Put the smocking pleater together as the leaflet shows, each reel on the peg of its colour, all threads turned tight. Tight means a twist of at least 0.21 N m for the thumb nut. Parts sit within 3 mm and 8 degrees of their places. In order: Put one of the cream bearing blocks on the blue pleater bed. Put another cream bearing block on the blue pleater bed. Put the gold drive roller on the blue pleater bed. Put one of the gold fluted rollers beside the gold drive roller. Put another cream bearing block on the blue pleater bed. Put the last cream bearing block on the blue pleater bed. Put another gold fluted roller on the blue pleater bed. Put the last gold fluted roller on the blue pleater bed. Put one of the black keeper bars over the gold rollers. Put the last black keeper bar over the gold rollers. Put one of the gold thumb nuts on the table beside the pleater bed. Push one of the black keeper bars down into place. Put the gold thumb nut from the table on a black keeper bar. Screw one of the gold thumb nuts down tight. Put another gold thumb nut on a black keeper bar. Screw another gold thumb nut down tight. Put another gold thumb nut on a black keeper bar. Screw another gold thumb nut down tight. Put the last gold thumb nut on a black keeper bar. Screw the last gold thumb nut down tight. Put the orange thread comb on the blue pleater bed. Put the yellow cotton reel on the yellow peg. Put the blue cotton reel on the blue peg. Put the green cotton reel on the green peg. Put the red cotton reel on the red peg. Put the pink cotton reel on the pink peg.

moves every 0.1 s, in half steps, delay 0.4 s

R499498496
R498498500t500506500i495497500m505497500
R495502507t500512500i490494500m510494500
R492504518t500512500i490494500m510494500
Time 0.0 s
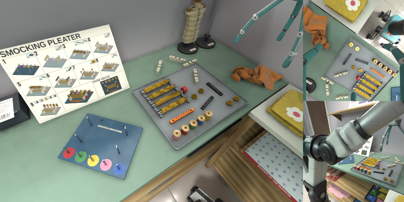C551 R599569364500600500419500441175t500404700i583548700m417548700e677497320

R488508529t500511500i491495500m509495500
R488508529t500511500i490495500m510495500
Rt500511500i491495500m509495500
Rt500511500i491495500m509495500
Rt500511500i491494500m509494500
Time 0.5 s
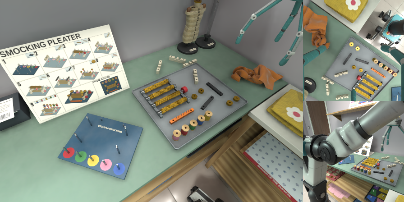C551 R599570366500600500419500441154t500417700i572542700m428542700e675496322

Rt500511500i491494500m509494500
Rt500511500i490494500m510494500
Rt500511500i490495500m510495500
Rt500511500i490495500m510495500
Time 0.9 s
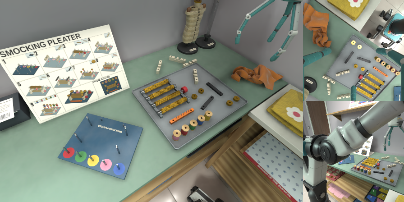C551 R598571370500600500419500441126t500431700i561535700m439535700e673496323

R499494494t500512500i490494500m510494500
Rt500512500i490494500m510494500
R499494494t500512500i490494500m510494500
Rt500512500i490494500m510494500
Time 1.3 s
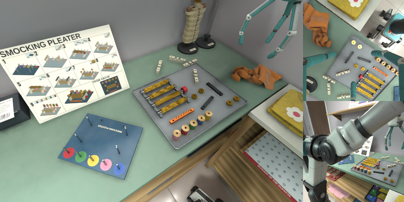C551 R598571370500600500419500441097t500446700i548528700m452528700e674496323

Rt500505500i489494500m511494500
Rt500506500i495497500m505497500
Ri496497500m504497500
Rt500511498i489494497m511494497
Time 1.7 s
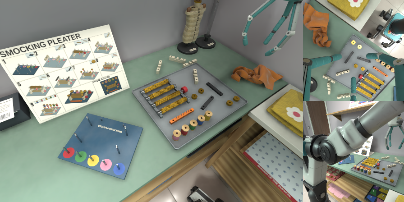C551 R597570369500600500419500441067t500462700i536521700m464521700e674495323

R500500498t500505498i493496498m507496498
R504506499500498500500t500498500i501501500m499501500e510522510
R511518502500496500500e518540517
R517530505500492500500e528562525
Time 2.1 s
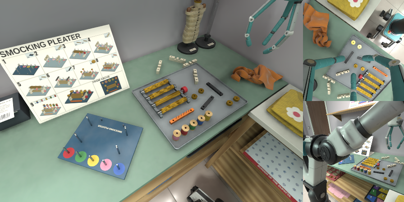C551 R597570369500600500419500441050t500470700i528516700m472516700e674495323

R522542510500490500500e533582530
R530554514500490500500e536600533
R537562519500490500500e541616530
R545570521500492500500e544630526
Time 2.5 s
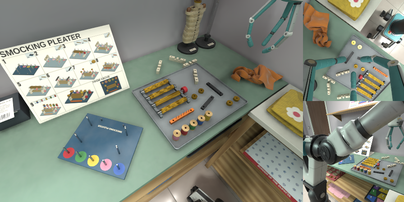C551 R598572370500600500420500440046t500470699i526515699m474515699e676500324

R551576520e546642517
R557582519502498502500e542646508
R561584518502502502500e542648495
R562582516502506500500
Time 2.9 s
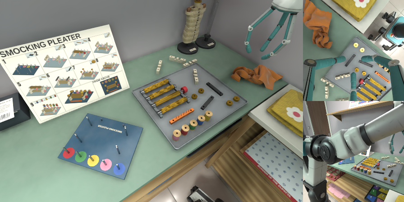C551 R603581373500600499424499436047t500470699i526515699m474515699e682516329

R561576510502508500500
R558570506502510498500e524616477
R551560502500510498500e519600474
R545548499499510496500e514570477
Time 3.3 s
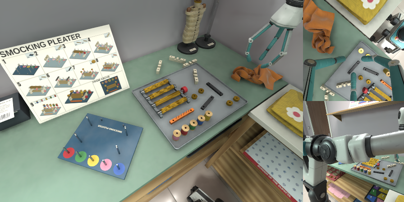C551 R613595376499600500424499435047t500470699i526515699m474515699e689540329

R532534497500508498500e508552482
R518518496
R507508496
hold
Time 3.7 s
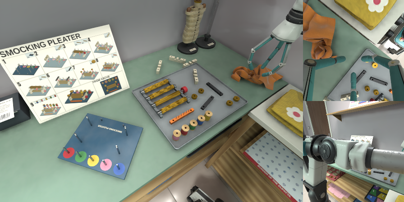C551 R622606378499600500421499439047t500470699i526515699m474515699e692557326

hold
hold
R483488516
R466480534
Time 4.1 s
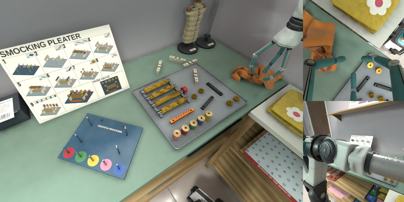C551 R625610378499600500419499441047t500470699i526515699m474515699e693560324

R443468559
R426462577
R414454589e405324565
R405452595502500500500e387358566
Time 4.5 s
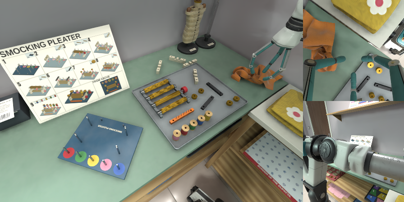C551 R624609380500600500419500441047t500470699i526515699m474515699e692555326

R402452598e377392564
R402454598e372420561
R402454598e371440555
R403452596e366460554
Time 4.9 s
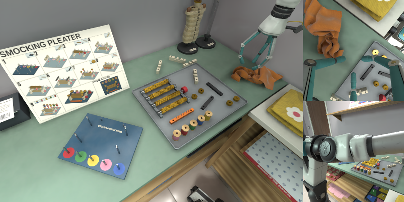C551 R612603393501600499419500441047t500470699i526515699m474515699e679526336

R403454596e363478551
R403456596e355494550
R405462595e351510547
R410472588e354528543
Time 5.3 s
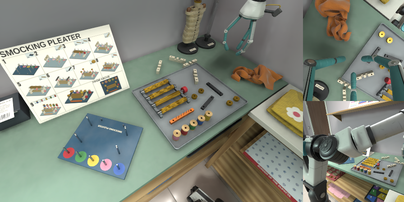C551 R596596410501600499419500441047t500470699i526515699m474515699e657514346

R428494568
R449512547
R472516524
hold
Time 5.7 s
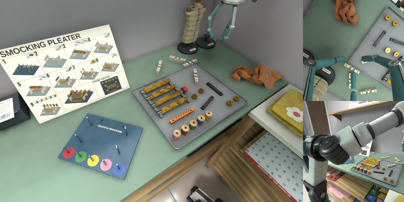C551 R581590426501600499419500441047t500470699i526515699m474515699e633513353

hold
hold
hold
B501501501
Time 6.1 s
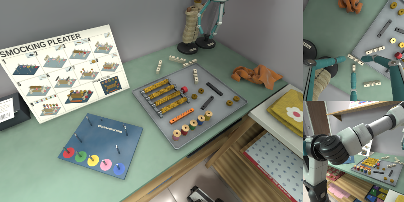C551 R574592433501600499419500441047t500470699i526515699m474515699e622517356

B507507510
B516517524
R491498496 B523526534
R484496491502500498500 B523527534
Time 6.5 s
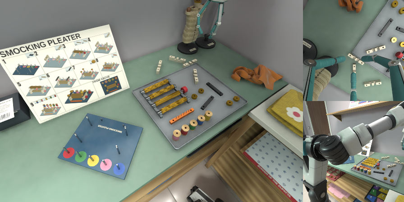C551 R574592433500600500419500441047t500470699i526515699m474515699e622517356

B515518523
hold
R523498501
hold
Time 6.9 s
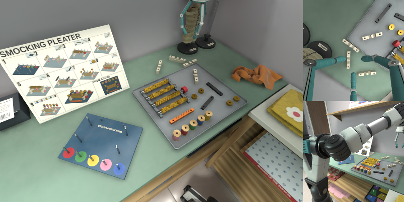C551 R544592433501600500425500434047t500470699i526515699m474515699e599517360

hold
hold
hold
hold
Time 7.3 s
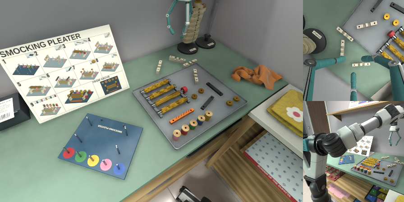C551 R540592432500600500425501433047t500470699i526515699m474515699e596517361

hold
hold
hold
hold
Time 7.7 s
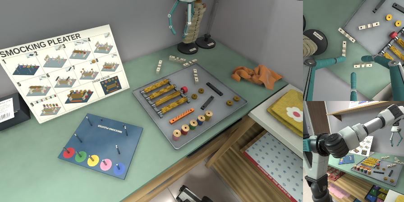C551 R540592432500600500425500433047t500470699i526515699m474515699e596517361

R501502496
R499516496e486508501
R499538496e482514500
R498558498500500498500e480524500
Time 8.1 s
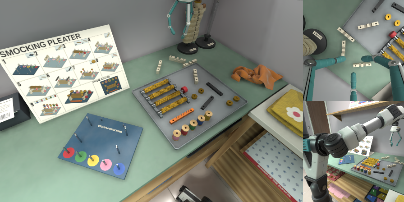C551 R539592432500600500425501433047t500470699i526515699m474515699e596517361

R498570498e482530504
R500564498e485530505
R501552496e489530504
R501548496e491532506
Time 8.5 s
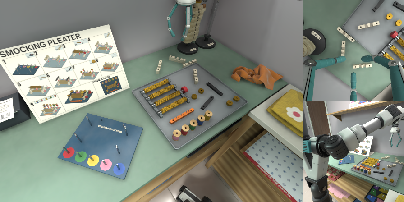C551 R539597432501600500425501433047t500470699i526515699m474515699e594518360

R501548496e493534506
R501544496e493530504
R503530495e494524501
R503510493502500502500e493510497
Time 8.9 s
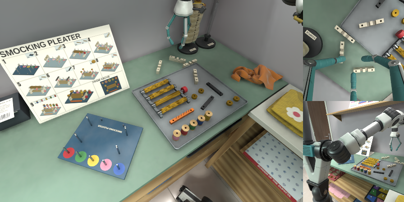C551 R539608432501600500425501433047t500470699i526515699m474515699e593521360

Re496506499
hold
hold
hold
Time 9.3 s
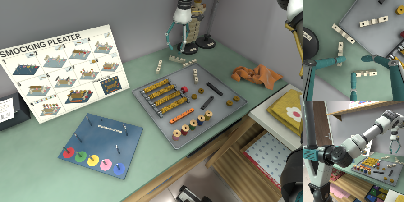C551 R539614432501600500425501433047t500470699i526515699m474515699e593523360

hold
hold
R505498513500484500500
R512500530498468500500e494552528
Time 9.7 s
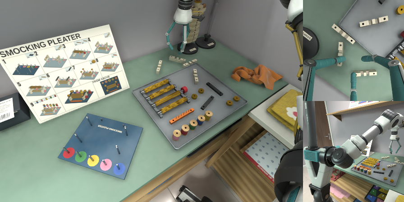C551 R540613432500600501425501433047t500470699i526515699m474515699e593523359

R519510553498446500500e492582540
R526526564498436500500e489600545
R524554554500444500500e485590538
R518578535500462500500
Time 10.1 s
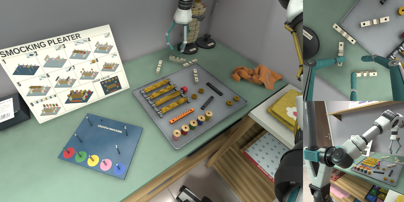C551 R540613434500600501430501428047t500470699i526515699m474515699e592525360

R509580514500480500500
R503566505
R502538500
hold
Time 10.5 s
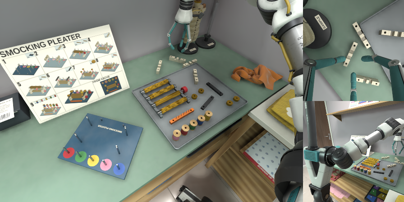C551 R544621443500600499455500411047t500470699i526515699m474515699e591538366

hold
hold
hold
R501498496
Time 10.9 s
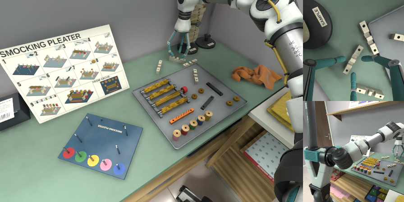C551 R544630444500600499459499409047t500470699i526515699m474515699e591542368

hold
hold
R501498494500498500500
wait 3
R500520498
R500542498502500500500
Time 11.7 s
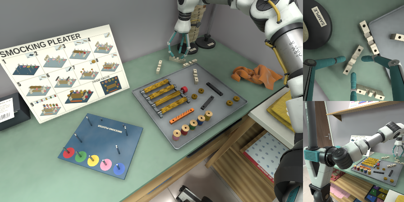C551 R544630444500600499459499409047t500470699i526515699m474515699e591542368

R500554498
R500546498
R502526498
R501512496
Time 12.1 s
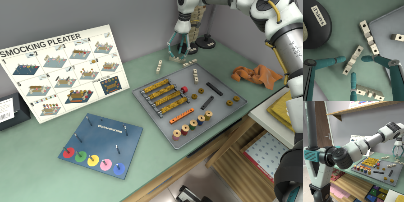C551 R544633444500600499459500409047t500470699i526515699m474515699e591543368

hold
hold
hold
hold
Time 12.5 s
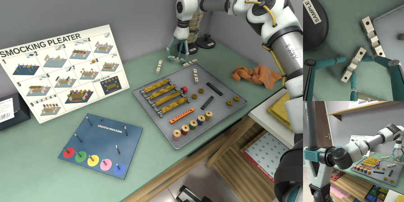C551 R544639444500600500459500409047t500470699i526515699m474515699e591545369

hold
R499496496
hold
R499494496
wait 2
Rt500513501i495497500m505497500
hold
Rt500515500
Rt500511499
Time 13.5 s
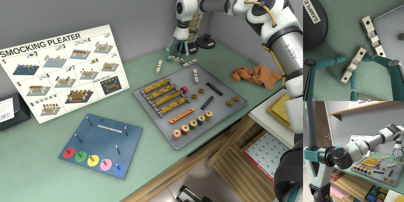C551 R544639444500600500459500409047t500470699i526515699m474515699e591545369

hold
Rt500509499
Rt500512498i499497501m501498501
Rt500514497i499496501m501496501
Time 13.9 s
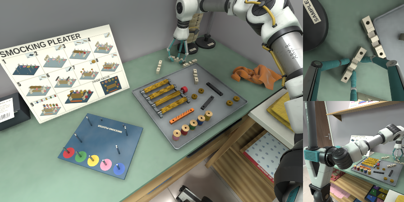C551 R544639444500600500459500409030t500485700i521513699m479513699e591545369

Rt500515496i499493500m501493500
Rt500514495i498490499m501489499
Rt500514493i498487497m501486497
hold
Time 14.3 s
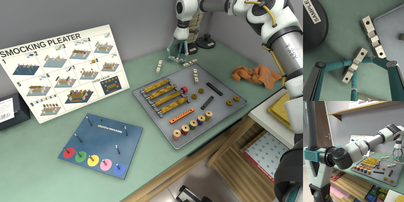C551 R544639445500600500459500409028t500490701i522515700m479515700e591545369

hold
hold
R501480496
R501460496
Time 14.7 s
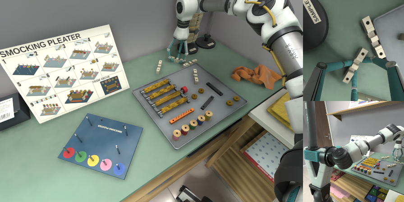C551 R544639444500600500459500409027t500490700i521514700m478514700e591545369

R499438496
R499426496
R499430496
R501442496
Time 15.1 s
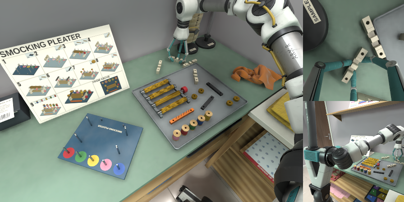C551 R544638445500600500459500409027t500489700i521513700m478513700e591544368

R501462496
hold
hold
hold
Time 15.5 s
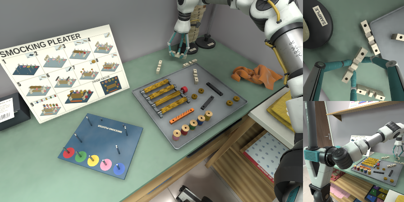C551 R544628445500600500459500409027t500489700i521513700m478513700e591540367

hold
R501472496
R501444496
R499412494
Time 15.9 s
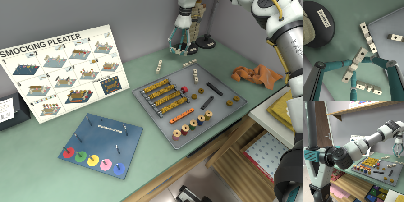C551 R544624445500600500459500409027t500489700i521513700m478513700e590539367

R499394494
R501400494
R501418494
R501448494
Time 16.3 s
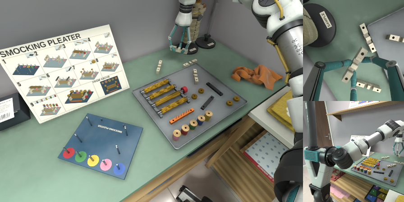C551 R544618445500600500459500409027t500489700i521513700m478513700e590537366

hold
R501488496
hold
hold
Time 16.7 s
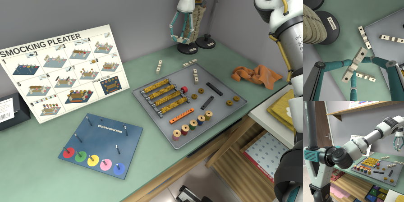C551 R544604445500600500459500409027t500489700i521513700m478513700e588533364

hold
hold
R501498494
hold
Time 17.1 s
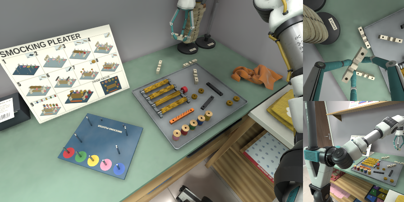C551 R544603445500600500459500409027t500489700i521513700m478513700e588533364

R501498494
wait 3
R507494494500502500500
R515488495
R528480496500504500500
R540472496500506500500
R552464495500508500500
R564460495500510500500
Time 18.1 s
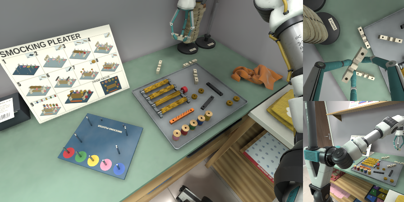C551 R545603444500600500459500409027t500489700i521513700m478513700e588533364

R576456492500512500500
R585454488500512500500
R593452485500514500500
R600452481500514500500
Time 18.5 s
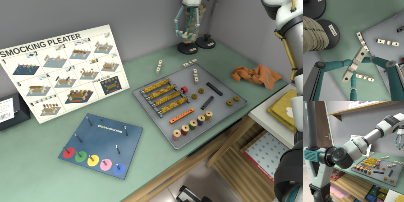C551 R552598445500600500455500411027t500489700i521513700m478513700e593530363

R606454478500516500500
R609458473500516498500
R610462469500516498500
R611468465500516498500
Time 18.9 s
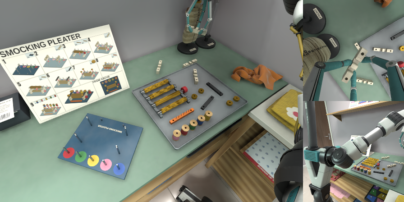C551 R566591443500600500449500414027t500489700i521513700m478513700e604525360

R610474461500516500500
R608482457500516500500
R602490452500516500500
R598498449500514498500
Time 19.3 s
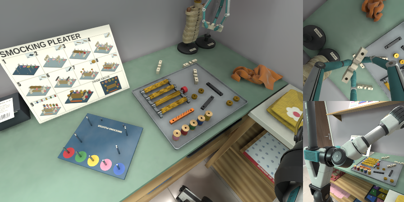C551 R584585439500600500441500419027t500489700i521513700m478513700e618521355

R591506448500512498500e585520466
R585512446500512498500
R576518445498510500500
R568524445498508500500
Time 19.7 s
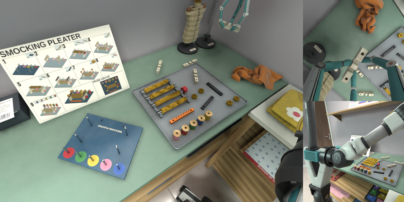C551 R601583433500600500434500425027t500489700i521513700m478513700e633520347

R558528445500506500500e573542468
R550532447500506498500e567546470
R540536447e562550473
R532540448e554550476
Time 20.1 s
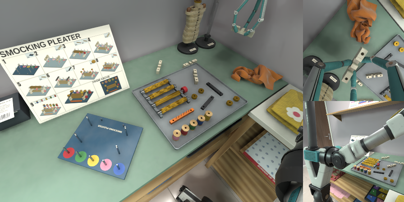C551 R615586425500600500430500429027t500489700i521513700m478513700e647524340

R522542448e550552477
R514542450500498500500e545552480
R504544452500496500500e540554486
R494548452500494500500e536554486
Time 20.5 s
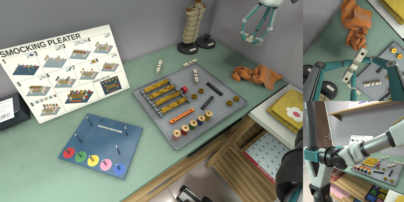C551 R622593416500600500428500431027t500489700i521513700m478513700e659531334

R481554449498492500500e531554492
R453566440498484500500e524554497
R415572434498474500500e513566514
R393562438500470500500e501586535
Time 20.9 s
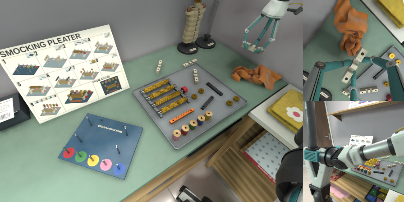C551 R624600409500600500429500430027t500489700i521513700m478513700e666538330

R392540451500470500500e488598551
R405518467500474500500e477596558
R419504476500478500500e469584557
R428496480498482500500e466570552
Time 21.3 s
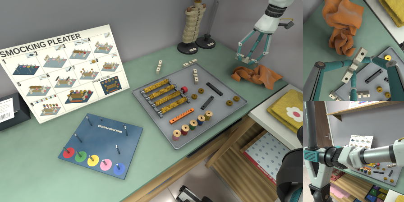C551 R613612400500600500438500422027t500489700i521513700m478513700e670548330

R438490484498484500500e467556546
R444488485500486500500e465544540
R450486488500488500500
R457486489500490500500
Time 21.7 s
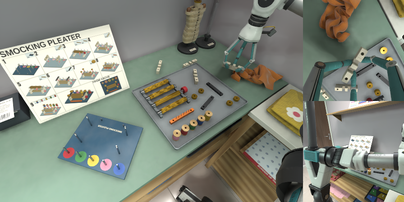C551 R599614395500600500449500414027t500489700i521513700m478513700e666562339

R463486489500490500500
R468486492e478516523
R474488493500494500500e483508518
R480490494500496500500
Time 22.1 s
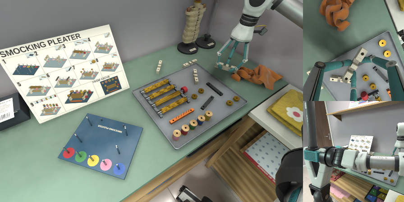C551 R591613394500600500455500411027t500489700i521513700m478513700e660569346

R487492495
hold
hold
hold
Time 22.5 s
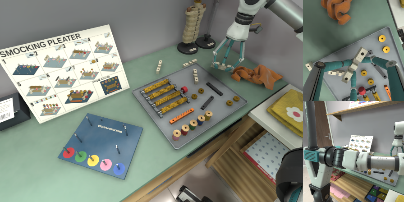C551 R586611393500600500458500409027t500489700i521513700m478513700e656571349

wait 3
R500496498
hold
hold
R475498487500490500500
R447498472500482502500
R409498456500470502500
R384496442500462502500
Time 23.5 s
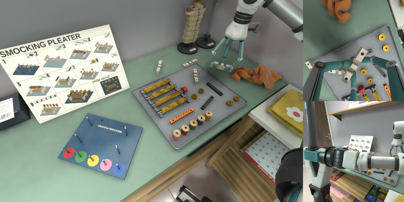C551 R585611393500600499459500409027t500489700i521513700m478513700e656571350

R368496433500456502500e408526558
R361496429500452502500e403514555
R358496427500452502500e396502552
R358496427500452502500e398484548
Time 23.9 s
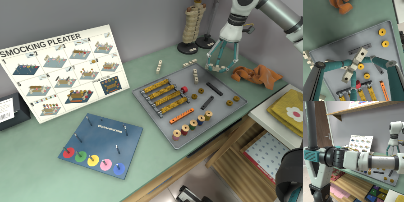C551 R574611388499600499472499404027t500489700i521513700m478513700e648575355

R356498428499452504500e400466541
R358496427499452504500e403450534
R358496427499452504500e395438528
R360496427501454504500e390442523
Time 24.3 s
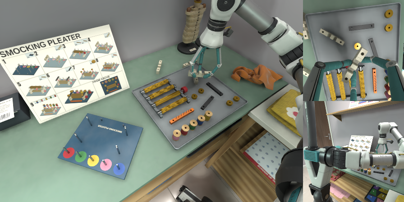C551 R551611377499600499498499400027t500489700i521513700m478513700e631576365

R359498429501454504500e383454518
R361498429501452504500e374468512
R359498429501452504500e366480505
R358496427501452504500
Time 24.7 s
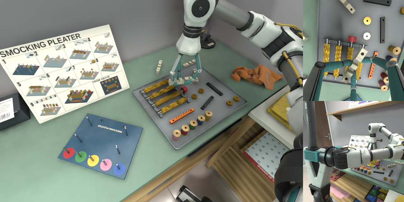C551 R527611365498600499525499403027t500489700i521513700m478513700e613567370

R358496427501454504500
R358498427501454504500
R358498427501452506500
R358498427501452506500
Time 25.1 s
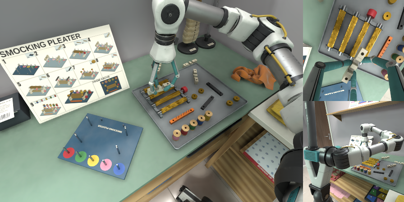C551 R504611355497600498549500413027t500489700i521513700m478513700e590562372

R360498427503452505500
R361498429503452504500
R359498429503454505500
R359498429503454505500
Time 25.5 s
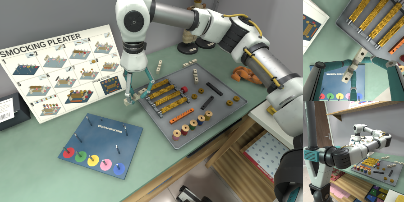C551 R481611343496600497571501429027t500489700i521513700m478513700e567561368

R363504428503454505500
R372510433503456505500
R397522446503466504500
R429530462501476504500
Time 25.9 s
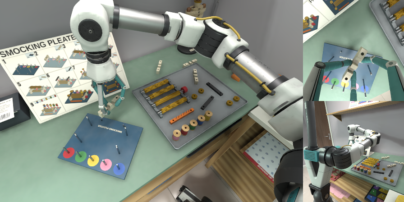C551 R458611332495600497587503450027t500489700i521513700m478513700e545560358

R463526479
R484514491
R495504497500498502500
hold
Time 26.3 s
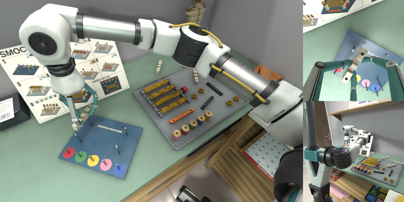C551 R440614323494600497595504470027t500489700i521513700m478513700e529560346

hold
hold
hold
R499500496
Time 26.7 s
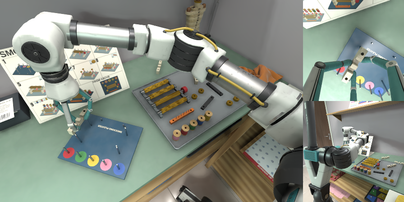C551 R437616323493600496596506472027t500489700i521513700m478513700e528561346

R497504496
R498510498
R498512498
R500512498
R500510498
R501510496
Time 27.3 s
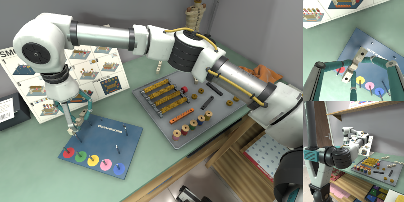C551 R437617323493600496596506472027t500489700i521513700m478513700e528561345

R501512496
hold
hold
R500498498
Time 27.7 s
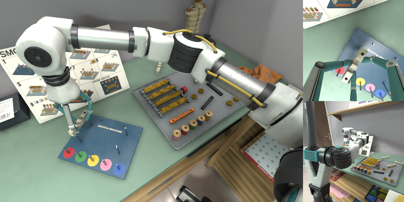C551 R437619323493600496596505472027t500489700i521513700m478512700e528563346

R500498498
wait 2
R502502498
R502508500
R502514500
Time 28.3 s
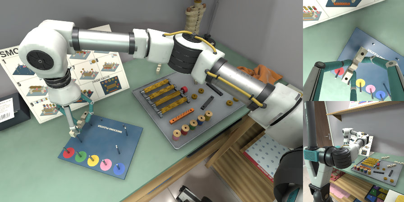C551 R437621323493600496596506472027t500489700i521513700m478512700e528563346

R502516500
R502512498
hold
hold
hold
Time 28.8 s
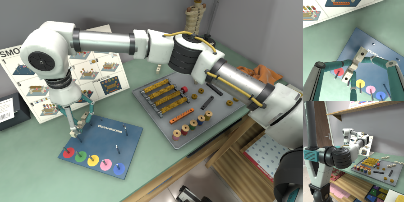C551 R437622323493600496596506472027t500489700i521513699m478512700e528564346

hold
hold
R497508496502500491500
R493520495505500485500
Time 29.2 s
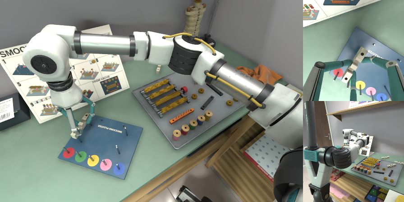C551 R437624323493600496596506472027t500489700i521513699m478512700e528565346

R492538493505500485500
R493550495
R499552496
R500546498
R499534496
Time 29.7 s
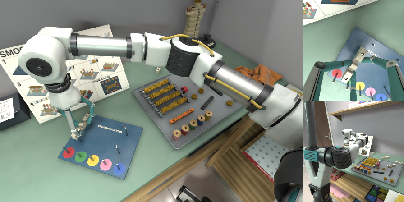C551 R437627323499600498596500472027t500489700i521513699m478512700e524565343

R499524496
hold
hold
R500500498
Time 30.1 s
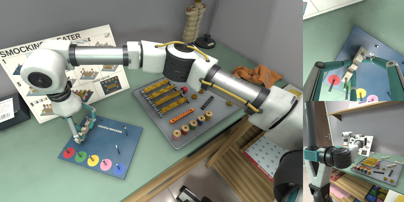C551 R437635323501600499596499472027t500489700i521513699m478512700e524569342

hold
hold
Rt500501500i500499500m501500500
R500496498t500499500i500499500m501500500
R500492498i501500500m499500500
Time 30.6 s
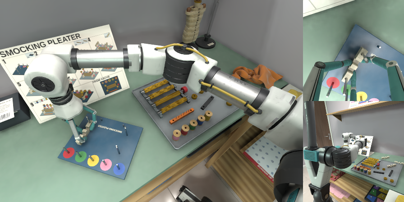C551 R437636323501600499596499472027t500489700i521513699m478512700e524570342

R500484498t500499500i502500500m498500500
R500460498t500498500i503500500m497500500
R502430498t500497500i503500500m496500500
R508398500t500488500i508503500m492503500
R520382508t500484499i512505499m489505499
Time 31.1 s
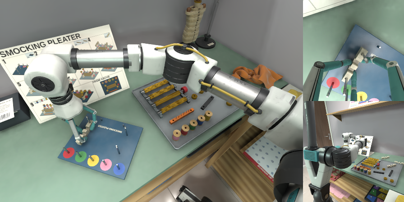C551 R437636323501600499596499472031t500487700i522515700m478514700e524570342

R554404532502498498500i507503499m494504499
R589438555i501500500m500501500
R615470574500496500500i496497500m504498500
R629486581500494500500i495497500m505497500
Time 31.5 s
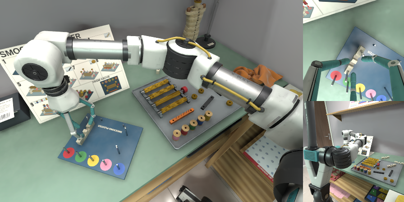C551 R438622323500600499596499472050t500476700i530518700m469517700e524563342

R634494583500494500500i496497500m505497500
R633498581500494498500i497498500
R631498581500494498500
R632498583500494498500
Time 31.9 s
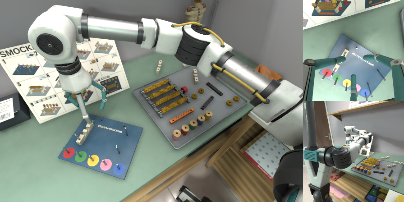C551 R454615334500600499597500474053t500470699i530517699m470517699e539560354

R632498583500494498500
R632498583502494498500
R631498581502494500500
R631498581502494500500
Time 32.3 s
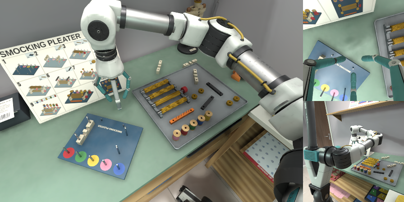C551 R475615348500600499597500478048t500470699i527515699m473515699e560562366

R632496583500494500500
R632496583500494498500
R630498583500494498500e628504498
R629498581
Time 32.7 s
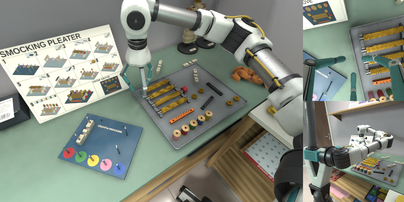C551 R497615361500600500598500481048t500470699i527515699m474515699e582564371

R631496581502494500500
R631496581
R632496583502494500500
R632498583
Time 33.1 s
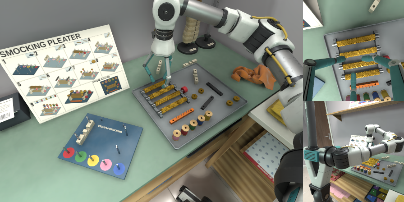C551 R518615375500600500599500484048t500470699i527515699m474515699e604565371

R632502583500494498500
R629510581500494500500
R615534572500494500500
R599560561502496500500
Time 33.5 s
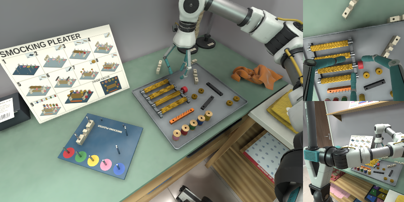C551 R539615389500600500599500487048t500470699i527515699m474515699e623566368

R568574541
R539570522
R516546509
hold
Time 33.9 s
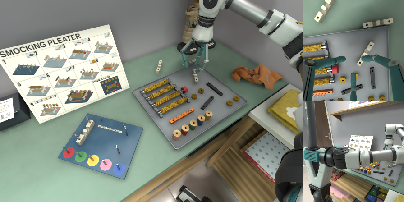C551 R559619402499600500599501490048t500470699i527515699m474515699e636568362

hold
R499500496
hold
hold
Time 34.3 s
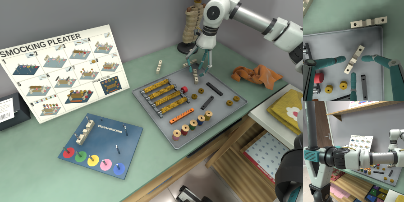C551 R564629405500600500600500490048t500470699i527515699m474515699e640571360

R500520498
R500542498e500504500
R500552498
R500544498
R499526496
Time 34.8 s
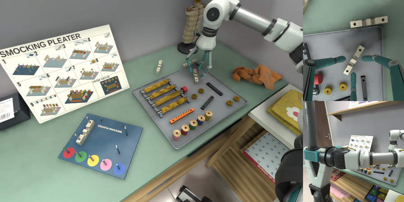C551 R564629405500600500600500490048t500470699i527515699m474515699e640571360

hold
hold
hold
R500498498
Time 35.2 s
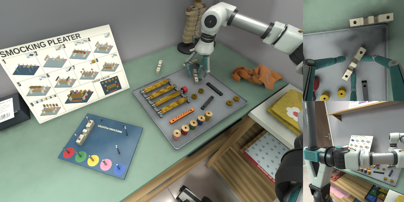C551 R564637405500600500600500490048t500470699i527515699m474515699e641572360

hold
Rt500513501i494497500m505497500
hold
Rt500514500
Rt500515499
Rt500513499
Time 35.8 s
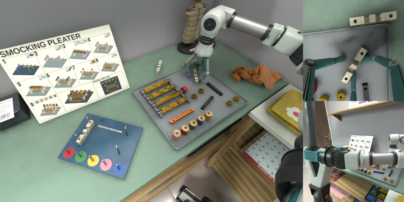C551 R564638405500600500600500490048t500470699i527515699m474515699e641572360

Rt500513498m501499500
Rt500513497i500496500m502496500
Rt500513496i500493500m502493499
Rt500512495i500489500m502489499
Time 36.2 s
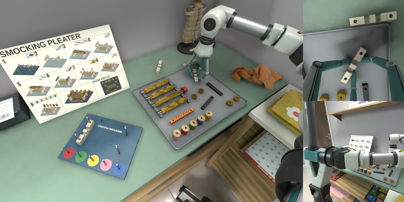C551 R564638405500600500600500490029t500488700i521514699m478514700e641572360

Rt500512494i500485499m503485498
Rt500511493i499483498m503483497
hold
hold
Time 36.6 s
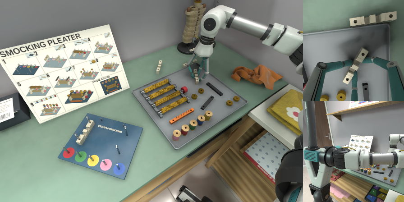C551 R564638405500600500600500490028t500492701i521516700m478516700e641572360

hold
R499480496
R499460496
R499438496
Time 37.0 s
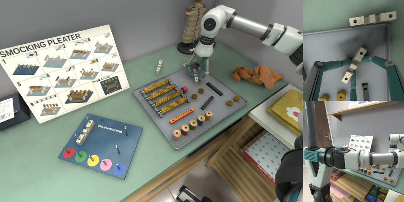C551 R564638405500600500600500490028t500487699i522510700m479511700e641572360

R500426498
R500430498
R500442498
R500462498
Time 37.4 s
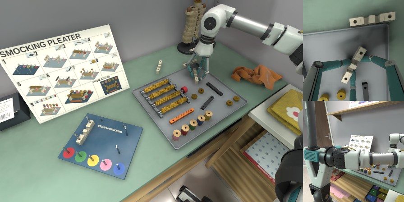C551 R564635405500600500600500490028t500487699i522510700m479510699e641571360

hold
hold
hold
hold
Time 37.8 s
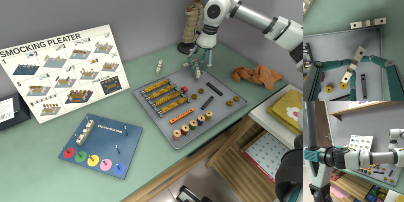C551 R564625405500600500600500490028t500487699i522510700m479510699e639569361

R491474488
R481452475500502500500
R455442448500504500500
R431448422498506500500
R410466402498506502500e459486519
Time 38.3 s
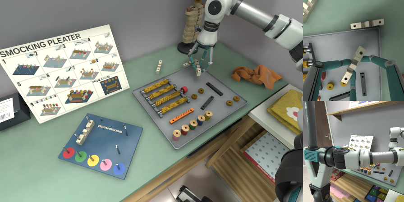C551 R564624405500600500600500490028t500487699i522510700m479510699e639569361

R402480392498506502500e451488520
R399490386498506502500
R398494384498508502500
R396498385498508502500
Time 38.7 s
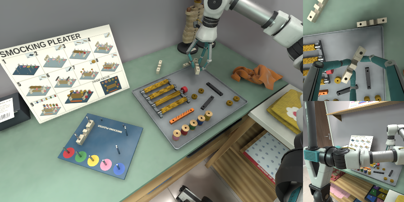C551 R556616397500600500599500488028t500487699i522510700m479510699e634567363

R396498385498508502500
R398498384498508502500
R398498384498508502500e404492520
R398498384498506502500
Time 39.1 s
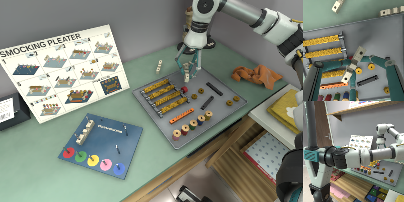C551 R540614380499600500599501484028t500487699i522510700m479510699e623566367

R399496386498506502500
R397496387498506502500
R399496386498508502500
R398498384498508502500
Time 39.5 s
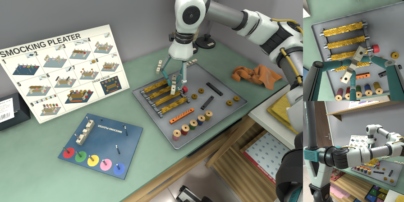C551 R523615361498600499598502480028t500487699i522510700m479510699e607565371

R398498384498508502500e379492488
R398498384499508504500e377488480
R399498386499508504500e378488472
R401500388498508502500e379492466
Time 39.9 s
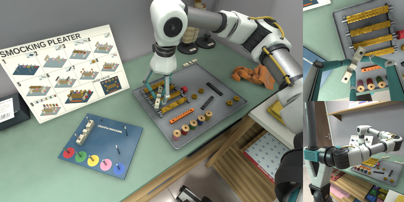C551 R506614344497600499597503476028t500487699i522510700m479510699e587563372

R404502393498506502500e386494460
R422510412498504502500
R441514435498504502500
R468512462
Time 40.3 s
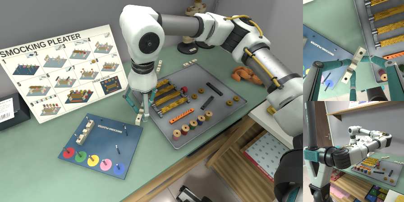C551 R489614326495600499596504472028t500487699i522510700m479510699e565561367

R484506481
hold
hold
hold
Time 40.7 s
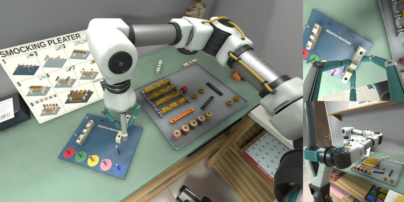C551 R477616312495600498595504469028t500487699i522510700m479510699e552561362

R500500498
R499502496
R499506496500500498500
R499510496
R500512498
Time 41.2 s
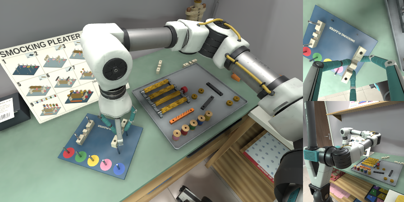C551 R475617311494600498595505469028t500487699i522510700m479510699e551561362

R500512498
R502512498
R501512496
hold
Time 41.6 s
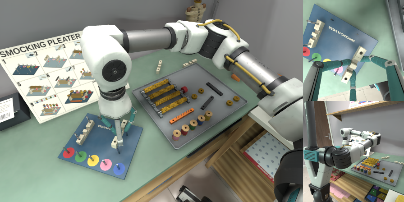C551 R475619311495600497595504469028t500487699i522510700m479510699e551562362

R500506498
hold
hold
R500504498
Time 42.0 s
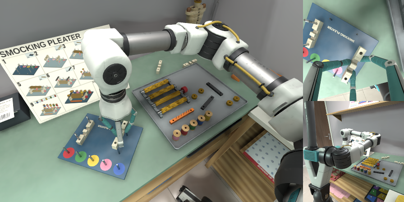C551 R475621311495600497595504469028t500486699i522510700m479510699e551563362

R502508500
R502514500
R502514498
R500512498
hold
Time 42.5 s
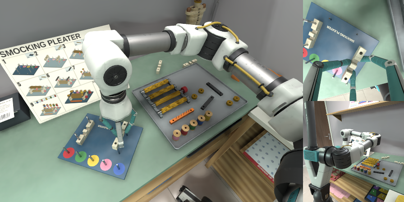C551 R475621311495600497595504469028t500487699i522510700m479510699e551563362

hold
hold
hold
hold
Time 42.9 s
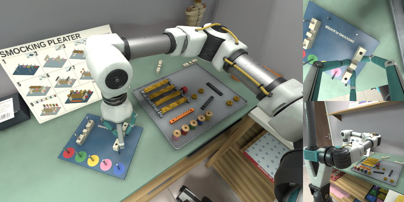C551 R476624311495600497595504469028t500486699i522510700m479510699e551565362

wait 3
R497508496504500491500
R492520493509500484500
R492536493509500484500
R495548495
R497552496501500496500
R500548498
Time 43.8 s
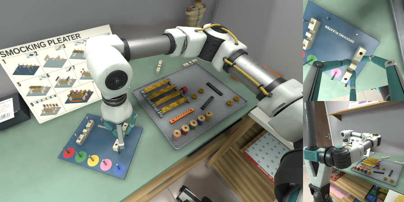C551 R476625311497600498595502469028t500486699i521510700m479510699e549564361

R500538498
R500526498
hold
hold
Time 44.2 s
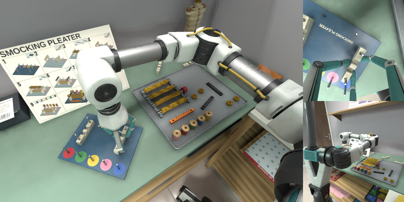C551 R475632311503600501595497468028t500487699i522510700m479510699e546568360

hold
hold
Rt500503500i500501500m500501500
Rt500501500i500500501m500500501
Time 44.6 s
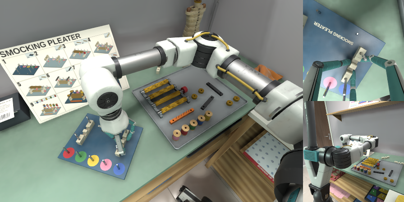C551 R475637311503600501595497469028t500487699i522510700m479510699e546570360

R500494498t500499500i501500500m499500500
R500488498t500498500i502499500m498499500
R499468496t500498499i503500499m497500499
R499442496t500498500i503501500m497500500
R499408496t500488500i507504499m492504500
R504386501500494500500t500486500i507505499m490506500
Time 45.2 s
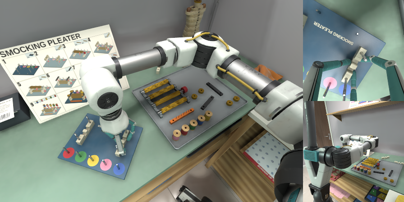C551 R475637311503600501595497469030t500485700i522511701m479512700e546569360

R524398526500468500500i503504500m494504500e533438512
R548424553498436500500i499501500m501501500e567444527
R569458578498408498500i496499500m505498500e594468542
R579480588496394499500m505498500
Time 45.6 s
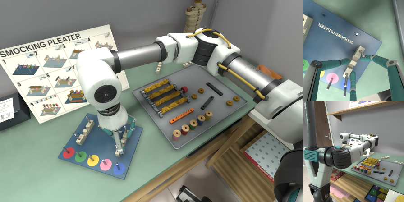C551 R475627311503600501595497469044t500477700i528514700m472514700e546563359

R580492590498390498500
R580496592498388500500
R580498592498386500500
R580498592498386500500
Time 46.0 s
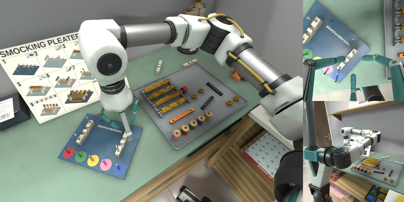C551 R482615319503600501600497503051t500470699i528516700m471516700e558557364

R580498592498386500500
R582498591498386500500e611516514
R582498591500386500500
R580498592500388500500
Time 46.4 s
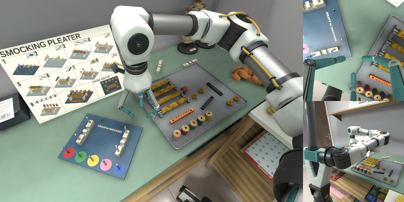C551 R495615335501600501579499561049t500470699i527516700m473515700e576560370

R580500592500388500500
R578508592500388500500
R573528585500396500500
R564548572500408500500
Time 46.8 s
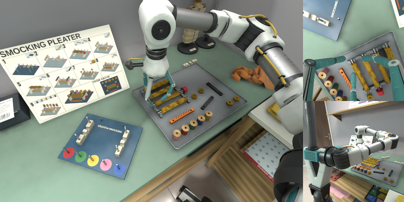C551 R509615350500600500528500596049t500470699i527516700m473515700e594563372

R545560550500436500500
R526560527502462500500
R512542510502482500500
hold
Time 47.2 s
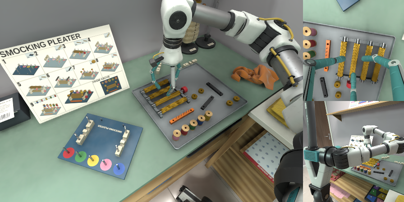C551 R521617365500600500468500595048t500470699i527516700m473515700e609567371

hold
hold
hold
R499520496t500502500i498499500m502499500
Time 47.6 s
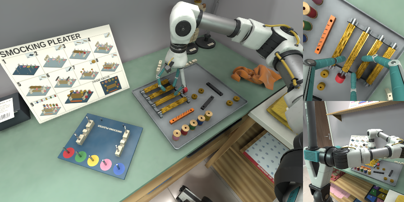C551 R526626370500600500448500585048t500470699i527516700m473515700e613570370

R499540494t500506499i491495498m509495498e506510499
R499550494t500501500i498499500m502499500
R497542495500502500500t500507499i491494498m510494498
R499526496t500498501i504502501m497502501
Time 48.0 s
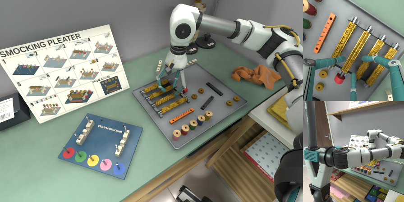C551 R526628370500600500447500585048t500470699i526515700m474515700e613571370

R499512496
hold
hold
hold
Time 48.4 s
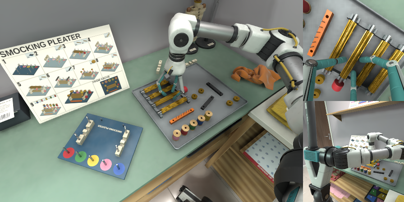C551 R526635370500600500448500585032t500476699i519511698m482511698e614572370

Rt500513500i489494500m511494500
hold
hold
Rt500509498i494495499m506495499
Rt500513497i492492498m507492498
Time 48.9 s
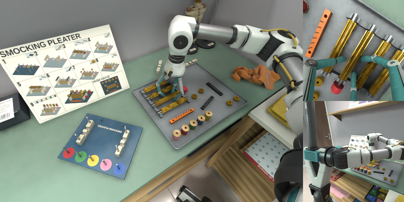C551 R526636370500600500448500586038t500475700i523513700m478513700e614573370

Rt500517496i490490498m508489497
Rt500520494i489487496m509487496
Rt500523493i488485495m510485495
Rt500525492i489483494m511483494
hold
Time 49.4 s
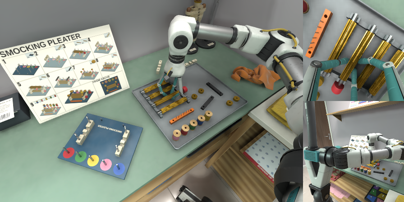C551 R526636370500600500448500586023t500481701i514511701m485511700e614573370

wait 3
R499496496
hold
R499494496
hold
hold
R499478496
R500460498
R500436498
R500422498
R499424496
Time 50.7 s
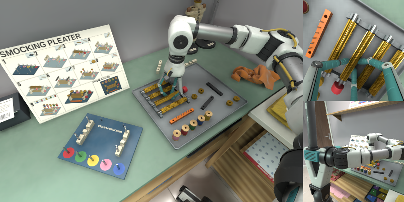C551 R526636370500600500448500586022t500482701i513510701m486510700e614573370

R499440496
R499460496
hold
hold
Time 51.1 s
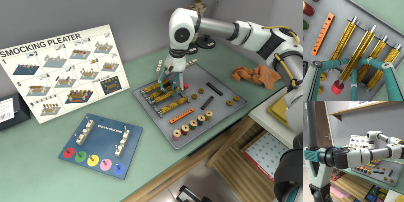C551 R526627370500600500448500585022t500482701i513510701m486510700e613569370

hold
hold
R494474493500510500500
R485454487500524500500
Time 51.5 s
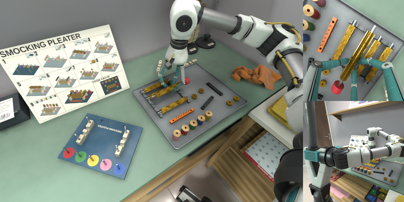C551 R526621370500600500448500586022t500482701i513510701m486510700e612568370

R464444473500554500500
R447450460500580500500e442474506
R433468453500600500500e432478506
R428480450500610500500e429482504
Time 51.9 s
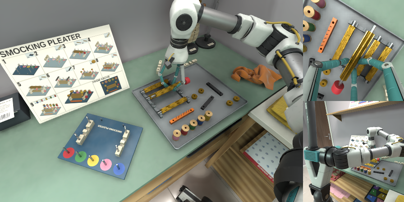C551 R525618369500600500452500588022t500482701i513510701m486510700e611567371

R428490448500612500500e427488503
R428494448500614500500e427490501
R428494448500614500500e428492499
R428494448500614500500e425490495
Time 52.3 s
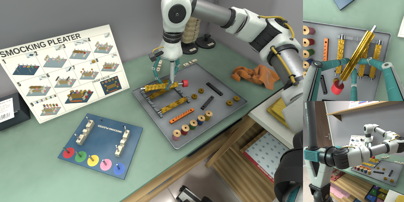C551 R515613363500600500499500600022t500482701i513510701m486510700e600563372

R428494448500614500500e425490493
R428496448500614500500e427488491
R428496448500614502500
R426494448500616502500
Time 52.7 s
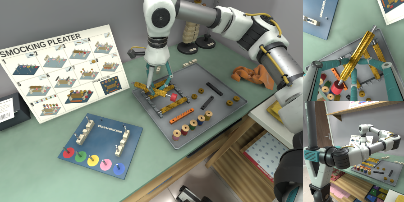C551 R504612355500600500558500581022t500482701i513510701m486510700e588561372

R427494446500616502500
R427494446500614500500
R427496446500614500500
R428496448500614500500
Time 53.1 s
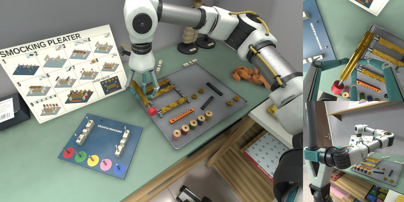C551 R492613347500600500595500530022t500482701i513510701m486510700e575559370

R428496448500614500500
R428496448500614500500
R428494448500614502500
R428494448502614502500
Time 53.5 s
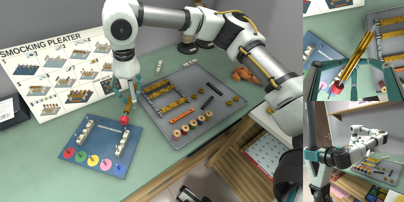C551 R480612339500600500595500467022t500482701i513510701m486510700e562557366

R428494448502616502500
R428496448500616500500e429484455
R426502448500614500500
R431512451500610502500
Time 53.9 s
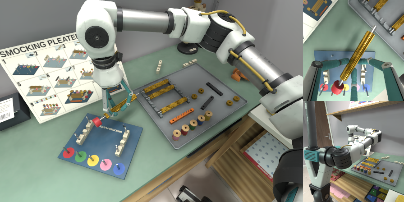C551 R468612331500600500557500418022t500482701i513510701m486510700e550555361

R445542460500586502500
R464572473500560502500
R483584485
R492576491500514502500
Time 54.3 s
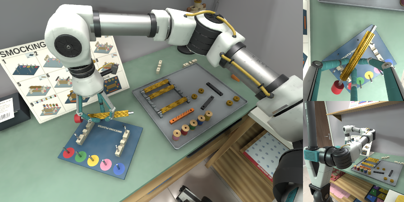C551 R456613323500600500497500400022t500482701i513510701m486510700e539553353

R499546494
hold
hold
hold
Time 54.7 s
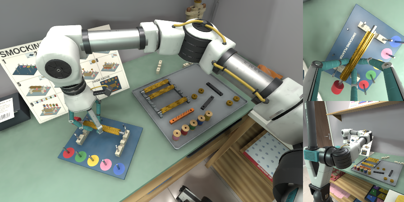C551 R451626320500600500471500404022t500482701i513510701m486510700e535558351

R501496496500500498500
hold
hold
R500496498
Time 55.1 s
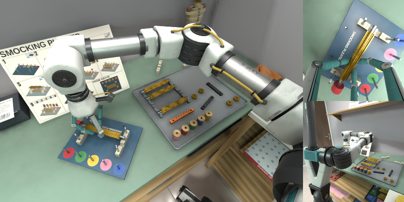C551 R451629320499600500470500405022t500482701i513510701m486510700e535560352

hold
R500498500
R502504502
R504512501
R504518501
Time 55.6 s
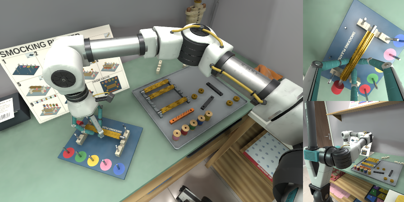C551 R451629320500600500470500405022t500482701i513510701m486510700e535560351

R502520498
R500518498
R500514498
hold
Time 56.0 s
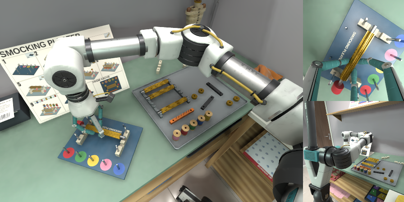C551 R451631320500600500470500405022t500482701i513510701m486510700e535561352

hold
hold
hold
R501498496t500502499i500499499m500499499
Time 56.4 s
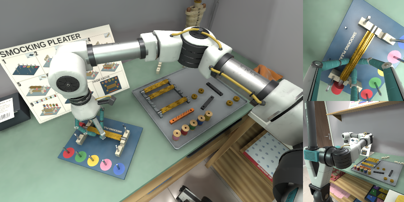C551 R452634320500600500470500405022t500482701i513510701m486510700e535563352

R501496496t500499500i500500501m500500501
R501492496i501500500m499500500
R500486498t500499500i501500500m499500500
R500464498i502500499m498500499
R502438500500498498500t500498500i503501500m497501500
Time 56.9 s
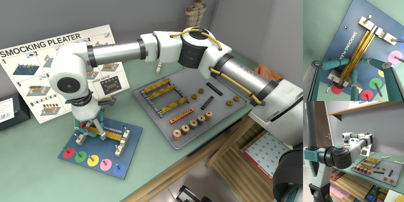C551 R452634320500600500470500405025t500480701i514511701m485511700e535563352

R507406505500496498500t500494499i508503499m493503499
R518392517500492500500t500492499i509504499m492504499
R544410546500482500500t500495499i507502499m494502499
R571442575500470500500
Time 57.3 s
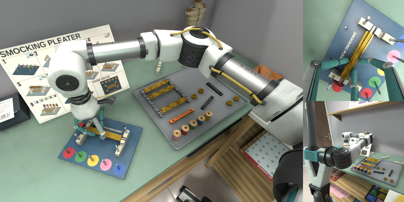C551 R452630321500600500470500404028t500478701i516512701m483512700e535561352

R592472599500462500500
R600490610500460500500
R603494611500458500500
R602498609502458500500
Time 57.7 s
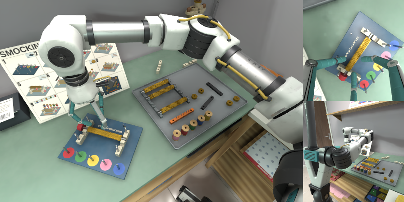C551 R457616327500600500479500402044t500471700i525515700m475515699e541554355

R602498609502458500500
R602498609502458498500
R602496609500458498500
R602498609500456498500e609510522
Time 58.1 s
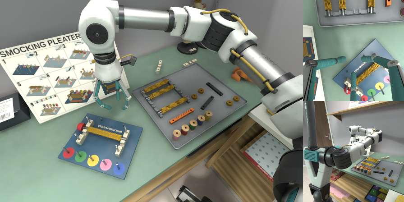C551 R473615345500600500502500400045t500471700i525515700m475515699e560556365

R603500611500456500500e606508517
R600506610502458500500
R593526601502462500500
R581548587502466500500
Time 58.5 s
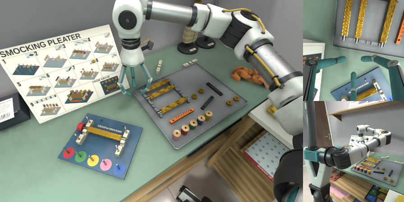C551 R490615363500600499525499403045t500471700i525515700m475515699e578558370

R558562562502474500500
R534560536
R515542513
hold
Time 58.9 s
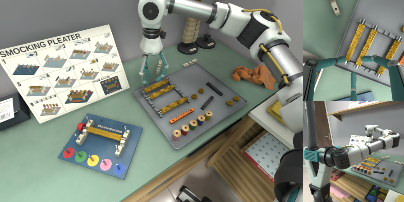C551 R506618380500600500546500411045t500471700i525515700m475515699e593560372

hold
hold
R500498498500500500500
hold
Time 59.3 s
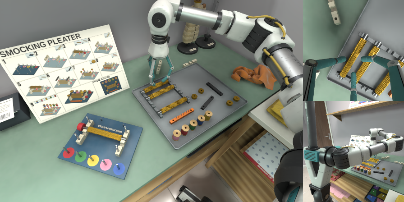C551 R510627385500600500552500415045t500471700i525515700m475515699e598564372

hold
R499518496
R499540496
R501550496
R502544498
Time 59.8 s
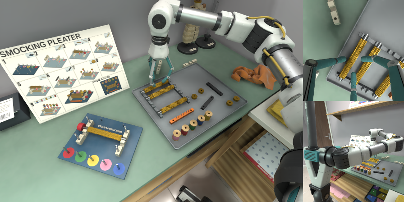C551 R510627385500600500552500415045t500471700i525515700m475515699e598564372

R501526496
hold
hold
hold
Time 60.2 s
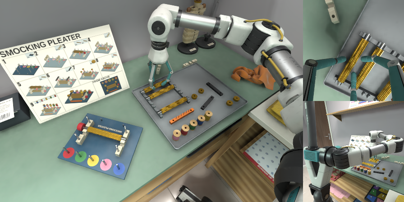C551 R510634385500600500552500415045t500471700i525515700m475515699e598567372

hold
Rt500513500i490494500m511493500
Ri488493500
hold
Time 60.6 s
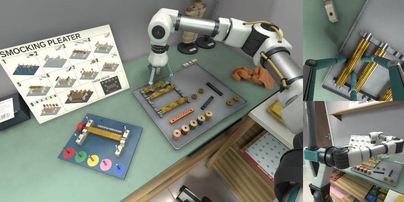C551 R510635385500600500552500415045t500471700i525515700m475515699e598568372

Rt500508498i493495499m508495499
Rt500512497i492492498m510492498
Rt500516495i490490496m512489497
Rt500520494i490488495m511487496
Rt500523493i490486495m509485496
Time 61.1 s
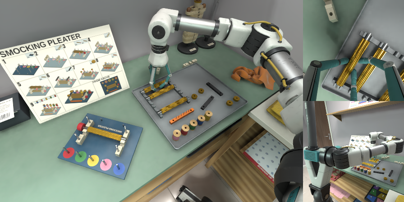C551 R510635385500600500552500415026t500480701i516511701m484511700e598568372

Rt500525492i490484494m508484494
hold
hold
R500480498
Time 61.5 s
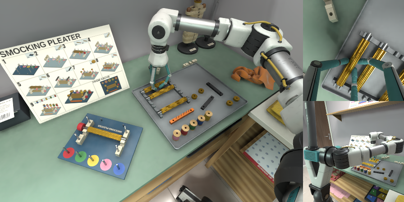C551 R510635385500600500552500415021t500481700i513510700m488510701e598568372

R500460498
R500436498
R499424496
R499424496
R499438496
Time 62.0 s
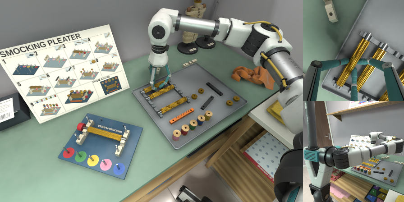C551 R510635385500600500552500415021t500481700i513510700m488510700e598567372

R500460498
hold
hold
R499492496
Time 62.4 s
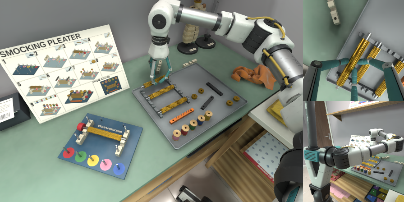C551 R510624385500600500552500415021t500481700i513510700m488510700e598563372

hold
hold
hold
R493472487502504500500e489482498
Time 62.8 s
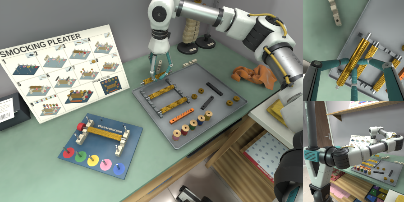C551 R510621385500600500552500415021t500481700i513510700m488510700e597562372

R482450473506508499500
R459438439514518497500
R436446407522528496500
R417466384527536494500
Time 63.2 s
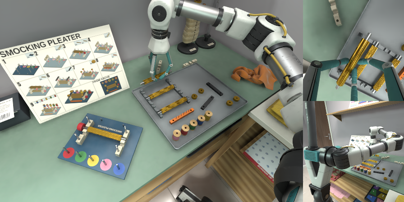C551 R510621385500600500552500414021t500481700i513510700m488510700e597562372

R408480372532538495500
R405490367534540497500e366444466
R404494365535540499500e359432452
R404496365533540501500e353418432
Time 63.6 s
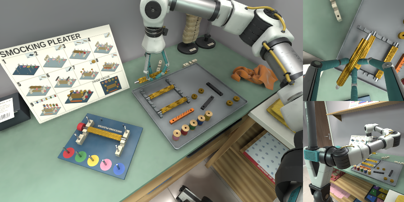C551 R501613374503600509540508409021t500481700i513510700m488510700e587555371

R407498366533540503500e350424417
R407498366534540505500e345424395
R407498366536538507500e347442383
R407498366537538509500
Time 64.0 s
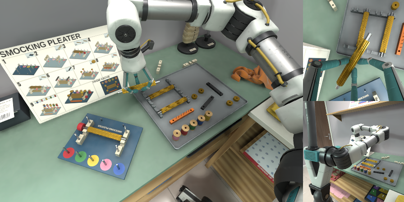C551 R486612354508596527520525405021t500481700i513510700m488510700e564545364

R407500368537536511500
R407508368537534513500
R411520376535532513500
R433554404527524511500e401516365
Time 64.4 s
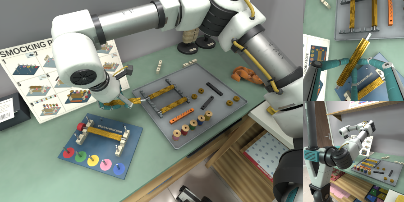C551 R471612334514589543499543410021t500481700i513510700m488510700e538534345

R461586439518514507500
R484594473509506504500
R496582489t500505498i501495499m498496499
R499552496t500508497i501493499m498494499
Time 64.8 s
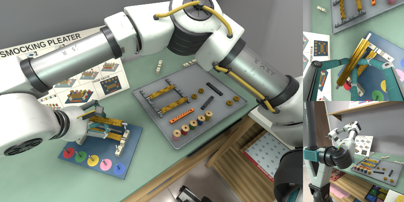C551 R457615315518581556480559422021t500482700i513510700m488510700e517536322

R502524498t500511497i502491499m498491499
Rt500515496i501487498m498488498
Rt500518495i500485498m499485498
Rt500521494i499482497m500483497
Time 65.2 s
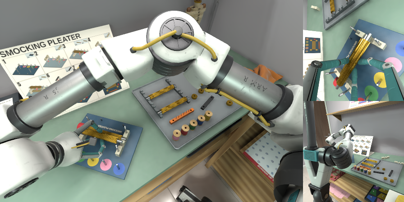C551 R454629312519578559477562425023t500481700i514511700m486511700e511541316

hold
hold
Rt500507498i499497499m501498500
R504496497t500511497i498496499m502496500
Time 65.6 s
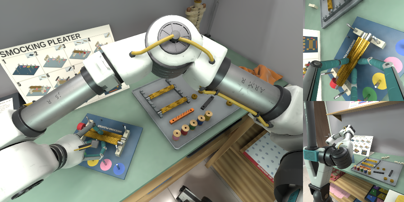C551 R454630312518579559477562425023t500481701i514510700m486509700e511542316

Rt500515495i498494498m503495499
Rt500518494i498490498m503491498
Rt500519493i498485497m503487497
Rt500520493i497481496m503482495
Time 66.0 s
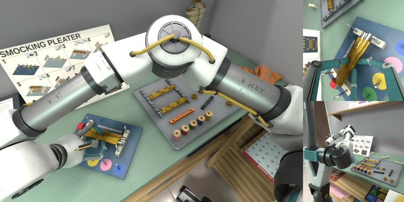C551 R454630312518579559477562425023t500481701i514511700m486511700e511542316

hold
hold
R500500502500502500500t500503500i498494499m499493500
R501504504t500505499i497491498m498489499
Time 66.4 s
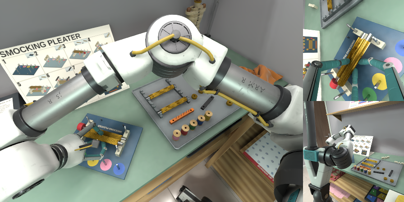C551 R455630312518579559477562425022t500483700i514512700m487512700e511542316

R501510504500504500500t500508499i496488497m498486499
R500512502t500513497i496486497m499484498
R500512498t500518495i497484496m501485497
R502512498t500523492i498484497m504487497
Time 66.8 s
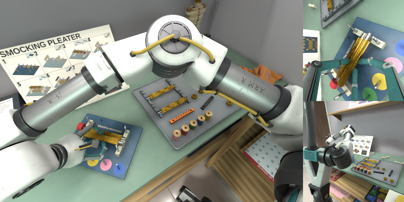C551 R455631313519579559476562425023t500480701i514511700m486510700e511542317

R502510498
Rt500508497i502499500m503502499
Rt500512496i502498500m504502499
Rt500517494i502496499m505501498
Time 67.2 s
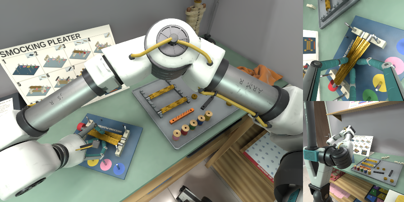C551 R455633313519579558475562425022t500478702i512508699m485506700e511544317

Rt500519494i501491498m504496498
Rt500519494i499486497m503489498
Rt500512497i497492498m502493499
Rt500502500i499497500m500498500
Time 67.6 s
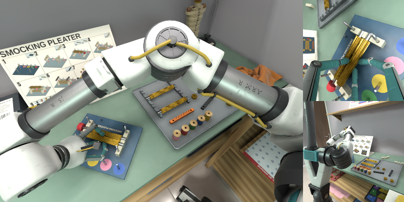C551 R455634313519579559475562425024t500483699i515513700m488514700e510544316

Rt500499500i501500500m499500500
Rt500498500i502500500m498501500
Rt500498500i503500500
R502496498t500497500i503500500m497501500
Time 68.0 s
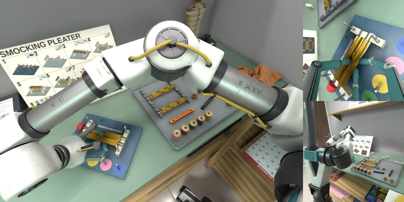C551 R455634313519579559475562425024t500484699i515513700m488514700e510544317

Rt500493500i507501500m493501500
Rt500493500i508500500m492500500
Ri506499499m494498499
Rt500498500i501498499
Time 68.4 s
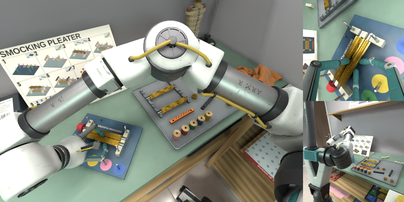C551 R455634313519579558475562425029t500481699i517515700m486516700e510544317

hold
R499494496m499498500
R498486492i498498500
R496468482m499497500
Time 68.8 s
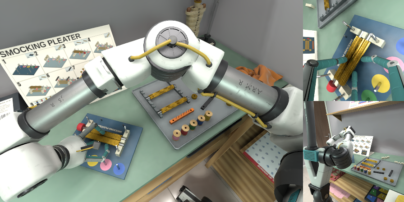C551 R455634313519579558475562425041t500474699i524515700m478515699e510544316

R496448478i499499500
R496426480m500499500
R502410498498496498500m500501500
R521406534491486494500
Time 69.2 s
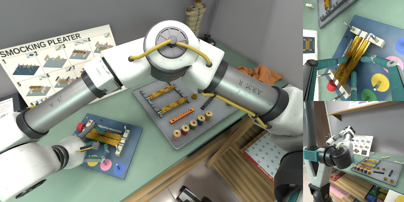C551 R454632312519579558475562425040t500474699i523513699m477513699e510543316

R543416577483474487500
R560440612476464483500
R570466631473458479500
R576482639471454477500
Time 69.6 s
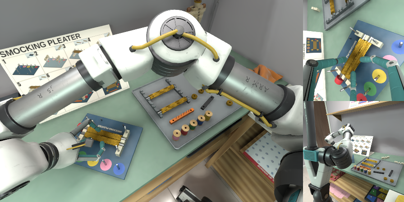C551 R454620311519580558478561424039t500474699i522513699m477513699e513537316

R576492641471452479500
R576494641471450479500
R576496639472450481500
R576496639472448483500
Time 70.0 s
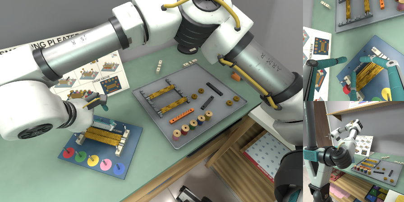C551 R464613330515585550502550413039t500474699i522513699m477513699e530531336

R576496639472448485500
R574496642473448487500e622532567
R574496642473446489500e618532555
R574496642475446489500e607530543
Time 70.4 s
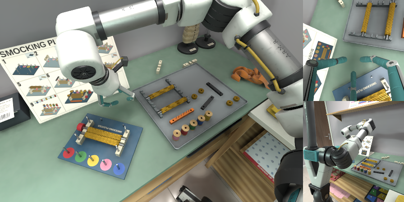C551 R476612353512591539531534411039t500474699i522513699m477513699e551533354

R574496642476444491500
R574496640476444493500
R576496639476444495500
R576496641477444499500
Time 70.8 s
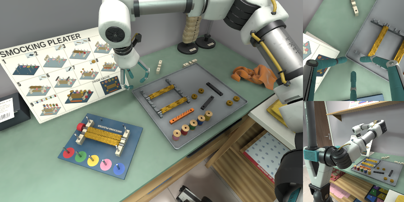C551 R488613375508596527558517420039t500474699i522513699m477513699e571538363

R576498641477444499500
R576504639478444501500
R572518632480446502500
R563548616484452503500
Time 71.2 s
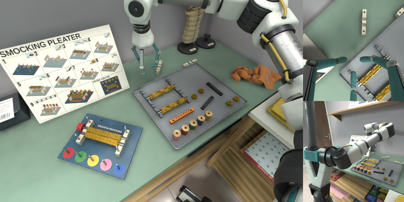C551 R500613398505599515580505440039t500474699i522513699m477513699e584544368

R549574590488462502500
R532584557492474502500
R516572529
R506544509
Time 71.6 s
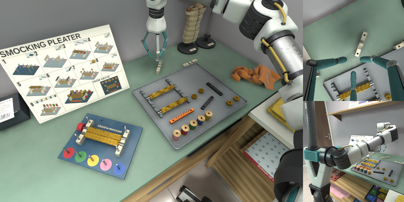C551 R512616419501600503594500466039t500474699i522513699m477513699e587551370

hold
hold
hold
hold
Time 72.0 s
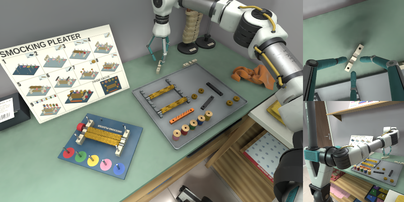C551 R516628427500600499597499477039t500474699i522513699m477513699e586558371

hold
hold
R499496496
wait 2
R499508496t500496500i504502500m497502500
R499520496
R499532496
R502534498
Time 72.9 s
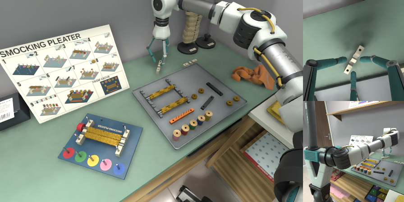C551 R516629427500600500597500477039t500474699i522513699m477513699e586558371

R502532498
R501528496
R501518496
hold
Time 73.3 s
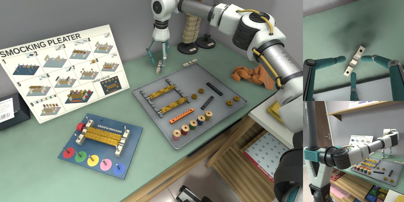C551 R515633427500600500597500477047t500470699i526515700m474515699e586560371

hold
hold
Rt500512500i495497500m505497500
Rt500514501
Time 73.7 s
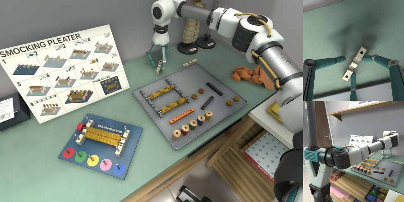C551 R516637427500600500597500477047t500470699i526515700m474515699e587562372

Rt500514501
Rt500511500
hold
Rt500511498
Rt500513497i499498500m501498500
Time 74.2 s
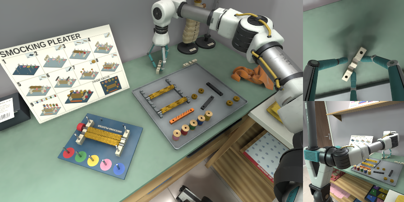C551 R516637427500600500597500477033t500482700i522513699m478513699e587562372

Rt500515495i499496499m501496500
Rt500515494i498493499m501493499
Rt500515494i498490499m501489499
Rt500514494i498486498m502486498
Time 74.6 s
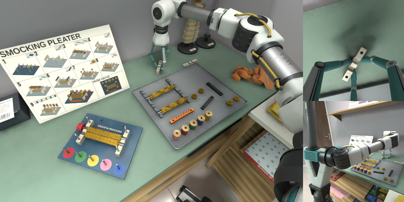C551 R516637427500600500597500477029t500489701i522514700m479514700e587562372

hold
hold
R500480498
R500462498
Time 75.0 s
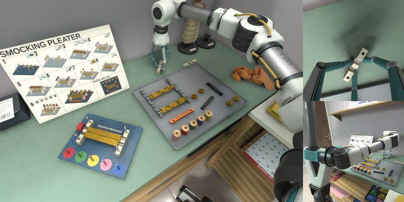C551 R516637427500600500597500477028t500492700i521516700m478515700e587562372

R499438496e494472493
R499426496
R501428496
R499442496
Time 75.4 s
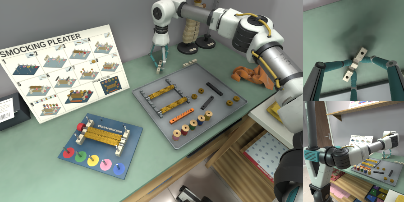C551 R516636427500600500597499477028t500490700i522514700m479514700e587561371

R499464496
hold
hold
hold
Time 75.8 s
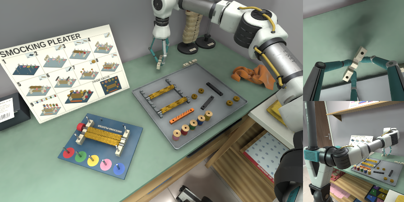C551 R516626427500600500597500477028t500490700i522514700m479514700e586555371

hold
R496472489
R485448477
R462436447500502502500
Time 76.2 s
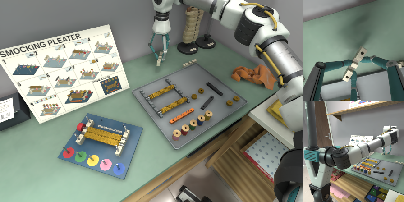C551 R516623427500600500597500477028t500490700i522514700m479514700e586555370

R442440416
R423460393498502502500
R414478381
R409490376498502502500
R408494374498502502500
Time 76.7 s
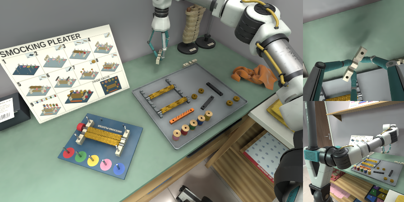C551 R512616422500600500597500476028t500490700i522514700m479514700e585551370

R410496374496504503500e451490490
R408496374e444492487
R408496374
R408498374498502502500
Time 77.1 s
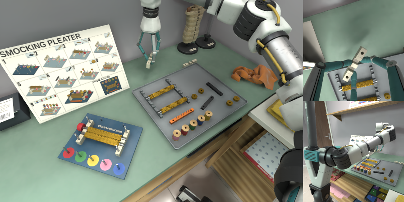C551 R498613404499600500597501475028t500490700i522514700m479513700e580549369

R408498374496502503500
R408498374
R408498374496502503500
R408498374
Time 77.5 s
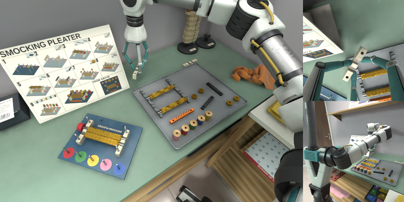C551 R483612384498600498597502474028t500490700i522514700m478513700e570547366

R408496374498502502500e414492459
R408496374498502502500
R409498376499502504500
R408498374497502505500
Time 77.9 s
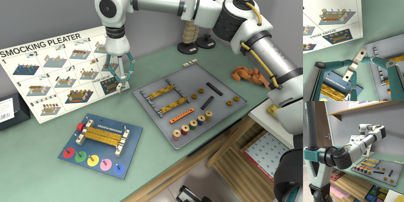C551 R468613364497600497596502473028t500490700i522514700m478513700e558547362

R411500377
R416502383498502502500
R431510402498502502500
R448514427
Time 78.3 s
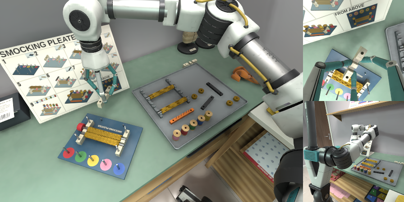C551 R453613344496600496596503472028t500490700i522514700m478513700e543545354

R471512457
hold
hold
hold
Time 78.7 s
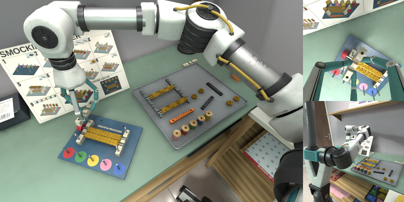C551 R439614327494600495596504471028t500490700i522514700m478513700e531546345

hold
hold
hold
hold
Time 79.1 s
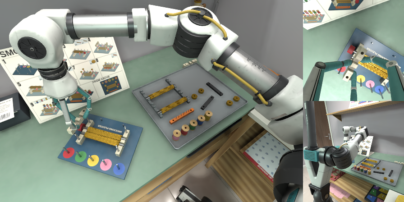C551 R437615323494600495595504471028t500490700i522514700m478513700e529547344

R500500498
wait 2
R501502496
R501504496502500498500
R501508496
R499510496
R501510496
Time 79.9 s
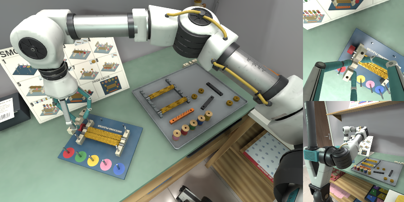C551 R437615323494600495595504471028t500490700i522514700m478513700e529547344

R502510498
R502512498
R500512498
R500508498
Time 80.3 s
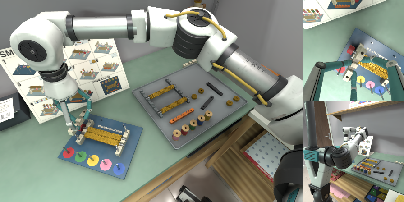C551 R437617323495600495596504471028t500490700i522513700m478513700e529548343

hold
hold
hold
hold
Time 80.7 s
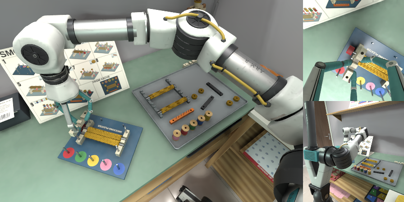C551 R437619323495600495596503471027t500490700i521514700m478513700e529549344

R502504498
R502508498
R502514500
R502516500
hold
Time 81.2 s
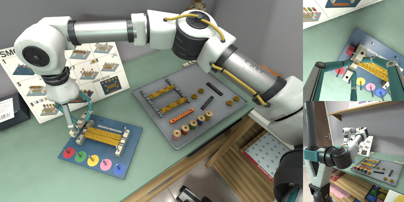C551 R437619323495600495596504471027t500490700i521514700m478513700e529549344

hold
hold
R500500498
R499490496504500497500
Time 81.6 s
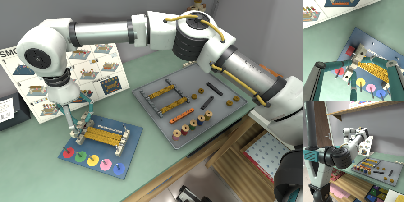C551 R437621323494600495595504471027t500490700i521513699m478513700e529550344

R495490495508500488500
R490490492510500480500
R490494492508500480500
R492498493
R497502496503500495500
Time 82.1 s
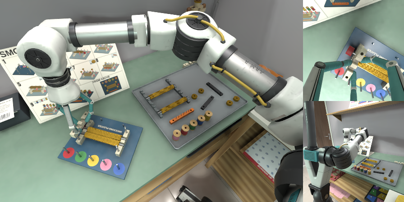C551 R437620323495600496596503471027t500490700i521513699m478513700e528549343

R500506498
R500510498
R499514496
hold
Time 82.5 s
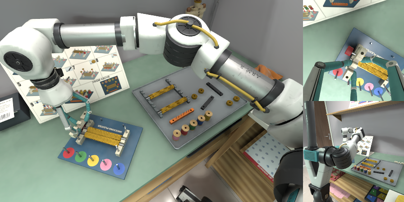C551 R437620323505600500595495471028t500490700i521514700m478513700e521549336

R499506496
hold
hold
hold
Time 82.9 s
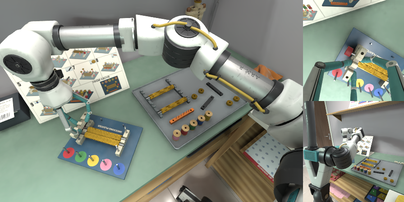C551 R437622323505600500595495471028t500490700i521514700m478513700e521550336

R504508499498500511500
R509516502496500519500
R509526502496500519500
R506530501
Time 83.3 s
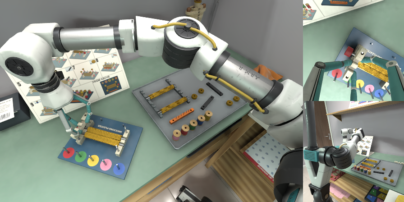C551 R437622323505600500595495471028t500490700i521514700m478513700e521550336

R502528498
R502522498
R502514498
hold
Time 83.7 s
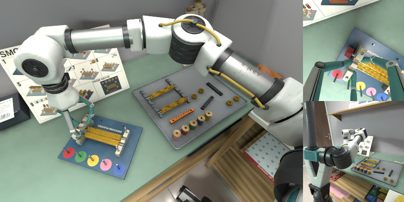C551 R437626323496600498596503471027t500490700i521513700m478513700e527551343

hold
hold
Rt500501500i500499500m500499500
R500498498t500501500i500500501m500500501
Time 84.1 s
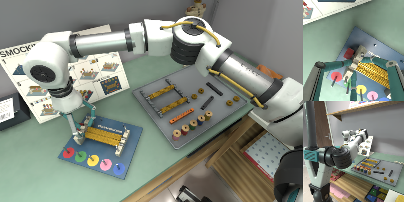C551 R437629323496600498596503471027t500490700i521513700m478513700e527553344

R500494498t500499500i501500500m499500500
R500486498t500499499i502500500m498500500
R502460498t500499499i503501499m498501499
R506434501500502500500t500498500i504501500m497501500
R527422521500506500500t500488500i508503500m493503500
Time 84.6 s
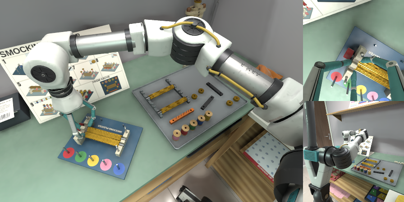C551 R437629323496600498596503471029t500488700i521514700m478514700e527553344

R554428546500510500500t500483500i508504500m492504500
R583450575500514500500i505502500m495502500e582468559
R603472591500516498500i501500500m500500499
R613488599500518498500i498498500m503498500
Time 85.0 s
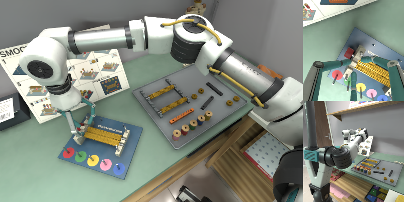C551 R437623323496600498595503470035t500486700i524515700m475515700e529549344

R615494601500520498500i497498500m504498500
R617498602500520498500i496498500m503498500
R617498600499520496500
R617498600499520496500
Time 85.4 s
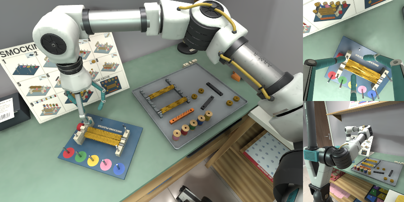C551 R450615335496600499593503463054t500470700i531518700m470518700e544544354

R615498601501520496500e612504536
R615498603502520498500e613508532
R615496601502520498500e611504524
R617498600500520498500
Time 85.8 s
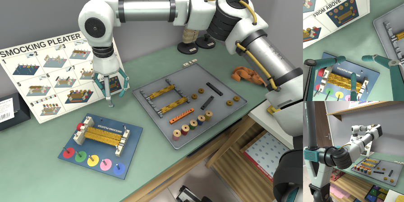C551 R469615352496600499588503453049t500470700i527516700m473516700e563545364

R615498603500520498500
R615496603500520498500
R615498603502520498500
R615498603502520498500
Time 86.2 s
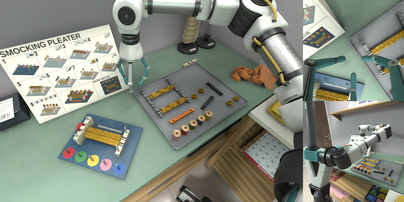C551 R488615369497600499582502443049t500470700i526516700m473516700e582545368

R617498600502520498500e582516499
R617496600502520498500e575514497
R617496600502520498500e568510494
R615496601502520498500
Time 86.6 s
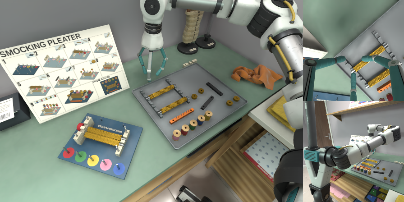C551 R507615386497600499575502434049t500470700i526516700m473516700e598548369

R615498601500520498500
R615502603502520498500
R613510601502520498500
R605532591502518498500
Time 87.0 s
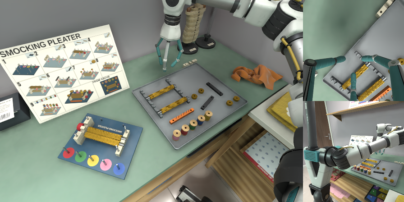C551 R526615403498600500567501426049t500470700i526516700m473516700e611550368

R589556575502514498500
R562570553502510498500
R537568529
R515546511
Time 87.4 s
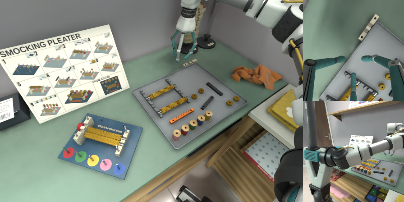C551 R545616420499600500559500419048t500470700i526516700m473516700e618553367

hold
hold
hold
hold
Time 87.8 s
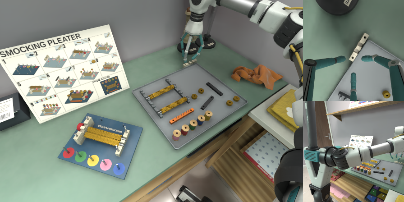C551 R555627429500600499554500416048t500470700i526516700m473516700e621558367

R499500496t500503500i497498500m503499500
Rt500505500i495497500m505497500e494496501
R499504496t500505500
R497504496t500505500i495497500m504497500
R497504496t500505500i495497500m504497500
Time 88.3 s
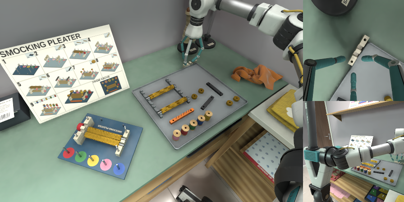C551 R555629429500600500554500416048t500470700i526515700m473515700e621558367

R497506496t500505500m504498500
R499506496t500505500i495497500m505498500
R499506496t500505500i496497500m505498500
R500506498t500505500i496497500m504497500
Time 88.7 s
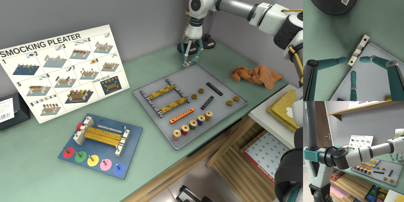C551 R555630429500600500554500416035t500476700i520512700m479512700e621558367

R500504498t500505500i495497500m504497500
R502504498t500505500i495498500m504497500
R501504496t500505500i495498500m504498500
R501504496t500505500i495497500m504498500
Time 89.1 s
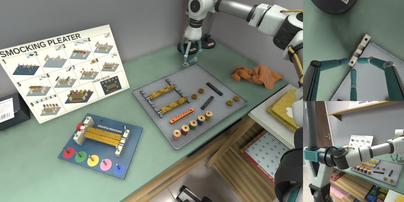C551 R555631429500600500554500416021t500483700i514508700m485509700e621558367

R499504496t500505500i496497500m504498500
R500504498t500505500i495497500m504498500
R500504498t500505500i496497500m504498500
R500504498t500504500m504497500
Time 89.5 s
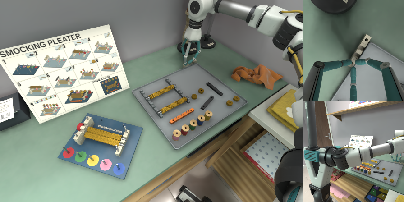C551 R555633429500600500554500416009t500490700i509505700m489506700e621559367

R497506496t500502499i499499499m501499499
R491508496t500518492i478487489m521488490
R483508495t500533483i460476475m539477476
R476506495t500538479i454473468m545474469
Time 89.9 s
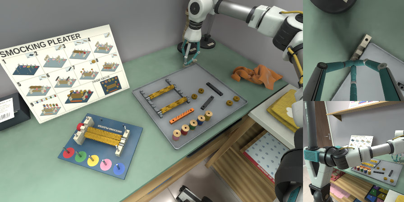C551 R555633429500600500554500416000t500494700i505503700m493504700e621559368

R474504495t500532483i460476474m539477475
R472504494t500533483i459475473m540476474
R472504494t500533483i458474472m541476473
R472504494t500532484i460475474m539477475
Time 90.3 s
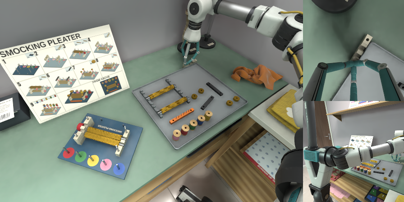C551 R553633429500600500554500416000t500497698i503503699m496503699e619559368

R472504494t500527487i465478479m533480480
R473504495t500522490i471481484m527483485
R474502495t500517494i478485489m521487490
R481496496t500509497i487491495m512492495
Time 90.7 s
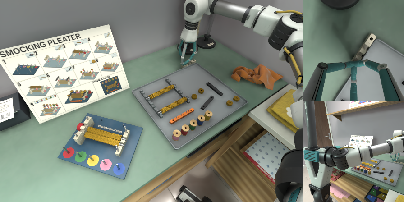C551 R549634429500600500554500416000t500498698i503504699m496503699e616559369

R487490495t500503500i495496499m504498499
R493490495t500507498i491494497m508495497
R497490496i490493496
Rt500509497i488492495m510494496
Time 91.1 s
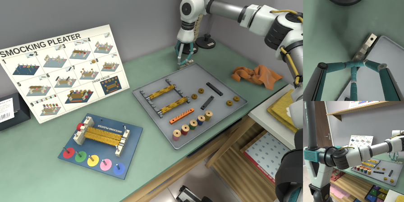C551 R545633428500600500554500416000t500497699i503504699m496503699e612558369

Rt500510496i487491494m512493495
Rt500511495i486491493m513492494
Rt500512495i485490493m514491493
Rt500509496i488492494m511493494
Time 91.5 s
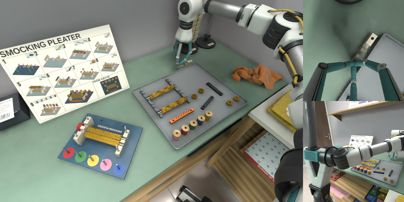C551 R544633428500600500554500416000t500496700i504504700m495503700e612558370

R504496497t500494499i502500498m499501498
R508492500500502500500t500479500i516509500m485509500
R515490503500504500500t500475501i521512501m480512501
R522486506t500482501i518510501
R526484509500506500500
R531484510500506500500t500499500
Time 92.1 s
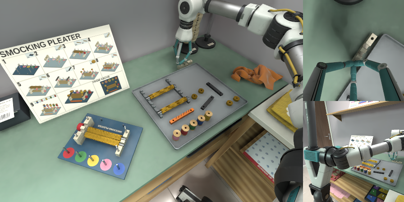C551 R544632428500600500554500416007t500488698i508505699m492505698e612558369

R531484512500506500500
R531488510500506500500t500501500
R529492510i500499500m500499500
R524494507500504500500
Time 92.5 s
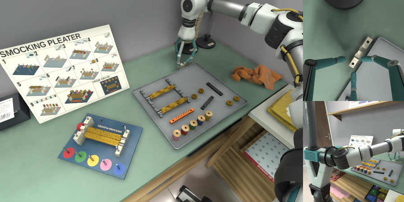C551 R548630430500600500551500414046t500470699i525515700m475515700e614558369

R517496505
R510496500502502500500
hold
hold
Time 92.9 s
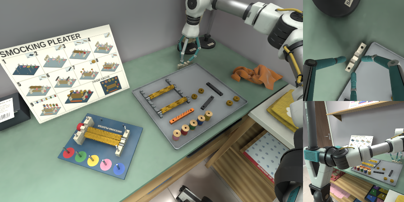C551 R553629432500600500549500413045t500471699i526514700m475514700e617558368

hold
R500518498
R500536498
R500544498
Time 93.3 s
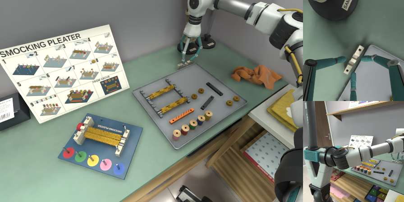C551 R554629433500600500548500412045t500471699i526514700m475514700e618558368

R502536498
R501522496
hold
hold
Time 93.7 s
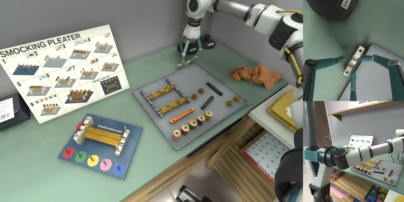C551 R554634433500600500548500412045t500471699i526514700m475514700e617559368

Ri499502500
hold
hold
Rt500514501i496499500m504498500
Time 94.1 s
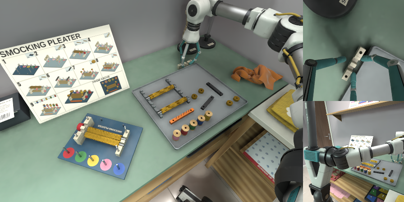C551 R554637433500600501548500412044t500471699i525513699m475514700e618561369

Ri492499501
Rt500515500i489499501
Rt500509499i491499501
Rt500511498i495500500
Rt500514497i500501499m502498500
Rt500517495i505501497m502496499
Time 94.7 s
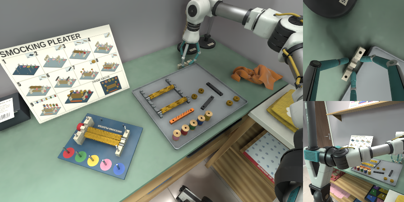C551 R554637433500600500548500412030t500484700i520512700m478512700e618561369

Rt500518494i510500497m503494499
Rt500518493i513498497m503490498
R501498496t500517492i515495499m502487498
Ri514492502m502484497
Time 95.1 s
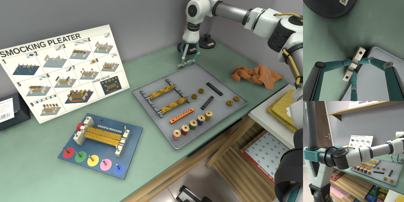C551 R554637433500600501548500412025t500490701i516513700m479515700e618561369

hold
hold
R501480496
R501462496
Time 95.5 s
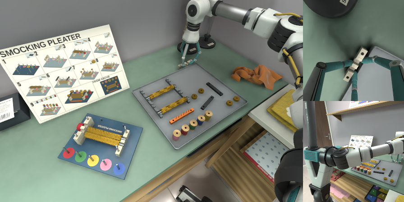C551 R554637433500600500548500412029t500492699i525515696m479516700e618561369

R499438496
R500426498e489472498
R500428498
R500442498
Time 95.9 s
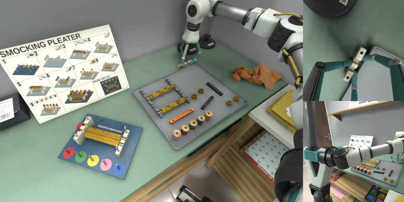C551 R554636433500600500548500412031t500491699i529514699m479515699e618560368

R499462496
hold
hold
hold
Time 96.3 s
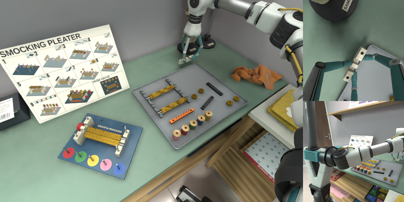C551 R554626433500600501548501412032t500491699i530514699m479515699e617555368

hold
hold
hold
hold
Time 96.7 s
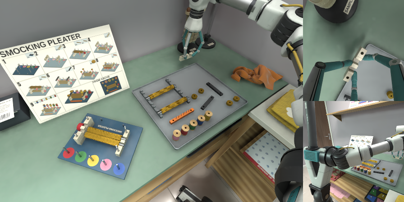C551 R554622433500600500548500412032t500491699i530514699m479515699e617555368

R499496496
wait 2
R493470487
R484448473500496500500
R463436440498490500500
R444442409498484500500
R429462384498480500500
R421478373498478502500
R417490368498478502500e496490499
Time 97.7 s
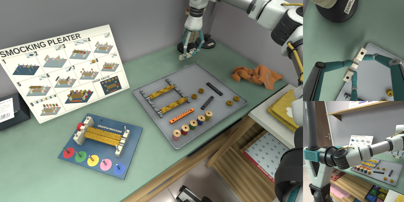C551 R553618431500600500549500413032t500491699i530514699m479515699e617553368

R415494366498478502500
R415496365498478502500
R415496365498476502500
R417498366498476502500
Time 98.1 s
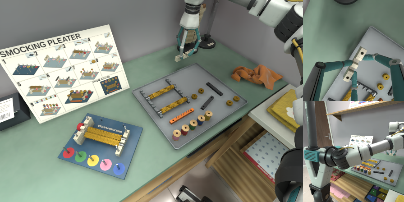C551 R541612413499600500558500419032t500491699i530514699m479515699e617551367

R417498366498476502500
R415498366498478502500e440486506
R415496366498478502500e431480504
R415496366498476502500e427482503
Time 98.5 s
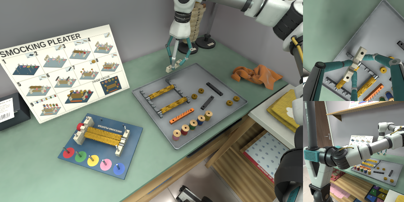C551 R527612392498600500568501427032t500491699i530514699m479515699e613549368

R417498366498476502500e418482501
R417498366498476502500
R415496366498478502500
R417496366498478502500
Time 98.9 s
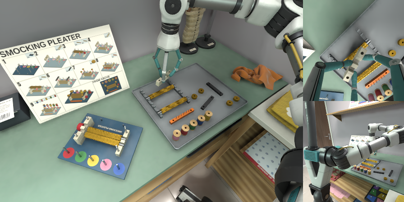C551 R513612371498600499577501436032t500491699i530514699m479515699e602545368

R417498366498476502500
R415498366498476502500e393482477
R415498366498476502500
R417500368501478504500
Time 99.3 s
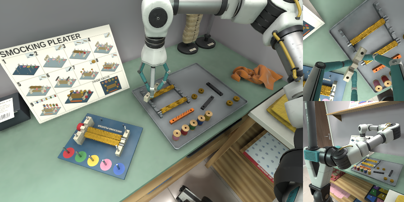C551 R499612350497600499585502447032t500491699i530514699m479515699e586542368

R423504373501478504500
R436510397498482502500
R451514422498486502500
R472512455
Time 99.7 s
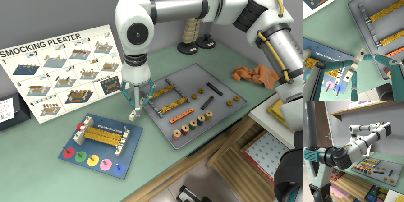C551 R485612329496600498591502459032t500491699i530514699m479515699e568539363

R489506476
hold
hold
hold
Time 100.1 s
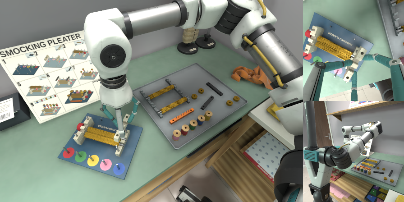C551 R475614313496600497595503468032t500491699i530514699m479515699e555539358

R500498498
hold
hold
R500498498
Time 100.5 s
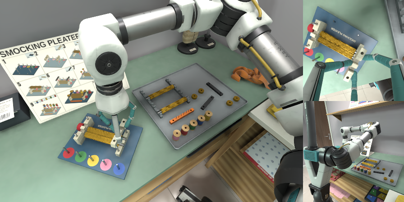C551 R474615311495600497595504469032t500491699i530514699m479515699e555539358

hold
R500500498
hold
R500498498
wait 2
R502500498
R502504498
R504508497
R502510498
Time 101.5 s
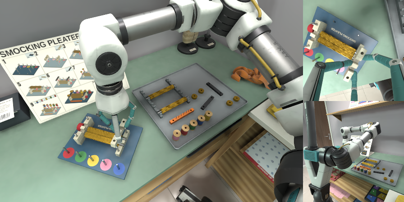C551 R474615311495600497595504469032t500491699i530514699m479515699e555539358

R502512498
R500512498
R499512496
R499512496
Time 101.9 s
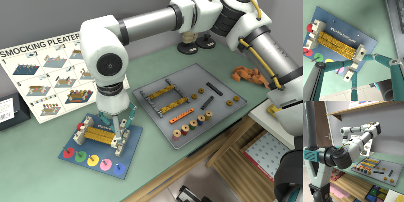C551 R474616311495600497595504469032t500491699i530514699m479515699e555540358

R499508496500500498500
hold
hold
hold
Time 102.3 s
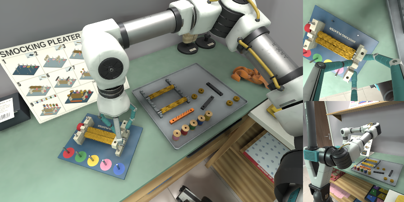C551 R474618311495600497595504469033t500491699i531515699m479515699e554541359

hold
R502502498
R504508499
R504514499
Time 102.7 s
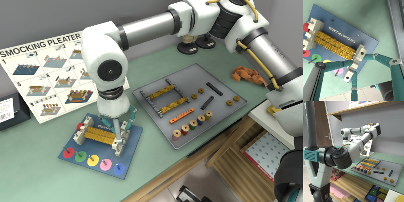C551 R474619311496600496595503469033t500491699i531515699m479515699e554542359

R502516500
hold
hold
R502502498
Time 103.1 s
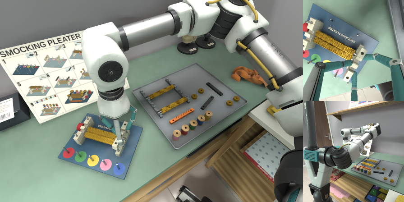C551 R475620311496600497595503469033t500491699i531515699m479515699e554542359

hold
hold
hold
R495506497504500491500
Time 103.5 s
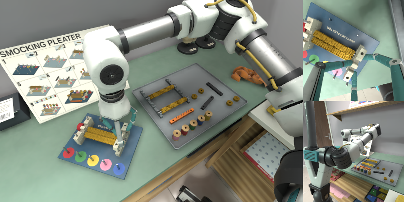C551 R475622311496600497595503469033t500491699i531514699m479515699e554543359

R491516494509500484500
R489528494509500484500
R493532495
R497528496
R500520498
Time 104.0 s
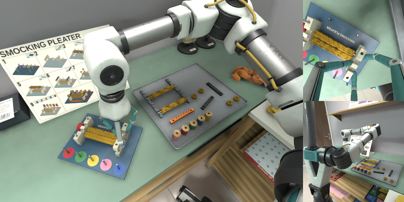C551 R475622311498600497595501469033t500491699i531514699m478515699e551543358

R500512498e496504499
hold
hold
hold
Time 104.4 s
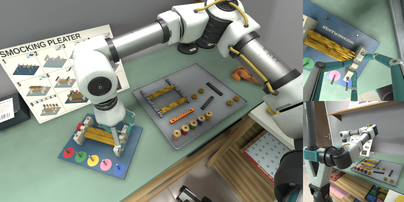C551 R474627311504600501595497469033t500491699i531515699m479515699e547545356

hold
Rt500500501i502496500m500499500
Rt500499500i500499500m500500501
Ri501500500m499500500
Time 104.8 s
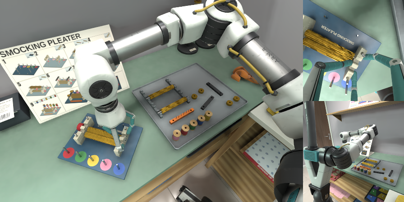C551 R474629311504600501595497469034t500490700i531515699m479516699e547544356

Rt500499499i502501500m498500500
Rt500499500i503501500m497500500
R499498496t500498500i504501500m496500500
Rt500487500i508505500m490502500
Rt500482500i506505500m489502500
Rt500485500i503504500
R500498498500500498500i499501500m499500500
R500496498i497499500m503498500
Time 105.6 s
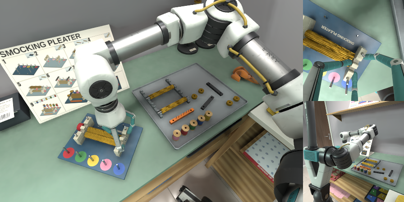C551 R474629311504600501595497469041t500487699i534517699m476517700e547544356

R500494498i496498500m505498500
R500482498i496498500m505498500
R502462498i496498500m504498500
R502438498501500504500i496498500
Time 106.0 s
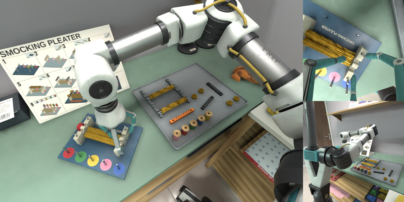C551 R474628311504600500595496469061t500470699i538522699m467519700e547544356

R502418498500500508500i496498500m502498500
R502412498500500508500i496498500
R502418498499500506500i496498500
R502438498i496498500
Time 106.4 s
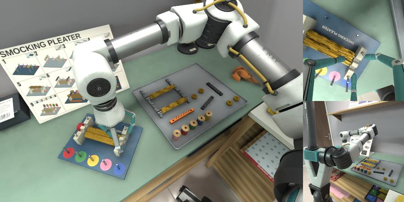C551 R474625311504600500595496469054t500470699i533519699m472517700e548542356

hold
hold
R499494496
hold
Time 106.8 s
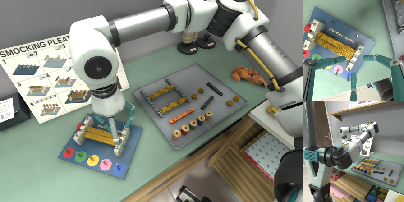C551 R474612311500600500595500469050t500470699i529517700m474516700e551537355

hold
hold
hold
B499504496
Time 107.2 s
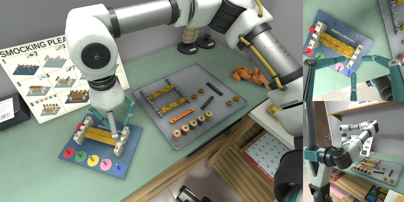C551 R474609311500600500595500469048t500470699i527516700m474516700e551536355

B498514485
B496528468
B495542453
B494553441
B493559433
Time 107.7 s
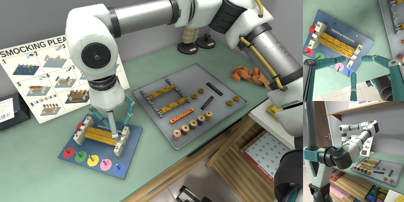C551 R475609312500600500594500467048t500470699i527516700m474516700e552536353

B493560430
B494558432
B494552438
B495543448
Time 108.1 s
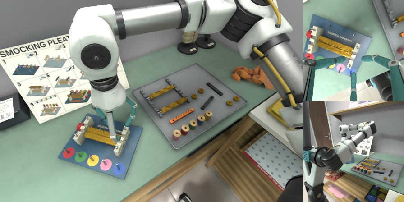C551 R475609310500600500588500452048t500470699i527516700m474516700e557536339

B496530463
B498516480
hold
hold
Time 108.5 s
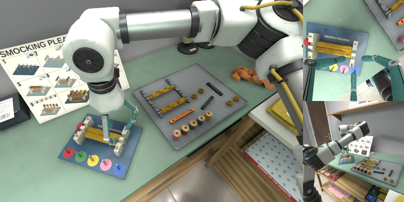C551 R475609309500600500577500437048t500470699i527516700m474516700e564536323

hold
hold
hold
hold
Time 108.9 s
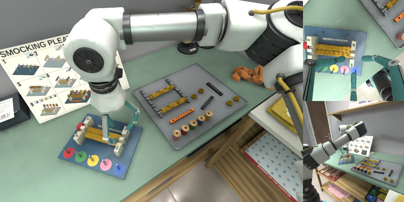C551 R476609310500600500575500434048t500470699i527516700m474516700e566536320

hold
hold
hold
hold
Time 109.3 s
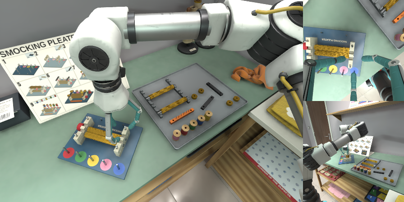C551 R476609310500600500575500434048t500470699i527516700m474516700e565536320

R515498521500504500500t500502500i496498499m504497499
R530498547500506500500t500510497i486492496m514491496
R552498583500512500500t500503499i496497499m505497499
R567498607500514500500t500498501i503501501m497502501
R576498621500516500500
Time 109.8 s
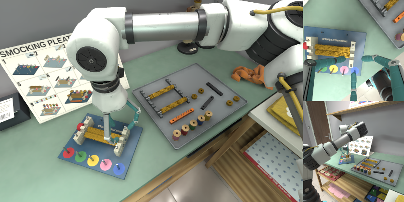C551 R476609310500600500575500434048t500470699i526516700m474516700e565536320

R582498628500518500500
R584498630502518500500
R584498630502518500500e557512498
R582498630502518500500e549514498
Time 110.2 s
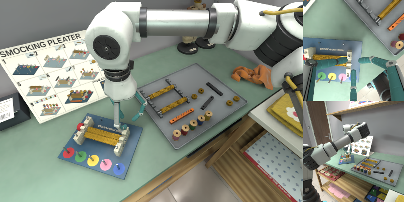C551 R484609323500600500571500429039t500473699i522513699m478513699e575539321

R582500628502518498500
R582508628502518498500
R579522625502518498500
R569550608502516500500
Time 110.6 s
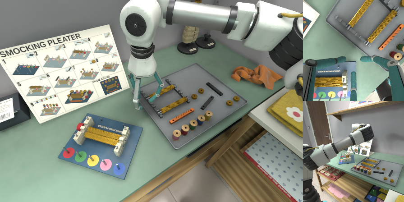C551 R498609345499600500563500423043t500471700i524514699m476514699e585541321

R554578585502512500500
R535588552
R518578529502504500500
R506548509
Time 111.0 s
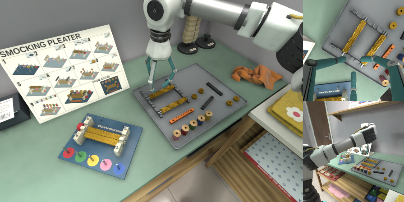C551 R511611366500600499555499417043t500471700i524514699m476514699e589545322

R502524500
hold
hold
hold
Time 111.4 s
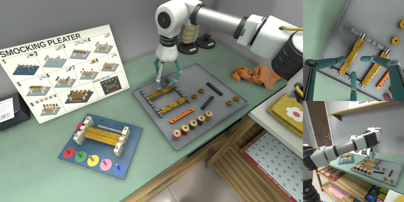C551 R517625375500600499552500414043t500471700i524514699m476514699e591552323

R493510497
R489522496500498500500
R489534496
R493540497
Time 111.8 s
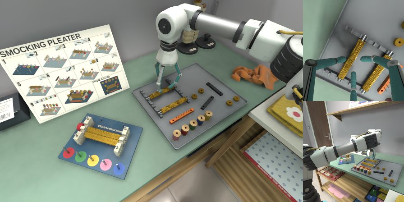C551 R518627375500600500551500414043t500471700i524514699m476514699e591552323

R498534498
R500528498
hold
hold
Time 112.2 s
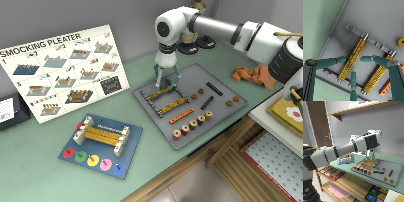C551 R516631375500600500552500415043t500471700i524514699m476514699e590555324

hold
hold
Rt500513500i489494500m511494500
hold
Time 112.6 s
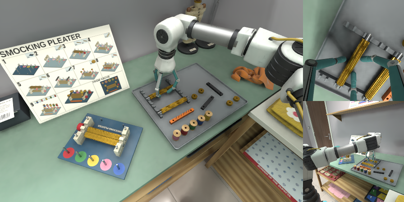C551 R516635375500600500552500415043t500471700i524514699m476514699e590557324

hold
Rt500508499i491493499m507494499
Rt500512498i489491499m508491499
Rt500516497i488488498m510488498
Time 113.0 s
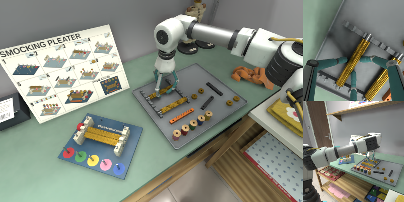C551 R516636375500600500552500415028t500480700i517511700m483511700e590557324

Rt500520494i489486496m510487496
Rt500523492i491485494m510485494
Rt500525491i495484494m508484493
hold
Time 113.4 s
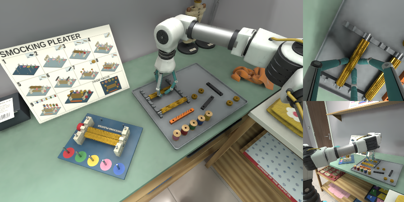C551 R516635375500600500552500415022t500480701i512510701m486510701e590557324

hold
hold
R497480496
R497462496e497480496
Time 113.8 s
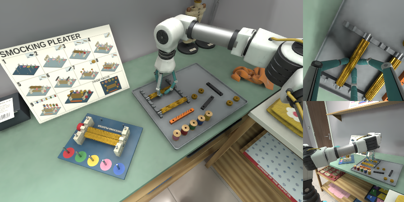C551 R516635375500600500552500415021t500481701i512510700m487510700e590557324

R497438496
R499422496
R499424496
R500438498
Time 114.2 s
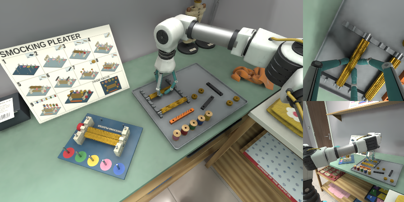C551 R516634375500600500552500415021t500481701i512510700m487510700e590556324

R499460496
hold
hold
R498492498
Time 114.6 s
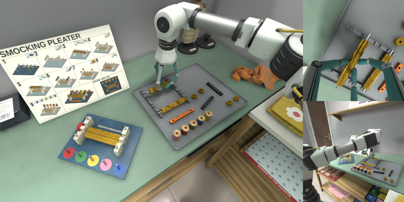C551 R516623375500600500552500415021t500481701i512510700m487510700e590550323

hold
hold
hold
R491476488502504500500
R476458474502510500500
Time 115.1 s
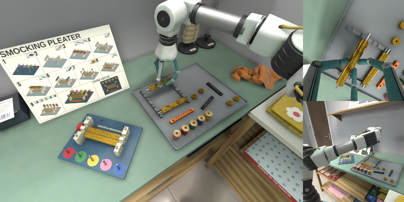C551 R516621375500600500552500415021t500481701i512510700m487510700e589549323

R449450449502520500500
R424458428500530500500
R406474409500536500500
R398484403500542500500
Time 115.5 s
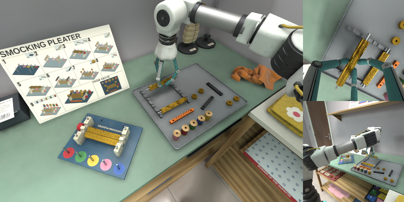C551 R515619374500600500550500414021t500481701i512510700m487510700e589548323

R395490397500542500500
R395494397498544500500e432480498
R393496398498544500500e426484497
R393496398500544500500e423484493
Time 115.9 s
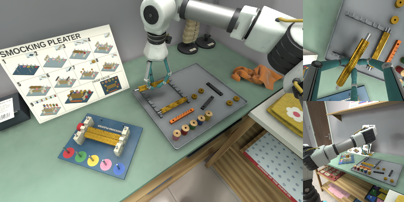C551 R502614362500600501534500406021t500481701i512510700m487510700e582544322

R393496396500544500500e419490492
R393496398500544502500e414488489
R395496395500544502500e411490486
R397500399500542500500e410488480
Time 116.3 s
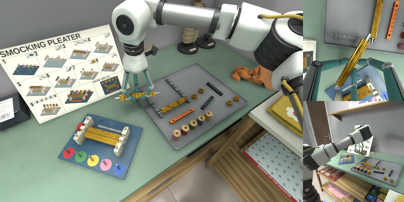C551 R485614346500600500510500401021t500481701i512510700m487510700e570541322

R403512406500540500500
R415528417500534500500
R441544443500524500500
R469548470
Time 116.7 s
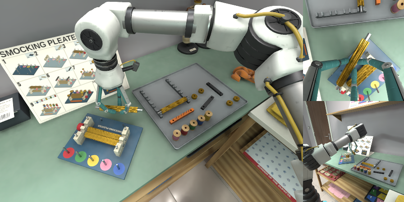C551 R467614330500600500486500401021t500481701i512510700m487510700e556538320

R489536488
hold
R499502496500500502500
hold
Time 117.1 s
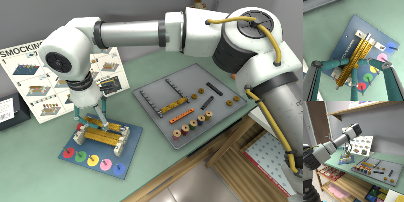C551 R456620319501600500471500404021t500481701i512510700m487510700e545540317

hold
hold
R501502496
R503510495
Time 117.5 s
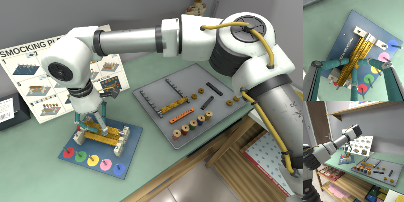C551 R456623319500600500470500405021t500481701i512510700m487510700e545541318

R503516495
R501518496
R501518496
R500516498
R500510498
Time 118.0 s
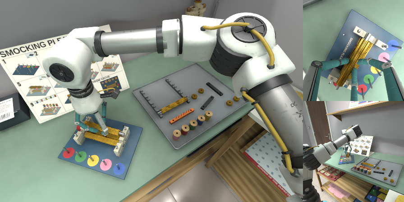C551 R456624319500600500470500405021t500481701i512510700m487510700e545542318

R500504498
hold
hold
R500498498500500498500
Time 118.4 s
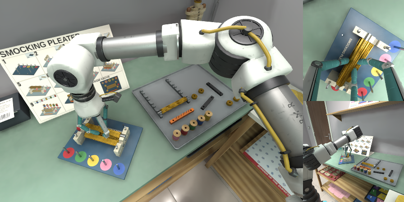C551 R457628318500600500470500405021t500481701i512510700m487510700e545543319

R500500498t500503499i501498500m500498500
Rt500501500i500499500m500499500
R500498498t500499500i501500500m499500500
R500494498i501500500m499500500
R500488498t500499500i502500500m498500500
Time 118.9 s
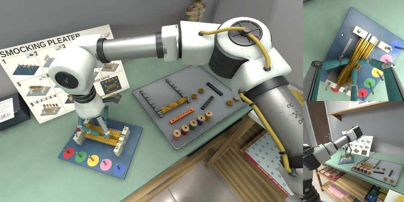C551 R457628319500600500470500405021t500481701i512510700m487510700e545544319

R500464498t500498500i503500500m498500500
R506442501500498500500t500496499i506502499m495502499
R534426515500488500500t500492498i510504499m490504499
R568428531500476500500t500494499m492503500
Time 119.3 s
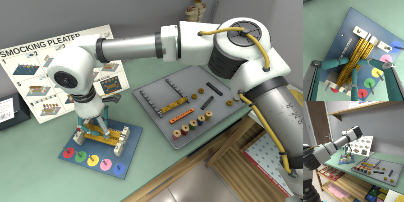C551 R457628318501600500470500405025t500479701i513511700m486511700e545544319

R602448548500466500500t500497499i505501500
R622468558500460500500i502500500
R631486563500456500500t500501500
R634494564500454500500e627514512
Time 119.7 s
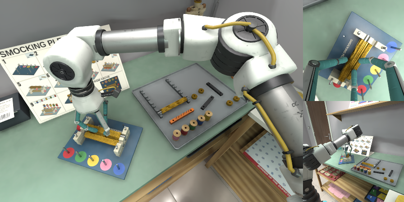C551 R459620320501600500473500404040t500472700i521514699m478514699e550539319

R634498566500454500500e626514505
R634498564500454498500
R634498564500454498500
R634498564502454498500
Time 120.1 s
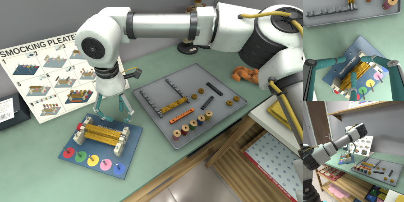C551 R479615330500600500495500400044t500471700i525515699m476515700e570539321

R634500566502454500500
R632506565502456500500
R622526558500458498500
R607548551500464498500e578534482
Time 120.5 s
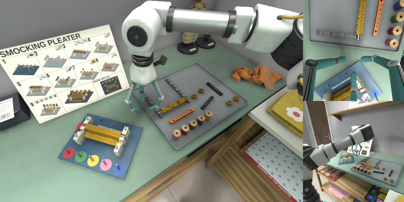C551 R501615340500600500521500402044t500472700i525515699m476515700e590542321

R575562536500474498500e553534489
R545560519
R518542507
R504520501502498500500
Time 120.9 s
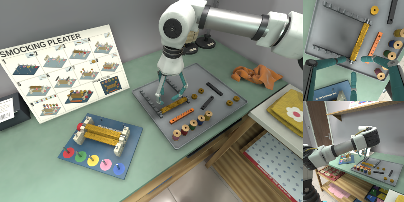C551 R522617351500600500544500410044t500472700i525515699m476515700e606547318

R500506498
hold
hold
hold
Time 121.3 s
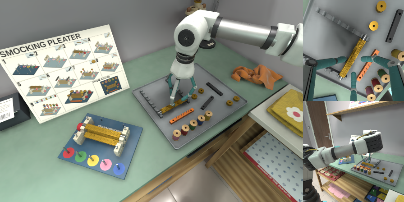C551 R530626355500600500552500414044t500472700i525515699m476515700e610551317

R497510495
R495522495500498500500
R495534495
R495540497
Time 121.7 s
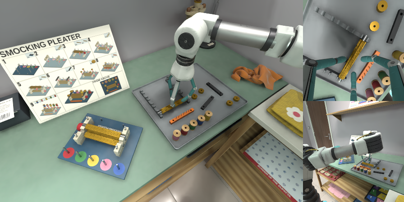C551 R530627355500600500552500414044t500472700i525515699m476515700e610551317

R497534496
R497526496
R497514496
hold
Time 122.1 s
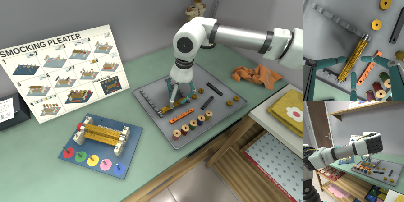C551 R529632355500600500553500415044t500472700i525515699m476515700e610553317

hold
hold
Rt500513500i489493500m511493500
R500498498
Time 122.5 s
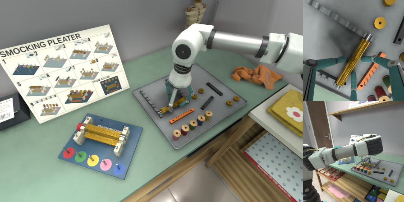C551 R529635354500600500553500415044t500472700i525515699m476515700e610555318

hold
Rt500508499i492494500m508494499
Rt500512497i489491498m510491497
Rt500516496i487488497m512489496
Rt500520494i488486495m511487495
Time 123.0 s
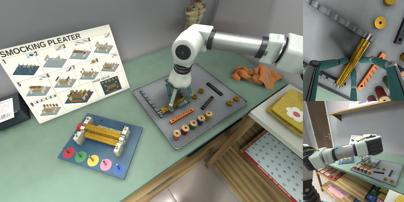C551 R529635354500600500553500415027t500480701i517511700m483511700e610555318

Rt500523493i490485494m510485494
Rt500526491i493484493m509484493
hold
hold
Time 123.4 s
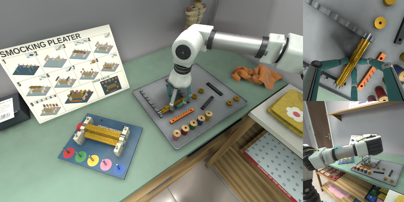C551 R529635354500600500553500415021t500481701i512510701m487510700e610555318

hold
R499480496
R499460496
R499436496
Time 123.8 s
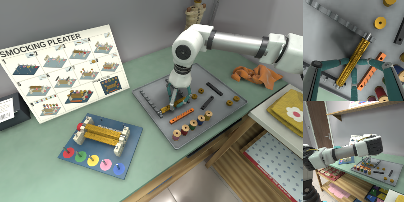C551 R529636354500600500553500415020t500481701i512510699m488509699e610555318

R497424496
R497426496
R498438498
R500460498
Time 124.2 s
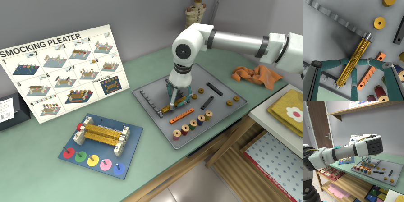C551 R529633354500600500553500415020t500481701i512510699m488509699e610553317

hold
hold
hold
hold
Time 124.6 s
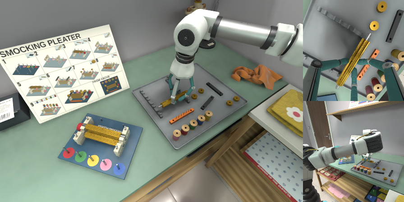C551 R529622354500600500553500415020t500481701i512510699m488509699e610550317

R488470490504504499500
R474448481508508498500e484472499
R439438460516520497500e456450503
R405446438525530495500
R379464421533538493500
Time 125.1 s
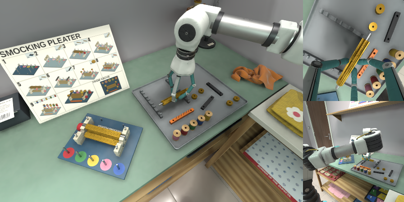C551 R529621354500600500553500415020t500481701i512510699m488509699e610549317

R366480413538542494500
R361492412538542498500
R361498412539544500500e340446498
R361498410542542504500e331442484
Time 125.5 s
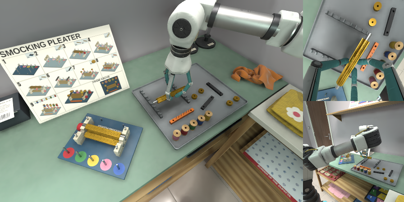C551 R519613349503600509543507410020t500481701i512510699m488509699e600540317

R363498410542542506500
R363498410542542508500
R363500410543540509500
R361502412543538511500
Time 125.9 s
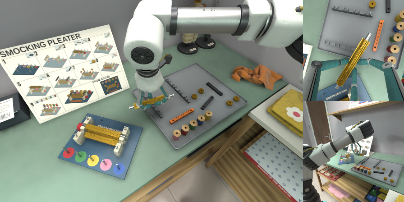C551 R497612337509595529521526406020t500481701i512510699m488510699e575530318

R366508413544536513500
R380530423540532514500
R403552434533526513500
R438566458522516510500
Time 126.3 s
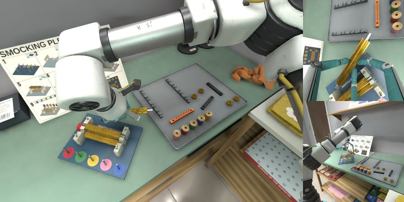C551 R475611324515586548499549413020t500481701i512510699m488510699e543524309

R469564478
R490544492
R499522496
hold
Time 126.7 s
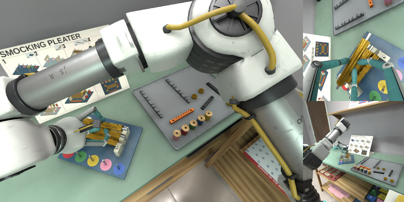C551 R457616314520576562480565427020t500481701i512510699m488510699e518528297

hold
hold
hold
hold
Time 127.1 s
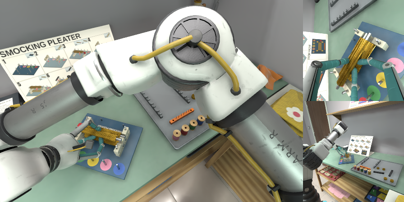C551 R454624312520574564478567429020t500481701i512510699m488510699e514532297

R502496498
R504496497
hold
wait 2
R500500500500502498500
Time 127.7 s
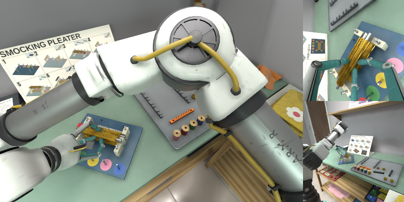C551 R454624312520574564478567429020t500481701i512510699m488510699e515532297

R500506500
R500514500
R500516498
R500516498
R500514498
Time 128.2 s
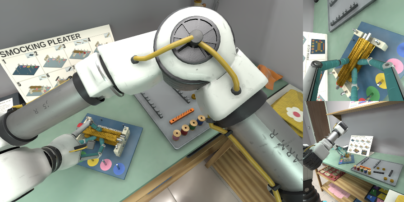C551 R455625312520574564478567429020t500481701i512510699m488510699e514532297

R500510498
hold
hold
R500498498t500506498i502496500m498496501
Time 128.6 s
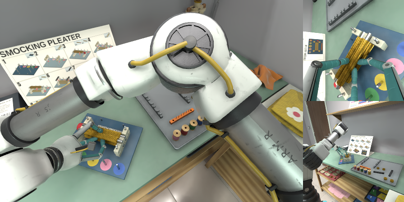C551 R455628313521574564478567429020t500481701i512510699m488510699e513534297

Rt500508498i502494501m496494502
Rt500511497i503491501m496491502
Rt500506499i500495500m499495500
Rt500501500i499500498m501499498
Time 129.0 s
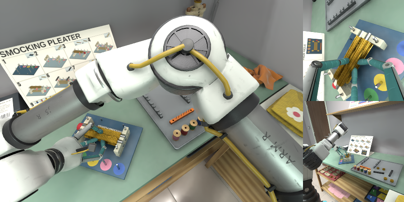C551 R455628312521574564478567429021t500481700i513510699m488510699e513535297

R499496496t500499500i500500498m500500498
R499492494t500498500i501500499m499500499
R498480488t500497500i503500500m498500500
R496462478t500497500i503500500m497500500
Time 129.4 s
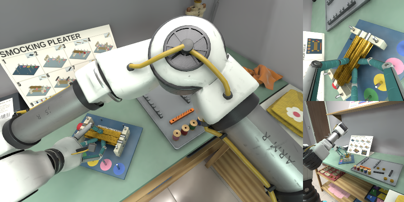C551 R455628312521574564478567429024t500481701i514512701m487512701e513535297

R497442478500498498500t500493500i508502500m492502500e507466486
R507424486497494496500t500495499
R535422509490484490500i505501500m495501500
R575436538479470480500t500500499
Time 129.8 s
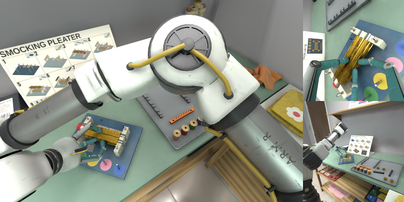C551 R454626311521574564478567429028t500478701i516512700m485512700e513533296

R611456563472456471500m499499500
R630474575468448466500t500501500
R639484579468442466500
R639492579468440466500
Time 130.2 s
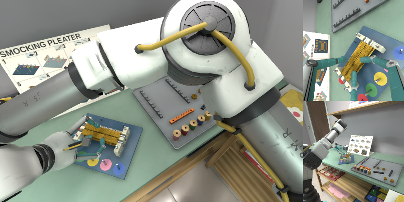C551 R458615311520576562487565425040t500473700i522514700m478514700e521526298

R641494581467440468500
R639496579467438470500e684522541
R639496579468436472500e685528527
R637496580470434474500e678532512
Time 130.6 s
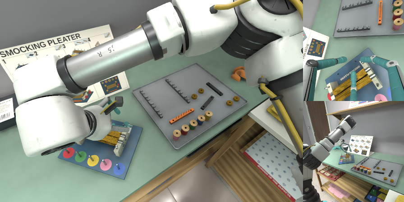C551 R479612324516583553522549416039t500474700i523514700m478513700e548523310

R637496580470434476500e676538500
R637496580471432477500
R637496580471432479500
R637496580472430481500
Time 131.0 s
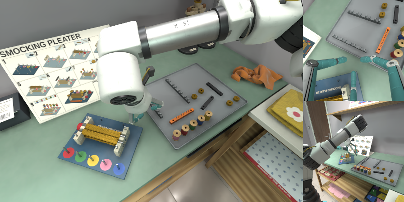C551 R502612336513590542557528423039t500474700i523514700m478513700e578527316

R637496582474430483500
R639496581474430485500e612550467
R639496579475428487500e599548465
R639496579475428489500e583542466
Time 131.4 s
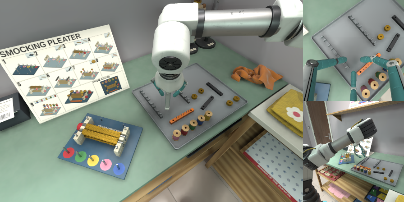C551 R524612349509595531584509447039t500474700i523514700m478513700e605534314

R637496582476426493500e568542472
R637496582476426495500e554538476
R637500582477426497500e538534486
R637508580477426499500
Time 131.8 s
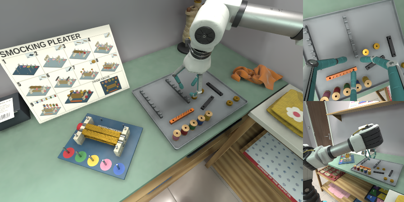C551 R547612362506598520599497483039t500474700i523514700m478513700e622542308

R626530574482432500500
R607560562484442501500
R578582543490458500500
R546584525494474501500
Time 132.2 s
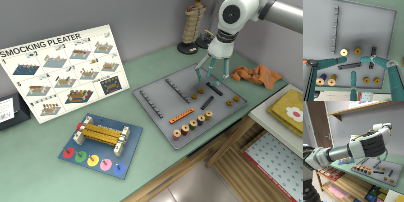C551 R569613375502600508597496524039t500474700i523514700m478513700e629548305

R520564510
R506536501
hold
hold
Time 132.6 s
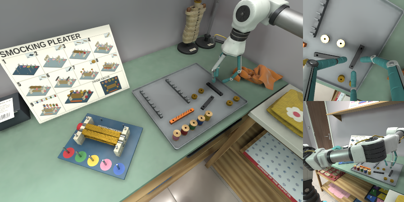C551 R584624383500600500587500550039t500474700i523514700m478513700e630554306

hold
hold
hold
hold
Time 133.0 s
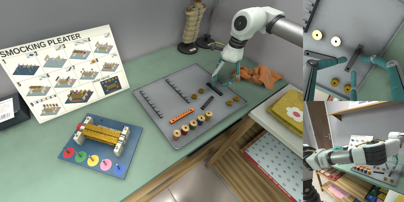C551 R585629383500600500586500551039t500474700i523514700m478513700e631556306

R497496496
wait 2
R498508498t500496500i504501500m496502500
R496522499
R496532499i503501500
R496536499500498500500
R498534498
R498530498e495510505
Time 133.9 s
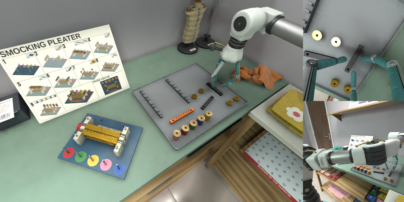C551 R584631383500600500586500551046t500471700i525514700m475515700e631557306

R498518498e495506505
Re496502503
R499500496
hold
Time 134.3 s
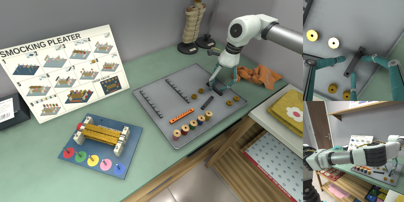C551 R584637384500600500585500552047t500470700i526515700m474515700e630559307

hold
Rt500515500i495497500m505497500
Rt500514501
Rt500515500
Rt500510500
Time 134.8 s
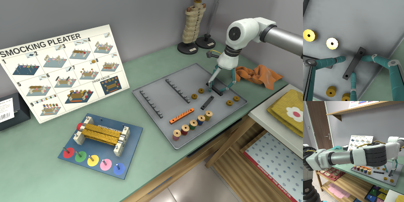C551 R584638384500600500585500552047t500470700i526515700m474515700e630558307

Rt500513499
Rt500516497m501499499
Rt500517495i499497499m501497498
Rt500516493i498494498m502493497
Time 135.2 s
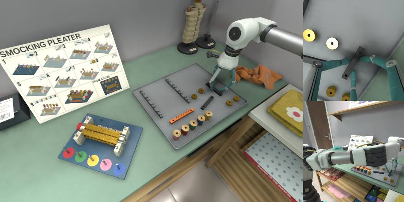C551 R584638384500600500585500552030t500486700i522512700m478513700e630558307

Rt500514493i498489498m502487498
Rt500510493i497485497m502483497
Rt500509493i497481497m503479498
hold
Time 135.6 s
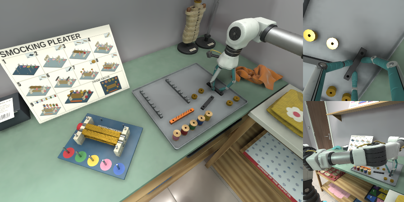C551 R584638384500600500585500552028t500493701i522517700m478517699e630559307

hold
hold
R498478498
R498460498
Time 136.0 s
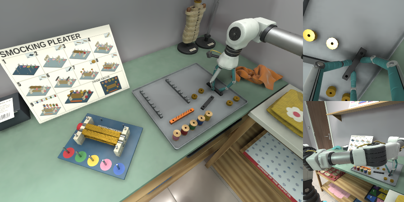C551 R584638384500600500585500552028t500487699i521511699m478510699e630559307

R498438498
R499428496
R499432496
R499442496
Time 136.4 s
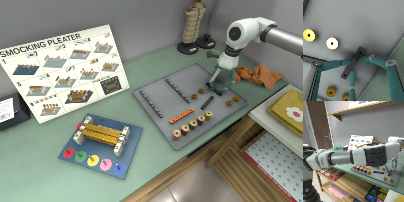C551 R584637384500600500585500552028t500485699i521509699m478508699e630558306

R497464496500500498500
hold
hold
hold
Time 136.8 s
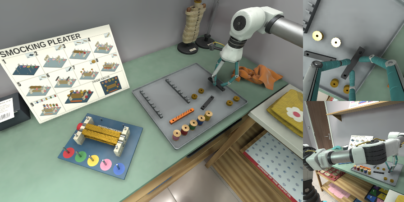C551 R584627384500600500585500552028t500485699i521509699m478508699e630555306

hold
R490472492500508500500
R472450485502520500500
R437440472502546500500e481470506
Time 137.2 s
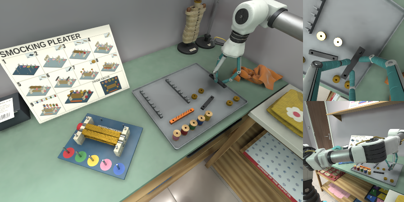C551 R584624384500600500585500552028t500485699i521509699m478508699e629554306

R403448457502574500500
R374466444502596498500
R359482439502606498500
R352492437502612500500
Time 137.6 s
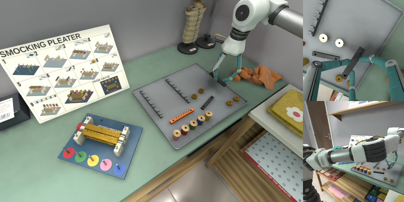C551 R580618382500600500590500543028t500485699i521509699m478508699e629551306

R352496435504614499500e437476529
R351498433504616501500e429472531
R351498433504616501500e421470531
R351498433504616501500e412468530
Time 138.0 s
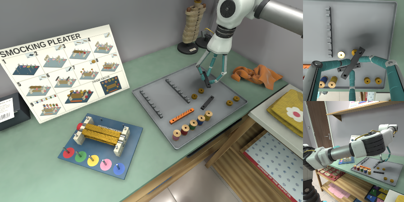C551 R559614374502600501599498490028t500485699i521509699m478508699e621547310

R352498435504616501500
R352498435504616501500
R352498435504616501500
R352498435505616503500
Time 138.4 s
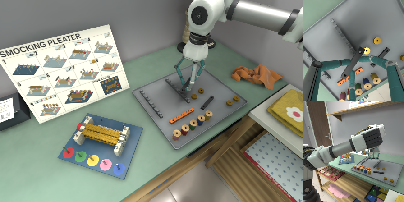C551 R535615364503600502573499432028t500485699i521509699m478508699e609541315

R352498435507616503500e379470509
R352498435507616503500
R352496435507616503500
R352498435507614503500
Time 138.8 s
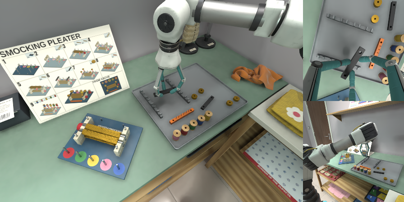C551 R511615354504600502518502402028t500485699i521509699m478508699e591536318

R352500437509614502500
R352498437509614502500
R352498435509616504500e353490463
R352498435509616504500
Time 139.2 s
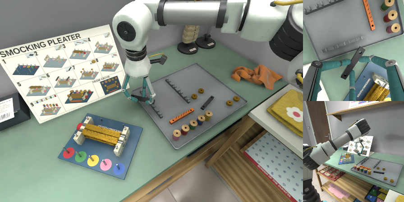C551 R487614344505600503455505411028t500485699i521509699m478508699e569531318

R354498434509614504500
R358500437509610504500
R367504440509602504500e368516435
R394512451509582502500e384496422
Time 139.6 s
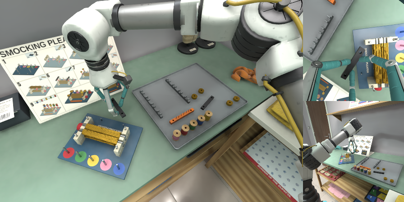C551 R463615334507600504411508455028t500485699i521509699m478508699e545529313

R423514463507560503500e406472413
R455508481505536503500e441470433
hold
hold
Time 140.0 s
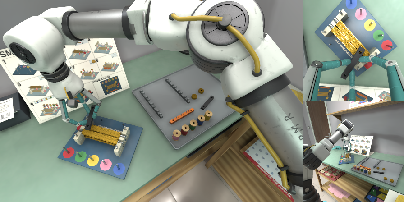C551 R442616325508600504401508512028t500485699i521509699m478508699e523530302

R500500500500502502500
hold
R502498498
R502500498
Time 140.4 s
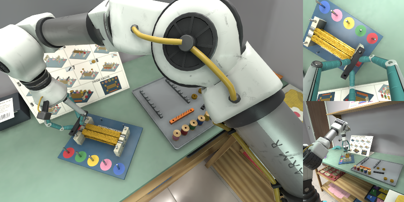C551 R436617323508600505404506527028t500485699i521509699m478508699e515526294

R502504498
R502506498
R502510498
R500510498
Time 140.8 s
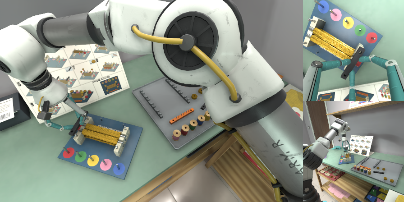C551 R436617323507600505404506527028t500485699i521509699m478508699e516525294

R500512498
R500512498
R502512498
R502510498502500500500
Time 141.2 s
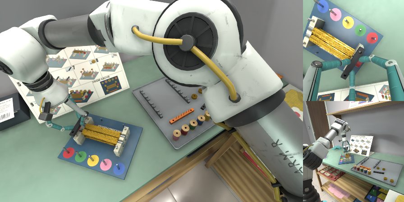C551 R436619323507600505404506527028t500485699i521509699m478508699e516526294

hold
hold
hold
hold
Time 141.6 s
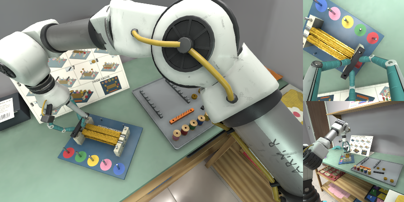C551 R436621323507600505404506527028t500485699i521509699m478508699e515527294

hold
hold
Re496504499
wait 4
R499504496
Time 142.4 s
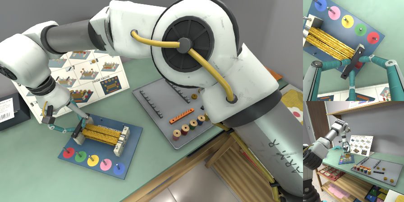C551 R436621323507600506404506527028t500485699i521509699m478508699e515526294

R497510495
R497514495
R497514496
hold
R499506496
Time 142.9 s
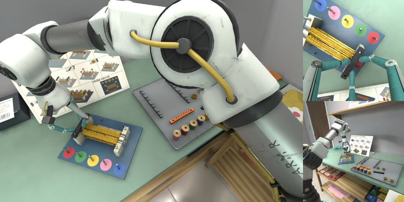C551 R436622323507600506404506527028t500485699i521509699m478508699e515527294

hold
R499500496
hold
hold
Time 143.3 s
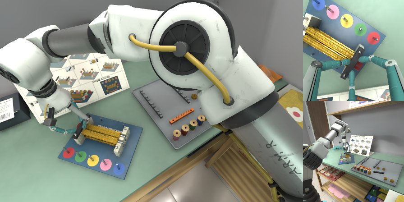C551 R436624323507600506404506527028t500485699i521509699m478508699e515528294

R504502499496500509500e517496513
R508506500492500518500
R508504500492500518500
hold
R502502498i501505501m502508499
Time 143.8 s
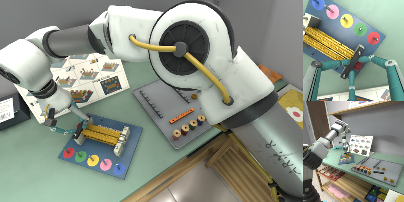C551 R436624323507600506404505527028t500485699i520509699m478508700e515527294

Ri501508502m503511499
Ri501509502m503513499
Rt500511497i502504502m501504500
Rt500482503i500495499m497493501
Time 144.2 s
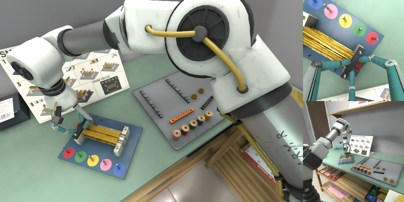C551 R437625323499600502404498527028t500485698i521509699m478508700e520525298

Rt500474503i504496498m493494501
Rt500473502
Rt500481502
R502498498t500488501i501500500
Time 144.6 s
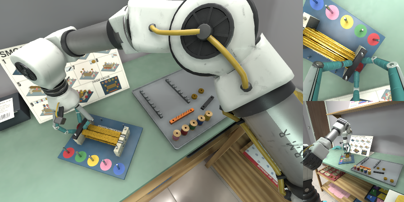C551 R438625322499600501404499527031t500490697i522519701m481520699e521525298

R502494498t500493501
R504484497t500497501
R506458499500496500500t500501501e514498509
R524438505502488500500t500508500e532488516
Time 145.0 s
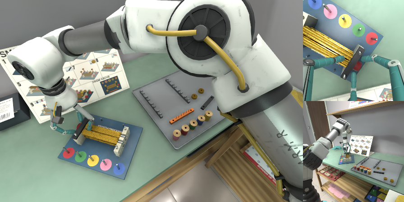C551 R436625323499600502404498527050t500465699i526515699m475515700e520526298

R563442518502464500500t500509499e570476530
R606458529502440498500t500508499e600468540
R637476539500424498500
R649488540500416498500
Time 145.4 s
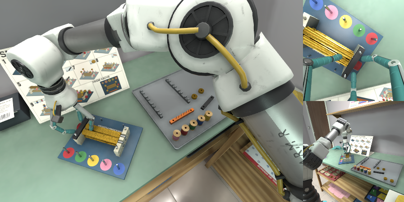C551 R437621323499600502403498526052t500461701i526515699m475515700e523524298

R652496542500414498500e645506558
R652498542500412498500e653522556
R652498542499412496500
R652498542501412496500
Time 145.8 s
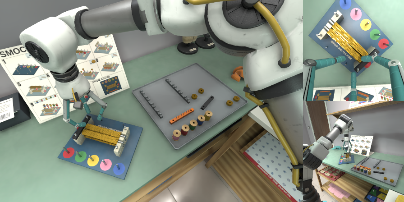C551 R453615328499600502400499495046t500470700i526515699m475515700e542518305

R651498540501412496500
R649498540501412496500
R650498542499412496500
R650498542499412496500
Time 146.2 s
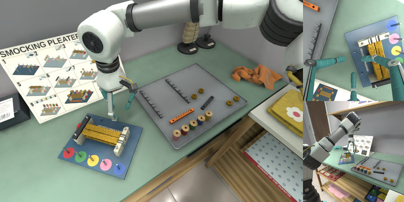C551 R478615335498600501415499448046t500470700i526515699m475515700e567521313

R652498542500412498500e631538489
R651496540500412498500e629536479
R651496540502412498500
R651498540502412498500
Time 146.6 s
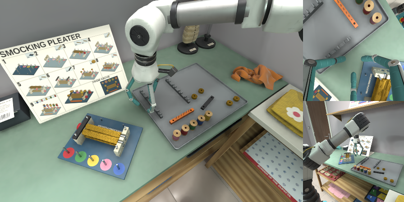C551 R503615342499600501449500414046t500470700i526515699m475515700e590526314

R652498542502412498500
R652500542500412498500
R650502542499412496500e592544461
R645514539499414496500e584546460
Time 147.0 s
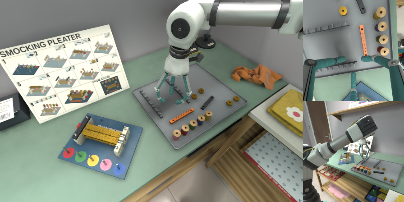C551 R528615349499600501496501400046t500470700i526515699m475515700e611532310

R628542535500424498500e569548467
R604566527500438498500e559564478
R567578517500458498500e541562490
R537568509
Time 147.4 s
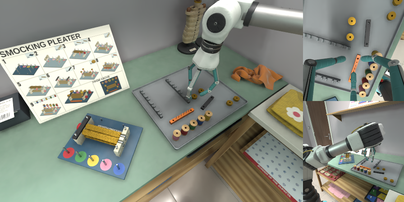C551 R553615356499600500543501410046t500470700i526515699m475515700e627540303

R515542501502490498500
hold
R499504496
hold
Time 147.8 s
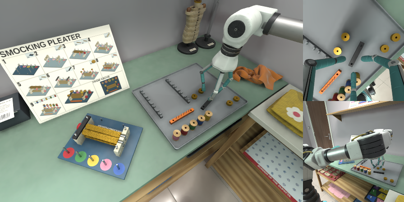C551 R569625361500600500570500429046t500470700i526515699m475515700e635549300

hold
hold
hold
R498496498
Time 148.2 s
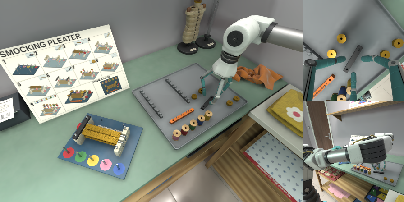C551 R570629361500600500572500431046t500470700i526515699m475515700e635550300

R496496499
hold
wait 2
R500520498
R498540498
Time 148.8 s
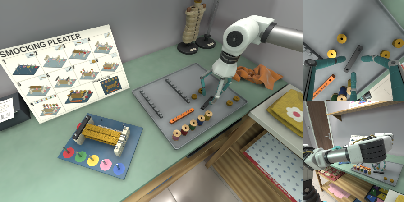C551 R570629361500600500572500431046t500470700i526515699m475515700e635550301

R500550498
R499544496
R499526496
hold
hold
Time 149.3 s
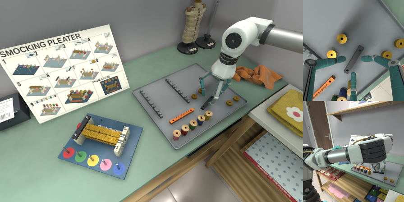C551 R570633361500600500572500431046t500470700i526515699m475515700e635552301

R498498498
hold
hold
Rt500514501i495498500m504497500
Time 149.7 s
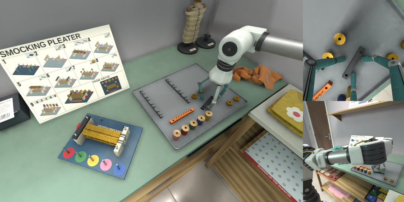C551 R570638361500600500572500431046t500470700i526515699m475515700e635553301

hold
Rt500515500
Rt500516499
Rt500516498
Rt500517497i500498501m501499500
R500500498500502500500t500517495i500493500m502495499
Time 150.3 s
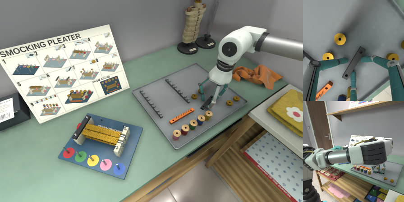C551 R569638361500600500572500431032t500483700i521513699m478512700e635553302

Rt500515494i500488500m502491499
Rt500511493i500484498m503485497
R500500498500500500500t500506494i499480497m503481497
Rt500505495i498478496m503478496
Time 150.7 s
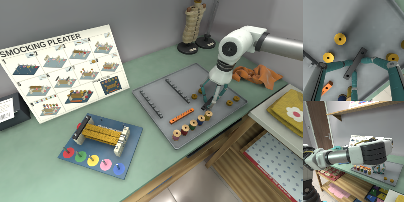C551 R569638361500600500572500431028t500493701i521517700m478517700e635553302

hold
hold
hold
R499480496
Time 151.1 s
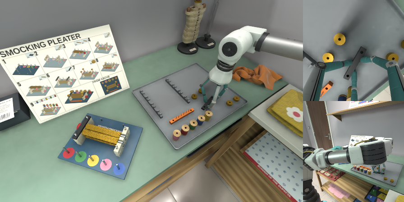C551 R570638361500600500572500430028t500487700i522510699m479511699e635553302

R499462496
R497438496
R499426496
R498430498e495480497
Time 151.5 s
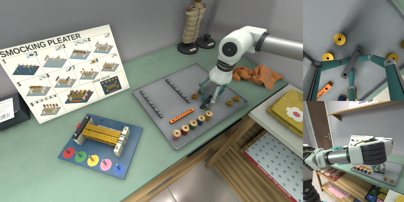C551 R570638361500600500572500430028t500482700i522505699m479506699e635553301

R500444498e495478497
R497464496e500490498
Re498496500
R500492498
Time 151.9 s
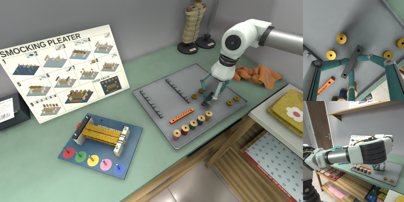C551 R570629361500600500572500430029t500482700i522505699m479506699e635550300

hold
hold
hold
R488474492500498500500
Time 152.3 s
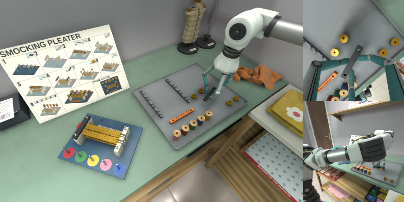C551 R569624361500600500572500430029t500482700i522505699m479506699e635548300

R472452483500496500500
R439442464500492502500
R407450446499488504500
R384468432499484504500e460472523
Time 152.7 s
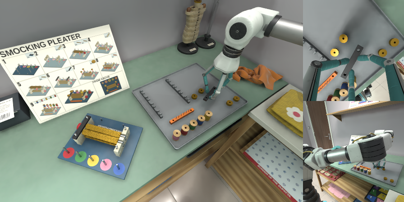C551 R570624361500600500572500430029t500482700i522505699m479506699e635548300

R370482427499482504500e447470529
R366492424499482504500
R365496422499482504500
R365498422499482506500
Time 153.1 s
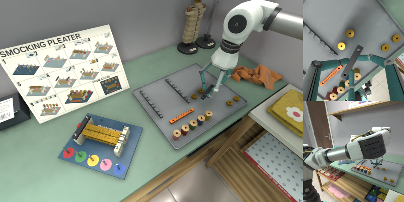C551 R560616356499600500575501434029t500482700i522504699m479506699e631544302

R365498422499482506500e422482537
R366498424499482506500e417482536
R366496424499482506500e413478532
R366496424499482506500e402480531
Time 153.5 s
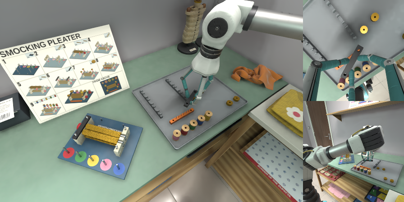C551 R538615344497600499581502442029t500482700i522504699m479506699e620539308

R367498421499482506500e400486529
R365498422499482506500e395488526
R366498424499482506500e394490522
R368500423499482506500e391490516
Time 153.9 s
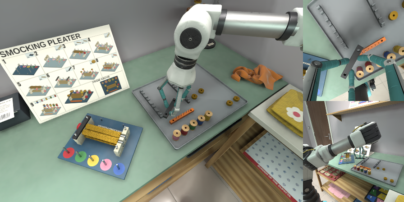C551 R516615332494600499587504450029t500482700i522504699m479506699e605535314

R375504428499484506500
R398510440501486504500
R423514455501490504500
R455512472
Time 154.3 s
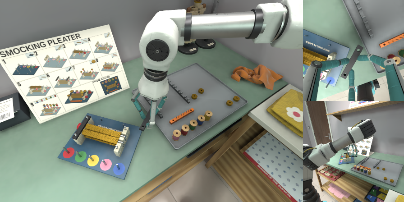C551 R494615320492600498591507459029t500482700i522504699m479506699e586532318

hold
hold
hold
hold
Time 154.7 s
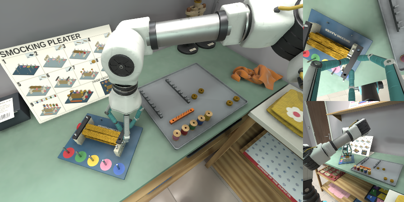C551 R478616311490599497594508466029t500482700i522504699m479506699e573532319

hold
hold
R500500498
hold
hold
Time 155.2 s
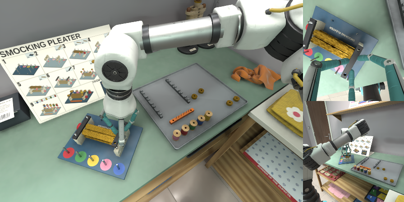C551 R476617310489599497594509467029t500482700i522504699m479506699e572532319

R501500496503500504500
R503502495
R503502495503500505500
R502504498
R500506498502500502500
R497508496
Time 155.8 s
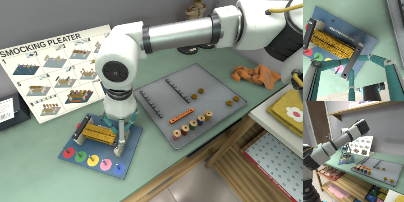C551 R476618310488599498594510467029t500482700i522504699m479506699e573533319

R497510496
R499512496
R500512498
R500512498
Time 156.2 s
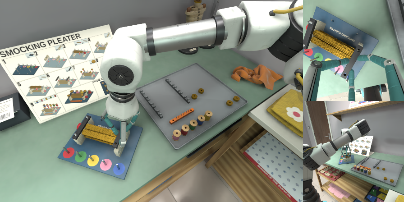C551 R477619310486599499594512467029t500482700i522504699m479506699e574533319

hold
hold
hold
hold
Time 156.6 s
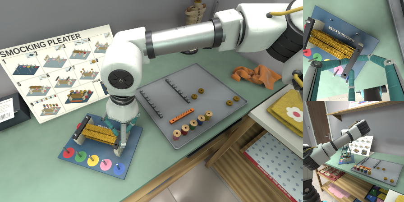C551 R477621310487599499594512467029t500482700i522504699m479506699e574534319

R500504498
R500508500
R500514500
R500514498
R500510498
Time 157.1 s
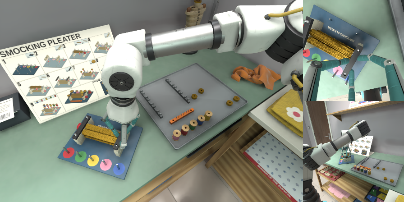C551 R477622310487599499594512467029t500482700i522504699m479506699e573534319

hold
hold
hold
R495502495506500489500
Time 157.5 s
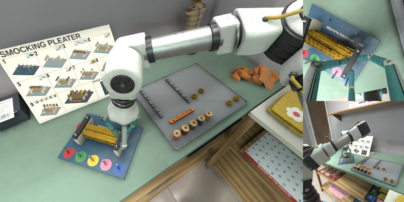C551 R477624310487599499594512467029t500482700i522504699m479506699e573535320

R492506493510500481500
R491504494510500481500
hold
R497502496
hold
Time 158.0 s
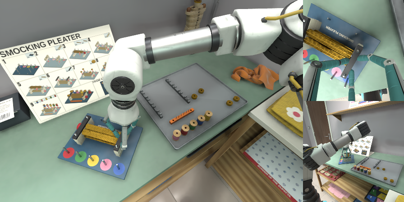C551 R477625310489599500594510467029t500481700i522504699m479505699e570534319

hold
Rt500511497i500506501m500505501
R499500496t500503499i500502500m500501500
R499496496t500499500i501499500m499499500
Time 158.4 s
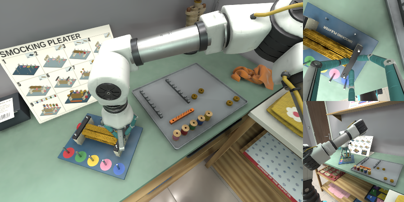C551 R477625310495600504594506467029t500481700i522504699m479505698e566532318

R501486496t500496501m498497500
R506462499500498500500i502498500m498498500e511486494
R515438505500494498500t500498500i503500500m497500500e525476491
R554438522500480498500t500492499i506504500m494504500e564484495
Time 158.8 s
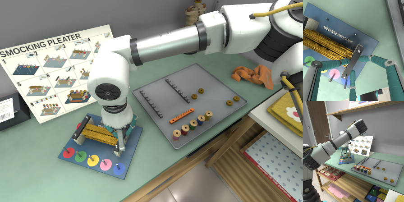C551 R476625310496600504594505467030t500482700i522507699m479508699e566532318

R594454538500468498500t500489498i505507500m494507500e604500499
R627476553500456498500t500493499i502507500m498506500
R643490558499452496500t500499500i498505501m501503501
R647494559501450496500i498502500m502501500
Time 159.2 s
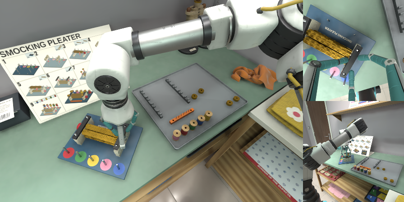C551 R479618311496600504596505471038t500476700i525507699m476508699e569529317

R647496557501450496500i498501500m501501500e643540481
R647498557501450496500m501501500e639540471
R645500558501450496500e633542464
R645500560501450496500e624544458
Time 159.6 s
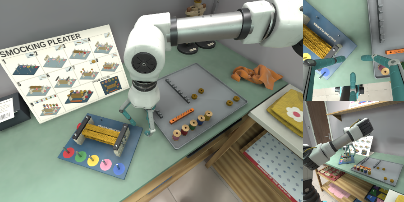C551 R501615320496600503600504496047t500470700i526514700m474514699e592533317

R645498560499450496500e617546453
R645498560499450496500e608544449
R647498559499448496500e599546447
R647498559501448496500e593544444
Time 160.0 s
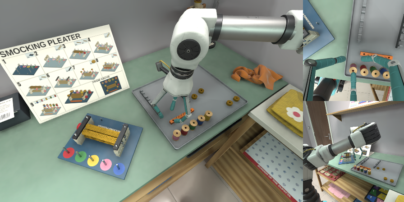C551 R525615330497600502597503523046t500470700i525514699m475515699e614539311

R647498559501448496500e582540444
R645498560501450496500
R645498560499450496500
R645500560499450496500
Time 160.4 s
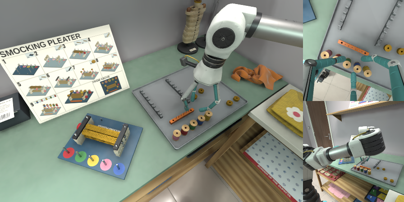C551 R549615340497600501587502550046t500470700i525514699m475515699e632547303

R643508558499450496500
R631532552499454496500
R613558544502460498500
R577574529502472498500
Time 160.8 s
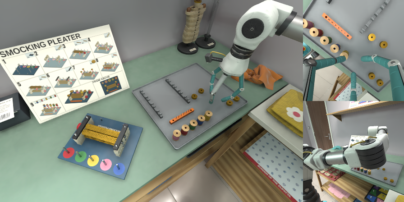C551 R573615350498600500570501572046t500470700i525514699m475515699e643553294

R544570515502484498500
R517548505
hold
hold
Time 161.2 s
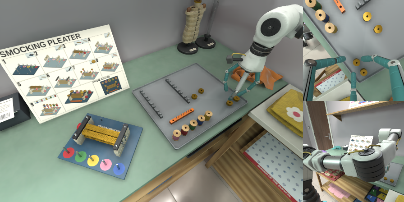C551 R592623358499600500551501586046t500470700i525514699m475515699e648559289

hold
hold
hold
hold
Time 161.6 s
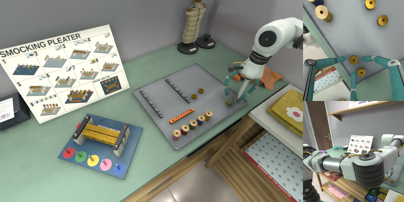C551 R595629359500600500549500587046t500470700i525514699m475515699e649561288

R498496498
Re498494502
R498494498
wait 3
R498520498t500503500i498499500m502499500
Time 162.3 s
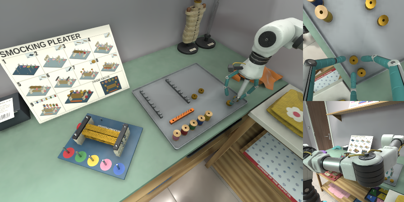C551 R595629359500600500549500587046t500470700i525514699m475515699e649560288

R498540498t500505499i494497499m506497499
R499550496t500519494i477487492m523487492
R499544496t500501500i499499500m501499500
R499526496t500496502
Ri512507505m488507505
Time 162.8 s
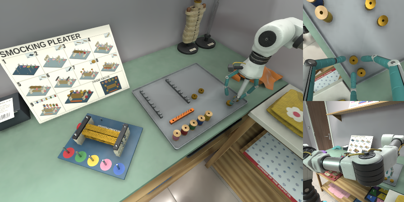C551 R595630359500600500549500587043t500472700i524514699m476514699e649560288

Ri514507505m486507505
Ri506503502m492504503
Ri501500500m497501501
Ri498499500m501499500
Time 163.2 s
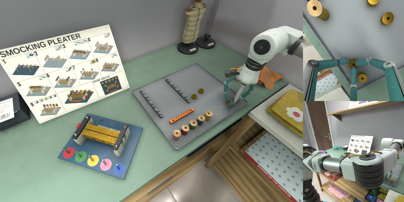C551 R594636359500600501549499587023t500475699i513508696m488508695e649562288

Rm503498499
hold
R500488498
R498482498
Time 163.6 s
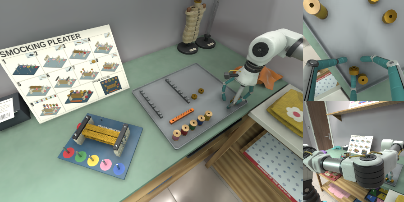C551 R595638359500600500549500587041t500475700i524513700m475514700e649562288

R496478499
R493480497
R489486498
R487490497
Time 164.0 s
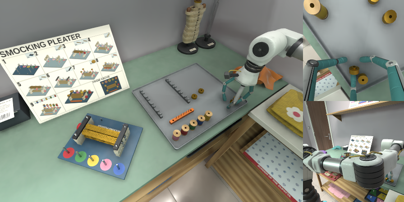C551 R595637359500600500549500587038t500475700i522512700m477513699e649562288

R485494497
R487494497
R489486496
R495478497
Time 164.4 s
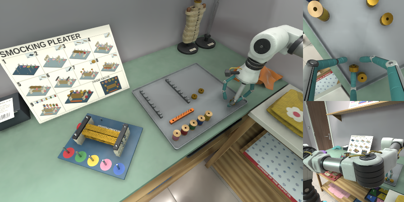C551 R594635359500600500549500587038t500475700i522512700m478513699e649561289

R504468497
R512466498
R512472498
hold
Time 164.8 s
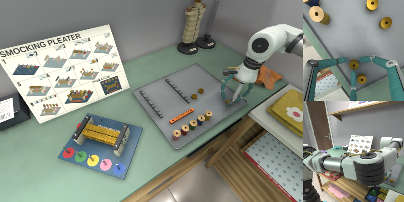C551 R592634359500600500549500587038t500475700i522512700m478513699e648561289

hold
hold
hold
R496510499
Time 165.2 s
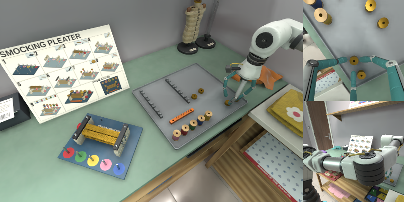C551 R593629359500600500549500587038t500475700i522512700m478513699e649560289

R494524501
R494536501
R496540499e500504502
R497534496
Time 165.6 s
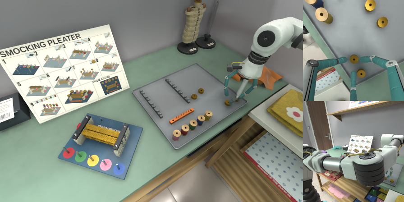C551 R594629359500600500549500587038t500475700i522512700m478513699e649560289

R497526496
hold
hold
hold
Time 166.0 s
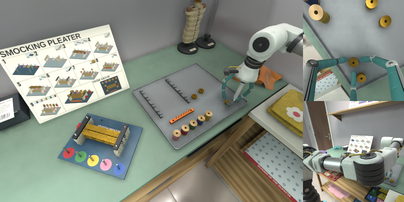C551 R593636360500600500549500587038t500475700i522512700m478513699e648561289

hold
R500498498
hold
hold
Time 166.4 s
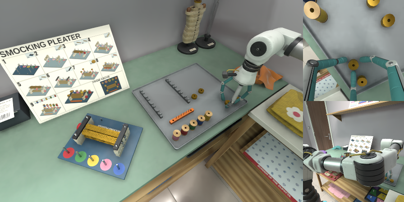C551 R593638360500600500549500587038t500475700i522512700m478513699e648561289

Rt500503500i497498500m502499500
Rt500509500i492496500m507496500
Rt500502500i498499500m502499500
Rt500506498i492496497m508496498
Rt500511497i486492495m513493496
Rt500515496i482490494m518490494
R499492496
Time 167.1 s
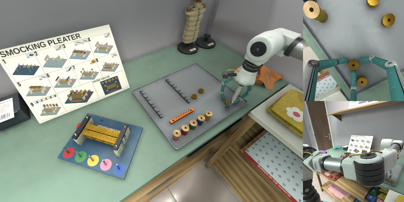C551 R593638360500600500549500587027t500480700i517510700m482510699e648561289

R497470496i484491494m517490494
R495440497
R485404495500496500500
R466382493500490500500
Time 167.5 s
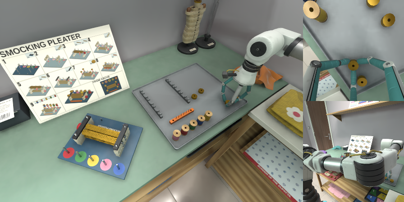C551 R593638360500600500549500587021t500483699i514508699m484509699e648561289

R432388486500480500500
R397408478500472500500e457454538
R372444472500466500500
R357468470500462500500
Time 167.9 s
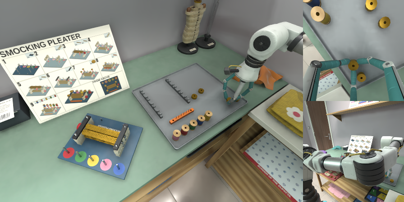C551 R592628360500600500548500588021t500483699i514508699m484509699e647559290

R351488470500460500500
R346496469500458500500e423472561
R348498468500458500500e415472561
R348496466500458500500e407472556
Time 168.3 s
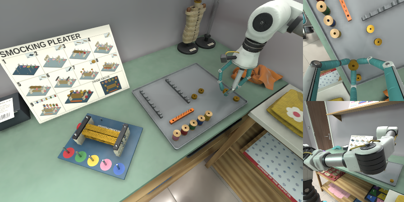C551 R576615357500600500534500594021t500483699i514508699m484509699e639551297

R348496468500458500500i483492494e401478555
R346498469498458502500e393480555
R346498469498458502500
R348498468500458502500
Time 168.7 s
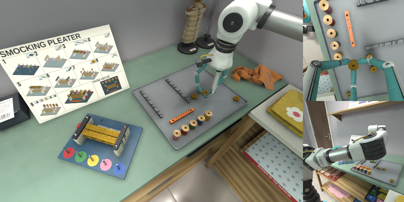C551 R552614352500600500511500599021t500483699i514508699m484509699e625546307

R348496468500458502500
R348496468500458502500
R348496468500458502500e369494529
R348498468500458500500e366496522
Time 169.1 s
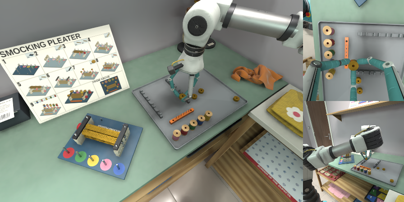C551 R527614348500600500488500599021t500484699i514509699m484509699e607543316

R348498468500458500500e364500514
R348498468500458502500e361506508
R348498468500458502500e361510500
R348498468502458502500e359508490
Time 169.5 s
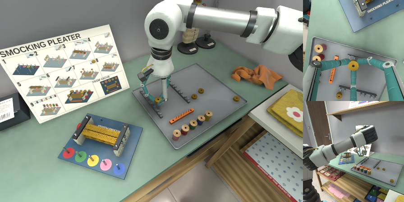C551 R503614343500600500465501594021t500484699i514509699m484509699e586541321

R348498468502458502500
R348498468502460502500m518490493
R353498469500460502500
R361504470500462502500
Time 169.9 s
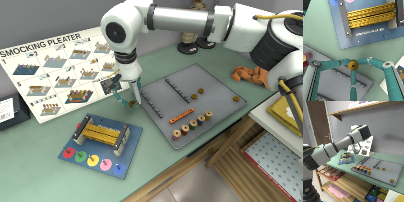C551 R478614339500600499444501583021t500484699i514509699m484509699e562542322

R386512475500468502500
R416518481502476502500
R453512489
R478506494
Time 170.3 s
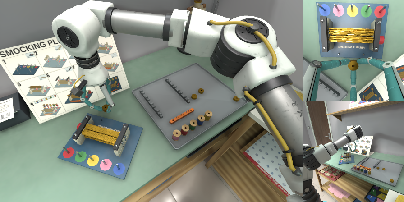C551 R454614334500600499426501568021t500484699i514509699m484509699e538544317

hold
hold
hold
hold
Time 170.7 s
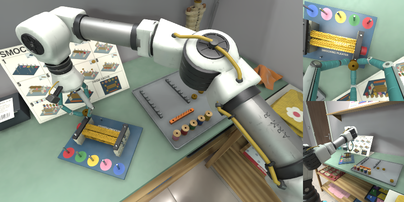C551 R440617332500600500418500558021t500484699i514509699m484509699e528547313

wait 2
R502500498
hold
Ri483492494m519491493
R499498496
hold
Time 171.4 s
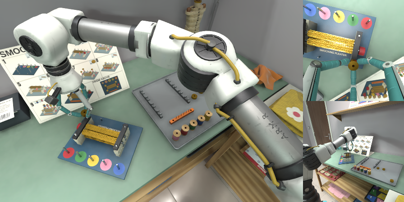C551 R440617332500600500418500557021t500484699i514509699m484509699e528547313

hold
R513488503500516500500
R531480510500538500500
R554478522500566500500
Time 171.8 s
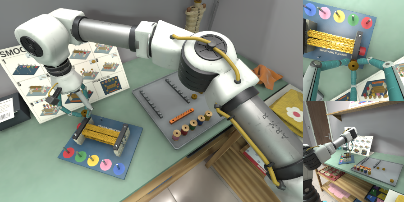C551 R440617332500600500418500557021t500484699i514509699m484510699e528548313

R569482529500586500500
R581490534500600500500e573482526
R585494535500606500500e579484525
R589498535498608498500e580482520
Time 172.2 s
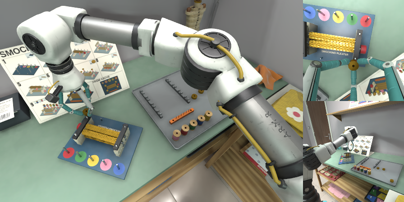C551 R444615333500600500429500570021t500484699i514509699m484510699e532546314

R587502535498610498500e579490518
R585522535500608498500e575496517
R580544532500602500500
R564578523500580498500
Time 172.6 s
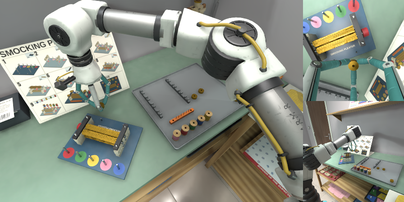C551 R457614339500600500478500598021t500484699i514509699m484510699e545542318

R544598515500556500500
R522598506500532500500
R508580500
R502554500
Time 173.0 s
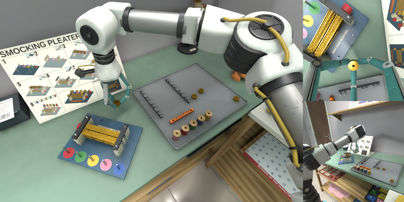C551 R471620345500600500534500594021t500484699i514509699m484510699e557543321

R500536498t499511497i482493494
R500526498
R500520498
hold
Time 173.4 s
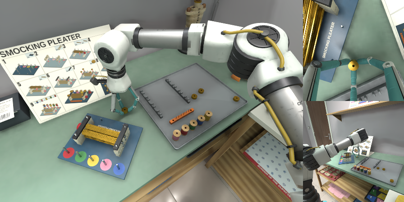C551 R474635346500600500547500588021t500484699i514509699m484510699e560549323

hold
R499500496
hold
hold
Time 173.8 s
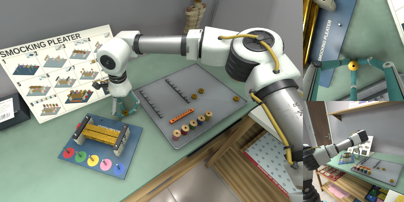C551 R474639346500600500547500588021t500484699i514509699m484510699e559551324

hold
Rt500508497i487494495m513493495
Rt500503500i495498499m505498499
R500498498t500499500i501500500m499500500
Rt500499500i501501500m499501500
Rt500498500i501501500m499501500
Rt500498500i502501500m498501500
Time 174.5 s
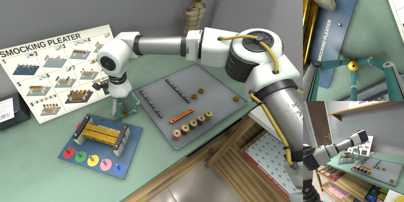C551 R474639346500600500547500588022t500484699i514509699m484510699e559551324

Rt500494500i505503500m495502500
Rt500489500i510505500m491504500
Rm494503500
Rm496502500
Rt500498500
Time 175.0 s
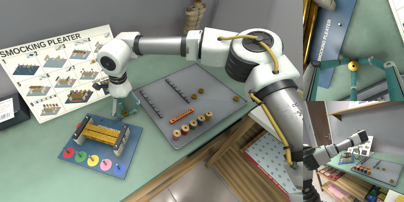C551 R474639346500600500547500588030t500480699i517511699m480512699e559551324

Ri501500500
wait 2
R500496498
hold
R500492498
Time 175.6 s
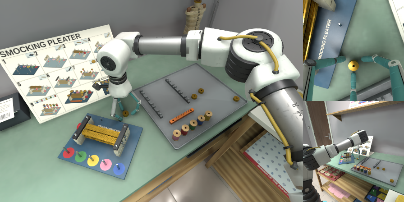C551 R474639346500600500547500588048t500470699i526515699m474515699e559551324

R500478498
R499456496
R498422492500506500500
R499392484500516500500e501444485
R500384461500542500500
R501394434500568500500
R502428412500592500500
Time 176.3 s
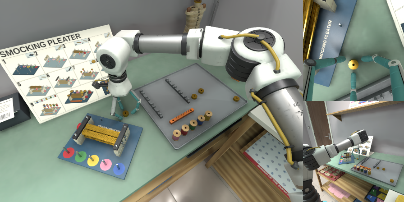C551 R474635346500600500547500588048t500470699i526515699m474515699e560549323

R502460402500606498500
R501484398500614498500e508452482
R501494396500618498500
R503498395500618500500
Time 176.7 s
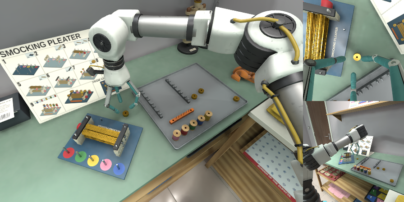C551 R474618340499600500567500574048t500470699i526515699m474515699e562537320

R504500399498612500500
R502494420498588500500
R501488447498560500500
R500488469500532500500
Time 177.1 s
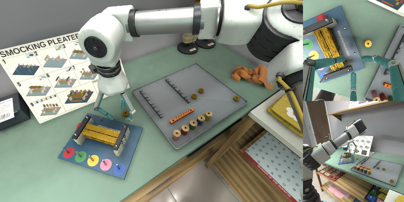C551 R474615324500600501598500521048t500470699i526515699m474515699e563529317

hold
hold
hold
hold
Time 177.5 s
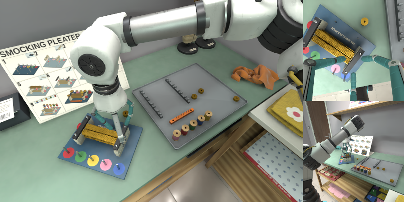C551 R475614312500600500597500474048t500470699i526515699m474515699e563524314

R500520498e496506503
R500542500
R500552500
R500544498500502500500
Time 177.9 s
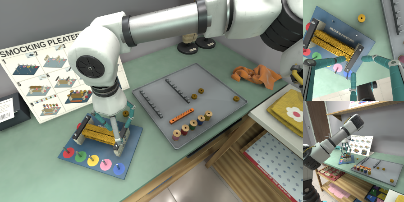C551 R475614311500600500596500471048t500470699i526515699m474515699e562524314

R500526498
R499512496
hold
hold
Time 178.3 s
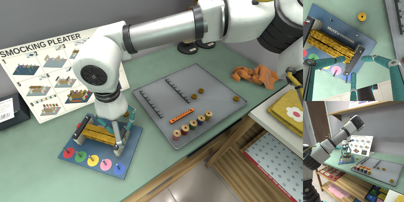C551 R475620311500600500596500470048t500470699i526515699m474515699e561526315

hold
hold
Rt500513501i495497500m505497500
hold
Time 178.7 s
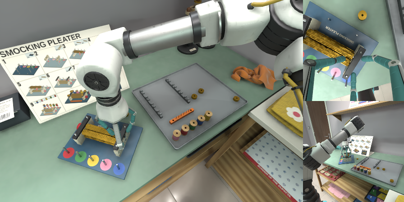C551 R475622311500600500595500470048t500470699i526515699m474515699e561527315

Rt500514501
Rt500511499m503498500
Ri498498500m504497500
Rt500507499i497497500m505497500
Rt500510499i497496500m506496500
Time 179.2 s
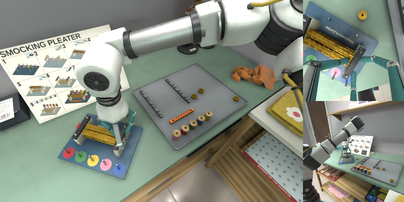C551 R475622311500600500595500470033t500483700i522513699m477513699e561527315

Rt500513498i496495500m506495499
Rt500515496i496494499m505494498
Rt500516494i496492498m504492497
Rt500517492i496490496m503490495
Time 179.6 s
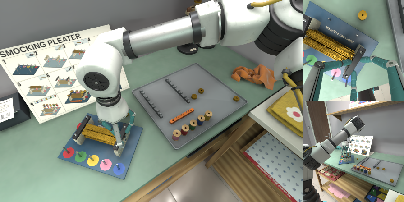C551 R475622311500600500595500470028t500488701i522513700m479513700e561527315

hold
hold
hold
R497494496502500498500
R495494495504500497500
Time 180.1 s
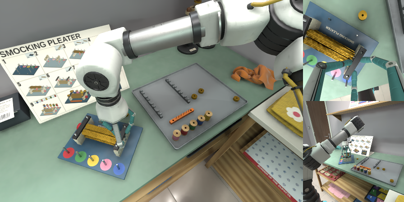C551 R475622311500600500595500470027t500491700i521514699m479514699e561527315

R495492495502500502500
R500492498498500509500
R504494501495500513500
R506496501495500513500
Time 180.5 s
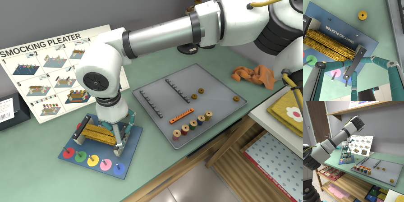C551 R475622311500600501595500470027t500491700i521514699m479514698e560526315

hold
R500498498
hold
hold
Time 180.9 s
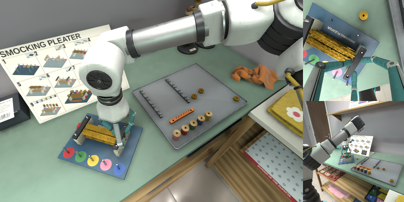C551 R475621311495600499595505470027t500491700i521514699m479514698e565527316

hold
R500502498
R500508498
R500512498
R500514498
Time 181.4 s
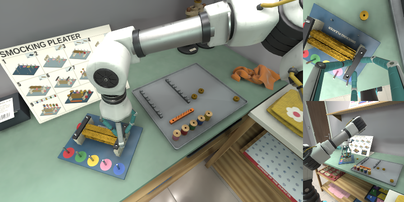C551 R475621311493600499595506470027t500491700i521514699m479514698e566528316

hold
hold
R500500498
hold
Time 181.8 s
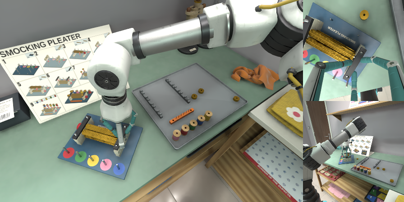C551 R475623311493600499595506470027t500491700i521514699m479514698e566529317

hold
R495504495506500491500
R491506494511500483500
R491506494511500483500
hold
R497500496503500495500
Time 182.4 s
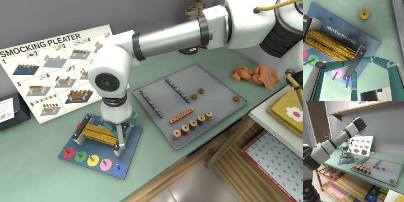C551 R475624311493600499595506470027t500491700i521514699m479514698e565529317

Rt500500501i500496501m499495503
Ri500493502m499493504
Rt500501501i499491502m500490504
Ri499494500m500494501
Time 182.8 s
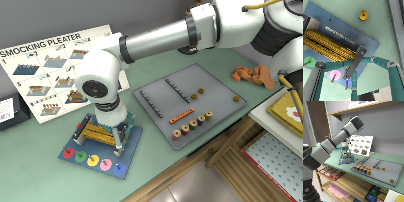C551 R474625311501600504595500470027t500491699i521515699m479515698e559527315

Rt500502499i500499498m500499498
R498502498t500501499i501502498m499502497
Rt500500499i502502499m498502498
Rt500498500
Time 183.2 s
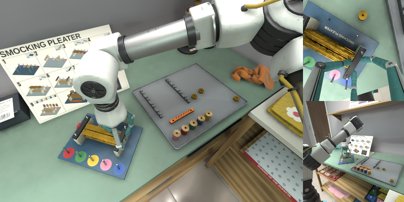C551 R475624311502600504595500470028t500489701i522513702m479513702e558526315

Rt500497500i503501500m497501500
Rt500491500i507502500m494502500
R497500496t500477500i511504500m489504500
Rt500473499
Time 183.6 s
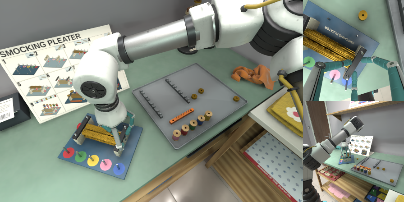C551 R474625311502600504595500470031t500489700i522516700m478516700e558527315

Rt500477499i504501500m495501500
Ri500499500m500499500
R499498496t500496500i498498500m502498500
R501498496t500501500i497498500m504498500
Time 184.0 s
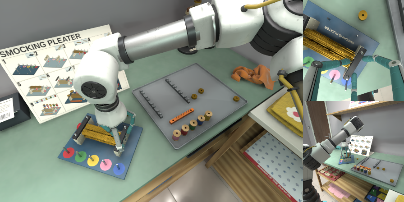C551 R474625311501600504595500470053t500474699i531519700m469519700e558526315

Rt500503501i496498500m504497500
R502494498t500506501i496498500
R502486498t500507501
R502474500500496500500t500507500
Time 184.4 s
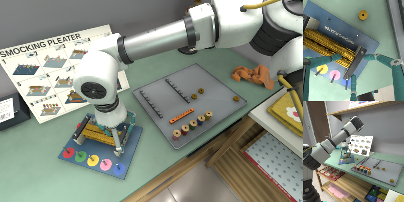C551 R474625311501600504595500470064t500457699i532518700m469518700e558526315

R500452510500486500500
R499438527498470498500t500503500
R498446558498442498500e516512509
R497466582496414499500e514530518
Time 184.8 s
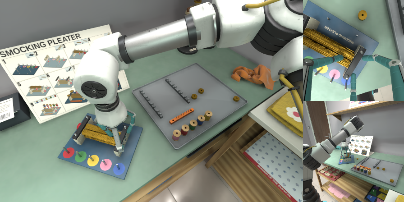C551 R475623311501600504595500470054t500465700i528516700m471516700e559526315

R498486600496396499500
R498496607496388499500
R498502609498386498500
R499514604498390500500
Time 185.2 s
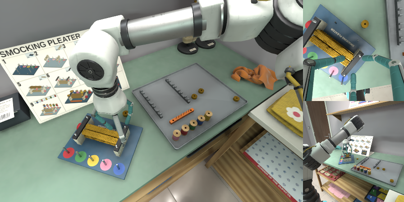C551 R475615318501600503600499497052t500468700i528516700m471516700e562527315

R499544592498400500500
R497572576498418500500
R498580549500446500500e487554515
R497570525502470500500e492542510
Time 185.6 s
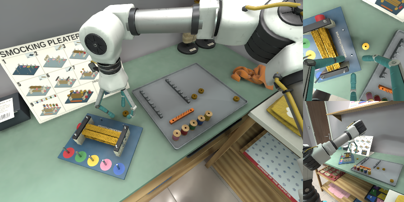C551 R474615336500600500583499555052t500468700i528516700m471516700e562536319

R500542508e497522505
hold
hold
hold
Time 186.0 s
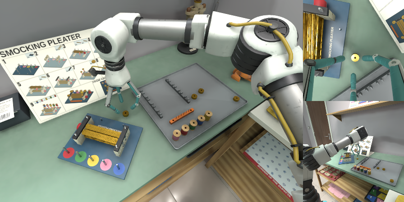C551 R474627346500600499558501582052t500468700i528516700m471516700e560545322

hold
R497512496500490500500t500504500i496498500m504498500
R497526496500480500500t500505500i495497500m505497500
R497538496500472500500t500505500i495497500m505497500
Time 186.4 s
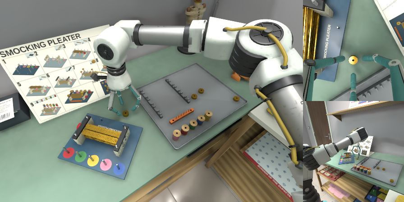C551 R474630347500600500556500583052t500468700i528516700m471516700e560546323

R499538496500472500500t500505499i494496498m507497498
R499534496500480500500t500515496i481489494m519489494
R499526496500488500500t500501500i500499500m501500500
R500516498i505503502m495503502
Rt500492502i510506503m491506503
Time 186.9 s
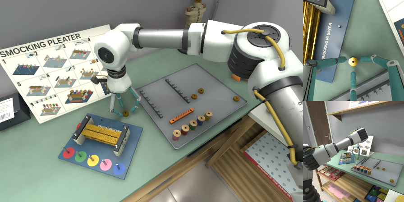C551 R474634347500600500547500588040t500473700i523513700m477513700e559549323

Rt500497501i504503501
Ri501501500m499500500
hold
hold
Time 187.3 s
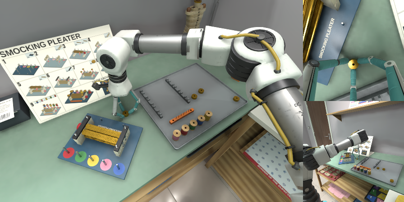C551 R474639346500600500541500591034t500476699i520511699m480512699e559551324

Rt500506500i495497500m505497500
Rt500512500i490494500m510495500
Rt500504499i496498499m504498499
Rt500508497i490494497m510495497
Rt500511495i485492494m514491494
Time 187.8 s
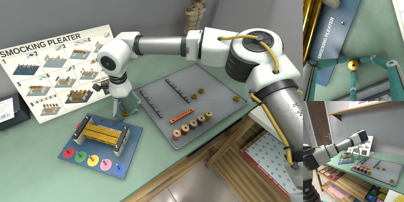C551 R474639346500600500541500591038t500474700i522513700m478513699e559551324

Rt500513496i483490494m517490494
R499484496i484491494
R500458498t500511497i485492494
R495424497500496500500
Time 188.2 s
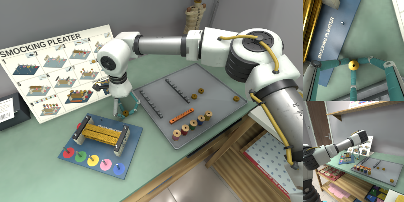C551 R474639346500600500541500591023t500483698i516509699m484509699e559551324

R489392494500488500500
R470382486500468500500
R448390474500442500500
R425418464502416500500e430474478
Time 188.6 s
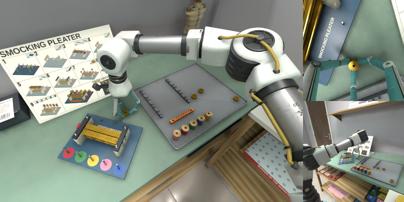C551 R474636346500600500541500591021t500484698i515508699m485509699e560549323

R412452459502400500500
R405476456502392500500
R405490456500390500500
R406498458500390500500i484493494
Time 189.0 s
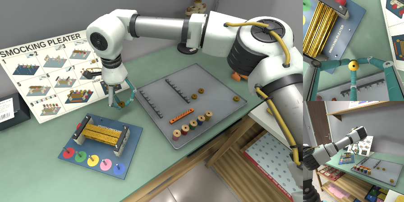C551 R469618344500600500522500598021t500484698i515508699m485509699e554543321

R408502458500392500500
R419508462500404500500
R436516468500424500500
R459516480502450502500
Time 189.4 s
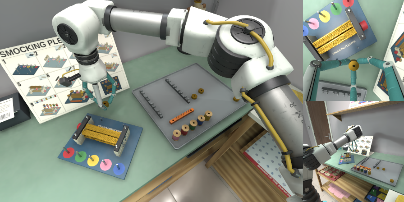C551 R454614338500600500463500593021t500484698i515508699m485509699e539544317

R479512488502472502500
hold
hold
hold
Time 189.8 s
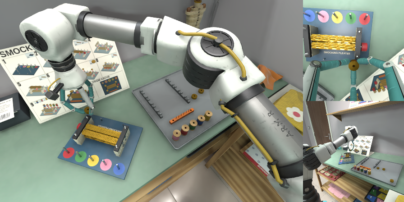C551 R442616333500600500422501563021t500484698i514509699m484509699e528547313

hold
R501498494500488500500
R500500492500476500500
R500502492500476500500
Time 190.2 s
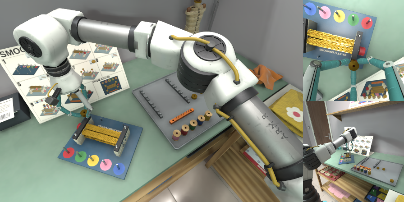C551 R440617332500600501417499556021t500484698i514509699m484509699e528548313

R501504494
R499506496
R500508498t500510497i484493494m518491493
R500510498
R500512498
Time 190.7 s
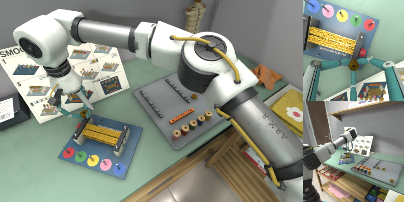C551 R440618331500600500412499547021t500484698i514509699m484509699e528548313

hold
hold
hold
R500494498m516491494
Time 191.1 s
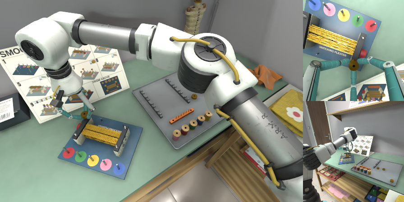C551 R440619331500600500411499546021t500484698i514509699m485509699e528549313

R500484498
R499482496
R499484496
hold
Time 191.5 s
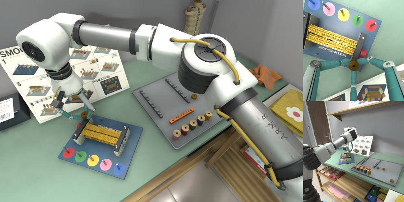C551 R440619331499600501411499546021t500484698i515509699m485509698e528549313

hold
hold
hold
R500500498500498500500
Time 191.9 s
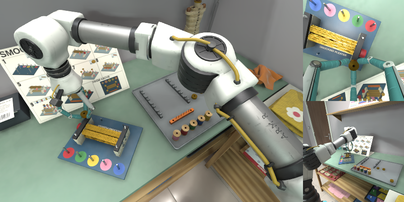C551 R440617331500600500411499546021t500484698i514509699m485509698e528548313

R500504498i483494494m517491494
R500506498
R500508498
R500510498
R500512498
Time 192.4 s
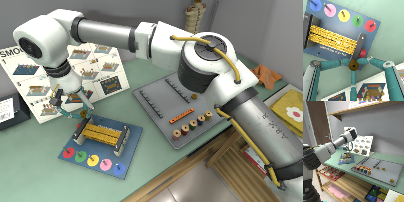C551 R440617331500600500411499546021t500484698i514509699m485509698e528548313

hold
hold
hold
R500494498
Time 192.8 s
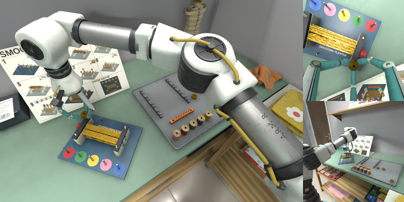C551 R440619331499600500411499546021t500484698i514509699m484509699e528549313

R500484498
R500482498t500509498i484493494m518491493
R499484496
hold
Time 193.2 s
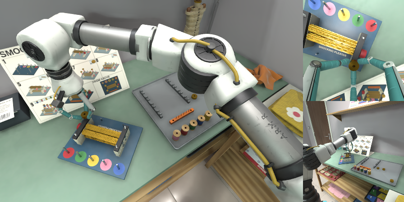C551 R440619331499600500411499546021t500484698i514509699m484509699e528549313

hold
hold
R501498496500498500500
R501500494
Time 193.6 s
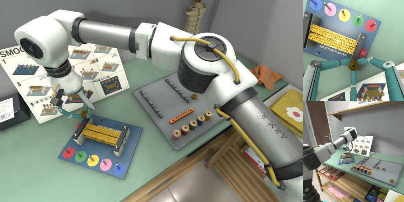C551 R440617331499600500411499546021t500484699i514509699m484509699e528548313

R501504494
R499506494
R499510496e498500498
R500512498e498506500
Re500506500
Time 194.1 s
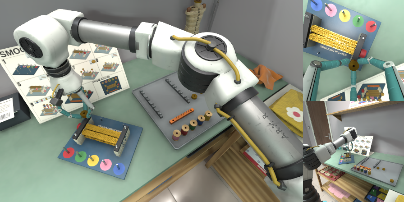C551 R440617331499600500411499545021t500484699i514509699m484509699e528548313

hold
hold
R499490496
R499480496
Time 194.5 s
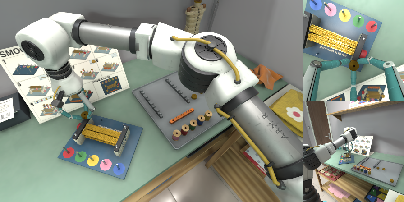C551 R440619331499600500411499545021t500484699i514509699m484509699e529548313

R499478496
hold
hold
hold
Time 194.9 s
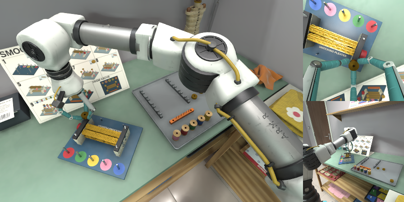C551 R440619331499600500411499545021t500484699i514509699m485509699e529548313

hold
R498502500
R499506504
R499508504
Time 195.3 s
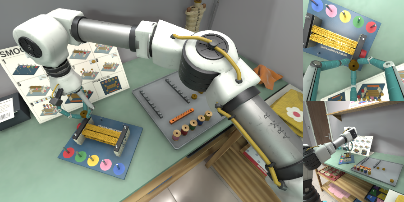C551 R440617331499600500411500545021t500484699i514509699m485509699e528547313

R500506502
hold
R500500498
hold
hold
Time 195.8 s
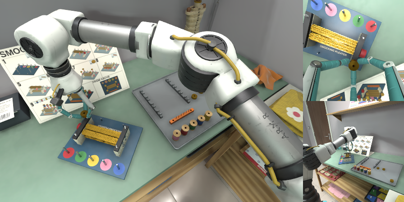C551 R440618331500600500411500545021t500484699i514509699m485509699e528548313

hold
R499498496
R501500494
hold
R501502496
R500502498
R500502498t499509497i484493494m519492493
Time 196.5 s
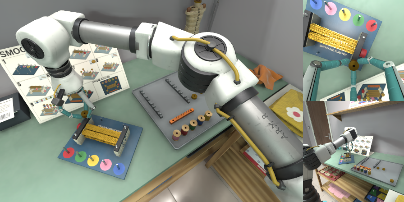C551 R440618332499600500411500545021t500484699i514509699m485509699e528548313

R500502498
R499504496
R499504496
R499504496
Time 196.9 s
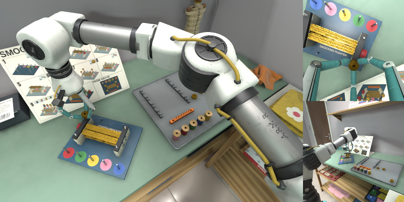C551 R440619331499600500411499545021t500484699i514509699m485509699e529549313

hold
hold
hold
R500504498
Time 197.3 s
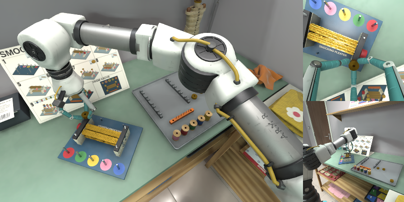C551 R440620331499600500411499545021t500484698i515509699m485510699e529549313

R500508498500506498500
R499508496500532498500
R497504496500564500500
R497500496500596500500t499508498m517490493
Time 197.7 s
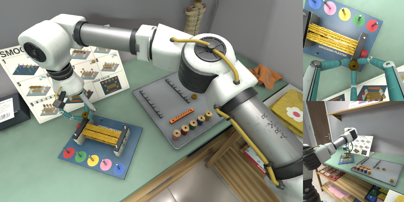C551 R440620331499600500411499545021t500484698i515509699m485510699e529549313

R497500496500618500500
R497500496500632500500e495492495
R497500496500638500500
R497498496500640500500
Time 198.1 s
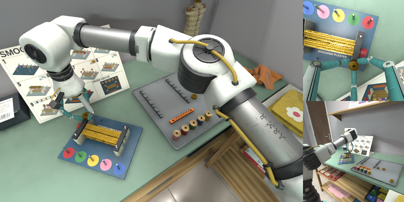C551 R440621331500600500426500568021t500484698i515508699m485510698e528549313

R497500496500640500500
R498500498500640500500i483495494
R498500498500640500500
R498498498500640500500
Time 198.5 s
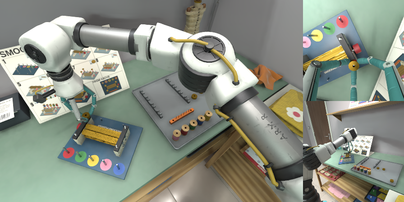C551 R440621331500600500492500600021t500484698i515508699m485510698e528548313

R498498498500640500500e494488493
R498498500500640500500
R500498498502640500500
R500500498500640500500
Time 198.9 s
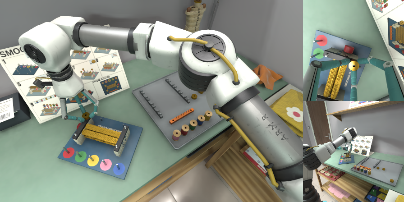C551 R440621332500600500564500577021t500484698i515509699m485510698e527546312

R500500500500640500500
R500498498500640500500m517489493
R502498498500642500500
R502498498500642500500
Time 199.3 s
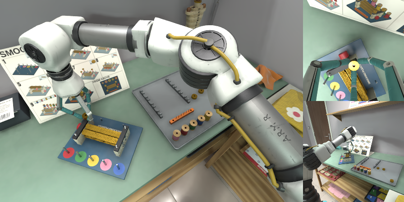C551 R440621332500600500600500509021t500484699i515509698m485510698e527544311

R502498498500640500500e492488493
R502498498500640498500
R501498496500640498500
R501498496500640500500
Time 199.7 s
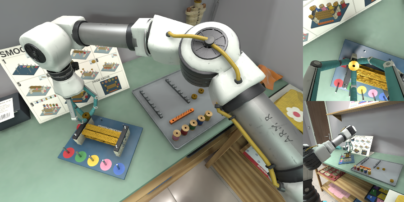C551 R440621332500600500577500436021t500483699i515509698m485509698e527542310

R501498496500640500500
R501498496500640500500
R501498496500640500500t499509497i484496495e490484490
R501498496500640500500
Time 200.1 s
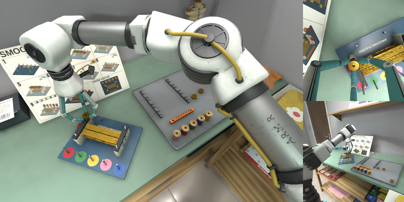C551 R440621332500600500510500400021t500483699i515508698m485509698e527539309

R501498496500640500500e497494495
R499498494500640500500
R499498494500634500500
R499498496500598500500
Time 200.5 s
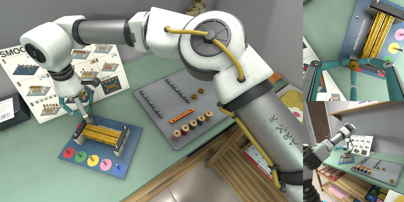C551 R440621332500600500437500422021t500484699i514509698m485509698e526536307

hold
R499498496500522500500
hold
hold
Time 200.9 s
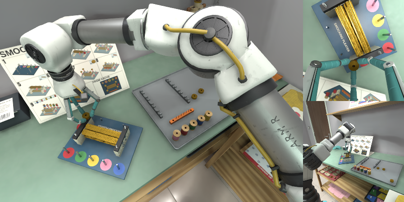C551 R440621332500600500401500484021t500484699i514509698m484509698e526534306

hold
R499498496500498500500t500504499i492498498m509495497
R499498496500490500500t500499500i500499500m501500500
R500498498500462500500i501500500m499500500
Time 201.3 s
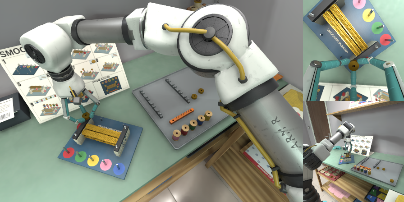C551 R440621332500600500400500493021t500484699i514509698m484509698e526534306

R498498498500430500500t500499500i502501500m499501500
R498498498500396500500t500498500i502501500m499501500
R498498498500372500500t500498500i502502500m499502500
R498498498500358500500t500494500i505503500m496504500
R500498498502354500500m497503500
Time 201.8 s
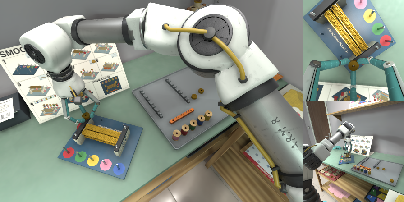C551 R440621331500600500402500483025t500482699i515509699m482509699e526535307

R500498498502352500500i504502501
R500498498502350500500m499500501
R500498498500350500500t500499501
R500498498500350500500
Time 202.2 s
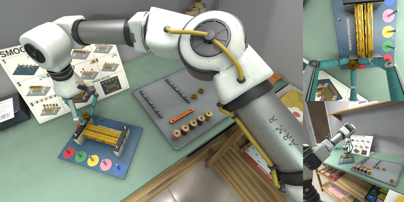C551 R440621331500600499436499423034t500477699i519512699m479512699e527538309

R499498496500350500500
R499498496500350500500e496514503
R499498496502350500500
R500498498502350500500
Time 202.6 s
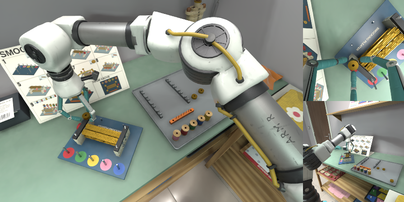C551 R440621332500600500513500401039t500474699i522513700m478513700e527542310

R499498496500350500500
R500498498500350500500
R500498498500350500500
R500496498500350500500
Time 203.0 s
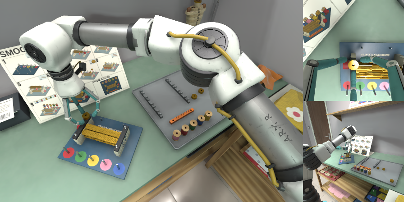C551 R440621332500600500582500443039t500474700i522513700m478513700e528543311

R500498498500352500500
R500498498500352500500
R499498496500350500500
R499498496500350500500
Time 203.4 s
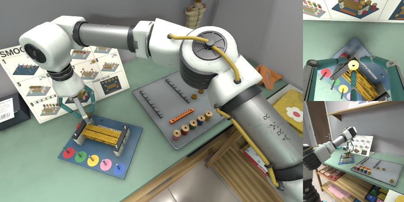C551 R440621332500600500597500523039t500474700i522513700m478513700e528546312

R499498496500350500500
R500498498500350500500e496510501
R500496498500350500500
R500496498500350500500
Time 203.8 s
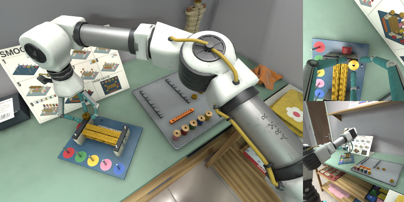C551 R440621332500600500548500588039t500474700i522513700m478513700e528548313

R498496498500350500500
R500498498500358500500
R499498496500396500500
hold
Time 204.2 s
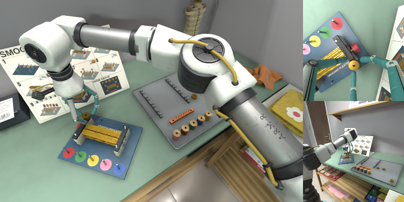C551 R440621332500600500467500594039t500474700i522513700m478513700e528549313

hold
hold
hold
hold
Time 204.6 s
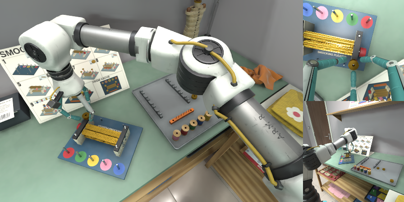C551 R440621332500600500413500550039t500474700i522513700m478513700e528551314

R500498498500502500500t500506500i496497500m505497500
R500498498500504500500
R498498498500508500500t500506500i496497500m505497500
R498498498502514500500t500505500i495497500m505497500
R497500496502536500500t500505498i495497498m506497498
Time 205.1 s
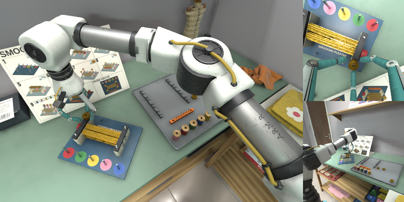C551 R440621332500600500411500545039t500474700i522513700m478513700e528551314

R497498496502566500500t500516494i481489493m520489492
R497500496500600500500t500521492i476487490m525485489
R497498496500624500500e497494495
R497498496500640500500t500522491i474485488m527484487
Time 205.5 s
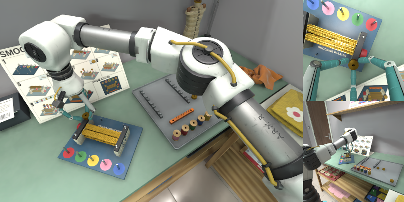C551 R440621332500600500413500550025t500481700i516509700m484509700e528551313

R497496496500646500500t500524491i471483487m530483486
R497498496500650502500t500525490i470482485m532482484
R498496498500650502500t500527489i467480483m534480482
R498496498500650500500m534481483
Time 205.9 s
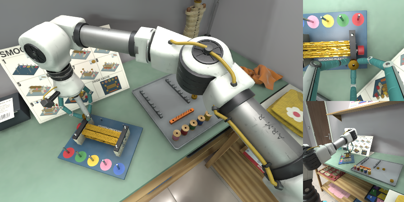C551 R440621332500600500452500587021t500483699i514509699m485508699e527550313

R498496498500650500500m535480482e494486493
R498496498500652500500t500528489i466479482m536480481
R498496498502652500500
R498496498502650500500
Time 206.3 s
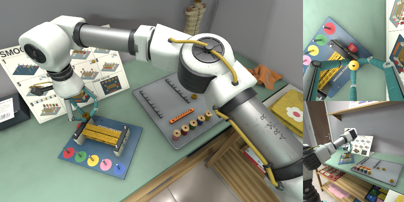C551 R440621332500600500531500595020t500484698i514509698m486508699e528548313

R500496498502650500500t500520493i473483488m527484488
R500496498500650500500t500521493i472482487m529483487
R500498498500650502500t500524491i469481484m532481484
R500498498500650502500t500519494i476485489m525486489
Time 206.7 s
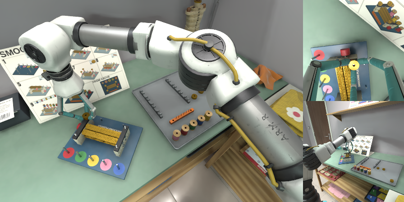C551 R440621332500600500592500540020t500484698i514509699m486508699e527546312

R500498498500650500500t500518494i476486489m524486489
R500498498500650500500
R500498498500650500500e492486491
R499498496500650500500
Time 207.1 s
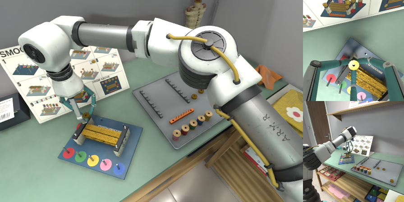C551 R440621332500600500591500459020t500484698i515508699m486508699e527544311

R499496496500650500500
R499496496500650500500
R499498496500650500500t500519494i474486489
R499498496500650500500
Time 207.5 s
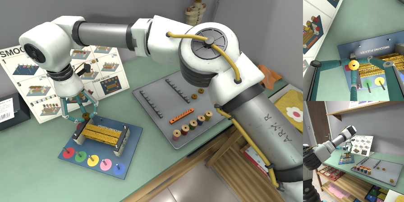C551 R440621332500600500531500405020t500484698i515508699m486509699e527541310

R499498496500650500500
R499498496500650500500t500521493i473486488m525485489
R499498496500642500500t500519494i475487490m523486490e489486488
R499498496500604500500t500520493i474486489m525486489
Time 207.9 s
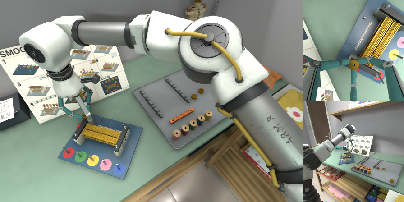C551 R440621332500600500450500413020t500483699i515508699m486508699e527538309

Ri475486489m525486489
R499498496500524500500t500518494i477487490m523487490
Rt500521493i474485488m526485488
Rt500524491i470483486m529483486
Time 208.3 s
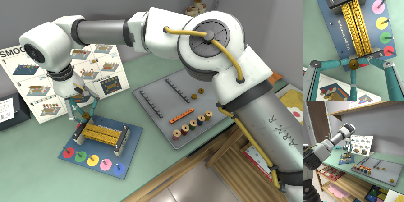C551 R440621332500600500403500477020t500483699i515508699m486508699e526535307

Rt500526490i467481484m533482484
hold
R497496496500498500500t500513496i483490493m517491493
R497496496500496500500t500499500i500500501m500500501
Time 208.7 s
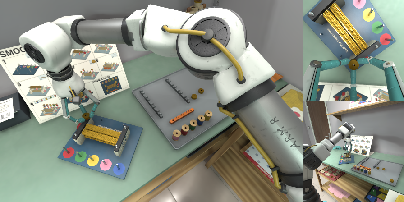C551 R440621332500600500400500494020t500483699i515508699m486508699e526535307

R497498496500478500500t500499500i501500500m499500500
R499498496500446500500t500499500i501501500m499501500
R499498496500412500500t500499499i502501499m499501499
R500498498500382500500t500498500i503501500m499502500
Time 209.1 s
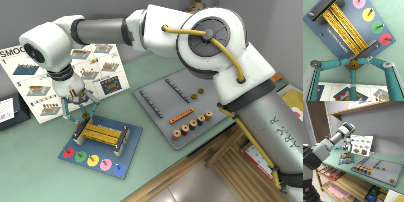C551 R440621332500600500400500493022t500482699i515508699m485508699e525535306

R500498498500364500500t500494500i505503500m495504500
R500498498502354500500t500494501i505503501
R500498498502352500500t500497501
R499498496500350500500
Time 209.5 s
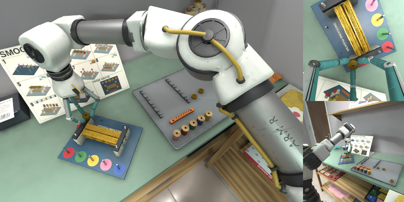C551 R440621332500600500411500455027t500479698i517510699m483509699e526537308

R500498498500350500500
R500500498500350500500
R500498498502350500500t500499500e499518506
R500498498502350500500
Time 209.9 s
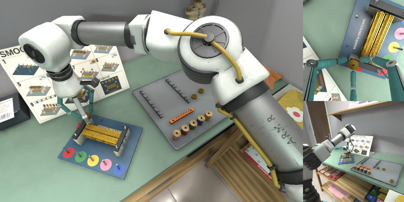C551 R440621332500600500472500404038t500474700i522512699m478512699e527540309

R499498496500350500500
R500498498500352500500
R500498498500352500500
R500498498500350500500e496516503
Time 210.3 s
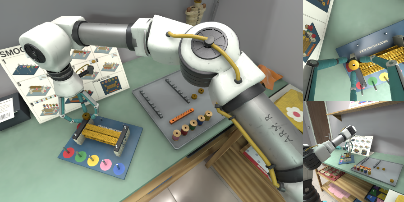C551 R440621332500600500553500415038t500474700i522513699m478512699e527543311

R499498496500350500500
R499498496500350500500
R499498496500350500500
R500498498502350500500
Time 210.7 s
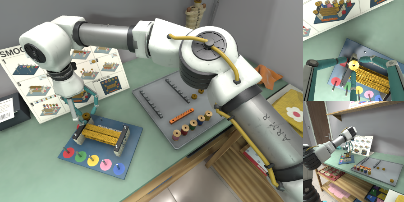C551 R440621332500600500598500481038t500474700i522513699m478512699e527545312

R500498498502350500500
R500498498500350500500
R499498496500350500500
R500498498500350500500
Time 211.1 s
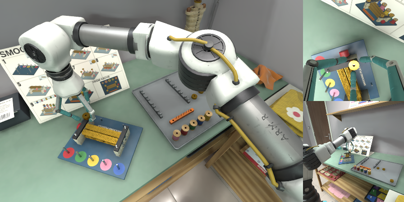C551 R440621332500600500580500560038t500474700i522513699m478512699e527547312

R499498496500350500500e496508501
R500498498500350500500
R500498498500350500500
R500498498500350500500
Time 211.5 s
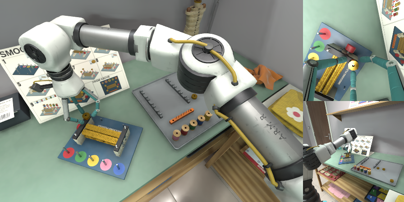C551 R440621332500600500508500600038t500474700i522513699m478512699e528549313

R500498498500376500500
R499498496502420500500
hold
hold
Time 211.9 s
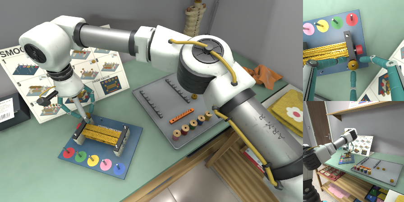C551 R440621332500600500432500573038t500474700i522513699m478512699e528550313

hold
R500498498
Rt500503500i498499500m502499500
R500498498500502498500t500505500i496498500m504498500
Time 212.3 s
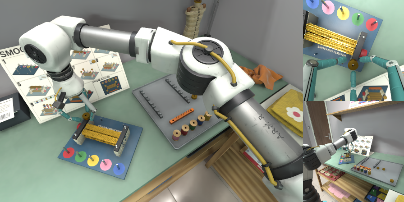C551 R440621332500600500411499545038t500474700i522513699m478512699e528551314

R500498498500504498500t500505500i496498500
R499498496500508500500t500505500i496498500m504498500
R499498496500514500500t500505500i496498500m504498500
R499498496500536500500i496498500m504498500
R500498498500566500500t500507497i492495497m508495497
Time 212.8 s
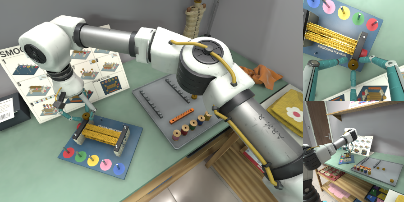C551 R440621332500600500411500546031t500478700i519511699m481511699e528551313

R500500498500600500500t500518493i478488491m521487491
R499498496500624500500t500525490i470483486m530481486
R499498496500640500500i471483486
R499498496500646500500t500519493i477486489m523484489e497490495
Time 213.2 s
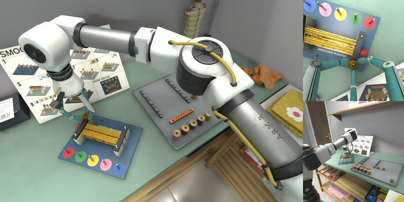C551 R440621332500600500420500560023t500482700i515509699m484510699e528551313

R499498496500650500500i477486490m522484490
R499496496500650500500
R499496496500650500500t500520493i476485489m523483489
R499496496502650500500t500521493i474483488m525481488
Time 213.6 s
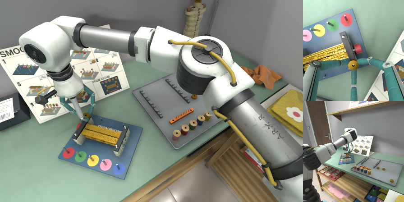C551 R440622332500600500480500598020t500483698i514509699m486510699e528550313

R499496496502650500500t500520493i476484489m523482489
R499498496500650500500
R499498496500650500500t500521492i474484488m524481488
R499498496500650500500t500524491i471482486m528479486e492488493
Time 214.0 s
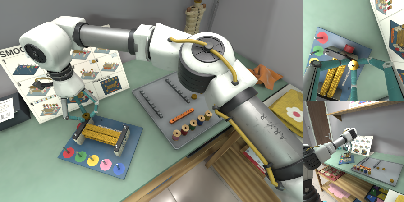C551 R440621332500600500560500580020t500483698i514509699m486510699e528548312

R497496496500650500500t500527489i467480483m531477483
R497496496502650500500t500524491i470481485m528478485
R497496496502650500500t500521493i474483488m524480488
R497496496500650500500t500524491i471481485m528478485
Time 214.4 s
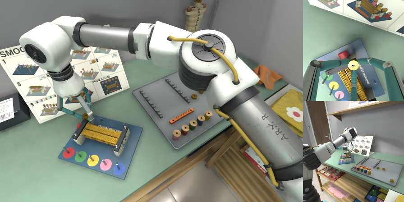C551 R440622332500600500600500510020t500484698i514509699m486510699e527546312

R497496496500650500500t500527489i467479482m531476482
R497498496500650500500t500528488i466478481m533475481
R497496496502650500500i465478481
R497496496502650500500t500530488i464477480m534474481
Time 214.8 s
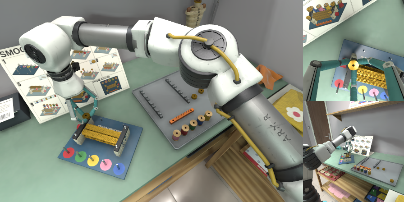C551 R440622332500600500574500433020t500484698i514509699m486509698e527543311

R500496498502650500500t500532486i462476478m535473479e494486491
R500496498500650500500t500533486i461476477m536472478
R500496498500650500500i461476478m536473479
R500496498500650500500t500526491i470481485m528477485
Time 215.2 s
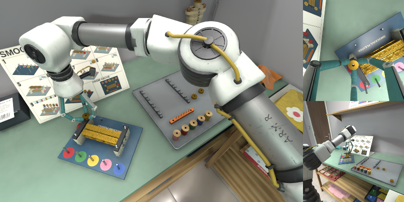C551 R440622332500600500500500400020t500483698i514508698m487509698e527541310

R500496498502650500500t500523492i473482487m524479487
R500496498502642500500e489484488
R500496498502604500500i474482487
hold
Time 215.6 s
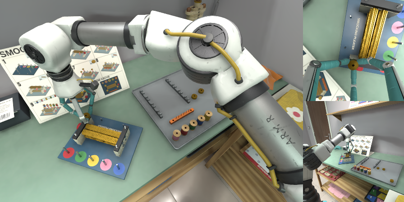C551 R440622332500600500426500433020t500483698i513508698m486509698e526539308

R500496498500524500500
hold
hold
hold
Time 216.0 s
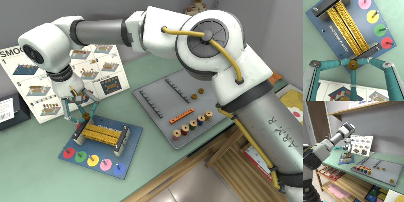C551 R440622332500600500400500490020t500483698i513508698m485508698e525536307

R502496498500498500500t500512497i487491495m513489495
R502496498500490500500t500499500i500500501m500500501
R502496498500462500500i501500500m499500500
R500498498500430500500t500499499i501500499m499501499
R500500498500396500500t500498500i501500499m499501499
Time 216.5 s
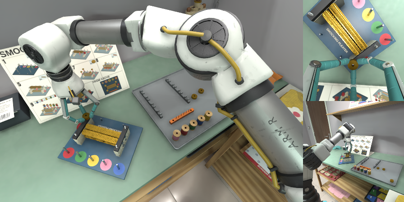C551 R440622332500600500400500493020t500483698i513508698m486508698e525536307

R499498496500372500500t500497500i502500500m498501500
R500498498500358500500t500494500i506502500m495503500
R499498496500352500500t500496501i507503501m495503501
R499500496500352500500i505502501
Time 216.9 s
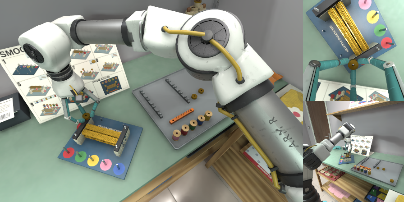C551 R440621332500600500405500470025t500480698i515511699m484509698e526537308

R500498498500350500500t500499501
R500498498500350500500e501520506
R500498498500350500500
R499496496500350500500
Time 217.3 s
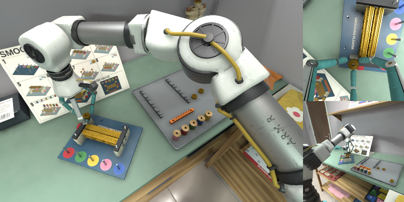C551 R440622332500600500453500412037t500475699i522513699m479512699e527540309

R499498496500350500500
R499498496500350500500
R500500498500350500500
R500498498500352500500
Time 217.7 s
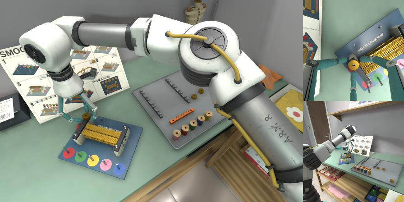C551 R440621332500600500534500406038t500474700i523513700m478512699e527543311

R500498498500352500500e498514502
R500498498500350500500
R499496496500350500500
R499498496500350500500
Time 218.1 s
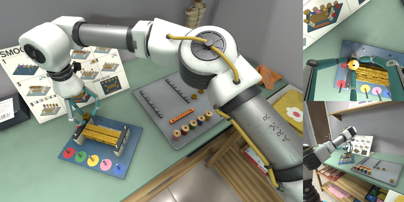C551 R440622332500600500592500462038t500474700i523513700m478512699e527545312

R500498498500350500500
R500498498500350500500
R500498498500350500500
R499498496500350500500
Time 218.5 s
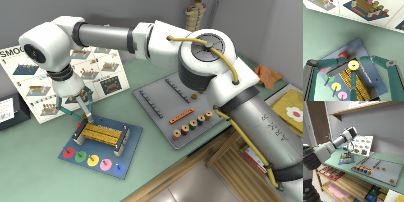C551 R440621332500600500590500543038t500474700i523513700m478512699e527547312

R499498496500350500500
R499498496500350500500e496510501
R500498498500350500500
R500498498500350500500
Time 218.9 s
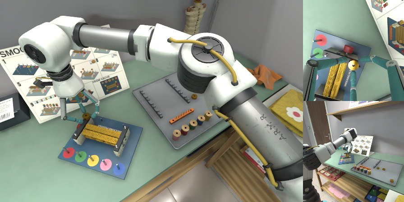C551 R440621332500600500529500596038t500474700i523513700m478512699e528549313

R500498498500358500500
R500498498500398500500
R500498498500442500500
hold
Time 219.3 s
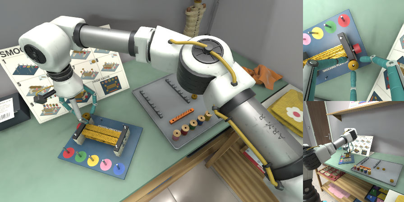C551 R440621332500600500448500586038t500474700i523513700m478512699e528550313

hold
hold
hold
R499498496500502500500t500506500i495497500m504498500
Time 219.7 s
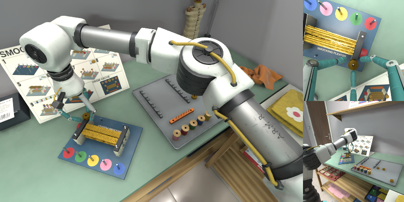C551 R440621332500600500411500547038t500474700i523513700m478512699e528551314

R499498496500504500500
R499498496500508500500t500506500i495497500m504498500
R499498496502514500500t500505500i495498500m504498500
R500498498502536500500m504498500
R500498498500566500500t500509497i489494496m510494497
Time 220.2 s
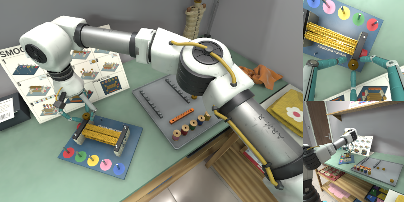C551 R440621332500600500411500545033t500478700i520511700m480511699e528551314

R500498498500600500500t500516494i480489492m518489493
R497498496500624500500i480489491m518488492
R499498496500640500500t500514495i482490492m515489493e493490495
R499498496500646500500t500511496i486492494m511490495
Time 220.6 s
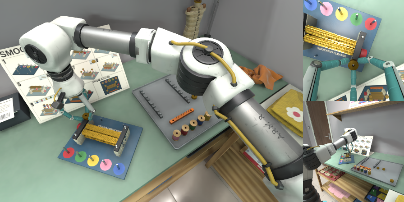C551 R440621332500600500417500556024t500482700i516509700m484510700e528551314

R499496496500650500500t500512496i485491494m513489494
R499498496500650500500t500514495i482489493m516487493
R499496496500650500500t500516495i479488492m518486492
R499496496500650500500i479487491
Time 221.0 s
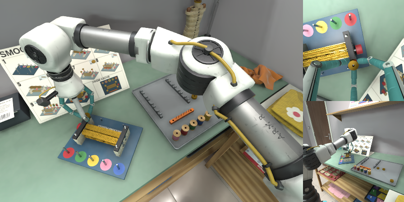C551 R440622332500600500470500595021t500483699i515509699m486510699e528549313

R499496496500650500500m518485492
R499498496500650500500t500518493i476486489m520483490
R499498496500650500500t500515495i480488492m517485492e492486493
R499496496502650500500t500516494i478487491m518484491
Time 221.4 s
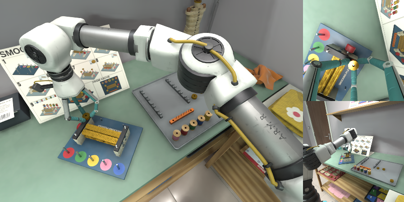C551 R440622332500600500551500586021t500484699i515509699m486510699e528548313

R499496496502650500500t500520493i474484488m523482489
R499496496500650500500t500518494i477486490m520483491
R499496496500650500500t500521492i473484487m523481488
R497496496500650500500t500517494i478487490m518484491
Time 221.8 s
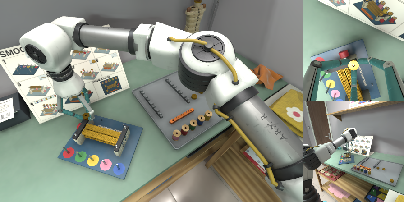C551 R440622332500600500598500520021t500484699i515509699m486510699e527546312

R497496496502650500500t500519493i475485489m521482490
R497496496502650500500t500517494i478487490m518483491
R499496496500650500500t500520493i474485488m521481489
R497496496500650500500t500523491i471483486m525480487
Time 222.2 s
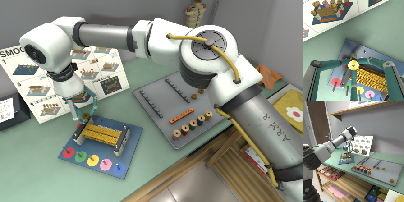C551 R440622332500600500581500441020t500484699i515508699m486510698e527544311

R497496496500650500500t500526490i467481484m528478485
R497496496502650500500e491484488
R500496498502650500500m528477485
R500496498500650500500
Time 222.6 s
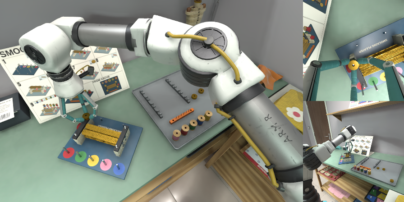C551 R440622332500600500510500401020t500483699i515508699m486509698e527542310

R500496498500650502500t500523492i472484487m524480488
R500496498500642500500t500518494i479487491m517483491
R500496498502604500500t500517494
R500496498500560500500t500518494
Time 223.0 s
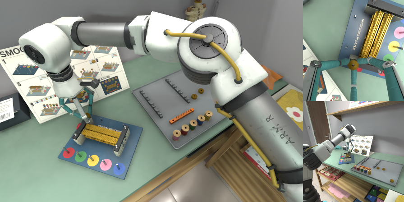C551 R440622332501600500433500425020t500483699i514508699m486509698e526538308

R500496498m519484491
Rt500520493i478486490m520483490
hold
hold
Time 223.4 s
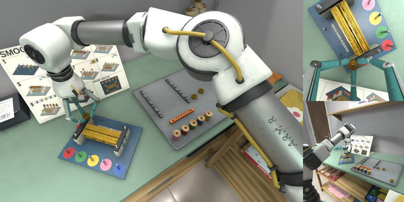C551 R440622332500600500401500487020t500483699i514508699m485508698e525536307

R500496498502498500500t500510497i489493496m510491496
R500496498502490500500t500500501i500500501m500500501
R500496498500462500500t500499500i501500500m499500500
R500498498500430500500t500499500i501501500m499501500
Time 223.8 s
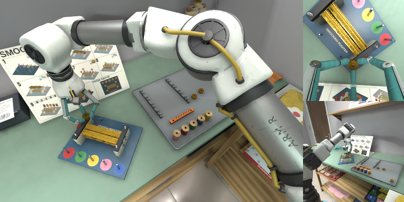C551 R440622332500600500400500494020t500483699i514508699m485508698e526536307

R500500498500396500500t500499499i501501499m499501499
R500498498500372500500t500498499i502501499m498502499
R499498496500360500500t500494500i506503500m495503500
R499498496500354500500m495503501e499518506
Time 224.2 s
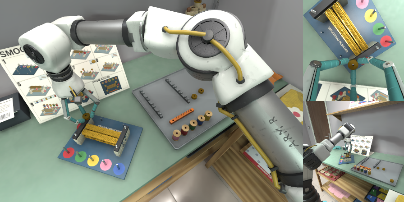C551 R440622332500600500403500477025t500480699i516510699m484509699e526537308

R502500498502352500500
R499498496502350500500
R499498496500350500500
R499498496500352498500
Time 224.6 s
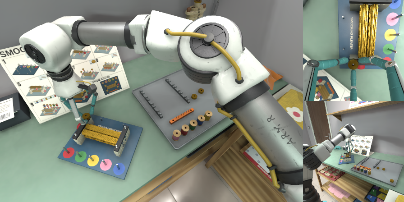C551 R440622332500600500443500418036t500475699i521512699m480512699e527540309

R500498498500352498500
R500498498500352500500
R499498496500352500500
R500498498500352500500
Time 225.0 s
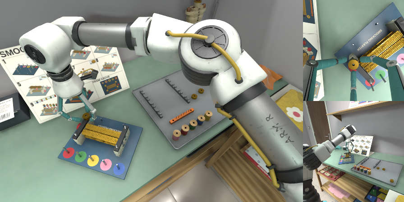C551 R440622332500600500523500403038t500474699i522513699m478512699e527542310

R500498498500350500500
R499498496500350500500e498514502
R500500498500350500500
R499498496500352500500
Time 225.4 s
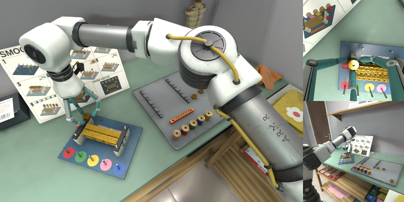C551 R440622332500600500587500451038t500474699i522513699m478512699e527545311

R499498496500352500500
R500498498500352500500
R500498498500352500500
R500498498500352500500
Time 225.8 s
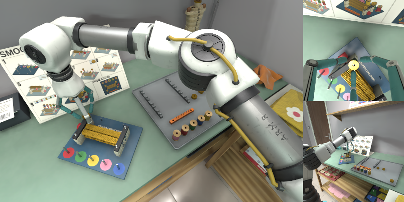C551 R440622332500600500595500531038t500474699i522513699m478512699e527547312

R500498498500350500500
R500498498500358500500
R500498498500396500500
R499498496
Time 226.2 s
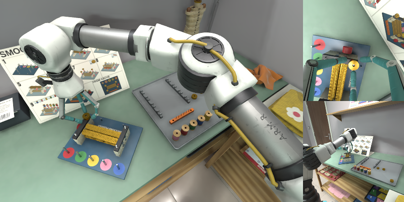C551 R440622332500600500542500591038t500474699i522513699m478512699e528549313

hold
hold
hold
hold
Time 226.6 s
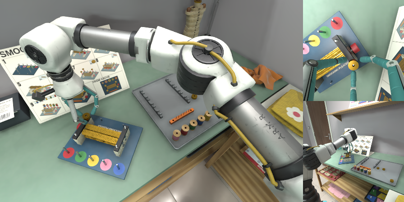C551 R440622332500600500479500598038t500474699i522513699m478512699e528550313

R500498498500502500500t500505500i496498500m504498500
R500498498500504500500t500510500
R500498498500508500500t500504500i496498500m504498500
R500498498500514500500t500504500i496498500m504498500
R500498498500536500500t500499500i496498500m504498500e495496497
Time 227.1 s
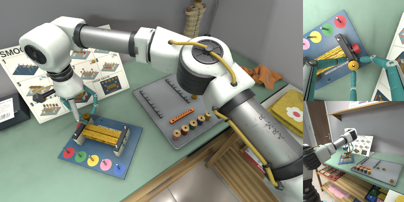C551 R440622332500600500477500597036t500475699i522513699m479512699e528550313

R500498498500564500500t500501500i499499500m501499500
R499498496500598500500t500513496i485491494m515491494
R499498496500624500500t500524491i472483487m528483487
R497498496500638500500t500520492i475486489m525483488
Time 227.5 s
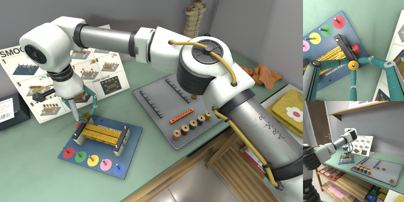C551 R440622332500600500485500599025t500481699i517510699m484510700e528550313

R497498496500646500500t500521492i473485488m526481487
R499496496502648500500t500520493i475485489m524481488
R499496496502648500500e495490495
R499496496500648500500
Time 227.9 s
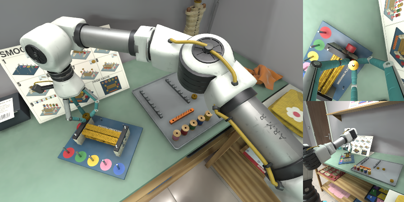C551 R440622332500600500544500590020t500484698i514509698m487511699e528549313

R499496496500648500500
R499496496500648500500
R499496496500648500500e492488493
R499496496500648500500t500519493i475486489m523481489
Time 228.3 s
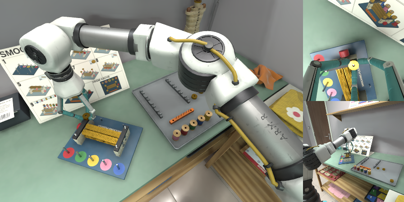C551 R440622332500600500596500529020t500484698i514509698m487511699e528547312

R499496496500648500500
R497496496500648500500
R497496496502648500500
R497496496502648500500t500520493i474486489m522480489
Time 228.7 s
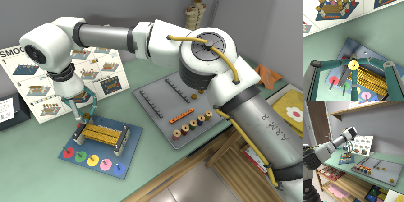C551 R440622332500600500586500449020t500484698i514509698m487510699e527544311

R499496496502648500500t500523491i470484486m526478486
R499496496500648500500t500526489i466482483m530476483e492484489
R500496498500648500500t500529488i463480481m533474481
R500496498500648500500t500527490i467482484m529476484
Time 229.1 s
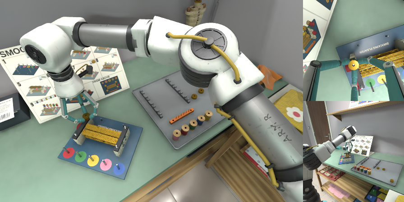C551 R440622332500600500521500402020t500484698i515508698m487510699e527542310

R500496498500640500500t500522492i473486488m523479488
R500496498500602500500
R499496496500558500500t500523492i471486487m524477487
Rm524477486
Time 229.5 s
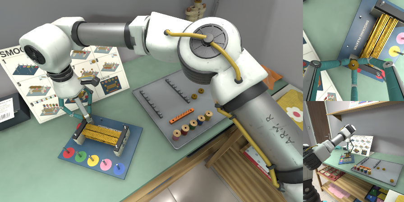C551 R440622332500600500443500418020t500483698i514508698m488510698e526539309

Rt500527490i466484484m528474484
Rt500530488i463482482m532472481
Rt500531487i462481480m533472480
Rt500516495i480490492m517485492
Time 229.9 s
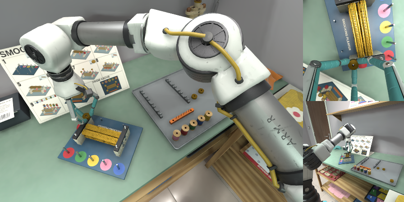C551 R440622332500600500413500450020t500483698i514508698m487510698e526538308

R499496496500498500500t500499500i500500501m500500501
R499496496500480500500i501501500m499500500
R500498498500448500500t500499500i501501500m499501500
R500498498500430500500t500499500i501501499m499501499
R500498498502436500500t500498500i502501500m498501500
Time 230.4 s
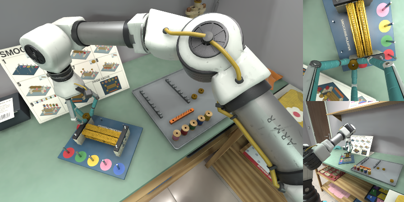C551 R440622332500600500413500450021t500482699i515508699m487510699e526538308

R500498498502456500500t500494500i506503500m494502500
R500498498502476500500t500494500m494502500
Rt500497500m495501500
Rt500499501
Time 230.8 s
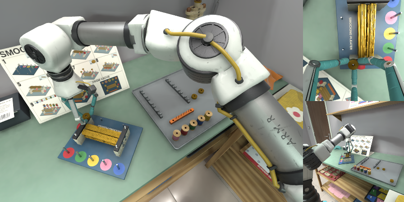C551 R440622332500600500432500427027t500479699i517510699m485512699e526539309

hold
hold
Rt500503500i498499501m501499501
R499498496500502500500t500506500i494497501m506496501
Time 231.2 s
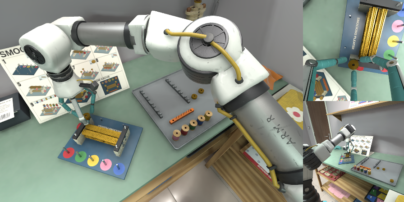C551 R440622332500600500440500420038t500474700i522513699m479513699e526539309

Ri496498500m503498500
R501498496500504500500t500505500i495497500m505497500
R502498498500506500500t500505499i494497498m506496498
R502498498500510500500t500518493i478488491m522487491
R500498498500518500500t500525490i469482485m530482485
R499498496500526500500t500522491i472484487m528484487
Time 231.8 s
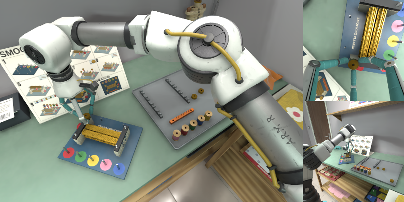C551 R440622332500600500439500420028t500479700i518510700m482510700e527539309

R499496496500532500500t500522492i470484487m529482486
R499496496500536500500t500523491i468484485m530480485
R499496496500536500500t500526490i464484483m532477483
R499496496500538500500t500529488i459483480m535474480
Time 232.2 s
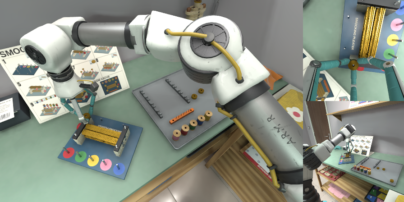C551 R440622332500600500434500425020t500483698i515507698m486509698e527539309

R499496496500538500500t500532486i455482477m537471477
R499496494500536500500t500531487i454484477m535470478
R499496494500526500500t500530487i454486477m534469478
Rt500529488i454487478m533469479
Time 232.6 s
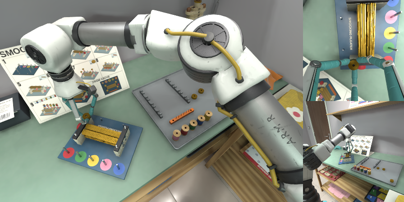C551 R440622332500600500421500439020t500484698i517505698m489511698e527538309

hold
Ri454489478m532468479
hold
Ri454490478m532467478
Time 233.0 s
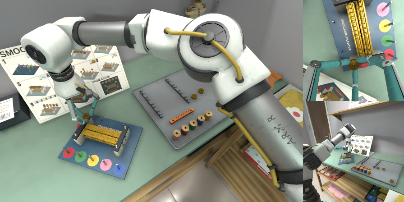C551 R440622332500600500411500454019t500484698i517504698m489512698e527538308

R499496496500504500500
R499496496500510500500i453490478m532467478
R499496496500516500500
R499496496500520500500i453490477m534466477
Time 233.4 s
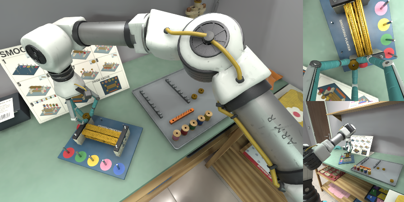C551 R440622332500600500411500455019t500484698i516505698m488511698e527538308

R497496496502522500500
R498496498502522500500
R498496498500522500500
R498496498500522500500
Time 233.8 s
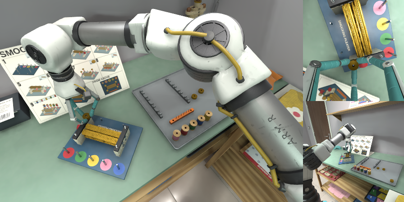C551 R440622332500600500409500459019t500484698i515507698m486509698e527538308

R498496498500518500500t501530487i452489477m536467476
hold
hold
Rt501531487i452489476m536466475
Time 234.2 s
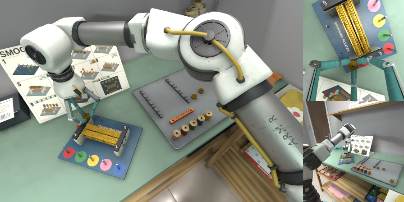C551 R440622332500600500405500470019t500484698i515507698m486509698e526537308

Ri467477480m537467475
Ri489477491m538472477
Rt500518493i499494499m517496492
R489494494500500500500t500503499i504502502m498506503
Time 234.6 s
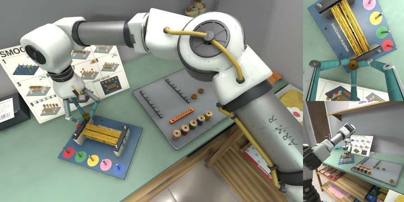C551 R440622331500600500403500475020t500483698i503515697m485506698e526537308

R489492494t500495501i503507501m489511506
Rt500495501i503507501m489511505
Rt500497501i503505501m492510504
Rt500498500i503503501m495508503
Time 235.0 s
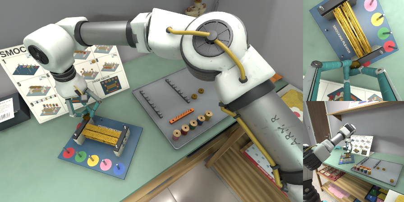C551 R442622332500600500403500476021t500489696i480501685m494482690e526537308

Rt500495500i510504504m495509502
R500498498t500491500i525505508m495515502
Rt500490501i529504510m496517502
Rt500496501i531509511m499511502
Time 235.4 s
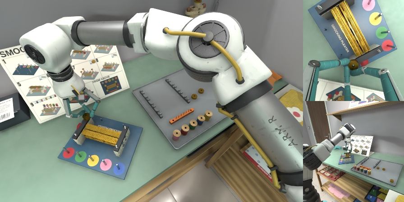C551 R440622331500600500403500476025t500481698i483508686m481493696e526537308

Rt500501501i533510511
R501506494t500504501i535509511
Ri536508510
R498508492t500501500i537507509
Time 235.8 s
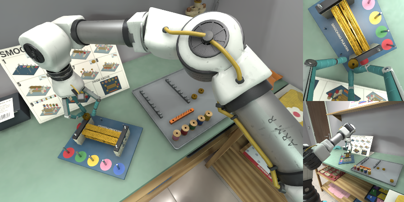C551 R440621332500600500403500477031t500471699i498511691m477510699e526537308

R500508492i537506508m501501500
R500486498i495496499
R501476496i483495497
R499470496i481495497
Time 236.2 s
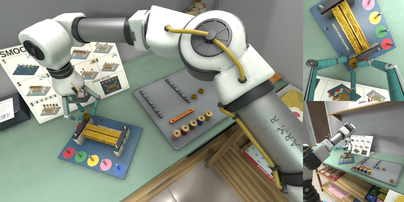C551 R440620332500600500403499477042t500474700i526516701m477512699e526537308

R500468498i490498498
R500474498
hold
hold
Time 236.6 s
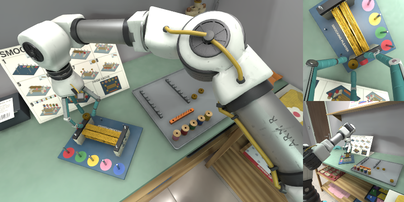C551 R440619332500600500403500476043t500474699i529515701m478513699e526536307

hold
hold
R499510496
R499522496
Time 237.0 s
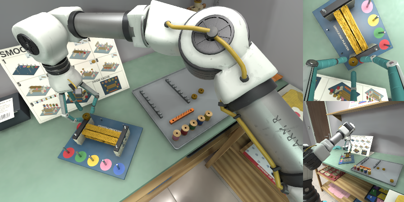C551 R440616332500600500403500476039t500474699i523513700m478513699e526535307

R499532496
R500534498
R500524498
hold
hold
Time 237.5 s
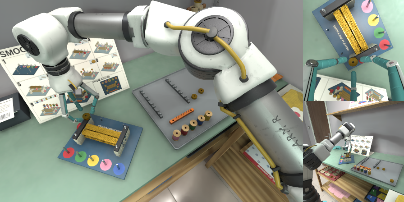C551 R440618332500600500403500476039t500474699i523513700m478513699e526536307

hold
hold
R499498496500498500500
R499498496500490500500
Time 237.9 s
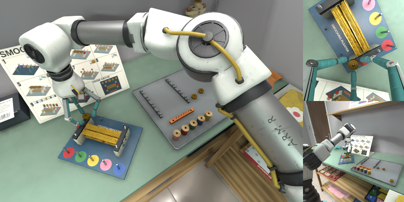C551 R440622332500600500403500476039t500474699i523513700m478513699e526537308

R499498496500462500500
R500498498500434500500
R500498498500418500500
R500498498502418500500e498510502
R499498496500442500500
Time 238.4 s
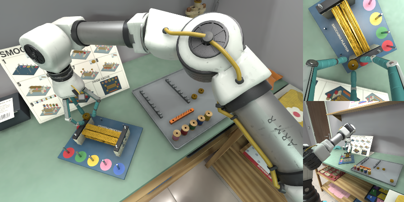C551 R440622332500600500405500470039t500474699i523513700m478513699e526538308

R500498498502468500500
hold
R500498498500496500500
hold
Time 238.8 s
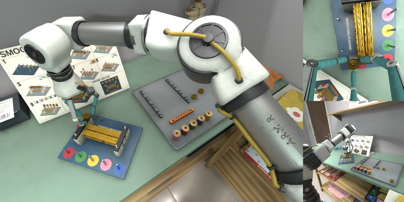C551 R440622332500600500426500433039t500474699i523513700m478513699e526539309

hold
hold
Rt500505500i496497500m504497500
hold
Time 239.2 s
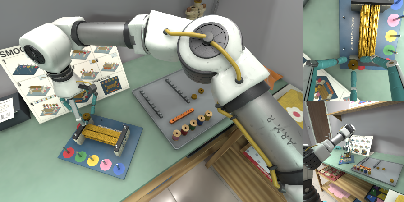C551 R440622332500600500429500429039t500474699i523513700m478513699e526539309

R500498498500502500500t500505500i496497500m504497500
R500498498500504500500t500505500i496498500m504498500
R500498498502506500500t500501500i499500500m501500500
R500500498502510500500t500510496i486492495m513492495
R499498496500516500500t500522491i472484487m528484487
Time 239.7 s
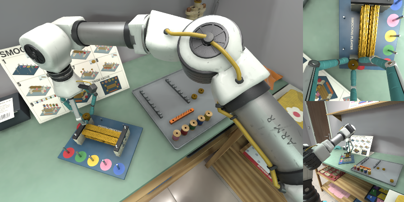C551 R440622332500600500429500429029t500479699i519511700m482510699e526539309

R499498496500524500500t500533486i460477478m540477478
R499498496500530500500t500536484i456474475m543474475
R499496496500532500500t500537483i454473472m544471473
R499496496500532500500m542470473
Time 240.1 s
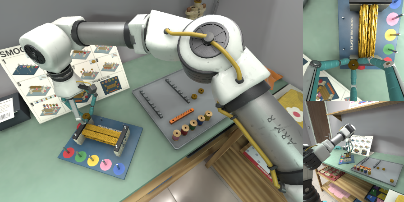C551 R440622332500600500426500433021t500483698i515509698m486509698e526539309

R501496496500532500500i453475473m539469475
R501496494t500536484i452477473m537468475
hold
R501496494500506500500t500535484i452479474m535466476
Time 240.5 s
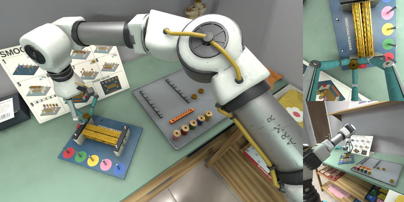C551 R440622332500600500416500446019t500484697i516507698m490511698e526538308

hold
Ri452481474m533465476
hold
R501496494500500500500t500518494i474490490m519483491
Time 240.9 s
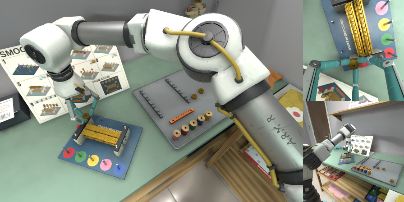C551 R440622332500600500411500454019t500484698i517506698m491512698e526538308

R501496494500498500500t500500501i500500501m501500500
R501496494500478500500t500499500i501500500m499500500
R501498494500448500500t500499500i501501500m499500500
R501498494500436500500t500499499i501501499m499500499
R499498496500452500500t500498499i502501499m499501499
R500498498t500494500i504503500m493502500
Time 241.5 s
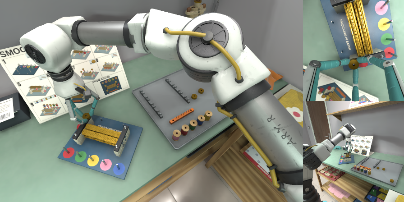C551 R440622332500600500411500454023t500482698i518506699m490513698e526538308

Rt500493501i503504501m491501501
Rt500496501i502504501m493499501
Rt500499501i501503501m496499501
Ri498500501m500498501
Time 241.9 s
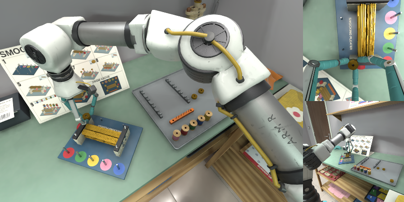C551 R440622332500600500428500431027t500480698i520508698m487514698e527539309

Rt500506501i496499501m503497501
Rt500509500i495498500
Rt500505500i494497500m505497500
R499498496500502500500i498499499m502499499
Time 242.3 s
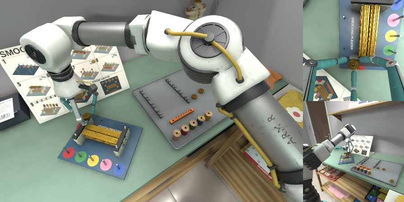C551 R440622332500600500429500429038t500474699i522512700m478513699e527539309

R499498496500506500500t500509497i487492495m513492495
R499498496500510500500t500521492i474485488m526485488
R500498498500516500500t500524491i471483487m529483487
R500496498500524500500t500524491i470483486m529482487
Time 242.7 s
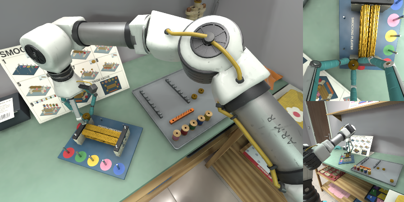C551 R440622332500600500429500429026t500480699i516510700m483510700e527539309

R500496498500530500500t500525490i469481484m529480485
R499496496502532500500t500527489i466481483m530478484
R499496496502532500500t500530487i462480480m533475481
R499496496500530500500t500533486i457478477m535472479
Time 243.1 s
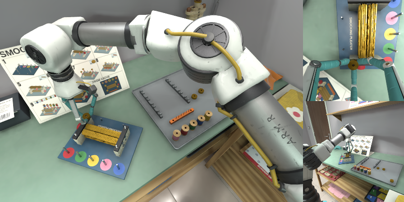C551 R440622332500600500424500435020t500483698i514508698m487510698e527539309

R499496496500522500500m534471479
R501496496500514500500i456480476m532470479
Rt500532486i456482477m530469480
Rt500531487i456483478m528468481
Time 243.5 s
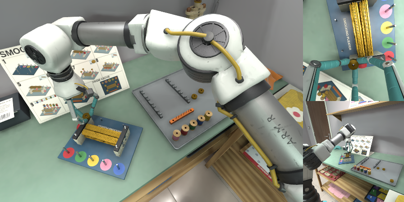C551 R440622332500600500414500449019t500483698i516506698m490511698e526538309

hold
Ri456484478
R501496494500500500500t500516494i477492491m516485492
R501496494500498500500t500501500i500500501m501500500
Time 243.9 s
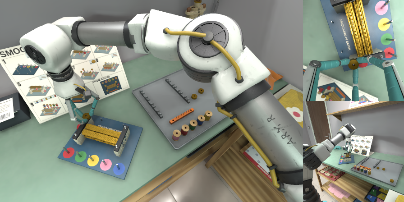C551 R440622332500600500411500454020t500483698i516506699m491512698e526538308

R501496494500478500500t500499500i501500500m499500500
R501496494500446500500t500498500i501501500m499500500
R499498496500436498500i501501499m499500499
R500498498500450498500t500498500i502501500m499501500
Rt500494500i504504500m492502500
Rt500494501i504504501m491501501
Rt500497501i503504501m493500501
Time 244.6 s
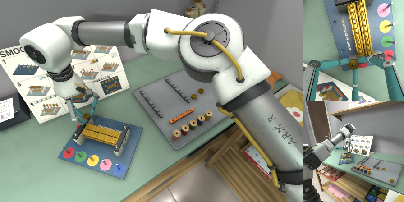C551 R440622332500600500420500441025t500480698i518507699m488513699e527539309

Rm497499501
Rt500501501i497500500m500497501
Rt500504500i495498500m503496500
R500498498500502500500t500505500i495498500m504497500
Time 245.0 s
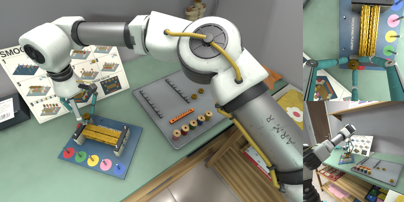C551 R440622332500600500430500428037t500474699i522511699m480514699e526540309

Rt500506500i495498500m505497500
R499498496500504500500t500505500i496498500m505498500
R499498496500506502500t500505499i493496498m506497498
R499498496500510502500t500517494i478487491m521488491
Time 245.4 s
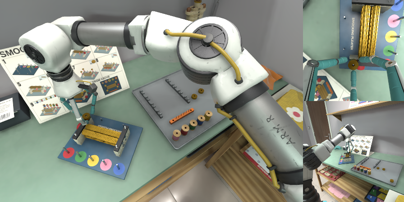C551 R440622332500600500430500428032t500477700i519511700m480511700e526540309

R500498498500516500500t500527488i466480482m533480483
R500498498500524500500t500526489i468482484m531482485e493500497
R499498496500530500500t500523491i470482486m528482487
R499496496502532500500t500526490i466480483m531478484
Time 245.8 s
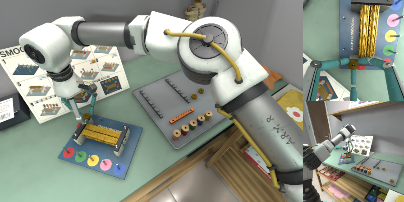C551 R440622332500600500428500430023t500482700i515509700m485509699e527539309

R499496496502532500500t500528489i463480481m532476483
R499496496500530500500m531475483
R499496496500524500500i462482481m528474483
Rt500527489i462484482m526473484
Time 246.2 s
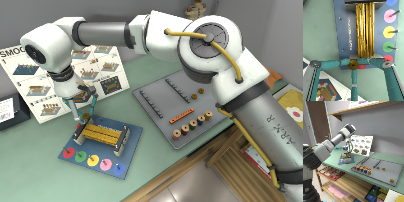C551 R440622332500600500420500440020t500483698i515508699m488510698e527538309

hold
Ri461486482m524472484
hold
Ri460487482m523470485
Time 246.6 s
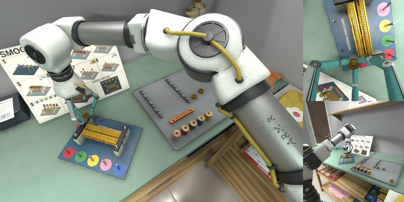C551 R440622332500600500412500453020t500483698i516506699m490511698e526538308

R501496496500504500500
R501496496500510500500i459487481m523469484
R501496496500516500500
R501496496500520500500i459488481m523468483
R501496496500522500500
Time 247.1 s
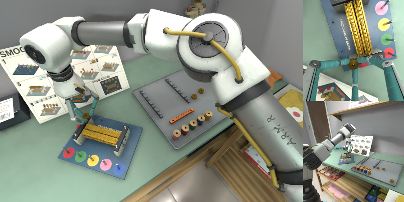C551 R440622332500600500411500454020t500483698i516506699m490511698e526538308

R501496496500522500500t501528489i458488481m523467483
R501496496502522500500i459487480m525467482
R501496496500522500500t501529488i459486480m525466482
R501496496500520498500
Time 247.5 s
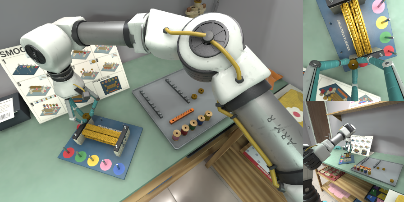C551 R440622332500600500408500462020t500483698i515507699m489510698e526538308

hold
Rt501530488i458487480m525465481
Rt501530488m525464481
Rt501530488
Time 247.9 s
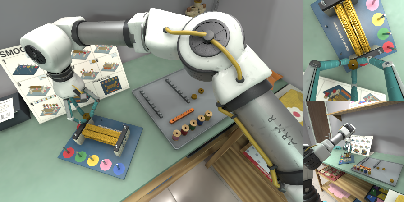C551 R440622332500600500404500472020t500483698i515507699m488510698e526537308

Rt501530488
Rt501529488i458488480m524463481
R501496496500508500500
R501496496500514500500
R501496496500518500500t501530488i457489480m524462481
R501496496502520500500
R501496496502522500500t501531488i456489479m524461480
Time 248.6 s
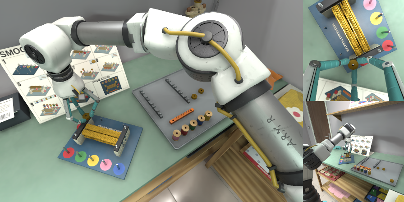C551 R440622332500600500403500475020t500482698i515507699m488509698e526537308

R501496496500522500500t501531488
R501496496500522500500t501530488i458488480
R501496496500520500500t501530488i461486481m524462480
R501496496500516500500
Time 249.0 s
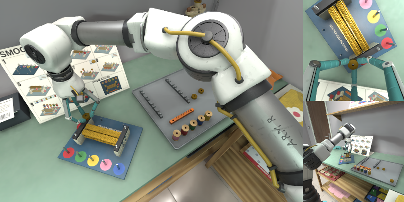C551 R440622332500600500401500484019t500482698i514507699m487509698e526537308

hold
Rt501531488i460487480m524461480
Rt501532487i459486480
Rt501532487m524460479
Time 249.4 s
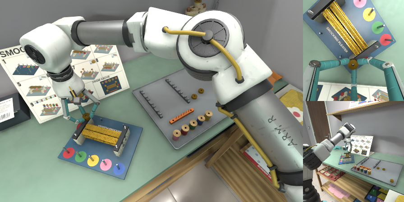C551 R440622332500600500400500493019t500482698i513508699m488509698e526536308

Rt501532487i458484479m528470481
Rt501514495i481489492m506502499
Rt500493503i508499502m489519509
Rt500492502i509499501m487520509
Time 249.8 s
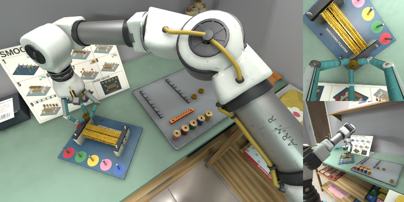C551 R441622331500600499400500495021t500485697i511511698m492480691e526536308

Rt500493502i508499501m489518507
Rt500497500i504500500m491512504
Rt500498500i503500500m497508501
Rt500495500i505502500m497513501
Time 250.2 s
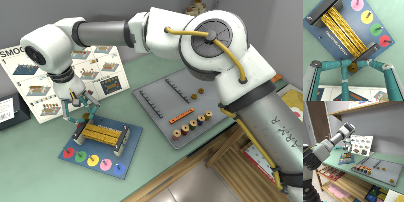C551 R440622331500600500400500496023t500483698i512511699m488485694e526536307

Rt500493501i505502501m498513502
Rt500495501m499510502
Rt500500501i502501500m500506501
R500494498m500503500
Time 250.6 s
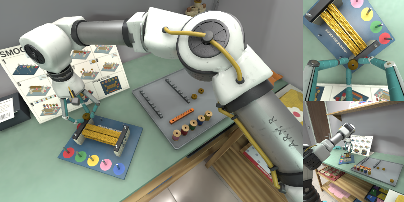C551 R440622332500600500400500496030t500478698i518511699m479501698e526537307

R500492498
R504478499
R512460500500498500500m500501500
R538452504500490500500
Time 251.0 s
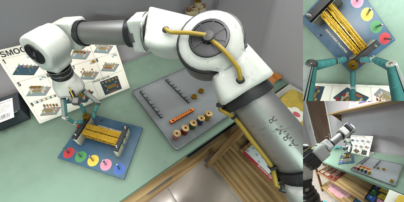C551 R440622332500600500400500496037t500474700i521513699m478512699e526536307

R578458512500478500500
R615472521500466500500e607460531
R636484527500460500500
R647492529500458498500
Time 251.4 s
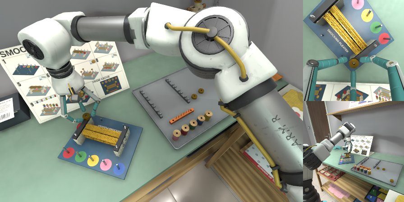C551 R442617332500600500400500494037t500475700i522513699m478513699e528534308

R647496529500458498500
R648498526500458498500
R646498527500458498500
R646498527500458498500
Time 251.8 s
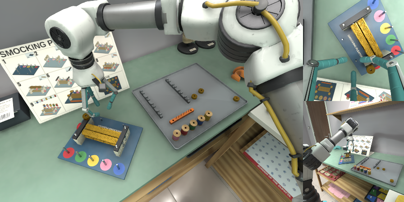C551 R462614336499600500403499475037t500475700i522513699m478513699e548527312

R647498529500458498500
R647498529500458498500e634512497
R647498529500458498500e631514489
R646496527500458498500
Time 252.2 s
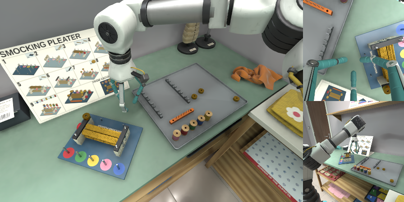C551 R486614341499600500412500453037t500475700i522513699m478513699e571526316

R646498527500458498500
R647498529500458498500
R647498529500458500500
R646498527502458498500e613536464
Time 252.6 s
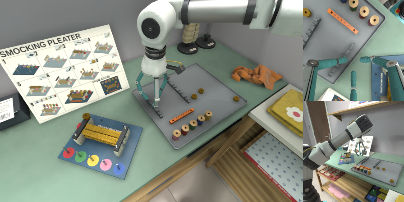C551 R510614346499600500426500433037t500475700i522513699m478513699e593528314

R646498527502458498500e604534460
R646498527500458498500e601534455
R645496529500458498500e595550458
R647496529500458498500e590560459
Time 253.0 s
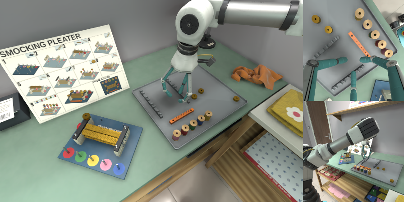C551 R534614351499600500443499418037t500475700i522513699m478513699e613533309

R647498529500458498500e581560459
R647498529500458498500e576552454
R646496527502458500500e568542451
R646500527502458500500
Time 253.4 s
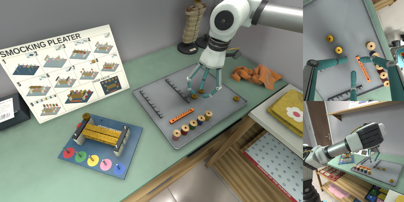C551 R558614356499600500464500407037t500475700i522513699m478513699e629540302

R645508527502458498500
R634528525500460498500
R615556521500466498500
R587574515500474498500
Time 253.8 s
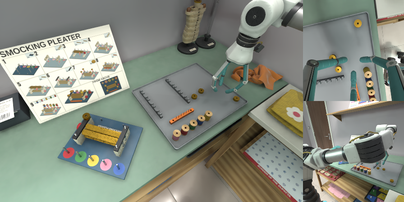C551 R582614361499600500487500401037t500475700i522513699m478513699e641548294

R553576509
R525558503
R506532499
hold
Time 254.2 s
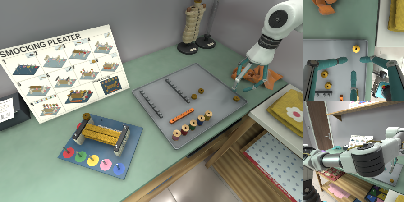C551 R602621365499600499507500400037t500475700i522513699m478513699e648555288

hold
hold
R500498498
R500500498
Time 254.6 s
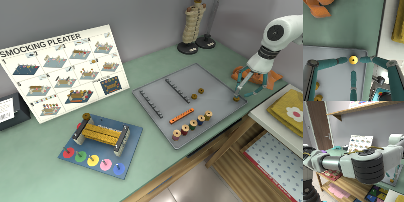C551 R605629366500600500510500401037t500475700i522513699m478513699e649557287

R498520498
R498540498
R497548496
R497542496
R497524496
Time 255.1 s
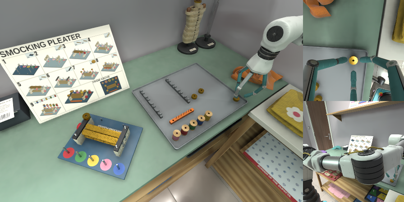C551 R605630366500600500510500400037t500475700i522513699m478513699e649558288

hold
hold
hold
hold
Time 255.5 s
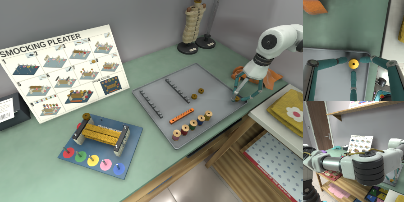C551 R605637366500600500510500400037t500475700i522513699m478513699e649560288

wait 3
R498496498
hold
hold
Rt500506500i496497500m504497500
Rt500511500i491494500m509494500
Rt500503499i497498499m504498499
Rt500507497i491495497m509495497
Rt500511496i485492495m514492495
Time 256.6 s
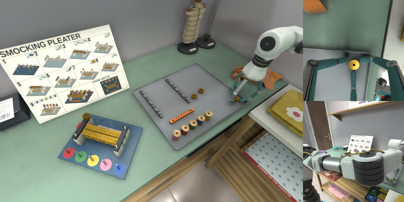C551 R605638366500600500510500400035t500476700i521512699m479512699e649560288

Rt500513496i483490494m516491494
R499482496m516491494
R499456496502498500500
R491420496502494500500t500511497
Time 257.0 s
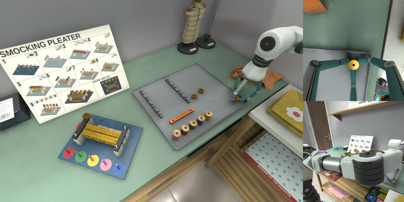C551 R605638366500600500510500400022t500483698i516509698m485509698e649560288

R480386492500486500500
R454378483500470500500
R423390473500446500500
R392422463500426498500
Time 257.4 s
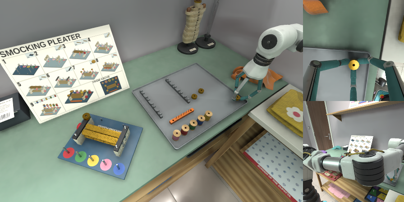C551 R605633366500600500511500401021t500483698i515509699m485508698e649559287

R371454457500410498500e459464537
R357478452500402500500
R353492451498398500500
R351496449498396500500
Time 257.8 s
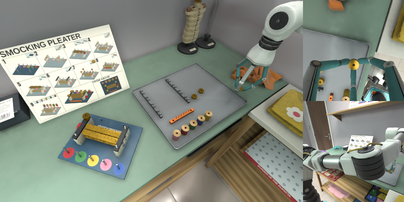C551 R595615363500600501535501406021t500483698i515509699m485508698e646554290

R351498451498396500500e437478552
R351498451500396500500e431474551
R353498451500396502500e423478553
R351496449500396502500e415476552
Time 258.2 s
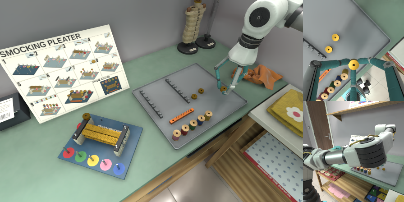C551 R572613356501600500579500439021t500483698i515509699m485508698e638548297

R351496449498396502500
R351498449498396500500
R351498451498396500500
R351498451500396500500e387494548
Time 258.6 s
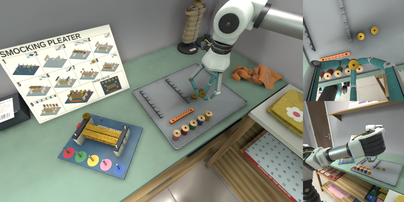C551 R548613349501600501600499493021t500483698i515509699m485508698e626544306

R353498451500396502500e384494542
R353498449500396502500e381498537
R353498449500396502500e378502531
R351498451498396502500e373506526
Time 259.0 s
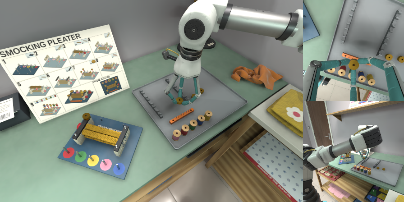C551 R524613341501600500587499550021t500483698i515509699m485508698e608541315

R351496451500396502500e365508520
R351498451500396500500e366510512
R351498451500394500500e362514504
R353498449500394500500e362516496
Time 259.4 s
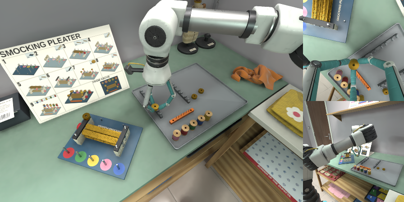C551 R500613334501600500545500589021t500483698i515509699m485508698e587540320

R353498449500396502500e361518488
R353498449500396502500e361518478
R351498451500396502500
R355500452500398502500m516492495
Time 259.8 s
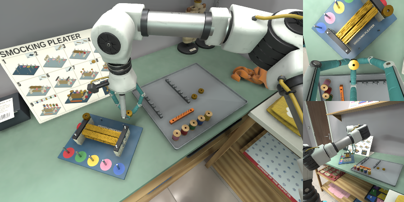C551 R475613326501600500488500599021t500483698i515509699m485508698e564541322

R362504453500402500500
R383512459500416500500
R412520469500436502500
R447522480500460502500
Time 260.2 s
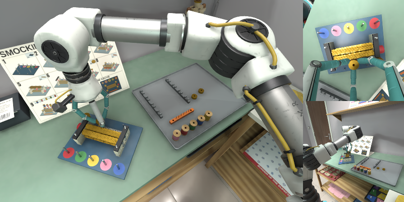C551 R452613319500600500435501576021t500483698i515509699m485509698e540544317

R473514489
hold
hold
R500500498
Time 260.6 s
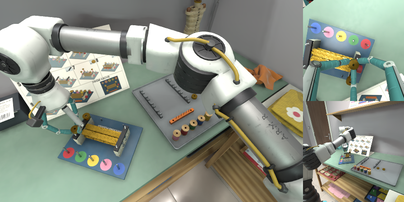C551 R435616314501600499411501545021t500483698i516509699m486509699e524548311

hold
hold
hold
R502498498
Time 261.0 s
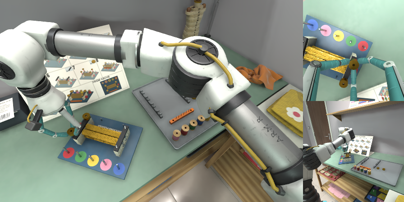C551 R434617313500600500409500542021t500483698i516509699m486509699e523549310

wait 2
R502498498
hold
Rt500510497i483491494m515491494
hold
R500500498500496500500
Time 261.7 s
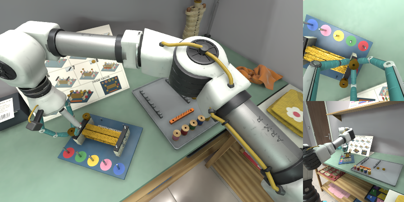C551 R434617313500600500409500542021t500483698i516509699m486509699e524549310

R500500500500484500500
R500502500500472500500
R500504500500474500500
R500506498
R500506498
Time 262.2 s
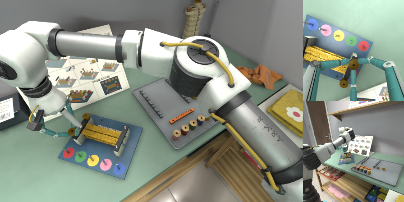C551 R434617314500600500408500540021t500483698i515509699m485508699e524549311

R500506498
R500506498
R500508498
hold
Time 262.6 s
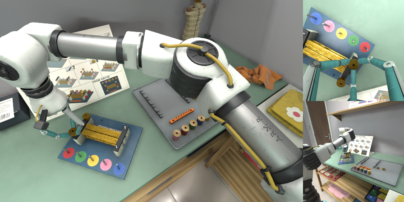C551 R434619314500600499404500529021t500483698i515509699m485508699e524550311

hold
Ri484490494
hold
hold
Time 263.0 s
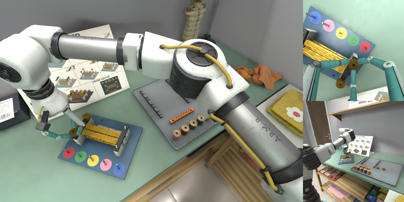C551 R434620314500600499404500529021t500483698i515509699m485508699e524551311

R499502496
R499506496500506500500
R499506496502532500500
R500504498502564500500
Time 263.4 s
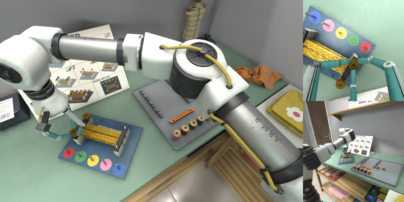C551 R434620314500600499404500529021t500483698i515509699m485508699e524551311

R499500496500596500500
R499500496500618500500e502492498
R499500496500632500500
R499500496500638500500
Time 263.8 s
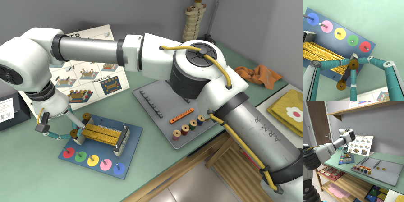C551 R435621314500600500409500542021t500483698i516508699m486509699e524551311

R499500496500640500500
R499500496500640500500
R497500496500640500500
R497500496500640500500e497486495
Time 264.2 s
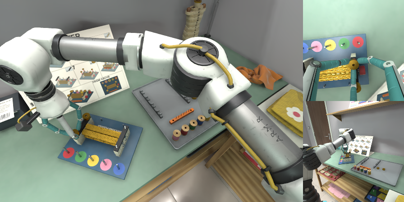C551 R435621314500600500457500590021t500483698i516508699m485509699e524549311

R497500496500640500500i483492493m515490494
R497500496500640500500
R497500496500640500500
R497500496500640500500
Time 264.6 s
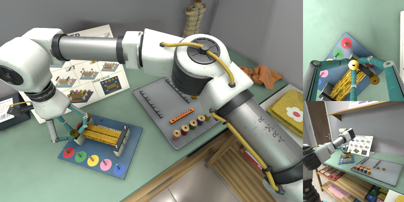C551 R435621314500600500533501594021t500483698i516508699m485509699e524547310

R497500496500640500500
R498500498500640500500
R498500498500640500500
R498500498500640498500e494484489
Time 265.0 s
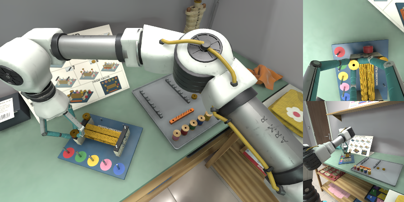C551 R435621313500600500590501544021t500483698i515509698m485508699e524545309

R498500498500642498500
R498498498500642498500
R498498500502640500500
R498500500500640500500
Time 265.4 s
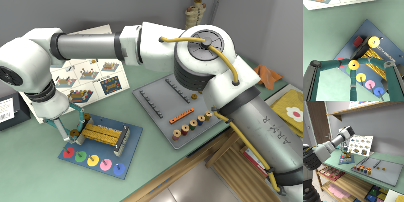C551 R434621313499600500595500468021t500483698i516509698m485508699e524542309

R498500500500640500500
R500500500500640500500
R500498498500640500500
R500498498500640500500e493478487
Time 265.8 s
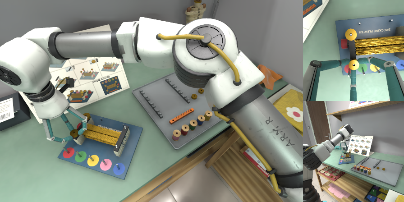C551 R434621314500600500545500411021t500483698i516509698m485508699e523539307

R500498498500640500500
R500498498500640498500
R500498498500640498500
R502498498500634500500
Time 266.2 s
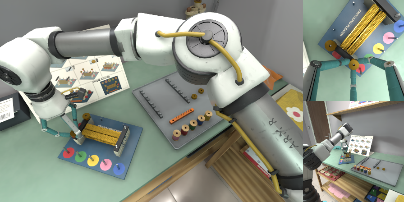C551 R434621314499600500469500405021t500483698i516509698m485508699e523536305

R502498498500598500500
hold
hold
hold
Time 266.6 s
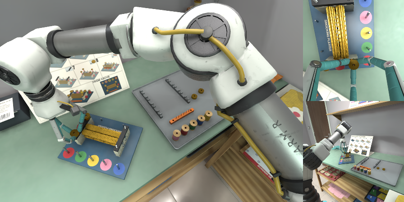C551 R434621314500600500411500454021t500483698i516509698m485508699e522532302

R500498498500502500500
Ri482492494m516492494
hold
Rt500505499i491496497m508496497
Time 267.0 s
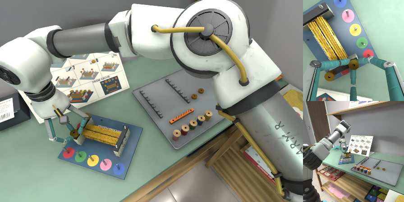C551 R434621314500600500403500476021t500483698i516509698m485508699e522531302

R499500496500496500500t500499500i500499500m500499500
R499500496500478500500i501500500m499500500
R499500496502446500500t500499500i501501500m498500500
R499500496502412500500t500498500i502501500m498501500
R499498496502382500500t500497500i502501500m498501500
R500496498500364500500t500494500i504502500m496503500
R500498498500356500500m496503500
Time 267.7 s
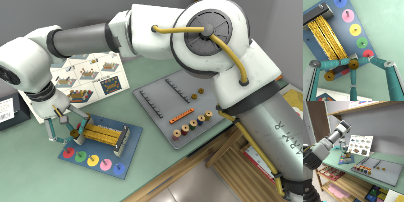C551 R434621314500600500404500471025t500481699i517509699m484509699e522531302

R500498498500352500500t500497501i502502501e503526514
R500498498500350500500t500499501i501501501
R499498496502350500500
R499498496502350500500
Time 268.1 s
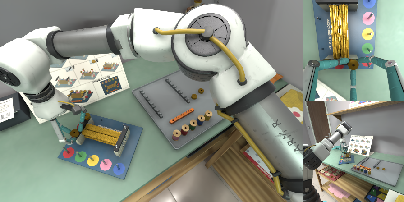C551 R434621314500600500441500419033t500477699i521511699m480511699e523535305

R499498496502350500500m499501501
R500498498500350498500
R500498498500350498500
R500500498500350500500
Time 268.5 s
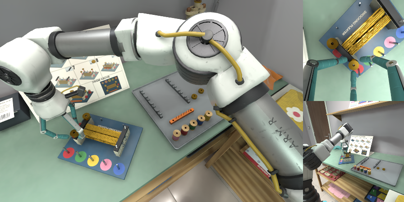C551 R434621314500600500520500402038t500475700i522513700m478512699e523538307

R500498498500352500500e499518506
R500498498500352500500
R500498498500350500500
R499498496500350500500
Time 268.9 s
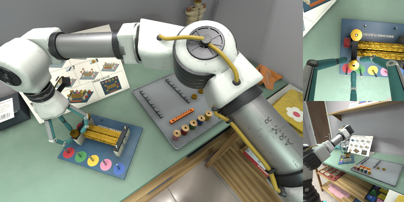C551 R434621314500600500586500449039t500475700i522513700m477513700e523542308

R500498498500350500500
R500498498500350500500
R500498498502350500500
R500498498500350500500
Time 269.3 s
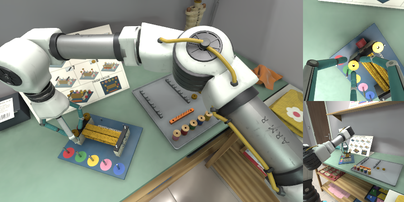C551 R434621314500600500596500529039t500475700i522513700m477513700e524545309

R499498496500350500500e500512502
R499498496500350500500
R500498498500350500500
R500498498502350500500
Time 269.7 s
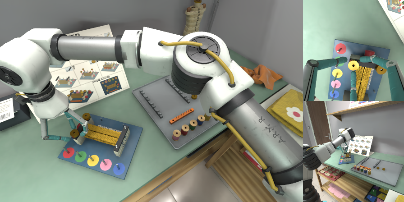C551 R434621314500600500542500591039t500475700i522513700m477513700e524548310

R500498498502350500500
R500498498502350500500
R499498496500376498500
R500498498500420498500
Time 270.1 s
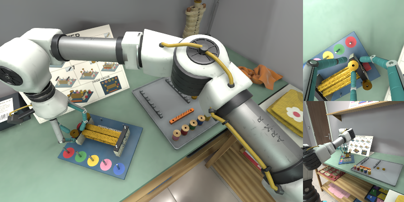C551 R434621314500600500461500592039t500475700i522513700m477513700e524549311

hold
hold
R499498496
hold
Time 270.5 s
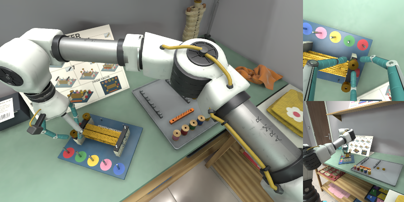C551 R434621314500600500408500539039t500475700i522513700m477513700e524551311

hold
hold
hold
R499498496
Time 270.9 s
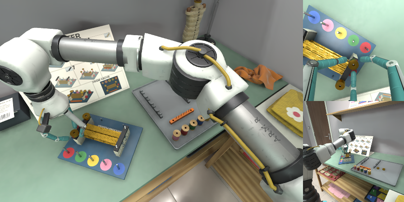C551 R434621314500600500404500530039t500475700i522513700m477513700e524551311

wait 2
R499498496500502500500t500505500i495497500m505497500
R500498498500504500500
R500498498500506500500t500505500i495497500m505497500
R500498498500514500500t500501500i499500500m501499500
R500498498500538500500t500511496i486492495m514492495
R500498498500566500500t500503500i498499500m503498500
R500498498500600500500t500508497i489494496m511493496
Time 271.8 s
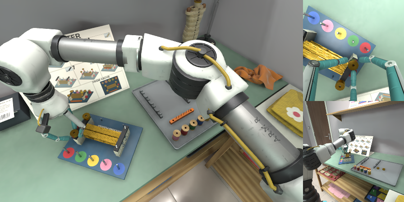C551 R434621313500600500405500531029t500479700i518510700m482511700e524551311

R499498496500624500500t500521492i473486488m526483488e499490496
R499498496502640500500t500532486i460478478m539476478
R499498496502646500500t500529488i463479481m536476480
R499498496500648500500t500530488i463478480m536475480
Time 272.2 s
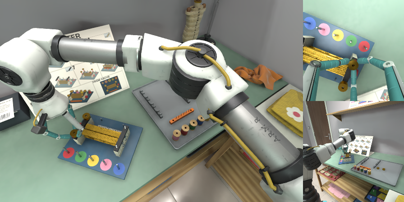C551 R434621314500600500415500552023t500482699i516509699m485510700e524551311

R499496496500650502500i463477480m536474479
R499496496500650502500m537474479
R499496496500650500500e499486494
R499496496500650500500
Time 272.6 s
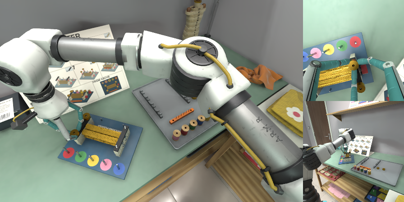C551 R434621314500600500474500597019t500484698i513509698m487510699e524548310

R499496496500650500500t500529488m535473479
R499496496500650500500
R499496496500650500500
R497496496500650500500
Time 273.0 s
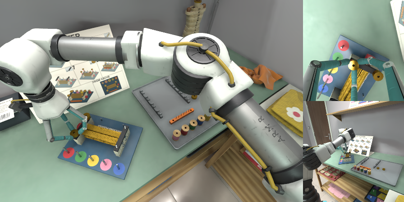C551 R434621314500600500554500584019t500484698i514509698m487510699e524546310

R497496496500650500500e498482490
R497496496502650502500i461477479m535472479
R497496496502650502500
R497496496500650500500
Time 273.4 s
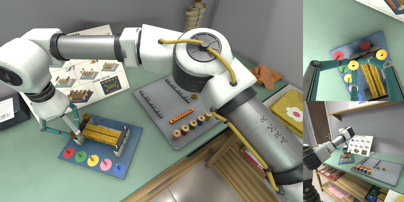C551 R434621314500600500599500516019t500484698i514509698m487510699e524544309

R497496496500650500500
R497496496500650500500
R497496496500650500500
R497496496500650502500
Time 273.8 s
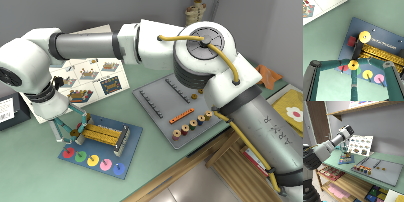C551 R434621314500600501578500438019t500484698i514509698m487510699e523540307

R498496498500650502500i462478479m534472479e493476487
R498496498502650500500
R498496498500650500500
R498496498500650500500
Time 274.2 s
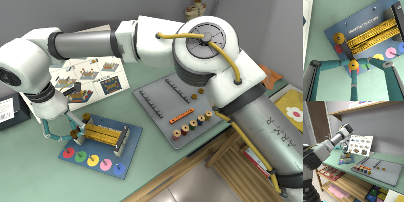C551 R434621314500600500507500400019t500483698i514508698m487509699e523537306

R500496498500644502500t500532487i461477479m536472478
R500496498500604500500t500533486i460477478m537471477
R500496498500560500500
hold
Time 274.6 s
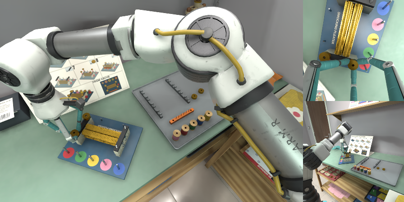C551 R434621313500600500430500428019t500483698i513508698m487508698e522533303

Ri463476478m538472477
hold
hold
R500496498502498500500t500517494i481487491m520485491
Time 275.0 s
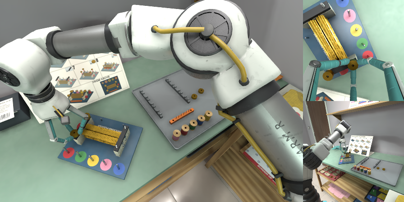C551 R434621313500600500403500475019t500483698i512509698m486507699e522531302

R500496498502490500500t500501500i499500500m500500501
R500496498502462500500t500499500i500501500m499500500
R500498498500430500500t500499500i501501500m499501500
R500498498500394500500t500499499i501500499m499501499
R500498498500372500500t500498499i502500499m498501499
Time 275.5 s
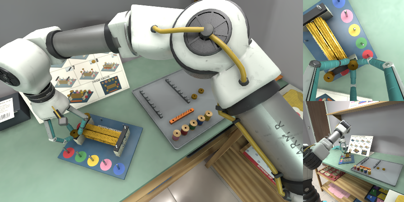C551 R434621313500600500403500476020t500482698i513508698m485508699e522531302

R500498498500358500500t500495500i507502500m495503500
R500498498500354498500t500493501i507502501m495504500
R500498498500352498500t500496502m496503501
R499498496502350500500t500500501
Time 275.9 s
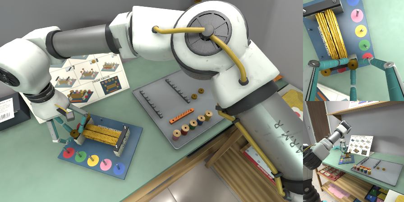C551 R434621313500600500420500440026t500479698i515511698m483509699e523533304

R499498496500350500500e500524510
R502498498502350500500t500501500
R500498498502350500500
R500498498500350500500
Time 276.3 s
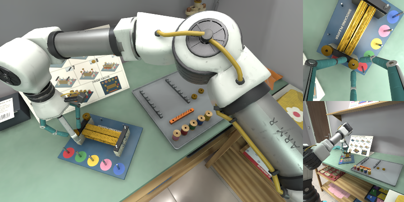C551 R434621314500600500488500401039t500473699i522513699m478513699e523538306

R500498498500350500500
R500498498500350500500
R500498498500350500500
R500500498502350500500e497518505
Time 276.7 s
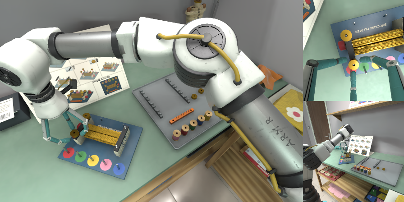C551 R434621314500600500566500425038t500475699i522513699m477513700e524541308

R500498498502350500500
R500498498502350500500
R499498496500350500500
R500500498500350498500
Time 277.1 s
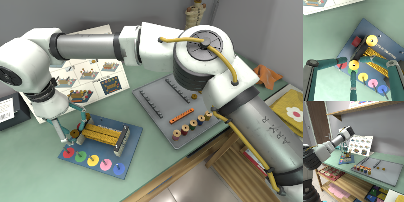C551 R434621313500600500600500499038t500475699i522513699m477513700e524544309

R500498498500350498500
R499498496500350500500
R499498496500350500500
R500498498500352500500e498512502
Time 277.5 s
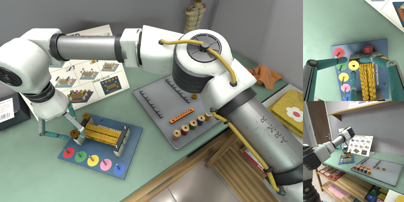C551 R434621314500600500568500573038t500475699i522513699m477513700e524547310

R500498498502352500500
R500498498502350500500
R499498496500350500500
R499498496500358498500
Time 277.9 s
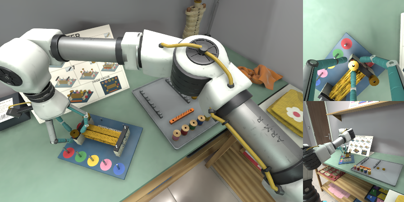C551 R434621314500600500491500600038t500475699i522513699m477513700e524549311

R500498498500396498500
hold
hold
hold
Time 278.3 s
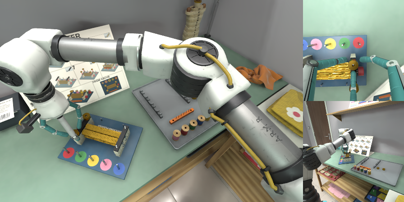C551 R434621314500600500421500561038t500475699i522513699m477513700e524551311

hold
hold
Rt500505500i496498500m505498500
R499498496500504500500
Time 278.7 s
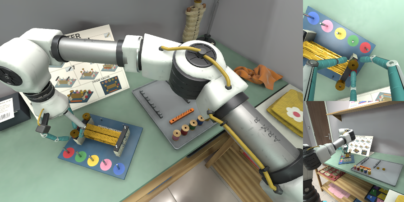C551 R434621314500600500405500530038t500475699i522513699m477513700e524551311

R499498496500508500500t500505500m505498500
R500498498500514500500t500505500i497498500m504497500
R500498498500536500500i497498500m504497500
R500498498500566500500t500499500i497498500
R500500498502600500500t500507498i493496498m509494497
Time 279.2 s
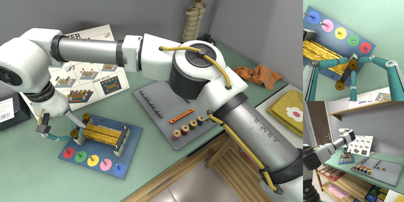C551 R434621314500600500405500531030t500479699i519511699m482511700e524551311

R499500496502624500500t500520492i477488490m523485489e501490496
R499498496500640500500t500523492i475486489m526483488
R499498496500646502500t500519493i478487490m522484489
R499498496500650502500m522483489
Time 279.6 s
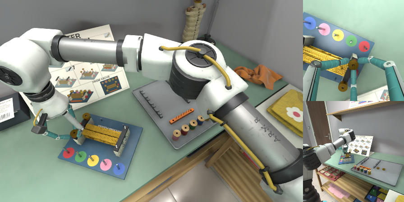C551 R434621314500600500414500552024t500481700i516509699m485510700e524551311

R499498496500650502500i478487490m522482489
R499496496500650500500t500520493i476486490m523481489
R499496496500650500500t500522492i473484488m526479487e499486494
R497498496500650500500t500525490i470482485m529477484
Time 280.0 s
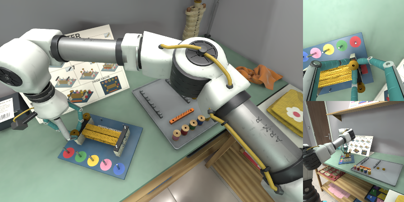C551 R434621314500600500474500597020t500483698i514508698m487511699e524549311

R497498496500650500500t500526490i468481484m531476483
R499498496500650500500
R499496496500650500500t500527489i467480483m531475482
R499496496500650500500e498482492
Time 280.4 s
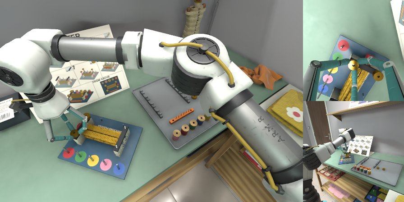C551 R434621314500600500554500584020t500484698i514508698m487511699e524546310

R497496496500650500500
R497496496500650502500i466480483m531474482
R497496496502650500500t500528489i465480482m532473482
R497496496500650500500
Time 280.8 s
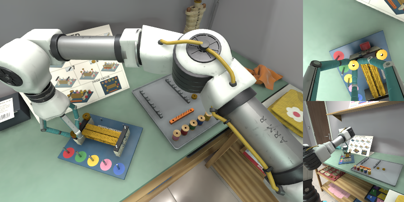C551 R434622314500600500599500516020t500484698i514508698m488511699e524544309

R497496496500650500500m531473482
R500496498500650500500
R500498498500650500500t500528489i466481483m530473483
R498496498500650500500e493480487
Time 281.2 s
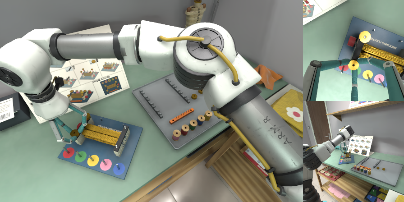C551 R434622314500600500578500438019t500484698i514508698m488511699e523541308

R500498498502650500500
R499498496502650500500
R499496496502650500500
R500498498500650500500t500527490i468481484m529474483
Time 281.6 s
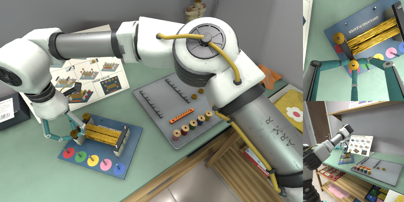C551 R434622314500600500507500400019t500484698i514508698m488510699e523538306

R500496498500642502500
R500496498500604502500
R500496498500560500500
hold
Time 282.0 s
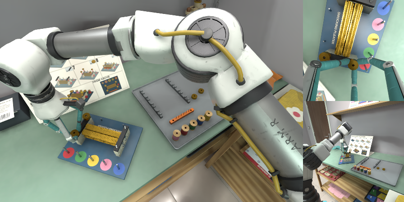C551 R434622313500600500430500428019t500483698i514508698m487510699e522533304

Rt500527490i470482485m529475484
hold
hold
R500498498500498500500t500513496i484491494m515487494
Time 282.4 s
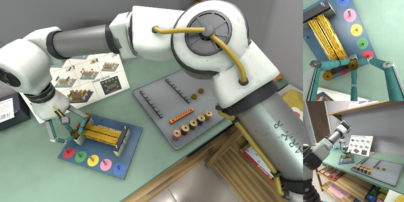C551 R434622314500600500403500475019t500483698i514508698m487509699e522531302

R500498498500490500500t500499500i499500500m500500501
R500498498500462500500i501500500m499500500
R500498498500430500500t500499500i501501500m499501500
R500498498500396500500t500499500i501500500m499501499
R500498498500372500500t500498500i502500500m499501500e502520510
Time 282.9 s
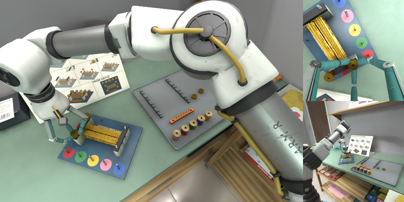C551 R434622314500600500403500476020t500483699i514508698m487510699e522532302

R500498498500358500500t500494500i506502500m494503500
R500498498502352500500t500493500m494502500
R499500496500350500500t500496500
R500500498500350500500
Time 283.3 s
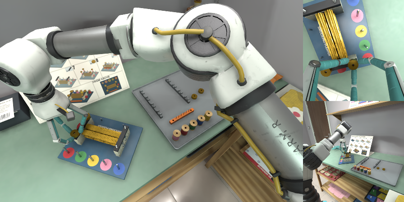C551 R434621313500600500420500440026t500479699i516510699m485511699e522534304

R500498498500350500500m499500500
R500498498502350500500
R500498498502350500500
R500498498500350500500
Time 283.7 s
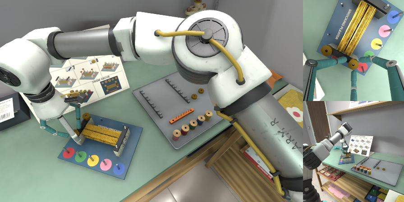C551 R434622314500600500489500401038t500473699i521512699m479513699e523537306

R500498498500352500500
R502498498500352500500
R499498496500350500500
R499498496502350500500
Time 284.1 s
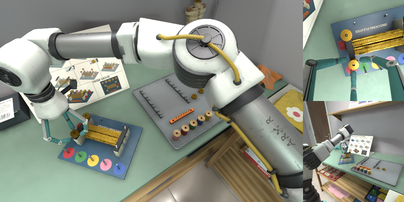C551 R434622314500600500566500425038t500474699i522512699m478513699e523541308

R499498496502350500500
R500498498500350500500e499514504
R502498498500350500500
R500498498500350500500
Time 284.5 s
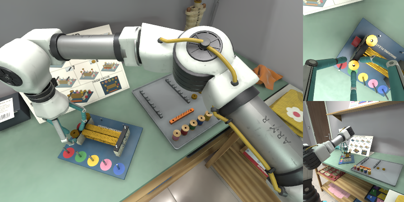C551 R434621314500600500600500498038t500474699i522512699m478513699e524545309

R500496498500350500500
R499498496500350500500
R500498498500350500500
R500500498502350500500
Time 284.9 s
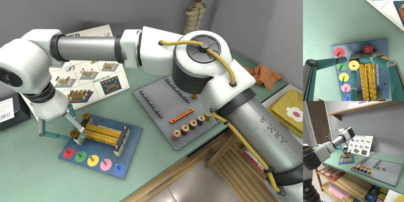C551 R434622314500600500568500573038t500474699i522512699m478513699e524547310

R500498498502350500500
R499498496502350500500
R500498498500350498500
R500498498500358498500
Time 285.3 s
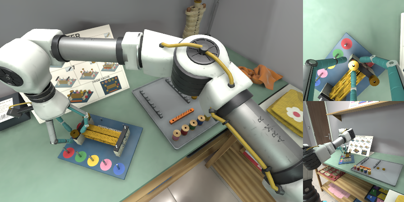C551 R434621314500600500491500600038t500474699i522512699m478513699e524549311

R500498498500398498500
R499498496500442500500
R499498496
hold
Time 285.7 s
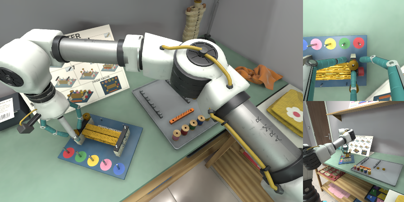C551 R434621314500600500420500561038t500474699i522512699m478513699e524552311

hold
hold
R500498498502502500500t500504500i496498500m504498500
R500498498502504500500t500510500i493496500
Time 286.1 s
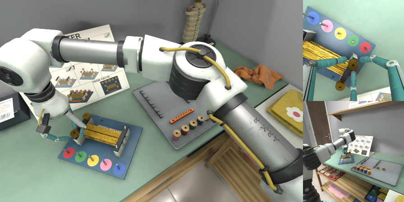C551 R434621314500600500404500530038t500474699i522512699m478513699e524552311

R500498498500508500500i497498500m504498500e498498498
R500498498500514500500t500504500i497498500m504497500e498496498
R500498498500538500500t500498500i497498500
R498500498500566500500t500506498i493496498m507496498
R499498496500600500500t500518494i479488492m520488492
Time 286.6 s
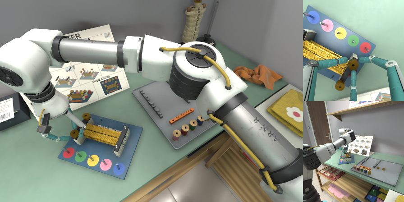C551 R434621314500600500405500530028t500480699i517510699m481511699e524552311

R500498498500624500500t500526491i470484486m529482486
R500498498500640500500t500527490i467482484m531480484
R500498498500646500500t500524490i470483485m528480485
R499498496500648500500t500523491i472484487m525481487
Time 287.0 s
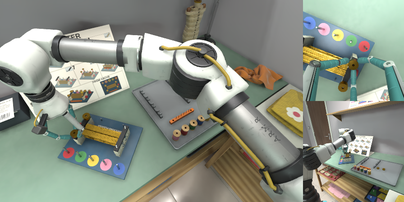C551 R434622314500600500415500552023t500482699i516508699m485510699e524551311

R499498496502650500500t500521492i473485488m524482488e499488494
R499498496502650500500m524481488
R499498496502650500500
R500498498500650502500
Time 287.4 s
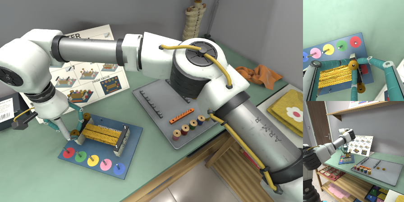C551 R434622314500600500474500597020t500484698i514508698m487510698e524550311

R500498498500650502500e499482494
R500498498500650502500
R499496496500650500500
R499498496500650500500
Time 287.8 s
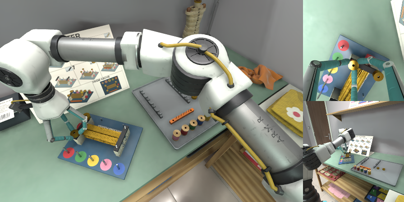C551 R434622314500600500554499584020t500484698i514508698m487510698e524547310

R497498496500650500500
R499498496500650500500m523480488
R497498496500650500500
R499498496500650500500t500525491i469482485m527477485
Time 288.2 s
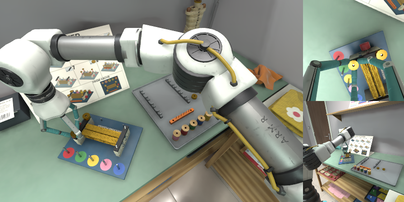C551 R434622314500600500599500516020t500484698i515508698m487510698e524544309

R497498496500650500500t500528489i465480482m531475482
R497498496500650502500t500531487i461478479m535473480e496480491
R497496496500650500500
R498498498500650500500m534473480
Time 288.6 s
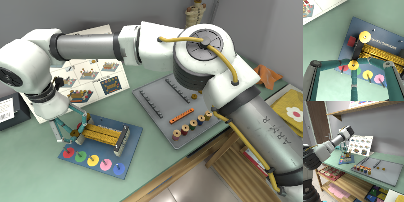C551 R434622314500600500578500438020t500484698i515508698m487510698e523541308

R498498498500650500500i462479479m533473480
R498498498502650500500
R500496498502650500500
R500498498500650500500
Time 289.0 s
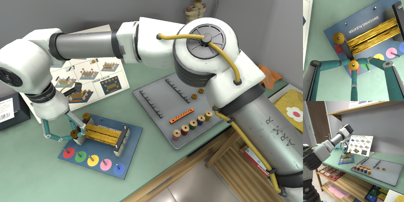C551 R434622314500600500507500400019t500484698i514508698m487510698e523538306

R500498498500642502500
R498496498500604502500t500524491i471483486m525478486e495482487
R498496498500560500500t500522492i474484488m523479488
hold
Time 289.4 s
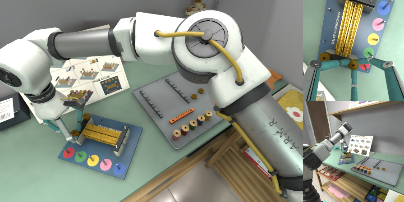C551 R434622314500600500430500428019t500484698i514508698m487509698e522534304

R500498498i473484487
Rt500526491i470483486m526478486
Rt500529488i466481482m531476482
R500498498500498500500t500515495i482490493m516487493
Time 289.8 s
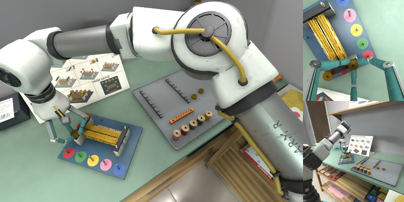C551 R434622314500600500403500475020t500483698i514508698m486509698e522531302

R500498498500496500500t500499500i500499500m500500501
R500496498500478500500i501500500m499500500
R500498498500448500500t500498500i501501500m499501500
R500498498500412500500t500498500i501501500m499501500
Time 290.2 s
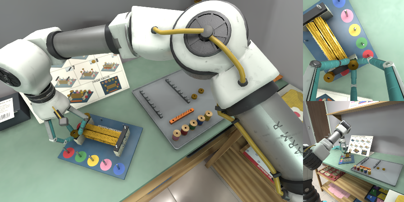C551 R434622314500600500403500477020t500483698i514508698m487509698e522531302

R500498498502382500500t500498500i502500500m498501500
R500498498502364500500t500495500i505502500m495503500
R500498498502356500500i505503500m494502500
R500498498500354500500t500497501
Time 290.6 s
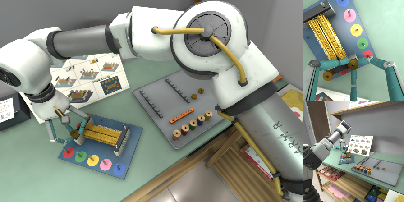C551 R434622313500600500408500461025t500480698i516510699m484510699e522533303

R500498498500352500500t500499501
R499498496500352498500i501501501
R499498496502352500500e498522509
R499498496502352500500
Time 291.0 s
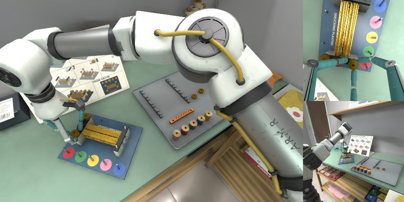C551 R434622314500600500458500409036t500475699i521512699m479512699e523537306

R500498498500352500500
R502500498500352500500
R500500498500352500500
R500498498500352500500
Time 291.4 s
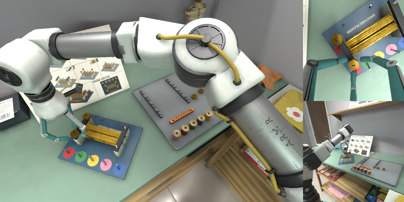C551 R434622314500600500538500408038t500475699i523513700m478512699e523540307

R500498498502352500500
R500498498502352500500e496514503
R500498498502352500500
R499498496500352500500
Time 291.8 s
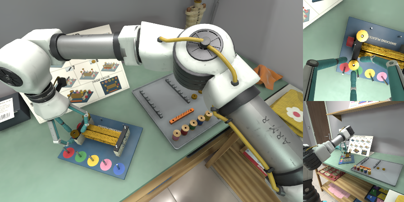C551 R434622314500600500594500466038t500475699i523513700m478512699e524544309

R499498496500352498500
R500500498500352498500
R500498498500352500500
R499498496500352500500
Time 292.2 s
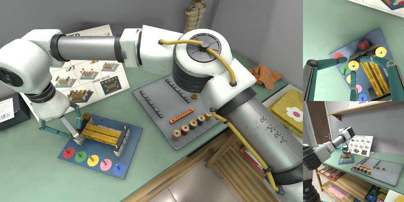C551 R434622314500600501589500546038t500475699i523513700m478512699e524546310

R500498498500352500500
R500498498500376500500
R500498498500420500500
hold
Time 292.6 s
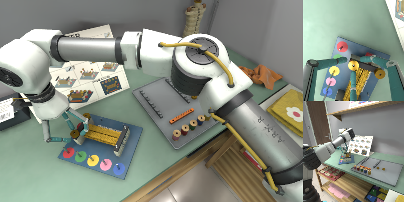C551 R434622314500600500527500596038t500475699i523513700m478512699e524549311

hold
hold
hold
R499498496502502500500t500503500i497498500m502499500
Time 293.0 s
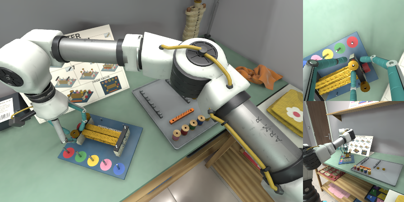C551 R434622314500600500465500594038t500475699i523513700m478512699e524550311

R499498496502504500500t500505500i495497500m504498500
R499498496500508500500t500505500i495497500
R500498498500514500500t500505500i495497500m504498500
R500498498500538500500t500504500i496498500m504498500
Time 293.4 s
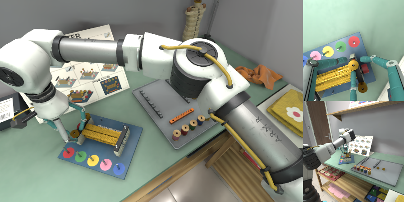C551 R434622314500600500462500593037t500475699i522513700m478512699e524550311

R500498498500566500500t500503500e497492496
R500498498500598500500t500505498i492496497m505497498
R500498498500622500500t500513495i482490493m515490494
R500498498500638500500t500517493i478487490m519486491
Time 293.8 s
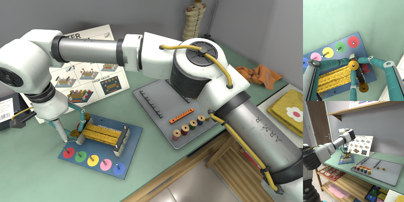C551 R434622314500600500470500595025t500482700i517509700m483510699e524550311

R500498498500646500500
R500498498500648500500t500517494i477487490m520485491
R499498496500648500500t500520493i474485489m523483490
R499496496500648500500t500522492i472483487m525481488e494484493
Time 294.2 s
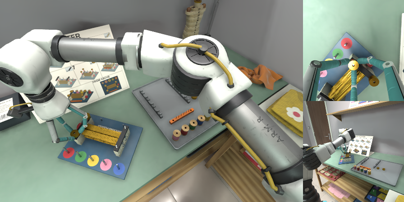C551 R434622314500600500530500595021t500483698i514509699m486510698e524548310

R499496496502648500500
R499496496502648500500i473483487m524481488
R499496496502648502500
R499496496500648502500
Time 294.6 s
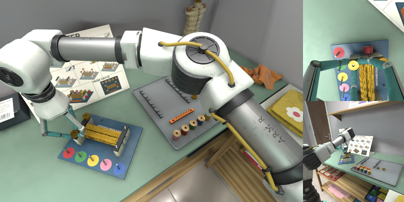C551 R434622314500600500590500543020t500484698i514509699m486510698e524546310

R497496496500648502500t500524491i470481485m527479486
R498498498500648500500t500528489i466479482m531477483
R497496496500648500500
R498496498500648500500t500530487i463477479m533474481e494484489
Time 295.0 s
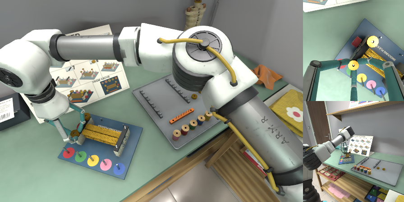C551 R435622314500600501593500463020t500484698i514508699m486510698e524543309

R498496498500648500500i463477480
R498496498500648500500t500530488
R498496498500648502500t500531487i462476479m534473480
R498496498502648502500
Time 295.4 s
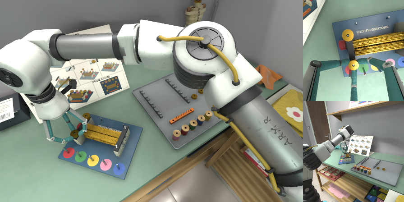C551 R434622314500600500536500407020t500484698i514508699m487509698e523540307

R500496498502640500500e493478485
R498496498500602500500
R498496498500558500500
hold
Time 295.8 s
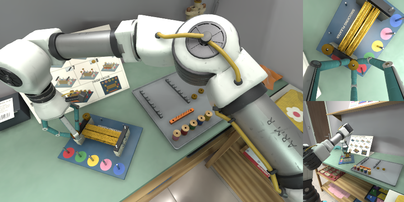C551 R434622314500600500456500410019t500484698i514508699m487509698e523537306

R500496498
Rm532472480
hold
Rt500516494i480488491m517485492
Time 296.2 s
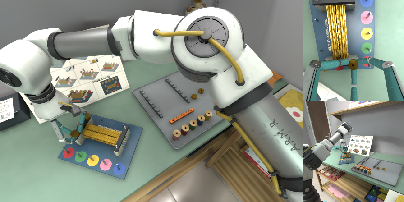C551 R434622314500600500422500438019t500483698i514508699m487509698e522534304

R500496498500498500500t500499500i500499500m501500500
R500496498500478500500i501500500m500501500
R500496498500448500500t500499500i501501500m499501500
R500498498500430500500t500499500i501501500m499501500
R500498498502434500500t500498500i502500500m498501500
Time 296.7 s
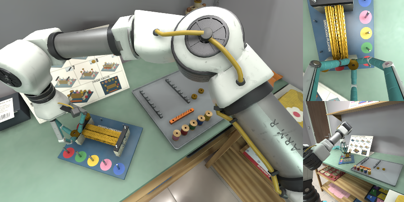C551 R434622314500600500421500438020t500483698i514508699m486509698e523534304

R500500498502452500500t500494500i506503499m495502500
Rt500494501i506503500m494502501
Rt500497501
Rt500499501i501501501m497501501
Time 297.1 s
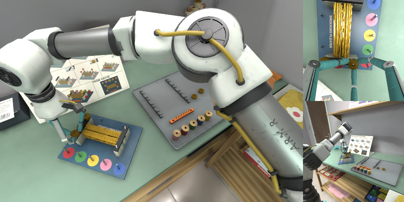C551 R434622314500600500440500420026t500480698i517510699m485511699e523536305

hold
Ri499500500m499500500
Rt500503500i497499500m502498500
Rt500505500i495497500m504497500
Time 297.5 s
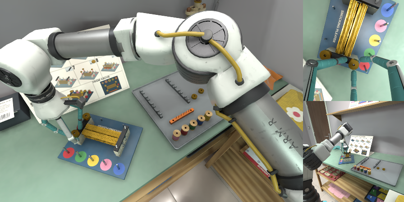C551 R434622314500600501453500412038t500475699i523513699m479513699e523536305

Rt500505500m504497500
R499498496500502500500t500505500i495497500m505497500
Rt500501500i498499500m501499500
R499498496500506500500t500511496i485492495m514492495
R500498498500510500500t500521492i474485488m525486489
R500498498500518500500t500520493i476486489m523487490
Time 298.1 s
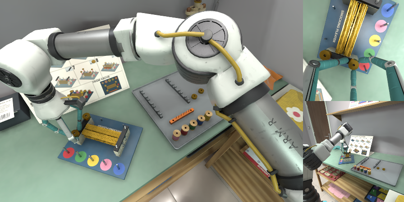C551 R434622314500600501453500412028t500480700i518510700m482510700e523536305

R500496498500526500500t500522492i472484487m526485488
R499496496500532500500t500522492i471484487m528483487
R499496496500536500500i470485487m527482487
R499496496500536500500
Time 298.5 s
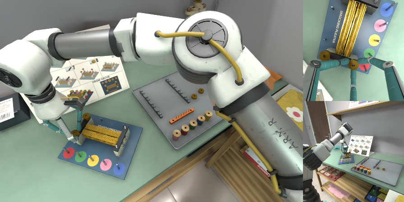C551 R434622314500600500450500413021t500483698i515508699m486508698e523536305

R499496496500538500500i470487487m526482487
R499496496500538500500
R499496496500536500500t500523492i468486486m528481486
R499496496500526500500t500526490i464484483m532478483
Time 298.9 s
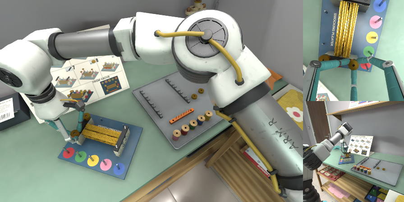C551 R434622314500600500436500423020t500483698i515507699m487509698e523535305

Rt500529488i460482480m536476480
Rt500531487i459482479m537475479
Rt500530487
hold
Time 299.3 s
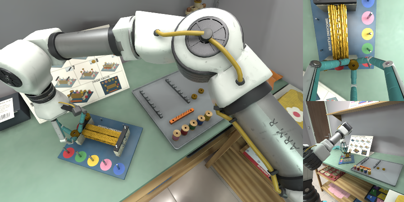C551 R434622314500600500421500438020t500483698i515507699m486509698e523534304

hold
R499494496500506500500t500530487i458482478m538474478
R497494496500512500500
R497494496500518500500t500531487i457482477m539474477
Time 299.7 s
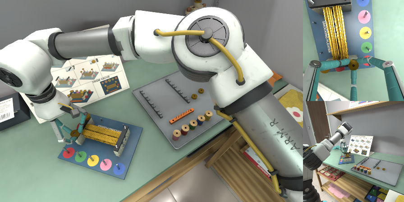C551 R435622314500600500419500441020t500484698i515507699m486509698e523534304

R497496496502520500500
R499496496502520500500
R499496496500520500500
R498494498500520500500
R498494498500520500500i456483477m538473477
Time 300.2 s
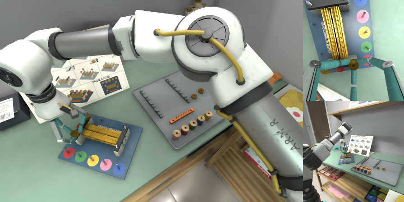C551 R435622314500600500415500447019t500484698i515507699m486509698e523534304

hold
R497496496500510500500
hold
hold
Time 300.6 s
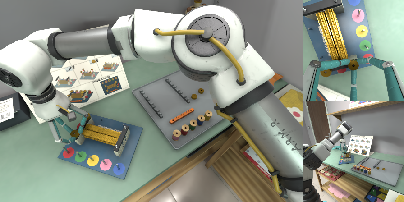C551 R435622314500600500410500456019t500484698i515507699m486509698e522534304

hold
R498494498500506500500i456484477m538472477
R498494498500512500500
R498494498502518500500
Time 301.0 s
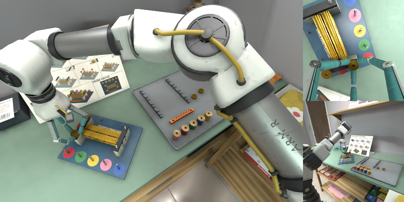C551 R435622314500600500408500461019t500484698i514507698m486508698e522533304

R498496498502520500500
R498496498502520500500
R498494498500522500500
R498494498500522500500
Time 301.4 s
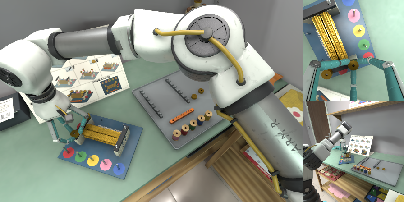C551 R435622314500600500407500464019t500484698i514508698m486508698e522533304

R498494498500520500500
R498494498500514500500
Rt500530488i455485477
hold
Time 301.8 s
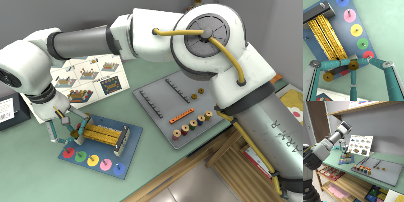C551 R435622314500600500403500475019t500484698i514508698m486508698e522533303

hold
R500496498502508500500
R500496498502514500500
R498494498502518500500
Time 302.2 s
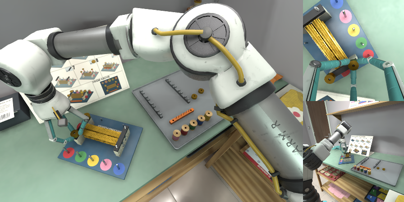C551 R435622314500600500402500482019t500484698i514508699m486508698e522533303

R498494498500520500500t500529488i456486478
R498496498500520500500
R500496498500520502500e497498496
hold
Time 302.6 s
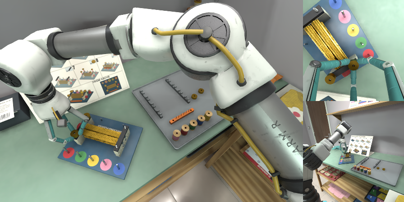C551 R435622314500600500401500486019t500484698i514508699m486508698e522532303

Rt500530488i454486477m539472476
R498496498500504500500
hold
hold
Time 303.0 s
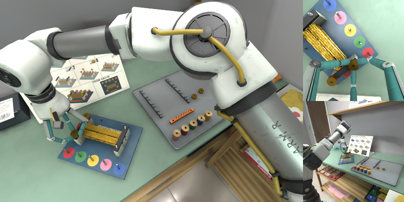C551 R434622314500600500400500496020t500484698i514508699m486508698e522531302

hold
Rt500515495i476492491m520484490
R498494498t500499500i500500501m500500501
Ri501501500m499500500
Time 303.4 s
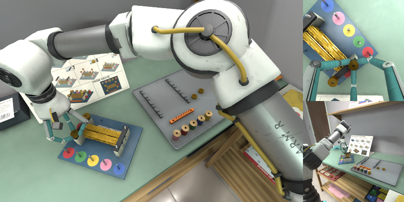C551 R434622314500600500400500498020t500484698i514508699m486509698e522531302

R499494496t500499500m498501500
Rt500499499i500502499m498501499
Rt500499500i501502500m498501500
Rt500495500i505504500m496502500
Rt500495501m495502501
hold
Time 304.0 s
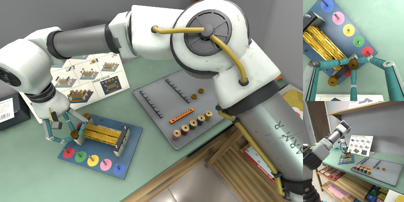C551 R434622314500600500400500498025t500481698i517509699m484510699e522531302

Rt500499501
R500496498
R500492498
R504480499500498500500
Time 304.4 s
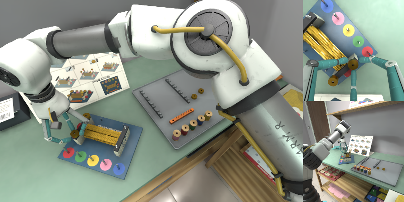C551 R434621314500600500400500499036t500476699i522512699m480512699e522531302

R511460504500492500500
R536452515500476500500
R572458534500450500500t500499500
R605472552500428500500
R628484563500414500500
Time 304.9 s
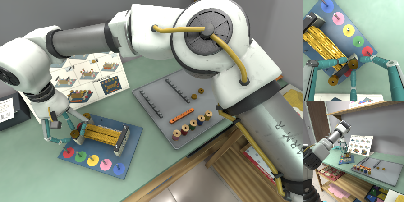C551 R435620314500600500400500498037t500475699i522513699m479512699e523530302

R636492566500408498500
R638496565500406498500
R638498565500404498500e629512541
R636498566500404498500
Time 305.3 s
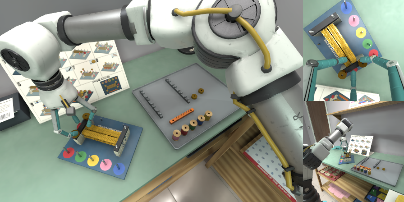C551 R446614320500600500404500471037t500474699i522513699m479512699e537526308

R636498566502404498500
R634498566502404498500
R636498566502404498500
R634498566500404500500
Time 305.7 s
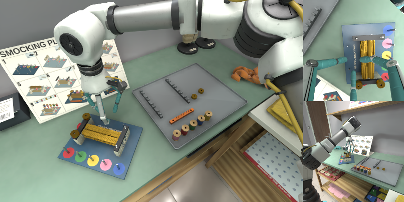C551 R469614331499600500432500427038t500474699i522513699m479512699e559527315

R636498566500404498500e613532503
R636498566500404498500e608534498
R636496566500404498500e603534493
R637496568502404500500e600534488
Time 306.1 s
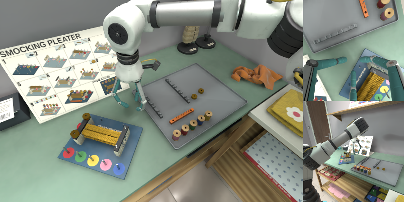C551 R491614342500600500479500402038t500474699i522513699m479512699e579532318

R637496568502404500500
R637498568502404500500
R636498566500402498500
R636498566500402498500
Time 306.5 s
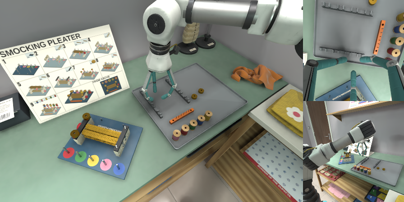C551 R513614353500600500532500405038t500474699i522513699m479512699e597537317

R636500566502404498500e567532478
R636504566502404498500e557528480
R625524560502412498500e548532484
R607554551500424500500e539540490
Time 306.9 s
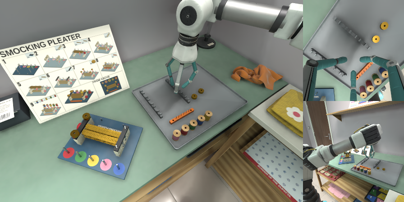C551 R536614364499600500576500435038t500474699i522513699m479512699e612542314

R577576537500444500500
R548578523502464500500
R522560508
R506534501
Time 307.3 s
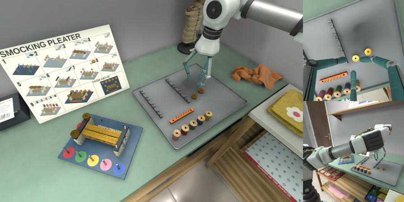C551 R557616375500600500598500481038t500474699i522513699m479512699e620547311

hold
hold
hold
hold
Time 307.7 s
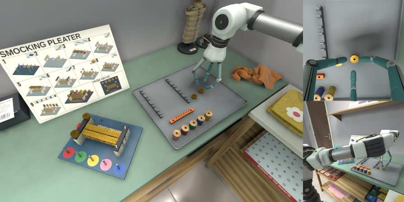C551 R565628379500600500600500501038t500474699i522513699m479512699e623552310

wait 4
R499518496
R499540496
R499550496
R500544498
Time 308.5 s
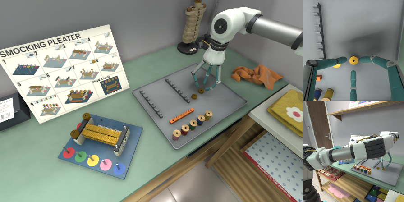C551 R565629379500600501600500502038t500474699i522513699m479512699e623552310

R500526498500500500500
hold
hold
hold
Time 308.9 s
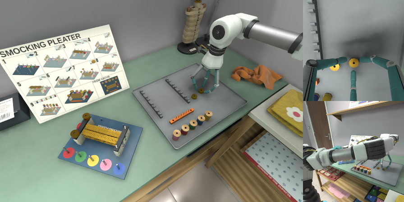C551 R565636379500600500600500502038t500474699i522513699m479512699e623555311

hold
Rt500502500i498499500m502499500
Rt500508500i494496500m507496500
Rt500511500i490494500m509495500
Rt500503499i496498499m504498499
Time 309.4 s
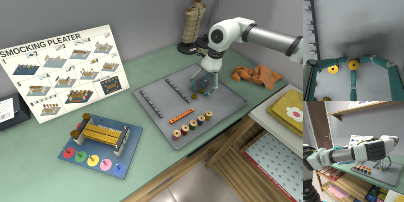C551 R565638379500600500600500502037t500474699i522513699m479512699e623556311

Rt500505498i491495497m509495497
Rt500510496i485492494m515491494
R499492496t500512496i484491494m517491493
R497468496
R495438495500498500500i486492495
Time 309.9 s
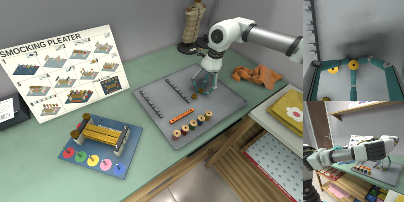C551 R565638379500600500600500502025t500481699i517509699m484509699e624556311

R485402489500490500500t500510497i485493495m516491494e491464498
R471380479500476500500
R442386459500448498500
R414410438500422498500
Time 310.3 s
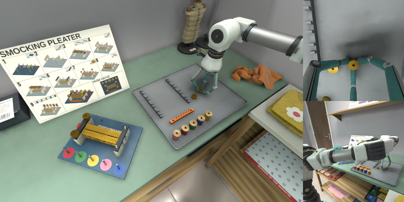C551 R565636379500600500600500502021t500483698i515508699m485508699e624555310

R390446423500402498500
R378472415500390500500e459484519
R371488410500386500500e452488522
R371496408498384500500e442490526
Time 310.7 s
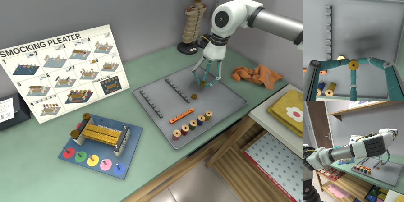C551 R560619376500600500598500519021t500483698i515508699m485508699e621547310

R371498408498384500500e436492528
R371498408498382500500
R371498408500382500500
R369496409500382500500
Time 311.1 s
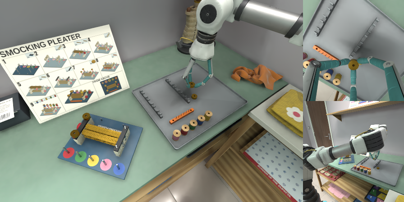C551 R541614363500600501570499571021t500483698i515508699m485508699e614544313

R369498409500382500500
R371498408498382500500e401502525
R371498408498382500500e396498520
R371498408498384500500
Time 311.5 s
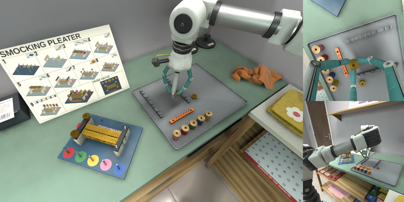C551 R520614348501600501512499599021t500483698i515508699m485508699e601543318

R376502413500388500500
R385504420500398500500
R411512435500418500500
R435516452498440500500
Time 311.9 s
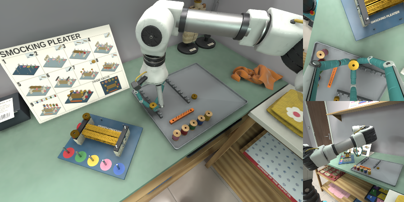C551 R499614334501600500448500585021t500483698i515508699m485508699e584542322

R464514473498466502500
hold
R494500493500494502500i484493494m516490493
R499498496
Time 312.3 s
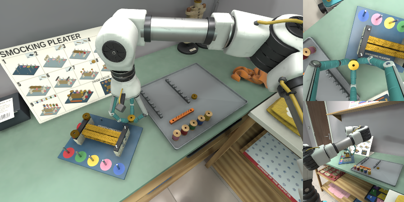C551 R481615322501600501411501546021t500483698i515508699m485508699e568544323

hold
hold
hold
hold
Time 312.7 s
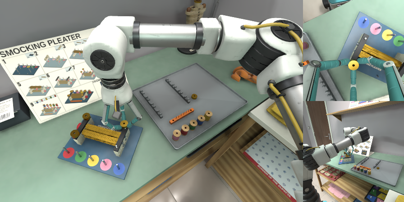C551 R478617320500600500407500536021t500483698i515508698m485508699e567545323

R500498498
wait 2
R500500498500484500500
R500504498500472500500
R500506498500472500500e502506502
R500506498
R498504498
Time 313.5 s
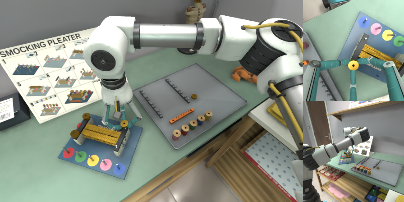C551 R478617320500600500407500536021t500483698i515509698m485508699e567546323

R497504496
R498508498
R499508496
R499506496
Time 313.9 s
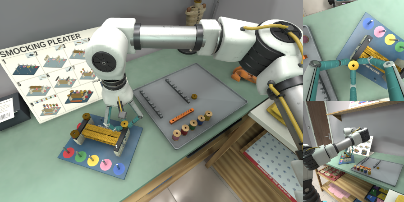C551 R478618320500600500403500523021t500483698i515509698m485508699e567546323

Rt500509498m517491494
hold
hold
R500502498
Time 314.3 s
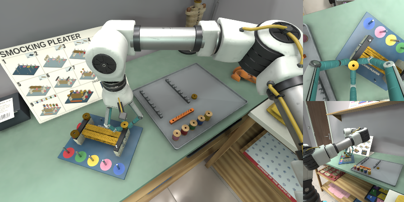C551 R478620320500600500403500523021t500483698i515509698m485508699e567547323

R500506498500504500500
R500506498500530500500
R498502498500562500500
R498500498500598500500
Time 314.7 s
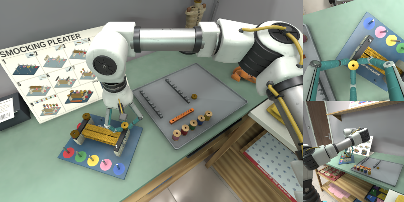C551 R478620320500600500403500523021t500483698i515509698m485508699e567547324

R498500498500620500500e499484496
R498500498500632500500
R498500498500638500500
R498500498500640500500e499480494
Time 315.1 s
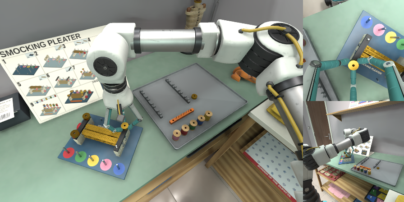C551 R478621320500600500409500541021t500483698i515508698m485508699e567547323

R498500498500640500500
R498500498500640500500
R498500498500640500500e500476492
R498500498500640500500
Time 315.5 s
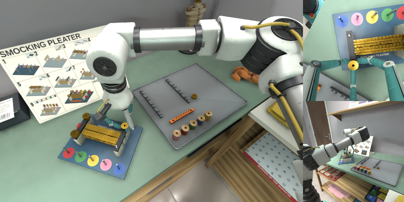C551 R478621320500600500459500591021t500483699i515508698m485508699e567543323

R498500498502640500500
R498500498500640500500
R498500500500640500500e500474490
R500500498500640500500
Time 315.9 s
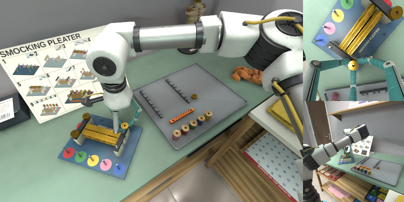C551 R478621320500600500535500594021t500483699i515508698m485508699e566539321

R500500500502640500500
R500500498502640500500
R500498498500640500500e495468485
R500500498500642500500
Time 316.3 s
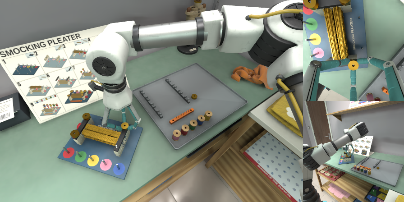C551 R478621320500600500591500542021t500483698i515508698m485508699e566534319

R500500498500642500500
R500500498500640500500
R500500498500640500500e488466480
R500498498500640500500
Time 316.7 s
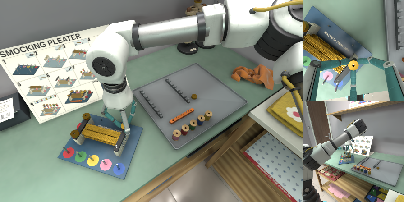C551 R478621320500600500594500466021t500483698i515508698m485508699e565529317

R500498498502640500500
R500498498500640500500
R500500498500640500500e488474482
R500500498500640500500e489484488
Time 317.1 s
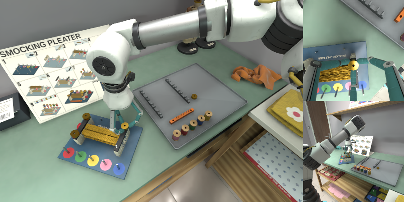C551 R478621320500600500542500409021t500483698i515508698m485508699e564523314

R500498498500640500500t499509497i485494495m517490493e498498498
R500498498500640500500
R500498498500634500500
R500498498500598500500
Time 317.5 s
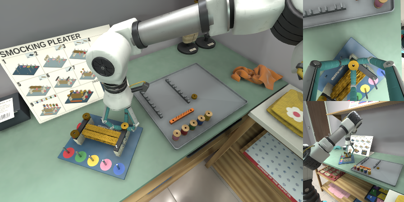C551 R478621320500600500466500406021t500483698i515508698m485509699e562518310

hold
R500498498500522500500
hold
hold
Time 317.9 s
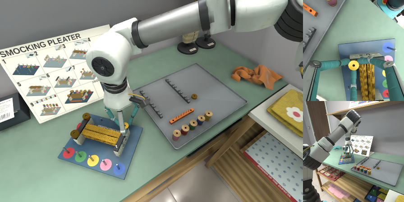C551 R478621320500600500411500455021t500483698i515508698m485509699e561515308

Rm517488493
R500500498500498500500t500504499i492497498m509494497
R500500498500496500500t500499500i500500501m501500500
R498500498500478500500i501500500m499501500
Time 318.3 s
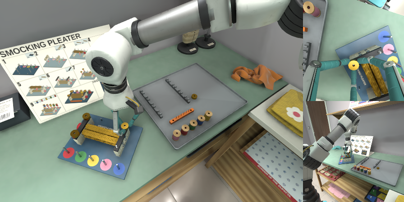C551 R478621320500600500405500470021t500483698i516508698m485509699e560514308

R498500498500448498500t500499500i501501500m499501500
R498500498500412498500t500498500i501501499m498501500
R498498498500382500500t500497500i502501500m498501500
R498496498500364500500t500494500i504502500m495503500
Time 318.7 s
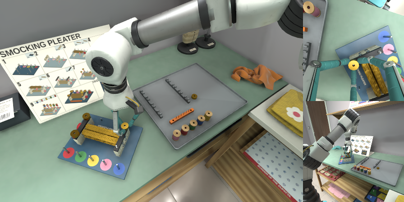C551 R478621320500600500405500468024t500482698i517509699m484509699e561515308

R498496498500356500500
R500498498500352500500t500497501i503502501
R499498496500350500500t500499501e511542524
R500498498500350500500m499500500
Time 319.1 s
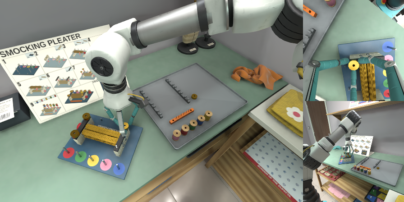C551 R478621320500600500431500428029t500479698i518510699m482511699e563520312

R500498498502350500500
R497498496502350500500
R499498496500350500500e506538519
R499498496500350500500
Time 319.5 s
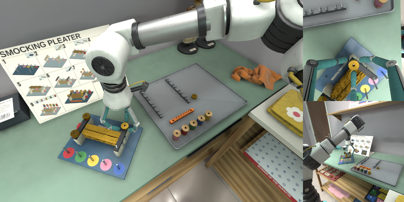C551 R478621320500600500506500400038t500475699i522512700m478513699e565527316

R500498498500352500500
R498498498500352500500e505532513
R498498498500350500500
R498498498500350500500
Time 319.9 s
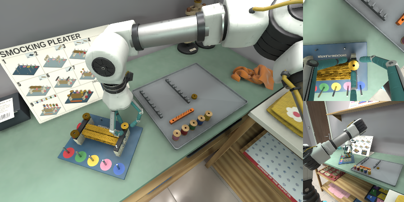C551 R478621320500600500578500438038t500475699i522512700m478513699e566533319

R500498498500350500500
R500498498500350500500e506532511
R500498498500350500500
R499498496500350500500
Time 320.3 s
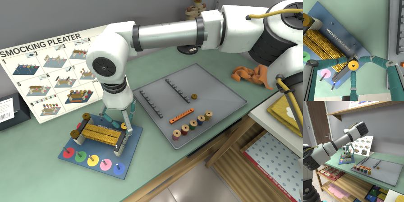C551 R478621320500600500599500516038t500475699i522512700m478513699e566538321

R499498496500350500500e502526508
R498498498500350500500
R500498498500350500500
R499498496500350500500
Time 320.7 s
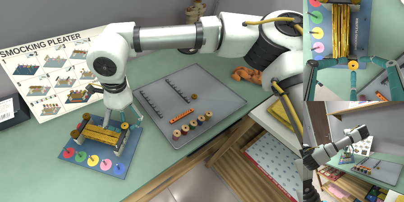C551 R478621320500600500554500584038t500475699i522512700m478513699e567543322

R500498498500352500500e501522506
R499498496502350500500
R497496496502350500500
R497498496500374500500
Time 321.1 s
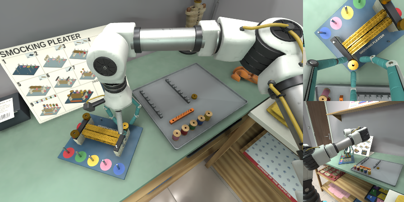C551 R478621320500600500474500597038t500475699i522512700m478513699e567547324

R500498498500420498500
hold
hold
hold
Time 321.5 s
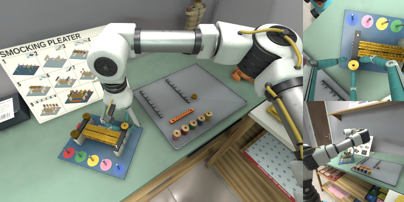C551 R478621320500600500411500546038t500475699i522512700m478513699e567550324

hold
R498498498500502500500t500503500i497499500m502499500
R498498498500504500500t500505500i495498500m507496500
R497498496500508500500t500505500i495497500m504498500
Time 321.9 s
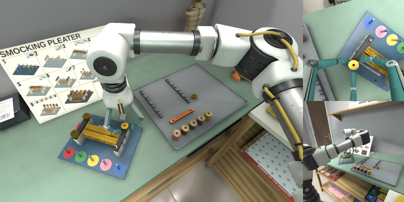C551 R478621320500600500403500523038t500475699i522512700m478513699e566551324

R499498496500514500500t500505500i495497500m504498500
R499498496500536500500t500501500i498499500
R500498498502566500500t500513496i484491494m516491495e504488497
R498498498502600500500t500525490i470482485m530483486
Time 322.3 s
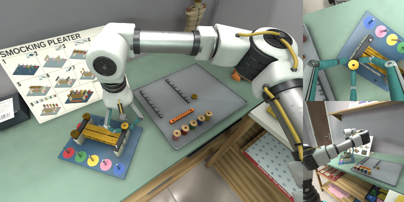C551 R478621320500600500403500524028t500479699i518510700m482510699e566551324

R498498498502624500500t500522492i471485487m526484488
R498498498500640502500t500522491i469486486m526483487
R498498498500646502500t500524490i466485484m529480485e503480495
R498496498500650502500t500527489i462484482m533478483
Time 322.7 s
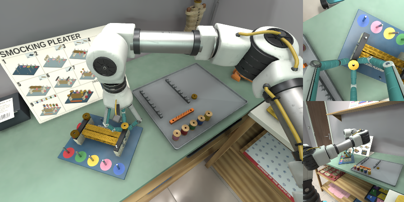C551 R478621320500600500415500552021t500483699i516507699m487509699e566549324

R498496498500650500500t500531487i458481478m537476479
R498496498500650500500t500532486i457481477m539475477
R498496498500650500500t500525490i465486483m532479483e501478494
R500496498500650500500t500524491i465486484
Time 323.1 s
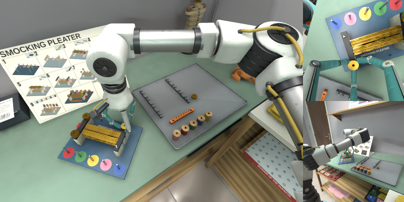C551 R478621320500600500477500597020t500483698i515506698m486509698e567546323

R500496498500650500500t500528489i460483480m536476480
R500496498500650500500t500522492i468488485m529480485e502474491
R500496498500650500500
R500496498502650500500t500521492i468488486
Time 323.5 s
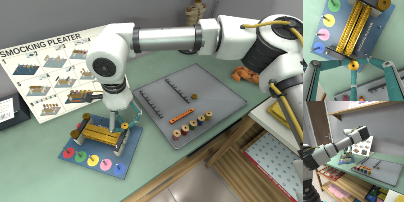C551 R478621320500600500557500582020t500484698i514507698m486509698e566542322

R499496496502650500500i468487486
R499496496502650500500
R499496496500650500500t500522492i468486485m532480484e497466486
R497496496500650500500
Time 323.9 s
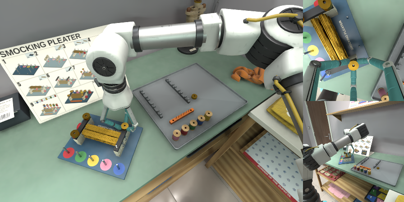C551 R478621320500600500599500513020t500484698i514508698m485508698e566538321

R497496496500650500500
R497498496502650500500
R497496496502650500500t500525490i463484482m535478481e496464482
R497496496502650502500t500529488i459481478m539476477
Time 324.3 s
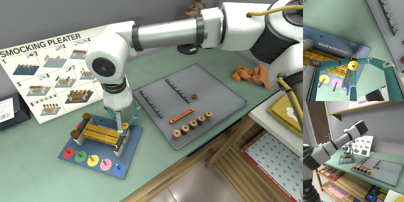C551 R478621320500600500576500435020t500484698i514508699m485508698e565532318

R497496496500650502500t500532486i455479475m543473474
R498496498500650500500e487464478
R498496498500650500500i454480475m543473474
R496496499500650500500
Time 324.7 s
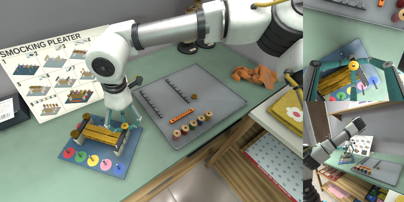C551 R478621320500600500503500400020t500484698i514508698m486509698e564527316

R498496498502642500500
R496496499502604500500
R496496499502560500500
Ri453481474
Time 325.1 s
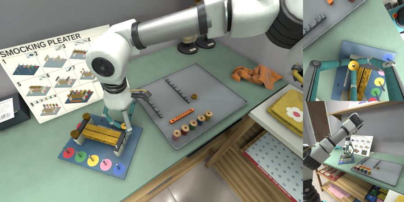C551 R478622320500600500428500431019t500484697i514507698m486509698e562520312

hold
Rt500533486m544473473
hold
R498496500500498500500t500517494i475490489m524485489
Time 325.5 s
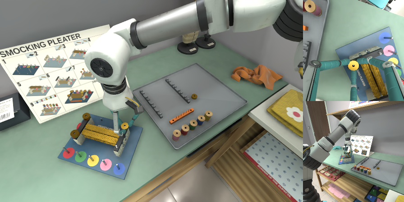C551 R478622320500600500405500469019t500484697i514507698m486509698e560516309

R498496498500494500500t500499500i500500501m500500501
R498496498500476500500i501500500m499500500
R498496498500446500500t500499500i501501500m499501500
R498498498500410500500t500499499i501501499m499501499e510528520
R498498498500382500500t500499500m498502500
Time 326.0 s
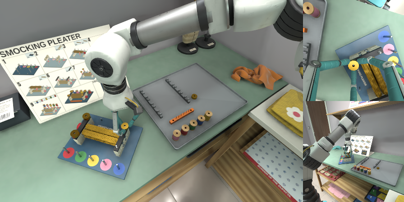C551 R478621320500600500405500470021t500483698i515508699m485509698e560516309

R498498498500364500500t500495500i505503500m495503500
R500498498500356500500t500494502m495503501
R500498500500352500500i504503501
R500498498500350500500e513542524
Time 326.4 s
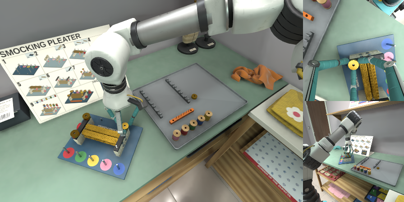C551 R478621320500600500424500435026t500480698i517509699m483510698e562520311

R499498496502350500500
R499498496502350500500m499500500
R499500496500350500500
R500498498500350500500e508536517
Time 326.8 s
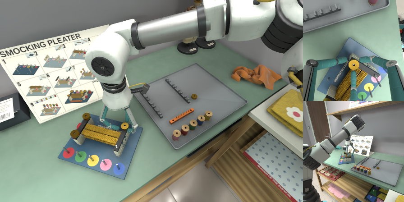C551 R478621320500600500495500400038t500474699i522513699m478513699e564527316

R500498498500350500500
R500498498500350500500
R499498496500350500500
R500500498500350500500e505534513
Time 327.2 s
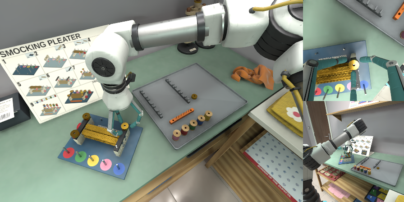C551 R478621320500600500571500430038t500474699i522513700m478513699e565533319

R500498498502350500500
R500498498502350500500
R500496498500352500500
R500498498500352500500e502530510
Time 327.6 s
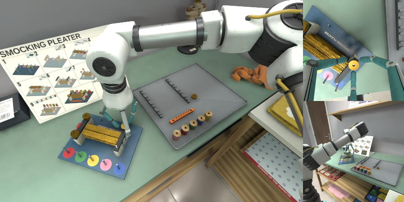C551 R478621320500600500600500506038t500474699i522513700m478513699e566538321

R498498498500350500500
R497498496500350500500
R497498496500350500500e497524507
R500498498500350500500
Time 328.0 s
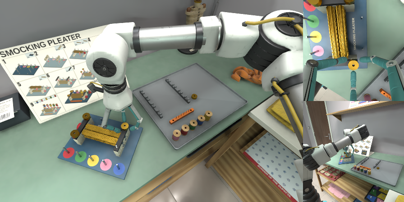C551 R478621320500600500563500578038t500474699i522513700m478513699e567542322

R500498498500350500500
R500498498500350500500
R499498496500350500500e497520505
R498498498502350500500
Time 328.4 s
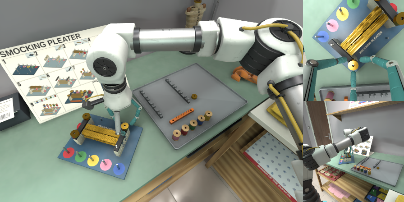C551 R478621320500600500485500599038t500474699i522513700m478513699e567546323

R500498498502376500500
R499498496502420500500
hold
hold
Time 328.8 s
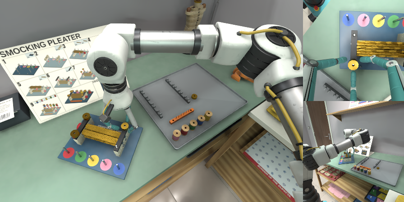C551 R478621320500600500416500555038t500474699i522513700m478513699e567549324

hold
hold
R498498498500502498500t500503500i498498500m502499500
R500498498500504498500t500505500i496497500m504498500
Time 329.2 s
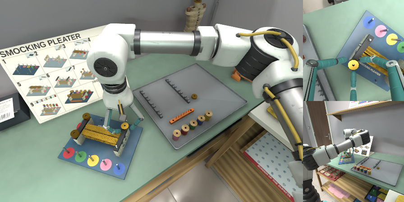C551 R478621320500600500403500523038t500474699i522513700m478513699e567550324

R500498498500508500500t500505500i496497500
R500498498500514500500t500505500i496498500m504498500
R500498498500536500500t500505500i496498500m504498500
R497498496500564500500m504498500
R497498496500600500500t500506498i492496497m507496498
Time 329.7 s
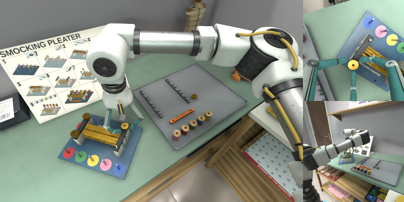C551 R478621320500600500403500524032t500478699i519511700m480511699e566550324

R497498496500624500500t500519492i475487489m522487490e499484496
R498498498500640500500t500530487i463481481m534479482
R498498498500646500500t500526489i467484484m531481484
R498496498502650500500i467485485
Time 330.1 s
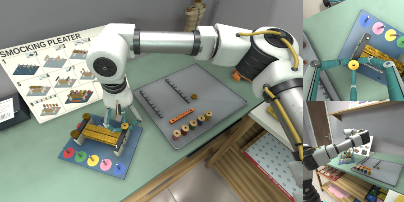C551 R478621320500600500411500545024t500481700i517508700m484509699e566550324

R500496500502650500500t500529488i462483481m536477480e505480495
R500496498502650500500t500530487i460482480m537476479
R500496500500650500500m537475479e505474493
R500496498500650502500
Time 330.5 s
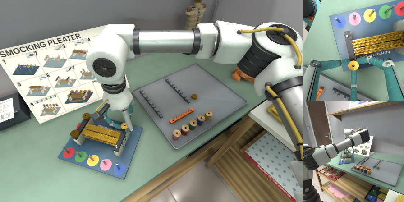C551 R478622320500600500467500594020t500484698i515506698m486510698e566547323

R500496498500650500500i459483479m537474478
R500496498502650500500t500527489i462485482m534476481
R500496498500650500500t500525490i464486483m532477482e500476492
R500496498500650500500t500522492i468488486m529479485
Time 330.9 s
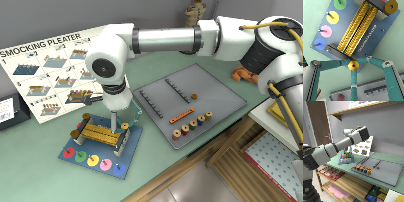C551 R478622320500600500548500588019t500485698i515506698m486510698e566543322

R499496496500650500500t500520493i470489487m527480486
R499496496500650500500m528480486e496470489
R499496496502650500500
R499496496502650500500t500522492i468487486m530479485
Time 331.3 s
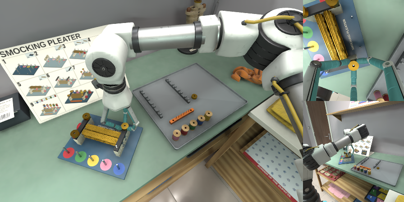C551 R478622320500600500597500524019t500485698i514507698m485509698e566538321

R499496496502650500500t500521493i470488487m529481486
R497496496500650500500t500524491i466486484m532479483e497466484
R497496496500650500500t500527489i462484481m536477480
R497496496500650500500t500530488i459482479m539475478
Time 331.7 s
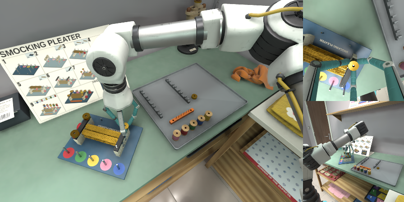C551 R478622320500600500583500444020t500484698i514508698m485509699e565533319

R497496496502650500500t500529488
R495496497502650500500
R495496497502650500500i460483480m537475479e487460476
R495496497500650500500m538475478
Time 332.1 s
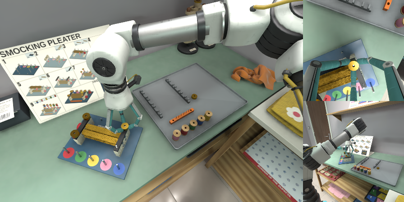C551 R478622320500600500514500401019t500485698i514508698m485509698e564527316

R496496499500642500500
R496496499502604500500
R496496499502560500500
hold
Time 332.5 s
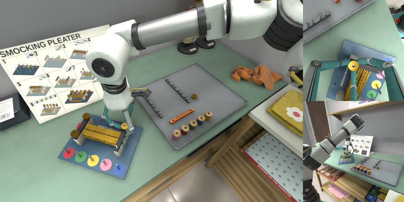C551 R478622320501600500436500423019t500485698i514508698m485509698e562521312

Ri459484480m539475478
hold
hold
R496496501500496502500t500515495i478492492m521487491
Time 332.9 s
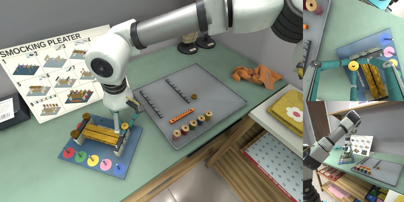C551 R478622320501600500405501468019t500484698i514508698m485509698e560517309

R496496501500488502500t500501500i500500501m501500500
R496496501500462500500t500499500i501500500m499500500
R496498499500428500500t500499500i501501500m499501500
R498498498500394500500t500499499i501501499m499501500e513532522
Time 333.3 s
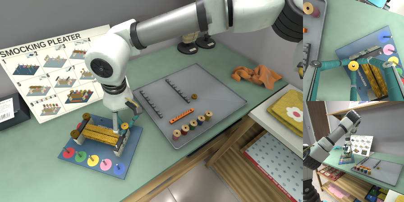C551 R478622320501600500404501470019t500484698i514508698m485509698e560517309

R498498498500370500500t500499499i501501499m498502500
R500498500500356500500t500496500i505503500m495503500
R500498498500352500500t500494501i505503501
R500498498500352500500i504503501
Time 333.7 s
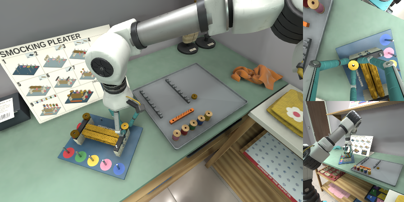C551 R478622320500600500414500449025t500480699i516509699m483509699e562520311

R500498498500350500500t500498501m498501501e513540522
R500498498502350500500i501501500
R500498498502350500500
R499498496500350500500
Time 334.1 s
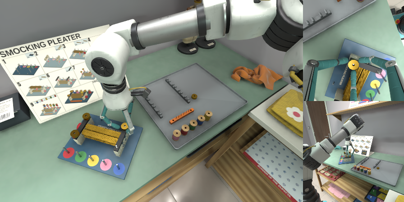C551 R478621320500600499475500403036t500475699i521512699m479512699e564527316

R499498496500350500500e506538517
R500498498500350500500
R500498498500350500500
R499498496500350500500
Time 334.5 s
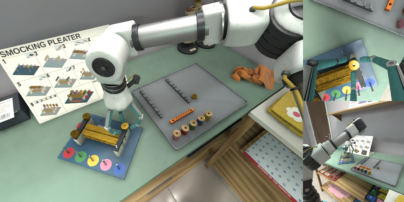C551 R478621320500600500555500417039t500474700i522513699m477513700e565532318

R498500498500352500500e502532512
R498498498500352500500
R500496498500350500500
R500498498500350500500e502530510
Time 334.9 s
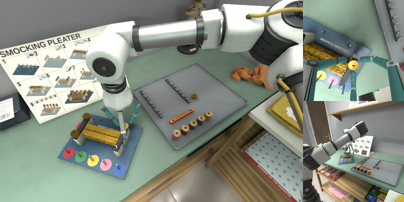C551 R478621320500600500599500485039t500474700i522513699m477513700e566538321

R500498498500350500500
R499498496500350500500
R497498496500350500500e499522506
R500498498500350500500
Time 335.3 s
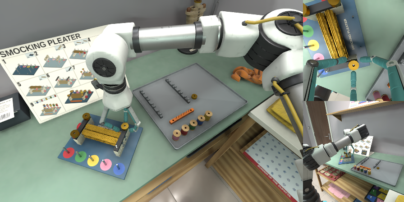C551 R478621320500600500578500563039t500474700i522513699m477513700e566542322

R498498498500350500500
R500498498500350500500
R500498498500350500500
R500498498500350500500e499520504
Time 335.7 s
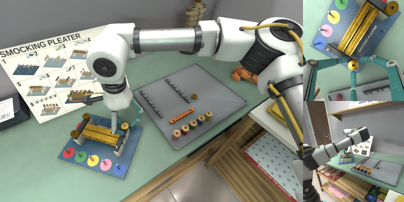C551 R478622320500600500505500600039t500474700i522513699m477513700e566546323

R499498496500358500500
R497498496500398500500
R497498496500442500500
hold
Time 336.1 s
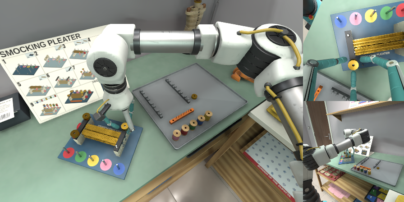C551 R478621320500600500429500571039t500474700i522513699m477513700e567550324

hold
hold
hold
R500498498502502500500t500505500i496498500m505497500
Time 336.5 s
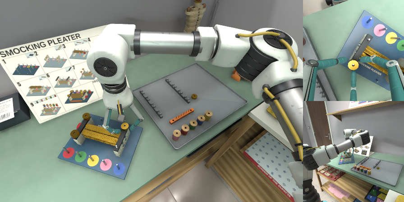C551 R478622320500600500403500524039t500474700i522513699m477513700e566551325

R500498498502504500500
R500498498502508500500t500505500i496498500m505497500
R500498498500514500500t500505500i496498500m505497500
R499498496500538500500i496498500
R499498496500566500500t500504499i496497499m505497498
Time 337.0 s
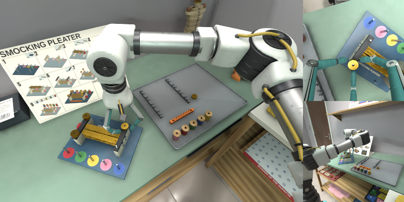C551 R478621320500600500403500523033t500477700i520512699m480512700e566551324

R497498496500600500500t500513495i484491494m516490493e502488498
R498498498500624500500t500521491i473485488m526483487
R500498498500640500500t500516494i479490491m520486491
R500496498500646500500t500517494i478490491m521485490
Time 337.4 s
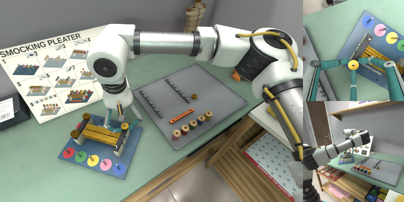C551 R478621320500600500406500535024t500481700i517510700m485509700e566551324

R500496498500648500500t500520493i474487489m525483488e501482496
R499496496500650500500t500521492i472486488m526482487
R499496496502650500500t500522492m526481487
R497496496502650500500t500521492e501478494
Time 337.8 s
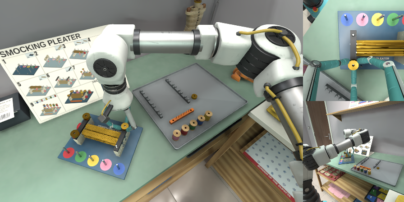C551 R478622320500600500449500586021t500483698i515508699m486509699e566548324

R498496498502650500500
R498496498500650500500e500474492
R498496498500650502500
R500496498500650502500
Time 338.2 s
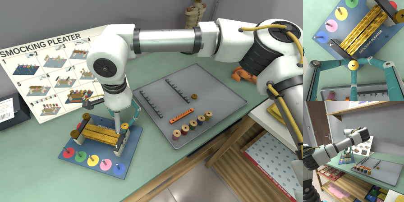C551 R478622320500600500529500596020t500483698i514509698m487509699e566544323

R499496496500650500500t500524491i470482485m531478484e498472490
R498496498500650500500t500522492i472483486m529479485
R497496496500650500500t500526490i468481483m532477482
R498496498502650500500t500521493i473485488m526480487
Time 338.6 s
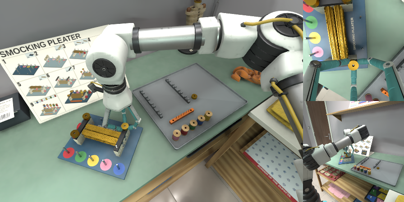C551 R478622320500600500590500543020t500483698i514509698m486509699e566540321

R498496498502650500500t500524491i469482485m530477484
R498496498502650500500t500527489i466480482m534475481e493468485
R498496498500650500500t500530487i463477479m537473478
R498496498500650500500t500530488
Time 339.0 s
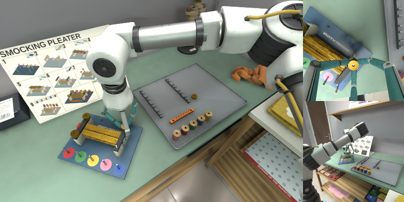C551 R478622320500600500593500462020t500484698i514509698m487509699e566535320

R498496498500650500500i462477479e494462481
R498496498502650500500m537472478
R498496498502650500500
R498496498502650500500
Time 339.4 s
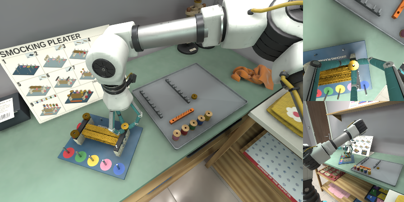C551 R478622320500600500534500406020t500484698i514509698m487509698e565530317

R500496498502650500500
R500496498500642500500m535473479
R500496498500604500500
R500496498500560500500t500523492i471483486m527477485
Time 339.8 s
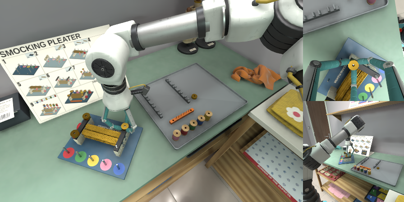C551 R478622320500600500453500412019t500483698i514509698m487509698e563523313

Rt500520493i474485488m524479487
Rm524478487
Rm524479487
hold
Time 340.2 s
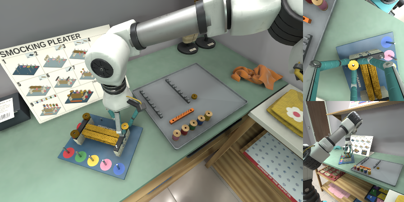C551 R478622320500600500407500464019t500483698i514509698m487509698e561518310

Rt500511497i486492495m513489495
R500496498500496500500t500501500i500500501m501500500
R500496498500478500500t500499500i501500500m499500500
R500498498500446500500t500499500i501501500m499500500
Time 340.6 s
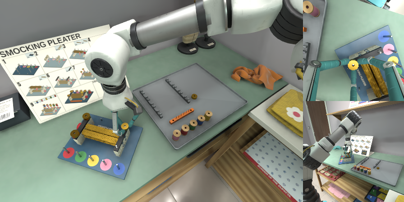C551 R478622320500600500405500470020t500483698i514509698m486508699e561518310

R500498498500412500500t500498499i501501499m499500499e510524516
R500498498500384500500t500498499i502501499m498501499
R500498498500368500500t500494500i505502500m494504500
R498498498500358500500t500495501
R500498498500356500500i504501501
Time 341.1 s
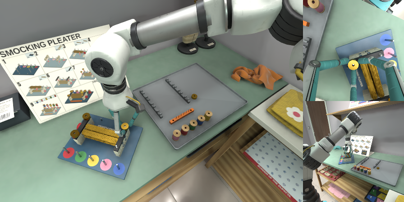C551 R478622320500600500414500448026t500480699i516511699m484509699e562520312

R500498498500354500500t500499501
R499498496502354500500e510534518
R499498496502354500500
R499498496502354500500
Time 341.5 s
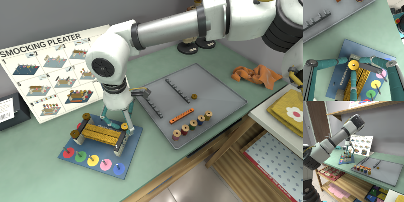C551 R478622320500600500473500404037t500475699i521513699m478513699e564526315

R499498496500354500500
R500498498500354500500
R498498498500354500500e501534514
R498498498500354500500
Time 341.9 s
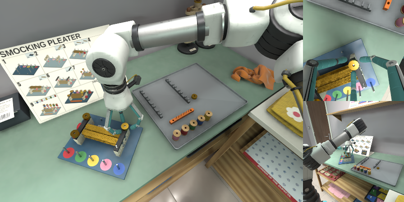C551 R478622320500600500552500415038t500474700i522512699m478513699e565532318

R498498498500354500500
R500498498500354500500e502532512
R500498498500354500500
R499498496500354500500
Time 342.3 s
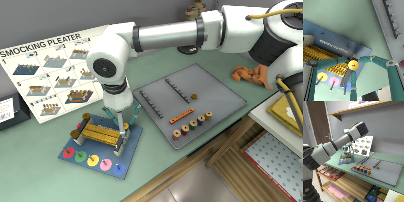C551 R478622320500600500598500479038t500474700i522512699m478513699e566537320

R500498498500354500500e502526508
R500498498500354500500
R500498498500354500500
R499498496502354500500
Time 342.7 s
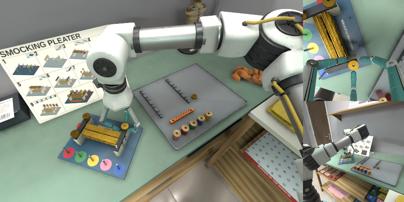C551 R478622320500600500582500557038t500474700i522512699m478513699e566542322

R500500498500354500500e497524507
R498498498500378500500
R497498496500420500500
hold
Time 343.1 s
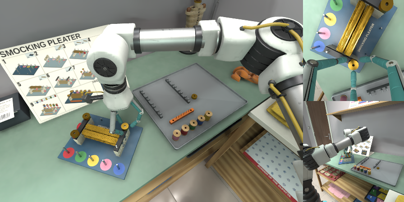C551 R478622320500600500515500599038t500474700i522512699m478513699e567546323

hold
hold
hold
R500498498500502500500t500503500i498499500m501499500
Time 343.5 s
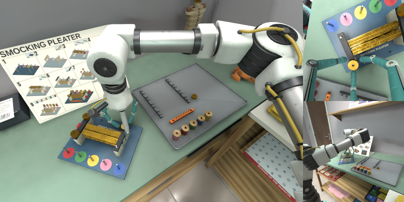C551 R478622320500600500462500593038t500474700i522512699m478513699e567548324

R500498498500506500500t500505500i496498500m503498500
R500498498500508500500t500505500i496498500
R500498498500514500500t500505500i496498500m503498500
R500496498502536500500t500505500i496498500m503498500
R500496498502566500500i496498500m503498500
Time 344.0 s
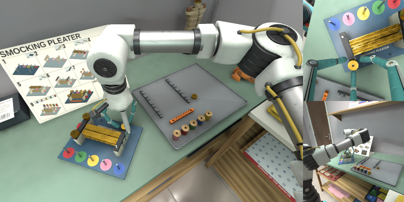C551 R478622320500600500461500592036t500476700i521512699m479512699e567548324

R499498496500600500500t500500499m503498501
R499498496500624500500t500507497i492496497m506496498e501484496
R500498498500638500500t500519493i479488491m520488491
R498498498500644500500t500524492i473485488m526484488
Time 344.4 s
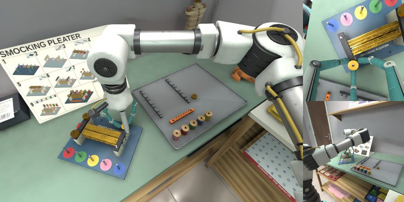C551 R478622320500600500473500596026t500481700i517509700m483510699e567547324

R498498498500646500500t500522492e498474492
R498496498500648500500t500522492i472484487m526485488
R500496500502648500500t500524491i470482485m528483486
R500496498502648500500t500526490i467481483m531482484
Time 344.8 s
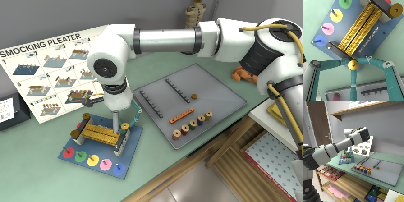C551 R478622320500600500539500592021t500483698i515508699m485509699e567544323

R500496498502648500500t500524491i469482485m528483486
R500496498500648500500t500525490i468481484m530483485e496474491
R500496498500648500500t500526490i467480483m532482484
R500496498500648500500t500519494i475485489m523487490
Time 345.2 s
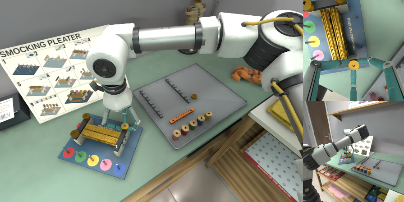C551 R478622320500600500594500535020t500484698i514508699m485508698e566540321

R500496498500648500500t500521493i472483487m526485488
R500496498500648500500t500520493i474484488m525486489e497468486
R500496498502648500500t500518494i475485489m523487490
R499496496502648500500i476486489
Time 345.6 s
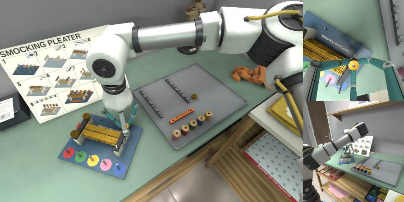C551 R478622320500600500589500455020t500484698i514508699m485508698e566535320

R499496496502648500500m522487490
R500496498500648500500e494464481
R499496496500648500500
R499496496500642500500
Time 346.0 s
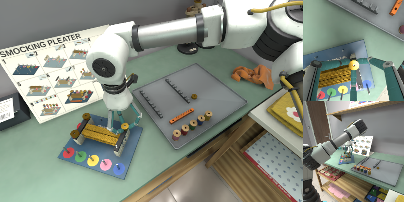C551 R478622320500600500527500404020t500484698i515508699m485509698e565530317

R499496496500604500500
Rt500519494i474487489
Rm522486490
Rt500522492i470485486m525484488
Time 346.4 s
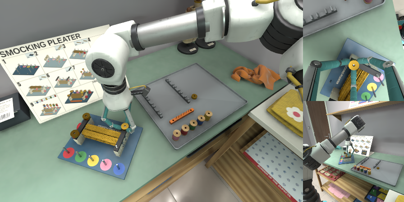C551 R478622320500600500448500415020t500484698i515508699m486509698e563523314

Rt500524491i467483485m528482486
Rt500526490i465482483m531481484
Rt500514496i481490493m516490494
R499496496500496500500t500499500i500500501m500501500
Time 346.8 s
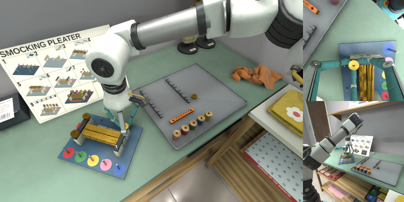C551 R478622320500600500422500438020t500484699i515508699m486509698e562522312

R499496496500478500500i501500500m499501500
R499496496500446500500t500499500i501501500m499501500
R500498498500428500500t500499499i502501499m499501499
R500498498500432500500t500498500m499501500
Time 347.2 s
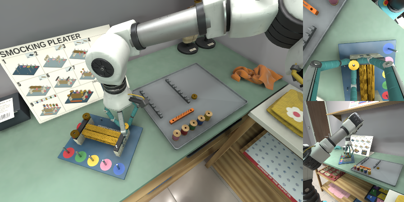C551 R478622320500600500422500438022t500483699i516508699m485509699e562521312

R498498498502450500500t500494500i505503500m495503500
Rt500494501
Rm496502501
R500498498500496500500i501502500
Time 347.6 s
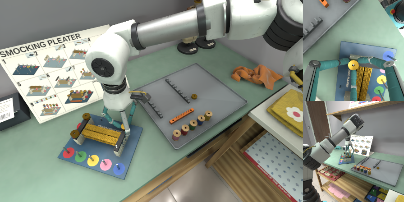C551 R478622320500600500445500417027t500480698i518509699m483511698e563524314

Ri501501500
R500498498
Rt500502500i498499500m502498500
Rt500504500i496498500m504497500
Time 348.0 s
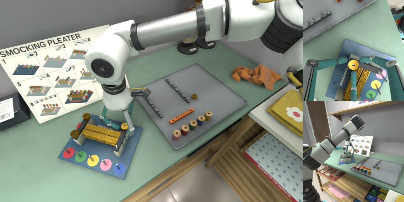C551 R478622320500600500455501411038t500475699i522512699m478513699e563525315

Rt500504500m504497500
R500498498500502500500t500504500i496498500m504497500
R499498496500504500500t500504500i496498500m504498500
R499498496500506500500t500504500i496498500
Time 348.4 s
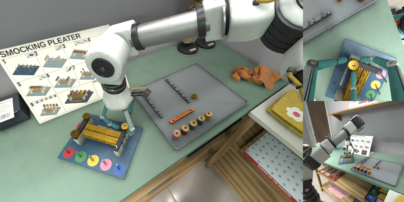C551 R478622320500600500455500410034t500477699i520512699m480512700e564525315

R500498498500510500500t500504499i495497498m506497498
R498498498500518500500t500514495i482490493m519489492
R498498498500526500500t500522491i472484487m529483486
R498498498500532500500t500520492m527484487
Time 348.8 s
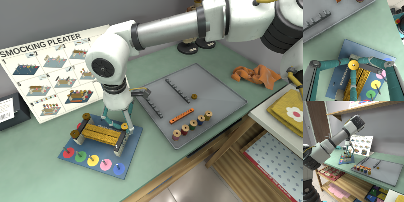C551 R478622320500600500454500411025t500481699i517510700m484509700e564525315

R499496496502536500500t500519493i474485488m525483488e494488493
R499496496502538500500t500520493i472485488m525481488
R499496496502538500500t500523491i467483485m527478486
R499496496500536500500t500527489i462482481m531475482
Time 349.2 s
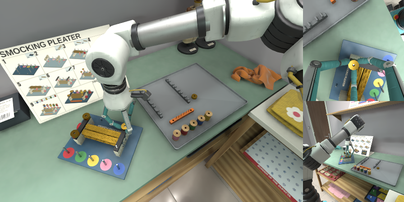C551 R478622320500600500444500417020t500484698i516509699m487510698e563525314

R500496498500534500500t500530487i459480479m534473480
R499496496500526500500t500531486i457480477m535471478
hold
R499496496m535470478
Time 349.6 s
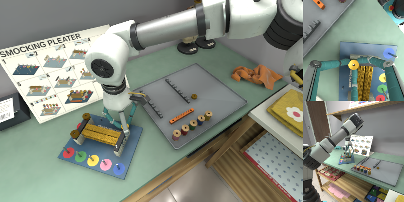C551 R478622320500600500428500431020t500484698i516507698m488510698e562522313

Rt500532486i455479476m536469477
Rt500534485i454479474m537468475
hold
R499496496500504500500
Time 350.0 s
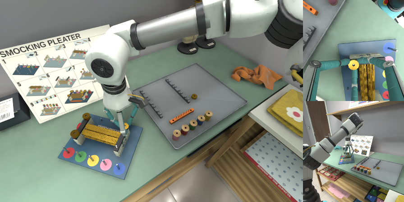C551 R478622320500600500421500439019t500484698i516507698m489510698e562522313

R499496496500510500500m537467475
R500496498500516500500i454479475m538466475
R500496498500520500500i453479474
R500496498500520500500m538466474
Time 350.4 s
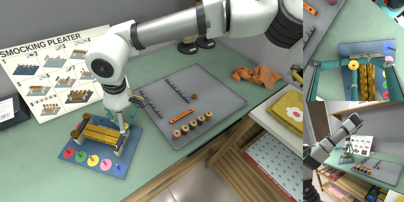C551 R478622320500600500420500440019t500484698i515508698m488510698e562522313

R499496496502520500500
R499496496502520500500
R499496496502522500500m537465475
R500496498500518500500
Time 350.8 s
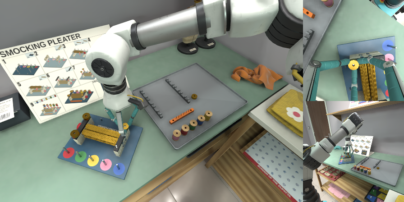C551 R478622320500600500415500447019t500484698i515508698m488510698e562521312

R500496498500512500500
hold
Ri454479475m536464475
hold
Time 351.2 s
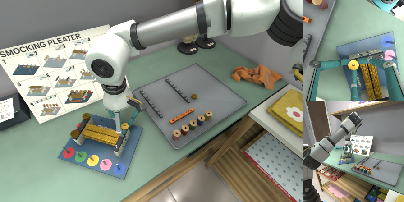C551 R478622320500600500410500457019t500484698i515508698m488509698e562520311

hold
hold
hold
R500494498
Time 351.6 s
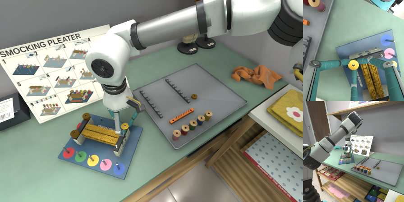C551 R478622320500600500409500458019t500484698i515508698m487509698e562520311

hold
Rt501534485i454480475m536463475
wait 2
R500494498500508500500
R500494498500514500500
R500494498500520500500
R500494498500520500500t501533486i456480476m535463475
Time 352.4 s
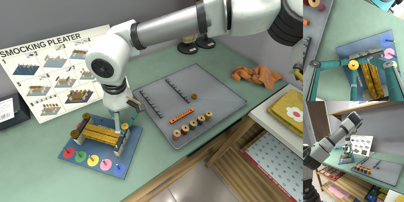C551 R478622320500600500409500458019t500484698i514508698m487509698e562520311

R500494498500522500500
R500494498500522500500
R500494498502522500500e492492493
R500494498502520500500
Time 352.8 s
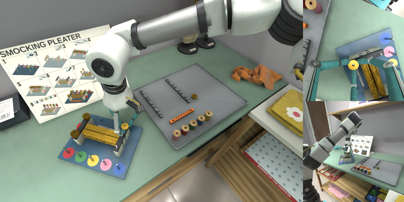C551 R478622320500600500406500466019t500484698i514509698m487508698e562519311

hold
R500494498500510500500
hold
hold
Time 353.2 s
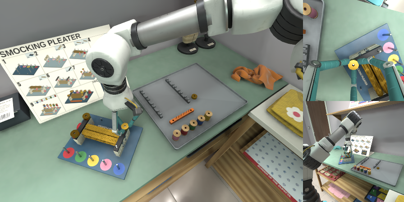C551 R478622320500600500403500477019t500484698i514509698m487508698e561518310

hold
R500494498500506500500
R500494498500510500500
R500494498500514500500
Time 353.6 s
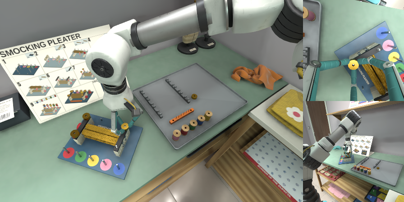C551 R478622320500600500402500480019t500483698i514509698m487508698e561518310

R499494496500516498500t501533486i457480477m534462475
R499494496502518498500
R499494496502518500500
hold
R502494498500508500500
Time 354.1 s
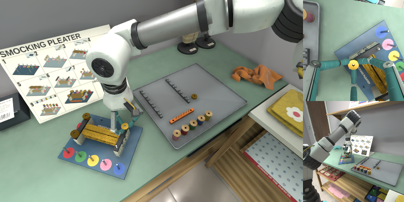C551 R478622320500600500401500485019t500483698i514509698m487508698e561517310

Rt501534485i457480476m534462474
hold
hold
Rt500518494i477489491m520483490
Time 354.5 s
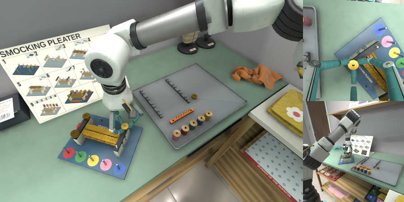C551 R478622320500600500400500492019t500483698i514508698m487508698e561516309

Rt500499500i500500501m500500501
R499492496i501500500m499500500
R499494496t500498500i500501500m498499500
Rt500498500i500501499m498499499
Rt500498500i501501499m498500499
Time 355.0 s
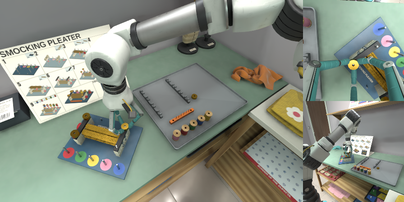C551 R478622320500600500400500493021t500483698i515508699m487510699e561516309

Rt500497500i502502499m497500499
Rt500499500i502501500
Rt500499500i502501500m497501500
Rt500498501i503501501m497502501
R500496498t500497501
R500490498i502501501m498501501
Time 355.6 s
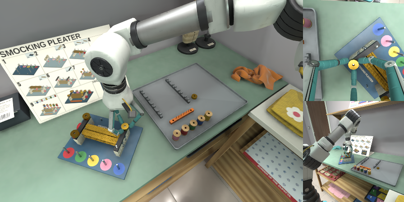C551 R478621320500600500400500494030t500478698i518511698m482511698e561516309

R504476501500494500500
R511456506500486500500i501501500
R535450521500464500500
R568460541500434500500
R596476560500406500500
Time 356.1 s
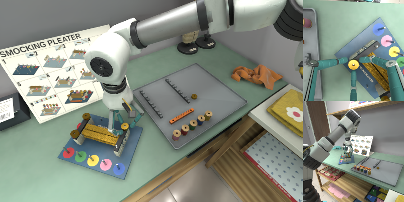C551 R478621320500600500400500494036t500476699i521512699m479512699e561516309

R613488571500390500500t500499500e614542525
R618494576500382500500e613548522
R618496576502380498500e609548514
R620498575502380498500e606552511
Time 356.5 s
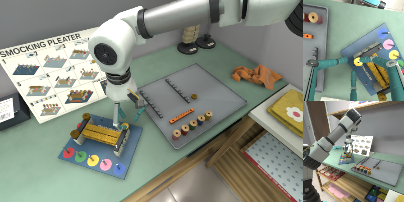C551 R484614324500600500404500471037t500475699i522513699m479512699e572517310

R620498575502380498500e601554506
R620496575500380498500e594552501
R619498573500378498500e591552495
R618498576500378500500e586548490
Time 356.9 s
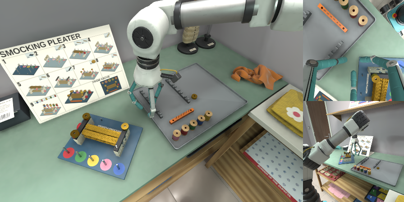C551 R504613337499600500441500419037t500475699i522513699m479512699e591524313

R618498576502378500500
R619500573502380500500
R619504573502380498500
R613524571502386498500
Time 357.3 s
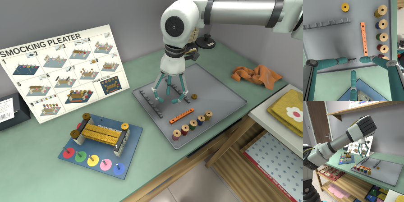C551 R523613350500600500505500400037t500475699i522513699m479512699e606532312

R599554561502400498500e544550495
R573574546500424500500e530546498
R545578528500452500500
R521562512
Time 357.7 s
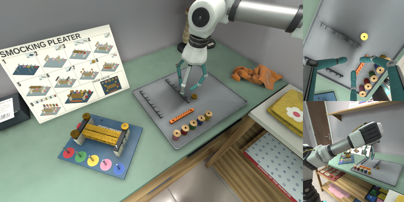C551 R543614362500600500566500425037t500475699i522513699m479512699e617540310

R507536503502490500500
hold
hold
hold
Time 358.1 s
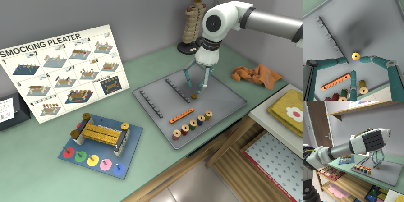C551 R555625370500600499590500457037t500475699i522513699m479512699e621546310

hold
hold
R499520496
R499542496
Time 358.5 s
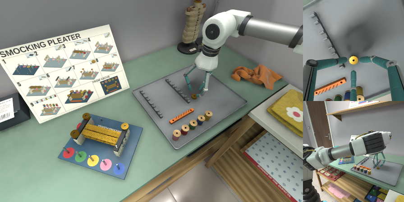C551 R555629370500600500591500459037t500475699i522513699m479512699e621547310

R499552496
R499544496
R499526496
R499512496
hold
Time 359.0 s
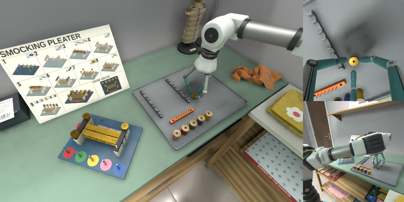C551 R555634370500600500591500459037t500475699i522513699m479512699e621549311

hold
hold
hold
Rt500504500i496497500m505497500
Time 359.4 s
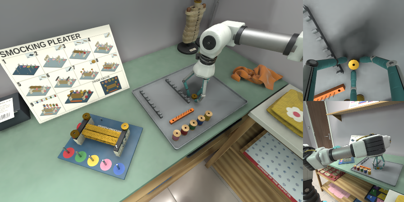C551 R555638370500600500591500459037t500475699i522513699m479512699e621551311

Rt500510500i491495500m509494500
Rt500511500i491495500
Rt500503499i495497498m505497498
Rt500506497i490493495m511494495
Rt500511496i484490493m517491493
R500482498t500512496m516492494
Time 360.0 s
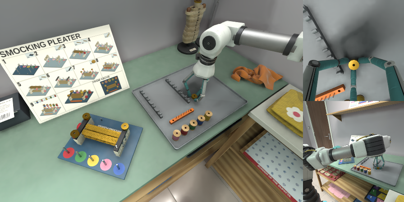C551 R555638370500600500591500459023t500482700i516510700m484509700e621551311

R500454498
R495420495500496500500
R487386488500488500500e494460493
R470378474500466498500t500510497e488452492
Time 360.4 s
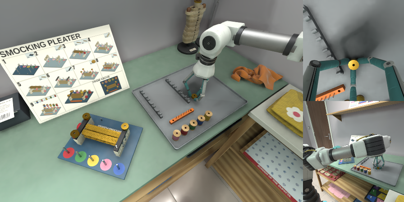C551 R555638370500600500591500459021t500483698i516509698m486507699e622551311

R445390452500438498500
R423422434500412498500
R408456423500394500500
R403478418500388500500e464490516
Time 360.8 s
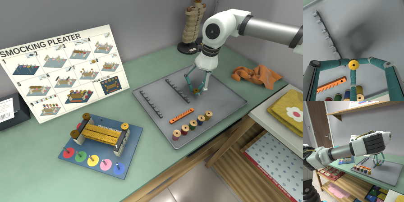C551 R554623369500600500594500465021t500483698i515509698m486507699e621545309

R401492416500384500500e457492519
R399496417500384500500e453496522
R401498416498384500500m516494494e450498523
R401498414498384500500e446498524
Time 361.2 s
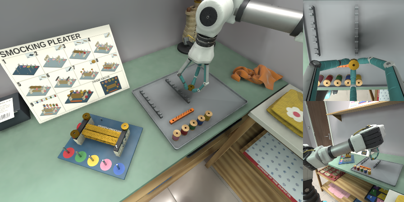C551 R540613358500600500598500517021t500483698i515509698m486507699e616541311

R401498416498384500500
R401496416500384500500
R401498416500384500500
R402498414500384500500e427502521
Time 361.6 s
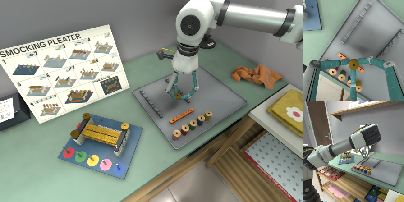C551 R524613345500600500568500574021t500483698i516509698m486508698e608539314

R401498416498384500500e419504521
R401498414498384500500e418502517
R401498416498384500500e410508517
R401498416500384500500e409508513
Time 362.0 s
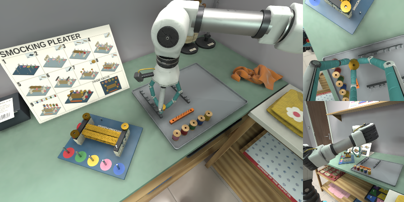C551 R508613332501600501509499600021t500483698i516509698m486508698e596539318

R401496414500382500500e402512510
R403502416500384500500e399514507
R406504419498388502500e402514502
R418512431498404502500e416520501
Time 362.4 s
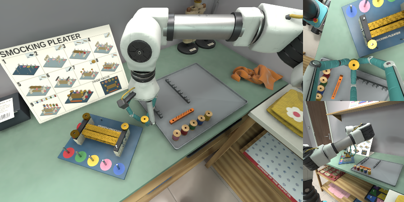C551 R492613319500600500447500585021t500483698i516509698m486508698e581539321

R438520446500428502500
R460522465500454502500
R480516482500476500500
hold
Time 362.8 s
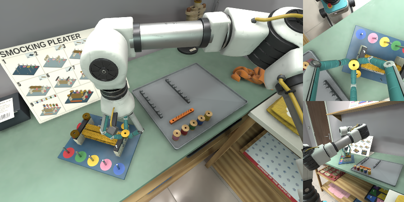C551 R477614306500600500407500537021t500483698i516509699m486508698e564540321

hold
R499498496
Ri483491494m515493495
hold
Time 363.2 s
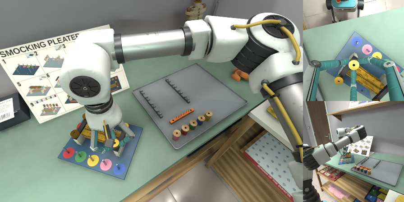C551 R472617302500600500402500518021t500483698i516509699m486508698e559542321

hold
hold
R500500498
hold
hold
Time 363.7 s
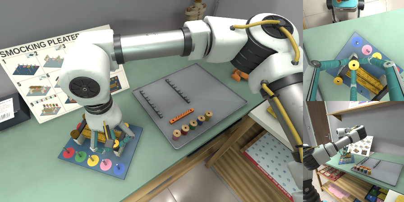C551 R472617302500600500402500517021t500483698i516509699m486508699e559543321

R500500498500484500500
R500502500500472500500
R500504500500472500500
R500506500
R498506498
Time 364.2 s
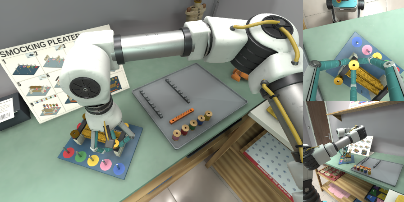C551 R472617302500600500401500516021t500483698i515509699m486508699e559543322

R497506496
R497506496
R499508496
hold
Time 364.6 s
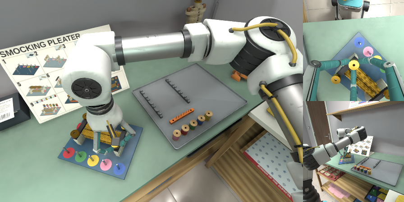C551 R472619302500600500400500504021t500483698i515509699m486508699e559544322

R500504498
hold
hold
hold
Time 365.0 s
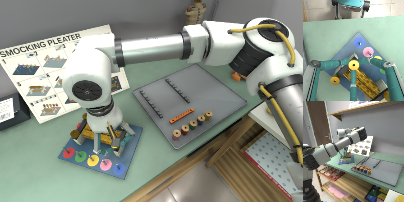C551 R472620302500600500400500504021t500483698i515509698m486508699e559545322

R500502498
R499506496500506500500m516494494
R499506496500532500500
R499502496500562500500e502490498
R499500496500596500500
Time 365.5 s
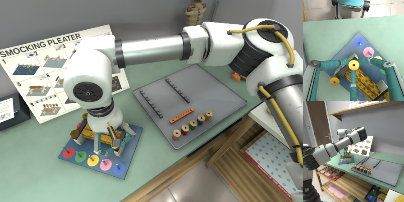C551 R472620302500600500400500504021t500483698i515509699m486508699e559545322

R499500494500618500500
R497500495500632500500e500474492
R497500495500638500500
R497498495500640500500
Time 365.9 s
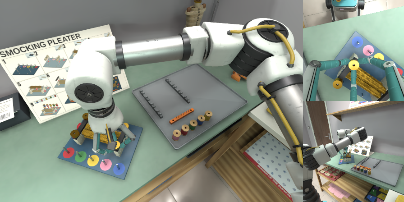C551 R472621302500600500405500531021t500483698i516509698m486508699e559544322

R497500495500640500500
R497498496500640500500e500472490
R495498497500640500500
R495498497500640500500e497464486
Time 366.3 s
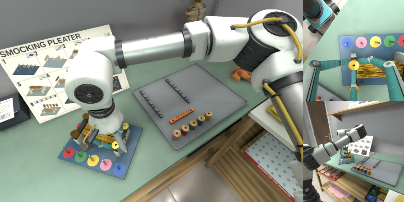C551 R472621302500600500451500587021t500483698i515509698m486509699e559540320

R495498497500640500500
R495498497500640500500
R496498499500640500500e497468484
R496498499500640500500t500508498i483491494m516491494
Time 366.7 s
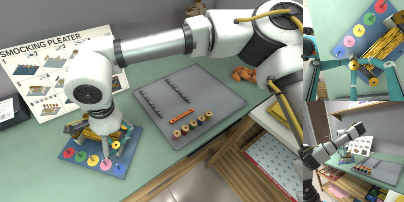C551 R472621302500600500527500596021t500483698i515509698m486509699e558535318

R496498499500640500500
R498498498502642500500e496464480
R498498498502642500500e495456475
R498498498502640500500
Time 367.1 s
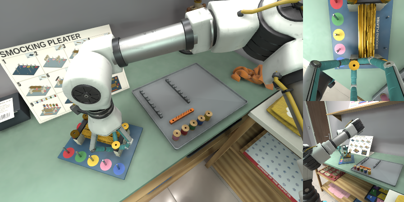C551 R472621302500600500587500550021t500484698i515509699m486509699e557529316

R498498498500640500500
R498498500500640502500e494460473
R498498500500640502500
R498498500500640500500
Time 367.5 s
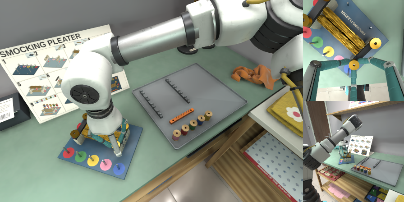C551 R472621302500600500596500474021t500483698i516509699m486509699e556522312

R500498500500640500500e484456462
R500498500500640500500i482492493m515492494e488466470
R500498498500640500500e492480481
R500500498500640500500e497494495
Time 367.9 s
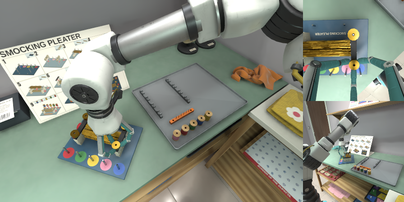C551 R472621302500600500550500414021t500483698i516509699m486509698e554515307

R500498498500640500500e503504504
R500498498500640500500
R500498498500634500500
R500498498500598500500
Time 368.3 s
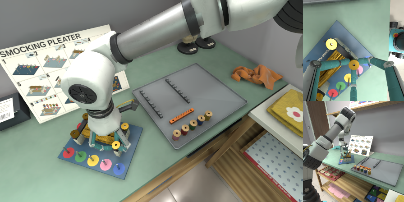C551 R472621302500600500475500403021t500483698i516509699m486508698e553510302

hold
hold
R500498498500506500500
hold
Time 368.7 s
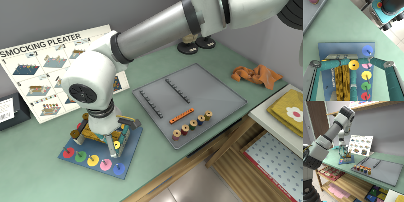C551 R472621302500600500417500444021t500483698i516509698m486508698e552507300

hold
R499498496500498500500t500505499i491496497m508497498
R499498496500490500500t500499500i500500501m501500500
R499498496500462500500i501500500m499500500
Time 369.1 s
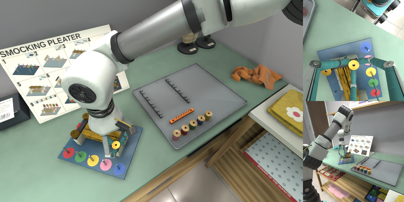C551 R472621302500600500412500453021t500483698i515509698m486508698e552507299

R497498496500430500500t500499500i501501500m499501500
R497500496500396500500t500498500i502501500m499501500
R497500496500372500500t500497500i503501500m499502500
R499498496502360500500t500495500i504502500m495504500
R500498498502354500500i504502500
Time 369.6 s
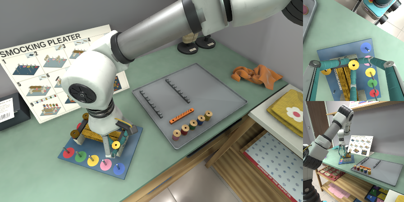C551 R472621302500600500418500443025t500481699i517510699m484508699e552508301

R500498498502352500500t500497500
R498498498500350500500e509550535
R498498498500350500500
R498498498500350500500t500499500
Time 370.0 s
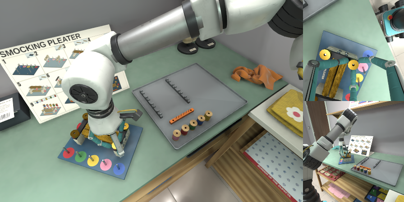C551 R472621302500600500473500404033t500477699i520512699m480511699e555516308

R499498496500350500500t500499501
R500498498500350500500
R500498498502350500500m499500500e502542520
R500498498502352500500
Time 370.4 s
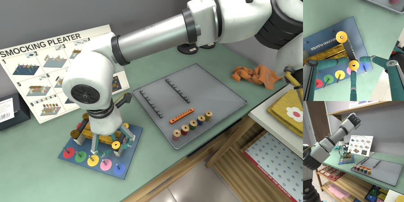C551 R472621302500600500553500415038t500475699i522513699m478513699e557524313

R499498496502352500500
R499498496500350500500
R500498498500350500500e506540517
R500498498500350500500
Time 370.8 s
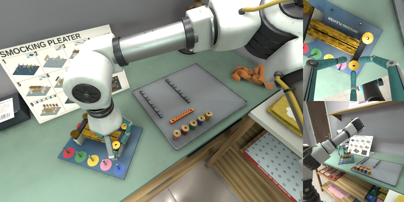C551 R472621302500600500599500483038t500474700i522513699m478513699e558531317

R500498498500350500500
R498498498500350498500e499536513
R498498498500350498500
R497498496500350500500
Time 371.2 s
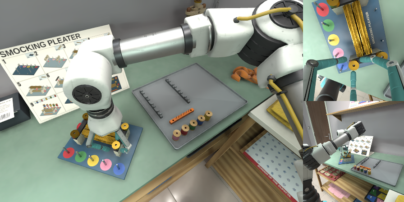C551 R472621302500600500579500561039t500474700i522513699m477513699e559537320

R499498496500350500500e502530510
R500498498500350500500
R500498498500350500500
R497498496500350500500e499524506
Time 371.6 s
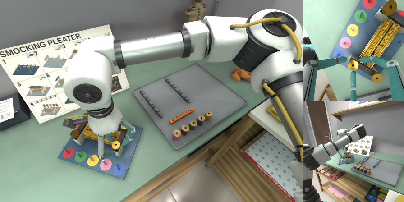C551 R472621302500600500507500600039t500474700i522513699m477513699e558543321

R500498498500352500500
R499498496500358500500
R500498498502396500500
hold
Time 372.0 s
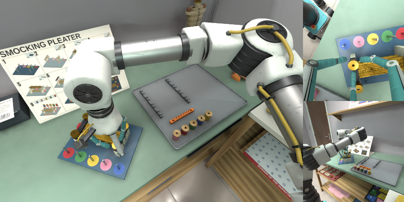C551 R472621302500600500431500572039t500474700i522513699m477513699e558547323

hold
R499498496
hold
hold
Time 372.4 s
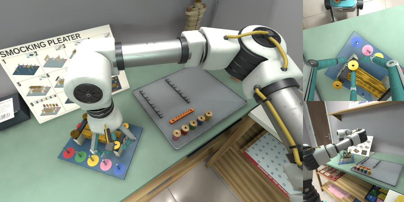C551 R472621302500600500400500509039t500474700i522513699m477513699e558550323

R497498496500502500500t500506500i496498501m505498501
R497498496500504500500i492496501m508496501
R498498498500508500500t500506500i496498500m504498500
R500498498500514500500t500501499m502499499
R500498498500536500500t500511496i488493495m513492495
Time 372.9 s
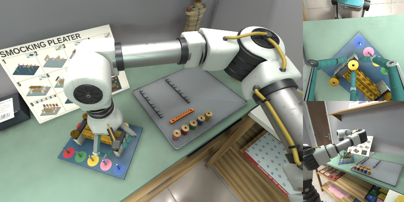C551 R472621302500600500400500504038t500474700i522513699m477513699e558550323

R500498498500566500500t500522492i474485489m527484489
R499498496500600500500t500533487i461477480m540477479e504486497
R499498496500624500500t500529489i466480483m535479482
R499498496500640500500i468481484m532478484e503474493
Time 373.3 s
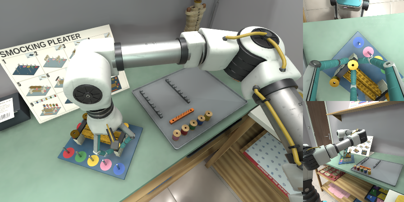C551 R472621302500600500400500509026t500480699i517510699m483510699e558550323

R499498496500646500500t500526490i470481485m530479484
R497496496500650500500t500528489i467479483m533477482
R497498496500650500500t500524492i472482487m528479486e503476493
R497496496500650500500t500527490i468480484m532477483
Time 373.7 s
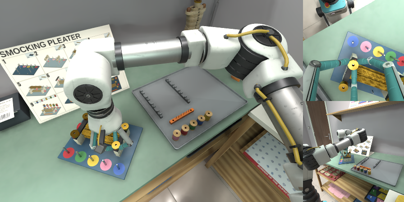C551 R472621302500600500420500560020t500483698i513509698m487510699e558547323

R497498495500650500500t500530488i465478481m536475480
R497498496500650500500t500533486i462475478m539473477e500470490
R497496496500650502500i463475479m538473478
R497496496500650502500t500532487
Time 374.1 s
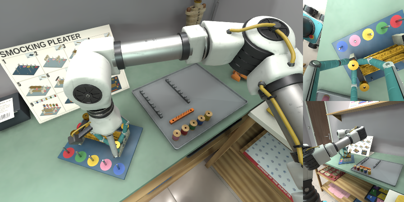C551 R472621302500600500490500599020t500483698i513509698m487509699e558542321

R497496496502650500500
R497496496500650500500
R495496497500650500500
R495496497500650502500e498458480
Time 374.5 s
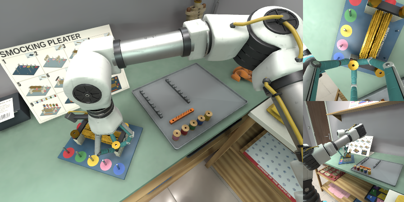C551 R472621302500600500567500574019t500483698i513509698m487509699e558537319

R495496497502650500500
R495496497502650500500
R495496497502650500500e496460478
R496496499500650502500e497456474
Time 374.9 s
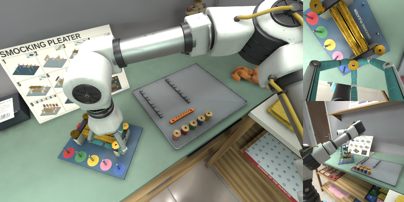C551 R472621302500600500600500501019t500483698i513509698m487509699e558532317

R498496498500650502500t500531487i463475479m536472478
R498496498500650502500
R498496498502650500500
R498496498502650500500t500533486i462474478m537472477
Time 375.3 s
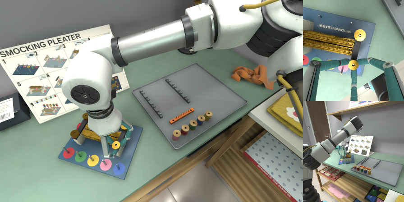C551 R472621302501600500568499426019t500483698i513509698m487509699e556524313

R498496498500650500500t500530488i465476481m534474480e486452462
R498496498500650500500t500523492i473481487m526478486
R498496500500642500500
R500496498500604500500t500524492
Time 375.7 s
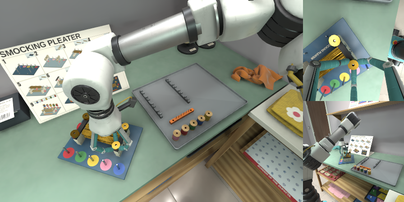C551 R472621302500600500491500400019t500483698i513508698m487509698e555517308

hold
R500496498500524500500
Ri475482487m526479486
Rt500524492i475482488m525479487
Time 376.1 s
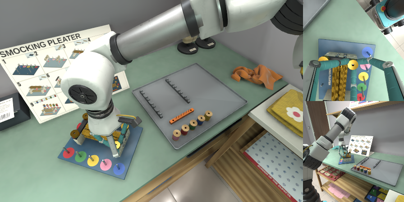C551 R472621302500600500421500438020t500482698i513508698m486508699e552509301

Ri476482488
Rt500512497i487491495m513489495
R500498498500496500500t500500499i499500500m501500500
R500498498500478500500t500499500i501500500m499500500
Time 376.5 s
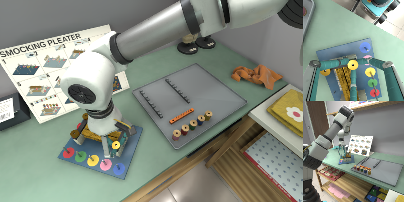C551 R472621302500600500412500453020t500482699i513508698m486508699e552508300

R500498498500446500500t500499500i501500500m499501500
R500498498500412500500t500498500i502500499m499501499
R500498498500382500500t500498500i502500500m498501500
R500498498500364500500t500494500i507503500m494503500
R500498498502356500500t500496500i507503500e514550540
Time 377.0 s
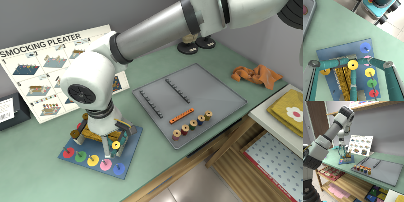C551 R472621302500600500417500443025t500480699i515510699m484509699e552509302

R500498498500352500500i505503500m496503500
R500498498500350500500e511546532
R498498498500350500500t500500501i500500501
R498498498500350500500
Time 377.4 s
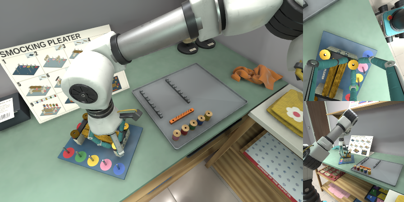C551 R472621302500600500473500404036t500474699i521512699m479511699e555516308

R499498496500352500500
R500498498500352500500
R500498498500350500500e507546525
R500498498500350500500
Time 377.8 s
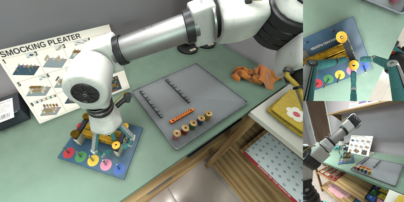C551 R472621302500600500553500416039t500474700i523513700m478513699e557524313

R499500496500350500500e504538518
R499500496500350500500
R498498498500350502500
R500498498500350500500e503538516
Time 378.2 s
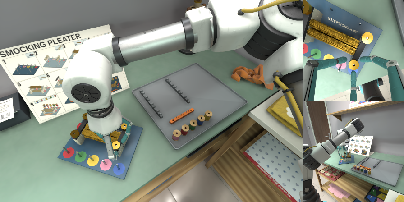C551 R472621302500600500599500483039t500474700i523513700m478513699e558531317

R500498498500350500500
R499498496500350500500
R497498496500350500500e502534512
R500498498500352500500
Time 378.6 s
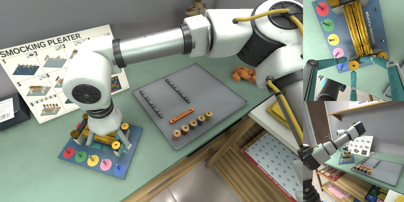C551 R472621302500600500579500562039t500474700i523513700m478513699e558537320

R500498498500352500500
R498498498500350500500e500528508
R498500498500350500500
R497498496500350500500
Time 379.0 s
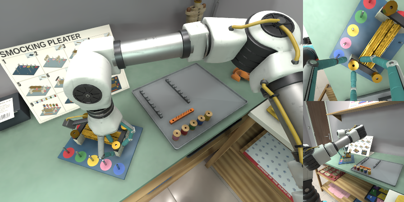C551 R472621302500600500507500600039t500474700i523513700m478513699e558542321

R499498496500350500500
R499498496500350500500e499526506
R500498498500376500500
R500498498502420500500
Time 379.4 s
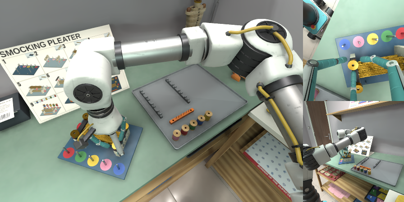C551 R472621302500600500431500572039t500474700i523513700m478513699e558547323

hold
hold
R497498496500496500500
hold
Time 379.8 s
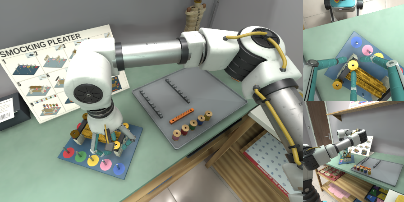C551 R472621302500600500400500510039t500474700i523513700m478513699e558550323

hold
R500498498500502500500t500503500i497498500m502499501
R500498498500504500500t500506500i495497500m506496501
R500498498500508500500m504498500
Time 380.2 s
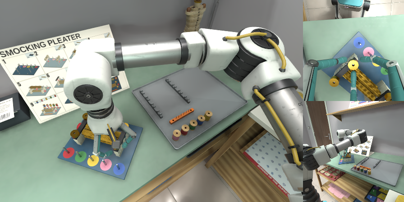C551 R472621302500600500400500504039t500474700i523513700m478513699e558550323

R500498498500514500500t500506500i495497500m505497500
R500498498500538500500t500504498i495497498m506497498
R500498498500566500500t500516494i480488492m521488492
R499498496500600500500t500526490i469482485m531481485
R499498496500624500500t500530488i464480482m535478481e499478494
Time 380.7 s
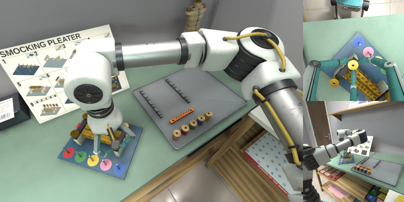C551 R472621302500600500400500508027t500480700i517510700m483510700e558550323

R499496496500640500500t500532486i462479479m536475479
R497496496500646500500t500530487i463479480m535475480
R497496496500648500500i464479481
R497496496500650500500t500526490i468480484m531476483e500472492
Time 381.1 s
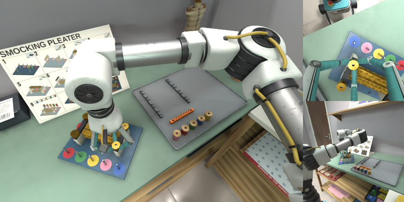C551 R472621302500600500414500552020t500483698i514508698m488510699e558549323

R497496496500650500500t500523492i472483487m527479486
R497496496500650500500t500526490i468480484m531477483
R497496496500650500500t500529488i465478481m535474480
R497496496500650500500t500530488i463477480m537473479e500470490
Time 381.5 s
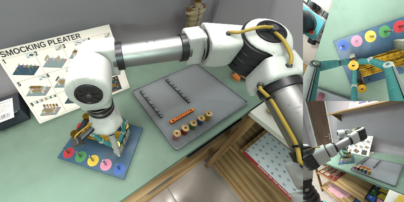C551 R472622302500600500479500598019t500484698i514509698m487510699e558544322

R497496496500650500500m536473479
R497496496500650500500
R497496496500650500500i464477480m535473479e499464486
R497496496502650500500
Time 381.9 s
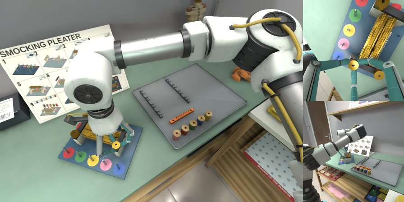C551 R472622302500600500559500581019t500484698i514509698m487510699e558539320

R497496496502650500500
R497496496502650500500
R498496498500650502500e496464480
R498496498500650502500
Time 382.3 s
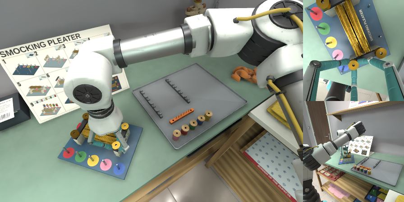C551 R472622302500600500599500511019t500484698i514509698m487510699e558533318

R498496498500650500500m534472479
R498496498500650500500e492456473
R498496498500650500500
R498496498502650500500
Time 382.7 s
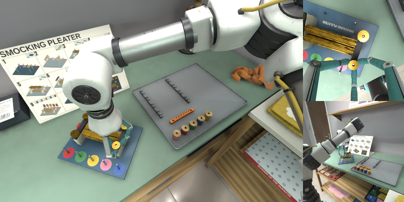C551 R472622302500600500575500434019t500484698i514509698m488509698e557527315

R498496498502650500500
R498496498500650500500e484452462
R498496498500650500500t500527490i467479483m531473482
R500496498500642500500
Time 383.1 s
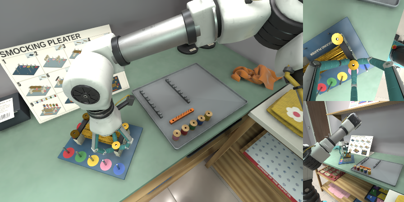C551 R472622302500600500501500400019t500483698i514508698m487509698e556519310

R500496498500604500500t500528489
R500496498502560500500t500521492i475484488m523478487
Rt500521493
Rm523478488
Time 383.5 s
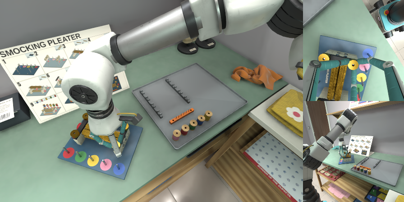C551 R472622302500600500427500432019t500483698i514508698m487508698e553511303

Rt500523492i475483488m524478487
hold
R500496500500498500500t500512497i487491495m513489495
R500496498500496500500t500499500i499500500m501500500
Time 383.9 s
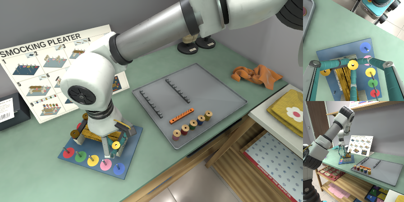C551 R472622302500600500412500453020t500482698i514508698m486508698e552509301

R500496498500478500500i501500500m499500500
R500498498500446500500t500498500i501500500m499500500
R500498498500412500500i501500499m499500499
R500498498500382500500t500498500i502500500m498501500
R500498498500364500500t500494500i506502500m494504500
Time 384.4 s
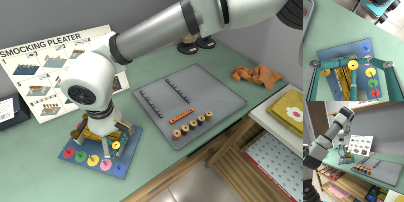C551 R472621302500600500413500452023t500481699i515509699m485509699e552509301

R500498498500356500500i506503500
R500498498500352500500t500497500i504503500e514552538
R500498498500350500500m498501500
R498498498500350500500i500500501
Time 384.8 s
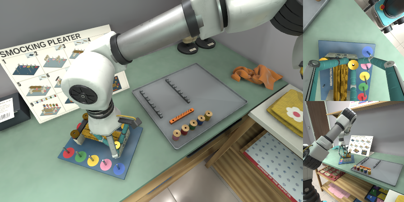C551 R472621302500600500446500416027t500478699i517510699m483509699e555515307

R497498496502350500500t500500501
R498498498502352500500e503544524
R500498498502350500500
R500498498500350500500
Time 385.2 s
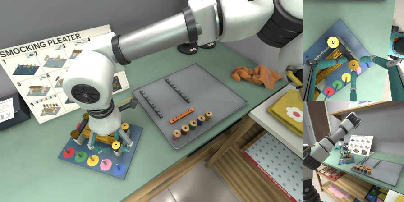C551 R472621302500600500525500403038t500474699i522513699m478513699e557523313

R499498496500350500500e503542522
R499500496500350500500
R499498496500350500500
R500498498500350500500e503538516
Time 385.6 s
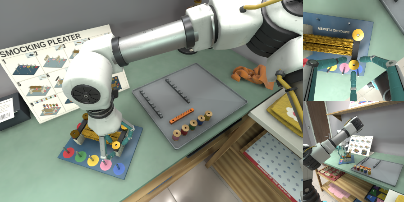C551 R472621302500600500588500453039t500474700i522513700m478513699e558530316

R500498500500352500500
R500498498500352500500
R499500496500350500500
R497500496500350500500e500536512
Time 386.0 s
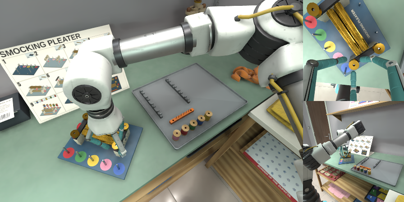C551 R472621302500600500594500534039t500474700i522513700m478513699e558536319

R497498496500350500500
R498498498500350500500
R500498498500350500500e502526508
R500498498500350500500
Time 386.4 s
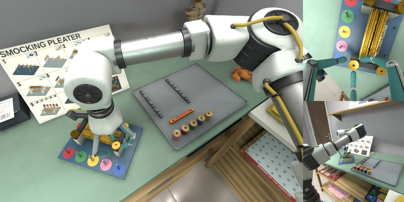C551 R472621302500600500538500593039t500474700i522513700m478513699e559542321

R500498498500350500500
R499498496500350500500
R500498498500350500500e501524506
R498498498502376500500
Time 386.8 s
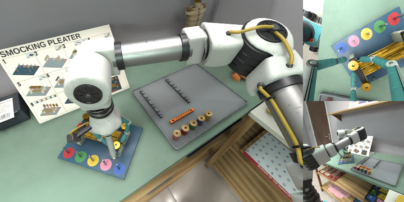C551 R472622302500600500457500590039t500474700i522513700m478513699e558546322

R497498496502420500500
hold
hold
R500498498
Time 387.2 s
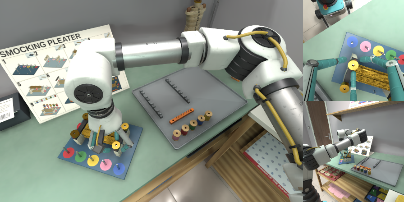C551 R472621302500600499404500529039t500474700i522513700m478513699e558550323

hold
Rt500504500i497498500m502499501
R500498498500502500500t500506500i495497500m507496501
R500498498500504500500t500506500i495497500m504498500
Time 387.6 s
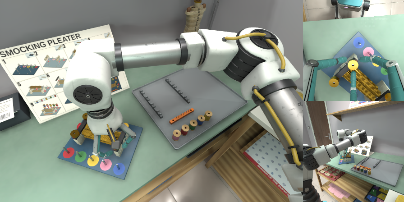C551 R472621302500600500400500504039t500474700i522513700m478513699e558550323

R500498498500508500500t500506500i495497500m506497500
R500498498500514500500t500506498i493496498m507496498
R500498498500536500500t500515495i481490493m519489493
R498498498500566500500t500519493i476487490m523486490
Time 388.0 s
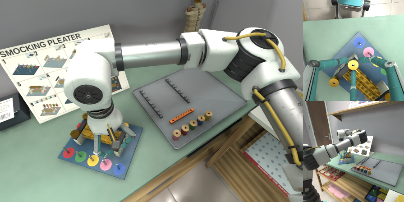C551 R472621302500600500400500505028t500479700i518510700m482510700e558550323

R498498498500600500500t500516494i478489491m520488491
R498498498500624500500t500515495i480491492m518488492e505482497
R497496496500640500500i479491492m519488492
R499496496500646500500t500518494i475489490m522485490
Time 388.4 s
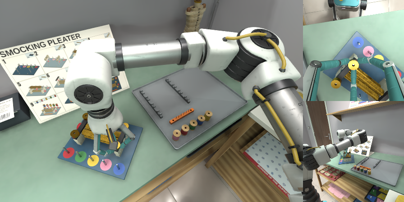C551 R472622302500600500402500522021t500483699i516508699m486509699e558550323

R499496496500650500500t500521492i472487488m526484488e503474493
R500498498500650500500t500519493i475488489m523485489
R498496498500650500500t500514495i480491492m518488492
R498496498500650500500i479491492m519487492
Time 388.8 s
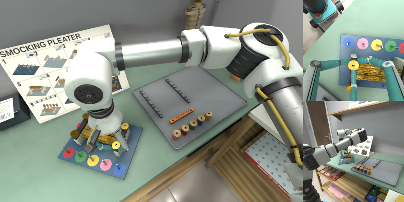C551 R472622302500600500441500581021t500483699i515507699m486509699e558547323

R498496498500650500500t500515495i478491491m520486491e498472490
R500496498502650500500t500516495i477490491m521486491
R499496496502650500500m522486490
R499496496500650500500e498468488
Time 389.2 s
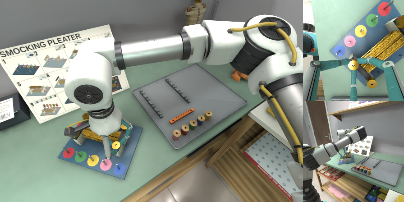C551 R472622302500600500521500598021t500483698i515508699m486509699e559543321

R499496496500650500500
R500496498500650500500
R499496496500650500500e501462484
R499496496500650500500
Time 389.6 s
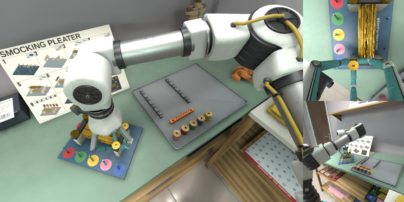C551 R472622302500600500586500550021t500483698i515508699m485509699e558537320

R499496496500650500500
R497496496500650500500
R497496496502650500500i476489490m522485490e493458477
R497496496502650500500t500515495i477491491m520486491
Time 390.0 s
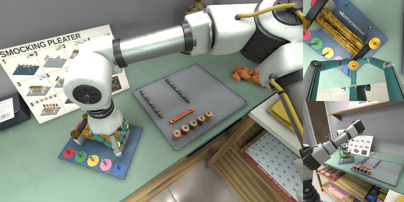C551 R472622302500600500595500470021t500483698i515508699m486509699e558531317

R497496496500650500500t500517494i474489489m523484489
R498496498500650500500t500516495i476490490m522485490e490454469
R498496498500650500500t500519493i472488488m525484488
R497496496502650500500t500522492i469486486m529482486
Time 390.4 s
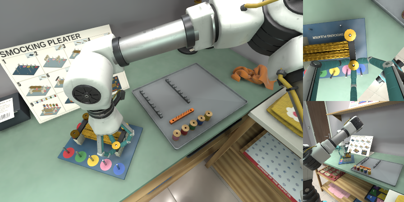C551 R472622302500600500541500409021t500483698i515508699m486509699e557524313

R497496496502650500500t500519493i472488488m526483488
R498496498500642500500t500522492i469486486m528481486
R498496498500604500500t500523492i468486485m530481485
hold
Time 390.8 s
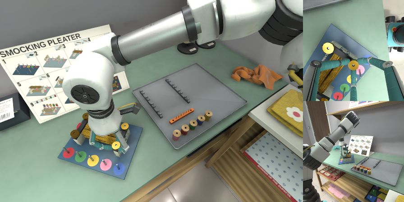C551 R472622302500600500460500408020t500483698i515508699m486509699e555516308

R498496498500524500500t500522492
hold
hold
hold
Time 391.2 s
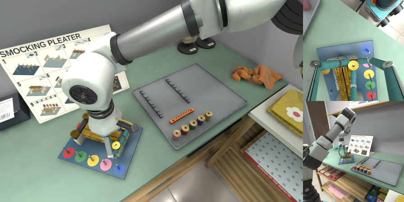C551 R472622302500600500414500450020t500483698i515508699m486508699e553510303

R498496498502496500500t500511496i484493494m515490494
R498496498502488500500t500501500i500500501m500500501
R498496498500462500500t500499500i501500500m499500500
R500496498500430500500t500499500i501501500m499501500
R500498498500396500500t500499499i501501499m499501499
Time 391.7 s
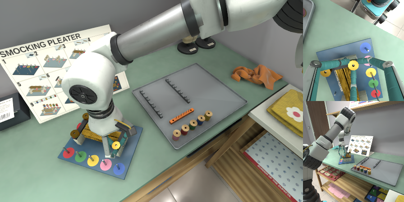C551 R472622302500600499412500453020t500483698i515508699m486508699e553510302

R500498498500374500500t500499499i502501499m498502499e516542536
R500498498500362500500t500494500i505503500m495504500
R500498498500358500500t500494501m495503501
R500500498500358500500t500496501
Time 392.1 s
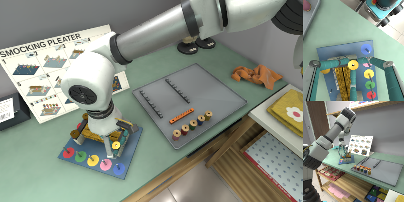C551 R472621302500600500425500434025t500480699i517509699m484509699e554513305

R498500498500358500500i502501500m498501500
R498498498500358500500i501501500e508544527
R500498498500356500500
R500498498500356500500
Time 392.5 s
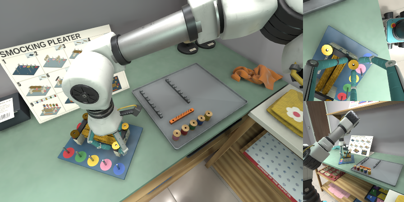C551 R472621302500600500491500400036t500475699i521512699m479512700e556521311

R500498498500356500500
R500498498500356500500
R499498496500356500500e504538518
R499498496500356500500
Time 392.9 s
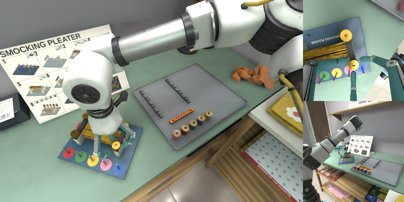C551 R472622302500600500565500424039t500474699i522513699m477513699e557528315

R497498496500356502500
R500498498500356500500
R500498498500358500500e503536514
R500498498500358500500
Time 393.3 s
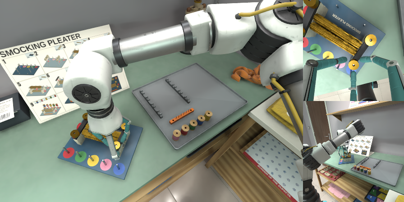C551 R472622302500600500600500494039t500474699i522513699m477513699e558534318

R497498496500356500500
R500498498500356500500e502530510
R498498498500356500500
R500498498500356500500
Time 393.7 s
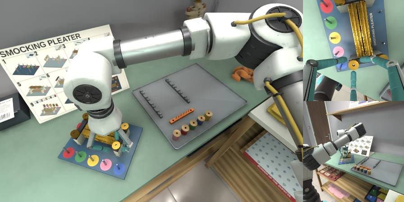C551 R472622302500600500574500567039t500474699i522513699m477513699e558540320

R499498496500364500500
R500500498500400500500
hold
hold
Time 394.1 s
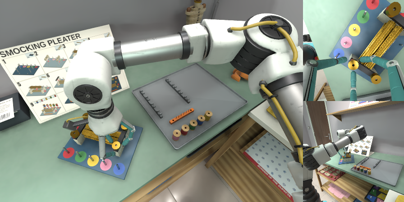C551 R472621302500600500503500600039t500474699i522513699m477513699e558544322

hold
hold
hold
R499498496500502500500t500505500i496498500m504497500e502496500
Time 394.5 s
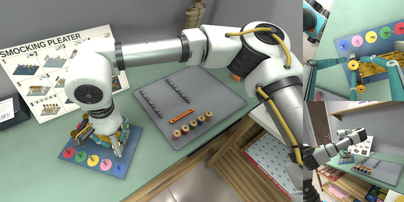C551 R472622302500600500452500588039t500474699i522513699m477513699e558547323

R499498496500504500500t500509500m508495500
R499498496500508500500t500504500m504498500
R497498496500514500500t500504500i496498500m504498500
R497498496500536500500t500499500m503499500
R498498498500566500500i496498500
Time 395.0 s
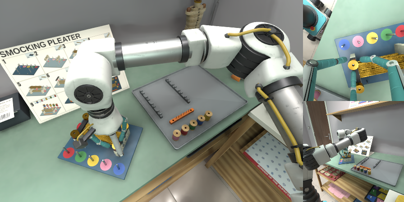C551 R472622302500600500451500587034t500477699i520512699m479512699e558547323

R500498498500598500500t500513495i484491494m517490493
R500498498500624500500t500525490i471483486m530482485e503476493
R499498496502638500500t500527489i469482484m532479483
R499496496502644500500t500524491i471484486m528479485
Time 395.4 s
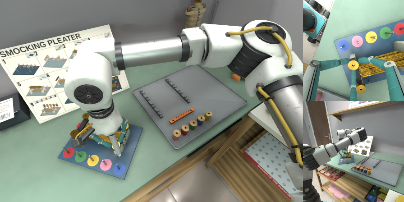C551 R472622302500600500462500593025t500481699i516510699m484510700e558546322

R499496496500646500500
R499496496500648500500i470483485m528478485e502470489
R497496496500648500500t500524491
R497496496500648500500t500526491i468482484m530476484
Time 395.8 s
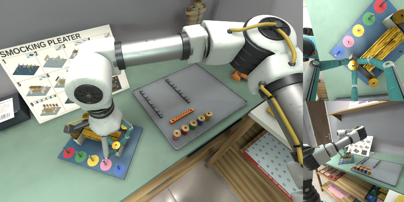C551 R472622302500600500528500596020t500484698i514508698m488511698e558541321

R497496496500648500500t500524491i470483485m528477485e501468487
R499496496500648500500t500527489i466480482m532475482
R497496496500648500500t500530488i463478480m536473479
R497496496502648500500t500533486i459476476m539471476e498460482
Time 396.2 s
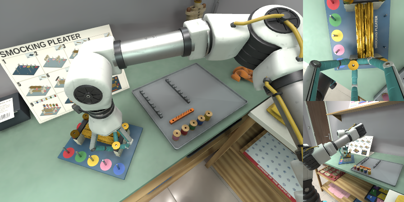C551 R472622302500600500589500545020t500484698i514509698m487511698e558536319

R497496496500648500500m539470476
R497496496500648500500i459477477m538470477
R497496496500648500500t500529488i463479480m533473480e495458477
R498496498500648500500t500532486i459478477m536471477
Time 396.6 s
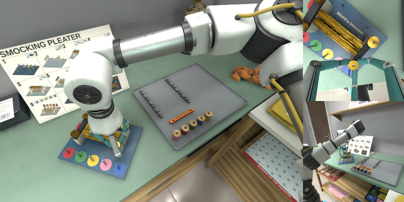C551 R472622302500600500594500465019t500484698i514508698m488511698e558531317

R497496496502648500500m536471478
R498496498502648500500m536470477
R498496498502648500500t500533486e489454468
R498496498500642500500t500530488i462480480m533472480
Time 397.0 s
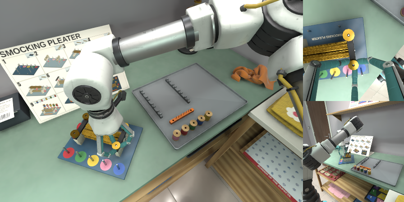C551 R472622302500600500538500408019t500484698i514508698m488511698e557523313

R498496498500604500500t500527490i466482483m528473484
Rt500528489i464482481m529472482
R500496498500524500500t500532487i459482479m532469480
Rt500533486i457482477m532468479
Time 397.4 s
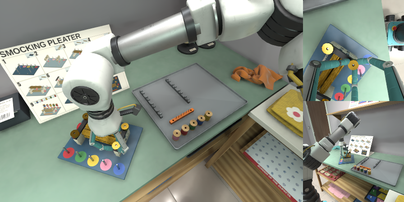C551 R472622302500600500458500409019t500484698i514508698m489511698e554516307

Rm531468479
Rt500532487i458483478m530468480
R500496498500500500500t500516494i478491491m517484492
R500496498500498500500t500499500i500499500m501500500
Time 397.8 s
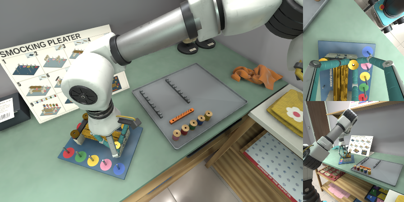C551 R472622302500600500430500429019t500483698i515506698m490511698e554514306

R499496496500478500500i501500500m499500500
R499496496500448500500t500499500i501501500m499500500
R499498496500428500500t500499500i501501500m499500500
R500498498500430500500t500498500i502501500m499501500
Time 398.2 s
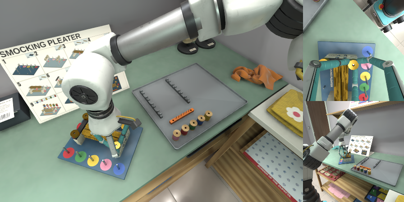C551 R472622302500600500429500429020t500483698i515507698m489512698e554514306

R500498498502448500500t500494500i505503500m492503500
Rt500494501i504504500m492501500
Rt500497501m493500500
R500498498500496500500t500499501
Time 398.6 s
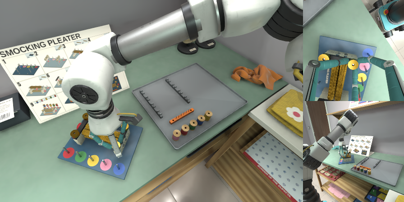C551 R472622302500600499451500413025t500480698i518508699m487513699e555517308

hold
Rm499499500
Ri500501501
R497498496t500503500i498500501m501498501
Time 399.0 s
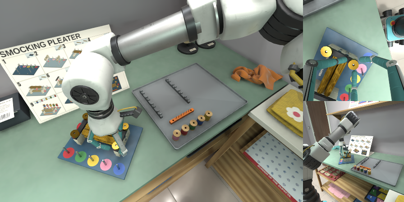C551 R472622302500600500467500406038t500474699i522512699m479514699e555518309

Rt500505500i493497500m506496500
R497498496500502500500t500505500i495497500m504498500
Rt500505500i495497500m505498500
R500498498500504500500t500501500i500499500m501500500
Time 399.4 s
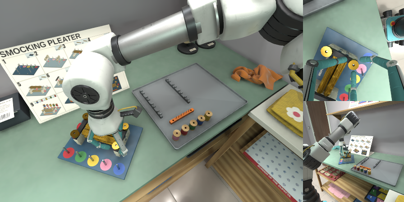C551 R472622302500600500467500406038t500475700i522513700m478513699e556518309

R500498498500506500500t500511496i485491494m514492495
R498498498500510500500t500521492i473484488m526485489
R498498498500518500500t500519493i475485489m523486490
R498498498502526500500t500521492i471483487m526484488
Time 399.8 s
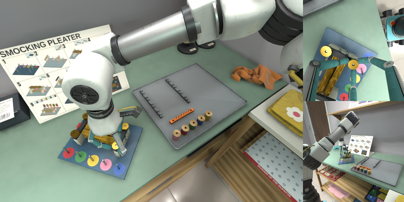C551 R472622302500600500466500406026t500480700i517510700m484510699e555518309

R497498496502532500500t500524491i467481484m530481485e494486489
R499498496502536500500m528481486
R499498496500536500500
R500498498500538500500t500525490i465482483m527478485
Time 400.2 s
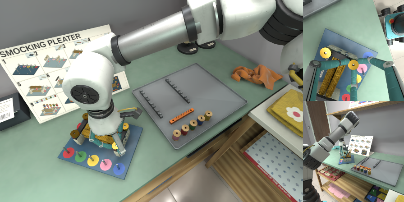C551 R472622302500600500458500409020t500483698i515509699m487509698e555518309

R500496498500538500500t500528488i460481480m530476482
R501496496500536500500t500531487i456480477m532473480
R501496496500526500500t500532486i453480475m532470479
Rt500533486i451481475m531468479
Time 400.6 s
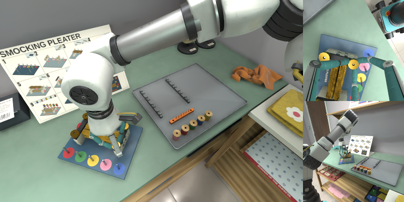C551 R472622302500600500441500419020t500483698i517507699m490511698e554515307

Ri451482475m530467479
hold
Rt501532486i452484475m529466479
Rt501531487m528466480
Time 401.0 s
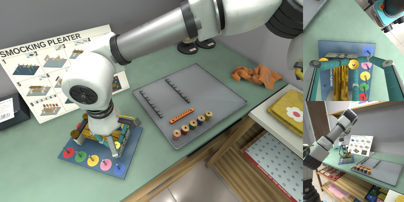C551 R472622302500600500429500430019t500484698i517505699m492512697e554514306

R501496496500500500500t500516495i474491491m516485492
R501496496500498500500t500501500i500499500m501500500
R501496496500478500500t500499500i501500500m500501500
R501498496500446500500t500499500i501501500m499500500
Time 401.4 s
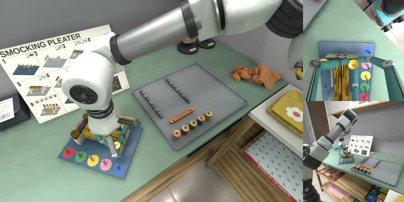C551 R472622302500600500429500430019t500483698i517506699m491511698e554514306

R499498496500432500500t500499499i501501499m499500499
R500498498500440500500t500498499i502501499m499501499
R498498498500462500500t500494500i504503500m492502500
Rt500493502i503504501m489501501
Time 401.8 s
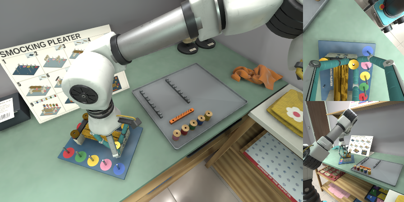C551 R472622302500600500436500423024t500481698i519507699m489513698e555515306

Rt500496502i502504501m491500502
R499498496502498500500m496499501
Ri500502500
R499498496
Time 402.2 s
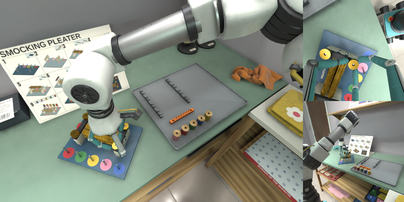C551 R472622302500600500459499409035t500475698i522510699m482514698e555518309

Rt500503500i497500500m502498500
Rt500505500i496498500m507495500
Rt500505500i496498500m504497500
R500498498500502500500t500505500i496498500m504498500
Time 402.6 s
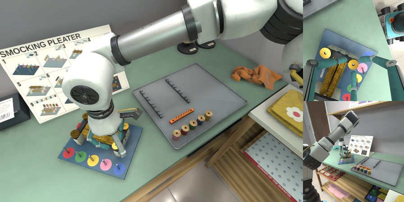C551 R472622302500600500460500408039t500474699i522513699m477514699e555517309

R500498498500504500500t500505500i496498500m503498500
R500498498500506500500t500501500i500499500m501500500
R500498498500510500500t500512496i485491495m515492495
R499498496500516500500t500517493i478487491m521488491
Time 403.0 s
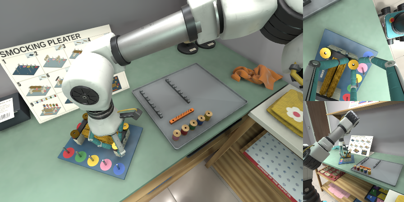C551 R472622302500600500460500408028t500480700i518511699m482510699e555517309

R499498496500522500500
R499498496500526500500t500517494i477486490m521487491
R499498496500530500500t500520493i474484488m524484489
R499496496500530500500t500522492i472484487m525483488
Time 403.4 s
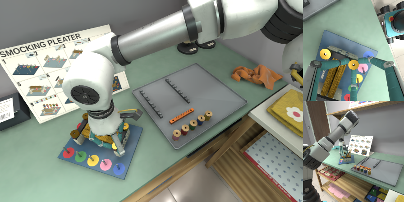C551 R472622302500600500455500411021t500483699i516509699m486509699e555517308

R499496496500530498500t500525490i468483484m528480485
R499496496500530498500t500528489i463482482m530477483e494488489
R499496496500530500500t500530487i460481479m532474480
R501496496500522500500t500531487i458481479m532473481
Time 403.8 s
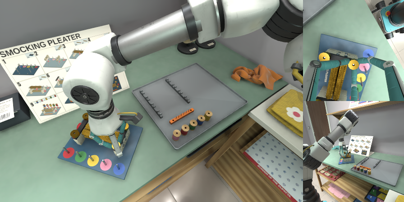C551 R472622302500600500442500419020t500483698i516508699m488510698e555516307

Ri458482479m530472481
Ri456483478m530470481
hold
Ri456484478m529469480
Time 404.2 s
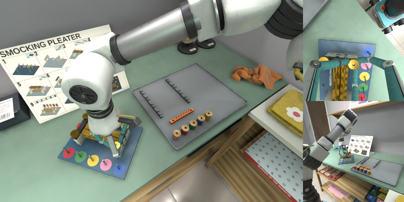C551 R472622302500600500430500428020t500484698i517506699m491511698e554514306

hold
R501496496500506500500i456485478m528468480
R501496496500512500500
R501496496502516500500i455485478m528467480
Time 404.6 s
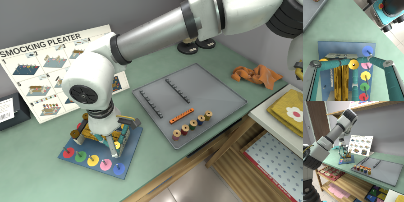C551 R472622302500600500429500430019t500484698i517506698m491511698e554513305

R501496496502520500500
R501496496500520500500t501531487m528466480
R501496496500522500500
R501496496500522500500t501531487i455486478m527465480
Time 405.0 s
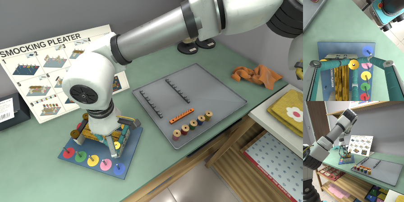C551 R472622302500600500426500433019t500484698i516507698m490511698e554513305

R501496496500522500500
R501496496500518500500t501531487m527464479
hold
hold
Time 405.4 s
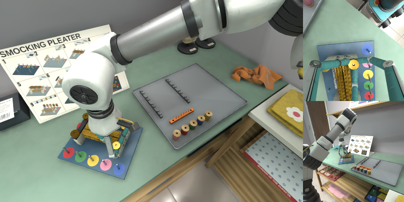C551 R472622302500600500419500441019t500484698i516507698m490510698e554512304

Rt501531487m527463479
hold
hold
R501496496500510498500
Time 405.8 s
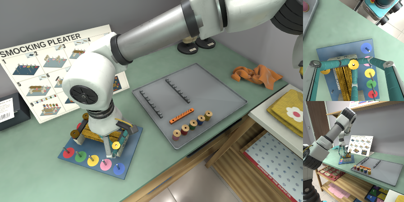C551 R472622302500600500415500447019t500483698i515508698m489510698e553511303

R501496496500516498500t501531487i457485478m526462479
R501496496500522500500
R501496496500522500500
R501496496500518500500t501532487i457485478m527462479
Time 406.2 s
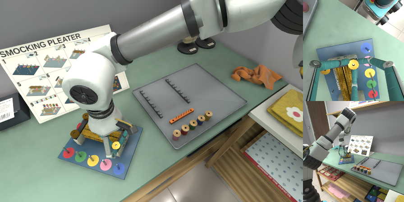C551 R472622302500600500415500448019t500483698i514509698m489510698e553511303

Rt501533486i456484477m528461478
Rt501533486m528461477
Rt501533486
hold
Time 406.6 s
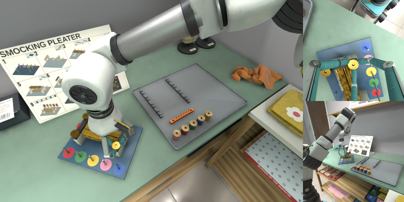C551 R472622302500600500410500457019t500483698i514509698m489509698e553510302

Rt501534486m528460477
Rt501517494i477491491m518482491
R501494496t500500499i500500501m501500500
Rt500499500i501500500m499500500
Rt500499500i501501500m498500500
Rt500499500i501501499m499499499
Rt500498500i502502500m499499499
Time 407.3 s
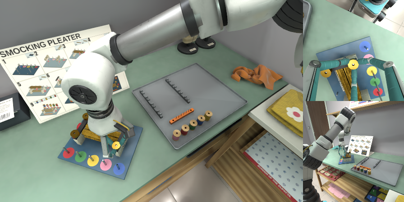C551 R472622302500600500409500458020t500482698i514509698m489510698e553510302

Rt500496500i503502500m497500499
Rt500498500
Rt500500499
Rt500500501i501501500m497501501
R500496498t500499501i502501500m496501501
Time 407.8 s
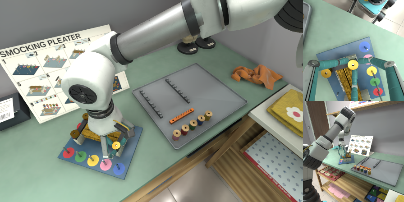C551 R472621302500600500409500459027t500479698i517510698m485512698e553510302

R500492498t500498501m496501501
R504478501502496500500i502501501
R514458507502488500500t500498501m498500501
R542450524500468500500
R577458545500440500500t500499500
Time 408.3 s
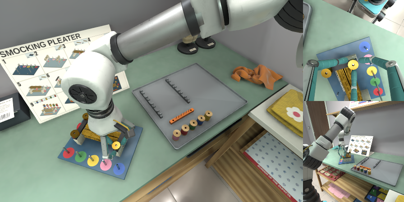C551 R472621302500600500409500459033t500477699i520512699m481512699e553510302

R610474565500418500500
R626488576500404500500
R633496581500400498500e642550534
R635498580500398498500
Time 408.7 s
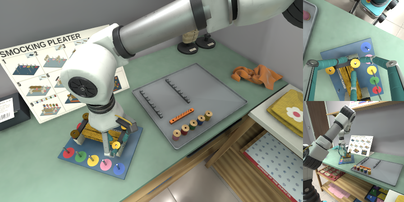C551 R476616304500600500413500450038t500474700i522513700m478513700e561509303

R635498580502396498500
R635498578502396498500
R635502580502396498500e626564498
R633504581500396498500e620560489
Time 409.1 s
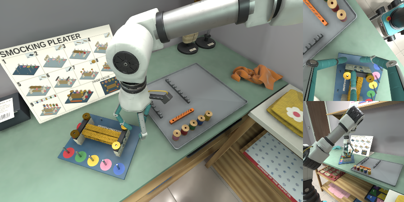C551 R496614317499600500450499414038t500474699i522513700m478513700e584516309

R624524574500402498500
R607554564500416500500
R579576545502438500500
R546582527502462500500
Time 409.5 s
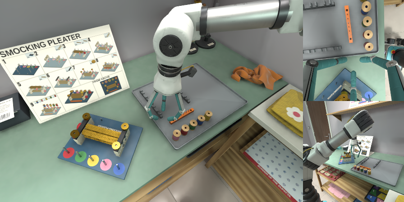C551 R518614330500600500505500400038t500474699i522513700m478513700e606526309

R520564510
hold
R500514498
hold
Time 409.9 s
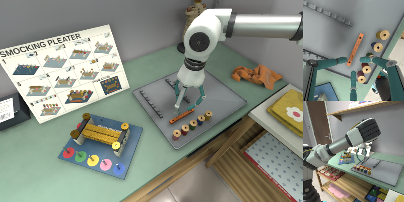C551 R535623340499600499547500412038t500474699i522513700m478513700e618536308

hold
hold
R500522498t500502500i497498499m503498499
R500542498t500510497i487492496m514492496
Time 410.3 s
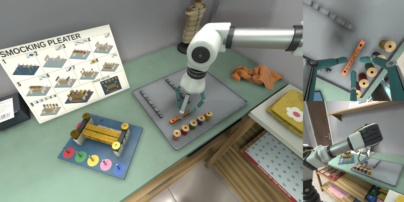C551 R537629341500600500552500415038t500474699i522513700m478513700e618539309

R500552498t500502499i497498499m504498499
R498544498t500499501i503501501m497502501
R499526496
R499512496
hold
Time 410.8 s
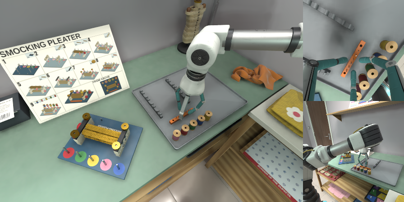C551 R537633341500600500552500414021t500481698i514508697m486508697e618541310

hold
hold
Rt500510500i494496500m507496500
hold
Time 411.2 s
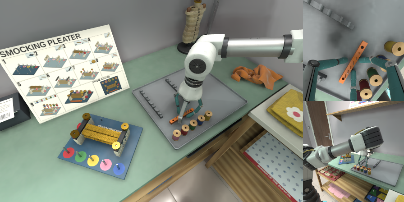C551 R537638341500600500552500414033t500477700i520511699m480512699e617542311

hold
Rt500504499i496498500
Rt500506499i495498500m503497500
Rt500507499i493497500m505495500
Rt500509498i493495499m506494499
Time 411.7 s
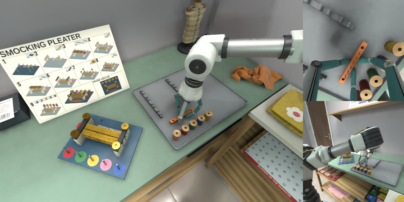C551 R537638341500600500552500414021t500484700i516509699m485509700e617542311

Rt500509497i494494498m506493498
Rt500510496i496492497m506492497
hold
hold
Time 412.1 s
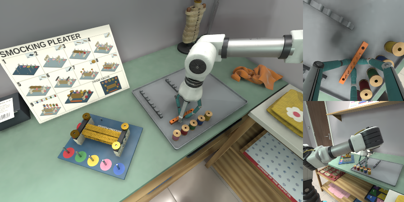C551 R537638341500600500552500414017t500486700i512509701m486509701e617542311

hold
R498480498
R498462498
R498438498
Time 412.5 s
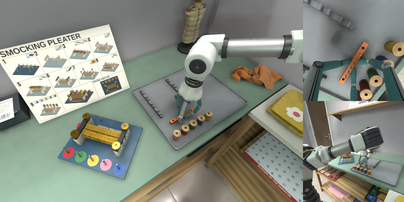C551 R537638341500600500552500414016t500486700i512508700m487508700e617542311

R499426496
R499432496
R500444498
R498464498
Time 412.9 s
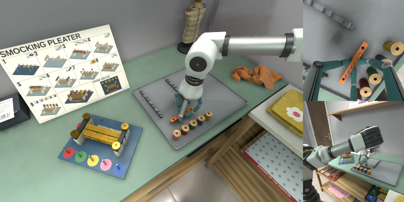C551 R537634341500600500552500414016t500486700i512508700m487508700e618541310

R500480498500500498500
hold
hold
hold
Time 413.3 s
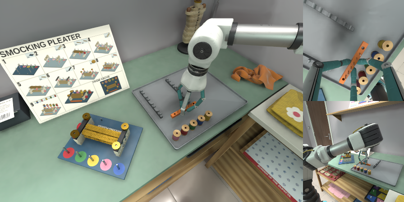C551 R537624341500600500552500414016t500486700i512508700m487508700e619538308

R489474496500502500500
R474450495500506500500
R437438491500518500500e451464510
R401442486500530500500e419458521
R372460484498540500500e390458529
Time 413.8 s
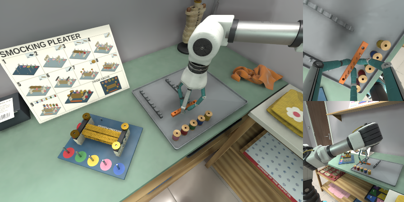C551 R537623341500600500552500414016t500486700i512508700m487508700e618537308

R356478483498546500500
R349492480498548500500
R347496481498548500500
R347498481498548500500
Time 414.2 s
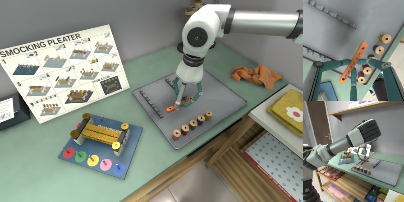C551 R527615340500600500542500409016t500486700i512508700m487508700e607531311

R349498480498548500500e361494510
R349500480498548500500e359494501
R349500480500548500500e358502495
R349506480500548500500e359512490
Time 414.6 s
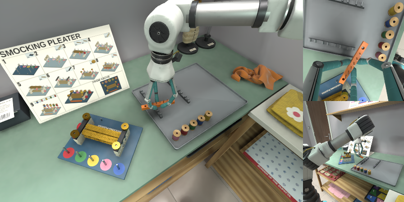C551 R502613338500600498517498401016t500486700i512508700m487508700e584527316

R357518481500546500500
R394554483500534500500
R436588489500520502500
R474598495500510502500
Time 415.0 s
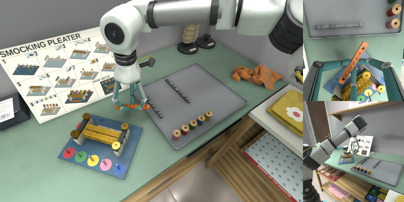C551 R478614335500600497490497401016t500486700i512508700m487508700e560527315

R494582499
R500550498
R499524496
hold
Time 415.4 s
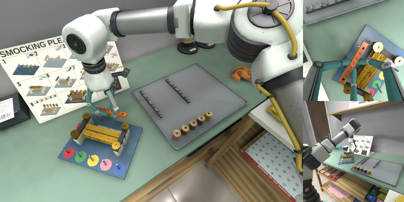C551 R461623333500600496472496404016t500486700i512508700m487508700e547533315

hold
hold
R500502498
R500504498
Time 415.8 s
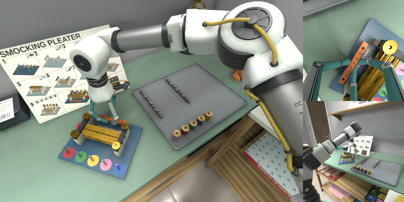C551 R461632333499600496471496404016t500486700i512508700m487508700e546536317

R500508498
R500510498
R500512498
R500512498
hold
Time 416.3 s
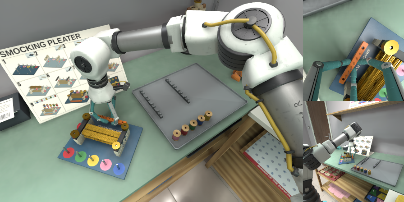C551 R461632333499600496471496404016t500486700i512508700m487508700e546537317

hold
hold
R499498496
hold
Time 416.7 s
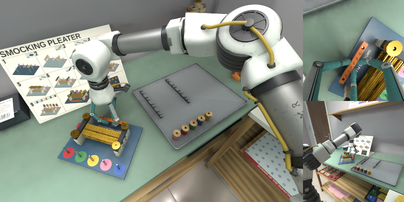C551 R461635333499600496471496404016t500486700i512508700m487508700e546538317

hold
R500500498
R500504498
R500508498
R500510498
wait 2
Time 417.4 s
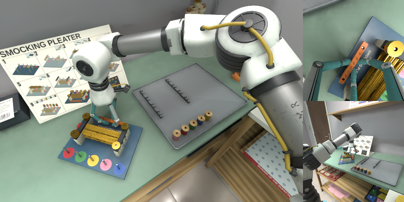C551 R461635333499600496471496404016t500486700i512508700m487508700e546538317

Rt500501500i502499499m499499499
Rt500502500
Rt500503500i503498499m499498498
Ri502496499m500496498
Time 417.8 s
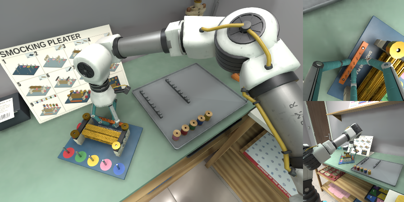C551 R461637333499600496471496404016t500486700i512508700m487508700e546539317

Rt500502500i501498500m500498500
R497500496t500500499i500500501m500500501
Rt500499500m499501501
Rt500498500i501501500m498501500
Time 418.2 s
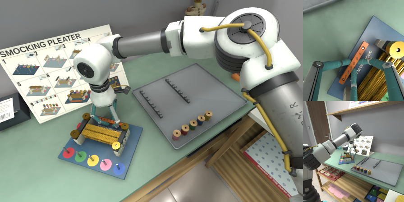C551 R461637333499600497471496404019t500486700i514509699m486509699e546539317

Rt500497500i503501499m497501500
Rt500496500i504501500m497501500
Rt500491500i505502500m496502500
Rt500491500i503501500m498501500
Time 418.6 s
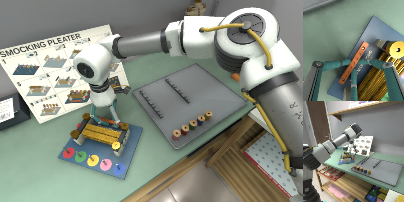C551 R461637333499600497471497404020t500485700i514510700m486510700e546539317

Rt500492500i502500500
Rt500499500m500499500
Rt500502500m499499500
Rt500503500
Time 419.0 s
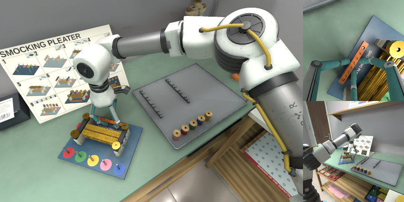C551 R461637333499600496471496404030t500479699i518512699m481512700e546539317

hold
R499496496
R499492496
R499482496
R499458496
R500426498
R512400500500502500500
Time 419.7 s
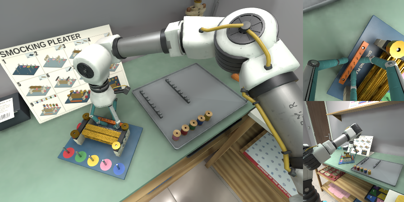C551 R461637333499600496471496404032t500477699i519511699m481511699e546539317

R535388501500506500500e539440484
R570400502502510500500e571440489
R605430505502514498500e601450495
R632460505502516498500e623466501
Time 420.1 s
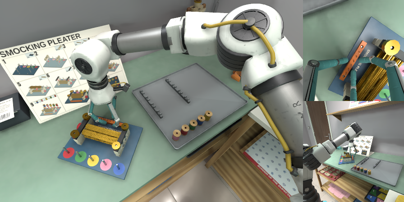C551 R461630333499600496471496404032t500477699i519511699m480511699e547535316

R644482507500518498500e635478501
R649492508500520498500e638486496
R651496508500520498500e639492490
R650498506502520498500e639510490
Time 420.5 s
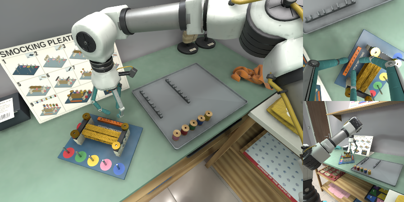C551 R473615334499600498465497406032t500477699i519511699m480511699e562525314

R649498508502520498500e642524487
R649500508502520498500
R649498508500520498500e642540475
R650498506500520498500e637548470
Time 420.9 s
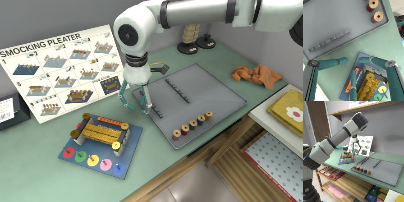C551 R497614336499600498456498410032t500477699i519511699m480511699e585523313

R650496506502520498500e637554461
R649500508502520498500e629552453
R649502508502520498500e626568449
R640518508502520498500
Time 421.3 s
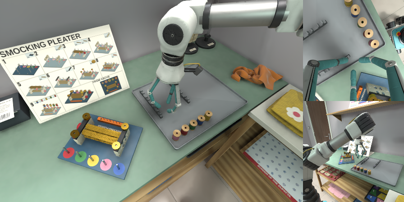C551 R522614337499600499446498416032t500477699i519511699m480511699e609528309

R630540506502518498500
R601558504500514498500
R564564501500508498500e548560478
R531554500e525548493
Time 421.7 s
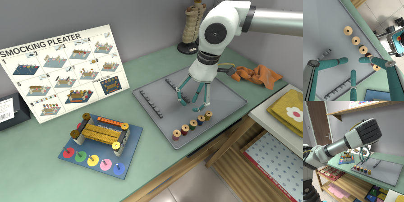C551 R546614339499600500437499423032t500477699i519511699m480511699e630538301

hold
hold
R500500498
hold
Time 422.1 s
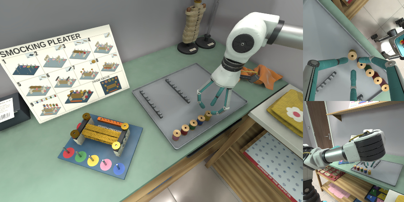C551 R562623340499600500431499428032t500477699i519511699m480511699e640548296

hold
R498508498t500497500i503502500m497502500
R497518496t500496500
R497528496
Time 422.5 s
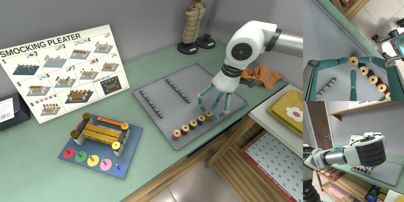C551 R563626340500600500431500428032t500477699i519511699m480511699e640549296

R499530496
R500530498
R500526498
hold
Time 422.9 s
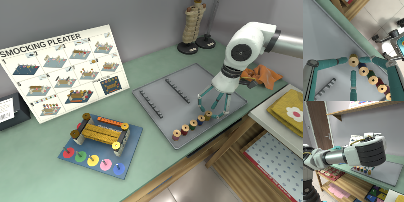C551 R563628340500600500431500428038t500474699i522513699m478513700e640550296

hold
hold
hold
Rt500502500i498498500m503499500
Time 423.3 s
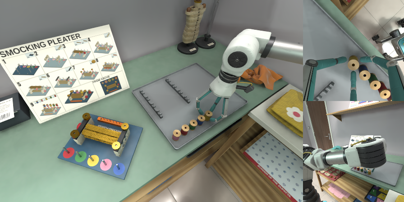C551 R563633340500600500431500428039t500473699i522513699m477513700e640552296

Rt500508500i493496500m507496500
Rt500511500i490494500m510494500
Rt500501500i498499500m502499500
Rt500504499i494496498m506496498
Rt500508497i489493495m511493495
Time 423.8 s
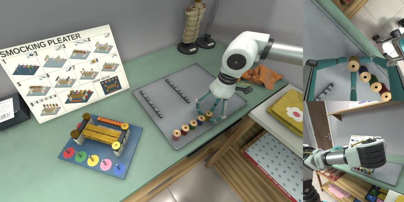C551 R563634340500600500431500428033t500476699i520512699m480512700e640552296

R498494498t500511497i486492495m514492495
R498472498
R497442496i488493496
R491406494e495470495
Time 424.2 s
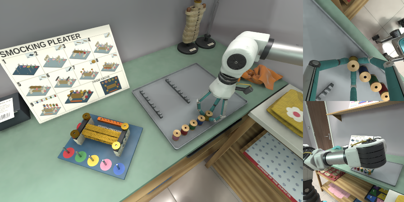C551 R563634340500600500431500428024t500481699i516509699m484509699e640552296

R480382490m512493496
R448386478500498500500
R415406465500494498500
R384440453500492498500e427444542
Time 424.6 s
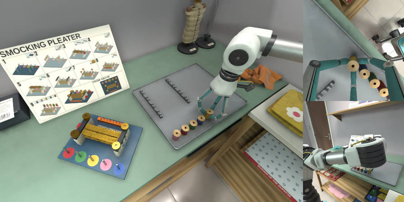C551 R563627340500600500431500428023t500481699i515509699m485509699e640550296

R366466446500490500500e414446547
R361484441500490500500
R359494439500490500500
R359498441500490500500
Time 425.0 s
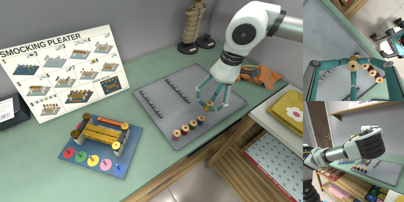C551 R552611336500600500433500426023t500481699i515509699m485509699e632541300

R357498442500488502500e382468543
R357498442500488502500e379470537
R359498439500488502500e372472531
R359500439500490502500e371480527
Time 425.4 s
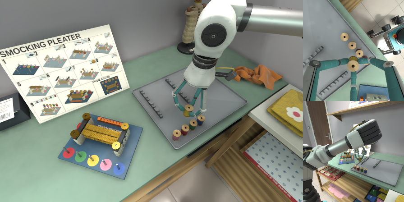C551 R529609327501600500437501423023t500481699i515509699m485509699e615533308

R359498441500490502500e365484520
R359500441498490500500e366488514
R357498442500490502500
R357498442500490502500
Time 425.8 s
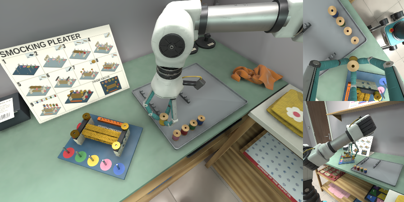C551 R506609318501600501442501419023t500481699i515509699m485509699e594527314

R359498441500490502500i489492496
R359500441500488502500
R361506441500488500500
R368520444500490502500
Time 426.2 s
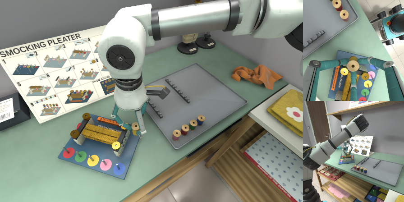C551 R483610309501600500447501415023t500481699i515509699m485509699e570525315

R381536449500492502500
R415550463500494502500
R448554478
R478540490
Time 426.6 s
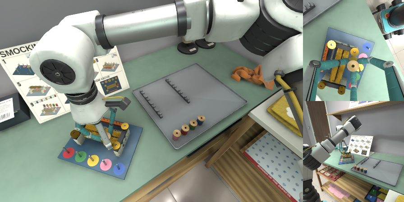C551 R461611300501600500452501412023t500481699i515509699m485509699e547526312

R493522495
hold
hold
hold
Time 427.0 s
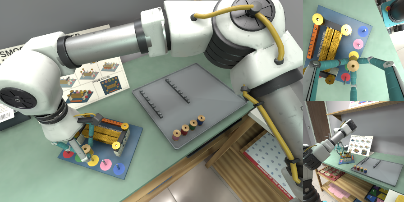C551 R449619296501600500454501411023t500481699i515509699m485509699e536531310

hold
R497500496
R497502496
R497506496
R497508496
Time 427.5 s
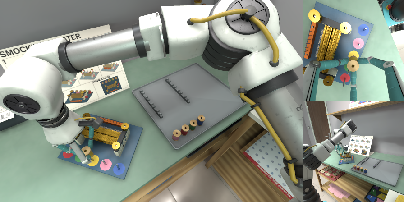C551 R449620296500600500454500411023t500481699i515509699m485509699e536531310

R499510496
R500510498
R500508498t500510497m511492496
hold
hold
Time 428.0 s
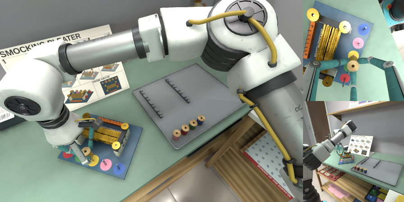C551 R449621296500600500454500411023t500481699i515509699m485509699e535532310

hold
R500518498
R500536498
R500548498e493520506
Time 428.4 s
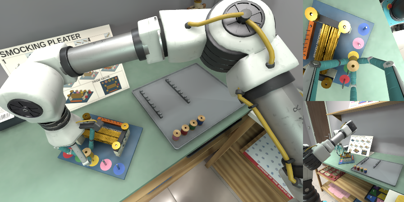C551 R449622296500600500454500411023t500481699i515509699m485509699e535533311

R497548496
R499536496
R499528496
hold
hold
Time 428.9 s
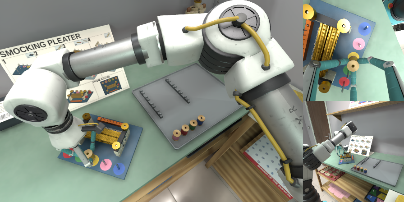C551 R449628296500600500454500411023t500481699i515509699m485509699e534535311

hold
hold
R498500498
Rt500508497i492494497m508495497
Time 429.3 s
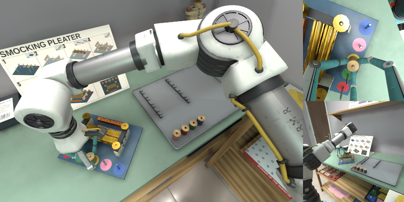C551 R449632296500600500454500411023t500481699i515509699m485509699e534536311

Rt500503499i497498499m503498499
R500498498t500499500i501500500m499500500
Rt500499500i501501500m499501500
Rt500498500i501501500m498501500
Rt500498500i502501500m498501500
Rt500495500i505502500m495503500
Ri505503500m495503500
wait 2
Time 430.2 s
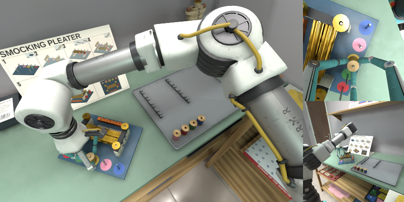C551 R449633296500600500454500411028t500478699i518510699m483510699e534536312

Rt500500501
R498496498
R498488498
R500468498
R502442498
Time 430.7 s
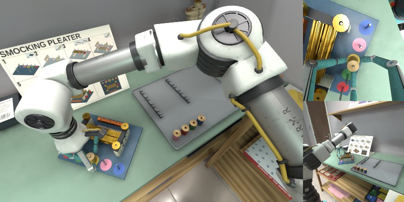C551 R449632296500600500454500411039t500474699i523513699m478513699e534536312

R517416505500502500500
R539402512500504500500
R575416525500506500500
R606442537500508500500
R628470545500510500500
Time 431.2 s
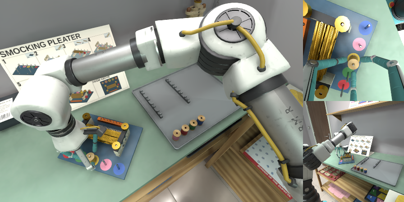C551 R449627296500600500454500411039t500474700i523513699m478513699e535533311

R637486549500512498500
R639494549500512498500
R639496549500512498500e639502512
R639498549500510498500e644506505
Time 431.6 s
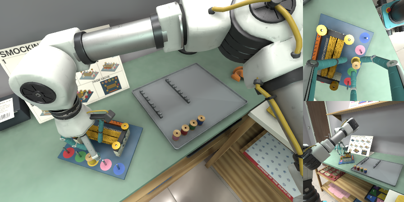C551 R461615300500600501451500413039t500474700i523513699m478513699e552527313

R639498549500510498500e642510497
R639498549500510498500e641514489
R639498549500512498500
R639498549500512498500
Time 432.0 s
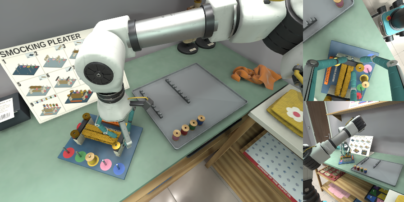C551 R484614309500600500446500416039t500474700i523513699m478513699e575526316

R639498549500512498500
R639498551500512498500
R639500549500512498500
R639502549502512500500e622544450
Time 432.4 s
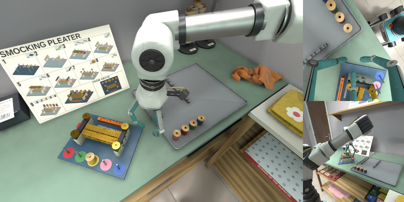C551 R507614317500600500441500420039t500474700i523513699m478513699e598529313

R634508548502512500500e610546449
R626528545502510498500e598548451
R608550539500508498500e578554461
R575564527e554546475
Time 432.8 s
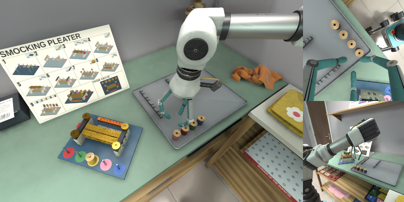C551 R530614326500600500435499424039t500474700i523513699m478513699e620536307

R544562513
R517542503
R504522499
hold
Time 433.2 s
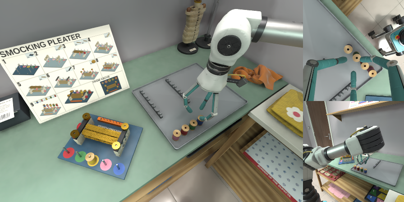C551 R550619333499600500431499427039t500474700i523513699m478513699e634543300

hold
hold
R500516498500502500500
R500534498
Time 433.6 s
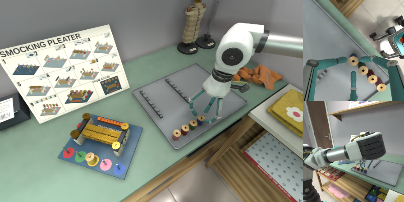C551 R554626334500600500431500428039t500474700i523513699m478513699e635546299

R500542498
R498536498
R497522496
hold
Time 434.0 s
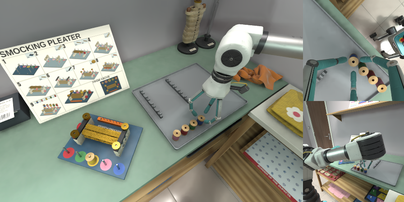C551 R554629334500600500430500428039t500474700i523513699m478513699e635546300

hold
hold
hold
Rt500506500i496498501m504498501
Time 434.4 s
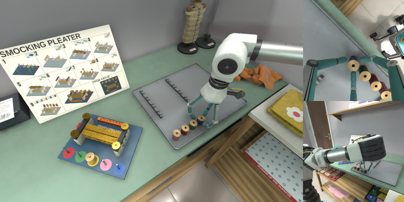C551 R554634334500600500430500428039t500474700i523513699m478513699e635548300

Rt500512500i491495501m509495501
Rt500506500i490494500m510494500
Rt500506500i495497500m505497500
Rt500504499i495497498m504498498
Rt500509497i490495496m509495496
Rt500512496i485491494m515492494
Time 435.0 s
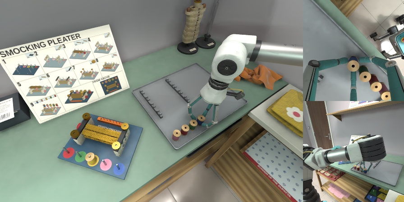C551 R554634334500600500430500428026t500482700i517510700m483510700e635548300

Rt500512496i484491494m515491494
R500484498t500511496
R500458498m514492495
R495424497i485491494
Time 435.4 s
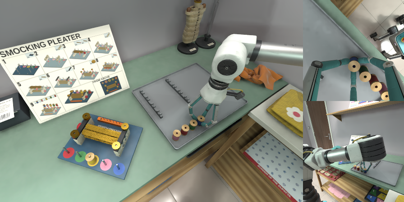C551 R554634334500600500430500428023t500484700i517510700m484509700e635548300

R490392492e498462488
R469384480500496500500e483454497
R439392462500492500500e461446510
R409420443500490498500e436446528
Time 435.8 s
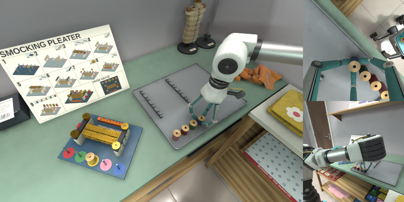C551 R554631335500600500430500428023t500484699i516510700m484509699e635547300

R386452432500488498500e420448537
R374476426500488498500e409450541
R372490422500486500500
R370496423500486502500
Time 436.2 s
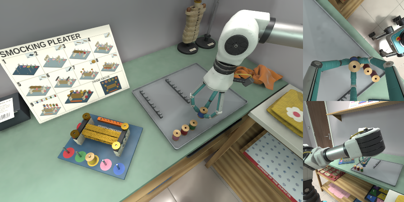C551 R548613331499600500432500427023t500484699i516510700m484509699e630538301

R372500422500486502500
R372500422500488502500e382468531
R372498422500488500500t500510497i485490494m515493495e375470526
R369498421500488500500e369470519
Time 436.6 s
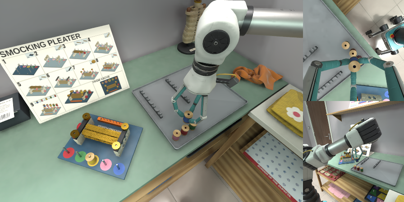C551 R528609320501600500437501422023t500484699i516510700m484509699e613530308

R370500423500486500500e368476513
R370500423498486502500e366482505
R372500422498486502500
R378510425498488502500
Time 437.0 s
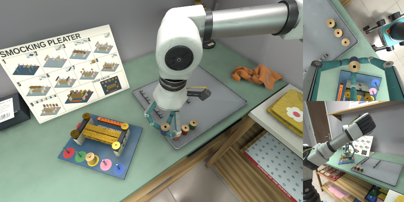C551 R508609308501600501443501418023t500484699i517510700m484510699e592524312

R390528433500488502500
R416546448
R450556467500494500500
R478548484
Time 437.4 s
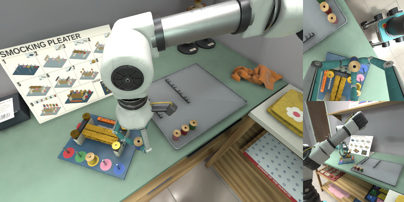C551 R487610296501600500450501414023t500484699i517510700m485510699e569521313

R495530495
R500514498500500502500
hold
hold
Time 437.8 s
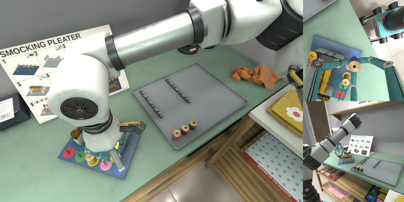C551 R474617288501600500454501411023t500484699i517510700m485510699e556524313

hold
R498500498
R498502500i484491494m514492495
R496506501
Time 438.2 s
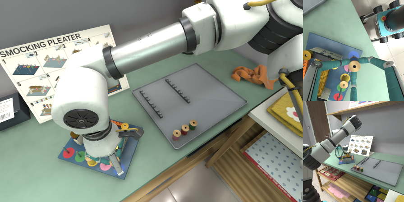C551 R473620288500600500454500411023t500484699i517510700m485510699e556524313

R498508498
R498510498
R499510496
R500508498
hold
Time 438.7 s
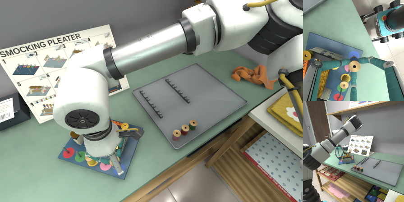C551 R473621289500600500454500411023t500484699i517510700m485510699e555525313

hold
hold
hold
R497518496
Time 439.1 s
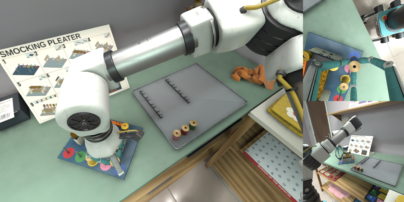C551 R473622289500600500454501411023t500484699i517510700m485510699e555526314

R497536496
R499548496
R500548498
R500538498i483492493
R498528498
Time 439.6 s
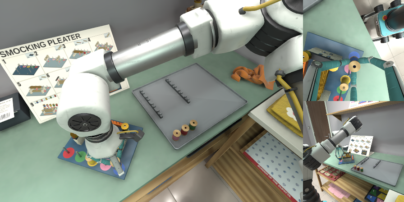C551 R473625289500600500454500411023t500484699i517510700m485509699e554527314

hold
hold
hold
hold
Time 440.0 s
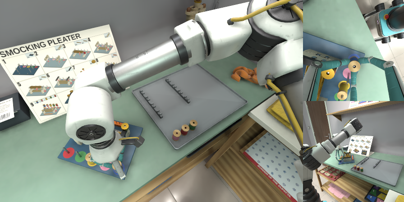C551 R473632289500600500454500411022t500484699i517510699m484509699e553530315

Rt500505499i492496498m507496498
Rt500499500i500500501m500500501
Ri501500500m499500500
R500498498t500499500i501501500m499501500
Rt500498500i501501499m498501499
Rt500497500i502501500m498502500
Rt500492500i505503500m495503500
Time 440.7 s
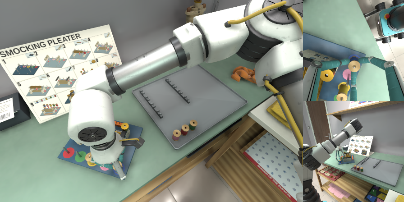C551 R473632289500600500454500411026t500482699i518511700m483510700e552530315

Ri504502500
Ri502501500
Rm498500500
R499494496m499500500
R499490496
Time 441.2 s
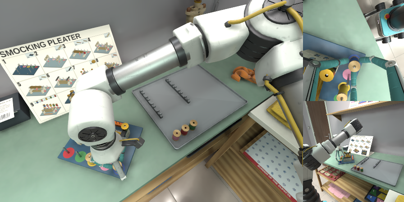C551 R473632289500600500454500411036t500476699i522513700m480512700e552530315

R499472496
R498444498
R509416504500502500500
R528400515500504500500e557458488
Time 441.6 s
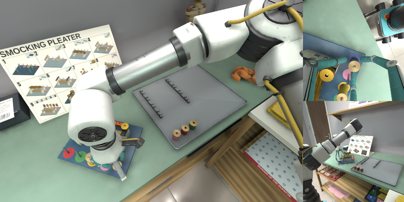C551 R473632289500600500454500411040t500474699i523513700m477513700e553530315

R559410531500506500500e584464493
R594438550500510500500e616480500
R620468565500514500500
R634488574500516500500
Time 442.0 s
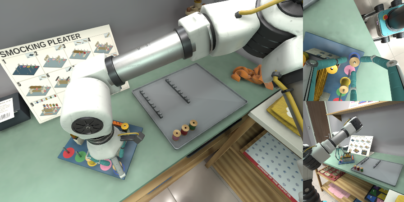C551 R475621290500600500453500412040t500474699i523513700m477513700e557525314

R638496575500516498500
R638498575500516498500
R638498574500516498500e647532480
R638498575500516498500e645532470
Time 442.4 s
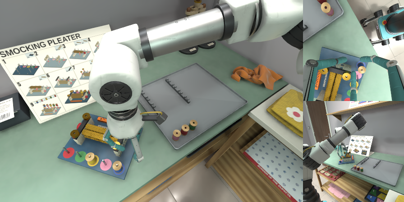C551 R492614299499600500447500415040t500474699i523513700m477513700e578523314

R638498574502516498500
R638500574502516498500
R631516571502516498500
R622540567500514498500
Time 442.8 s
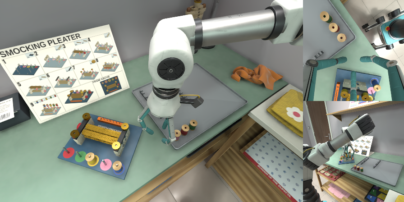C551 R514614312499600500440500420040t500474699i523513700m477513700e603528311

R597558553500512498500
R564568534e552544483
R532556516
R511534504
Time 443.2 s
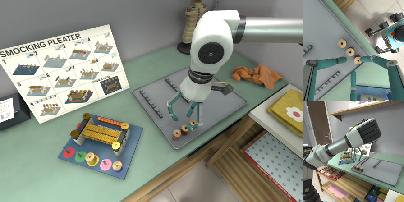C551 R536616324500600500433500426040t500474699i523513700m477513700e623536305

hold
hold
hold
hold
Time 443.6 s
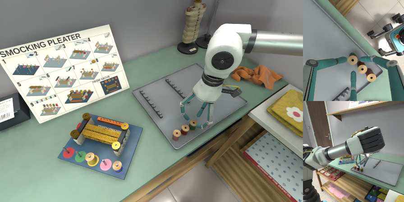C551 R545626329500600500431500428040t500474699i523513700m477513700e629542303

hold
R498498498
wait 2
R498516498
R498534498
R498544498
R498538498
R498522498
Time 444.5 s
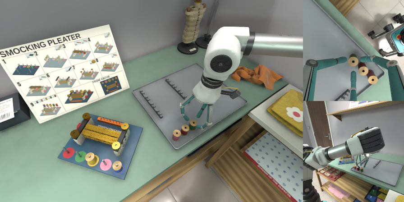C551 R545626329500600500431500428040t500474699i523513700m477513700e628542303

hold
hold
hold
R499498496
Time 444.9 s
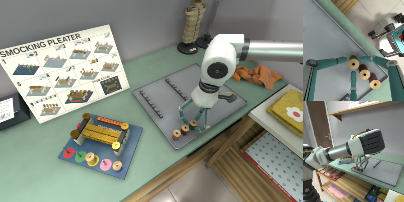C551 R544633329500600500431500428040t500474699i523513700m477513700e628544305

hold
Rt500505500i495497500m505497500
Rt500511500i490494500m510494500
Rt500507500i494497500m506497500
Rt500504499i494496498m506496498
Rt500507497i489493496m511494496
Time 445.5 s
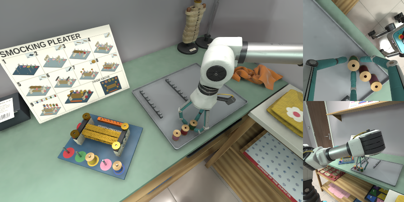C551 R544634329500600500431500428039t500474699i523513700m477513700e628544305

Rt500510496i486491494m514492494
R500482498i487492495m513493495
R500456498i486492495
R493420497
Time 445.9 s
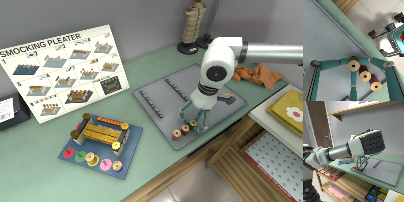C551 R544634329500600500431500428025t500481699i517510699m484509699e628544305

R484388493e498464488
R458380486500498500500e475448497
R423394475500494500500e444442514
R389426466500492500500e410442531
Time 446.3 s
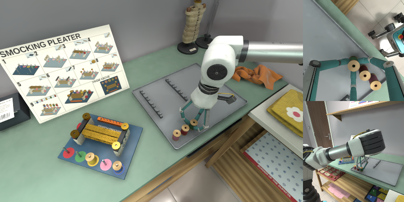C551 R544630329500600500431500428023t500482698i516509699m485508699e628543304

R365458461500490500500e388448540
R354480457500488500500
R352492455500488500500
R350496456500488502500
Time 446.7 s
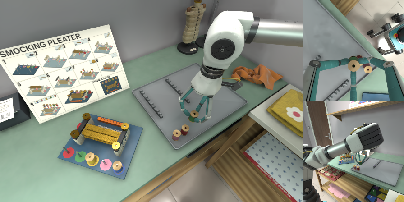C551 R537613327500600500432500427023t500482698i516509699m485508699e620534305

R349498454500488502500
R349498454500488502500e359486521
R349498454500488502500e357486511
R350498456500488502500
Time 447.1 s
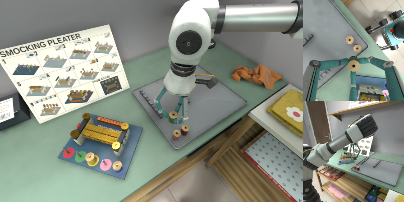C551 R514609321501600500437501423023t500482698i516509699m485508699e598527312

R350498456500488502500
R350498456500488502500
R350500456500488502500
R350500456502488502500
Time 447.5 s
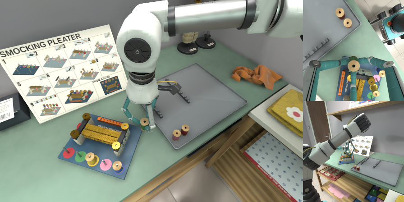C551 R490609314501600500442500419023t500482698i516509699m485508699e574524314

R349500454502488502500
R358510456500488502500
R369526460500490502500
R397542468500492502500
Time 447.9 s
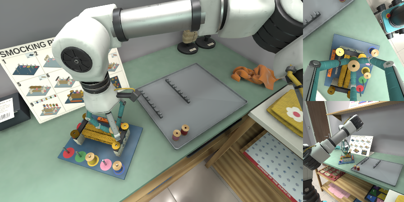C551 R465609308500600500448500415023t500482698i516509699m485508699e550525312

R436556478
R473550489
R493532497
hold
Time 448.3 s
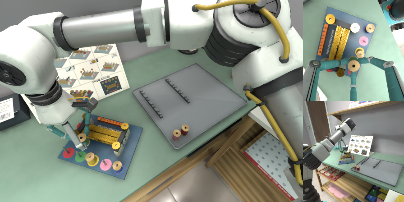C551 R443612301501600500453500412023t500482698i516509699m485508699e529530306

hold
hold
hold
hold
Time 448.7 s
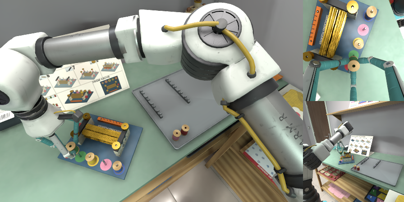C551 R437619300500600500454500411023t500482698i516509699m485508699e526534306

hold
R501500496
hold
Rt500509498i486491495m512494496
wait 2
R500500498
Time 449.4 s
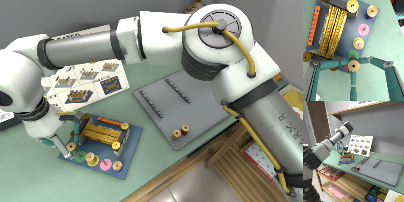C551 R437619300500600500454500411023t500482698i516509699m485508699e526534306

R498504498
R498508498
R497510496
R499510496
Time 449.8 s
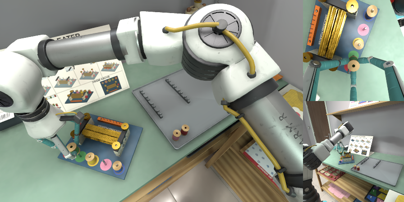C551 R437620299500600500454500411023t500482699i516509699m485509699e526534306

R499510496
R500508498
hold
hold
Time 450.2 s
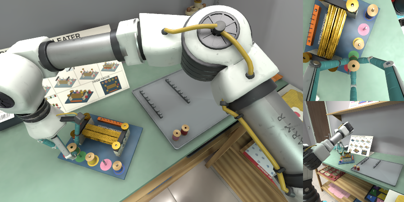C551 R437621300500600500454500411023t500482699i516509699m485509699e526535306

hold
R500518498
R500536498e493516504
R500548498
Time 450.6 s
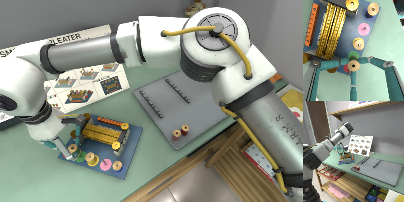C551 R437622300500600500454500411023t500482699i516509699m485509699e525535307

R500548498
R500536498
R500526498
R500516498
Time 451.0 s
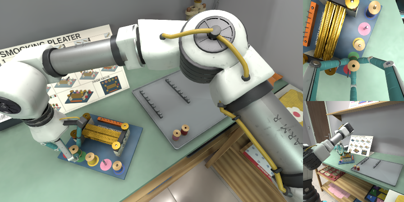C551 R437627300500600500454500411023t500482699i516509699m485509699e525537307

hold
hold
Rt500507498i489494496m509496497
R500500498t500502499i496498499m503499499
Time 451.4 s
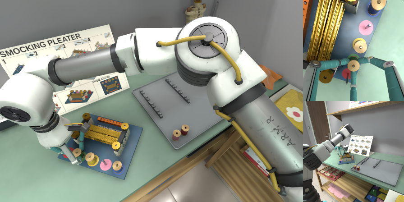C551 R437632300500600500454500411023t500482699i516509699m485509699e524539308

R500498498t500499500i501500500m499500500
Rt500499500i501501500m499500500
Rt500498500i502501500m499501500
Rt500498500i502501500m498501500
Rt500495500i504502500m495503500
Ri504503500m495503500
Ri503502500
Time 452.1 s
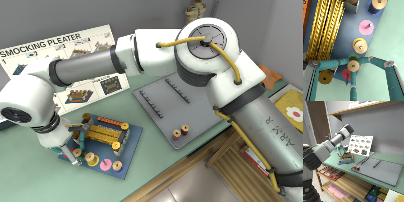C551 R437633300500600500454500411027t500480699i518510699m483509699e524540308

Rt500498500
hold
R499494496
R499486496
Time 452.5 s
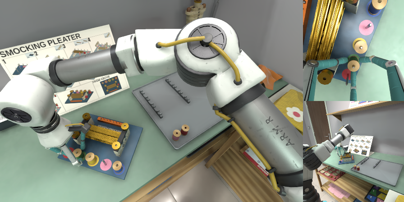C551 R437632300500600500454500411037t500475699i522512699m478512699e524539308

R499464496
R502438498m499501500
R515410501500496500500
R534398505500488500500
R573418516500472500500
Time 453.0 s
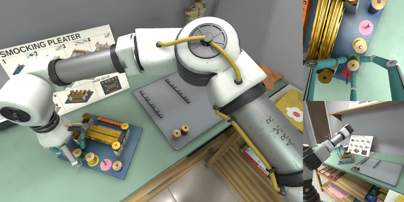C551 R437631299500600500454500411039t500474699i523513699m478513699e524539307

R609448524500460500500
R635476531500450500500
R646490535500446498500
R648496535500444498500e643502540
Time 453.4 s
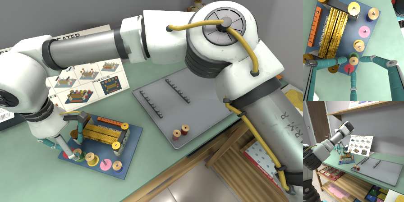C551 R442616300499600501460500409040t500474699i523513699m477513699e531531308

R650498534500444498500
R648498533500444498500
R648498533502444498500
R648500533502444498500
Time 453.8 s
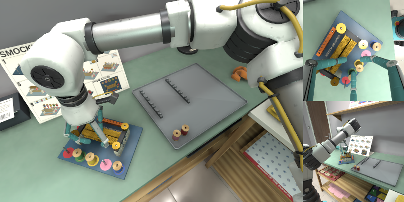C551 R464614306499600500487500401040t500474699i523513699m477513699e553530315

R648500533502444498500e647528498
R648498533500444498500e649530488
R648498533500444498500e649536479
R648502533500444498500e649544471
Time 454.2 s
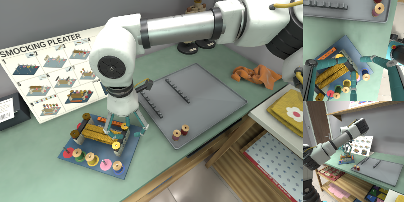C551 R489614312499600501519501402040t500474699i523513699m477513699e578532318

R646506533500444498500e639548463
R635528529500448498500e629554461
R616550527499456496500e605556466
R579564518502470498500e572550475
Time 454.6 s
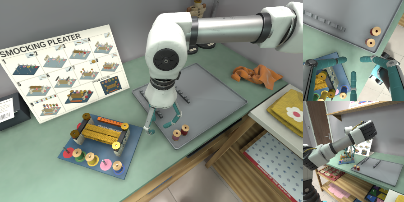C551 R513614318499600500548501412040t500474699i523513699m477513699e603537315

R547564509502482498500
R519542502
R505522497
hold
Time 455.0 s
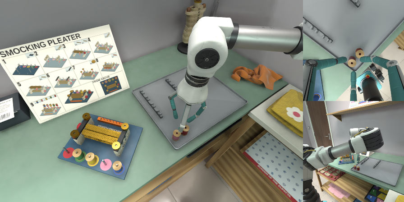C551 R533621323499600500569500428040t500474699i523513699m477513699e621545310

hold
hold
hold
hold
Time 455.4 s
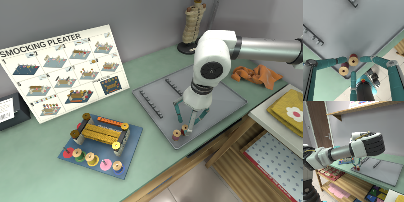C551 R536626323500600500572500430040t500474699i523513699m477513699e623548309

R498498498
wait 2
R498516498
R498534498
R498542498
R498538498
hold
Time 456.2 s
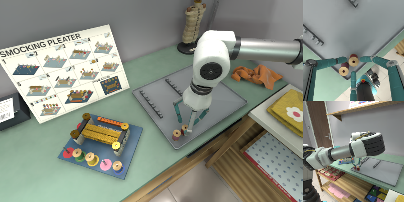C551 R535627323500600500572500430040t500474699i523513699m477513699e623548309

R499510496
hold
hold
hold
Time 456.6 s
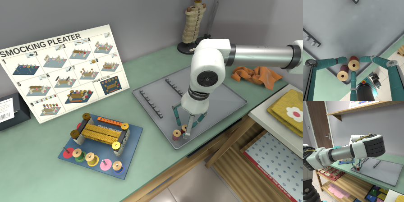C551 R535633323500600500572500430040t500474699i523513699m477513699e623551310

Rt500501500i498499500m502499500
Rt500507500i493496500m507496500
Rt500510500i490494500m510494500
Rt500510500i496498500m509495500
Rt500499500m500500501
R498498498t500502499i494497498m505497498
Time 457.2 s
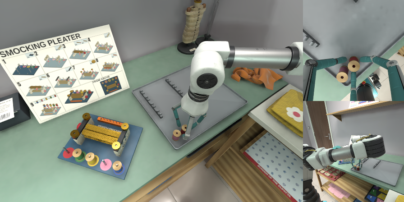C551 R535634323500600500572500430038t500474699i522512699m478513699e623551310

Rt500506498i487493496m510494496
Ri489494496
R498492498
R500470498
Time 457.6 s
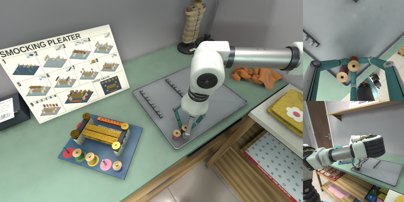C551 R535634323500600500572500430026t500480699i517510700m483510700e623551310

R497440496t500507498
R489402496e496462493
R476380493i489494497e483450495
R440384486i489493496m511495496e447438509
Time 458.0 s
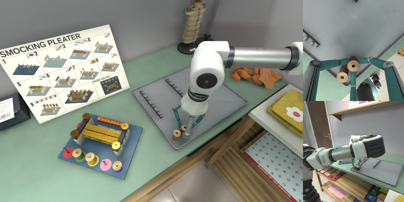C551 R535633323500600500572500430024t500481699i516509699m484509699e623551310

R403408477t500507498
R372442473500502498500i488493496
R353470471t500508498
R348488468500502500500
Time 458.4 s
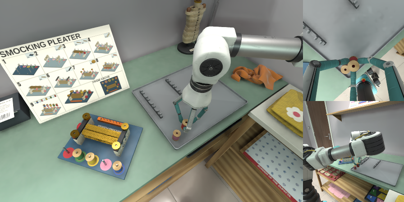C551 R533619323500600501571501430024t500481699i516509699m484509699e620543310

R346496467500502502500t500508497i487493495e359480529
R346498469500502502500m511494496e359482521
R346498469t500509497i486493495m512494496e353484510
R346498469500502502500
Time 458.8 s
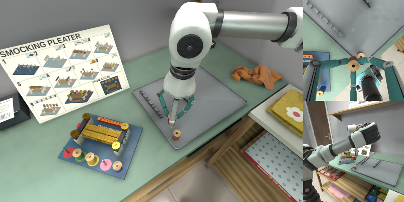C551 R513609320501600500571500430023t500481699i516509699m485509699e598536316

R346500467500504502500i486492495
R346498469
R346498467
R346498467500502502500
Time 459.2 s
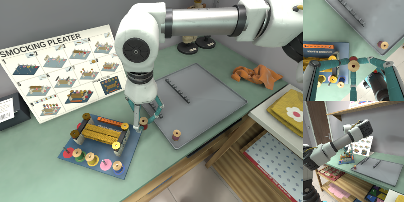C551 R489609315501600500570500429023t500482698i516509699m484509699e574533319

R346498469
R346498469502502502500
R348502468502502502500
R359518470
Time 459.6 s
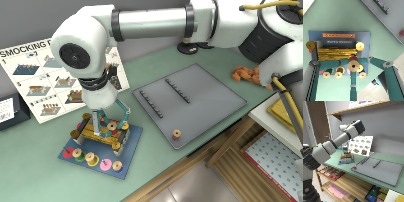C551 R464609310501600500569499428023t500482698i516509699m484509699e549533316

R376536473502502502500
R416552481
R455556489
R485542495e485520497
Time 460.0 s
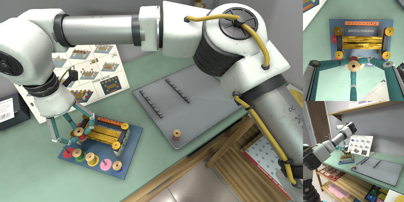C551 R439609306501600500568499427023t500482698i516509699m484509699e525537307

hold
R500506498500500502500
hold
hold
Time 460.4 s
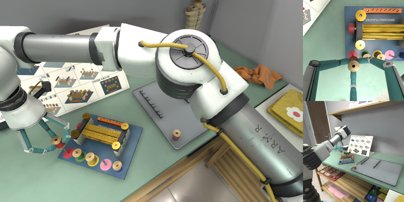C551 R425617303501600500568500426023t500482698i516509699m484509699e515543302

hold
Rm513495496
R502498498
R504500497
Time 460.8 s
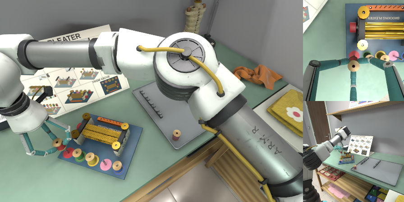C551 R425619303500600501568501426023t500482698i516509699m485509699e515543303

hold
hold
hold
R502500498
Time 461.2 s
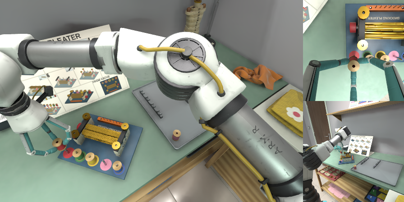C551 R425619303500600501568501426023t500482698i516509699m485509699e515543303

R502504498
R502506498
R502510498
R502510498
R500512498
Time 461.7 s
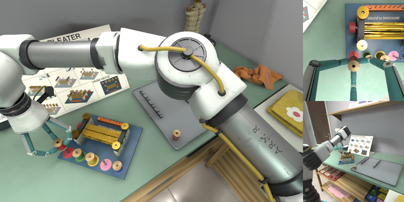C551 R426620303500600501568501426023t500482698i516509699m485509699e515543303

R500508498
hold
hold
Ri485492494m512495496
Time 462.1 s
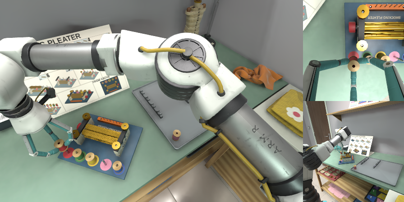C551 R426622303500600501568501426023t500482698i516509699m485509699e515544303

hold
hold
R501516496
R502534498
R502548498
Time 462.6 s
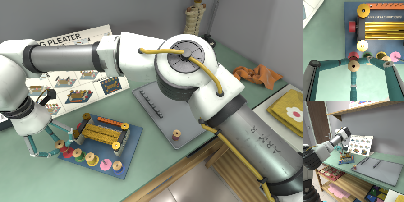C551 R426623303500600501568501426023t500482698i516509699m485509699e515544303

R500548498
R500538498
R500526498
R500514498
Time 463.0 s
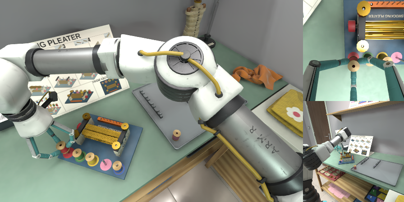C551 R426627303500600501568500426023t500482698i516509699m485509699e515546304

hold
hold
hold
hold
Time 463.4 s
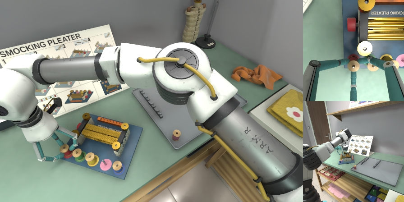C551 R426632303500600501568501426023t500482698i516509699m485509699e515549305

Rt500506498i488494496m509496497
R500498498t500502499i496498499m503499499
R500494498t500499500i501500500m499500500
R500488498t500499500i501501500m499501500
R502464498t500498500i501501500m499501500
R504436497t500498500i502501500m498501500
R516408501t500495500i504502500m495503500
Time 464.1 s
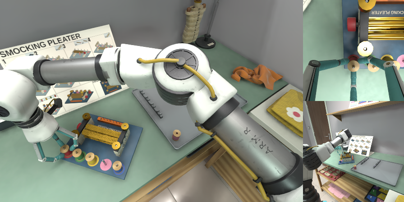C551 R426632303500600501568501426025t500481698i517509699m484509699e515549305

R535398503t500496501i504503500
R573418509t500497501i503502500
R611448514m498501500
R639474518500502500500t500499500
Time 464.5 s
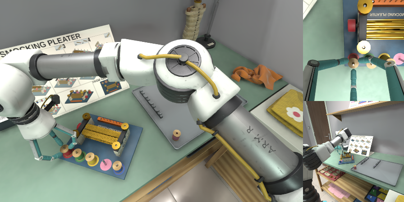C551 R426624303500600501568501426031t500478698i519511699m481511699e516545304

R652490522t500499500e643476558
R654496521e647480549
R653498519e647484539
R653498519498502498500
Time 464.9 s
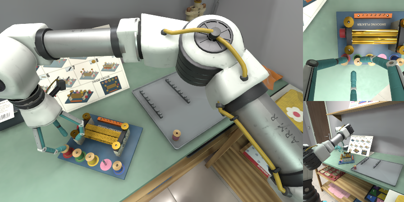C551 R441614305499600501568501426039t500474699i522513699m477513699e531537310

R651498520
R651498518
R651498518
R651498520499502496500e649510498
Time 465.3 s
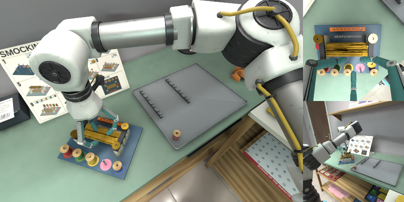C551 R466614309499600501567502426039t500474699i522513699m477513699e555534318

R651498520e651510487
R651500518
R649508518
R637530519
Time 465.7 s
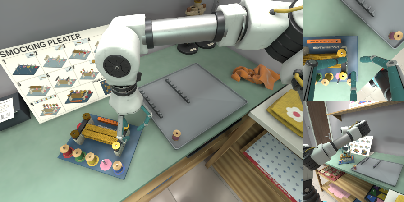C551 R491614313499600501566501425039t500474699i522513699m477513699e580534319

R620550516
R584564509
R547562502e545534491
R520544500
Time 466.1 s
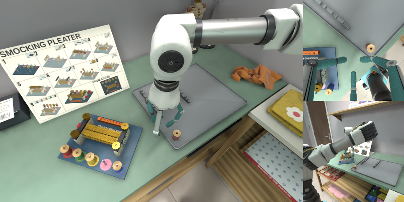C551 R515615316499600500566501425039t500474699i522513699m477513699e604538315

hold
hold
hold
hold
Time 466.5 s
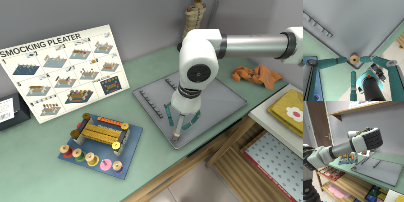C551 R526625318500600500566500425039t500474699i522513699m477513699e614544313

hold
hold
hold
R495498497
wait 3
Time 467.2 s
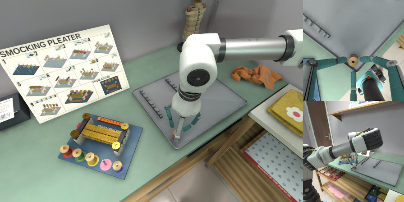C551 R527626318500600500566500425039t500474699i522513699m477513699e614544313

hold
R500516498
R500534498
R502542498
R500536498
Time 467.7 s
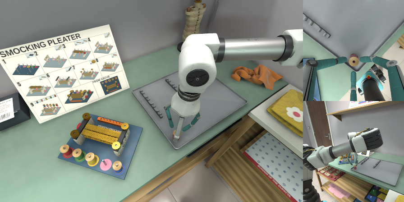C551 R526626318500600500566500425039t500474699i522513699m477513699e614544313

R499522496
hold
hold
hold
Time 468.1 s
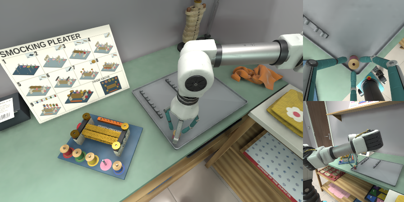C551 R526632318500600500566500425039t500474699i522513699m477513699e614547314

hold
Rt500505500i496497500m505497500
Rt500510500i491495500m509494500
Rt500511500i490495500m510494500
Rt500503499i495498499m505497499
Rt500505497i491495496m509495496
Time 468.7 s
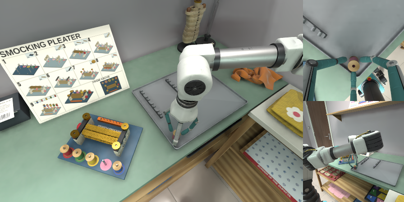C551 R526634318500600500566500425039t500474699i522513699m477513699e614548314

Rt500509496i487491494m513493494
R500486498i487492495
R498460498m512494496
R491426496
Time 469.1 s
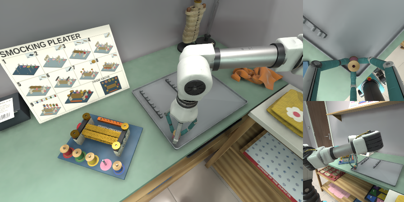C551 R526633318500600500566500425025t500481699i516510700m483509700e614548314

R480394490e494454489
R457386480e469444496
R428394468e438438505
R399420458
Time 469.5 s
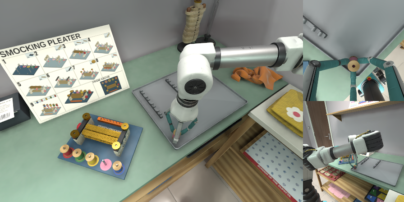C551 R526630318500600500566500425023t500482698i516509699m485508699e614546314

R379452449
R368476446500498500500
R363490443e360474517
R362496443e361478510
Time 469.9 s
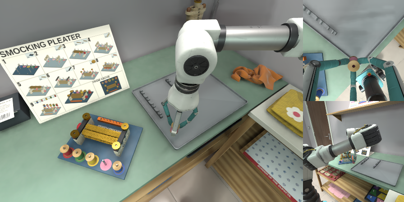C551 R519614315500600500566500425023t500482698i516509699m485508699e605536314

R361498441500498500500e358484503
R361500441e363490498
R362502443500496502500e361498490
R368510446e368504484
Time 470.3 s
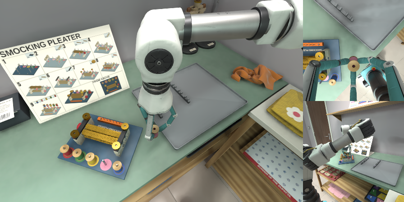C551 R498609307501600500566500425023t500482698i516509699m485508699e582530317

R381526449e382512484
R410544461
R446556476
R477548488
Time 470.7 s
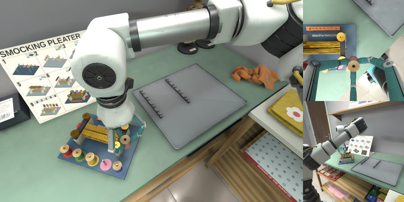C551 R476610298501600500567499426023t500482698i516509699m485508699e559529316

R494530493
hold
hold
hold
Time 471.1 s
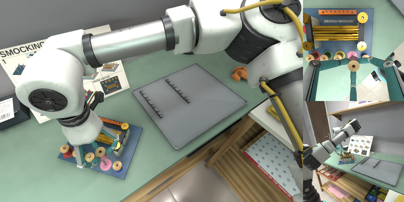C551 R462617292501600500568500426023t500482698i516509699m485508699e546532315

hold
R500502498
R497506496
R497508496
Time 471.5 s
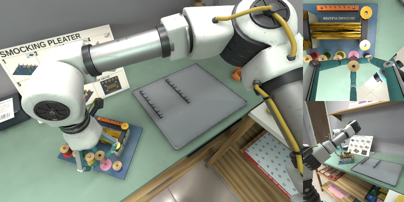C551 R461619292500600500568500427023t500482698i516509699m485508699e546533315

R497510496t500508498i487492495m512495496
R499510496
R499512496
hold
hold
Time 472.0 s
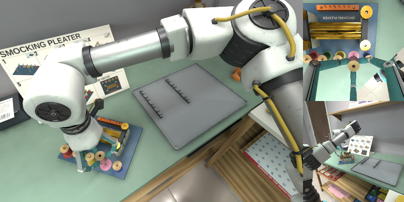C551 R461621292500600500568500426023t500482698i516509699m485508699e546533315

hold
hold
R500518498
R500536498
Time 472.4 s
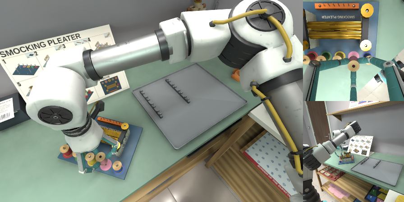C551 R461622292500600500568500426023t500482698i516508699m485509699e546534315

R500548498
R498548498
R499538496
R499528496
hold
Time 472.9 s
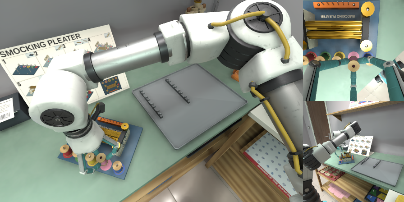C551 R461626292500600500568500426023t500482698i516508699m485509699e545536316

hold
hold
Rt500506498i490495496m508496497
Rt500502499i496498499m503499499
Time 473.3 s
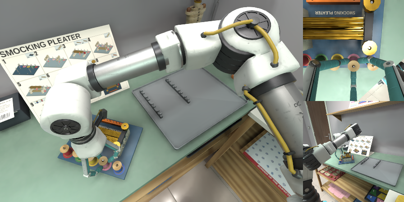C551 R461632292500600500568500426023t500482698i516508699m485509699e544539317

Rt500499500i501500500m499500500
Rt500499500i501501500m499501500
Rt500498500i502501500m499501500
R500498498t500498500i502501500m498501500
Rt500494500i505503500m494503500
Rt500494501i505504501m494504501
Rt500495501m495503501
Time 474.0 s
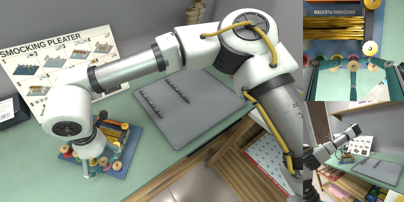C551 R461633292500600500568500427027t500480698i518509699m483509699e544539317

hold
Ri501501500
R498496498t500499500m499501500
R498490498
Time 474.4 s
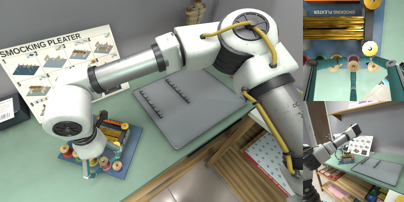C551 R461633292500600500568500426039t500474699i523513699m478513699e544539317

R498470498
R499446496
R503412493
R507396484
R526424460
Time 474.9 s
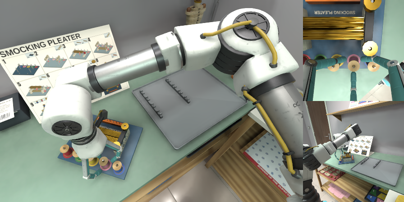C551 R461631292500600500568500427043t500472699i524514700m476514700e544539317

R544474436e525472495
R542536438e513500505
R529564455e500516508
R514522477
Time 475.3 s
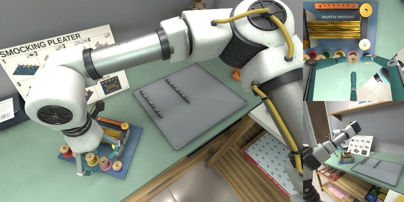C551 R463617290500600500568501426043t500472699i524514700m476514700e547532315

R506452491
R501390496
R501372496
R499388496
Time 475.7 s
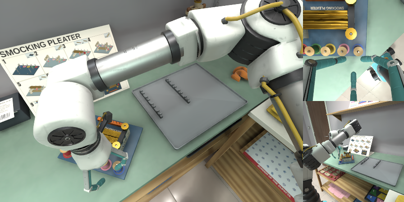C551 R468624282500600500568500427043t500472699i524514700m476514700e549532315

R498414498
R497446496
R497472496
hold
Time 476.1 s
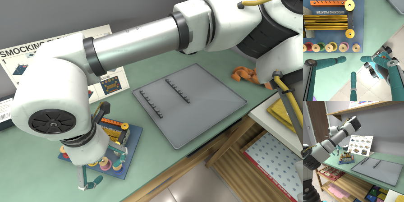C551 R469606282500600500568501426043t500472699i524514700m476514700e552525312

R500496498
hold
hold
hold
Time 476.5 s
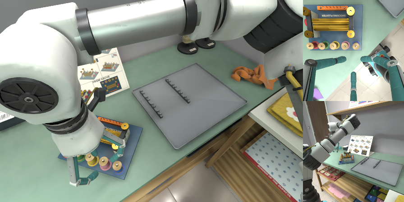C551 R469599282500600500568500426043t500472699i524514700m476514700e552522311

hold
hold
hold
hold
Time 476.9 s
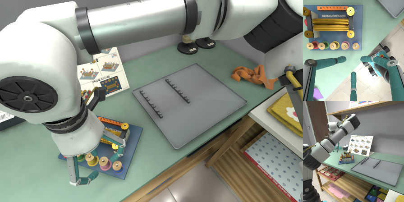C551 R469599282500600500568500426043t500472699i524514700m476514700e553522311

hold
hold
hold
hold
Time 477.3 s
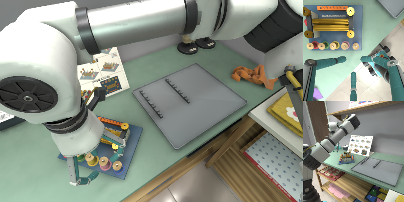C551 R469599282500600500568500426043t500472699i524514700m476514700e553522311

done
